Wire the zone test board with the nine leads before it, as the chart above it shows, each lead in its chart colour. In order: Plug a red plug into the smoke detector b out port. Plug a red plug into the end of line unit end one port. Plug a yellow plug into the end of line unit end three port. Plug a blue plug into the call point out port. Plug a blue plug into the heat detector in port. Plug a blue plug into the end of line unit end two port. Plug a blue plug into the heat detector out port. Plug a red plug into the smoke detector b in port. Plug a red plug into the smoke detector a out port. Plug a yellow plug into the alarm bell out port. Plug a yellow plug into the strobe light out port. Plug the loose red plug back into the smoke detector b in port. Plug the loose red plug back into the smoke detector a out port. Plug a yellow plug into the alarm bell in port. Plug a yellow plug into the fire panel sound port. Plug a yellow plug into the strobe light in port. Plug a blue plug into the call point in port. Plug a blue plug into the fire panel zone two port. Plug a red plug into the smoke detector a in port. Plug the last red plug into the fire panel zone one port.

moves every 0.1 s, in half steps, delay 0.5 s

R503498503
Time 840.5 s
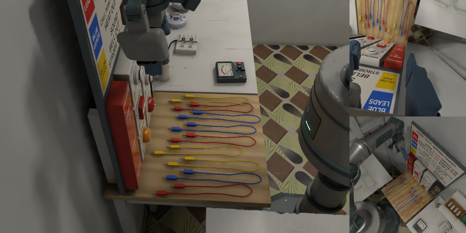C548 R487616381501600500488501401090e576531407

hold
Re493498498
R504498502e493490498
Re492484497
Re490480498
Re487476498
Re486472497
R503500503e486470497
Re486468497
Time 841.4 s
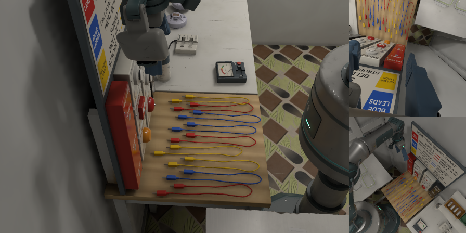C548 R487616381501600500488501401090e576529407

R503498503e483468497
Re483466497
Re483466497
Re483466497
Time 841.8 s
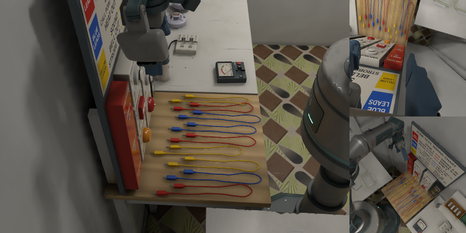C548 R487616381501600500488501401090e575525407

Re483470497
R504496502e483474497
Re485478495
Re486482497
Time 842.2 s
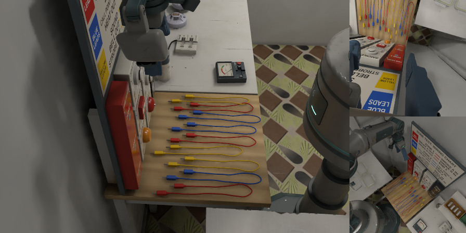C548 R487616381501600500488501401090e572516406

R503496503e489486497
Re490492498
hold
hold
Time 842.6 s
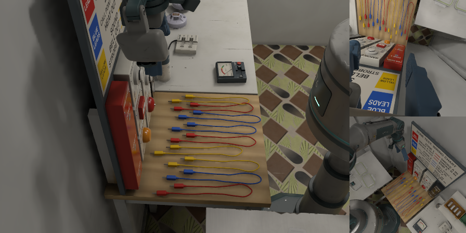C548 R487616381501600500488501401090e570511406

hold
R512506510
R522520521501498501488
R533536532
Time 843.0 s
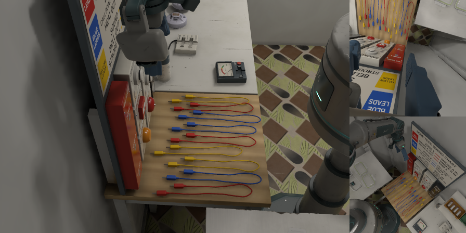C548 R487616381501600500488501401090e568507405

R540548542501496501479
R549562553503496503500
R555574561504494504488
R557580564503496506500
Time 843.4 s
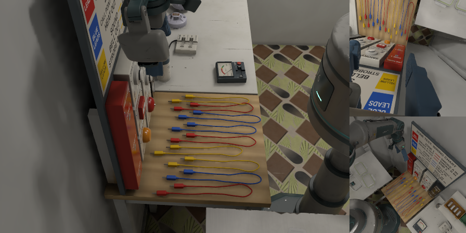C548 R489618382501600501489501401087e569507406

R556582566501496504488
R551580567500496506500
R550582568501496507487
R547582568500496508500
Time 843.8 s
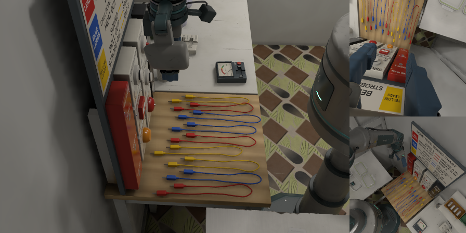C548 R497631392499600502492502400054e570505408

R544582568500496508489
R539584571498498510500
R534584572498500513500
R530586573498500515500
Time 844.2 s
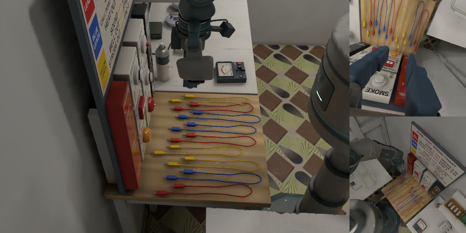C548 R507648405495600502494502400030e567507413

R524584573498502518500
R516584576496502520500
R507584578496504523500
R499584581496504528500
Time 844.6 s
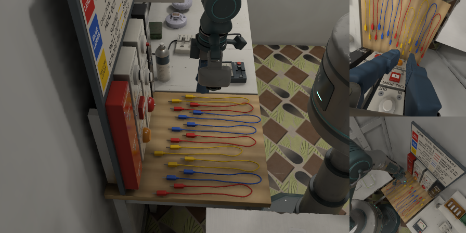C548 R515666419488599501496500400019e559513420

R490582580499506534500
R479576577500506538500
R471570571503506541500
R461560564506504541500
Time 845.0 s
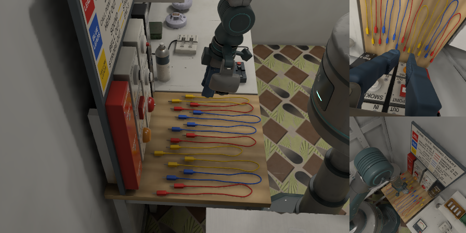C548 R518683434475597498495497400019e547526433

R456552558507502543500
R453542552508502541500
R453536547508502541500
R458526537509502536500
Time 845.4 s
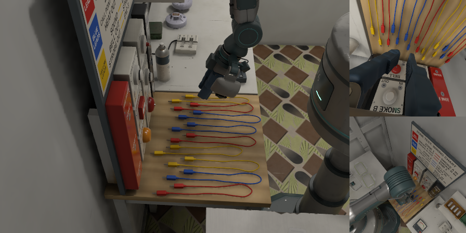C548 R515698447456590498493494400019e540542448

R465518527508500529500
R475510518506500521500
R484506509505500514500
R493502504
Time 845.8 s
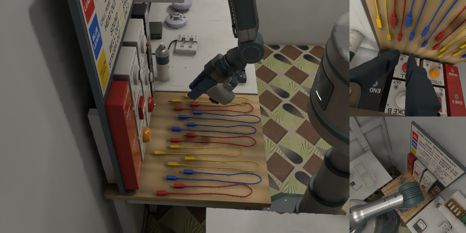C548 R505709460430571502493497400019e536570465

hold
hold
hold
hold
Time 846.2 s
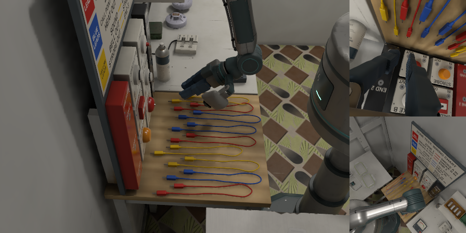C548 R500713464420560505493499400019e536579469

hold
R502496496
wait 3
R499512499500502506500
R493532498500502508500
R487556498498502513500
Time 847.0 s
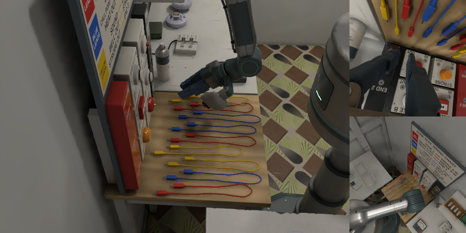C548 R499713465419559505493500400019e536582469

R484566501500502514500
R492558500500502511500
R496538498
R500522497
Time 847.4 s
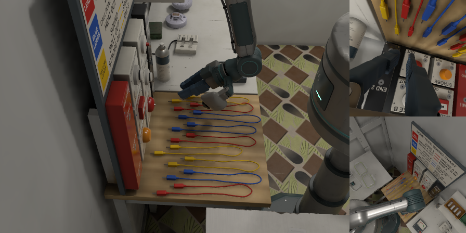C548 R499714465419558506493500400019e536583469

R501514499
R501508499
R501502501
hold
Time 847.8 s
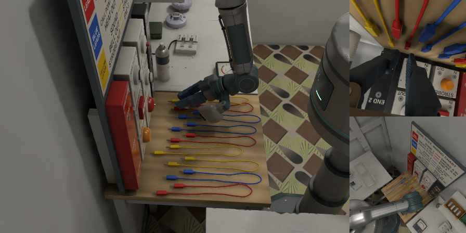C548 R496727465414551506492498400019e537601468

R503498500
R501498499
R501498499500500500481
hold
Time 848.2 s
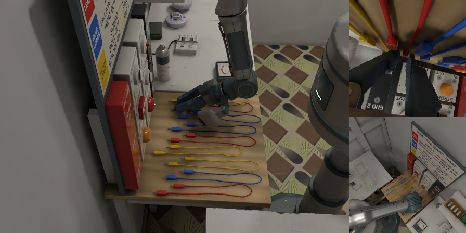C548 R495730465414551506491498400019e537604468

hold
hold
hold
hold
hold
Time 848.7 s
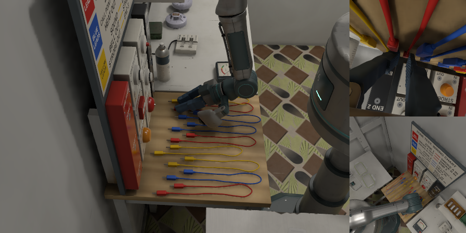C548 R496730465414551506491498400019e537604468

hold
R503486497
R503470497
R504448496497500500500
R504432493493500501500
R503414489483498502500
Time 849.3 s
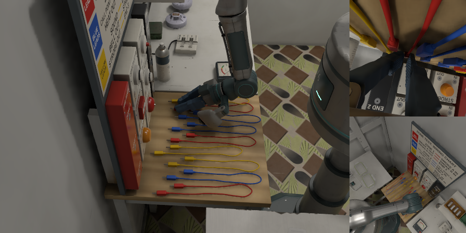C548 R496730465414551506491498400010e537604468

R499402484476496503500
R498396483473496503500
R494396481472496505500
R481398482472494505500
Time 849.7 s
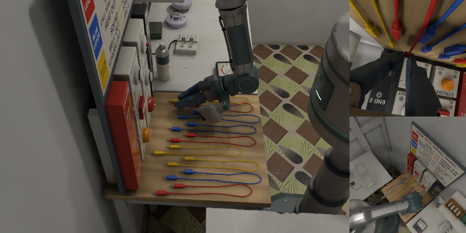C548 R496723465414551506491497400010e537599469

R468410486473494503500
R454444494477496502500
R448482500486498502500
R455502501491498503500
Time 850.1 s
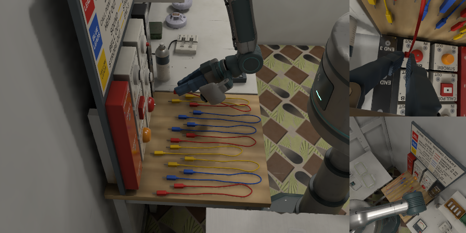C548 R496702462413550495493478403010e539576472

R470504500
R486500500
R496498498500500500500
hold
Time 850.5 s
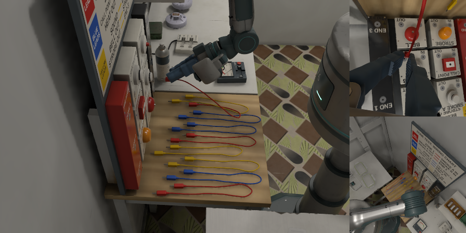C548 R488690460413547486496464407010e541565472

R503496497
hold
hold
R500496497
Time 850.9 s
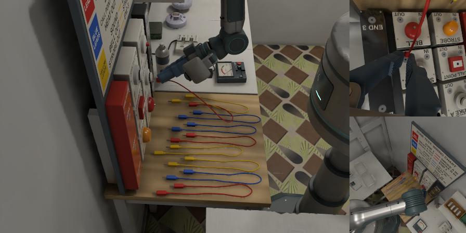C548 R482691461413546484497462408010e540566471

R499492496
R496488496
R495486494
R493488496
R493492496
R490496498
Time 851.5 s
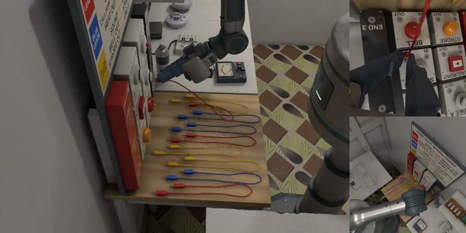C548 R482691461413546484497461408010e540566471

R490496498
R490496498
R489496500
R487498501
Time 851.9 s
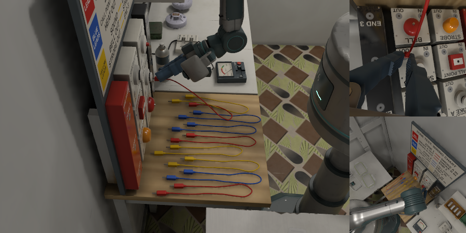C548 R481689460413546484497461408010e540564470

R484498501
R484498501
R482498501
R479498501
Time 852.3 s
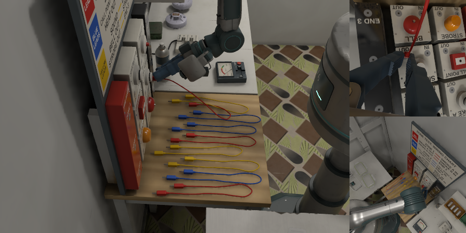C548 R479689460413546484497461408010e539564469

R476498501
hold
R489496500
R493496501
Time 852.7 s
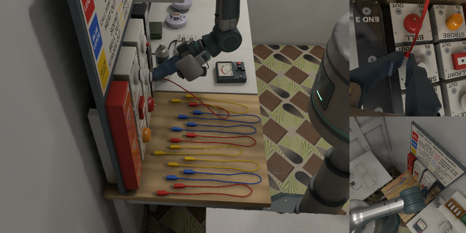C548 R477689460413547484497461408010e539564468

R497496500
R503496500
R507496499
hold
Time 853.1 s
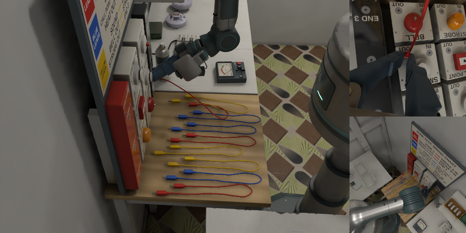C548 R476689460413547483496461408010e539564468

hold
R506496497500500500510
R506496497500500500506
hold
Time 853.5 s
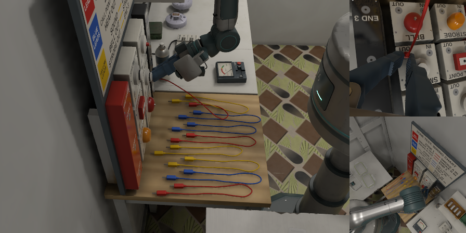C548 R476689460413547484497461408010e539564468

hold
R504496499
R511492500
R525484504
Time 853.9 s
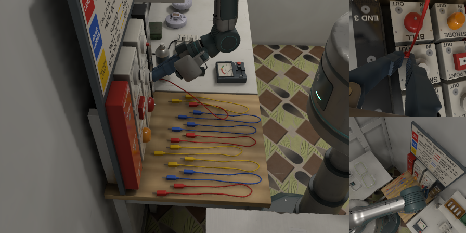C548 R476689460413546484497461408013e539564468

R546474506501500499500
R563476509509500497503
R567492514519500494500
R557522520529498490500
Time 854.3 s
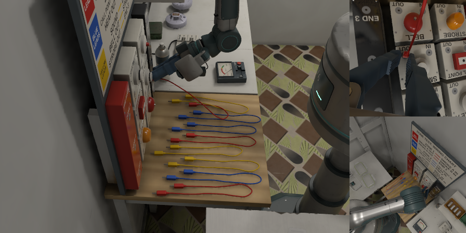C548 R477689461413546484497461408016e539564468

R539560527533498488500
R522590532533498488500
R509604533529500490500
R506596530524500491500
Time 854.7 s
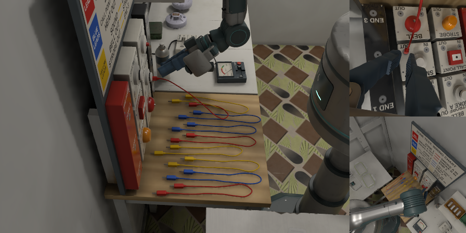C548 R487685463413548486496465406019e543558473

R505580520519500494500
R505560512
R504542504506502497500
R503526503
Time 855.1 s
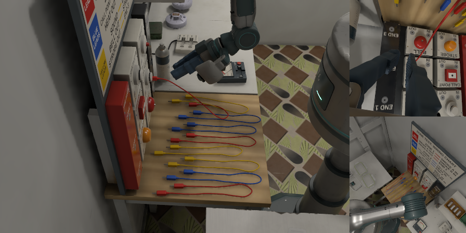C548 R494695468417555494496484401019e542565475

R503510500501500499500
hold
hold
hold
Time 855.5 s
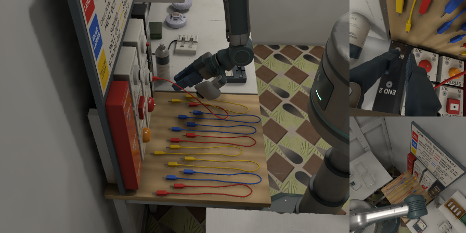C548 R494714473419559501496497400019e540582476

R500510500501500504500
R499524501501498510500
R500544503501496516500
R498552504501496516500
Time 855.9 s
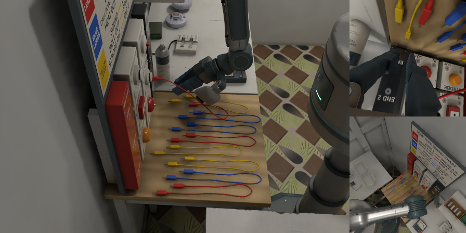C548 R494717473420560502496498400019e540583476

R500546500501498510500
R500530497
R500518497
R501512499
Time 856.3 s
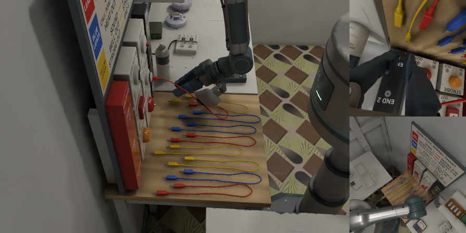C548 R494720474417556501497498400019e540587477

R501506501
hold
hold
R503500500500500500481
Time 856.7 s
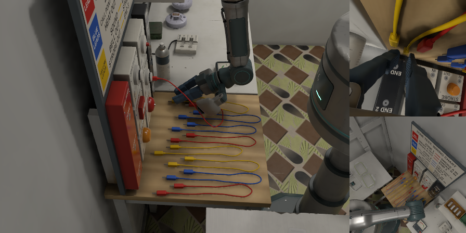C548 R493729474414551500499498400019e542601478

hold
hold
hold
hold
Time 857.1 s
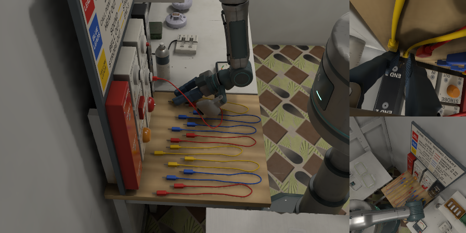C548 R493730474414551500499498400019e543602478

hold
hold
hold
hold
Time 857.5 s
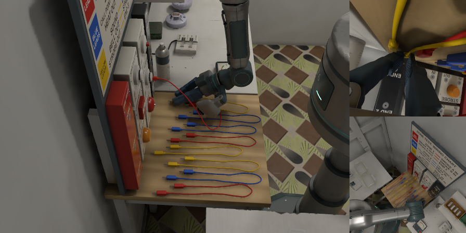C548 R493730474414551500499498400010e543603479

R500492497
R500482497
R500468497
R502458496
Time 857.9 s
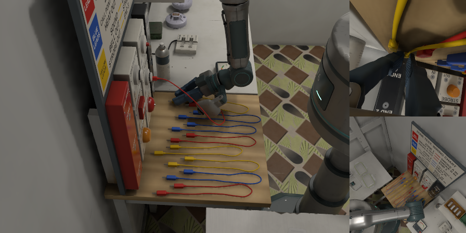C548 R493730474414551500499498400010e543603479

R498454486500504500500
R495456472500506497500
R490474454500510494500
R488494446500512494500
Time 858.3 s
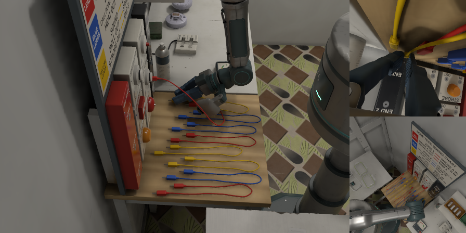C548 R493727474414551500499498400010e542600479

R490520454502510496500
R495538472500506497500
R499540487
R502532496
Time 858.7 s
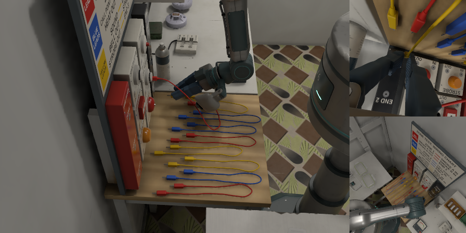C548 R493720471415553503496498400010e540593476

R501520499
R503514497
R503506497
R503502497
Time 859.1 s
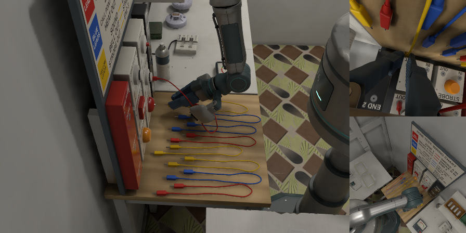C548 R490726463417555508489498401010e534596463

hold
R501498499
hold
hold
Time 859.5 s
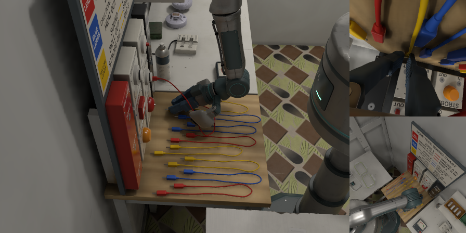C548 R490730463417555508490498401010e534600463

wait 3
R501498499501500499510
R501498499501500499506
hold
hold
R503492497
R506482497
R511468498
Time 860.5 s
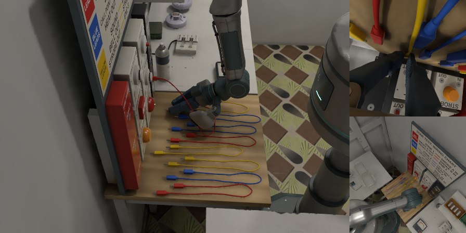C548 R490730463417556508490499401012e534600463

R519454496
R534450501499504499508
R555458512499506496500
R567470519500508494500
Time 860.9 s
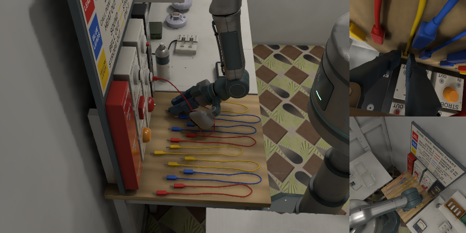C548 R491730463417556508490499401016e534599463

R563482521500508494500
R548490516500506497500
R532494508500504497500
R520496504
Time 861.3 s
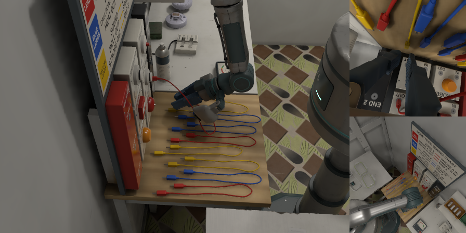C548 R496721463418557509488499401018e534590465

hold
R504498499
hold
hold
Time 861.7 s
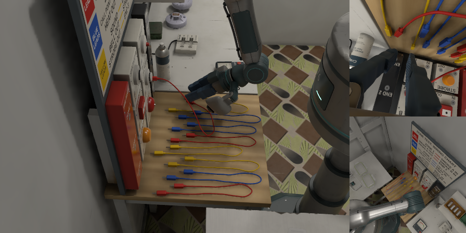C548 R506718467420559512484499401024e537588470

R499498501500512500495
R496500507500522500500
R494502508500532500500
R493502510500538500500
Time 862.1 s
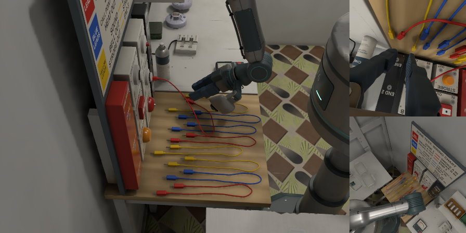C548 R508718468421560513483499401024e537588472

R494502511500540500500
R492502512501540501500
R495502513501536501500
R497502508500530500500
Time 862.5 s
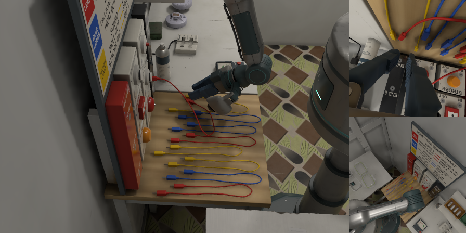C548 R508719469424560523471499404019e534588465

R498500507500524500500
R498500504500520500500
hold
hold
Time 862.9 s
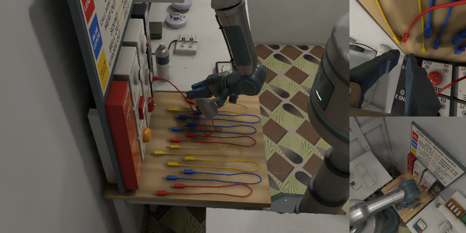C548 R506719472431560540449499414019e530589454

hold
hold
hold
R501496501
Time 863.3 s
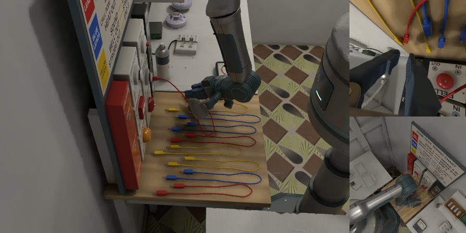C548 R505720473438560551436498423019e527589445

hold
R503498500
hold
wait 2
R504502502504500504500
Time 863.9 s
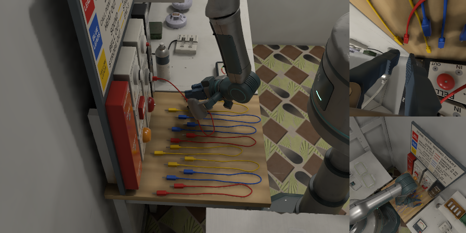C548 R505720473438560551436499423019e527588444

R504510504507500507500
R505526506510500510500
R503536506511498512500
R506536503508498509500
R504526502
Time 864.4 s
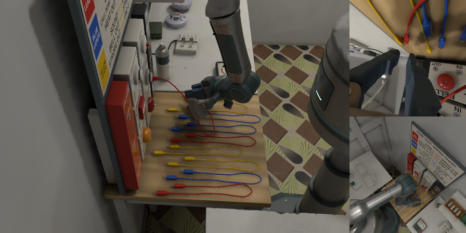C548 R505720473438560551436499423019e527589444

R503516500
R500510500
R503506500
hold
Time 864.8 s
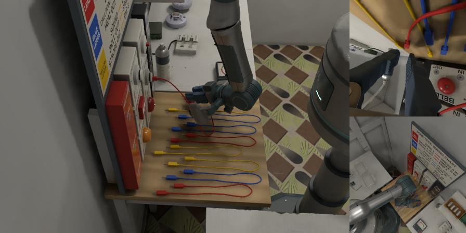C548 R506725475434553554436499423019e528598444

hold
R503498500500500500481
hold
hold
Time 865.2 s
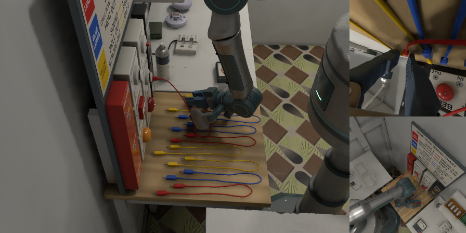C548 R506730475433551554436499423019e529605444

hold
hold
hold
hold
hold
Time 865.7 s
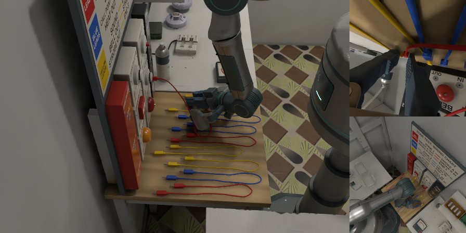C548 R506730475433551554437499423017e529605444

R501486499
R503470497
R504448499499496501500
R507432499500490500500
R506416500501480501500
R503404503501472501500
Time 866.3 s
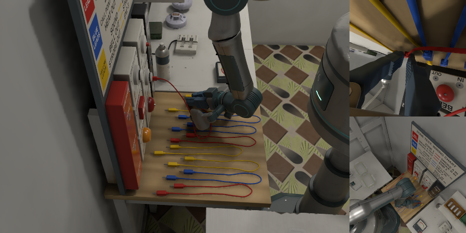C548 R506730475433551554437499423010e529605444

R497398506500468503500
R490396507499470501500
R484396507500474500500
R479394504500476500500
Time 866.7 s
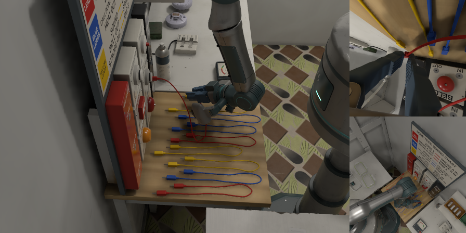C548 R507721475432552552439499421010e528596447

R477394502501476501500
R477394505500478503500
R479396506499478501500
R476396506500478500500
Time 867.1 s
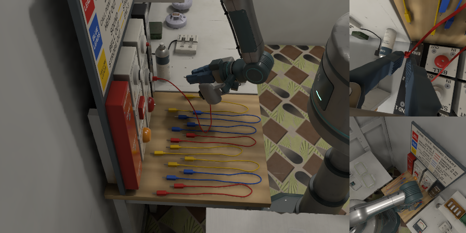C548 R506702476423551538455499411010e533578460

R464402506500476500500
R453416508500474500500
R444450511500476500500
R446482512500482500500
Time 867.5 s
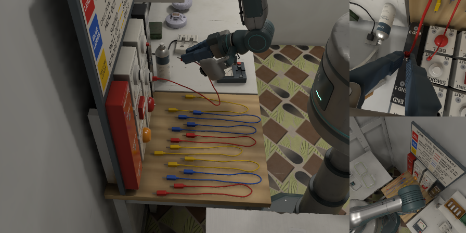C548 R501679477417551524472499404010e545549468

R456502508500488500500
R470502506500492500500
R487498501
R499496499
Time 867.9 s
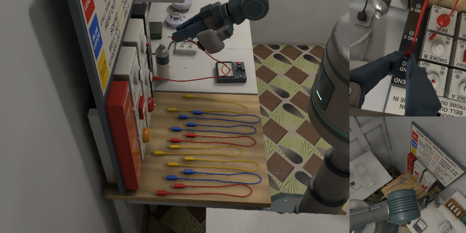C548 R493661479415551509488499401010e555533469

hold
hold
hold
hold
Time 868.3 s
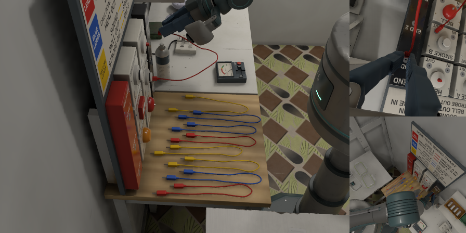C548 R485661481414551502496498400010e555534470

hold
R502498496
hold
hold
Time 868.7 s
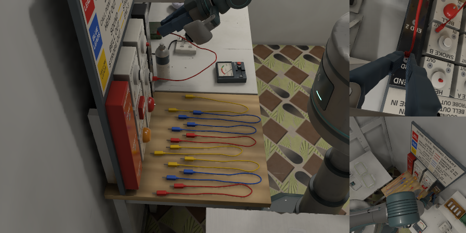C548 R484661481414551502496498400010e555534470

R503496497
hold
hold
hold
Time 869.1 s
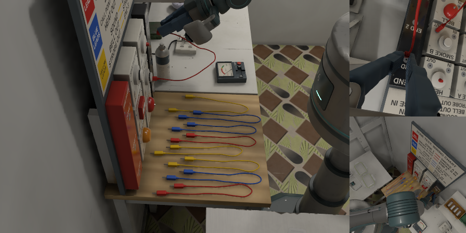C548 R484661481414551502496498400010e555534470

hold
hold
R502496496
R499492493
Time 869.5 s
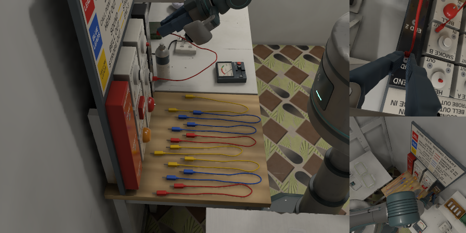C548 R484661481414551502496498400010e555534470

R496490490500498500500
R495490488
R495490491
R493492493
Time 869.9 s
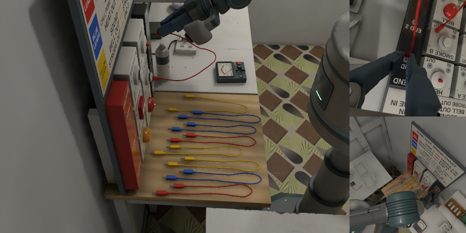C548 R484661481414551502496498400010e555534470

R490494495
R489496497
R490498498
R492498500
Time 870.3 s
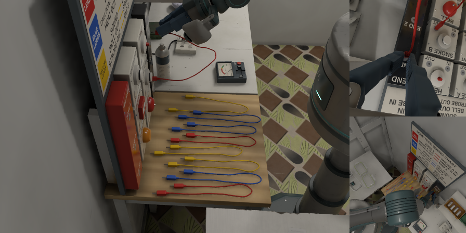C548 R483660479414551501497498400010e555533469

R489498500
R486498500
R484498501
R486496500
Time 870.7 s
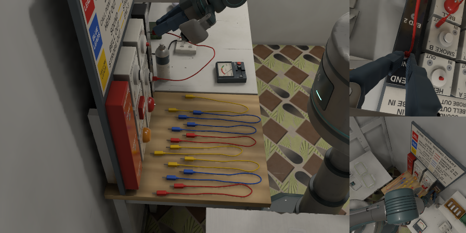C548 R480659479414552501498498400010e554533467

R482496501
R477496499
R476496501
R486496500
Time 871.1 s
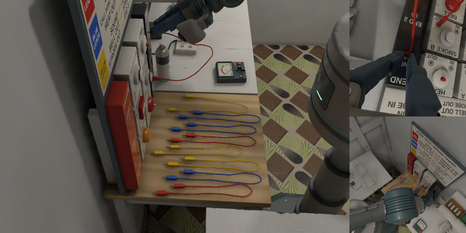C548 R479659479414552501497498400010e554533467

R492496500
R496496498
R501496499
R506496497
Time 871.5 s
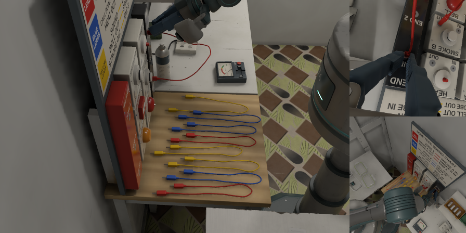C548 R478659479415553501497498400010e553534466

hold
R506496497
hold
hold
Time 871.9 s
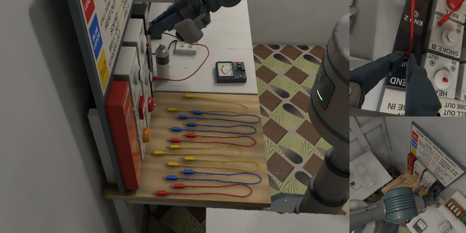C548 R478659479415552501497498400010e553534467

R506496497500500500510
R506496497500500500506
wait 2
R506496497
R511492498
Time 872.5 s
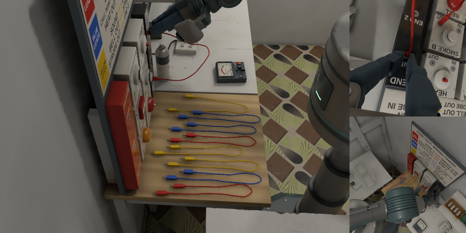C548 R478659479414551501497498400010e553534467

R524484497
R547472495
R568468491500500500503
R591474486
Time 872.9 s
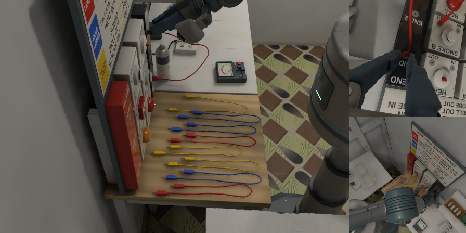C548 R478659479414551501497498400016e554533467

R604486482501502499500
R610498480500502497500
R604512477500502497500
R593540473499502496500
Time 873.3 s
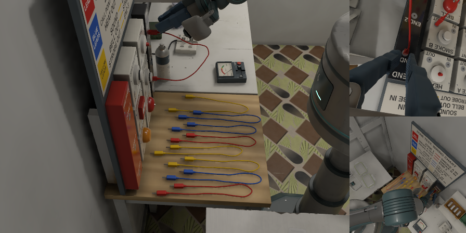C548 R485656479414552501497498400016e556530467

R573568470500502494500
R541590470
R517602471500502497500
R504608472499502496500
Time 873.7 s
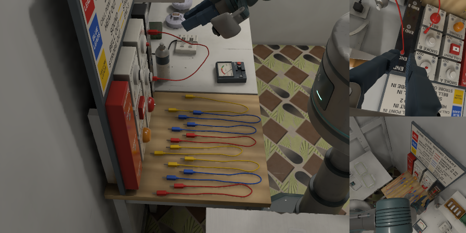C548 R505654476415553502496498400019e564525471

R502608473
R502606473502502496500
R500606473502502496500
R492604474
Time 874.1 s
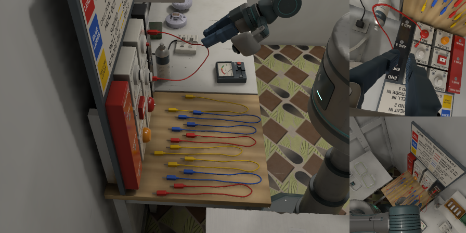C548 R517671470417555504495498400019e556543480

R480602478499502496500
R457588483
R437570488500502497500
R432550492
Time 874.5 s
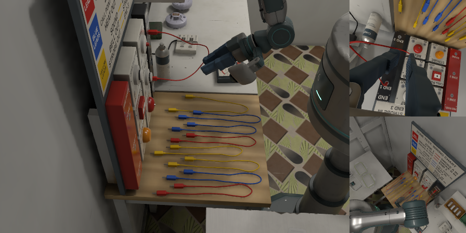C548 R517690466418557504494499400019e548561481

R442532497
R459516497
R475508499
R490502498
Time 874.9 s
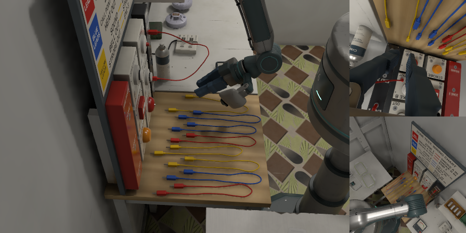C548 R509712462419559505493498400019e538583472

hold
hold
hold
R493510501501500504500
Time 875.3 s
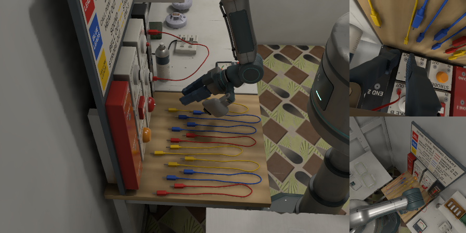C548 R500717461419559505492499400019e535586467

R481522504500498508500
R470540506501496513500
R464544509501496516500
R473542506
R483528502
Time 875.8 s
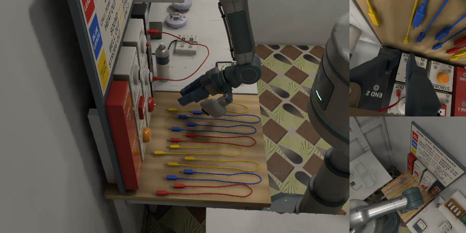C548 R499718461420559505492499400019e534586466

R493516498
R497510497
R499504499
R500502500
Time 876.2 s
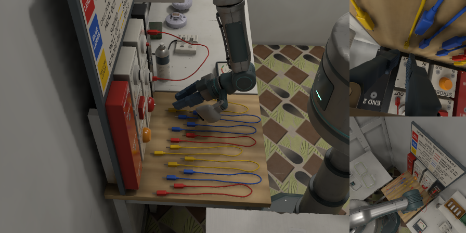C548 R493725463415553504494498400019e535597466

hold
hold
R503500500500500500481
hold
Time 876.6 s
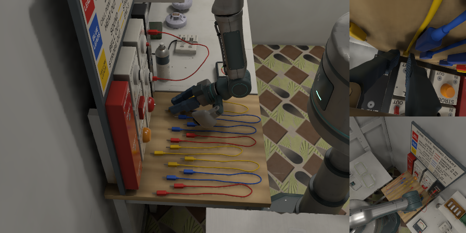C548 R490730463414551504495498400019e536603466

hold
hold
hold
hold
hold
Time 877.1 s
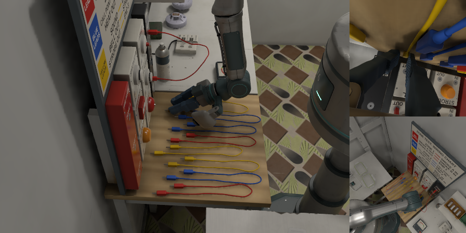C548 R490730463414551503495498400016e536603466

hold
R510488499
R520476498
R535458500
R548448510
R549444544
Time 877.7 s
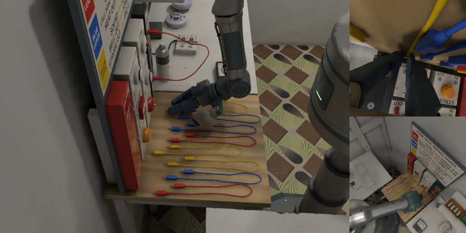C548 R490730464414551503495498400010e536603466

R536450573501498501500
R492474576501496501500
R450500558500496500500
R427514530
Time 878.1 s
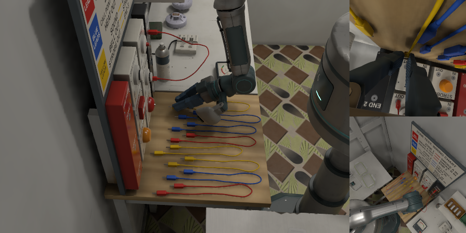C548 R496724464415552504494498400010e537597470

R432514512
R450508505
R467504503
R486500502
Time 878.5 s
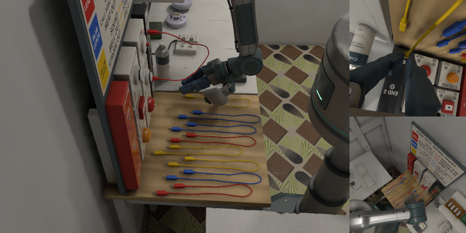C548 R498718477414551502496498400010e544591481

hold
hold
hold
hold
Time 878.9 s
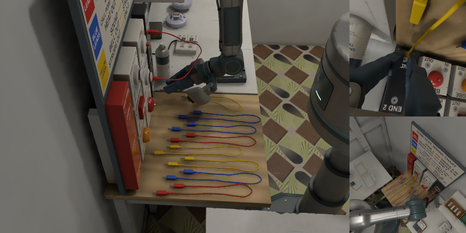C548 R485721480414552502497499400010e542592479

hold
hold
R500496497
R497492494500498500500
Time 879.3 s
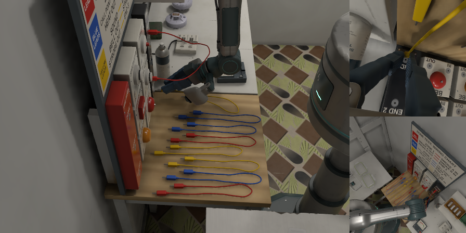C548 R484721480414552502496498400010e541593478

R496488493
R495488491
R495490491501498501500
R493492493
R490494495
R490496498
R489498500
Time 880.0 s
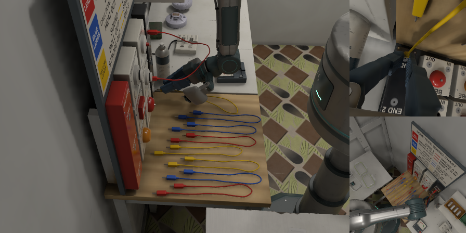C548 R483720480414552501497498400010e541592477

R490498498
R487496498
R486496500
R483496499
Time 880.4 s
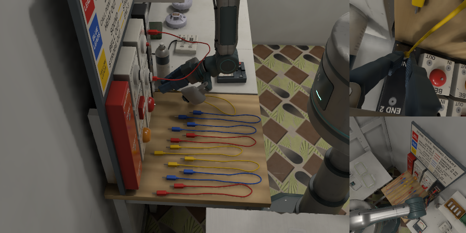C548 R481719479414551501498499400010e540591476

R486496500
R480496499
R477496499
R476496501
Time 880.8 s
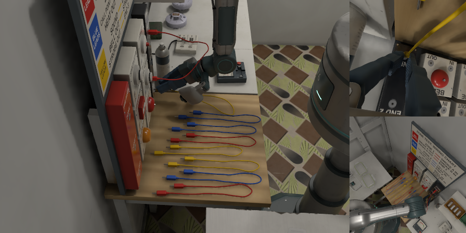C548 R479719479414552501498499400010e540591475

R486496500
R492496500
R496496498
R501496499
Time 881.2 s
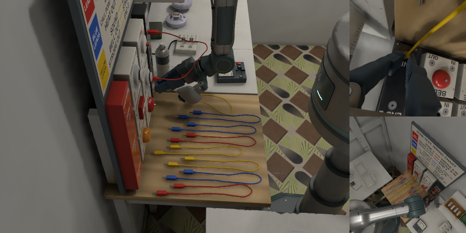C548 R477719479415552501498499400010e539591474

R506496497
hold
R506496497
hold
hold
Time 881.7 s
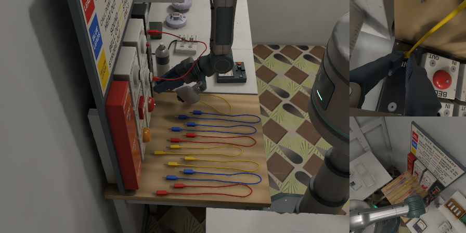C548 R477720479415552501498499400010e539591475

R506496497500500500510
R506496497500500500506
hold
hold
R504494499
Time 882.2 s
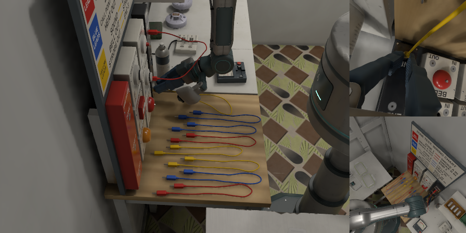C548 R477719479414551501498499400010e539591475

R513490499
R527482494
R549472488
R561468468500502497503
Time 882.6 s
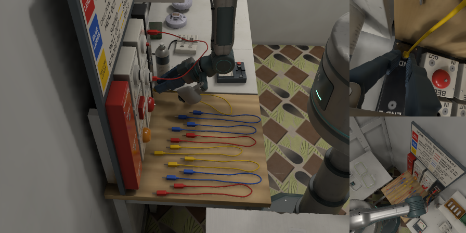C548 R478719479414551501498499400016e539591475

R562476437499502496500
R557488406500502494500
R553496393500504494500
R548498387500504494500
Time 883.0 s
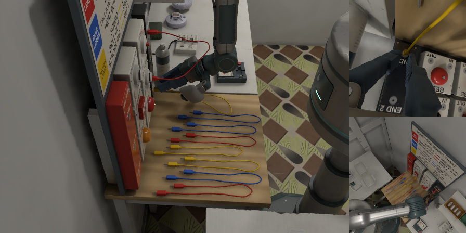C548 R483716478414551501498499400016e540588477

R539500387499504493500
R522504395499504493500
R496508416499504493500
R478512444499504496500
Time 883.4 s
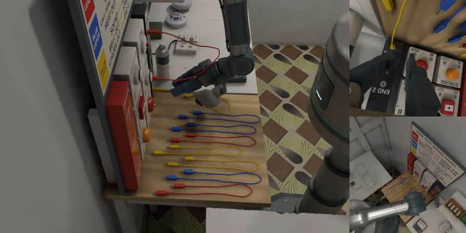C548 R495713463416555503496499400019e535584468

R471510475
R479508495
R489502502
hold
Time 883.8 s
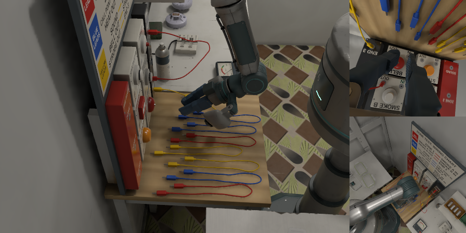C548 R499714443419559505493499400019e527585445

hold
hold
hold
hold
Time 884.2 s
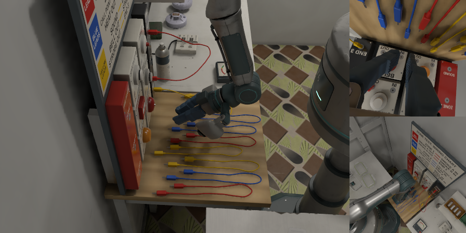C548 R494717439420560506492498400019e526585439

R501496501
R503498503
R503498503
hold
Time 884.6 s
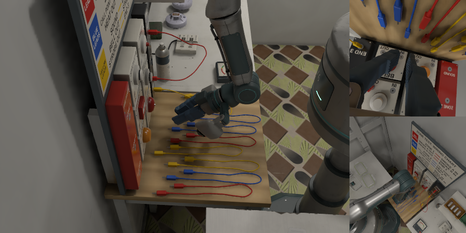C548 R494716439420560506492498400019e526585439

hold
hold
hold
hold
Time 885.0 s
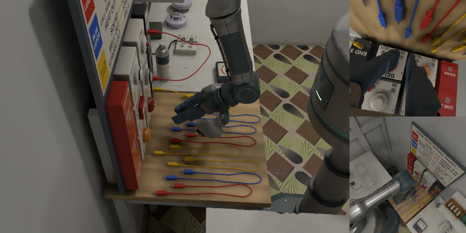C548 R494716440420560506492498400019e526585439

hold
R501510501501500504500
R500524503503500509500
R500544506501500513500
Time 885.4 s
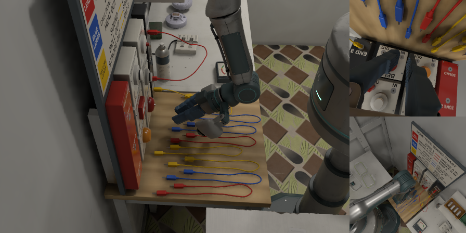C548 R494716440420560506492498400019e526585440

R500554506501500516500
R501548504
R503532500
R501516499
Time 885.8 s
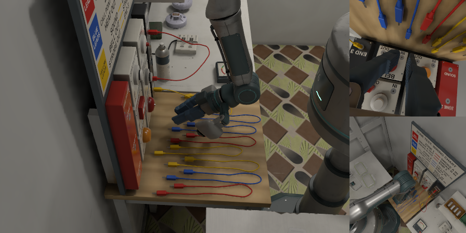C548 R494719440418557506492499400019e526589440

R503512500
R501506501
R503502503
hold
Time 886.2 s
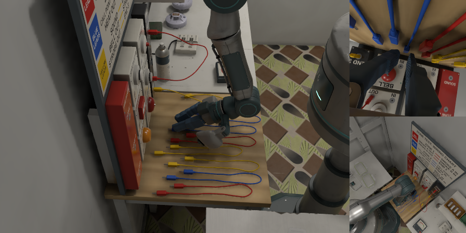C548 R493728441415552506492498400019e527601441

R501500501500500500481
hold
hold
hold
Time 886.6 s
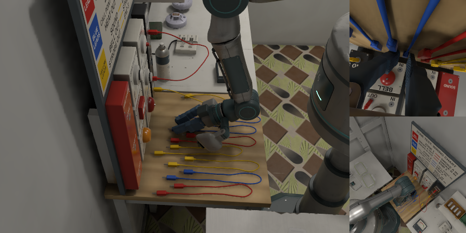C548 R494730441415552506492498400019e528604441

R503492500
R503480500
R504460496496500501500
R506442492489498502500
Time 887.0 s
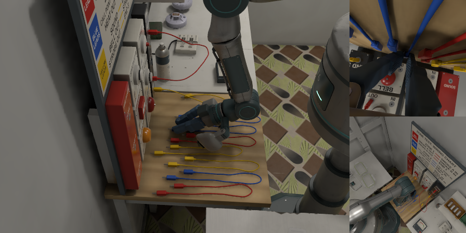C548 R494730441415552506492498400010e528605442

R503432486480498502500
R501432483470498503500
R499436479464498506500
R498436477462498506500
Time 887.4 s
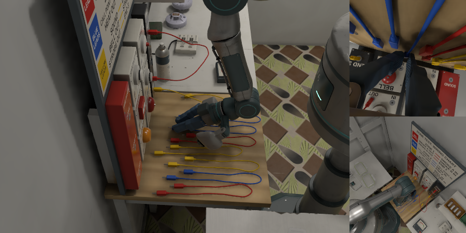C548 R494727441415552506492498400010e528601442

R498434477463496504500
R497432476463496504500
R495432474462498506500
R492432474462498506500
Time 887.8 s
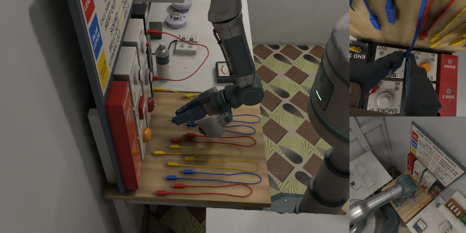C548 R494714438414550496493479403010e528589446

R487436477463496504500
R478444479463496504500
R465462483466498504500
R454484489472498505500
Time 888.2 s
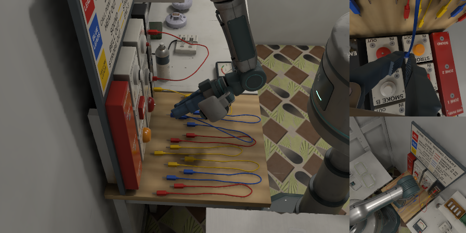C548 R493702434413546483494457410010e529582450

R454500491479498504500
R463504496486498502500
R479504498493500501500
hold
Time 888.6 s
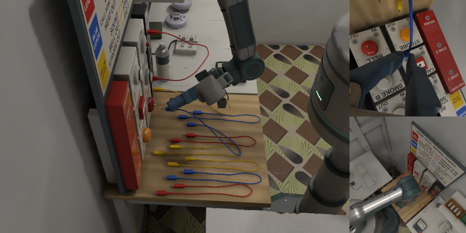C548 R488690429412537470497433426010e531573453

hold
hold
hold
hold
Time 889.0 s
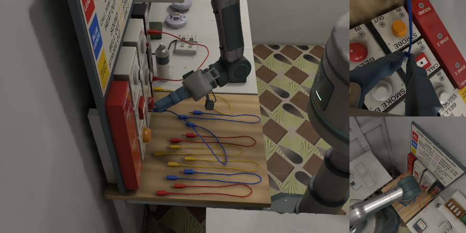C548 R480691428412532466499425434010e530576453

R501496499
R500492500501498501500
R499488501500496503500
R496488501500496503500
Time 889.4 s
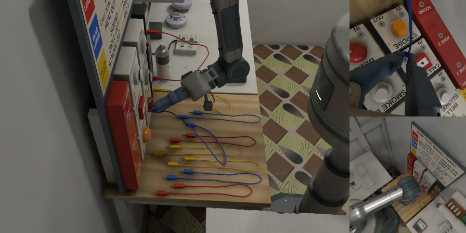C548 R480691428412532466499425434010e530576453

R493488501498498504500
R493490501501498504500
R492494500
R492496500
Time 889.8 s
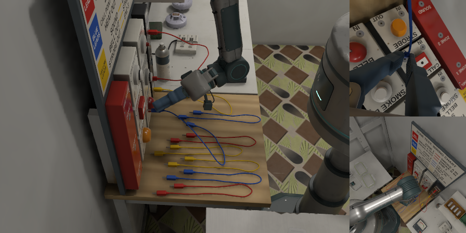C548 R480690428412531465500425434010e530576453

R490496498
R492496500
R489496500
R486496500
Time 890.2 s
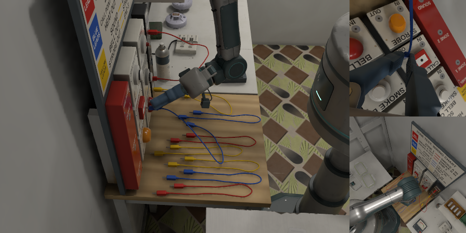C548 R478689429412529463503425434010e531575454

R484496501
R484496501
R483496499
R479496501
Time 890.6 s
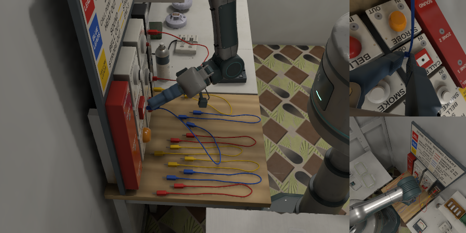C548 R476689429412530463502425434010e531575454

R476498501
R482498501
R490496501
R494496500
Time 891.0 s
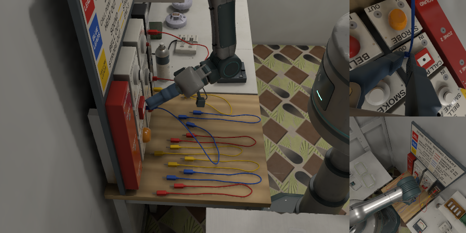C548 R475689429412530463502425434010e531574454

R500496500
R504496499
R507496499
hold
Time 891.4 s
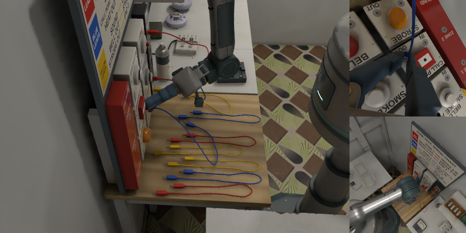C548 R474689429412530463502425434010e531575453

hold
hold
R507496499499500501510
R507496499499500501506
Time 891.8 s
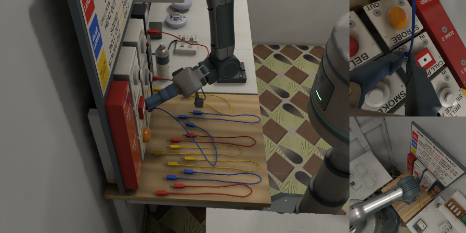C548 R474689429412529464503425434010e531575453

hold
hold
hold
hold
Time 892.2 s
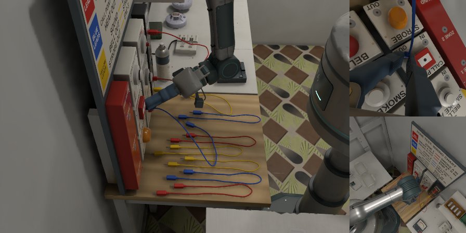C548 R474689429411529464503425434010e531575453

R506498500
R514494503
R528488509501500499500
R547482519506502497500
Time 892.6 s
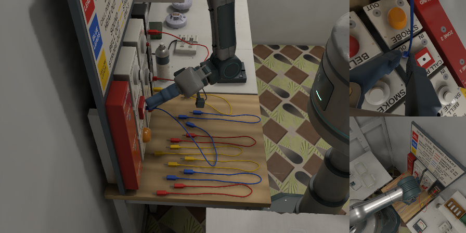C548 R475688429411528464503425434016e531575454

R559482522513506493503
R555486517522510491500
R543496511530514488500
R536508510533514488500
R534520510533516486500
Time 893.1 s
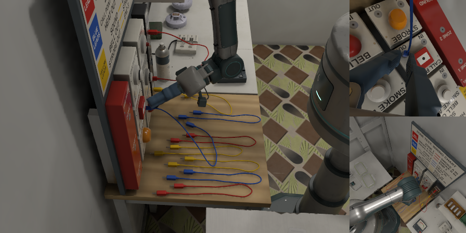C548 R478687431412529464502425434016e532573456

R534530512533516486500
R535536514533516486500
R535542517533516486500
R533546518533516486500
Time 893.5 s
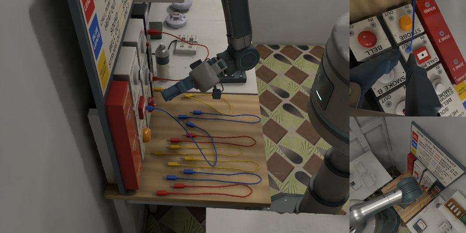C548 R487685434411538474494435424019e533567456

R535550520533516486500
R536554518533516486500
R535556520533516486500
R531560518530516488500
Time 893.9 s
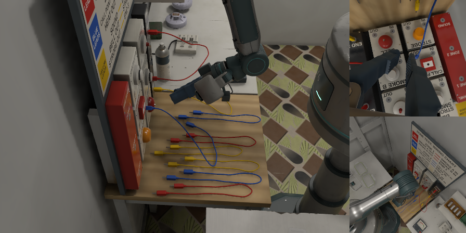C548 R494691437414551493481455413019e530566447

R523560516524514491500
R515554510516510493500
R507540507509506495500
R504524504
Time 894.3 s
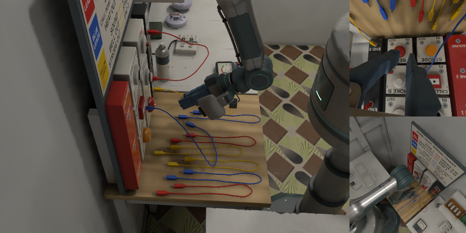C548 R501701441420558514468478408019e527573436

R503510503
hold
hold
hold
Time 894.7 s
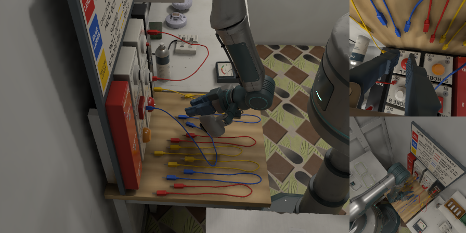C548 R505713445425559530460496409019e525584426

R500508503504502504500
R500522506505504509500
R501542507508506512500
R501552507508506514500
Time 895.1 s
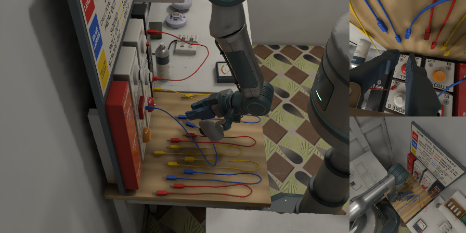C548 R505717445427560532459498409019e525588425

R501546504507504510500
R501532501
R501518501
R503512500
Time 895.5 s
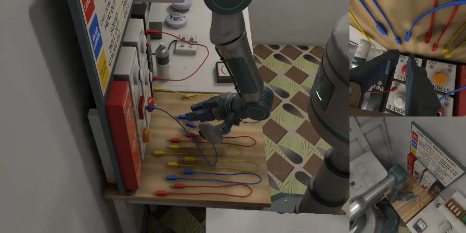C548 R505720446425556535457499410019e525592424

R504506502
R503502503
R503500503
hold
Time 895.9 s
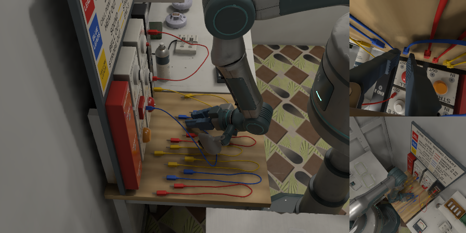C548 R505729447423551539455500411019e526605421

R501500501500500500481
hold
hold
hold
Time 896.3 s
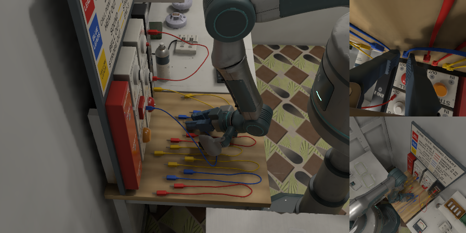C548 R505730447423551539455500411019e527607421

R501496501
R503486500
R504468499
R506444497504496499500
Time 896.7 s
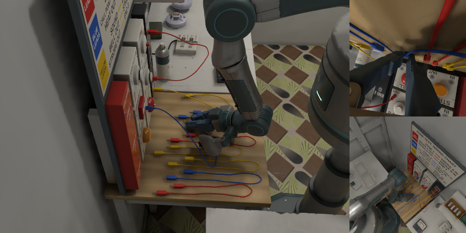C548 R505730447423551539455499411010e527607422

R506422495511492498500
R502406490520484495500
R496394487526480492500
R488386490526478492500
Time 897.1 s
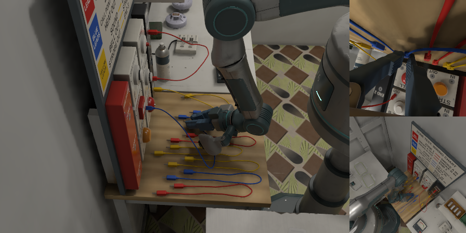C548 R505729447423551539455499411010e526606422

R481382491524480494500
R475382493520482495500
R470382495520484495500
R470382495520484495500
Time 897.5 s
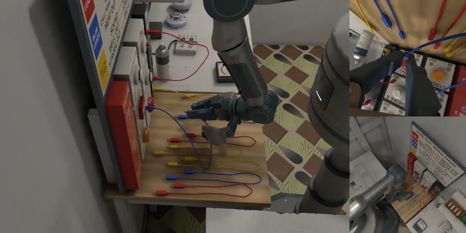C548 R505710445421550537464512407010e525589420

R469382493520484495500
R463386496520484495500
R453396500520482495500
R445430505517484495500
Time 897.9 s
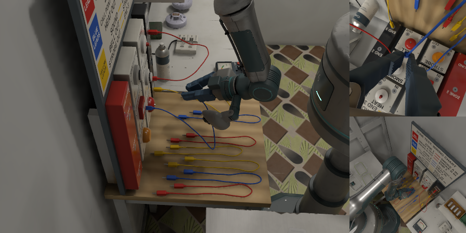C548 R501690443419548534476525406010e526571421

R439466511514486495500
R449492512511492498500
R466500510507494499500
R487500504
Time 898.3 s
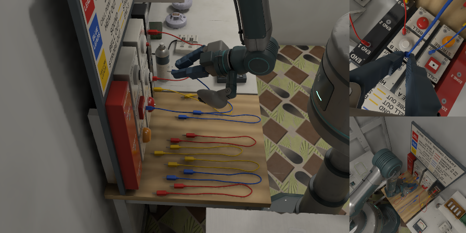C548 R494667442417547531488540409010e535545422

hold
hold
hold
R500498500
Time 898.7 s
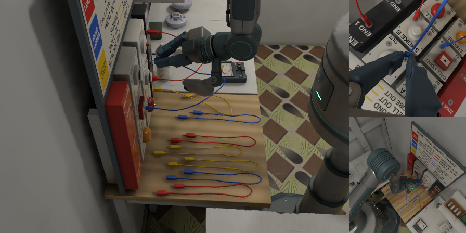C548 R482661444416547529497548413010e540535425

hold
hold
hold
hold
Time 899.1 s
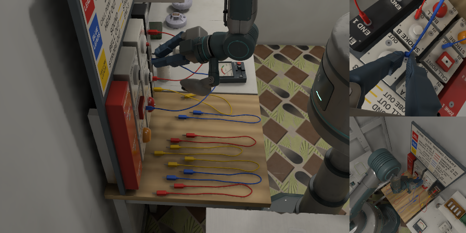C548 R482661444416547528498549413010e540536426

R500496494
R497496491501498499500
R495494488
R492494491
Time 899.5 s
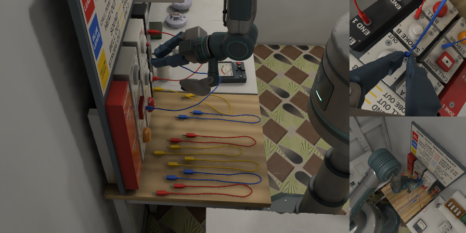C548 R481661444416547528498549413010e540536426

R492496494499500499500
R492498497
R492496500
R490496501
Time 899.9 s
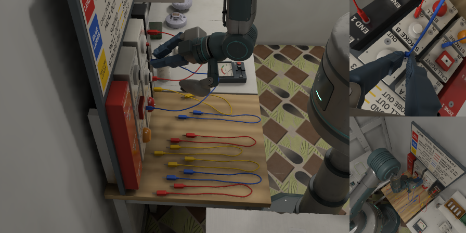C548 R480661443416547528499549413010e540535425

R490496501
R489498502
R486498502
R484498504
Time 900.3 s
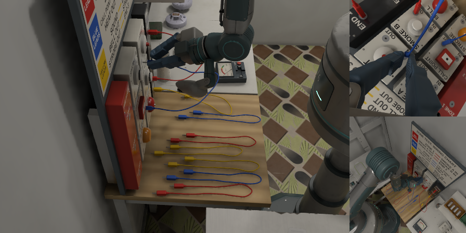C548 R478661442417548527500549413010e540535424

R486496502
R483496502
R479496504
R476496503
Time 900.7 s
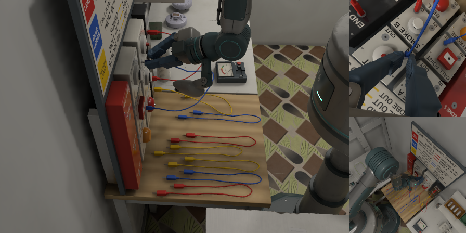C548 R476661442417548527500549413010e540535424

hold
R490496501
R494496500
R500496500
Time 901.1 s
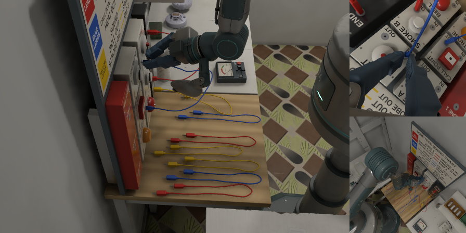C548 R475660442417549528500549413010e540535424

R506496500
hold
R506496500
hold
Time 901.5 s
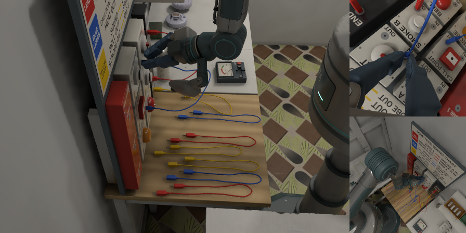C548 R475661442417549528499549413010e540535424

hold
R506496500500500500510
R506496500500500500506
hold
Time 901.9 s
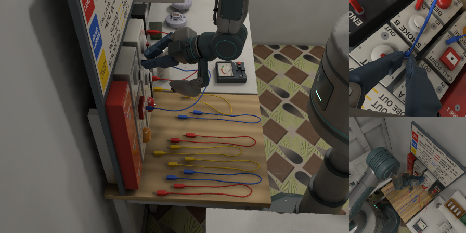C548 R475661442417548527500549413010e540535425

hold
R507496499
R516492496
R533482491499500501500
R551472485
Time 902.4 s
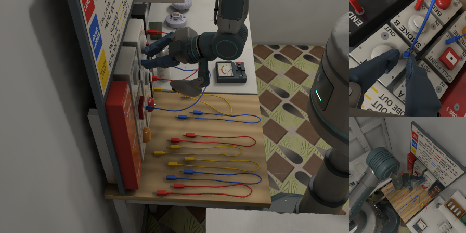C548 R475660442417548527500549413020e540535425

R574474483493502501500
R595484488483502499503
R602510495475504499500
R595542502473504498500
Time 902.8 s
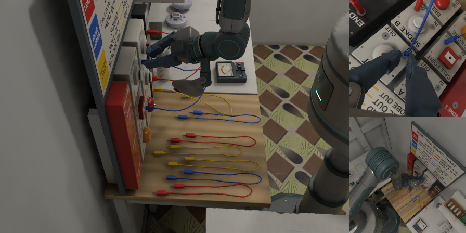C548 R478659442417548527500549413016e541533424

R579574506475504499500
R565590505477504499500
R556598505480504499500
R555598503480502499500
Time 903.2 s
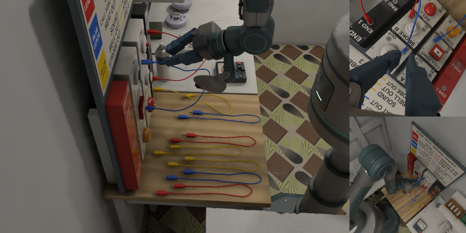C548 R495656439417551523498539408016e544529424

R554598505480502499500
R554598505480502499500
R552598506480502499500
R552598509482502498500
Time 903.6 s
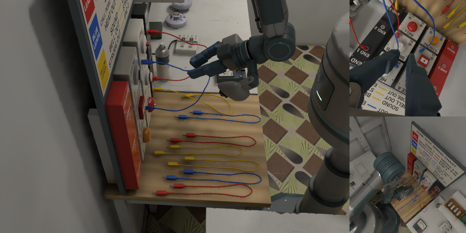C548 R509673440418555517496524403019e534547431

R547594524482502498500
R539586545486502500500
R528570562489502500500
R516550564
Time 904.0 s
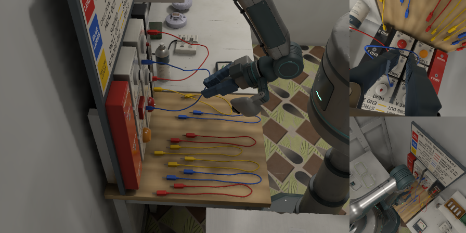C548 R519693441419557511494511401019e528573442

R509530554496500498500
R507518537
R505510520
hold
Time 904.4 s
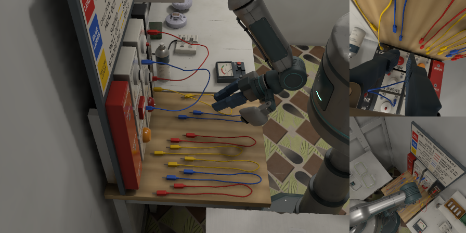C548 R526710447419558507492501400019e531590458

hold
hold
hold
hold
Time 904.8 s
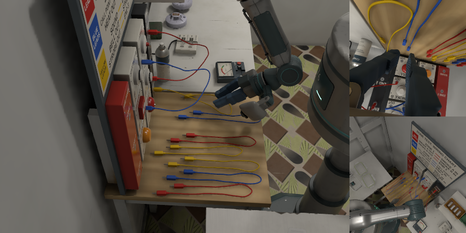C548 R528716457419559505492498400019e541596478

hold
R500498497
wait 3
R489512500501502504500
R470528503501502510500
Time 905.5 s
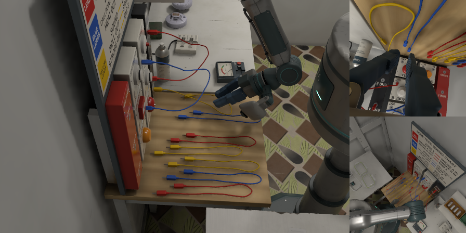C548 R528717457420559506492498400019e542596479

R447544505501504513500
R435548509502504514500
R440540506
R460524504
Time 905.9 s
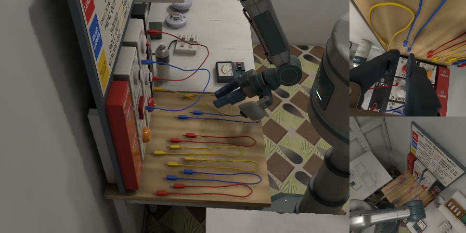C548 R528717457420559506492498400019e542597478

R480514502500500500500
R493512498
R499508499
R500504500
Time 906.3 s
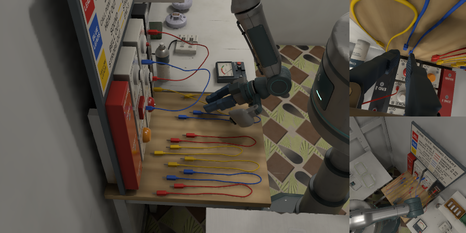C548 R516726459415552508490499401019e539606471

R501500501
hold
hold
R501498501500500500481
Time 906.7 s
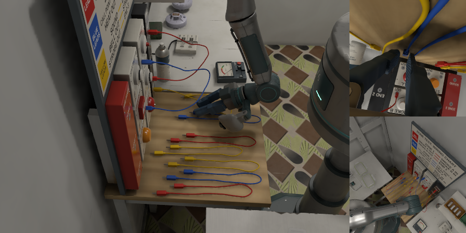C548 R512729460414551508490498401019e539608470

hold
hold
hold
R501496499
R503486497
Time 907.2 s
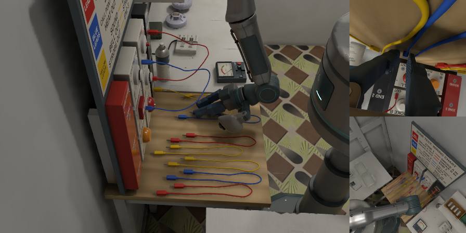C548 R512730460414551508490498401019e539608470

R503470500
R505450512
R509434527
R510424551500496500500
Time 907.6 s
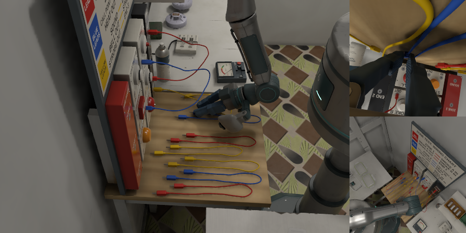C548 R512730460415551508490498401010e539608471

R505418567
R495406562500494500500
R486396543500494500500
R467396526500494500500
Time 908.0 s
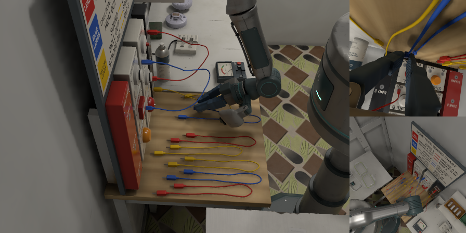C548 R513723462415551508489498401010e539603472

R447406517501494501500
R420436514
R403468517500498500500
R406490514500498500500
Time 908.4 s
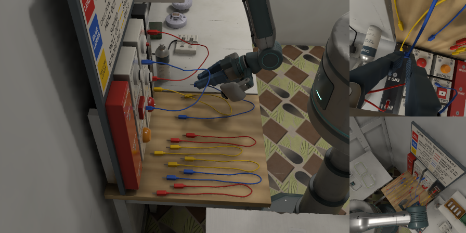C548 R512706474415552505493498400010e547585486

R425498510
R450502505
R469500502
R486498500
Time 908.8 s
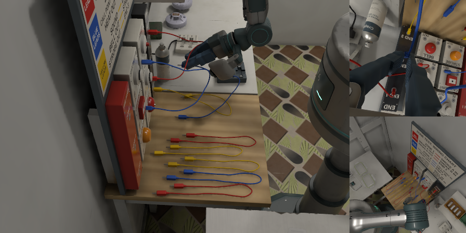C548 R497691478414552503496498400010e547563481

hold
hold
R503498497
hold
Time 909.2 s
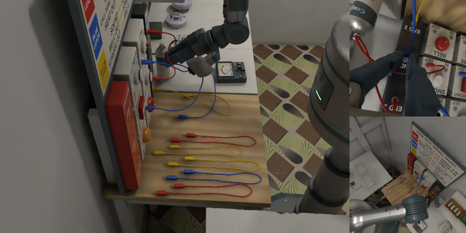C548 R485691480414552502497498400010e544563476

hold
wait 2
R499494496
R496492493
R495490491500498500500
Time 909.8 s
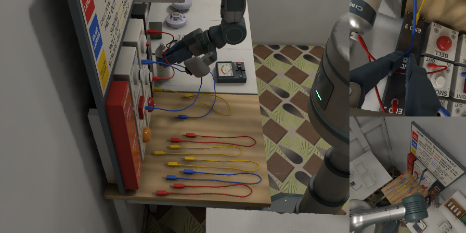C548 R484691480414552502497499400010e544563476

R493490490
R493490493
R490494495
R490496498
R489498500
R489496500
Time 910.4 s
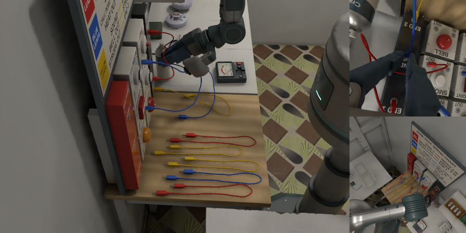C548 R483690479414552501497499400010e544562475

R489496500
R486496500
R484496501
R486496500
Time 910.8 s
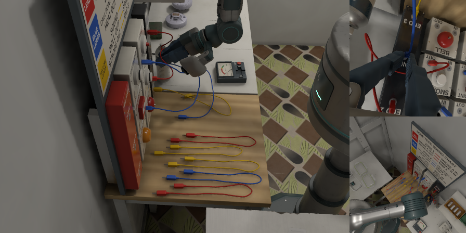C548 R480690479414552501498498400010e543561474

R482496501
R479496501500500503500
R476496501
R486498500
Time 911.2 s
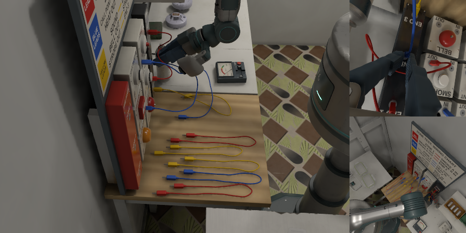C548 R479689479415552501497498400010e543561473

R492496500
R496496498
R501496499
R506496497
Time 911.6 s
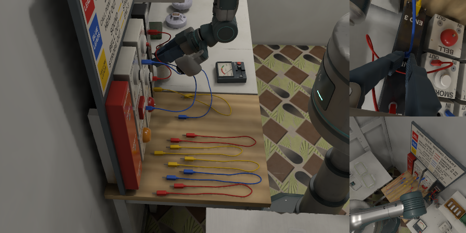C548 R477689479415552501497498400010e542561473

R507496499
hold
hold
R506496497500500500510
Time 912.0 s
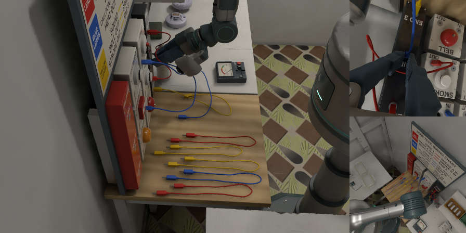C548 R477689479415552501497498400010e542561473

R506496497500500500506
hold
hold
R506496497
R511492498
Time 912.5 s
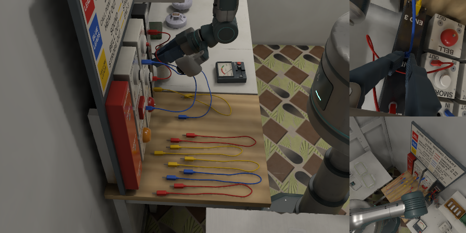C548 R477689479414551501498498400010e543562473

R523484498
R544474497
R565470494500500500503
R588476486501500499500
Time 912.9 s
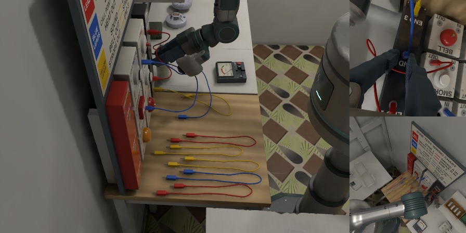C548 R478689479414551501498498400017e543561473

R603484481501502499500
R613492477500502497500
R611498475
R608508473500500497500
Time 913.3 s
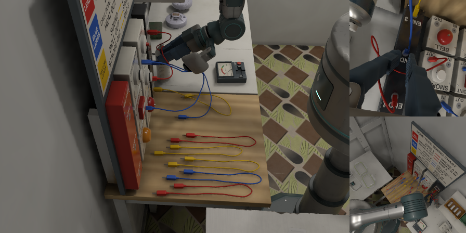C548 R486685479414552501498498400016e546557476

R602522465500502497500
R579548453499502496500
R551570444500502494500
R523588440500502494500
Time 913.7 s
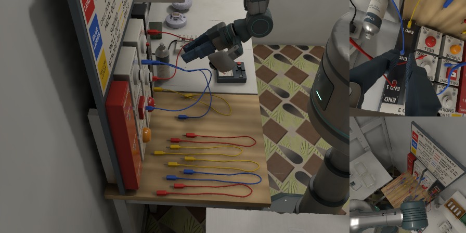C548 R505683476415553502496498400019e550555480

R503594439500502494500
R485592443500504494500
R466582449500504494500
R435558462
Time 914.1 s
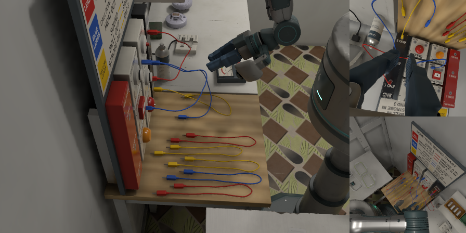C548 R524692467417556503495498400019e551568488

R412536479
R413514491500500497500
R431504496
R452498498
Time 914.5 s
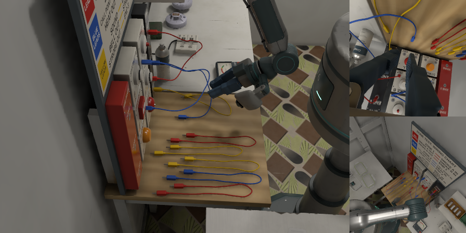C548 R522709457419558505493499400019e541584478

R470500498
R486498500
hold
hold
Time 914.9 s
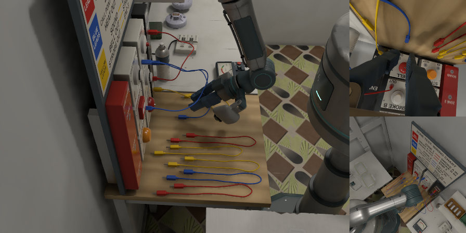C548 R506716454420559505492499400019e533588462

hold
R501500499
R500510500500500506500
R500522503501500510500
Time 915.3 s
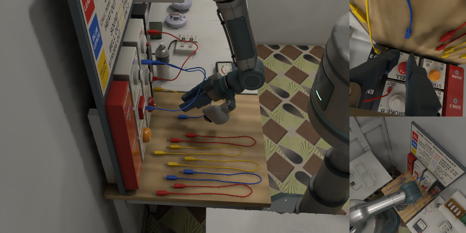C548 R500717453420560505492499400019e531586458

R501542504501502516500
R500552506501502516500
R501548504500500511500
R501532501
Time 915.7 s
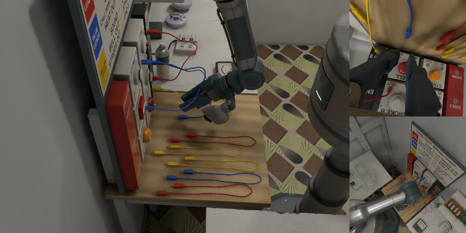C548 R500717453420560505492499400019e531586458

R501518499501500501500
R503512497
R500506500
R501502501
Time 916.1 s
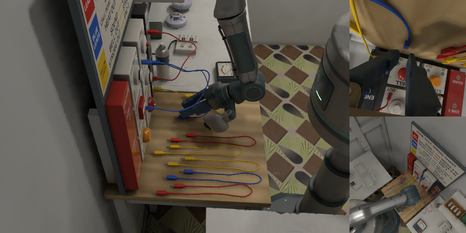C548 R499726455415552506492498400019e532599459

R501500501
hold
R501500501500500500481
hold
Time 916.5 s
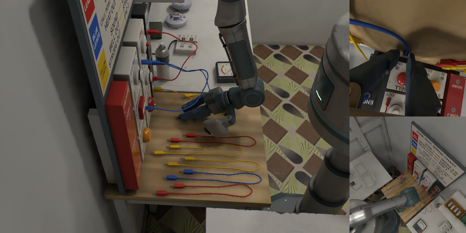C548 R499730455414551506492499400019e533605459

hold
hold
R501498499
R504486499
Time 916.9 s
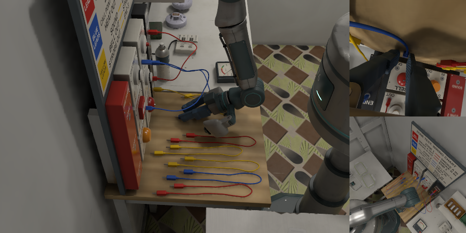C548 R499730455414551506492499400019e533606460

R507470499
R520450498497500500500
R537436498494500500500
R564430501490500501500
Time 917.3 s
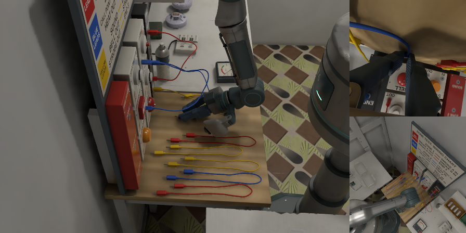C548 R499730455414551506492498400010e534606460

R582430503489498502500
R585424503486498502500
R573412503484498504500
R551398502484498504500
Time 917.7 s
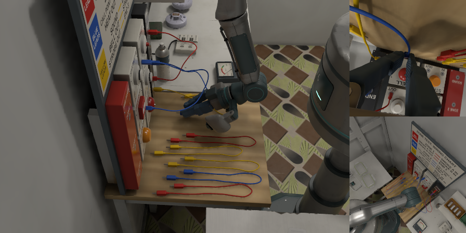C548 R502724455414551505492497400010e533601461

R528388501484496504500
R511382500484496504500
R504382499486496502500
R503380500486498502500
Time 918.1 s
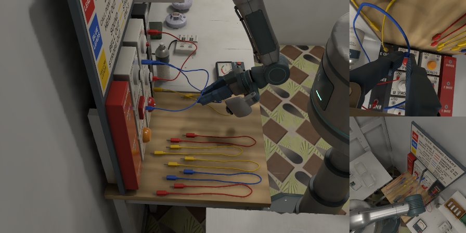C548 R518706456414551500493488401010e541588477

R496382501486498502500
R477390502486498502500
R452406504486496502500
R421440506489496502500
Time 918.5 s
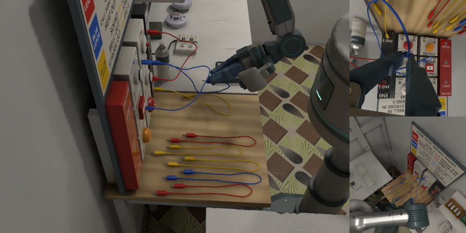C548 R522684456413550493494477403010e549565484

R399476509491498503500
R386498510
R389504510496500501500
R406502508
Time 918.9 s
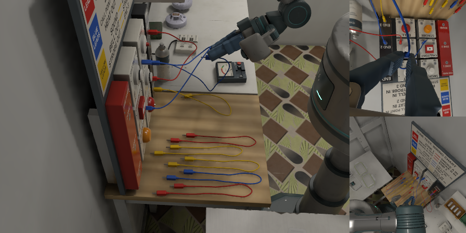C548 R518662457413548487496467406010e558539479

R428502507497500500500
R449500504
R467500500
R486500500
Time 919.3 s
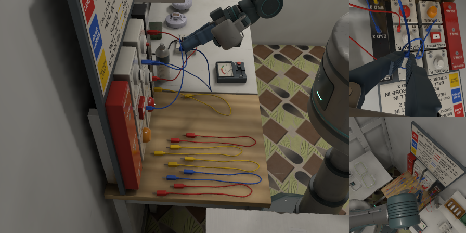C548 R498660459413546484497463407010e555535471

R496498498
hold
hold
hold
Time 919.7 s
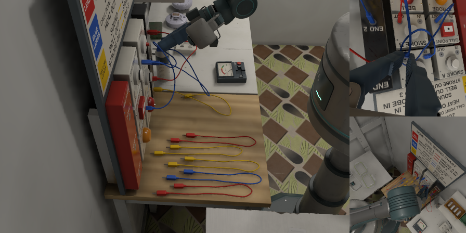C548 R483661461413546483498461408010e551537466

hold
hold
R503496497499500501500
R499492496
R496488496
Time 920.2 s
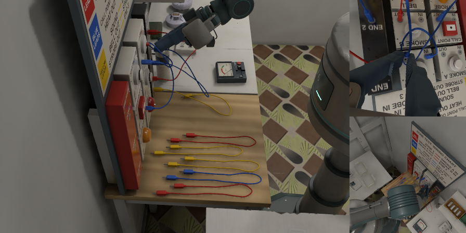C548 R483661461413546483497461408010e550537466

R495486494
R495488494
R493492496
R492494497
R490496498
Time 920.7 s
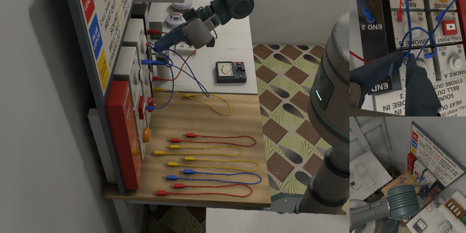C548 R482661461413546483498461408010e550537466

R490498498
R490498498
R489496500501502501500
R486496500
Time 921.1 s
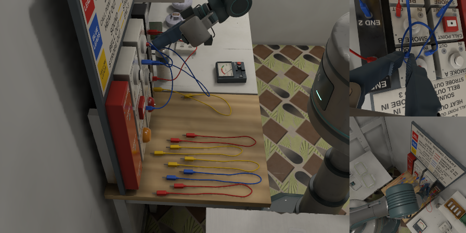C548 R480659460413546483498461408010e551535464

R483496499
R484498501
R482498501
R479498501500500503500
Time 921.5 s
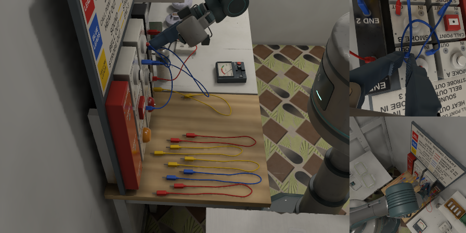C548 R478659460413546483497461408010e550536464

R476498501
R486496500
R492496500
R496496498
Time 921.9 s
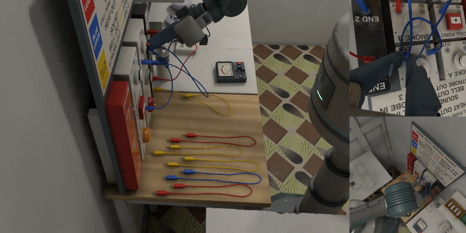C548 R477659461413546483497461408010e550536463

R501496499
R506496497
R507496499
hold
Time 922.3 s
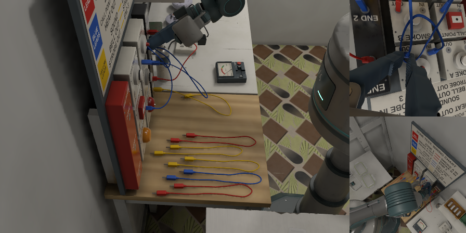C548 R476659461413546483497461408010e549536463

hold
hold
R503496497
hold
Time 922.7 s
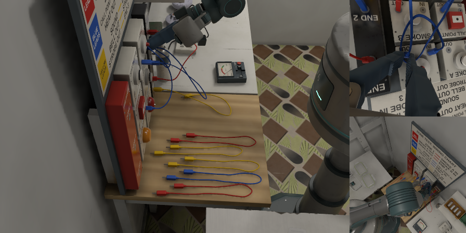C548 R476659461412545483497461408010e549536463

hold
hold
R504496499500500500510
R504496499500500500506
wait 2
R504498499
R513494499
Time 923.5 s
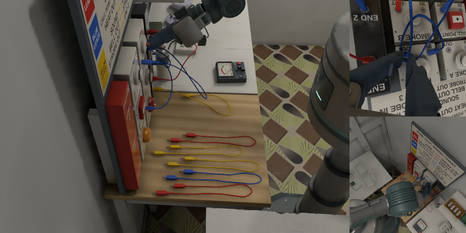C548 R476659461412545483497461408010e549536463

R525486501
R547476500503500500500
R563472488506500497503
R569476457514500495500
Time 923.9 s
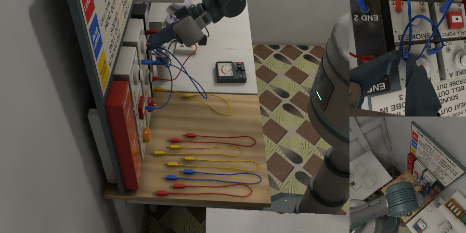C548 R477659461412545483497461408016e550536463

R568488429523500492500
R567508413527502491500
R564528416526502490500
R560554433522500491500
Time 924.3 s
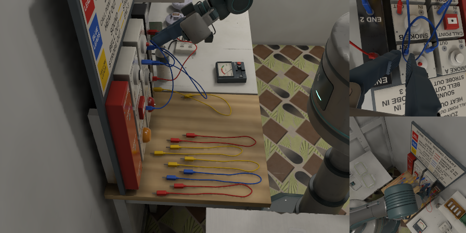C548 R485655461413546484497462407017e554531464

R555574451516500493500
R549592468512500495500
R546598476509500497500
R543600479509500497500
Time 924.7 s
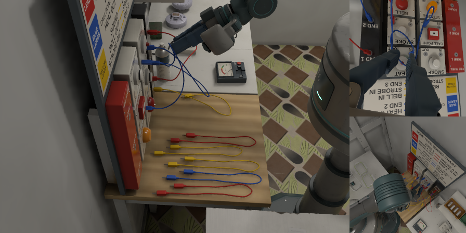C548 R498656446416553493494479402019e551527451

R543600479509500497500
R542598480506502497500
R542600480506502497500
R540600482507500496500
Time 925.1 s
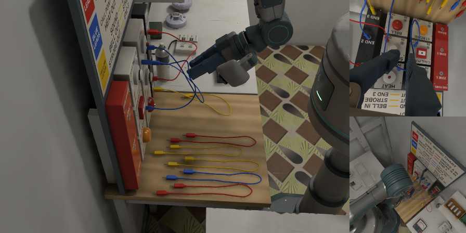C548 R508674438418557498494488401019e537545446

R536598483509500497500
R527584488506500497500
R516568493504500499500
R507548499
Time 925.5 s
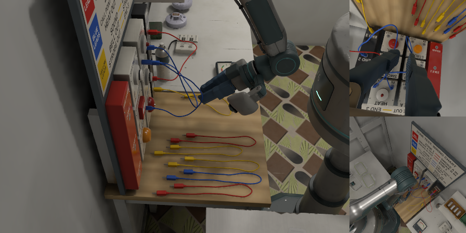C548 R515691435419558501493492401019e530565442

R504532499501500499500
hold
R501502499
hold
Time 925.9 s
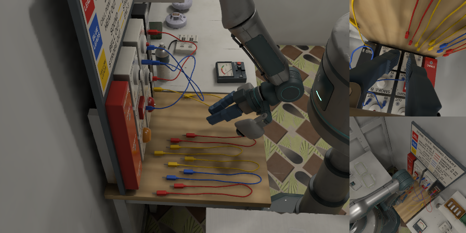C548 R521710432420559504493497400019e526589436

hold
hold
hold
hold
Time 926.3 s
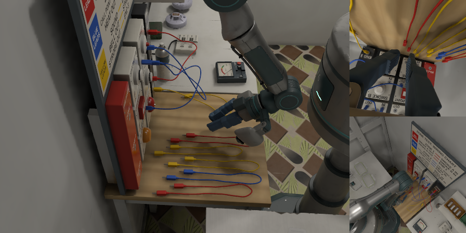C548 R521716432420560504493498400019e526597435

hold
hold
R489512502501502504500
R470528506501504510500
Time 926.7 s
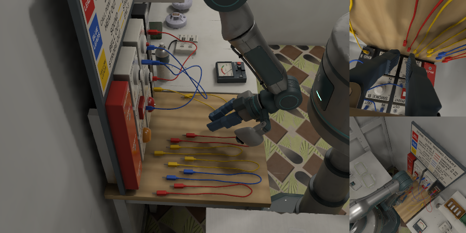C548 R521716432420560504493498400019e526596435

R446546509502504514500
R435552512501504516500
R443542509501502510500
R462524506
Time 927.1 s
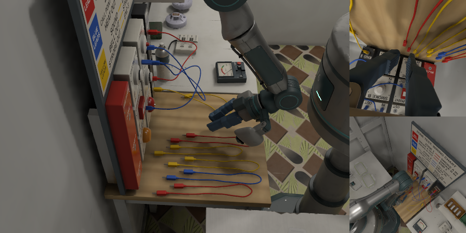C548 R521717432419559505493499400019e526597434

R480512502
R492512500500500500500
R499510501
R500504503
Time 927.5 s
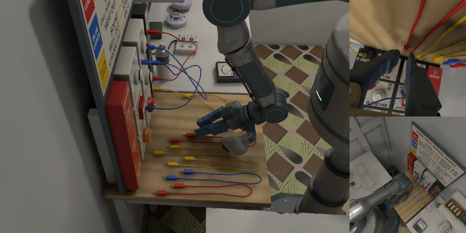C548 R509727434414551507491499400019e527607433

hold
hold
hold
R501500501500500500481
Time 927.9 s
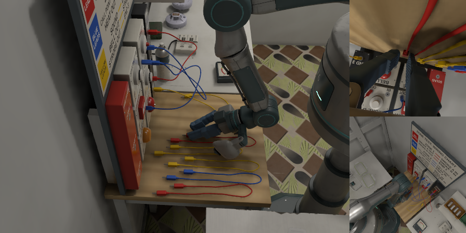C548 R506730434414551507491499400019e527608433

hold
hold
hold
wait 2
R503492503
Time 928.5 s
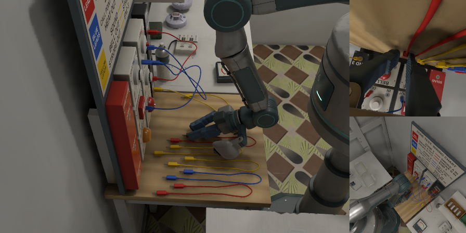C548 R506730434414551507491499400019e528609434

R503480503
R504458502504500499500
R507436502510500499500
R503418506520498498500
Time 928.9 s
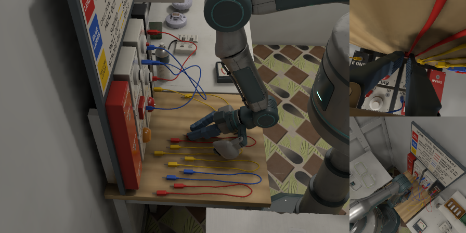C548 R506730434414551507491499400010e528609434

R490408512530496497500
R474402516535496497500
R460400518538496497500
R446402521538498497500
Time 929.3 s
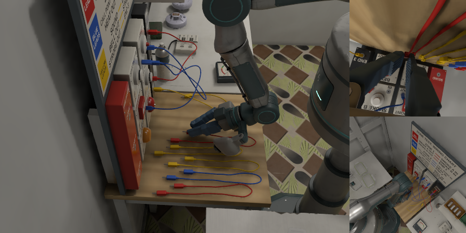C548 R506725435415552508491501400010e527605434

R434408523535498497500
R428430523530498497500
R431462523524498497500
R443488518516498499500
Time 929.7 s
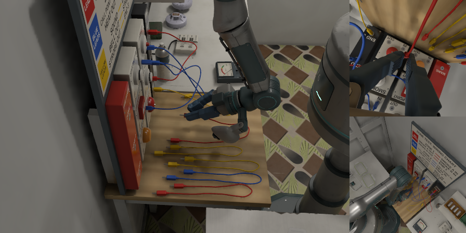C548 R502704438416551517495524403010e525582428

R458500514510500499500
R477500508
hold
hold
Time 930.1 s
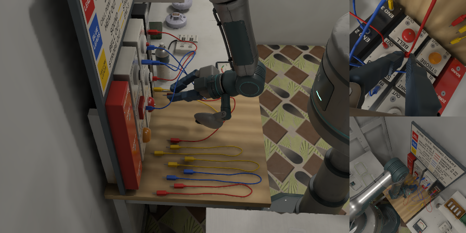C548 R489691442416548526497543410010e527568426

R503498500
hold
hold
hold
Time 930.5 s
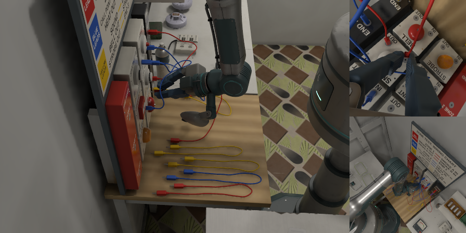C548 R481691444417547528498549413010e528566426

hold
R503498503
hold
hold
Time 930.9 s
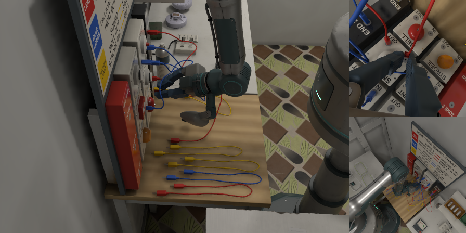C548 R481691444417547528498549413010e528566426

hold
hold
R502496496
R499494493501498501500
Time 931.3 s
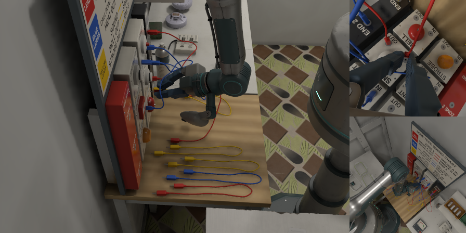C548 R481691445417547528498549413010e528566426

R496494490
R495494491
R495494491500500503500
R493494493
R492498497
R490498501
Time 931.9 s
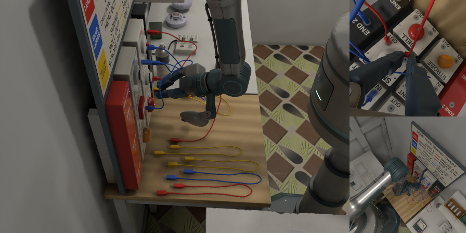C548 R481691444416547528498549413010e528566426

R491498503
R490496501
R489496502
R486496502
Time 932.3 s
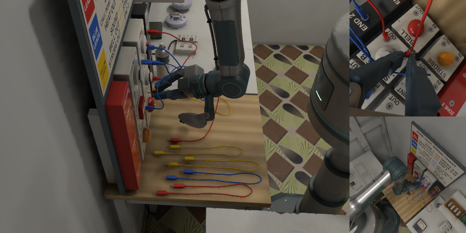C548 R479690442416546528498549413010e527566424

R483496502
R486496502
R481496504
R479496504
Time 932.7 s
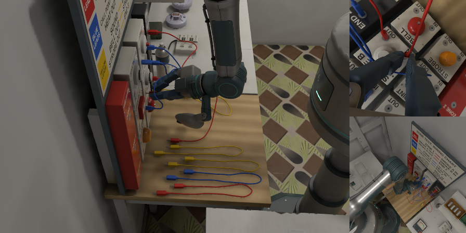C548 R477691442416546528498549413010e528566424

R476496503
R486496502
R491496503
R496496501
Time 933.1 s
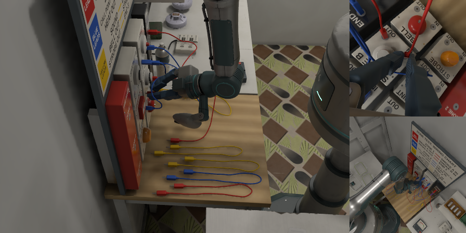C548 R476690442416547528498549413010e528566424

R501496501
R506496500
R508496500
hold
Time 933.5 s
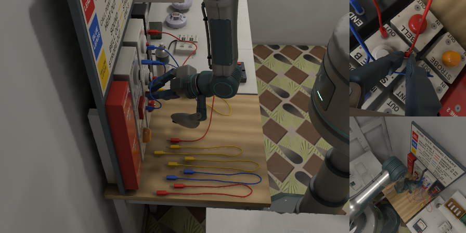C548 R475691442416547528498549413010e528565424

hold
R507496499500500500510
R507496499500500500506
hold
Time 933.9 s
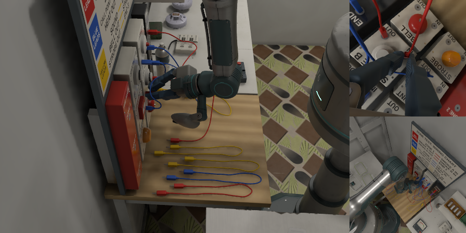C548 R475691442416546528498549413010e527566424

hold
R503496500
R511492498
R526486492
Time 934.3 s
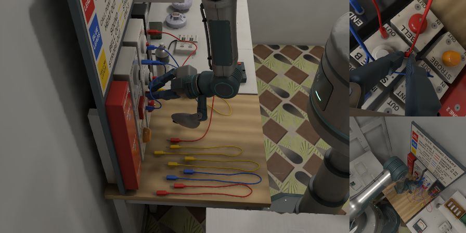C548 R475690442416546527498549413020e528566425

R549478485497502500500
R570474476492502500503
R593478468482502498500
R609490464472502496500
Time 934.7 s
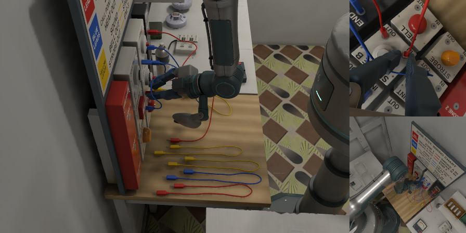C548 R476690442416546527498549413016e528565424

R613504463466504496500
R607522463463504496500
R588554465463502496500
R562584470465502497500
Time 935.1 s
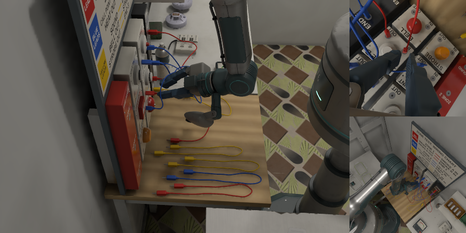C548 R489686438416548526498544410016e529561421

R529608478470502498500
R498608486476502498500
R456592494482502498500
R429566500486502500500
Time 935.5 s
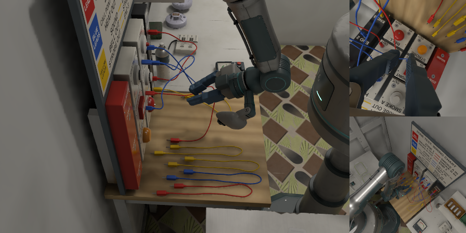C548 R510690430419556515496521402019e528566419

R422534504490500498500
R433512505
R450500505
R470500503499500499500
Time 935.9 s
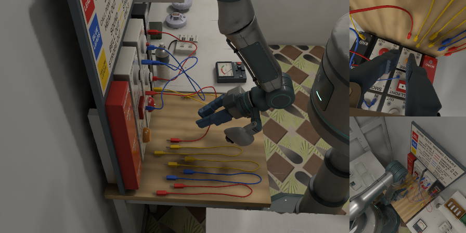C548 R510711427419559507494503400019e525586422

R487498501
hold
hold
R500508503501500504500
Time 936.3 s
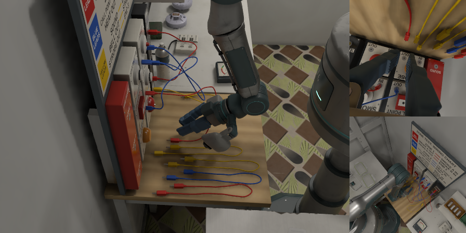C548 R497716428420559504494499400019e525586425

R500524506501502510500
R498544507501504516500
R500554506501504516500
R501546504501502510500
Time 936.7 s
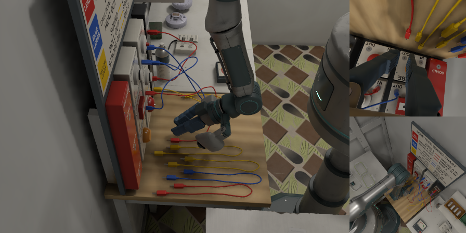C548 R494717428420560504494499400019e525585426

R503530503
R501518501
R501512501
R501506501
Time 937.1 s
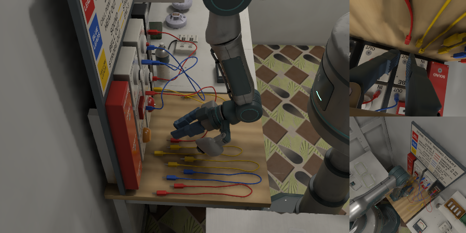C548 R493723429416554506492499400019e525593426

R503502503
hold
R501500501500500500481
hold
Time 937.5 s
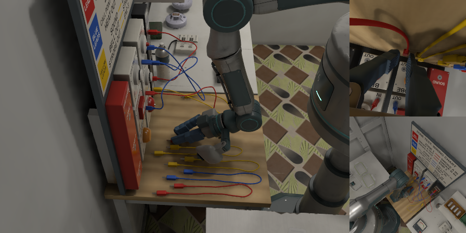C548 R493730429414551506492499400019e526604426

hold
hold
hold
hold
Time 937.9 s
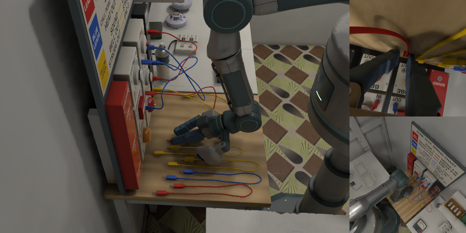C548 R493730430414551506492499400019e526605426

R503492500
R506478500
R510456499499500501500
R520438495496500501500
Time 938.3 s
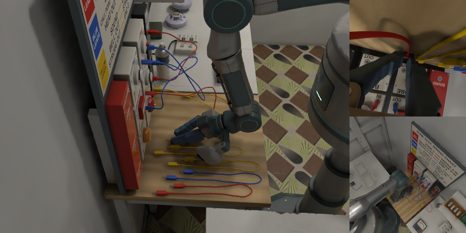C548 R493730430414551506492499400010e526605426

R533420488491498503500
R547408483486498502500
R549396482481498504500
R537388487481498504500
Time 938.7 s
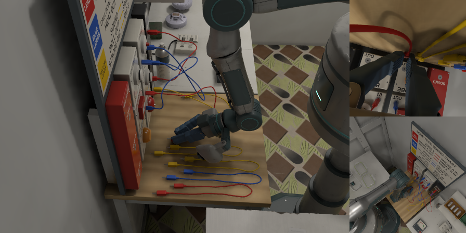C548 R494726429415552506492498400010e526601426

R521382494481496504500
R510380499483496502500
R503378500484498504500
R503378500484498504500
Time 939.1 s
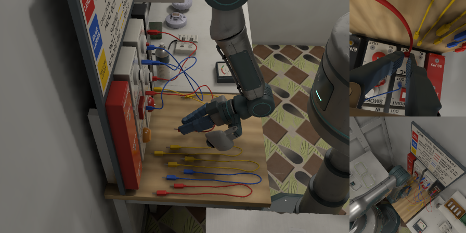C548 R500712427414552502492491401010e525591427

R496380501484498504500
R486382502484496504500
R459404506486496502500
R425440510487498501500
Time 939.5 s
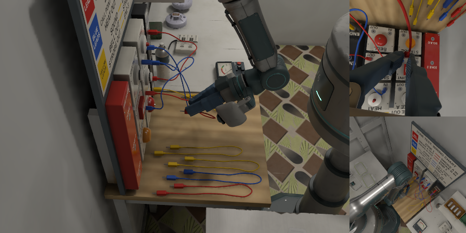C548 R504688426414551494494479402010e527570432

R406474511490498501500
R413494510493498501500
R436502508494500500500
R459502506
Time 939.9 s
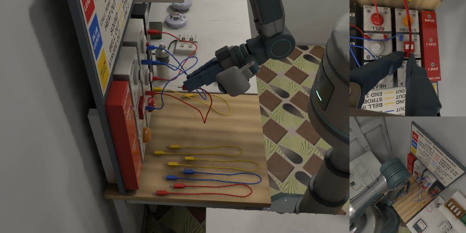C548 R501663426413548487496468405010e539539438

R479500501499500501500
R493500498
hold
hold
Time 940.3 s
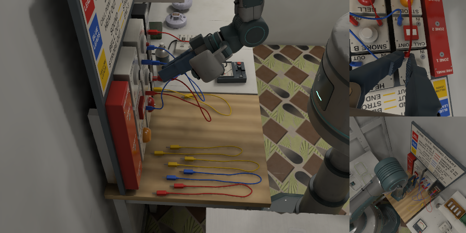C548 R483661429413547484497462408010e541536439

R503496500
hold
hold
hold
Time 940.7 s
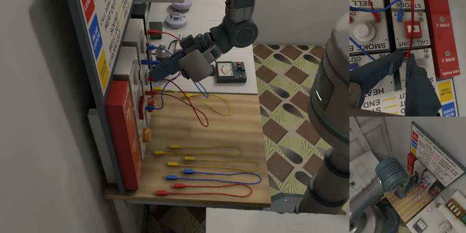C548 R480661429413546483497461408010e541537439

hold
hold
R501496499
R500492497499500499500
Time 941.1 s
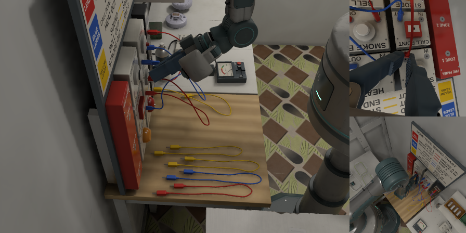C548 R480661429413546483497461408010e541536439

R496488496
R494488497
R494490497
R493492498
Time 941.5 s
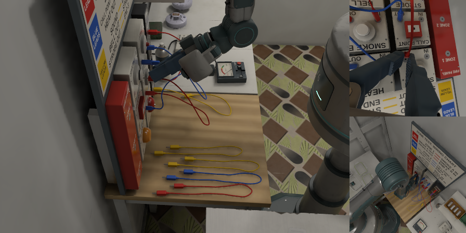C548 R480661429413546483497461408010e541536439

R492494500
R490496501
R490496501
R489496500
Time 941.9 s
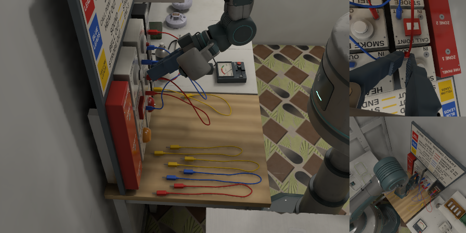C548 R479659428413546483497461408010e542534438

R487496501
R486496502
R486498502
R484498501
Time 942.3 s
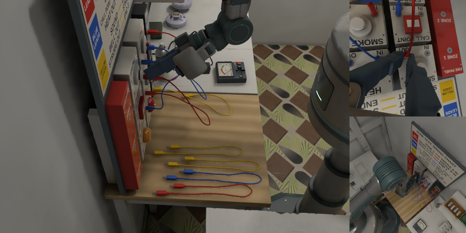C548 R477659428413547483497461408010e542534438

R480498502
R477498502
R480498502
R489496502
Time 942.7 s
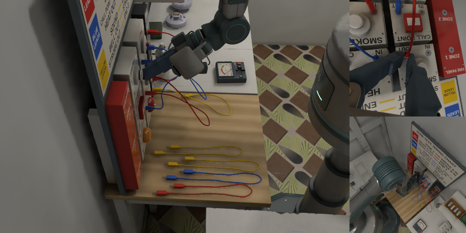C548 R475659428413547483497461408010e542534438

R494496503
R499496501
R504496502
R508496500
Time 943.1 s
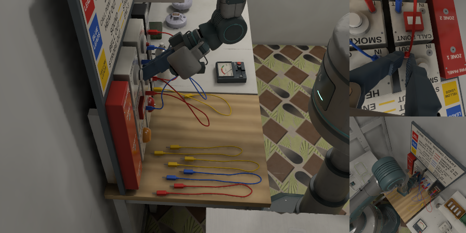C548 R474659428414547483497461408010e542534437

hold
hold
R508496500500502500510
R508496500500500500506
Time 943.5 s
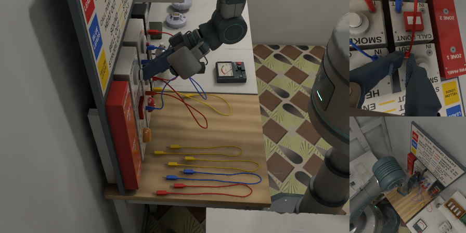C548 R474659428413547483497461408010e542534438

hold
R506496500500500500500
R503496500
R510494502
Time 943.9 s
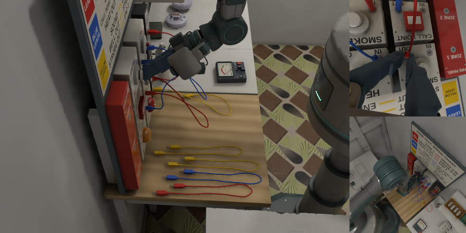C548 R474659428413546483497461408010e542534437

R523486504
R544478506
R565472505503500500503
R586478499509500497500
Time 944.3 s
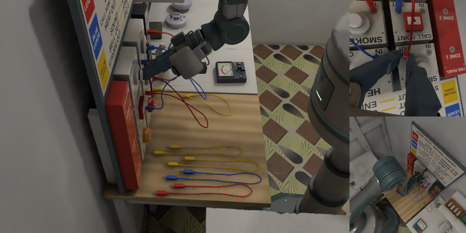C548 R475659428413546483497461408016e542534437

R599488492513500496500
R602510487517498495500
R592534485519498494500
R567566484519498494500
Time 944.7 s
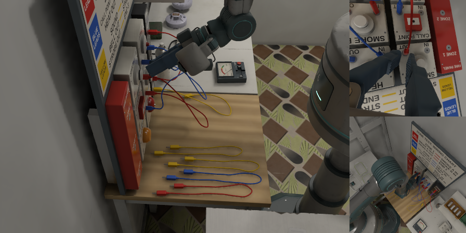C548 R482655429413547483497461408016e545530439

R542590483517500495500
R520604487514500495500
R510606488513500496500
R509604489513500496500
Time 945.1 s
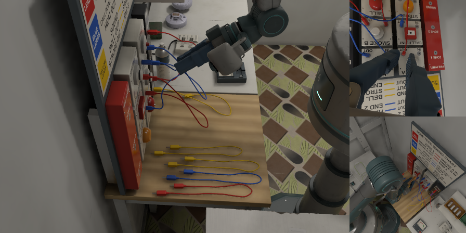C548 R502656428415551488497472404019e545529438

R509606489513500496500
R507604490513500496500
R507606490513500496500
R507606490512498495500
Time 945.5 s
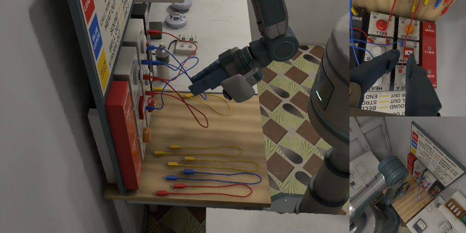C548 R507674425417555493496481402019e536545434

R506602489512498495500
R503586492510500496500
R504566493
R504546496503500497500
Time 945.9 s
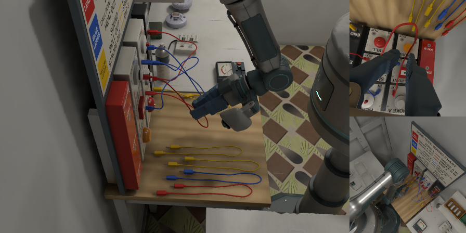C548 R508698423418557498496491400019e526573425

R507532499
R511518498
hold
hold
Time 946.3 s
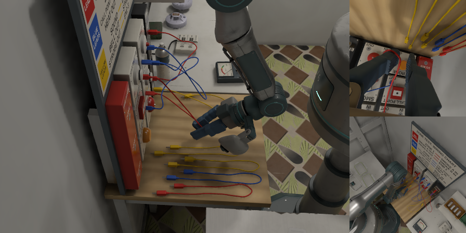C548 R508715421419559501497498400019e525588420

hold
R510486499
R504464496
R500440492
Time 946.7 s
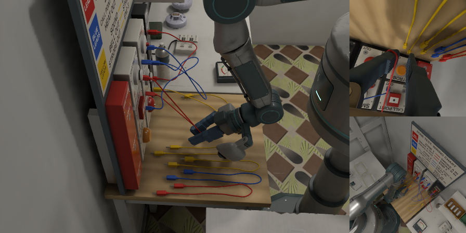C548 R507720421419559501498500400020e525594418

R499426490
R506420492
R520426492
R546448493
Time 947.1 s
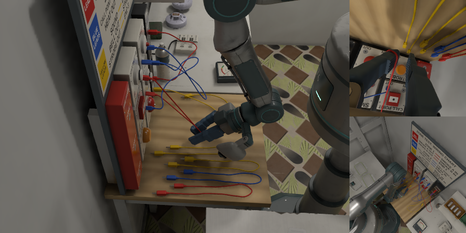C548 R507717420420560501498500400019e525590418

R567472495
R571490497
R562496499
R547498500
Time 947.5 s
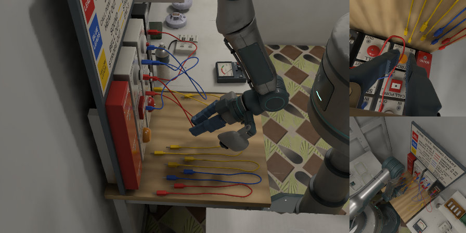C548 R508702418420560501497499400019e526575415

R535498500
R520496501
hold
hold
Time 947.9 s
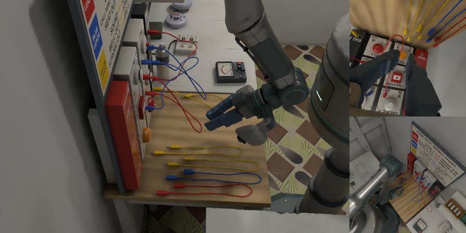C548 R521699418420560501497499400019e526578411

hold
R493482504497500503500
R481460506493502504500
R467434512487502504500
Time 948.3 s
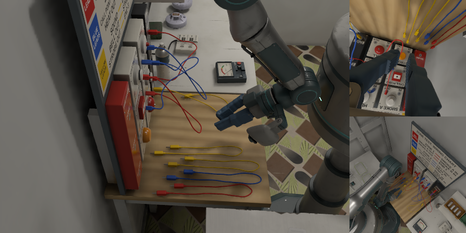C548 R525699418420560502497499400019e526581410

R458418514483502505500
R453410517481502506500
R453410517480502508500
R450410517480500508500
R449412515481500506500
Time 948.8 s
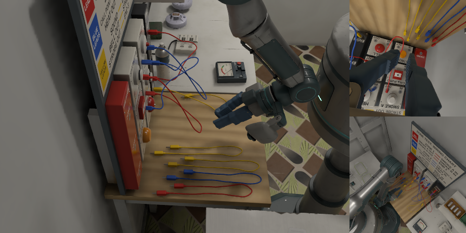C548 R523695418419559501497497400019e526577413

R441416516483502508500
R433424519483502508500
R421440521484500507500
R416454524486500505500
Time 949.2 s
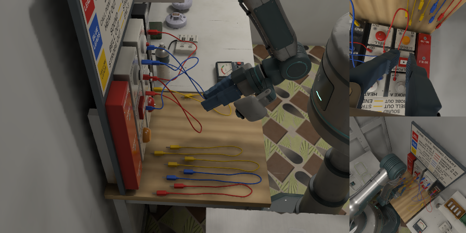C548 R514679421417556495495484401019e530556425

R424470521488502505500
R439478516491502503500
R457486510494500503500
R473488506
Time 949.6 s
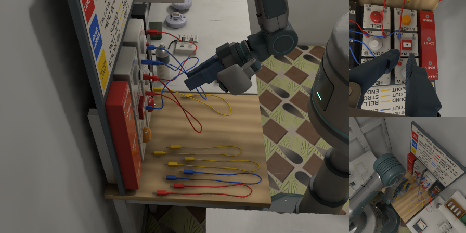C548 R500661425414550488495470405019e542534435

R490496501499500501500
R497496500
hold
hold
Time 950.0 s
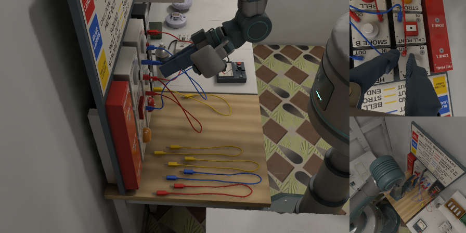C548 R484655429413547486495463407019e545530438

hold
R497502497
R490506495
R482512495499500499500
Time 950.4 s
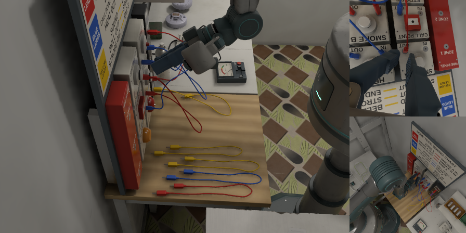C548 R482655429412546485496462408019e545530438

R475514496
R477512496
R483508497
R490504498
R494502500
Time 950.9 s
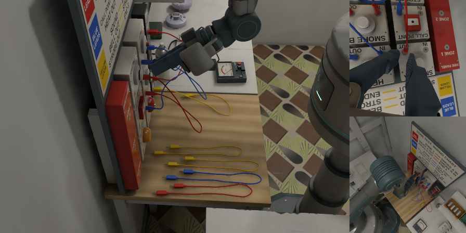C548 R480656429412546485496461408019e544531438

hold
hold
R503498500500500500481
hold
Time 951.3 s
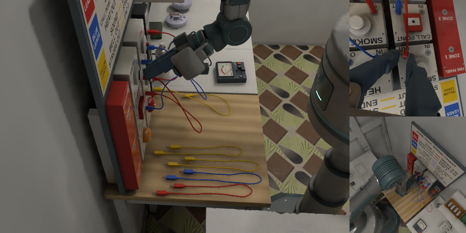C548 R475659428413546485495461408019e542534437

hold
hold
hold
R499496501
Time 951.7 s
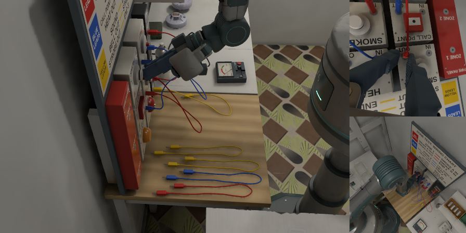C548 R475659428413546485496461408019e542535437

R496496501
R491496503
R486496502
hold
hold
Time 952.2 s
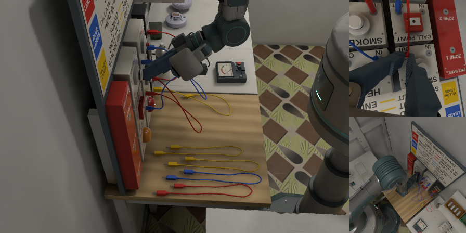C548 R475659428413546484496461408008e542535437

R494498503
R501498501500500503510
R503498500500500503508
hold
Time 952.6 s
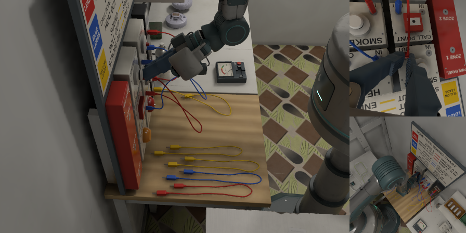C548 R475659428413547484496461408008e542534437

hold
R506494500
R513490502
R525486504
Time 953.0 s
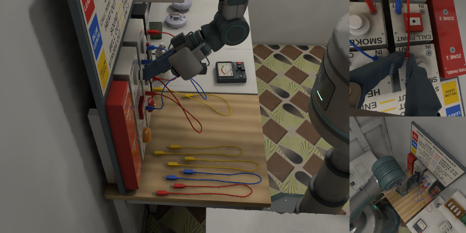C548 R475659428413547484496461408009e542534437

R545480507503500500500
R562476511508500500503
R575484512520500498500
R579500514530500497500
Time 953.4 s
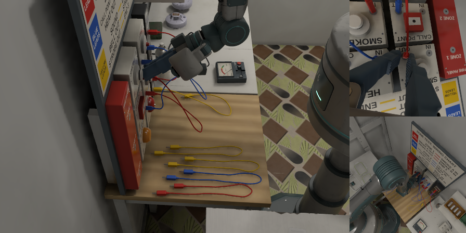C548 R475659428413546484496461408016e542535437

R572516512535500497500
R559528513537500498500
R546538511540500499500
R538548511538500497500
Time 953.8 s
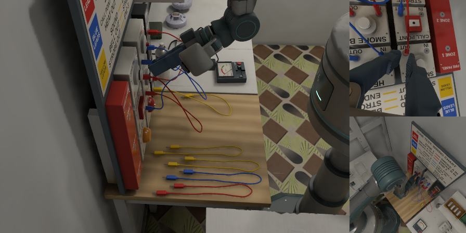C548 R482656430413547485496463407016e544531438

R529554511538502497500
R525558512538502497500
R522560512538500497500
R521560511538500497500
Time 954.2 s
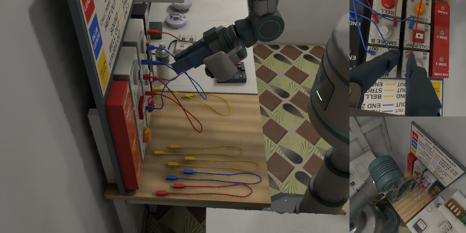C548 R497658433414550496496485401019e544531437

R518560513537502498500
R508560512537502498500
R477558513533500497500
R446550515526500498500
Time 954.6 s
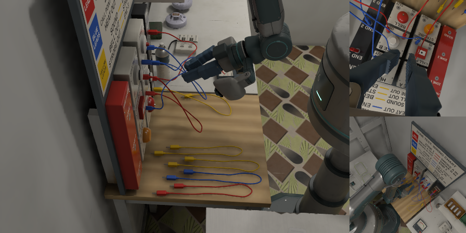C548 R503669435415551510496512401019e536544431

R432532512514502498500
R437516509504502499500
R452504504
R469500505
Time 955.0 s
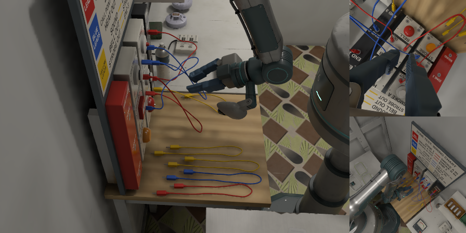C548 R505683438415548524497541409019e528565422

R486498502
hold
hold
R494496500
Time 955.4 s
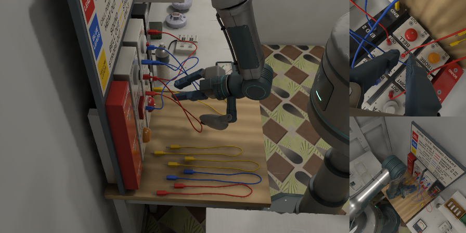C548 R493689440416546529497549413019e527567421

R484496501
R474494502
R467494503
R465494503
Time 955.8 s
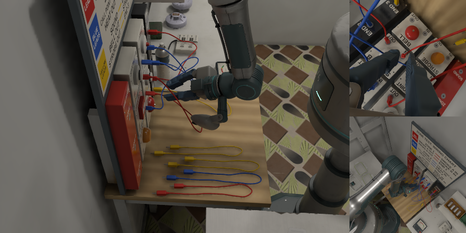C548 R489690441416546529497548413019e527567422

R466498504
R473502506
R481502506
R490502507
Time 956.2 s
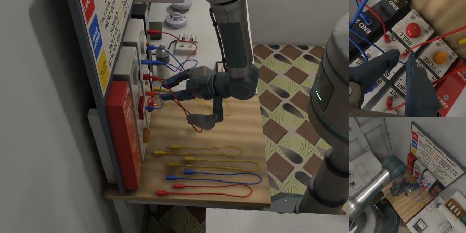C548 R485689441416546529497548413019e528566422

R494500505
hold
hold
R501498501501500501481
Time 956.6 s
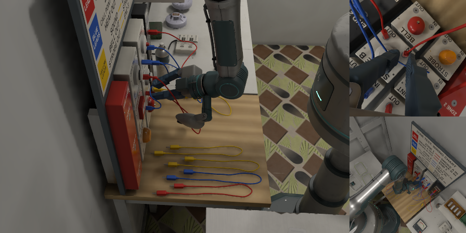C548 R478690442416546529497548413019e528565423

hold
hold
R503496500
hold
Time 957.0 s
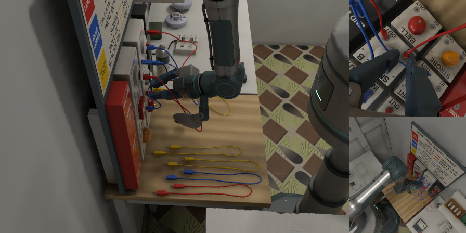C548 R476690442416546529497548412019e528566424

R504496502500500500500
hold
R500496503
R496496501
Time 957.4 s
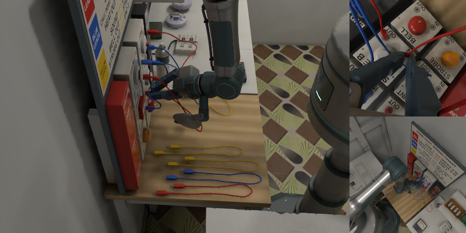C548 R476691442416546529497549413007e527566424

R491496503
R487494504
hold
hold
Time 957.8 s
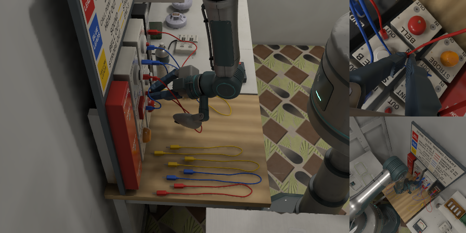C548 R476691442416546528498549413004e528566424

R506500503
R511498500500500503510
R513498502500500500500
R510498502
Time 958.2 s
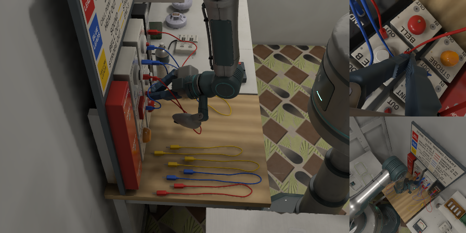C548 R475690442416546528497549413000e528565424

hold
hold
hold
hold
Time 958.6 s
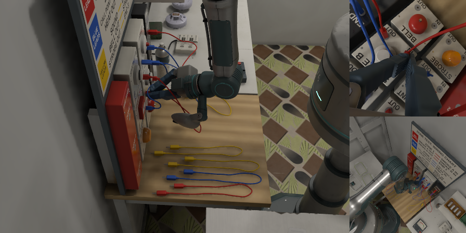C548 R476690442416546528497549413006e528566424

hold
hold
hold
R511492498
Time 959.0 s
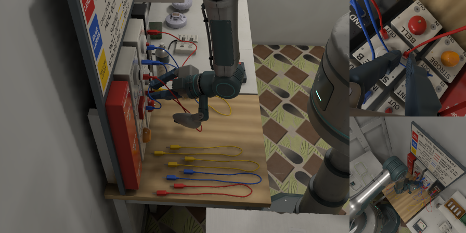C548 R476690442416546528497549413016e528566424

R524486494
R547478486
R566476480497500500503
R587486476493500501500
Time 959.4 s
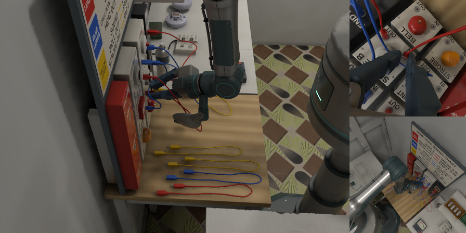C548 R476690443416546528497549413016e528566424

R603500478489500500500
R611512481485500498500
R610514480483500499500
R610522477480500499500
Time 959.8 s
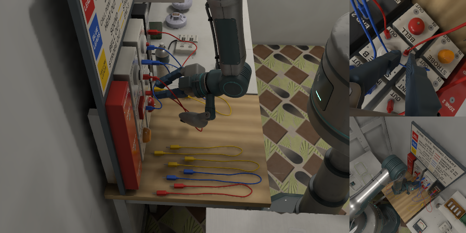C548 R482688441416546528497549413016e528564423

R606532472479500498500
R589554466476500498500
R566574460473500498500
R538594456470500498500
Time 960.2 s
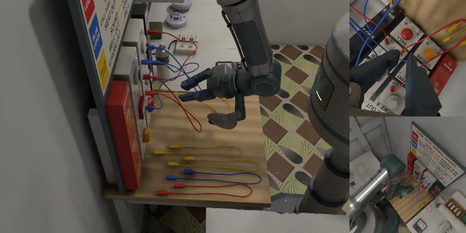C548 R505688436417550524497539408019e527567419

R514600457469500496500
R492602459469500496500
R474592464472500496500
R441560478480500496500
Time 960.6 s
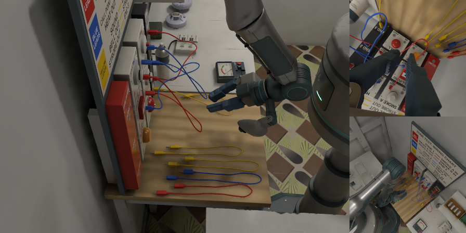C548 R522696430418554517498526404019e526578417

R414524493
R409498505496498498500
R428494507
R450492505
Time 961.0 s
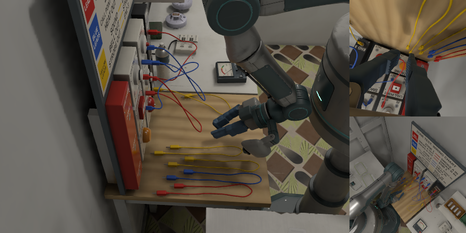C548 R523717422419558506497505400019e526598414

R467492503
R484494501
hold
hold
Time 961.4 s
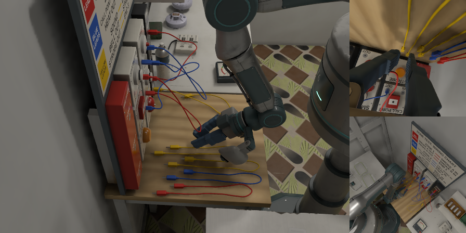C548 R505722420419559501497499400019e525595418

hold
R494504503501500504500
R486510505501500510500
R473522509501500513500
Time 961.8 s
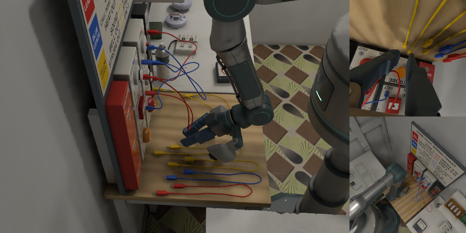C548 R501721421419559501498499400019e525593419

R467530509500500514500
R473530506
R486522502
R493512501
R499510501
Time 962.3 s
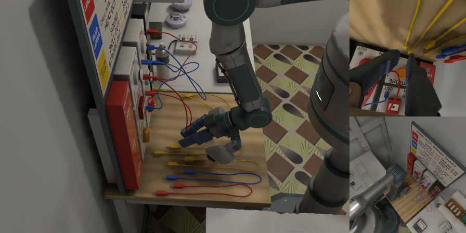C548 R497724421416555501498499400019e525598420

R500506503
hold
R503500503500500500481
hold
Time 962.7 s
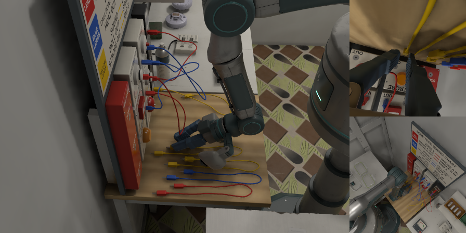C548 R493729422414552501498499400019e526604421

hold
hold
R503498503
R503488503
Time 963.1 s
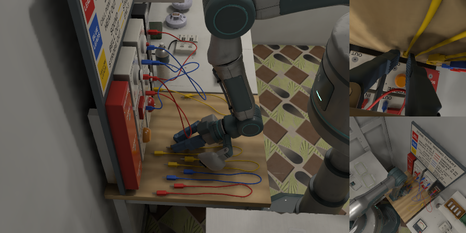C548 R493730422414551501498499400019e526605421

R504474504
R508456517499500501500
R510448537496500501500
R510454567493500501500
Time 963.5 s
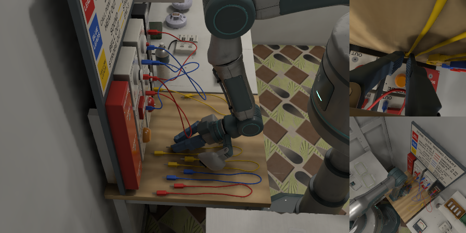C548 R493730422414551501498499400010e526605422

R511468591490500501500
R511476605489500502500
R511476605486500502500
R507480595480500502500
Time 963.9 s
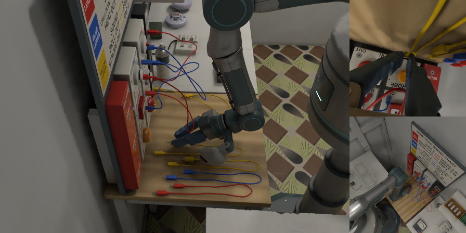C548 R494725425414552501498498400010e526601423

R500488582473500500500
R484498562469502502500
R469508543466502502500
R454516524474500502500
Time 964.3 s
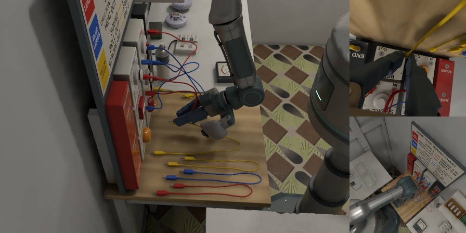C548 R495718445414551497497490401010e530593454

R447516514484500501500
R457514504
R472508502497500500500
R487502501
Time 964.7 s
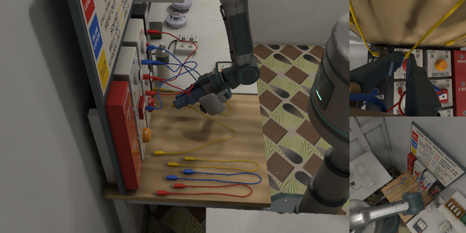C548 R494717458413548489497472404010e537592471

hold
hold
hold
hold
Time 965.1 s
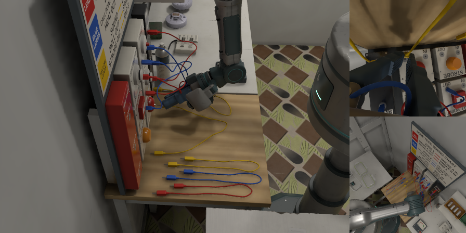C548 R484721461413547484497462408010e538595473

hold
hold
R502498496
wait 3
R500494497
R497490497499500501500
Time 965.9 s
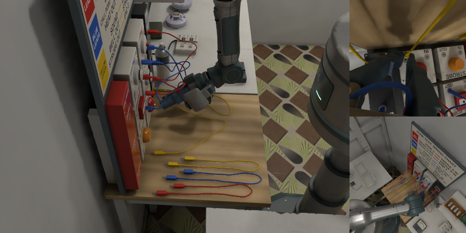C548 R483721461413546483497462408010e538596473

R496488496
R495488494
R493488496
R492488497
R490492498
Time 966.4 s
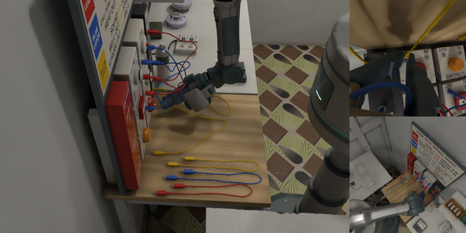C548 R483721461413546483497462408010e538596472

R489496497
R489498497
R490498498
R489496500
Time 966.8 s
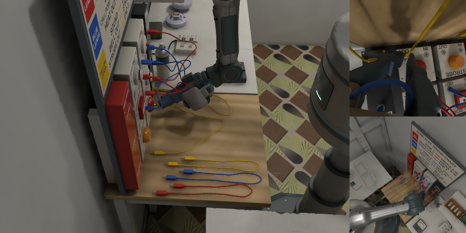C548 R481719460413546483497461408010e538594471

R484496501
R484498501
R484498501
R480498502
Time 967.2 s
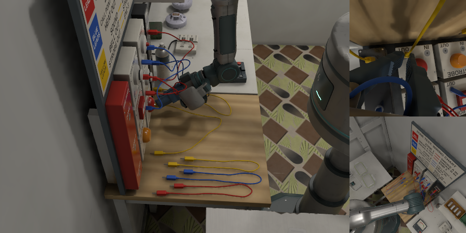C548 R479719460413546483497461408010e537594470

R476496501
R476496501
R484496501
R489496500
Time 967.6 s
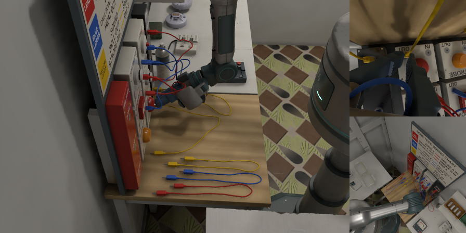C548 R478719460413546483497461408010e537594470

R494496500
R499496499
R504496499
hold
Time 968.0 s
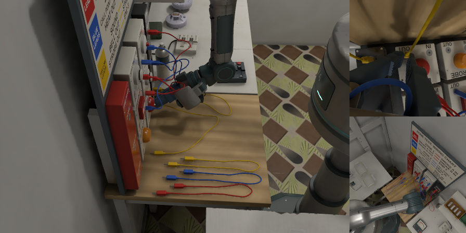C548 R476719460413547483497461408010e536594469

R504496499
hold
hold
R504496499501500501510
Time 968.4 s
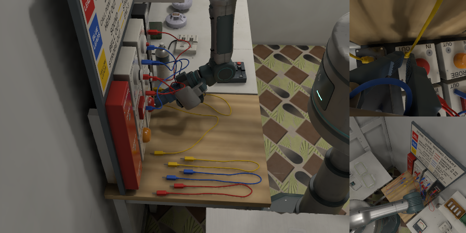C548 R476719460413546483497461408010e537594470

R504496499500500500506
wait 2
R504496499
R511492500
R524484502
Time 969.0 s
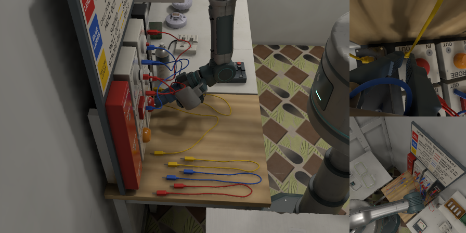C548 R476719460413546483498461408010e537594470

R542474501503500500500
R560468494507502499503
R569462474517502498500
R567460457524502494500
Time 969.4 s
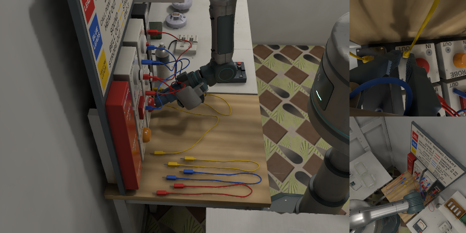C548 R477719461413546483497461408016e537594470

R554464452527502494500
R540474460521502496500
R522488477511502498500
hold
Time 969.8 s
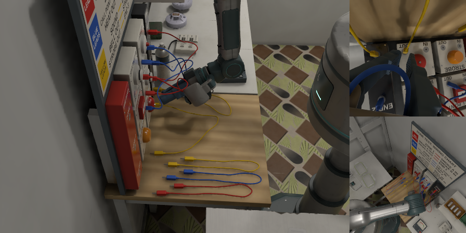C548 R486714461413547485496464407018e538587472

hold
hold
hold
hold
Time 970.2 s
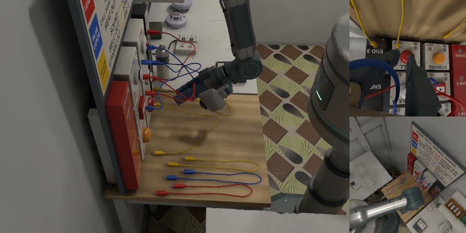C548 R496708453414551494494478403019e535582465

hold
hold
hold
hold
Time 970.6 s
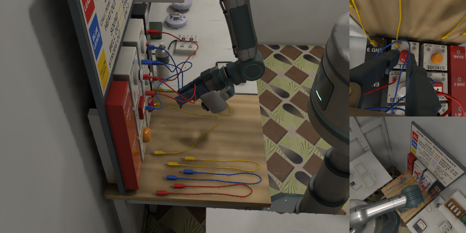C548 R496708452415552495494480402019e534581464

hold
hold
hold
hold
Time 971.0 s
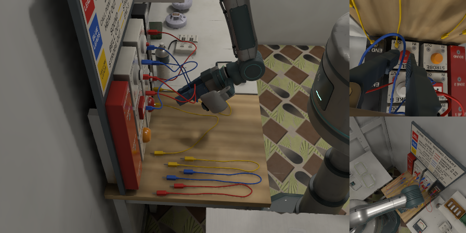C548 R496708452415552495494480402019e534581464

hold
hold
hold
hold
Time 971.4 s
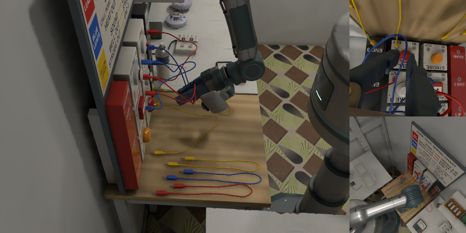C548 R496708452415552495494480402019e534581464

hold
hold
hold
hold
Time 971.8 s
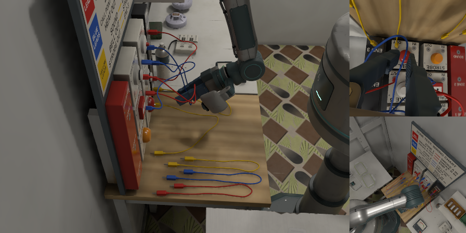C548 R496708452415552495494480402019e534581464

hold
hold
hold
hold
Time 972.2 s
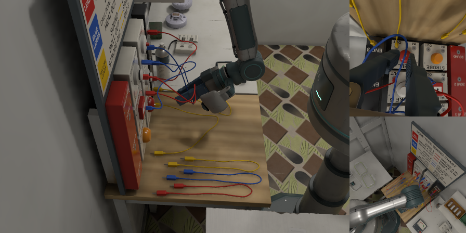C548 R496708452415552495494480402019e534581464

R528496495503498500500
R557496493504496499500
R589494490504496499500
R604494494506494497500
R604502509509492497500
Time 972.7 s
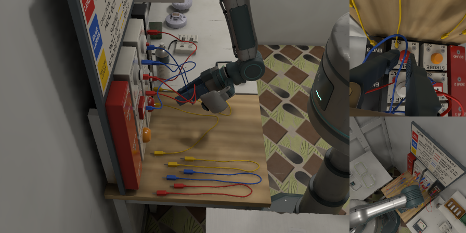C548 R496708452415552495494480402019e534581464

R594510533510490496500
R563522564510488496500
R532528590513486496500
R509534604514486495500
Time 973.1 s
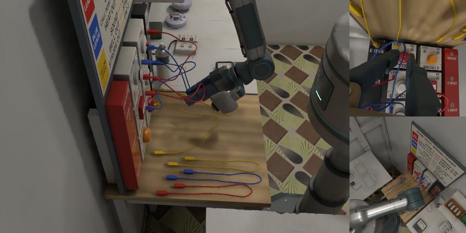C548 R506707452415553494495482402019e536583468

R495534600513486493500
R463528578510490493500
R433518551507492496500
R420508520
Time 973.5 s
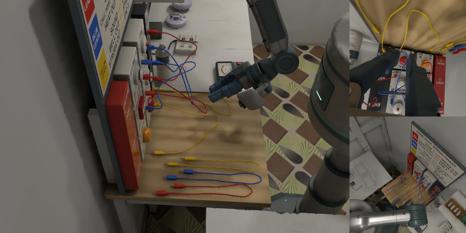C548 R524709457417555492501488401019e548587487

R429502500
R449498493
R468496495
R485496498
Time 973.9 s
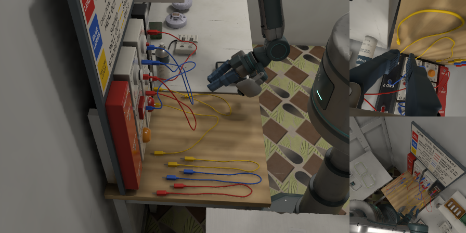C548 R520717478420559489511497401019e559586499

hold
hold
hold
R502498496
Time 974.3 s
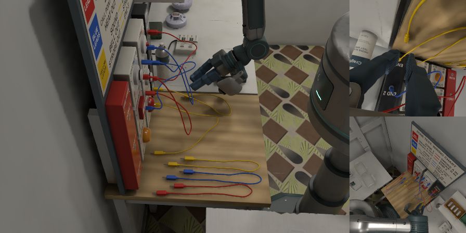C548 R508718479420559489513498401019e553585493

hold
hold
hold
hold
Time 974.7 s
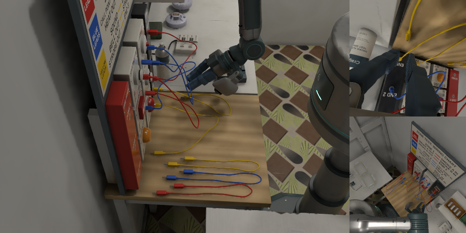C548 R506718480420559489512498401019e552585492

hold
hold
hold
hold
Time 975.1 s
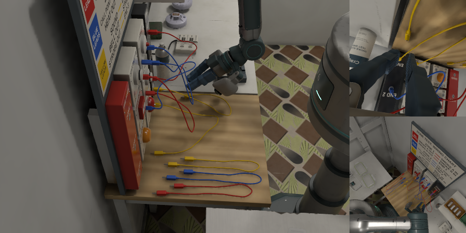C548 R506718479420559489512498401019e552585492

hold
hold
hold
R501506499500498503500
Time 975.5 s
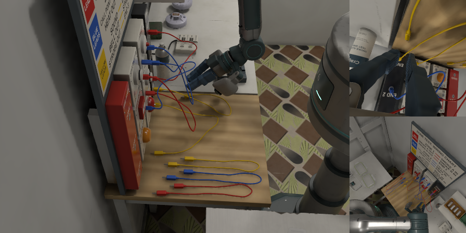C548 R506718479420559489512498401019e552585492

R501516501500494508500
R503534503498490513500
R503546503498488515500
R503544500
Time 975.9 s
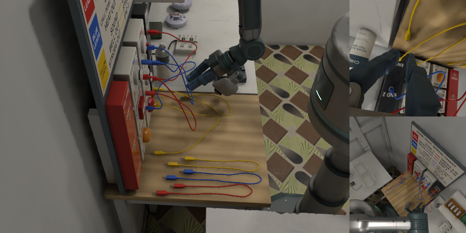C548 R506718479420559489512498401019e552585492

R500532497500498506500
R500518497
R502512496
R501504501
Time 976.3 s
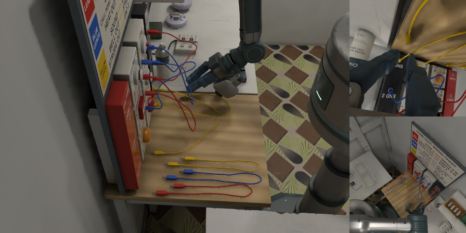C548 R506723480417554485517498402019e556595495

R501502501
hold
hold
R501500501501500499481
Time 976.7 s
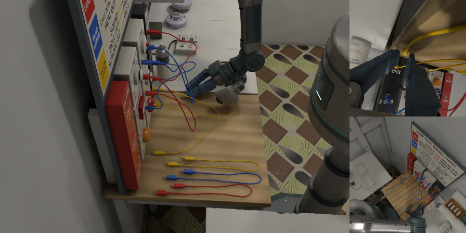C548 R505730480416551482519498402019e557602495

hold
hold
hold
hold
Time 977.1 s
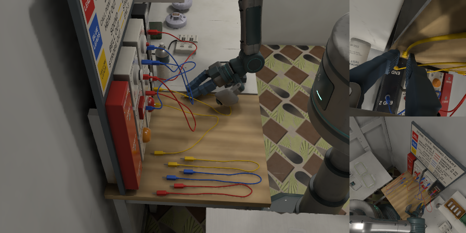C548 R505730480416551482520498402019e557603495

hold
R501498499
R503488500
R504472496
R504454480494502500500
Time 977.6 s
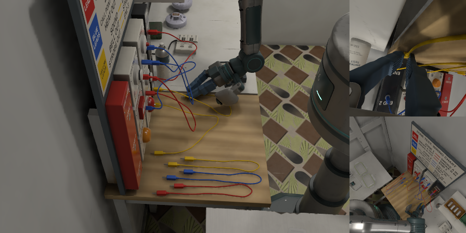C548 R505730480416551482520498402010e557602495

R500446456490506501500
R494454426484510501500
R489470401480512499500
R487484386479510501500
R488490385482510501500
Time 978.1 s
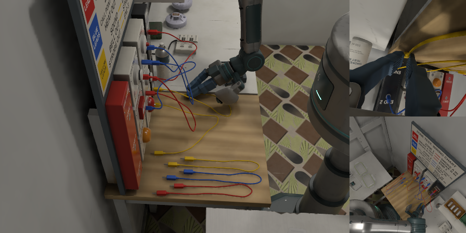C548 R506728481416551483519499402010e557600496

R491494385482510501500
R491496385483510499500
R487496386484510501500
R477498393484508501500
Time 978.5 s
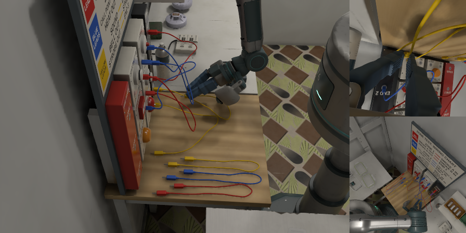C548 R504719465415550483512487402010e545594483

R452502416484508501500
R425506447484508501500
R419506477489506500500
R429504498492504500500
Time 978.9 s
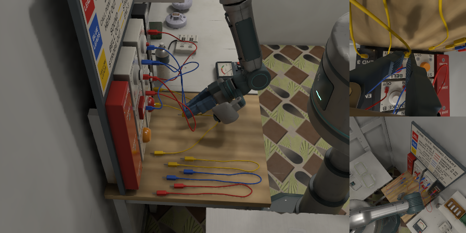C548 R502719445414549483505476403010e535596467

R449502507
R467500506497502500500
R486498502
hold
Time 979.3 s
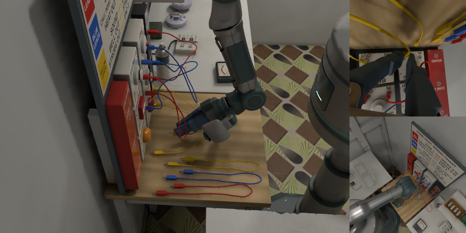C548 R493720428413547483499466406010e527597444

hold
hold
hold
R501498501
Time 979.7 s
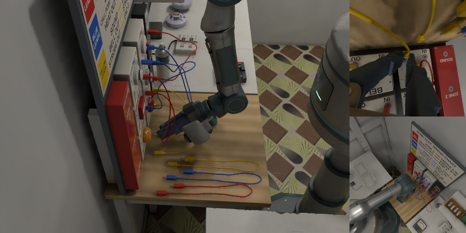C548 R481721428413546483498462408010e527597441

hold
hold
R503498500
hold
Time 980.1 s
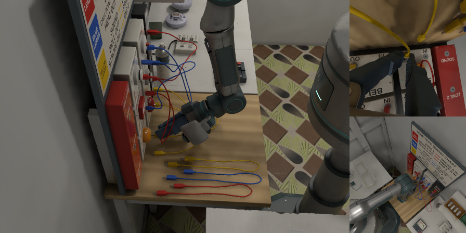C548 R480721428413546483497462408010e527597441

hold
hold
R500496500
R499492499
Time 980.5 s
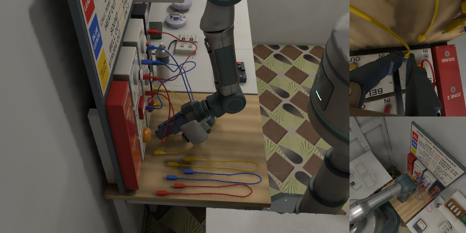C548 R480721428413546483497462408010e527597441

R496488498500498503500
R493488498
R492488500
R492492500
R492494500
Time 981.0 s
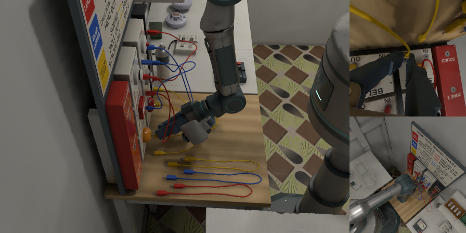C548 R480721428413546483497462408010e527597441

R489496500
R489496500
R489498502
R487498501
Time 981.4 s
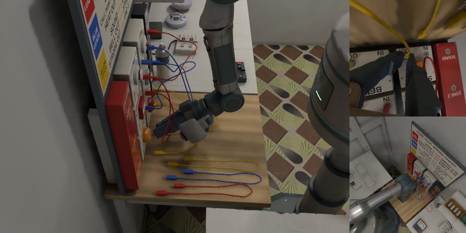C548 R478719428413545483498461408010e527595441

R486498502
R486498502
R483498502
R479498504
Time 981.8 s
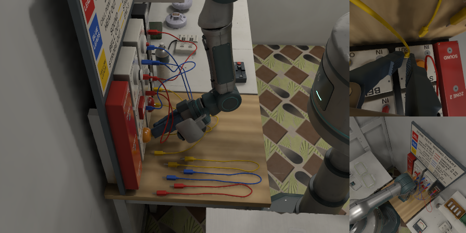C548 R476719428413545482498461408010e527595441

R476498503
hold
R490496504
R494496503
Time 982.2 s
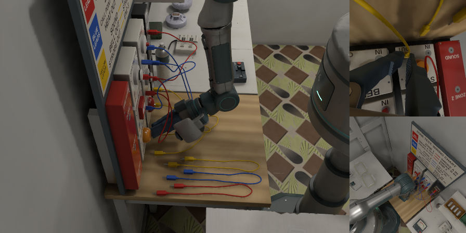C548 R475719428413546482498461408010e527595441

R500496503
R504496502
R507496502
hold
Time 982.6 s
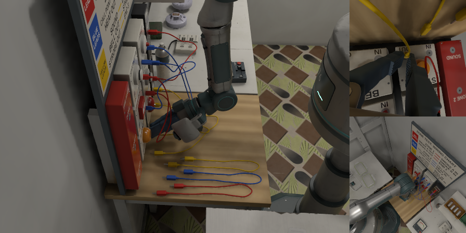C548 R474719428413546482498461408010e527594441

hold
R507496502500500500510
R507498502500500500506
hold
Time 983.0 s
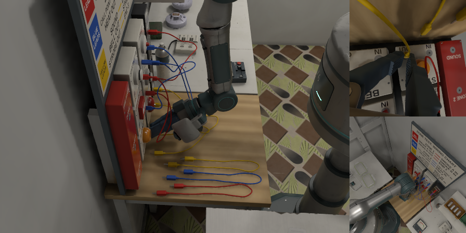C548 R474719428413545482499461408010e527595441

R506498500
R506496500
R513492502
R528484504
R551474505
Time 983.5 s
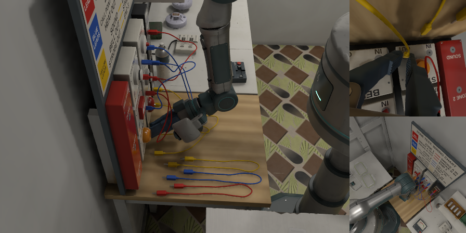C548 R474719428413545482499461408016e527595441

R572474498504500499503
R588480486510500496500
R599488471514502495500
R602494462517502495500
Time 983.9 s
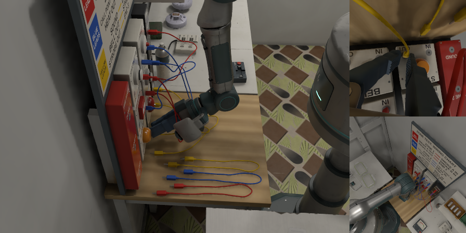C548 R475718429413545482499461408016e527594441

R601498455520502495500
R595502449523502492500
R578506440529502490500
R562516431533504486500
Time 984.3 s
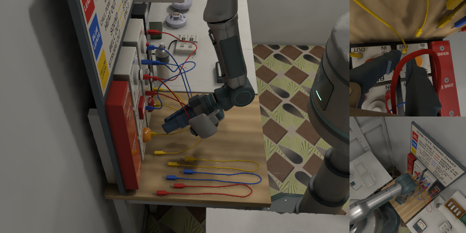C548 R488714428413547484498464407019e527591442

R543522432531504490500
R522524444526504495500
R488520470518502502500
R483522488
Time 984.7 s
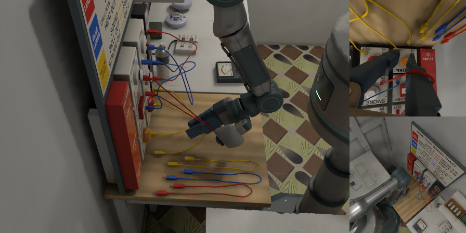C548 R506712420416554493495479402019e525590422

R493518493
hold
hold
R514510492
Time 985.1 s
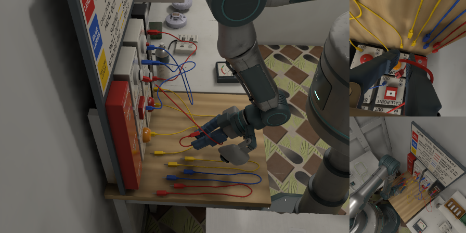C548 R507714410422562503492495400019e527584401

hold
hold
hold
hold
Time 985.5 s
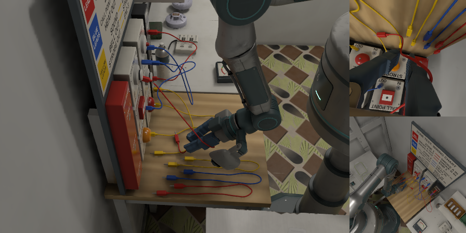C548 R503715410422562504491496400019e527584401

hold
hold
hold
hold
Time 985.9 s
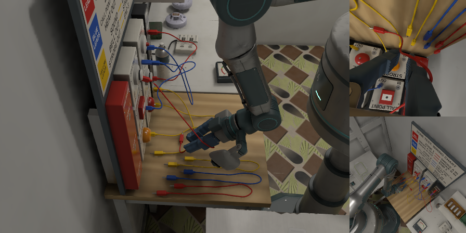C548 R503715410422562504491496400019e527584401

hold
hold
hold
hold
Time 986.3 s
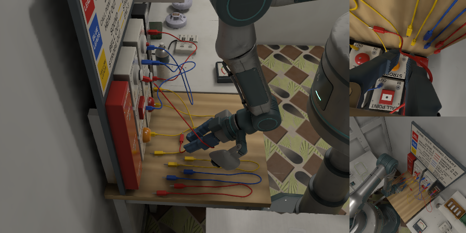C548 R503715410422562504491496400019e527584401

hold
hold
hold
hold
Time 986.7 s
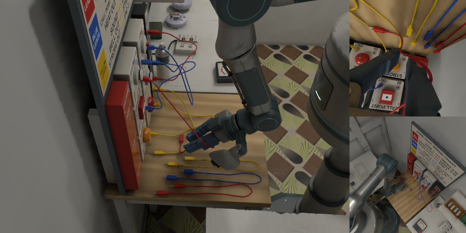C548 R503715410422562504491496400019e527584401

hold
hold
hold
R507500499
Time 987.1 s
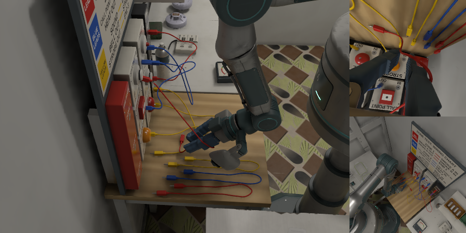C548 R503715410422562504491496400019e527584401

R500490508
R492482518505500506500
R488480525501504504500
R487484536491510505500
R493492548481516506500
R498500554476520506500
R504504554473522506500
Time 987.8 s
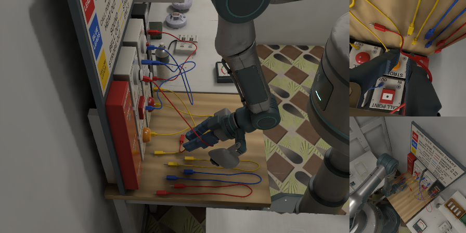C548 R502713412422562504492496400019e527582404

R508506553472522505500
R510508551472520505500
R511508553473520503500
R515510551473520503500
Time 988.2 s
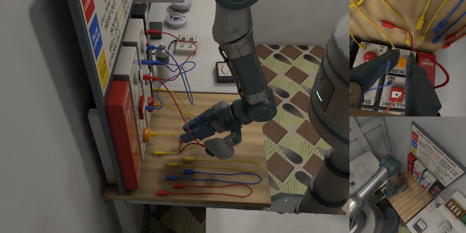C548 R500711419421561506484488402019e526581415

R514510544477516502500
R512508536482512501500
R506504524487510501500
R507502516491508503500
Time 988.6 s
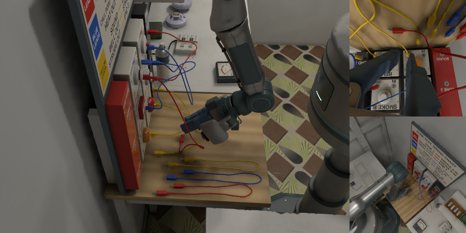C548 R501713430420560506470468410019e525584429

R505500506496504501500
hold
hold
hold
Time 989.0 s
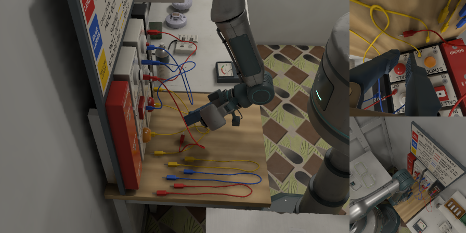C548 R503715438420560505461455420019e526586440

hold
R506500495504494502511
R512502489508488503500
R520504481514480506500
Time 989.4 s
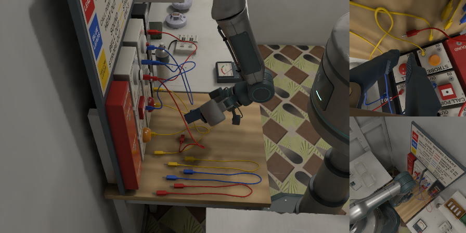C548 R504715440420560506459452422019e527587441

R523504475518474508500
R525506471521472508500
R525508471520470506500
R527508470518470508500
R525508471519472509500
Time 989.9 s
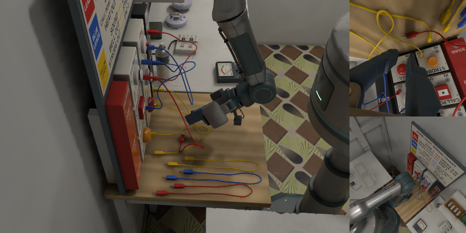C548 R506716438418558503466456417030e527590442

R522508468521472508500
R515508461522472506500
R504510452525476507500
R495512445527480505500
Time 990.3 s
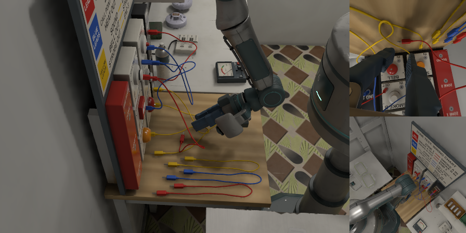C548 R511718432416554494486467407030e528597444

R484510444524486505500
R478506453518494502500
R481504465513498502500
R488502478508498500500
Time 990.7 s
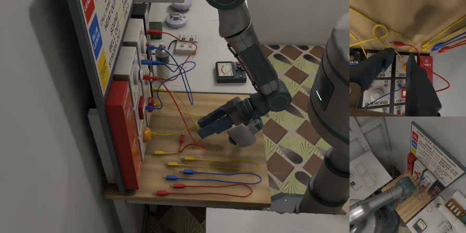C548 R513720425415551486506482402030e527602441

R496500490
hold
hold
hold
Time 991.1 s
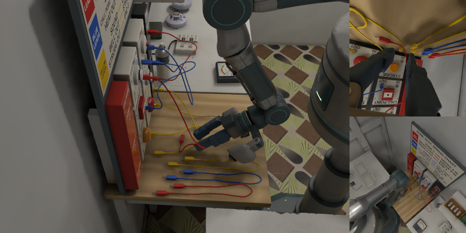C548 R510722416415551487512496401030e526603427

R490500501501502501500
R476504501
R459506497
R452506498
R459504503
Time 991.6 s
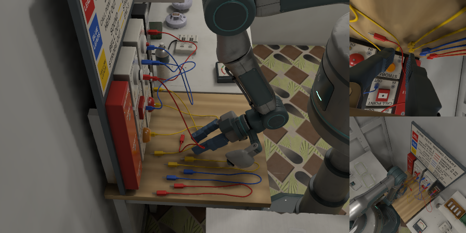C548 R509722413415551488513498401030e526602420

R476500509
R490498510
hold
hold
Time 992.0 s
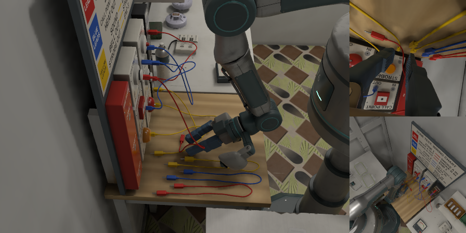C548 R501724413415551489512499401030e526601419

R503498500500500500470
hold
hold
hold
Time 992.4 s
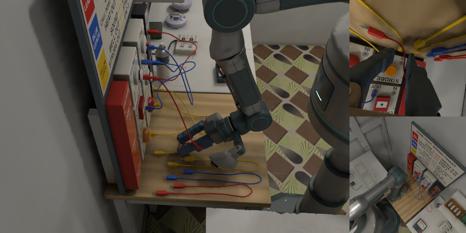C548 R497724414415551489512499401030e526601421

R504496502
R508492503500502500500
R515484505
R525476509500502500500
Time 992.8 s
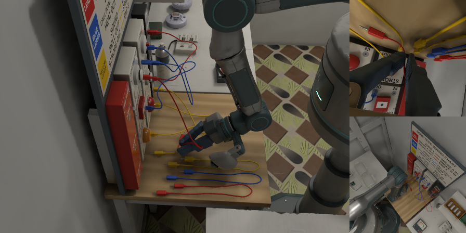C548 R497724414415551489512499401001e526601421

R534470512500504500500
R542470516500506500500
R549474514500506503500
R556482510500506503500
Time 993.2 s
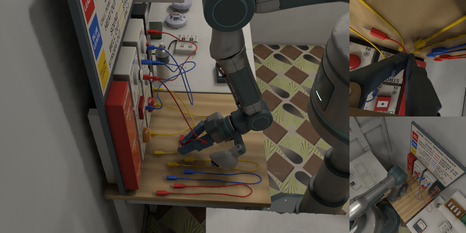C548 R498723415415551489512499401001e526600421

R561490509500508500500
R561494506500508500500
R561498506500508500500
R559502508501508501500
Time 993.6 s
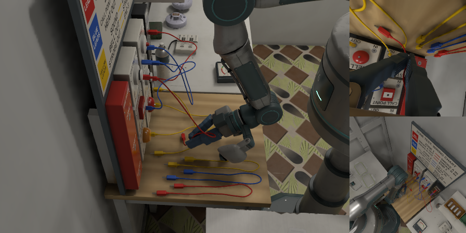C548 R506718418414551492508499400001e525597423

R546500506501506501500
R528500504
hold
hold
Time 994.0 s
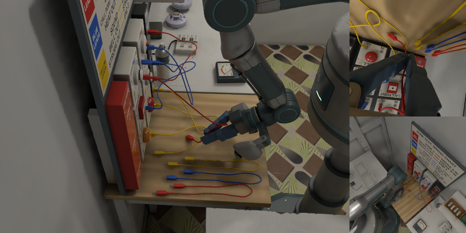C548 R517716419414551496504499400001e526600421

hold
hold
hold
R509498497499504493500
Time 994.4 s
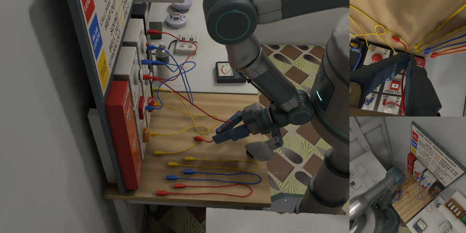C548 R525717420414551499500499400001e527606418

R519496496498508486500
R526492495496510479500
R531494498498512474500
R527502511498512477500
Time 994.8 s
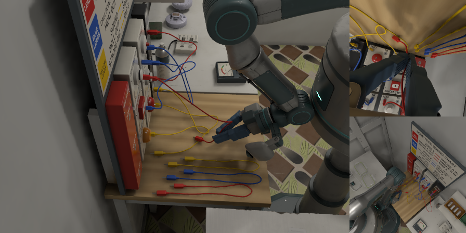C548 R525717420414551499500499400001e527606418

R520512525499514484500
R513522534500514492500
R507528531499512496500
R504526521499510499500
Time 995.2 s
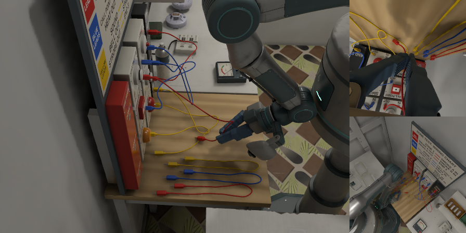C548 R529716419422562504494498400001e526599411

R500518511500508500500
R501510504
hold
hold
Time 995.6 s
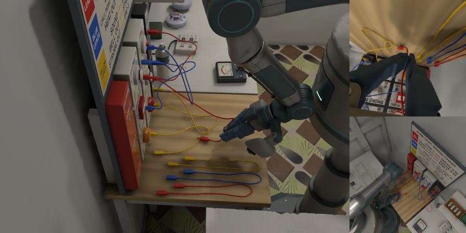C548 R532720425427568510485498401001e526599413

hold
hold
R501498501500502500523
hold
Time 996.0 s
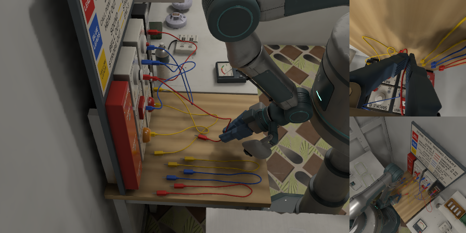C548 R531723426428568513481498402001e526601413

R503498500500500500500
hold
hold
hold
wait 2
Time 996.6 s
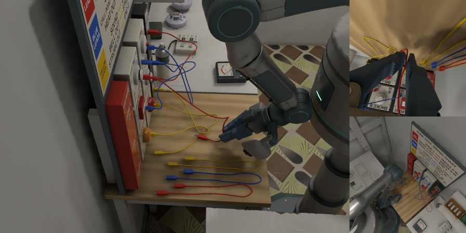C548 R531723426428568513480499402024e526601413

hold
hold
R493500504501506504495
R484500507502510511500
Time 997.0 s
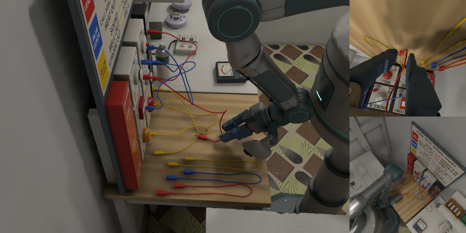C548 R531723426428568513481499402024e526601413

R473504509505518517500
R463506513508522523500
R453510517508524523500
R447512522508522520500
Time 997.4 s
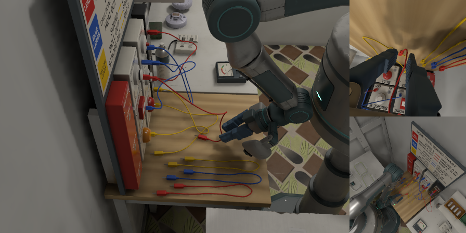C548 R531723426428568513481499402024e526601413

R453514522504514513500
R464514517503506506500
R481514512
R493514507
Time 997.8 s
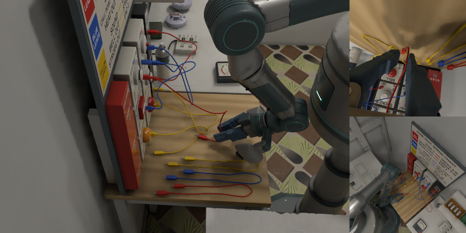C548 R526725428423560523471499404019e528605404

R500508503
R501504504
hold
R503500503500500500481
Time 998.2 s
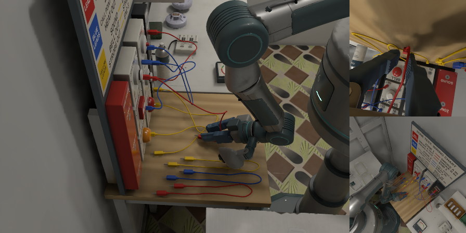C548 R515728432421551533461499408019e529609403

hold
hold
hold
hold
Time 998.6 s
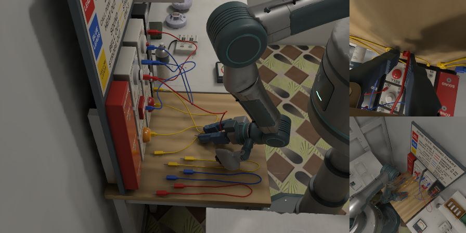C548 R515730433421551533461499408019e529611404

hold
hold
hold
R503486500
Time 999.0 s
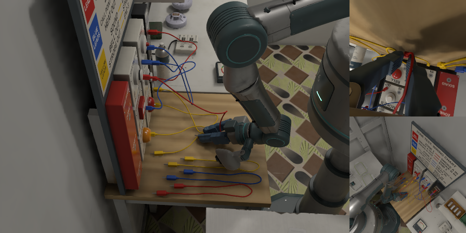C548 R515730433420551533461499408011e529611404

R501470499
R491450503504496499500
R480440508513490496500
R464440517521484494500
R450446522527480494500
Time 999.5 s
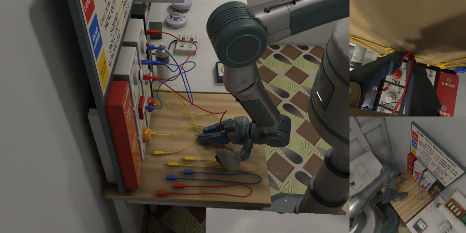C548 R515730433420551533461499408010e529611404

R443450524530478494500
R440450523531478493500
R438448522530478491500
R436446522529478492500
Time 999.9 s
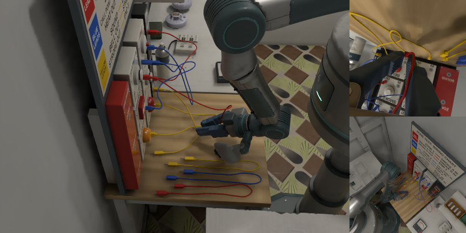C548 R511719434420551532467508406010e527599407

R431444523529478492500
R430442522527480491500
R443440521519486494500
R461440517511492498500
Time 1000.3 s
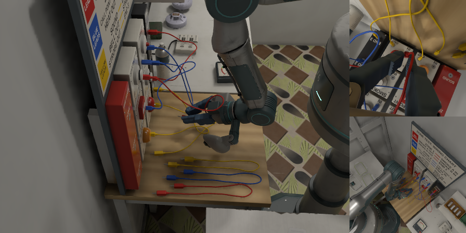C548 R498709438418548530483529406010e525587417

R481452515
R490466510
R497482506500500500500
hold
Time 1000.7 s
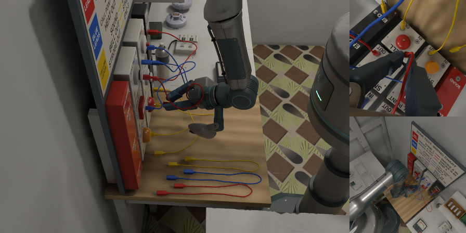C548 R486700442417548527497545411010e526577424

hold
hold
hold
hold
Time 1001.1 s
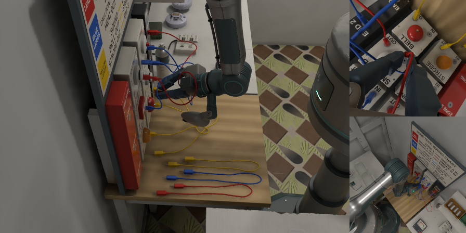C548 R481691445416548527499548412010e528566427

hold
R501496499
R499496493
R498494489
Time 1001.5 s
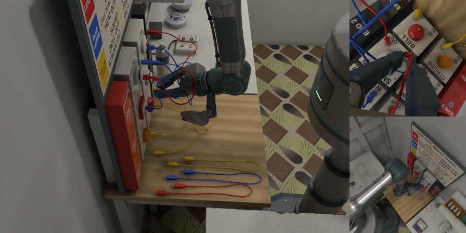C548 R481691445416548527499548412010e528566428

R496494490
R495494491501498499500
R493494493
R493496496
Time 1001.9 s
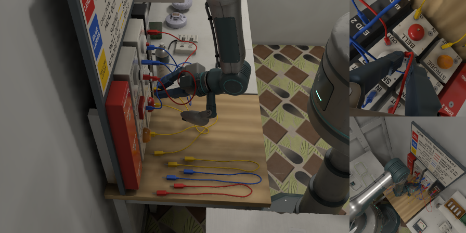C548 R481691444416548527499548412010e528566427

R492498500
R490498501
R489496502
R489496502
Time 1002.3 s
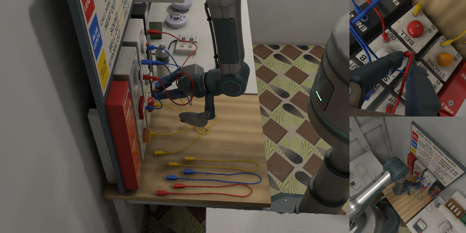C548 R480690442416548526500549413010e528565425

R487496501
R486496502
R484496504
R481496504
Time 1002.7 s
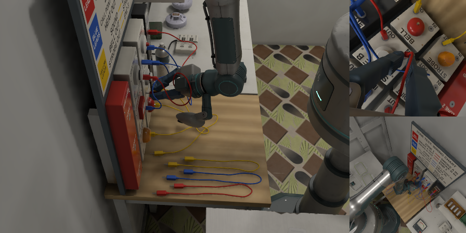C548 R478691442416548526501549413010e528565425

R479496504
R476496503
R486498502
R491496503
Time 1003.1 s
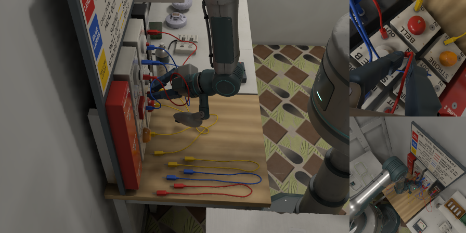C548 R476691442417549527501549413010e528564425

R496496501
R501496501
R506496500
R508496500
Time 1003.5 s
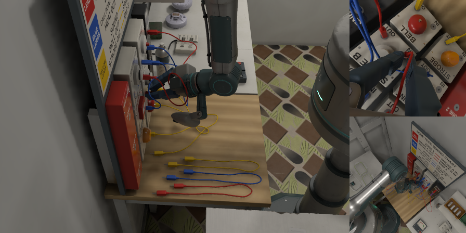C548 R475691442417549527501549413010e528564425

hold
hold
R508496500500500500510
R508496500500502500506
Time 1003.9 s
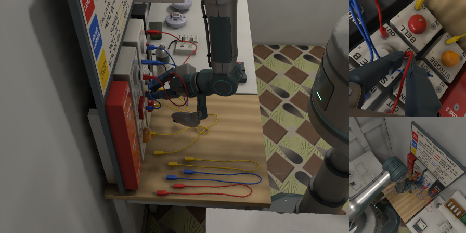C548 R475691442417548526501549413010e528564425

hold
hold
R504496499
R509494497
R520486495
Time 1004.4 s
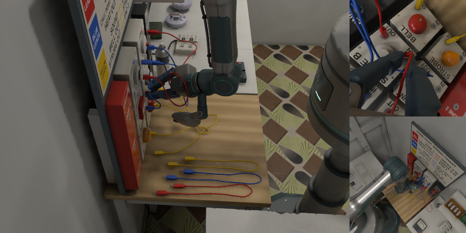C548 R475690442416548526501549413010e528564425

R541478492499500501500
R564476492498502504503
R585492509497506506500
R597512522494510508500
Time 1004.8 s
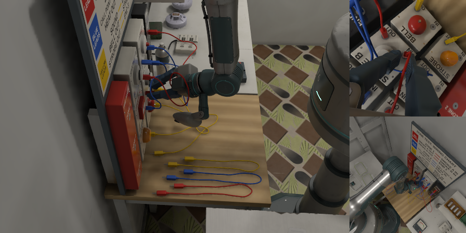C548 R476690442416548527500549413016e528564425

R603528519488510505500
R602532506484506504500
R588530495484504504500
R572524493487502501500
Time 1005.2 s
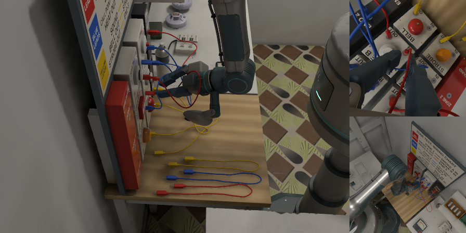C548 R488687441416547527498548412017e528563424

R560512491490500501500
R554502491494498505500
R526502495
hold
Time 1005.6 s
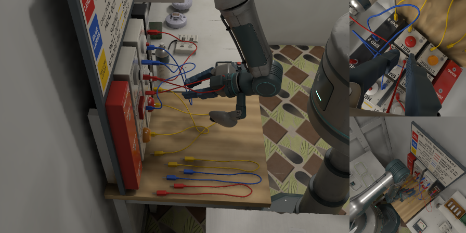C548 R504692444416547528493540409019e527571427

hold
hold
hold
hold
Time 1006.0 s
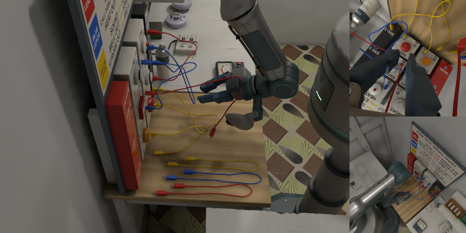C548 R515695442417549525492534406019e526579428

hold
hold
hold
hold
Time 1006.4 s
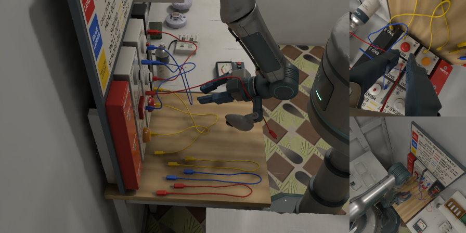C548 R514696442416548525492534406019e525580428

hold
hold
hold
hold
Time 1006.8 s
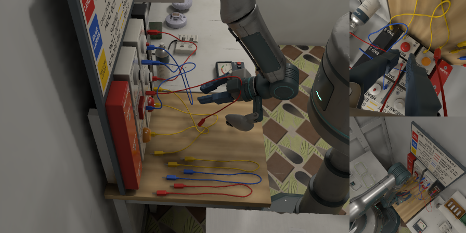C548 R514696442416548525492534406019e525580428

hold
hold
hold
hold
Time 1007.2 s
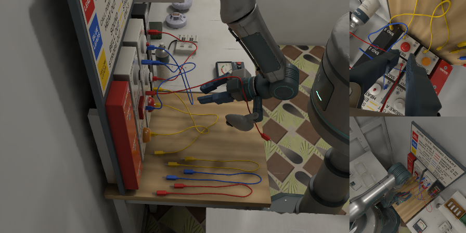C548 R514696442416548525492534406019e525580428

hold
hold
hold
hold
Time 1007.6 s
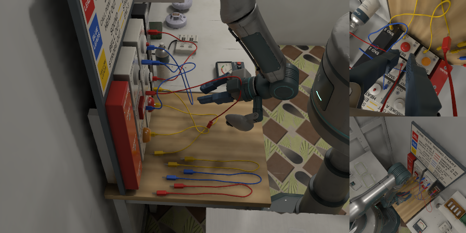C548 R514696442416548525492534406019e525580428

hold
hold
hold
hold
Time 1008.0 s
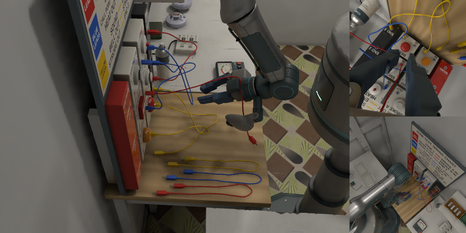C548 R514696442416548525492534406019e525580428

hold
hold
hold
hold
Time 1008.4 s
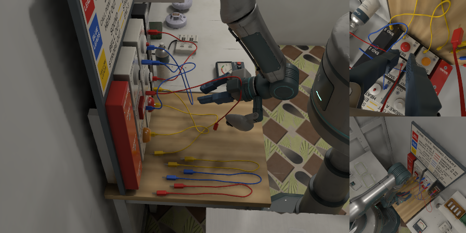C548 R514696442416548525492534406019e525580428

hold
hold
hold
hold
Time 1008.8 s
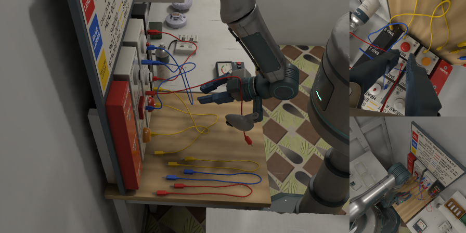C548 R514696442416548525492534406019e525580428

hold
hold
hold
hold
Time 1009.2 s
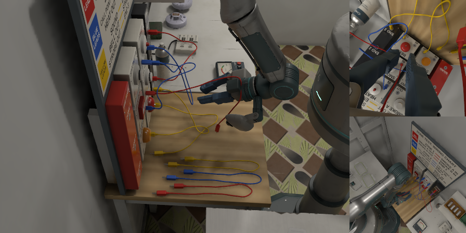C548 R514696442416548525492534406019e525580428

hold
hold
hold
hold
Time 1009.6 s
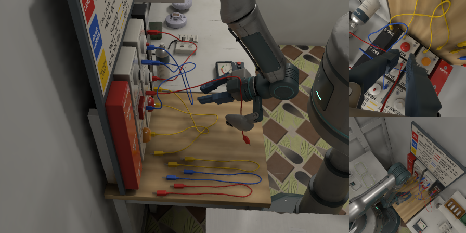C548 R514696442416548525492534406019e525580428

hold
hold
hold
hold
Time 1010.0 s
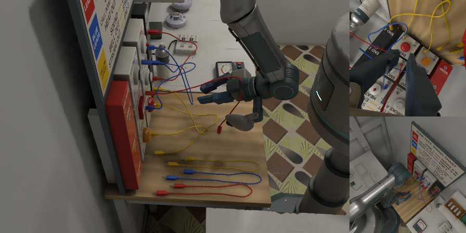C548 R514696442416548525492534406019e525580428

hold
hold
hold
hold
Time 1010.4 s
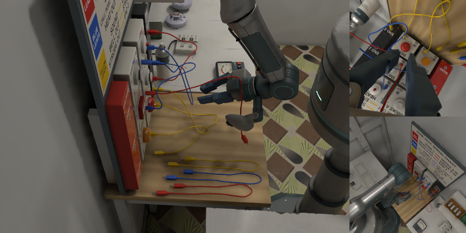C548 R514696442416548525492534406019e525580428

hold
hold
hold
hold
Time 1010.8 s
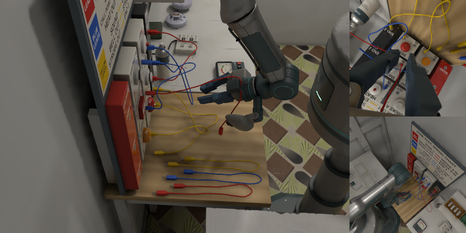C548 R514696442416548525492534406019e525580428

hold
hold
hold
hold
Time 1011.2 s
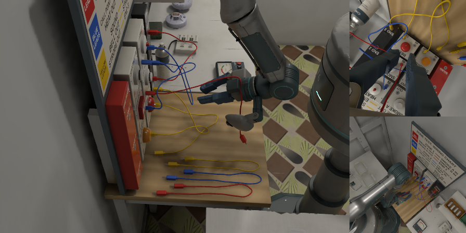C548 R514696442416548525492534406019e525580428

hold
hold
hold
hold
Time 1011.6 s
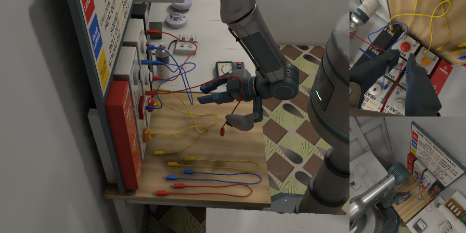C548 R514696442416548525492534406019e525580428

hold
hold
hold
hold
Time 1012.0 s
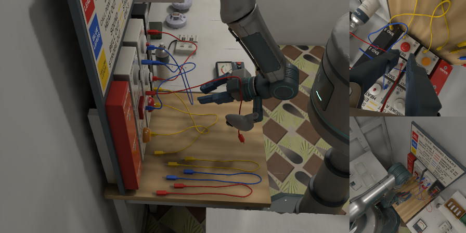C548 R514696442416548525492534406019e525580428

hold
hold
hold
hold
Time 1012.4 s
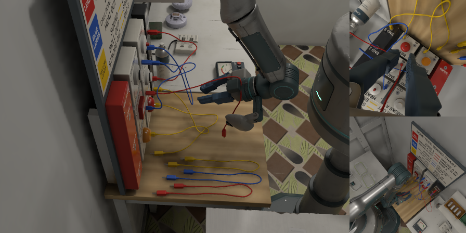C548 R514696442416548525492534406019e525580428

hold
hold
hold
hold
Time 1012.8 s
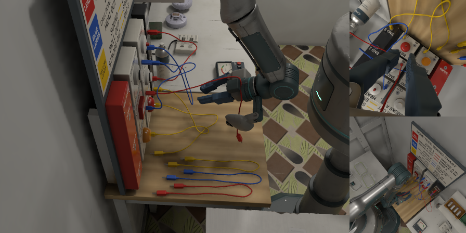C548 R514696442416548525492534406019e525580428

hold
hold
hold
hold
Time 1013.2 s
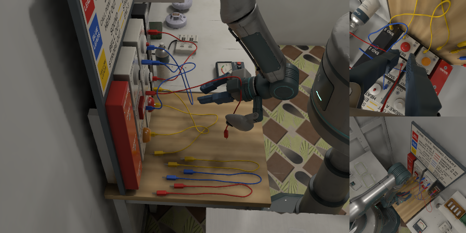C548 R514696442416548525492534406019e525580428

hold
hold
hold
hold
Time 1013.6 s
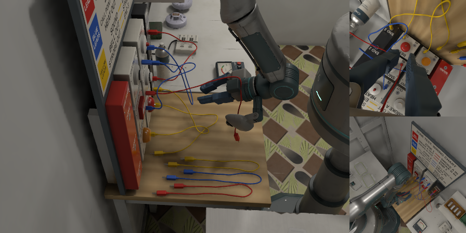C548 R514696442416548525492534406019e525580428

hold
hold
hold
hold
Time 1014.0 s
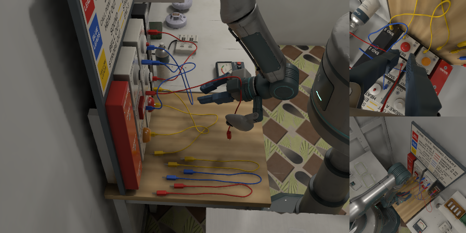C548 R514696442416548525492534406019e525580428

hold
hold
hold
hold
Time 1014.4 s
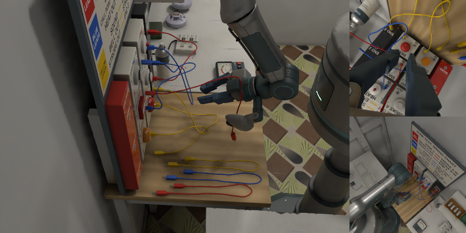C548 R514696442416548525492534406019e525580428

hold
hold
hold
hold
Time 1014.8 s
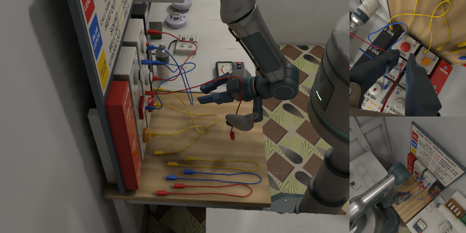C548 R514696442416548525492534406019e525580428

hold
hold
hold
hold
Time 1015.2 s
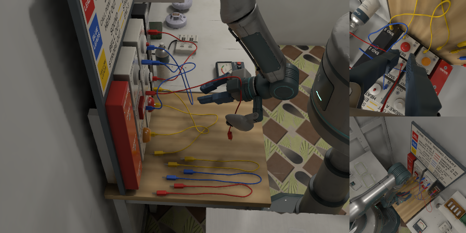C548 R514696442416548525492534406019e525580428

hold
hold
hold
hold
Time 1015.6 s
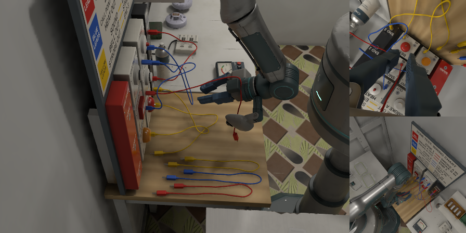C548 R514696442416548525492534406019e525580428

hold
hold
hold
hold
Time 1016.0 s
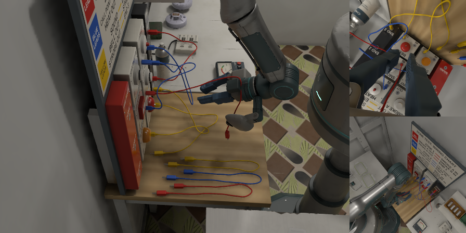C548 R514696442416548525492534406019e525580428

hold
hold
hold
hold
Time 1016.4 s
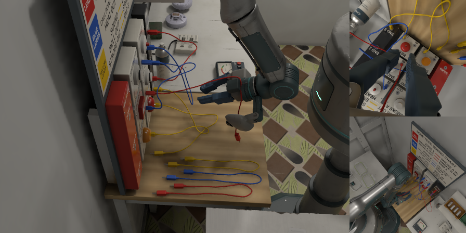C548 R514696442416548525492534406019e525580428

hold
hold
hold
hold
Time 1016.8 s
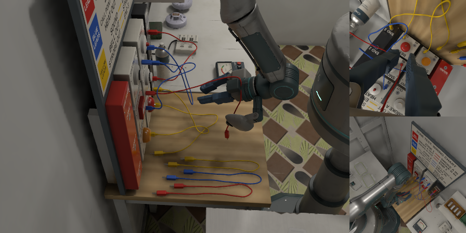C548 R514696442416548525492534406019e525580428

hold
hold
hold
hold
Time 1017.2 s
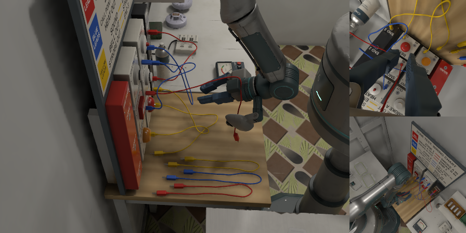C548 R514696442416548525492534406019e525580428

hold
hold
hold
hold
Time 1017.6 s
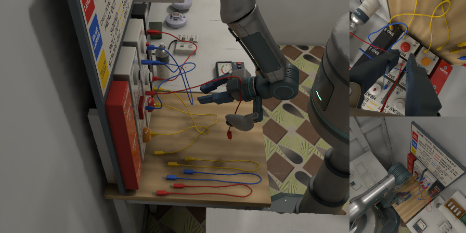C548 R514696442416548525492534406019e525580428

hold
hold
hold
hold
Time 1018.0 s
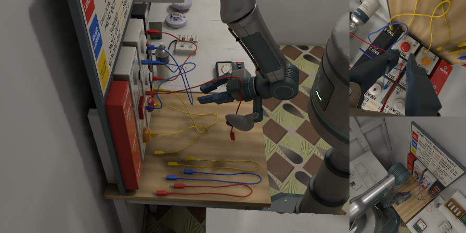C548 R514696442416548525492534406019e525580428

hold
hold
hold
hold
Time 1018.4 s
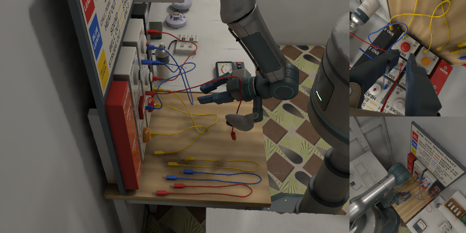C548 R514696442416548525492534406019e525580428

hold
hold
hold
hold
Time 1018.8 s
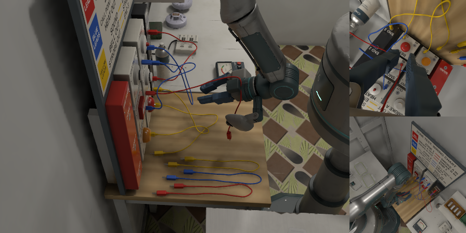C548 R514696442416548525492534406019e525580428

hold
hold
hold
hold
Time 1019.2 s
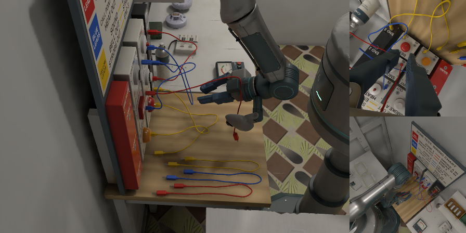C548 R514696442416548525492534406019e525580428

hold
hold
hold
hold
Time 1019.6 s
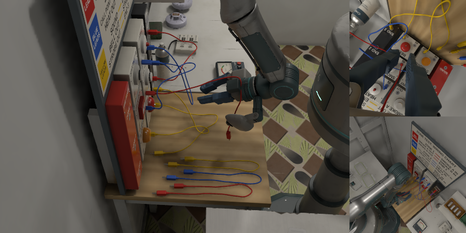C548 R514696442416548525492534406019e525580428

hold
hold
hold
hold
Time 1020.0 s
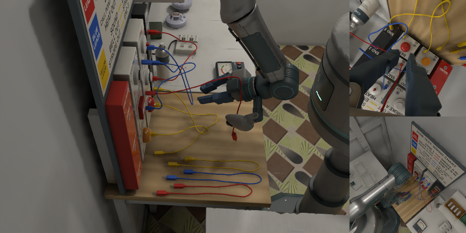C548 R514696442416548525492534406019e525580428

hold
hold
hold
hold
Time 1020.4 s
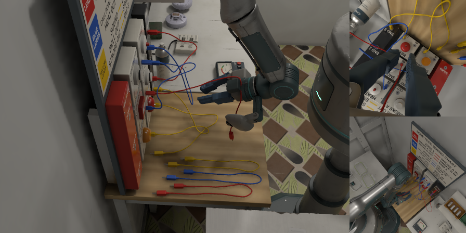C548 R514696442416548525492534406019e525580428

hold
hold
hold
hold
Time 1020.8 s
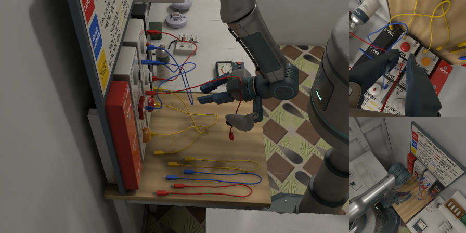C548 R514696442416548525492534406019e525580428

hold
hold
hold
hold
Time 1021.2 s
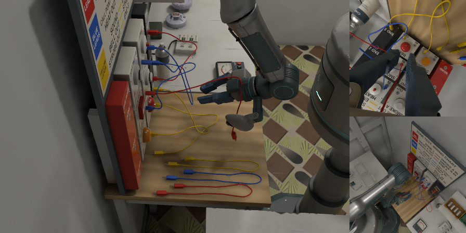C548 R514696442416548525492534406019e525580428

hold
hold
hold
hold
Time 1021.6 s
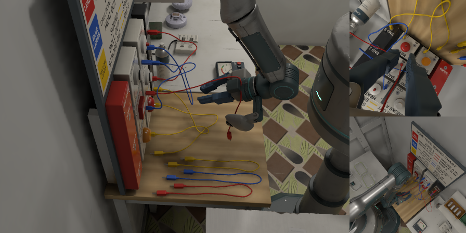C548 R514696442416548525492534406019e525580428

hold
hold
hold
hold
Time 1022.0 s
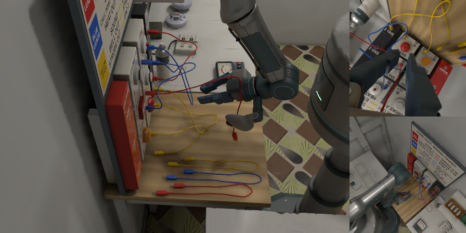C548 R514696442416548525492534406019e525580428

hold
R500500500497502497500
R497504500496502496500
R494506497495502491500
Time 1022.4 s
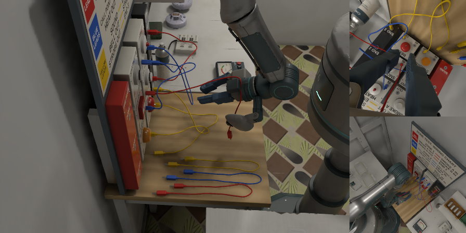C548 R514696442416548525492534406019e525580428

R493510498492504488500
R490510495489504485500
R489514497488504484500
R489512497489504483500
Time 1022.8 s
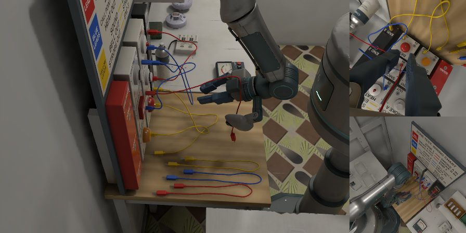C548 R514696442417550525491533406019e525580428

R489514497489506483500
R487514495489506483500
R489514494488506484500
R490514495488504484500
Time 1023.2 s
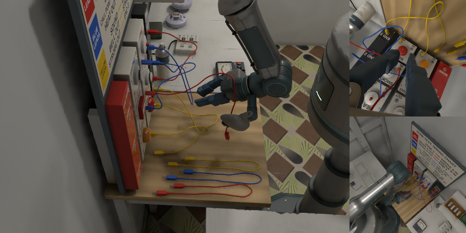C548 R512698441422557524492529405019e526575428

R489512497489504483500
R489512497489504483500
R489512497488506484500
R490514495486506483500
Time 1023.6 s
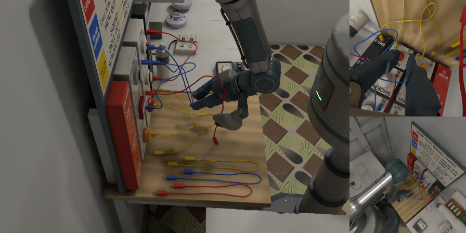C548 R508702440431569522491521403019e527567428

R490516495488504481500
R490516495489504483500
R492518497488504484500
R496522496488506484500
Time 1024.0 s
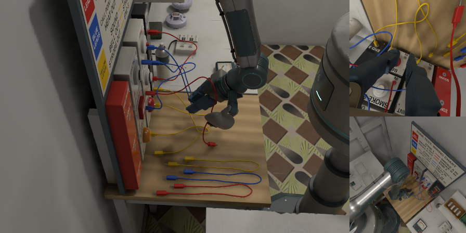C548 R506705440440578518489515402019e529562429

R499528496486506485500
R507536496488504487500
R518542499489504491500
R535538500492504494500
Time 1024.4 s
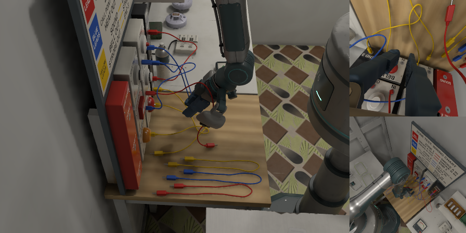C548 R503709439450586513487508401019e530559431

R548528499496502496500
R557516496499502496500
R560512496499502496500
R560510496499502496500
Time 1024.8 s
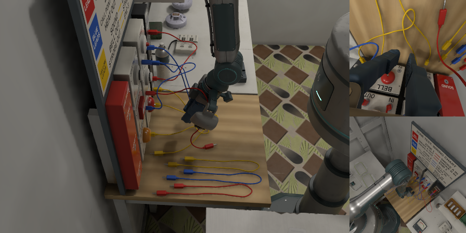C548 R504715438458590508485502401019e529561433

R559510499499502496500
R552508498
R542506499499502499500
R528502498
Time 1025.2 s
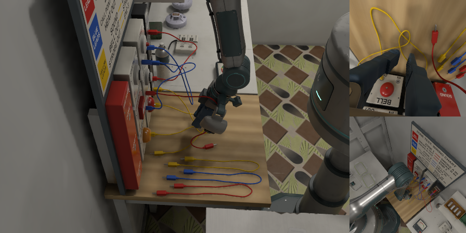C548 R513721438461592507483500402019e528567435

R520502501500502497500
R510500499
hold
hold
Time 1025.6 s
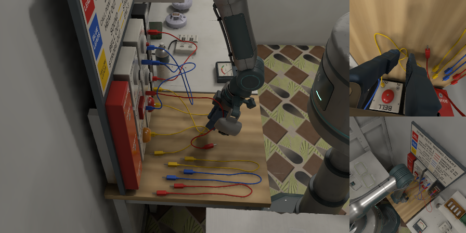C548 R525723438463593506481499402019e527571436

hold
R520492501500498500505
R540484501500496500500
R560468496500494500500
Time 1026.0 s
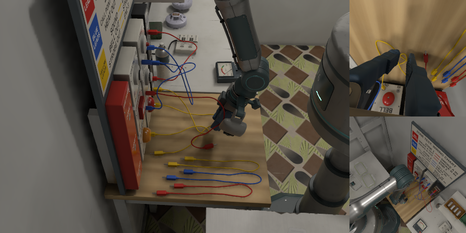C548 R527724437465593507480499402019e527572436

R567452490500492500500
R553434478500492500500
R532422470500492500500
R515426469501492501500
R509440475501494501500
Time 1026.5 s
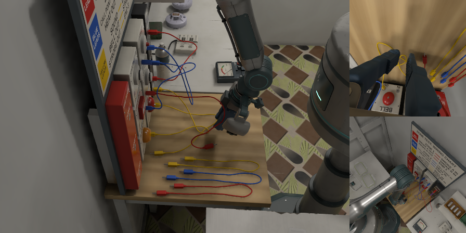C548 R531723438465593506482500402021e528571437

R506458483500496503500
R505470490499496501500
R503484494
hold
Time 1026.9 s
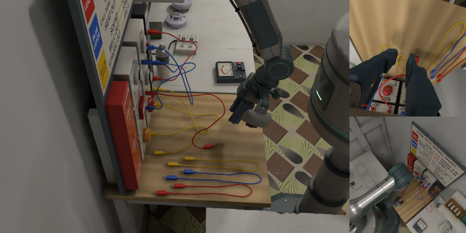C548 R541709433464593504488499401024e530559434

hold
hold
R503498500
hold
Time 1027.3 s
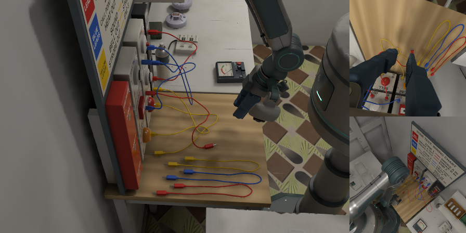C548 R542701430463593503491499400024e532552431

hold
hold
hold
hold
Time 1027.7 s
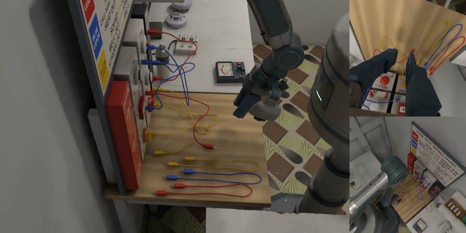C548 R542701430463593503491499400024e532552431

hold
hold
hold
R501498499500500500504
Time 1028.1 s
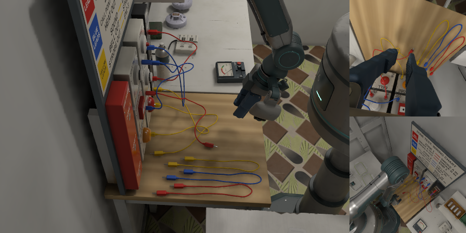C548 R542701430463593503491499400024e532552431

R499500499501492499500
R494500497504484496500
R489502497504474493500
R485504495506466492500
R485506495507462490500
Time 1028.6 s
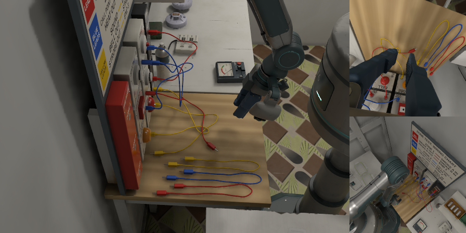C548 R542701430463593503491499400024e532552431

R487506495507460490500
R489506494506460489500
R487506495506462489500
R487506495507462490500
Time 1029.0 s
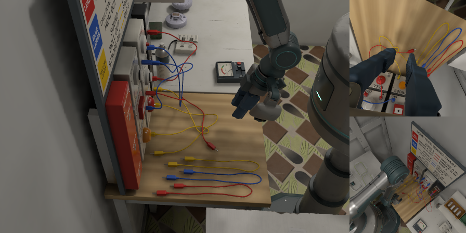C548 R540701429466594500504502400028e533550432

R489506497506462492500
R490506495506460492500
R490506498506460492500
R490508495506462492500
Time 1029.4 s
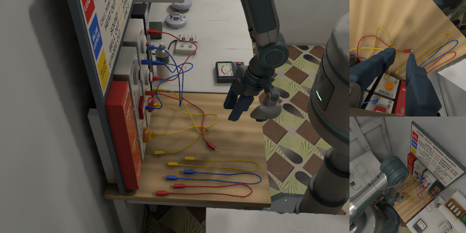C548 R537703428474596496532505406028e534548433

R492508497506462489500
R492508497506462489500
R492508497506462492500
R494510497506460492500
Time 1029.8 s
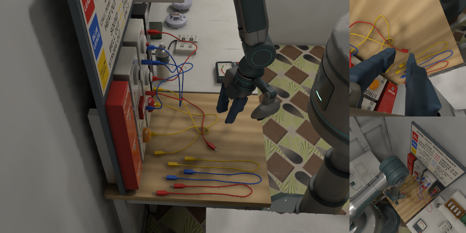C548 R534705427481598494557506418028e534547432

R493508498506460492500
R493508498505462490500
R493510498505462490500
R493510498507460490500
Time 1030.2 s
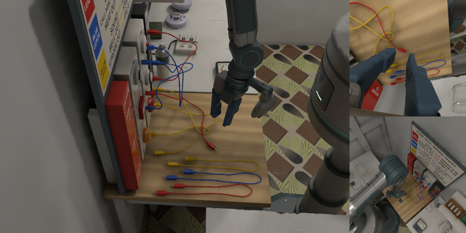C548 R532707427489599494578505437028e534548431

R496510498507460490500
R497510497506462489500
R494510500505462490500
R494510500505462490500
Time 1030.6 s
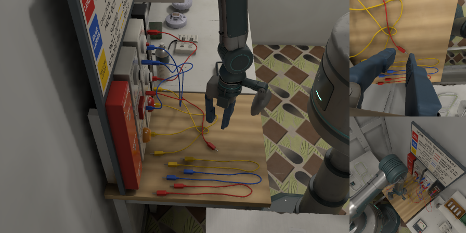C548 R530709427497600496592501461028e533550429

R497512500506462489500
R497512500506462489500
R494510500506462489500
R496510501505462487500
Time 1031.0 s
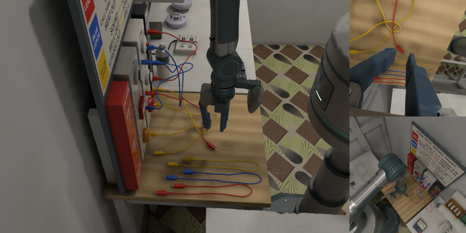C548 R529711426504600499599496485028e532552426

R497512500505462487500
R496512501505462487500
R496512501505462487500
R499512501506462486500
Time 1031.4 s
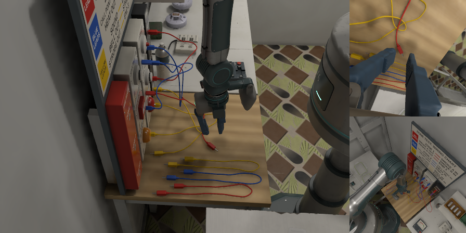C548 R527714426512599506598487515028e530556422

R499512501506464486500
R499510501505468487500
R499508501505476490500
R500504503503482494500
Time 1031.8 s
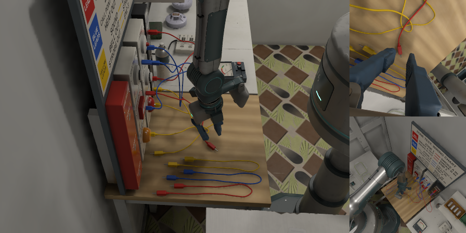C548 R526717426518598512590479537028e529559419

R501502501502488496500
R501500501
hold
hold
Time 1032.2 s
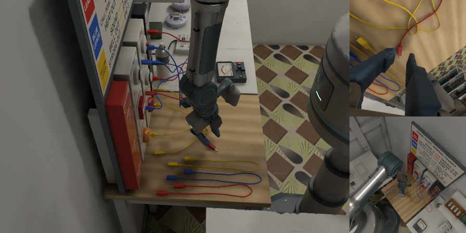C548 R525720426524595521576469557028e528564415

hold
R506520500500502500495
R508542500499506501500
R508550500
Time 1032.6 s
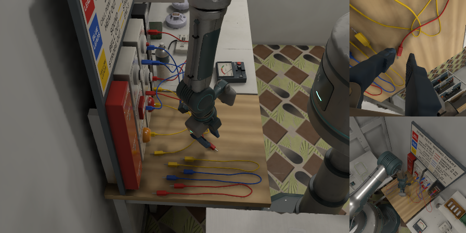C548 R525721427525594524569465563028e528567413

R504542499
R504530499
R503520500
R501510501
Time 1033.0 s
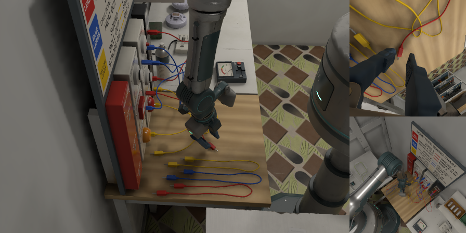C548 R526725427526594524570465562023e527571413

R503506503
R503506503
R503506503503500500478
hold
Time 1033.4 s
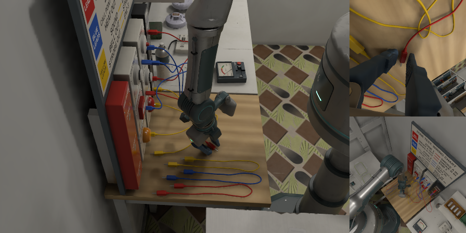C548 R526732426526594523571465562023e526577413

hold
hold
hold
hold
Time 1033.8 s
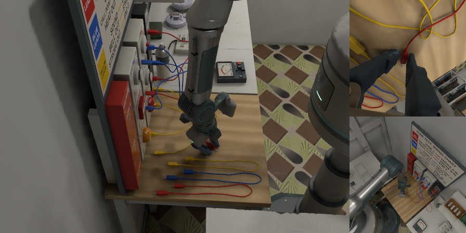C548 R526732426525594523571466562022e526577413

R504484502500502500500
R503468500499504501500
R500462500500512506500
R500470500501522507500
R499482501501530510500
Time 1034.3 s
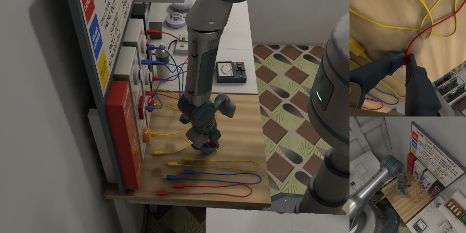C548 R526733426525594524571465562010e526578413

R499490501501534513500
R500494500501536513500
R499496499501538513500
R497496500501538513500
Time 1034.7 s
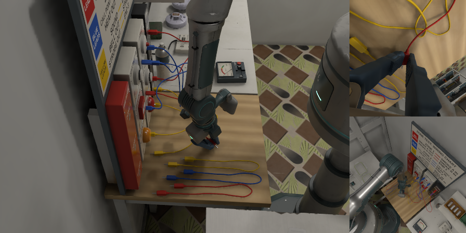C548 R526728426524594522575467557010e527573413

R499496501501538513500
R499496501500536511500
R500496500500536511500
R500496500500536511500
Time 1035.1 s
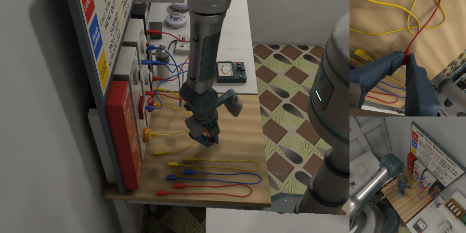C548 R525726426521596518589473537010e527570415

R500496500498538510500
R499496501498538510500
R497498500498538510500
R500498500498536510500
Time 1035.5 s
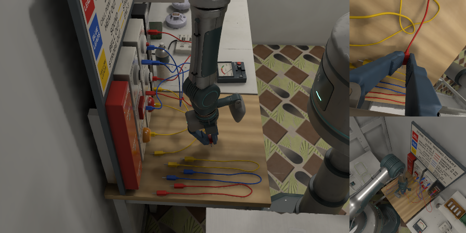C548 R524726426517598513598482509010e527568418

R500496500497538508500
R500496500497538508500
R500498500497538508500
R500498500497538508500
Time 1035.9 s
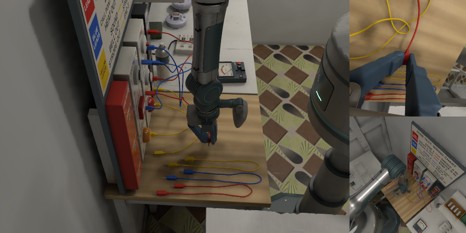C548 R523725426513599508598489482010e527567421

R500498500497538508500
R500498500497538508500
R503500500497536508500
R503498500496536507500
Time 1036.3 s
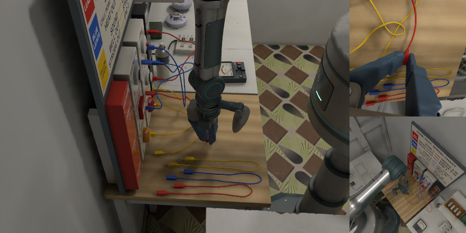C548 R522725425508600504590494457010e527566423

R503498500494538505500
R501498499494538505500
R501500499491538505500
R501500499491538505500
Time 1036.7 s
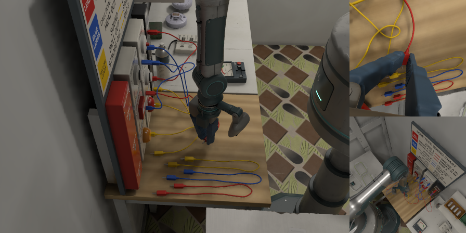C548 R521725425503600500576498435010e528566425

R503500500493538504500
R501500499493538504500
R500500497493538504500
R500500500493538504500
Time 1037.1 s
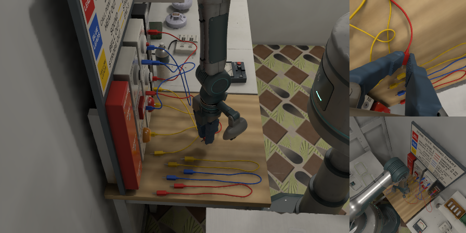C548 R520725425499600496556498417010e528566427

R500500500493538504500
R500500500491538505500
R499500499491538505500
R497500500491536503500
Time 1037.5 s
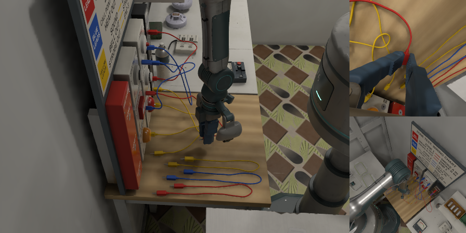C548 R520726425495600493535495406010e528566429

R499502499491534503500
R500512500493528501500
R503522500494520503500
R501526501
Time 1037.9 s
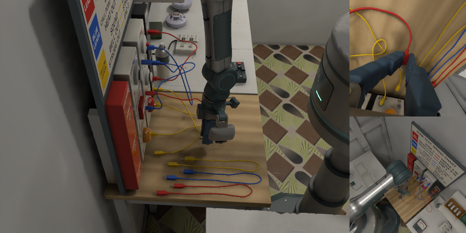C548 R519726425489599489505490401010e528567432

R500520500499504501514
R501512499
hold
hold
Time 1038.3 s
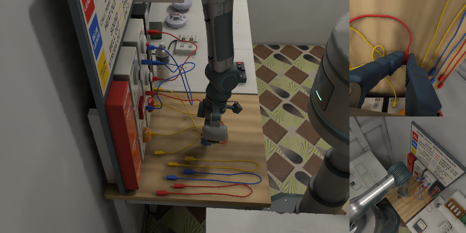C548 R519729425486598487485485402010e527570433

hold
hold
hold
hold
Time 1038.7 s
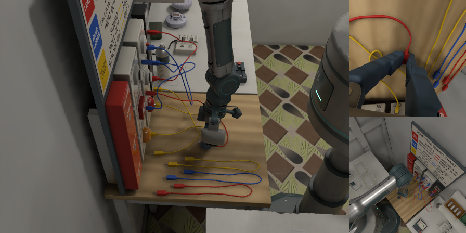C548 R519732425485598486484484403018e527573434

R501476499
R502458496500498506500
R499454496494496517500
R499466496491492528495
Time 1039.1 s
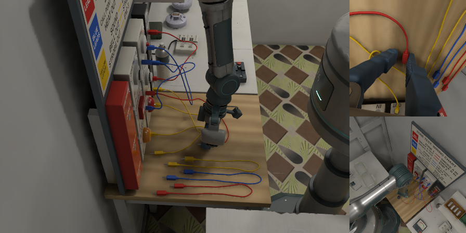C548 R519732425485598486484484403024e527574434

R497474497490490534500
R499476496495490535500
R500478497497490535500
R500480494499490537500
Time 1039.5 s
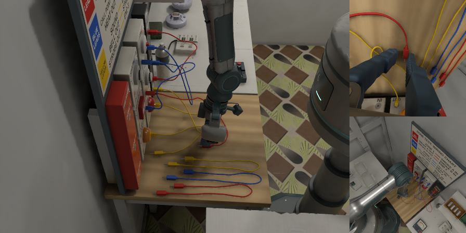C548 R518726424481597485486482403024e528568434

R500482494502490537500
R502484496506490536500
R502486496510490534500
R503488494512490536500
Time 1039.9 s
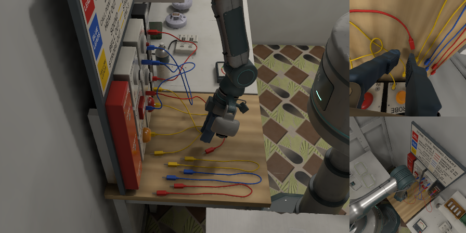C548 R518721423460589478498476403019e528570440

R503490492513490534500
R504492493514492533500
R504494493513494529500
R506496495512494522500
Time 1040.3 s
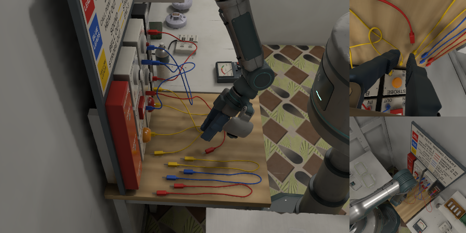C548 R517719423444579477509479403019e528575442

R504496496509496516500
R503496497505498512500
hold
hold
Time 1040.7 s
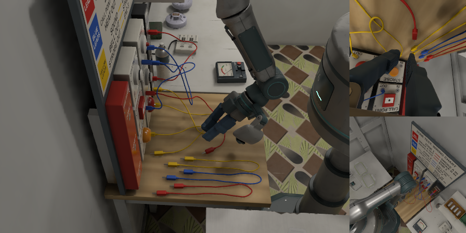C548 R518717421427565480520493402019e527589441

hold
R506504497499494501500
R509512495498488504500
R512520495497482508500
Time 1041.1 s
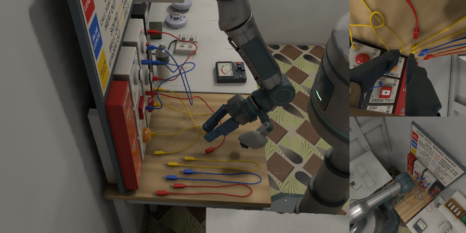C548 R518717421422560482522499403019e526593440

R514524492497478511500
R516532491494474511500
R516538491494476511500
R512536495496484507500
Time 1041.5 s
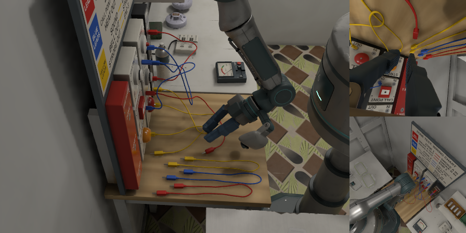C548 R518717420422559479525499403019e527594441

R507530496
R502520496500498500500
R500514497
R500508500
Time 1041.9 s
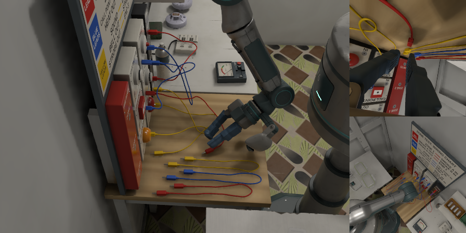C548 R521723419422553466539498408019e530603452

R500504503
hold
hold
R501502501501500499481
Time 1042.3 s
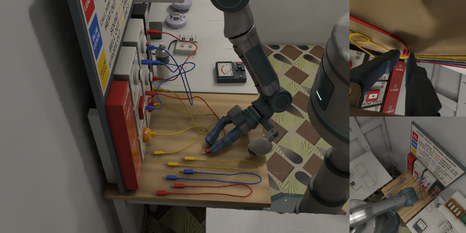C548 R522730418423551461544498410019e534611457

hold
hold
hold
hold
hold
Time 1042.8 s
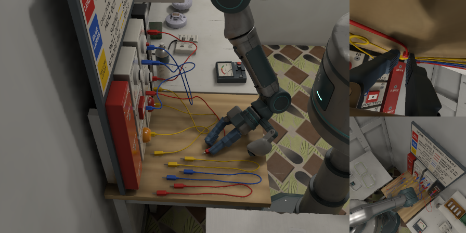C548 R521730418423550461544498410019e534612458

R503494503
R503480503
R501458504500502500500
R498436507496506501500
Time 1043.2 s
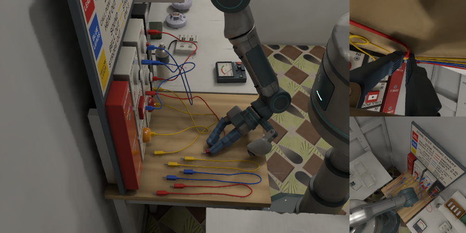C548 R521730418423551461544498410010e534612458

R490416512490512498500
R480398519485518498500
R470388520482522498500
R468386519482522498500
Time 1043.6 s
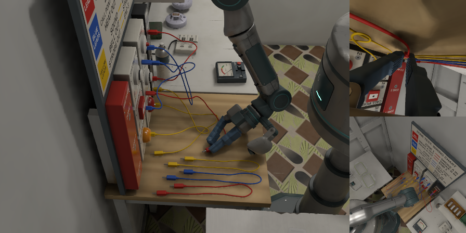C548 R521728419423551461544498410010e534610458

R468384513483522499500
R470384509483520499500
R470382506483520499500
R470382503485518498500
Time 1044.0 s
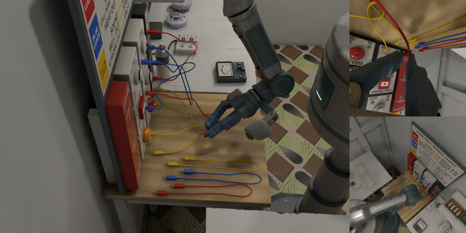C548 R518708422420550466533489406010e532590459

R465386503486518500500
R453394505486520500500
R432414509486518500500
R410444513487516498500
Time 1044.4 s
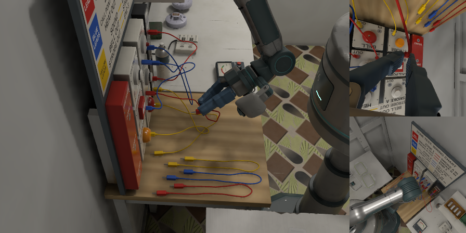C548 R512688425417548471520478405010e532572455

R402474512490512498500
R413492510493510498500
R436498508
R459498506499504501500
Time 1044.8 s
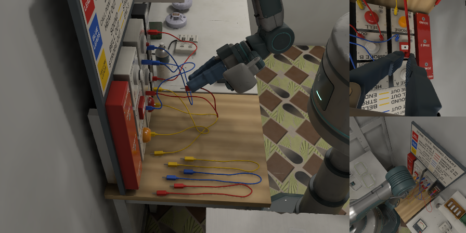C548 R503666426414547478507468405010e537546447

R477498505499504501500
hold
hold
hold
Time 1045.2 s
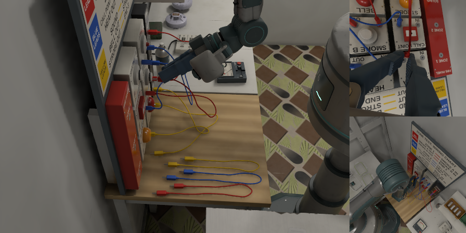C548 R483661428413546482499462408010e541536440

hold
hold
hold
hold
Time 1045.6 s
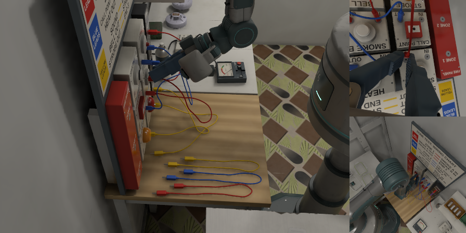C548 R480661429413546483497461408010e541537439

hold
hold
R501496499
R500492497
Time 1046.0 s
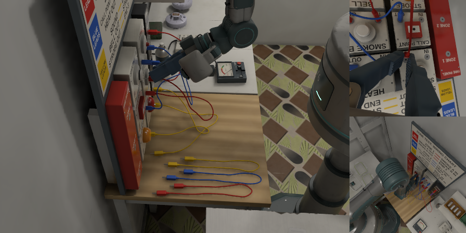C548 R480661429413546483497461408010e541537439

R499490496500498500500
R497488494
R496488496501498501500
R493488496
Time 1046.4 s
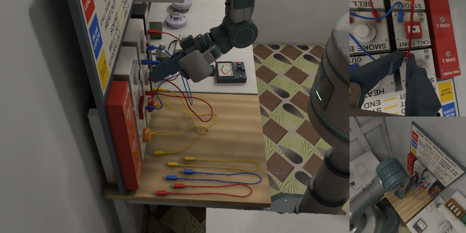C548 R480661429413546483497461408010e541537439

R492492500
R490496501499500501500
R490498501
R490498501
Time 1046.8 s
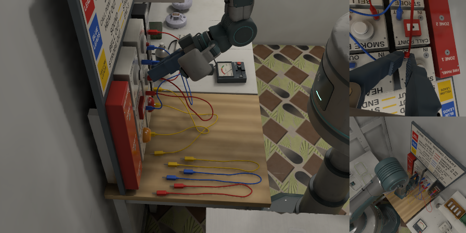C548 R479660428413546482498461408010e542535438

R490496501
R490496501
R486498502
R483498502
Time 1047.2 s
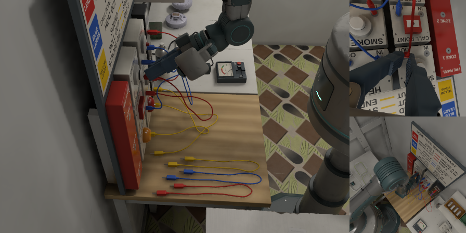C548 R477659428413545482499461408010e541535438

R484498501
R482496501
R477496502
hold
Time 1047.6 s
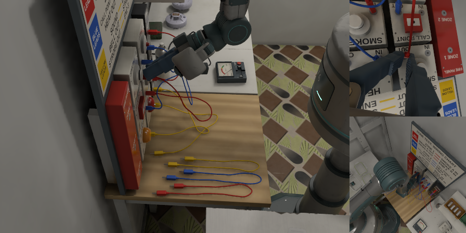C548 R475659428413545482499461408010e542535438

R493496501
R497496500
R503496500
R507496499
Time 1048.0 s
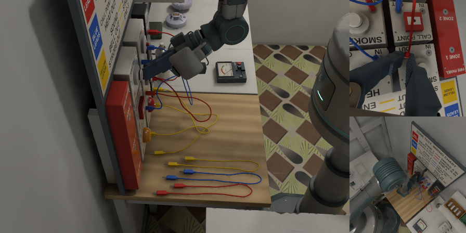C548 R474659428413546482499461408010e541535438

R510496499
hold
hold
hold
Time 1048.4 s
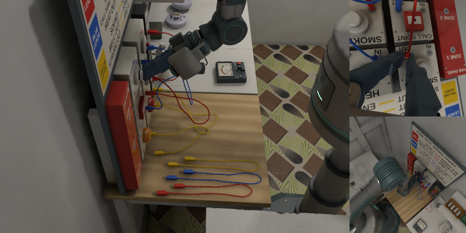C548 R474659428413546482499461408010e541535438

R504496499
hold
hold
hold
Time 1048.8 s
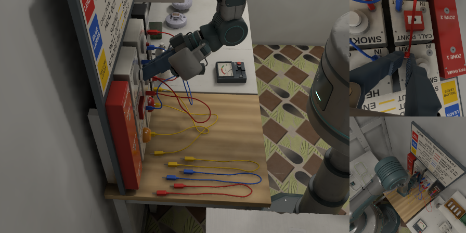C548 R474659428412545482499461408010e541535438

R506496500500500500510
R506496500500500500506
hold
hold
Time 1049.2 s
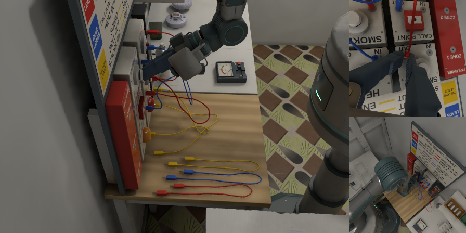C548 R474659428412545482499461408010e541535438

R503498500
R511494500
R527486502
R549478503
R569478498504500499503
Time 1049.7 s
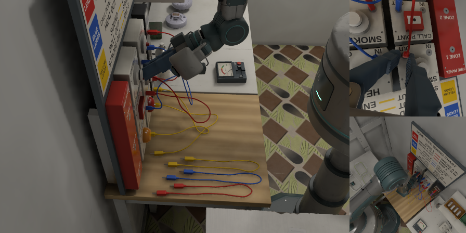C548 R474659428412545482499461408016e541535438

R588492480509500497500
R593508462512500495500
R594528448514500495500
R587542446514502495500
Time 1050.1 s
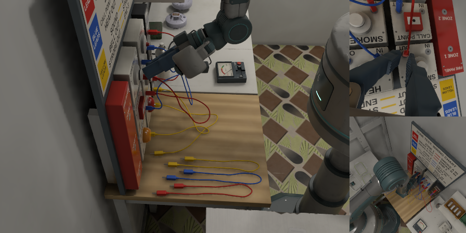C548 R479657429412545482499461408016e543533439

R577558445517502495500
R563572444519502494500
R549584446519502494500
R537590452517502492500
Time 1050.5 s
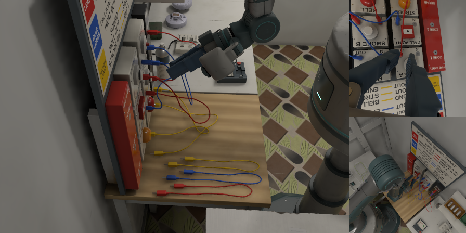C548 R494657424414548485498467406019e544531436

R530596459516502493500
R522600465516502493500
R515606478516502493500
R503606492514502495500
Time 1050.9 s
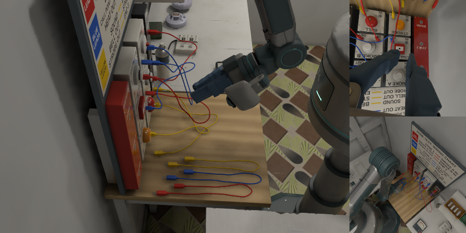C548 R510672412416554493495480402019e534547414

R494606505512502495500
R481598515509502495500
R470574517
R464548517501500499500
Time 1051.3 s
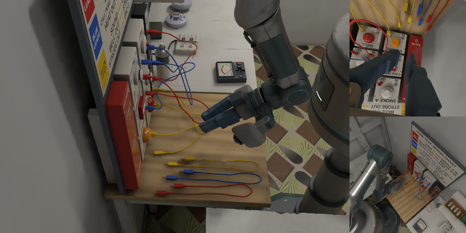C548 R514690405418557500494490401019e531563398

R470524515
R480512511
R488502505
R497500503
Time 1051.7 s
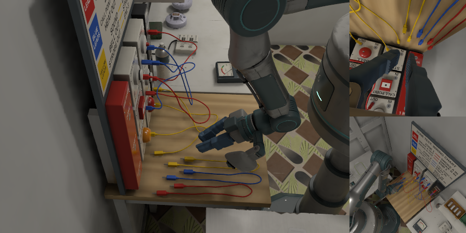C548 R511711406420559505492499400019e530583392

hold
R504498502
hold
hold
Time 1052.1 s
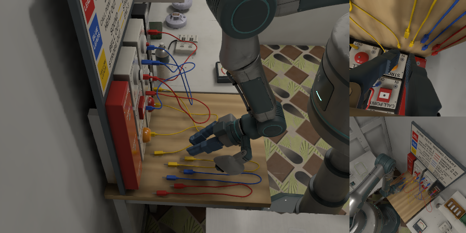C548 R505716409420560505492499400019e528588398

R501510504501500504500
R501524507501500510500
R501542510501500516500
R500552511501500516500
R501548510501500510500
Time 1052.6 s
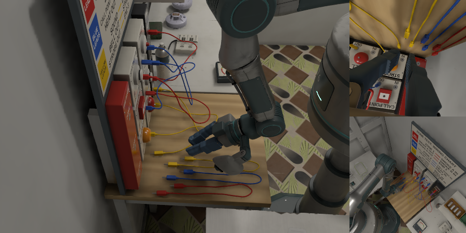C548 R505716409420560505492499400019e528588398

R501532504
R501518501
R503510500
R503506503
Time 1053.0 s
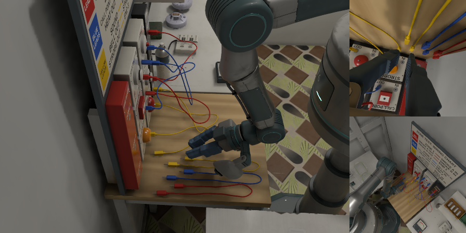C548 R504724410415553506492499400019e529601399

hold
R501500504
R501500504500500500481
hold
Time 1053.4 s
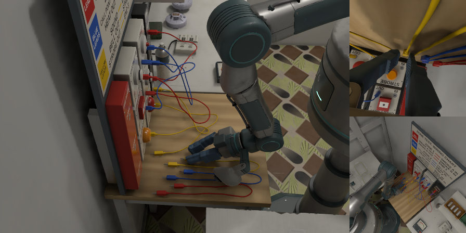C548 R504730411414551506492499400019e529607399

hold
hold
R503498503
R503486503
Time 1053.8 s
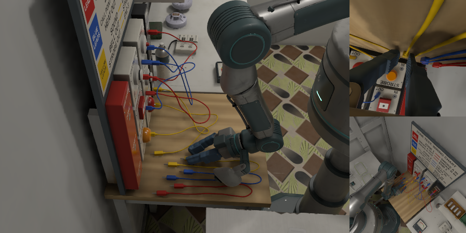C548 R504730411414551506493499400019e529608400

R505470506
R515454519507500499500
R527450538516500499500
R533458565527498500500
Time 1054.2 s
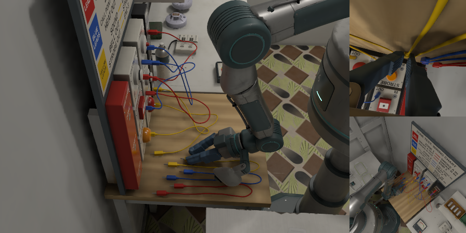C548 R504730411414551506493499400010e529608400

R531470586534498498500
R521482596538498497500
R505488594540498496500
R473494583538498497500
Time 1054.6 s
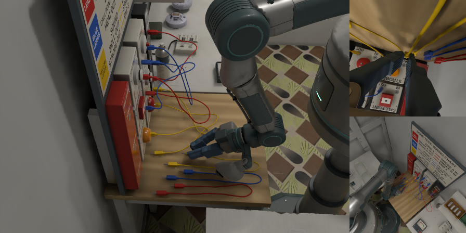C548 R506724413415552507493502400010e528603401

R440496567533498497500
R412500547527498497500
R400502528519498496500
R407506518510500499500
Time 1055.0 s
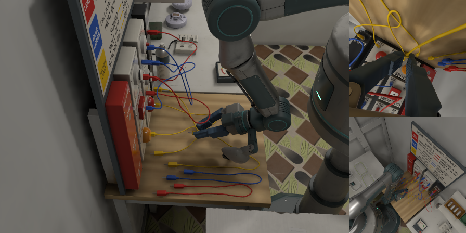C548 R510719432416550519496529404010e526600417

R427506513
R452506510
R469502505
R486500502
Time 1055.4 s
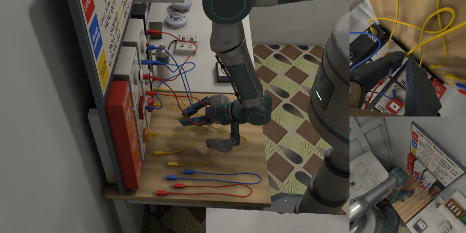C548 R497719442416547526498546411010e525598425

hold
R500498500
hold
hold
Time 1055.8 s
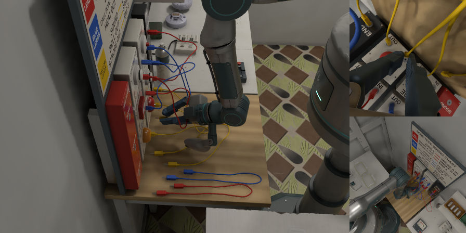C548 R482721444416547528498549413010e525597427

R503498500501500499500
R501496499
R499494493
R496494490
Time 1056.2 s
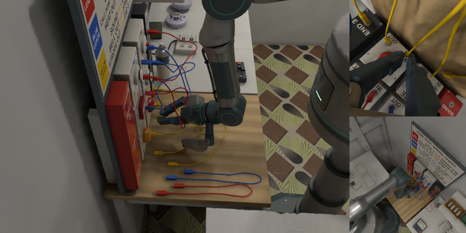C548 R481721444416547528498548413010e525597427

R495494491
R493494493
R492494494
R490496495
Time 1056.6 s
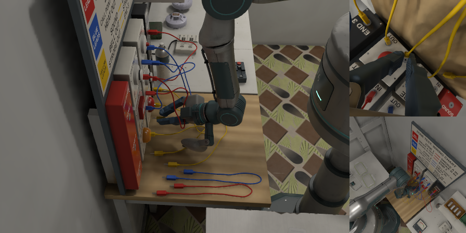C548 R481721444416547528498549413010e525596426

R490496501
R490498501
R491498503
R489498502
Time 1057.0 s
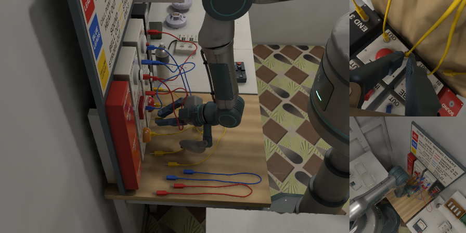C548 R480721442416547528498549413010e525596425

R486498502
R483498502
R483496502
R480496502
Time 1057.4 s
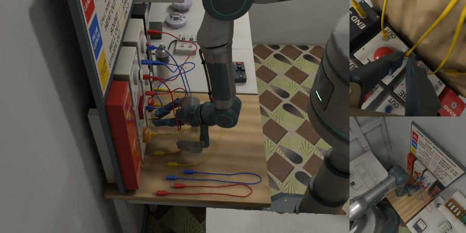C548 R478720442416547528498549413010e525595424

R477496502
R476496503
R483496502
R489496502
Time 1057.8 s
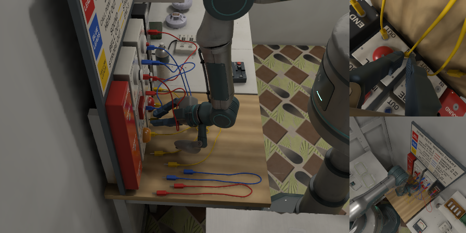C548 R476721442417548528498549413010e525595424

R493496501
R499496501
R503496500
R506496500
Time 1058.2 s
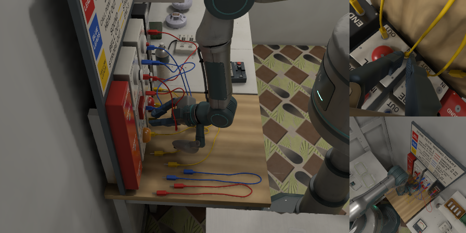C548 R475721442417548529499549413010e525595424

hold
hold
hold
R506496500500500500510
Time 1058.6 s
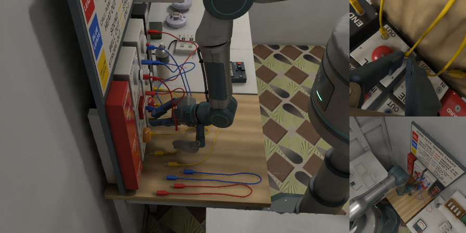C548 R475721442417548528499549413010e525595424

R506496500500500500506
hold
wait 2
R504494499
R513490496
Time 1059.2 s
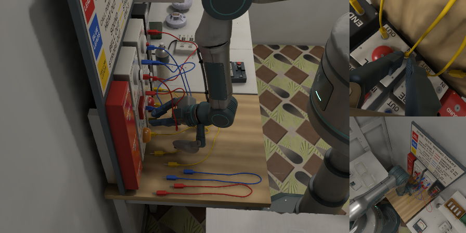C548 R475721442416547528499549413010e525595424

R530482491
R551476485499502501503
R574482483494502500500
R592494485489502500500
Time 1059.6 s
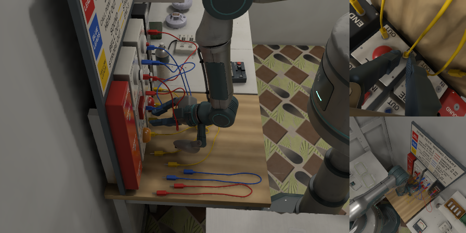C548 R476720442416547528499549413016e525595424

R602506489483502499500
R605514489482504501500
R596514474476504501500
R581512446472504499500
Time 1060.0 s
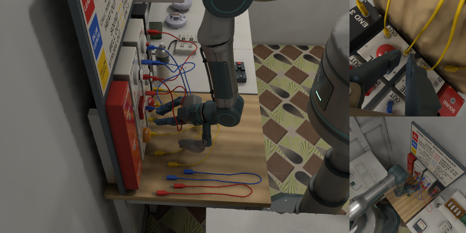C548 R483717440417547528498548412019e525592421

R554506420469504499500
R523500399469506499500
R497496391469506499500
R484494392470504498500
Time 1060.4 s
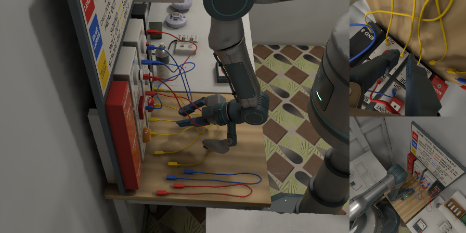C548 R503718438418551524496538408019e525597421

R466494408473504498500
R441494431479504498500
R426496462486502500500
R430496489
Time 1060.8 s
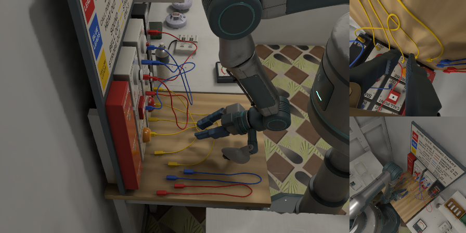C548 R512720424419556517493520402019e527597407

R446496507
R463494507
R481496506
R493496501
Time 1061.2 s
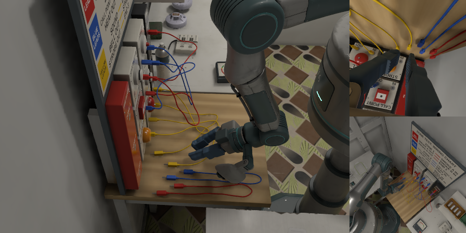C548 R505719405420559509490502401019e530590390

R501498501
hold
hold
hold
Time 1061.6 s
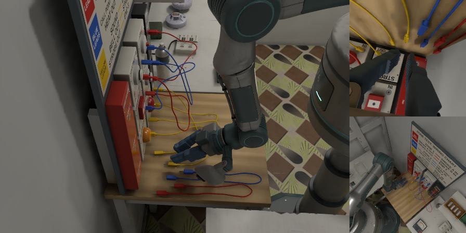C548 R492719404420559508490499401019e529587394

hold
R503498503
hold
hold
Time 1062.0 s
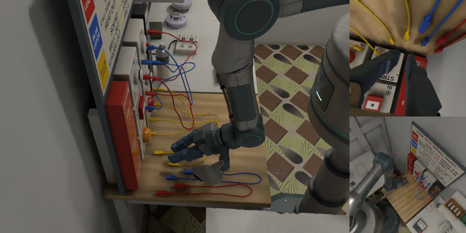C548 R491719404420559508490499401019e529587395

hold
hold
hold
R503498503
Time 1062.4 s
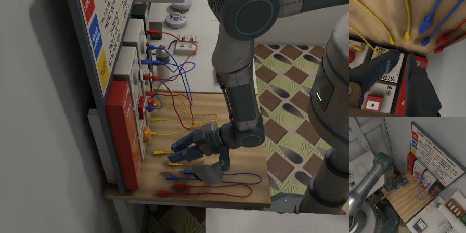C548 R492719404420559508490499401019e529587395

R501504504498498504500
R501514507500498508500
R501532510501498513500
R501542510501496516500
R503540506
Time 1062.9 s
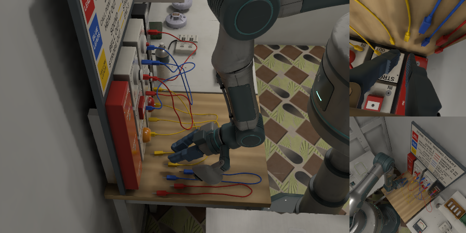C548 R491719404420559508490499401019e529587395

R503528503500498506500
R503516500
R501510501
R503504503
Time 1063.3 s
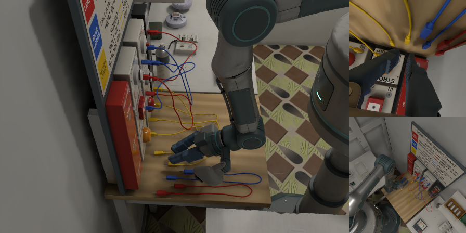C548 R491722405417555507491499400019e529593396

R503502506
hold
hold
hold
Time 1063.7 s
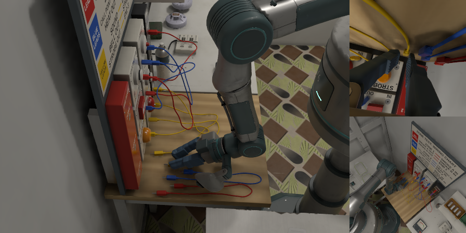C548 R491729406414551506493499400019e529603397

R503498503500500500481
hold
hold
hold
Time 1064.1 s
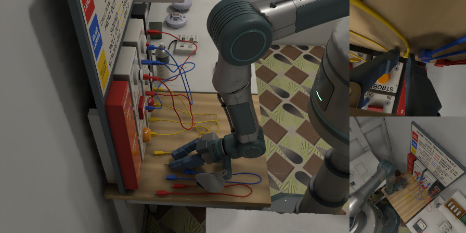C548 R491730406414551505493498400019e529604398

hold
hold
R501492501
R504482502
R503466494
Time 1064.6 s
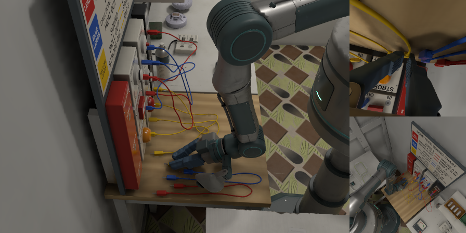C548 R491730406414551505493498400010e529604398

R503452486
R501444466
R498448442500498500500
R484464433500496500500
R462486442500494500500
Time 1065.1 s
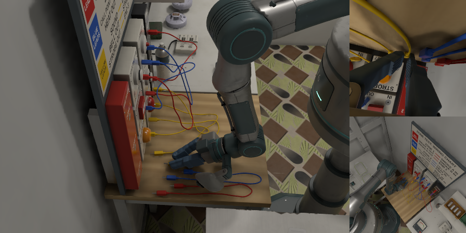C548 R492728406414551505493498400010e529601398

R450502467500494500500
R448512494
R457514510
R470510512
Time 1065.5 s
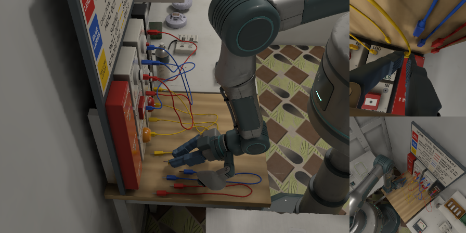C548 R491718397414551504494498400010e531591387

R483504505
R494498503
hold
hold
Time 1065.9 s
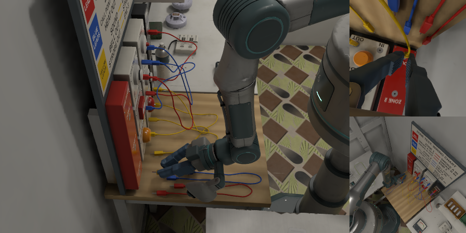C548 R481720392414551502496499400010e531592389

hold
hold
R499494499500498500500
R496492496
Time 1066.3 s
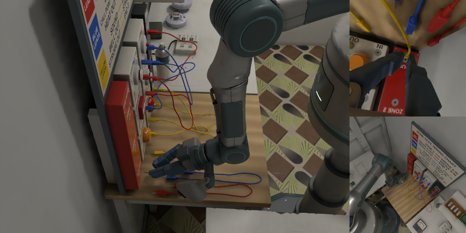C548 R478721393414551502497499400010e530593390

R495490494500498500500
R493490496499498501500
R492492497
R492494500
R491496503
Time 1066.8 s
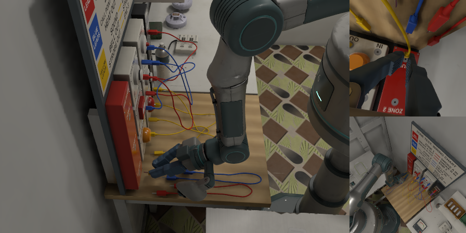C548 R477721392414552501498499400010e530592390

R490496504
R489498502
R487498504501500501500
R486498502
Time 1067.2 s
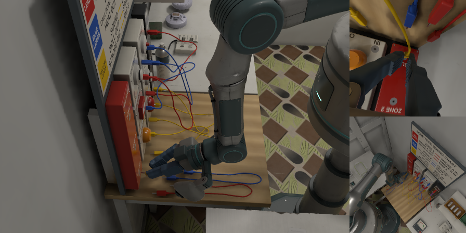C548 R475720391414551500498498400010e530591391

R487498504
R484496504
R479496504
R476496503
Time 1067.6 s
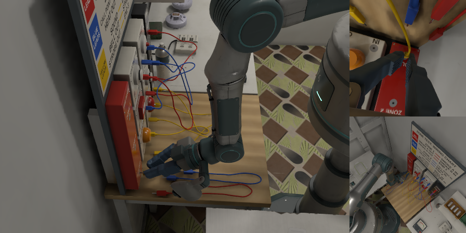C548 R473719391414551500499498400010e530591392

R477496505
R484496504
R490496504
R494496503
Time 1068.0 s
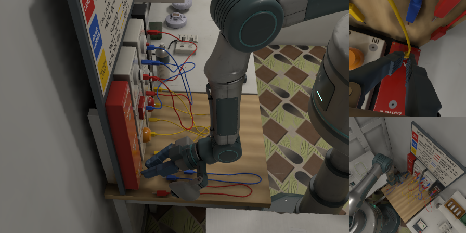C548 R472720391414552500499499400010e530591392

R500496503
R503496503
R506496503
hold
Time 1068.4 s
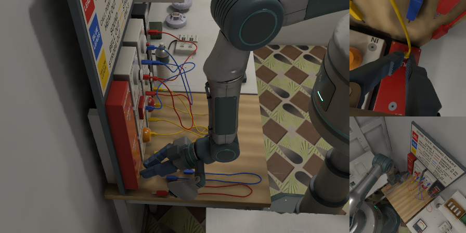C548 R471720391415552500499499400010e530591392

hold
R504496502500500500510
R504496502500500500506
hold
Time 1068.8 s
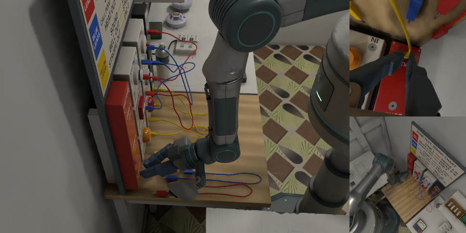C548 R471720391414551500499499400010e530591392

hold
R506496503
R513492502
R525484501
R545474502
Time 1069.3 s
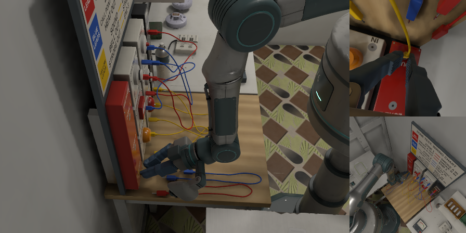C548 R472719391414551500499499400018e530591392

R559472508500500497503
R566482529500502494500
R558498553500504492500
R538516579499504490500
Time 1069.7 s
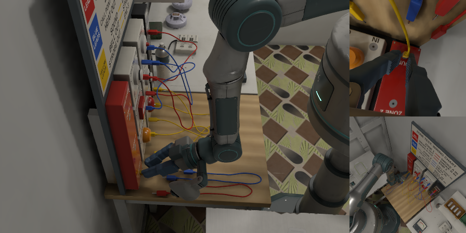C548 R474718391414551500499499400016e530590391

R518526587499504490500
R507528581499502493500
R505520561500502494500
R506512541
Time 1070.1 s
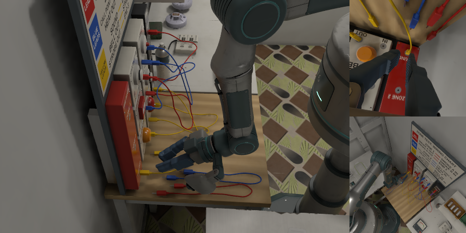C548 R486715396416554501498499400019e530586392

R505506526
hold
hold
hold
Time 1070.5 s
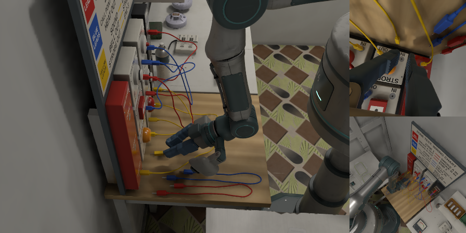C548 R488720411419559502496498400019e526588405

hold
hold
hold
R501496501
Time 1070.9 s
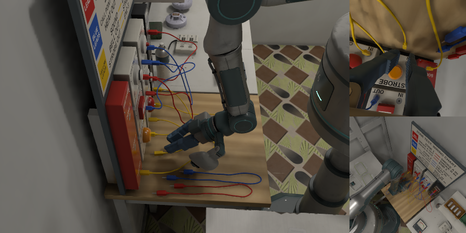C548 R488722415420559503496499400019e526590412

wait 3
R494502503500496503500
R486508505500492508500
R473520509500488514500
R466528510500486514500
R471528508500490511500
R484524504
R494518500
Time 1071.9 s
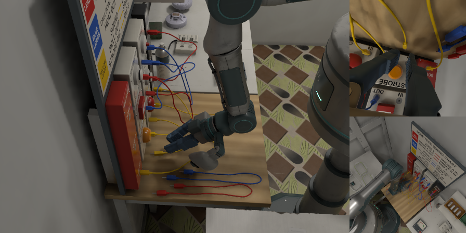C548 R487722415419558502497499400019e525591414

R497512500
R499506501
R500502503
hold
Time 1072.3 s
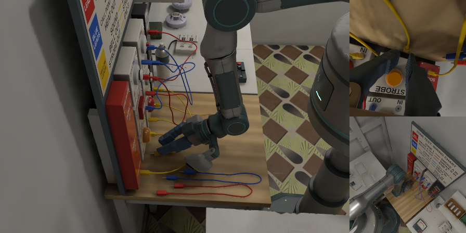C548 R481728417414551495505499400019e526601419

hold
R501500501500500500481
hold
hold
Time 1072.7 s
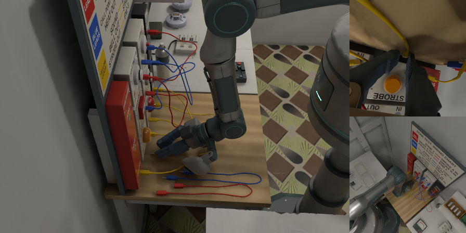C548 R480730417414551495505499400019e526603419

hold
hold
hold
R503498503
R510490502
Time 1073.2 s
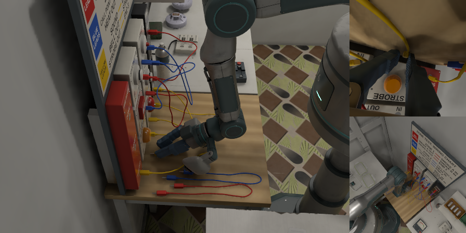C548 R480730417414551495505498400019e526603420

R520478501501502499500
R534462498504502499500
R543456493510502499500
R536462486521502499500
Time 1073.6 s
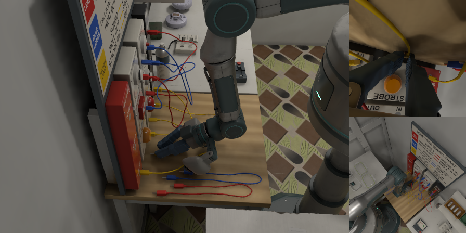C548 R480730417414551495505498400010e526603420

R522472480531504501500
R512480475538506500500
R508482476540508499500
R498486480540506499500
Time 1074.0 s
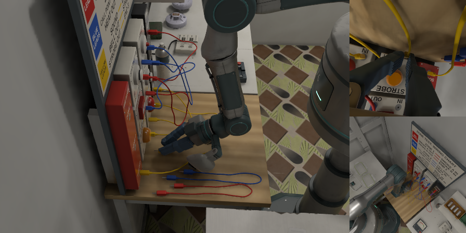C548 R486724416415552497504501400010e525597417

R488490487537506498500
R469500499530506500500
R459506508521504499500
R460508513513502499500
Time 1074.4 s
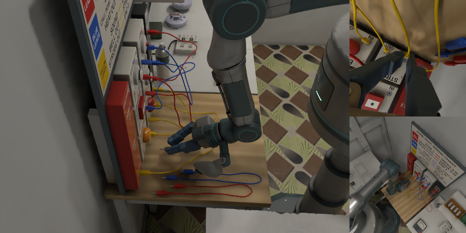C548 R489720413415552510502522402010e527594405

R471504510507502499500
R486502505
hold
R501496501
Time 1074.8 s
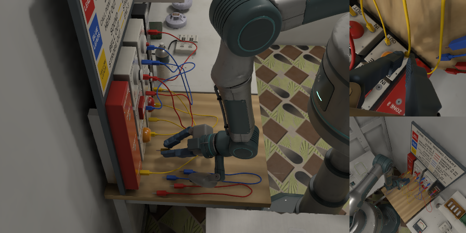C548 R484720411416548525499544410010e530594392

hold
hold
R501498501
hold
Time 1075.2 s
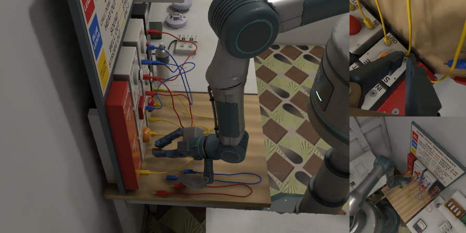C548 R479721412417547528498548413010e530596393

R500496497
R497494494501500501500
R493492493
R493494493
R493494496
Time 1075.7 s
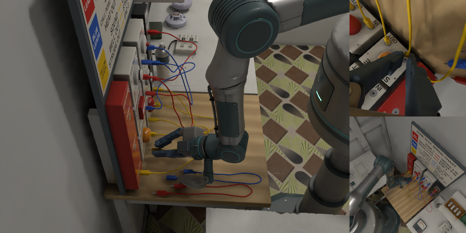C548 R479721412416547528498548412010e530596393

R493496498
R490496501
R490498504
R490496504
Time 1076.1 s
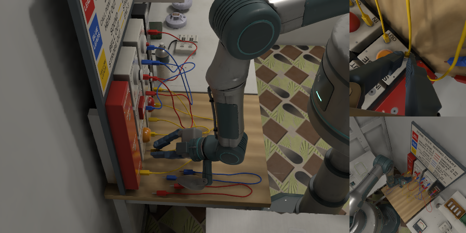C548 R478721411416547528498549413010e530596392

R489498502
R486498502
R484498504
R486496502
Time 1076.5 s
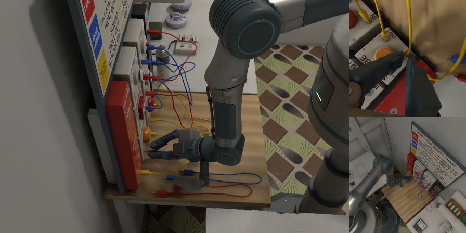C548 R476720410416547528498549413010e530595392

R481496504
R479496504
R474496505500498503500
R484496504
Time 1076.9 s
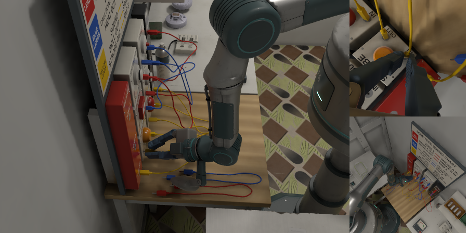C548 R474720410416547529498549413010e530595392

R490496504
R494496503
R500496503
R504496502
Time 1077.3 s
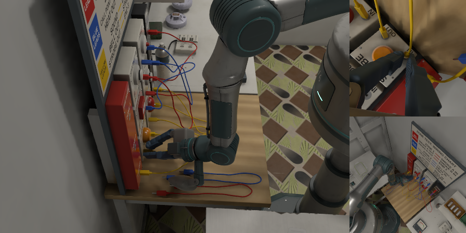C548 R472721410417548529498549413010e530595393

R507496502
hold
hold
R507496502500500500510
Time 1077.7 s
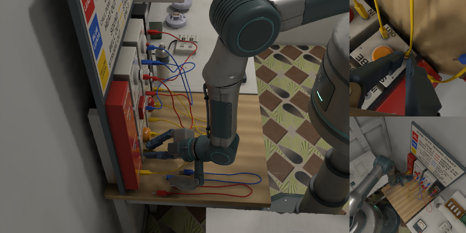C548 R472721410416547528498549413010e530595393

R507496502500500500506
hold
hold
R504494504
R511492500
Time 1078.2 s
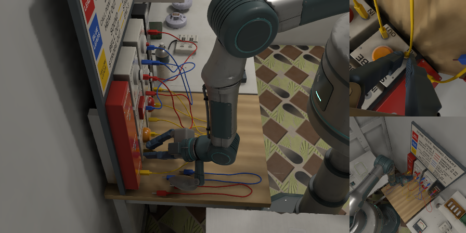C548 R472721410416547528498549413010e530595393

R523486495
R544478486497500500500
R567472478494502500503
R592478472485502498500
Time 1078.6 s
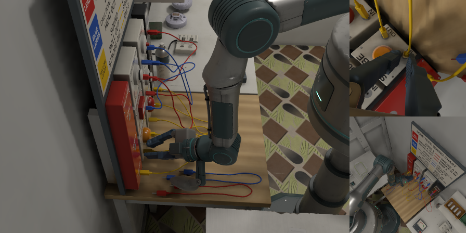C548 R473720410416547528498549413016e530595393

R606486470475502499500
R613496471468504497500
R613498468465504497500
R610502463465504497500
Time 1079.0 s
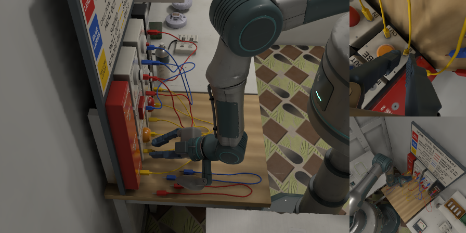C548 R481717408416548527498547412016e531591388

R608508457463504496500
R595516449463504496500
R567526451465504497500
R497534470476502498500
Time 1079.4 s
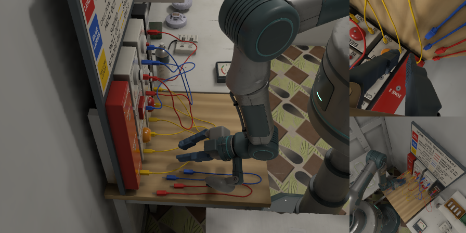C548 R503715401418554519497529404019e535589379

R435534495489500500500
R417526520
R441518533
R469508534
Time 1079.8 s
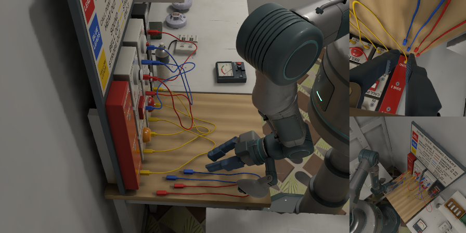C548 R521718392420559508494504400019e542593366

R486502529
hold
R500498506
R501498501
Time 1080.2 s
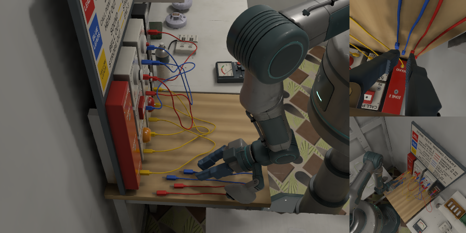C548 R508724393420559505493499400019e536596378

hold
hold
hold
R500500506498502504500
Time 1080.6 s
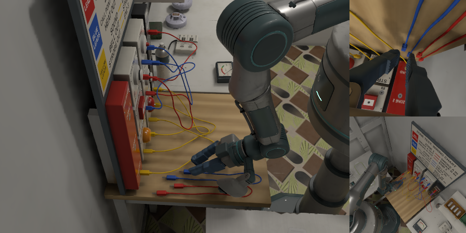C548 R506725397420560505494499400019e533596383

R496504507498504510500
R491512511500504514500
R488518511501504516500
R490518510
R493512504
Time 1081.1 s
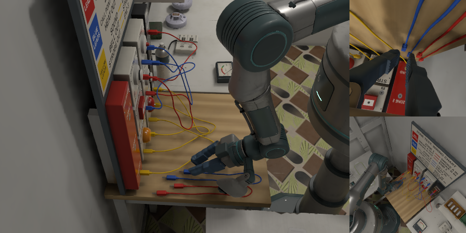C548 R506725397419559505493499400019e533596383

R496506501
R499504501
R501502504
hold
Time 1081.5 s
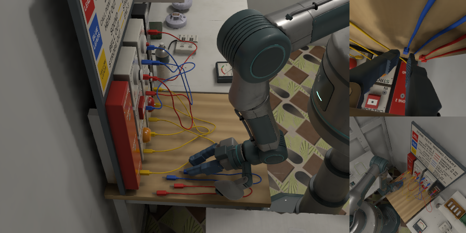C548 R504729399415552507491499400019e534605384

R503500506500500500481
hold
hold
hold
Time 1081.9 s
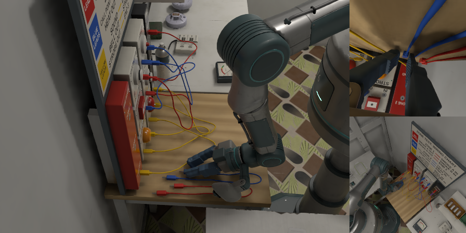C548 R503730399415552507491498400019e534606384

R506494500
R512484495
R522464491504500502500
R529444490511498500500
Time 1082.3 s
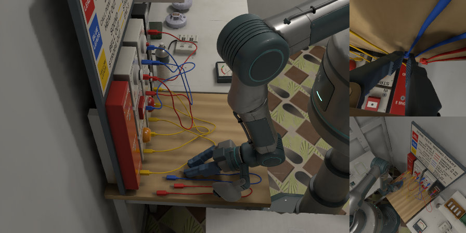C548 R503730399415551507491498400010e534606385

R523426495520498498500
R504416507530498497500
R487410518535498497500
R475412526538498497500
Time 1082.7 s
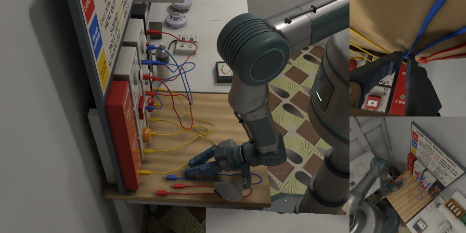C548 R504729399415552507491499400010e534605384

R465418530540498496500
R455424534540498496500
R442432538538498497500
R428440543535498497500
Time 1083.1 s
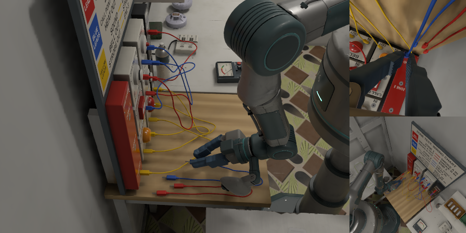C548 R506712399415551515494518402010e536588377

R422456540528498498500
R427476533516498499500
R443490524
R460496516
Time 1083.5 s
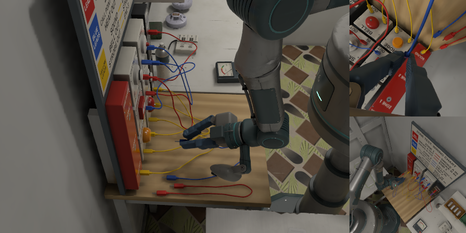C548 R499698404416549525496541409010e536576379

R480496508500500500500
R493496504
hold
hold
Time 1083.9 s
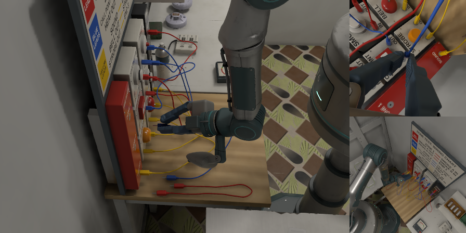C548 R483691411417545532499556417010e533567388

hold
hold
hold
hold
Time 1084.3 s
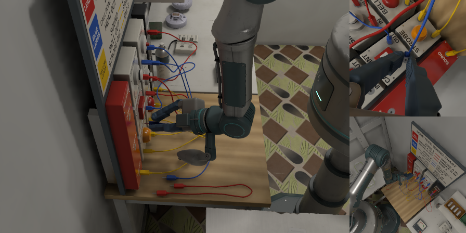C548 R479691412417545532499556417010e532567391

R503498500
R500496494
R497496491
R495494491
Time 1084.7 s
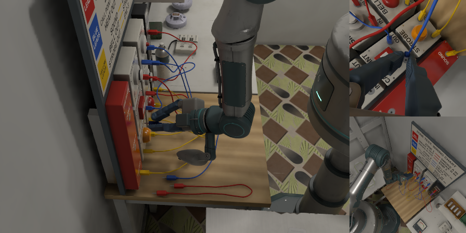C548 R479691412417545532499556417010e532567392

R495496494
R493496496
R493496498
R491496503
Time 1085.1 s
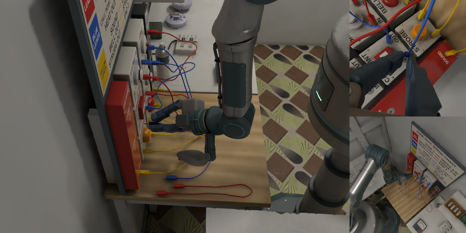C548 R478691411417545532499556417010e533567391

R490496504
R490496504
R491496503
R489498502
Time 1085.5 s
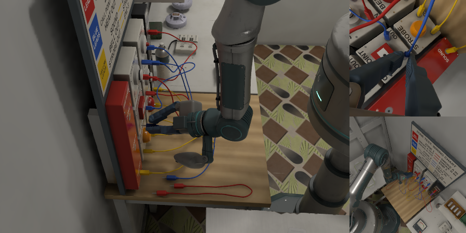C548 R476691410417545532499556417010e533567390

R486498502
R484498504
R484496504
R480496505
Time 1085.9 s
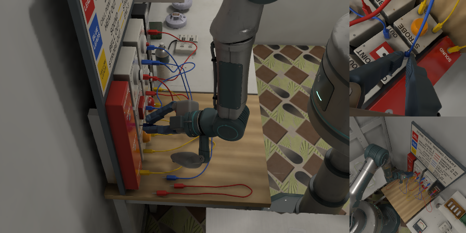C548 R475691410417545532499556417010e533566391

R477496505
R484498504
R493496501
R499496501
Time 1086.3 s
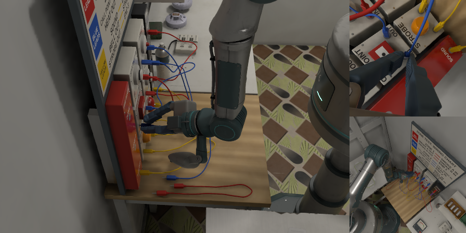C548 R473691410417546532499556417010e532567391

R504496502
R507496502
R510496502
hold
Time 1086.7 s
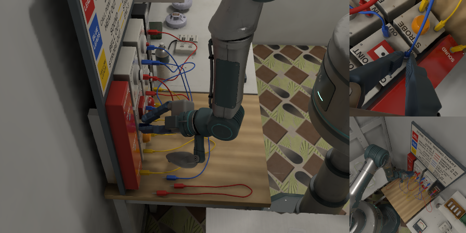C548 R472691410417546532499556417010e532566392

hold
R504496502
hold
hold
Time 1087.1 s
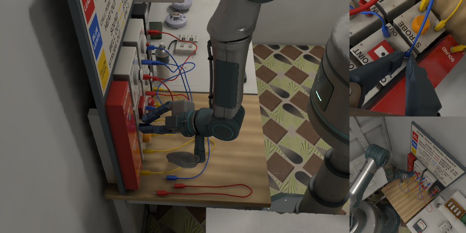C548 R472691410417545532499556417010e532566392

hold
R501498501
hold
hold
hold
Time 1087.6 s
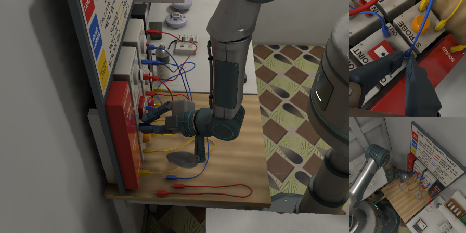C548 R472691410417545532499556417010e532567392

R503498503500500500510
R503498503500500500506
hold
R501496504
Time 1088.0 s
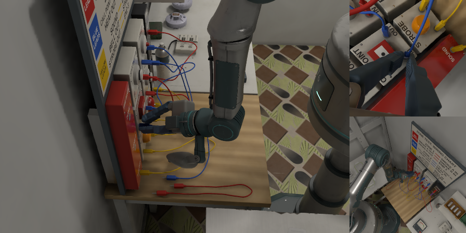C548 R472691410417545532499556417010e532567392

hold
R508492500
R519488496
R540480487499500501500
R562474478496500501503
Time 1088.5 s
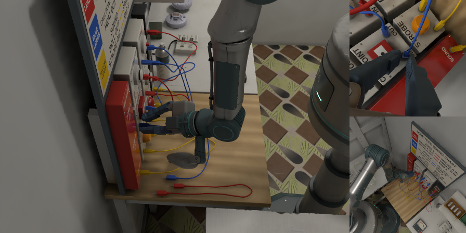C548 R472691410417545532499556417016e532567391

R585476468486502500500
R600484461475504499500
R610496457465504497500
R609504456460504499500
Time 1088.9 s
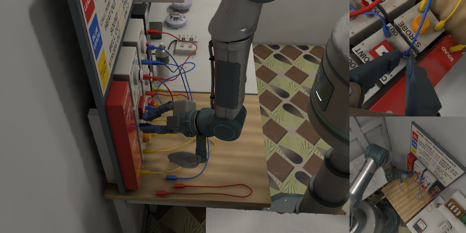C548 R474690410417545532499556417016e533566391

R598524452459504497500
R585550448459504497500
R563576450462504497500
R540596452466504499500
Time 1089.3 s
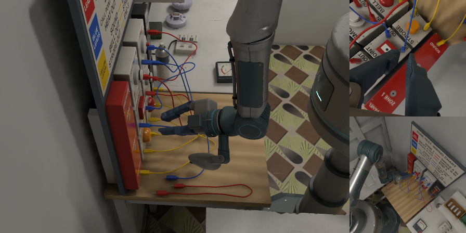C548 R492686402417549527497545411019e539559380

R508604462472502499500
R477604472479502498500
R445590488486500497500
R421574500493500498500
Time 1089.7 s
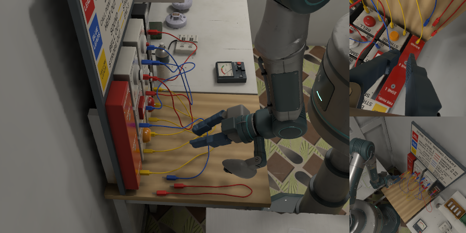C548 R509690394419556517495522403019e543562371

R422554516
R438536530
R462520535
R479506533
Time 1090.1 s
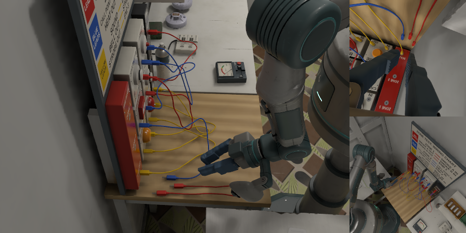C548 R510714385419559507492501400019e541586368

R494500522
hold
hold
hold
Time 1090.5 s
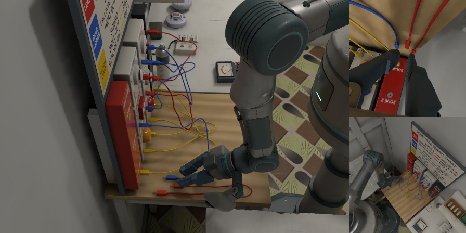C548 R495725388420559506492499400019e535593380

R498500504500498506500
R494504508500496511500
R491512511500494514500
R488516511500494514500
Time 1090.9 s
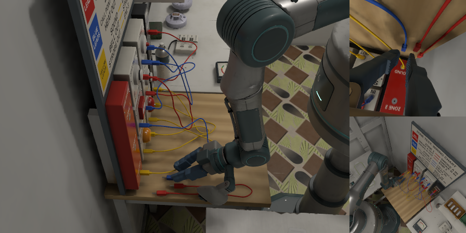C548 R494725392420560506493499400019e533593383

R491516508501496510500
R494512503500498506500
R496506501
R499504501
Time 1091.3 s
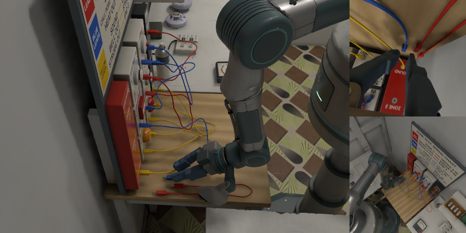C548 R493726393417556504494499400019e533598385

R500502503
R501500504
R501500504500500500481
hold
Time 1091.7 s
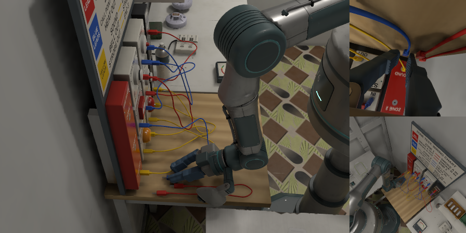C548 R490730393414551502497499400019e533603387

hold
hold
hold
hold
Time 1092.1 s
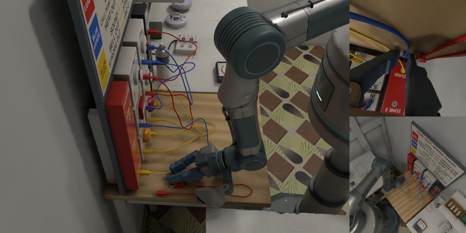C548 R490730393414551502497499400019e533604387

hold
hold
R506488503
R513476499
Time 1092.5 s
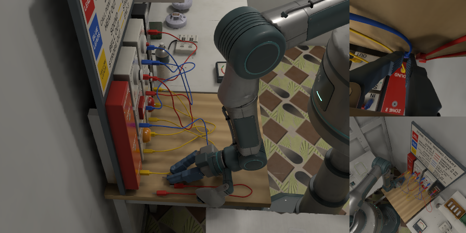C548 R490730394414551502497499400010e532604387

R533468491
R553468486500500500500
R557448482
R546424485
R520406489500500500500
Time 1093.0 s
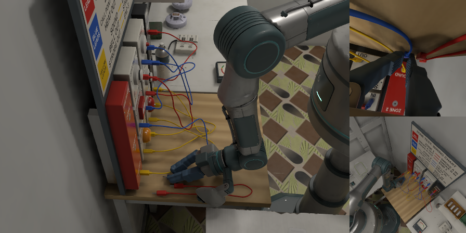C548 R490729394414551502497499400010e532603387

R493400496
R467402500500500500500
R450406505
R436418511
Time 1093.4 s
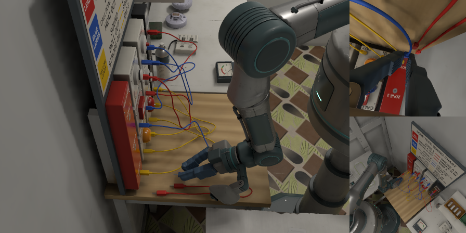C548 R500721391414551502497499400010e534598381

R429432512
R430458513
R437482512
R453498511
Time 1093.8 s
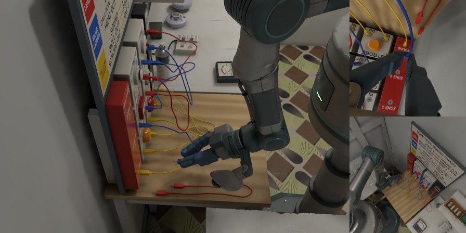C548 R496700390414552502497499400010e535573381

R471500508
R488498505
hold
hold
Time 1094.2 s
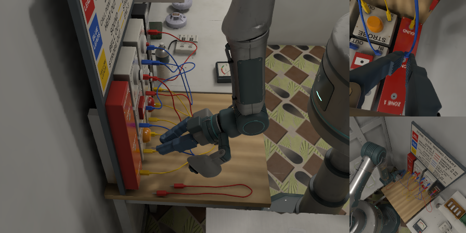C548 R483691392414552502497499400010e535563388

hold
hold
hold
hold
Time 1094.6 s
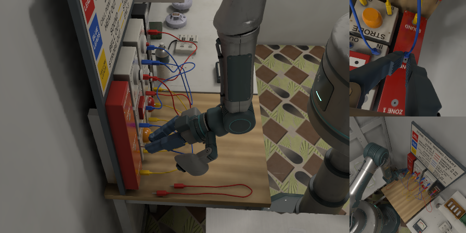C548 R477691393414552502497499400010e533563392

hold
hold
R499496499500498500500
R497492494500498503500
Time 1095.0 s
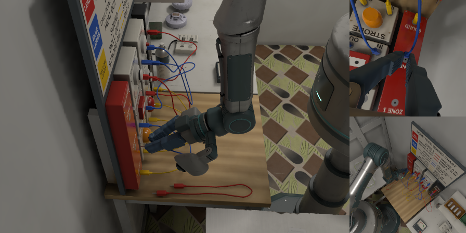C548 R477691393414552502497499400010e533563392

R495490494500498503500
R496490496500498503500
R493490498
R493494501
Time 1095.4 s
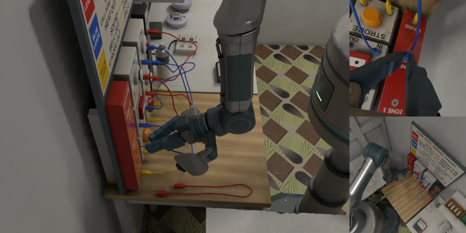C548 R477691392414552501498499400010e533563392

R490496501
R491498503500498500500
R490496504
R488496505
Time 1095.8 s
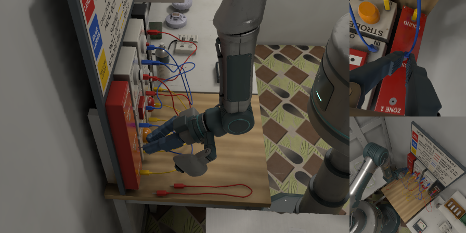C548 R476690391414550500499499400010e533562391

R486496505
R484496504
R484498504
R481498504
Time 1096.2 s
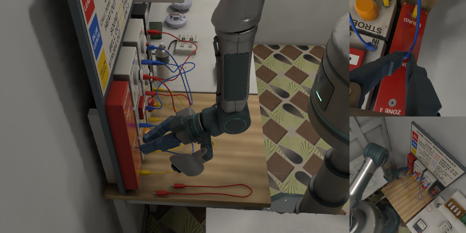C548 R473690391414550499500499400010e533562393

R479498504
R479496504
R489496502
R493496504
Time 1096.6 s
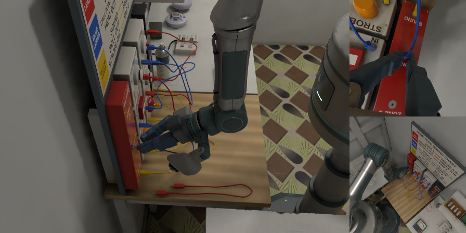C548 R472690391414551499500499400010e533562393

R497496503
R503496503
R507496502
hold
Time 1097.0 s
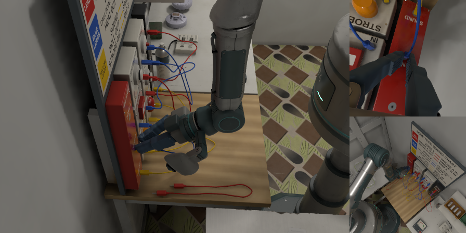C548 R471690391414551500500499400010e533562394

R507498502
hold
hold
R507498502500500500510
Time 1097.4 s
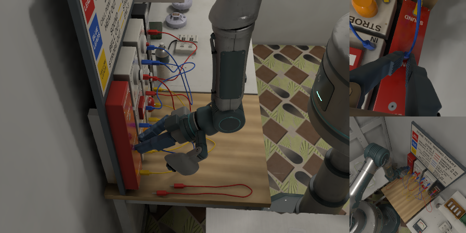C548 R471690391414551499500499400010e533562394

R507498502500500500506
hold
hold
R507494502
R511490503
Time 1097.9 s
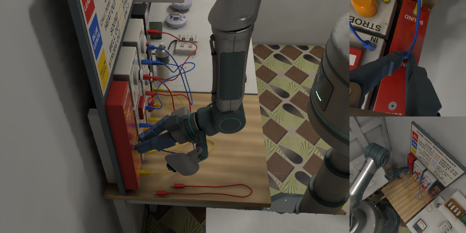C548 R471690391413550500500499400010e533562393

R525482501
R544474500
R565474494499502499503
R583484483499502496500
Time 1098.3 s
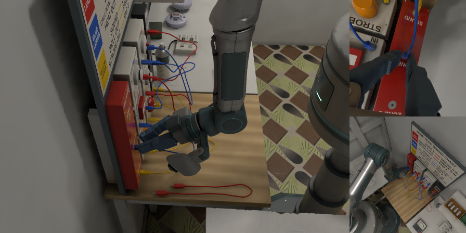C548 R472690391413550500500499400016e533562393

R590502476500504492500
R589520472500504492500
R574544477500504492500
R551570485499504493500
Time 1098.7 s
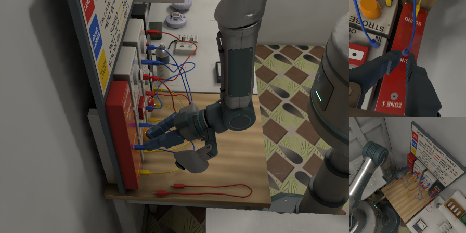C548 R480686391414550500500499400018e535558391

R530588494500502494500
R514596500500502494500
R506590503
R504576502499502496500
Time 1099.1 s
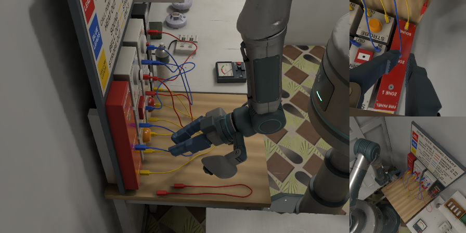C548 R497689386417555502497499400019e539560379

R504556502
R504536502
R503520503
R503508503
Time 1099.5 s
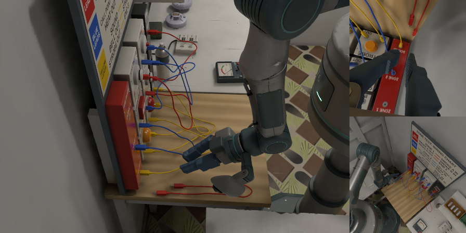C548 R500708385419558503495499400019e538577374

R501500501
hold
hold
R497506503500498503500
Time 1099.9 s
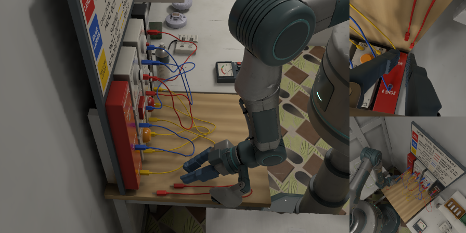C548 R500717385419559504495499400019e537585374

R491518505500498508500
R484536509501496513500
R481546509501496516500
R488542508
R496530504
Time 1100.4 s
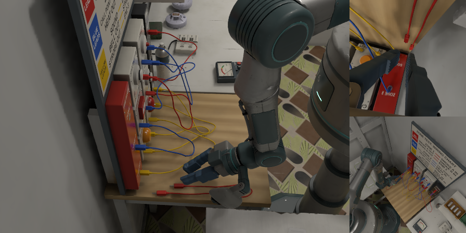C548 R500718385420559504495499400019e537586374

R499516501
R500510500
R500504503
R501502504
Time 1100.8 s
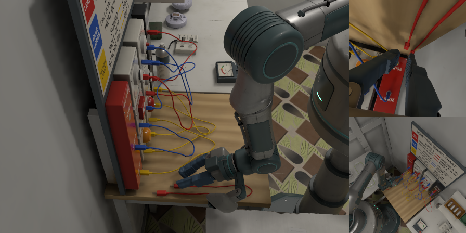C548 R496727386415552502497499400019e536600377

hold
hold
R503498503500500500481
hold
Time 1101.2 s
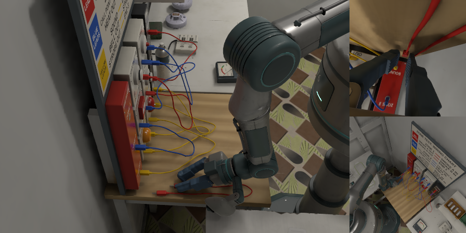C548 R496730386414552502497499400019e537603378

hold
hold
R504496502
R506486500501500501500
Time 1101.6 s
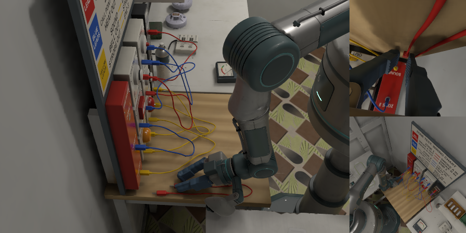C548 R496730387414552502497499400019e536603378

R507470499503500500500
R510446499506500500500
R514426498508500500500
R517408498511500500500
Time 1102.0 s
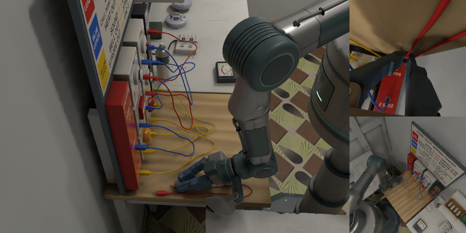C548 R496730387415552502497499400010e536603378

R517394501514500500500
R514386506516502499500
R512386513517502501500
R506388521520500501500
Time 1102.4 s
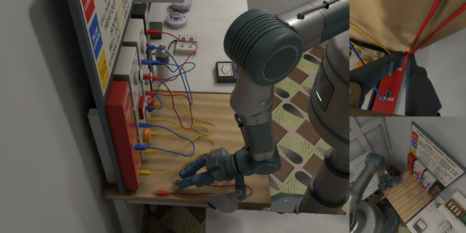C548 R497723387415552503498502400010e536598377

R502390531521500499500
R494390541524502499500
R488394549526502498500
R477402557528502498500
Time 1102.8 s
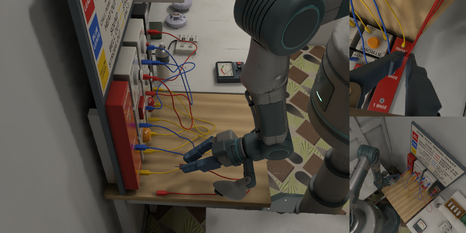C548 R501700387415552509498513401010e540573372

R467410564527502500500
R451424570527502500500
R440440570524500499500
R436462554516500499500
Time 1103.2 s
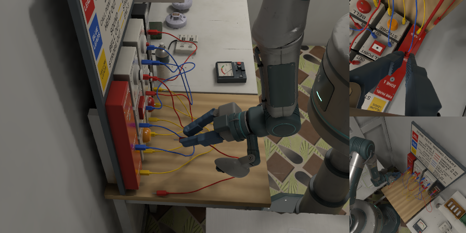C548 R500678394416551517498529404010e544551377

R441482533
R454494518503500500500
R470498512
R488498505
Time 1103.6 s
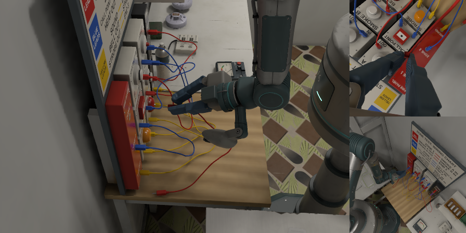C548 R492664406416548525499544410010e545539387

R497496503
hold
hold
hold
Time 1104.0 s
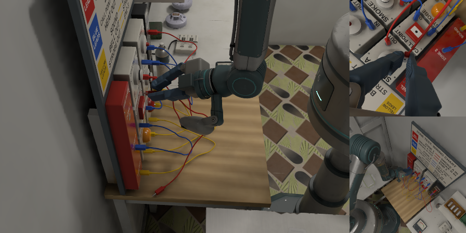C548 R480661412416547528499549413010e544536397

hold
hold
R504498502
hold
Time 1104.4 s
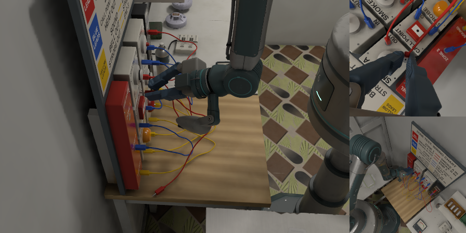C548 R479661412416547527499549413010e543536397

R504498502
hold
hold
R503496500
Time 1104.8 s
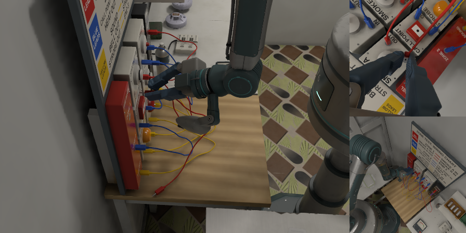C548 R479661412416547527499549413010e543536397

R500496497499502501500
R497494494
R493494493
R495494494
R493494496
R492496500
R490496501
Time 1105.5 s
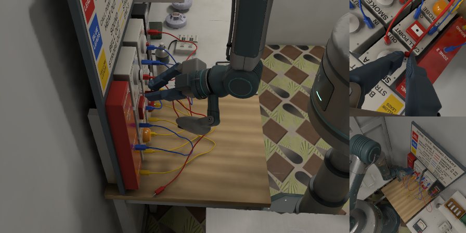C548 R479661411416547528498549413010e543536397

R490498504
R491498503
R490496504
R487496504
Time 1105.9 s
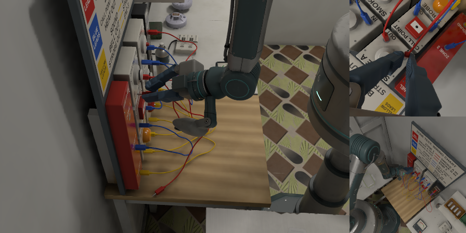C548 R477660410416547528498549413010e544536396

R484496504500500503500
R486498505
R483498505
R480496505
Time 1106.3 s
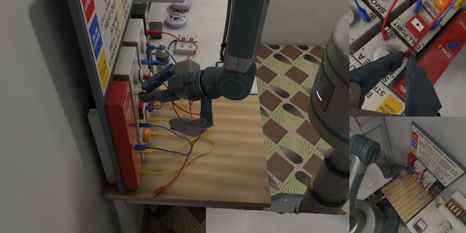C548 R475660410416547528498549413010e544536396

R477496505
R488496505
R493496504
R498496504500500503500
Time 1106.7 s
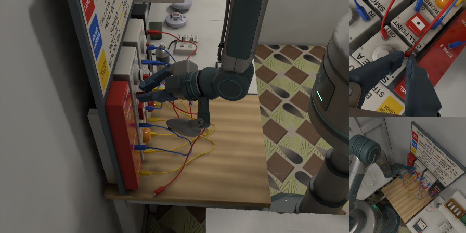C548 R473660410416547528498549413010e543537397

R503496503
R507496502
R508496503
hold
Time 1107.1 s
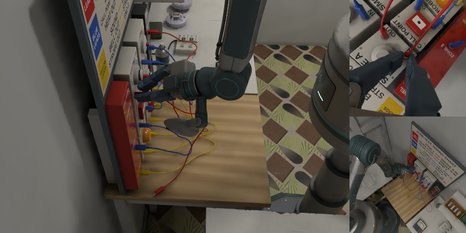C548 R472661410417547528498549413010e543537397

hold
R508496503500500500510
R508496503500500500506
hold
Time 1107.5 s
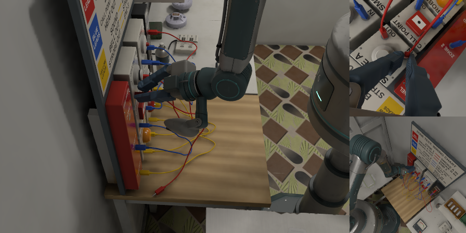C548 R472661410416547528498549413010e543537397

R508496503500502500500
hold
hold
R504496502
R511490498
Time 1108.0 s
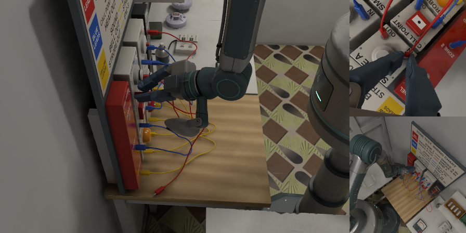C548 R472661410416547528498549413010e543537397

R527484491
R552476482497500500500
R574478474493498498510
R595490464486494497500
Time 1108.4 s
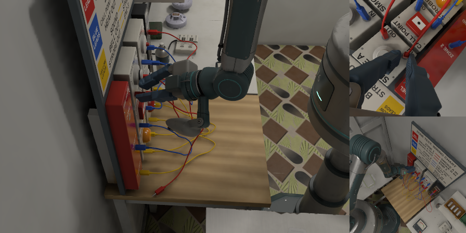C548 R473660410416547528497549413016e543536397

R602514457480490496500
R598538452476488495500
R581564452476488495500
R555588454478490494500
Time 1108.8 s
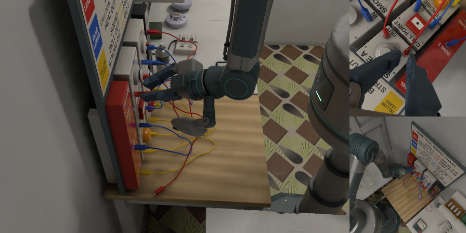C548 R480657408416547528498547412016e548532393

R533606456480492494500
R514612459482492495500
R507612463483492497500
R503612468485492495500
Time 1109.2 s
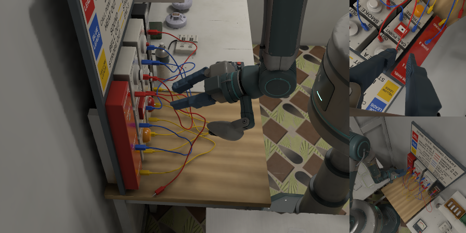C548 R499661399416553515505535406026e549534386

R497612467485492495500
R485610470483492497500
R468606478482490495500
R447596487482490495500
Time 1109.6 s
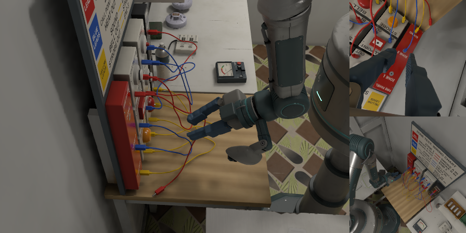C548 R505683390418557504511522403026e541556378

R432578495482492495500
R431550499487494495500
R438526501492494497500
R453508503
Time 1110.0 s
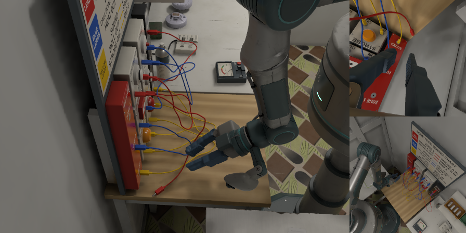C548 R503703384419558495515513402026e537573377

R470502503
R487498501499500499500
hold
hold
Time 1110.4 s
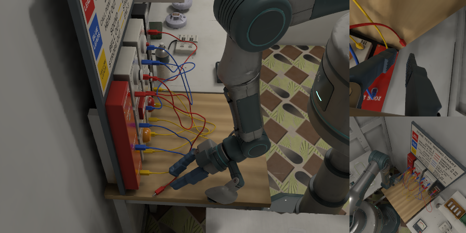C548 R491720381421560484521501402026e531588387

hold
hold
hold
R498500504498498504500
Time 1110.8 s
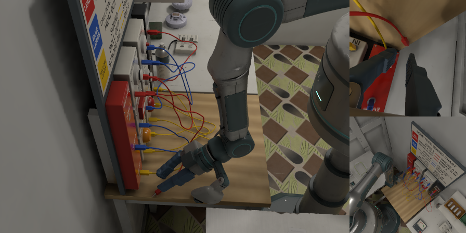C548 R484722381422560482522499402026e530588392

R497504506498498510500
R494518508497498514500
R493528510495498515500
R494530508495498513500
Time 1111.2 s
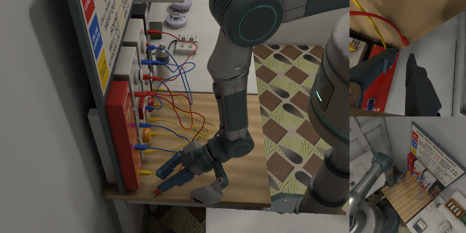C548 R484722381422560482522499402026e530588392

R498524504
R500516500
R501512499
R499504501
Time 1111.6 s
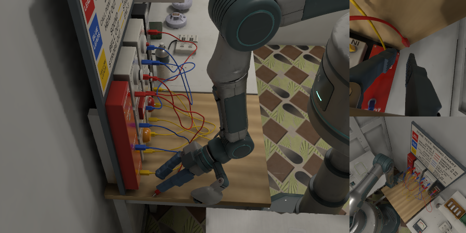C548 R483725382419554480523499403026e529596394

R501502504
R501500504
hold
R501500501500500500474
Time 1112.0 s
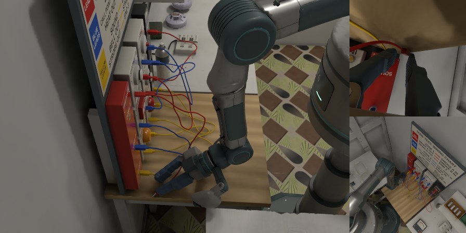C548 R482730382417551478524498403026e530602395

hold
hold
hold
hold
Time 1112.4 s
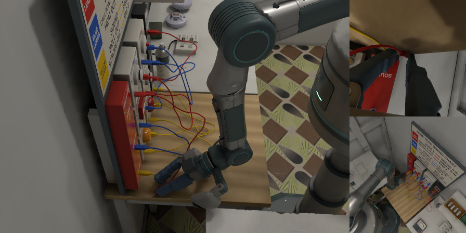C548 R482730383417551478524498403026e530603395

hold
hold
hold
hold
hold
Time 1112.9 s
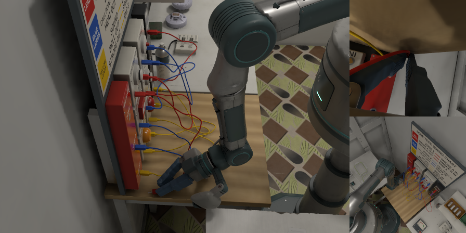C548 R482730383416550478524498403004e530603395

hold
R501498501
hold
hold
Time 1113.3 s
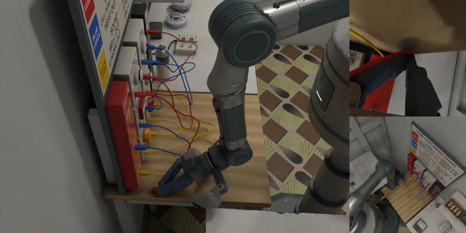C548 R482730383416550478524498403000e530603395

hold
R501498501500500500519
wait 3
R504498502
R504496499
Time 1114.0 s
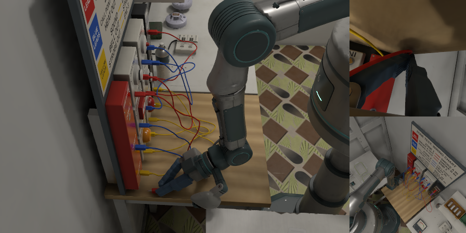C548 R482730383417551478524498403000e530603395

R504494499
R503494497
R503494497
hold
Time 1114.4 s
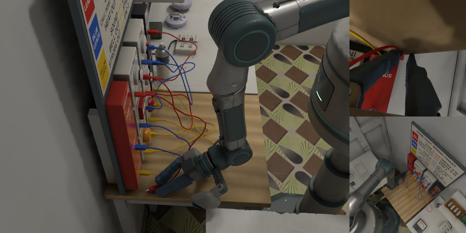C548 R482730383417551478524498403018e530603395

hold
hold
hold
R503498503
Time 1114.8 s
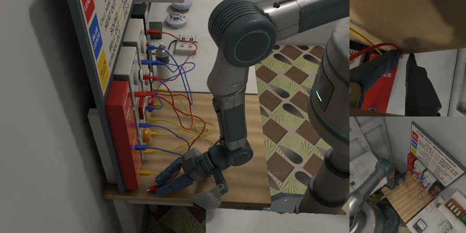C548 R482730382417551478524498403019e530602394

R501500504500500500481
R501502504
R503500503
hold
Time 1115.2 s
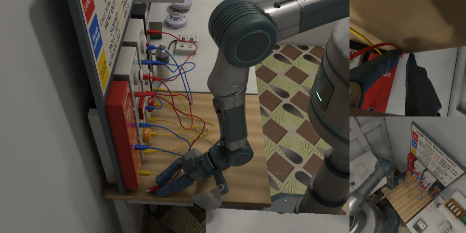C548 R482730382417551478524498403019e530602394

hold
hold
hold
R504494502
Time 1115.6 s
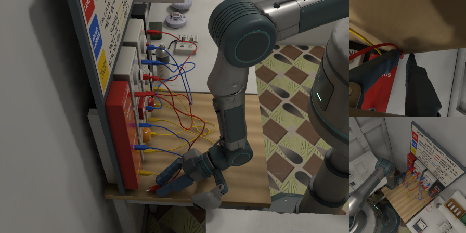C548 R482730382417551478524498403019e530602394

R510492502
R517494501
R523496501
R525496501
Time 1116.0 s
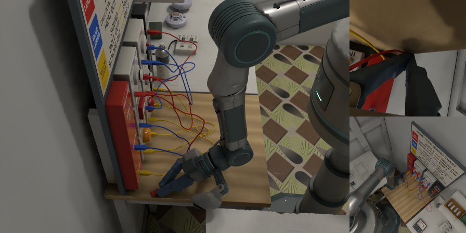C548 R482730382417551478524498403000e530603394

R525496501
R521498499
R516498499
R508498500
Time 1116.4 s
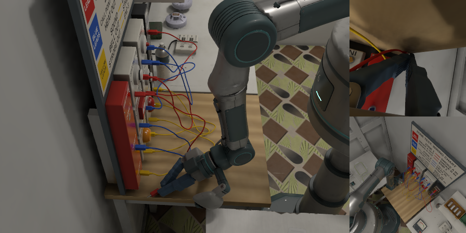C548 R484730382417551478524498403000e530602393

hold
hold
hold
R501488501
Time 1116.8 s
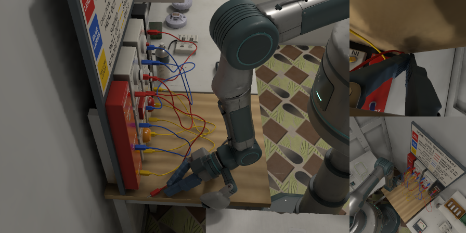C548 R488730382417551478524498403000e531603392

R499478501
R490468501500498497500
R482468501500498494522
R476476501502498493500
R477486502503498494500
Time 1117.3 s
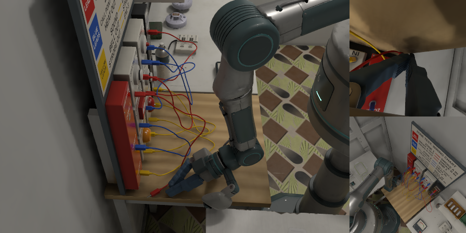C548 R489730382417551478524498403000e531602392

R484492501502498496500
R493496501
hold
hold
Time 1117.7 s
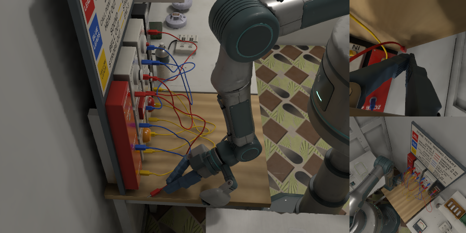C548 R486724382418553478525498403002e529595393

hold
hold
R497502500
R493508498500500503500
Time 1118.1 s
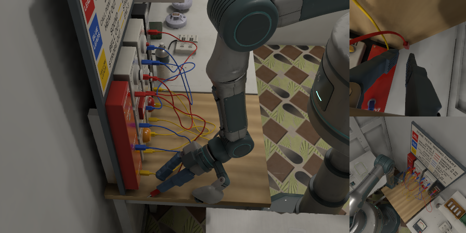C548 R483723382420555478526498403022e529593394

R489514497498500504500
R487516498500500506500
R486516500498500507500
R489518500
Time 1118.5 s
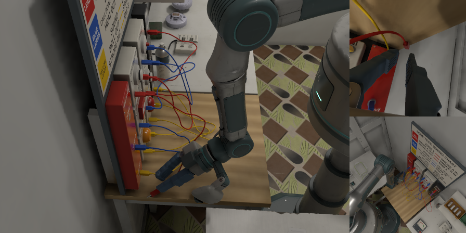C548 R483723382420555478526498403022e529593394

R492514500
R497508500
R501504501
hold
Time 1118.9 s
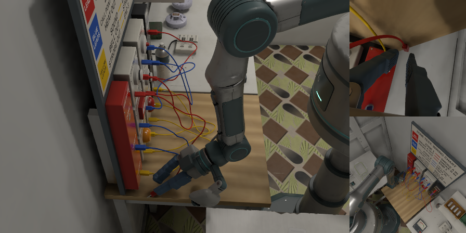C548 R480727381418553477526499403022e529599394

R501498501
R501498501
hold
hold
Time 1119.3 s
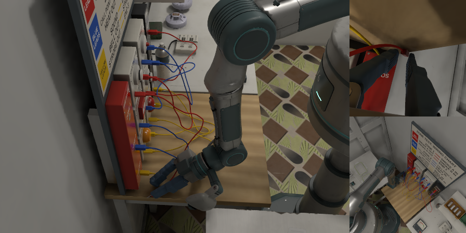C548 R478730380417552477526499403022e530602395

hold
R501498501499500501478
hold
hold
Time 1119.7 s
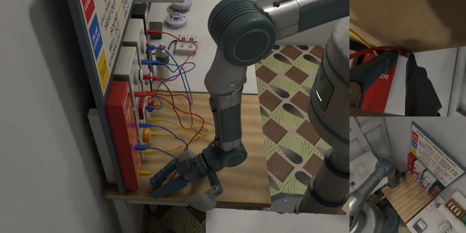C548 R478730380417552477526499403022e530602395

hold
hold
hold
hold
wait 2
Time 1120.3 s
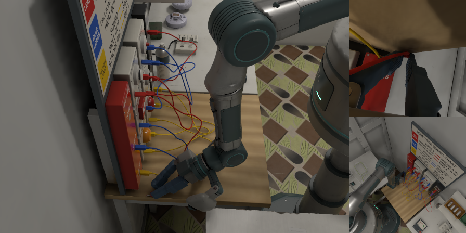C548 R478730380417551477526498403011e530602395

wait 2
R511490500500504500500
R524478499500508500500
R540462496500514500500
R550450495500520500500
R554430493501522501500
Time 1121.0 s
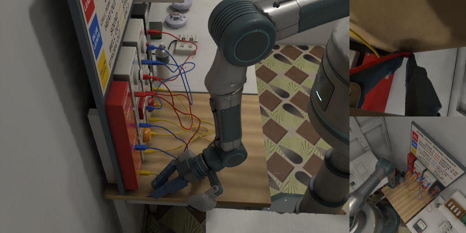C548 R478730380417551477526498403010e530602395

R551412496501522501500
R542398501500520500500
R532392505500518500500
R519390509
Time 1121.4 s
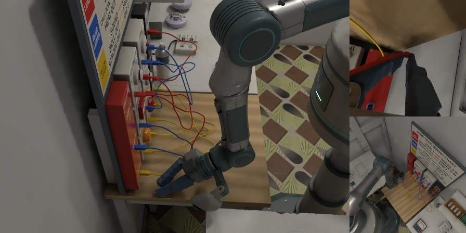C548 R485724380416552484518498402010e532596387

R511388512501506501500
R502388517
R496388520
R486390526499502501500
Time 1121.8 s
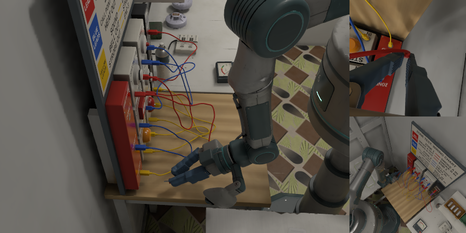C548 R494705379415552496504498400010e537578376

R478394532
R463404540
R452416542
R444442536
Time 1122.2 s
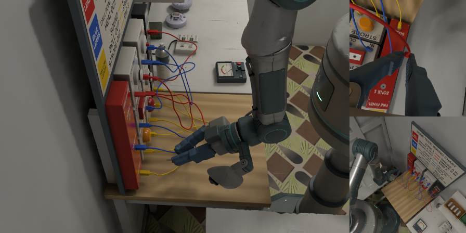C548 R494684382414552498502499400010e541556379

R445470526
R456490514501500501500
R470498509
R487498504
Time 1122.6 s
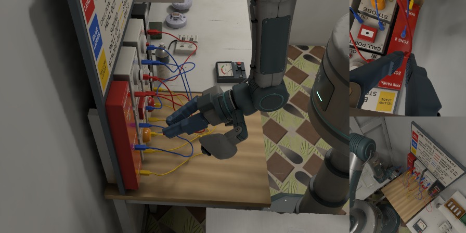C548 R487665389414552498501498400010e545536391

hold
R503496503
hold
hold
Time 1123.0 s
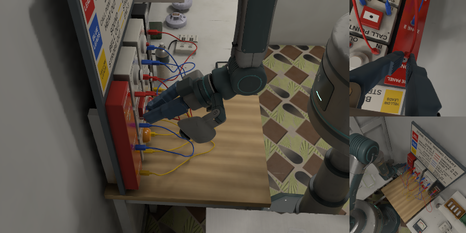C548 R478661392414551498501499400010e545533397

hold
hold
R503494500
R500492497498502504500
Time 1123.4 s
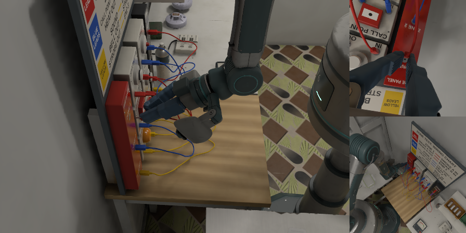C548 R477661392414551498501499400010e545534397

R496490496500504506500
R494490497501504507500
R493490498
R492492500500502503500
R490494501
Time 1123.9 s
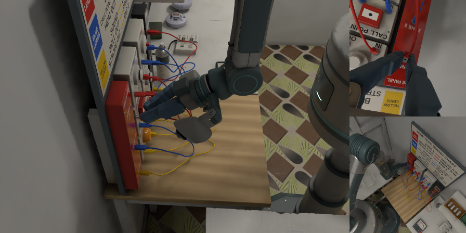C548 R477661392414551498501499400010e545534397

R491498503
R490498504
R490498504
R489498502
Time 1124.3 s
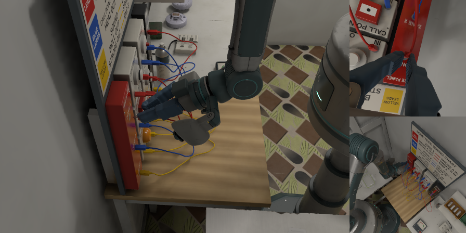C548 R475660391412548501499499400010e545535395

R486498502
R484498504
R484496504
R480496505
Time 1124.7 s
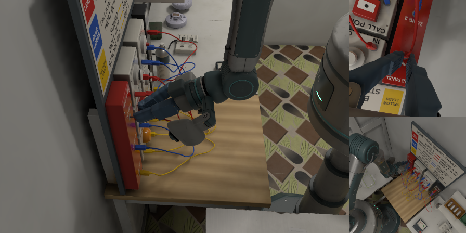C548 R473659391412548501498499400010e545535396

R477496505
R484498504
R494496503
R497496503
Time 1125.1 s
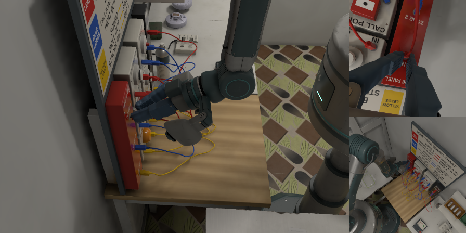C548 R471660392412548501498499400010e544535396

R503496503
R507496502
R510496502
hold
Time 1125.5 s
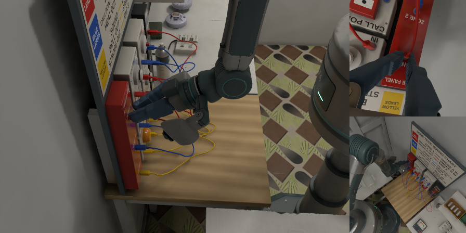C548 R470660392413549501498499400010e544535397

hold
R506496503
hold
hold
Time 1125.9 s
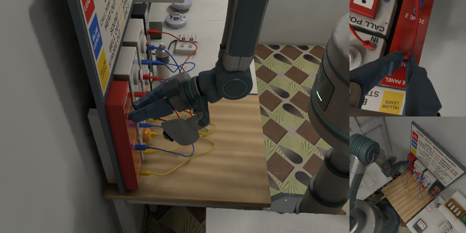C548 R470660392412548501498499400010e544535396

hold
R507496502500500500510
R507496502500500500506
hold
R504496502
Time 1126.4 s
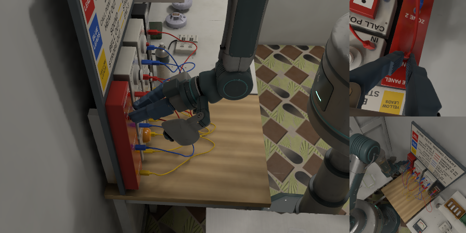C548 R470660392412548501498499400010e544535396

R504496502
R510492502
R524486502
R547478500
R567472498499500499500
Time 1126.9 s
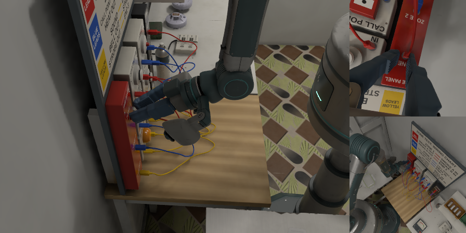C548 R471659392412548501498499400017e544535396

R591476495500502494500
R605484492500506489533
R614494490502506485500
R612498491501506483500
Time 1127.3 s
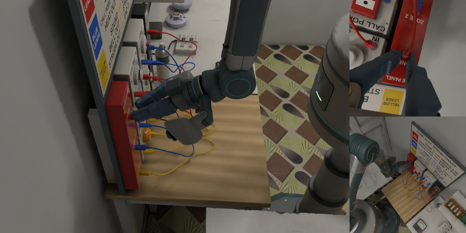C548 R474658391412548501498499400017e546532395

R598498493500506486500
R578498496500506489500
R555498498500504492500
R538498500499502493500
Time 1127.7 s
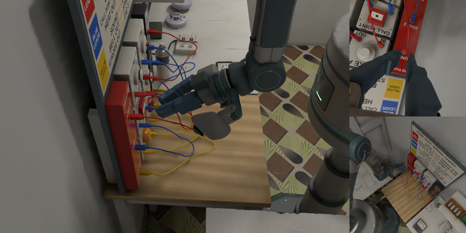C548 R489654390414551502497499400017e552526392

R521498502
hold
R503498500
hold
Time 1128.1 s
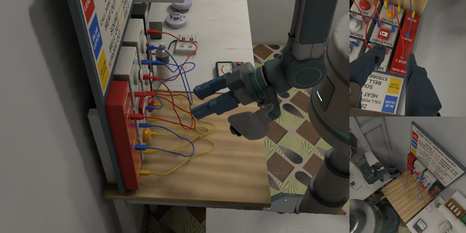C548 R510654388420560506493500400050e562520384

hold
hold
hold
hold
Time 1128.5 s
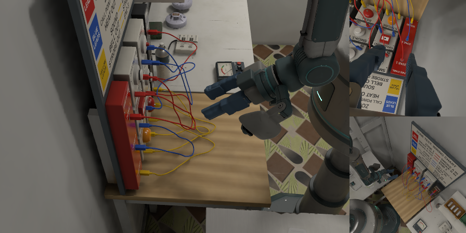C548 R513654388422562506492500400050e563519383

hold
hold
hold
hold
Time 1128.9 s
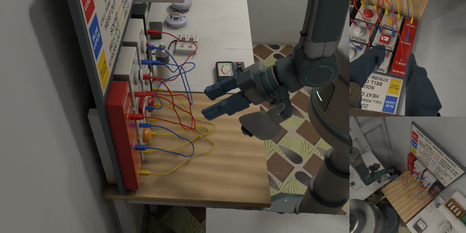C548 R513654388422562506492500400050e563519383

hold
hold
hold
hold
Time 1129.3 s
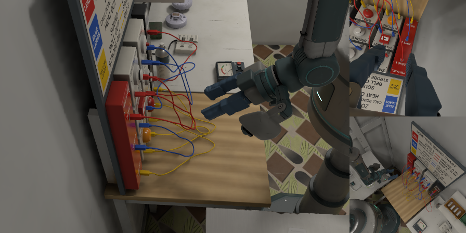C548 R513654388422562506492500400050e563519383

hold
hold
hold
hold
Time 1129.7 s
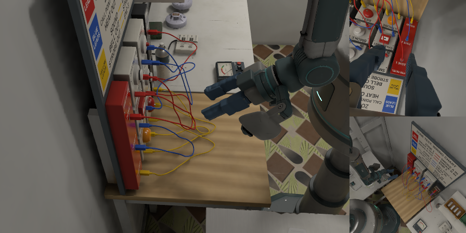C548 R513654388422562506492500400050e563519383

done
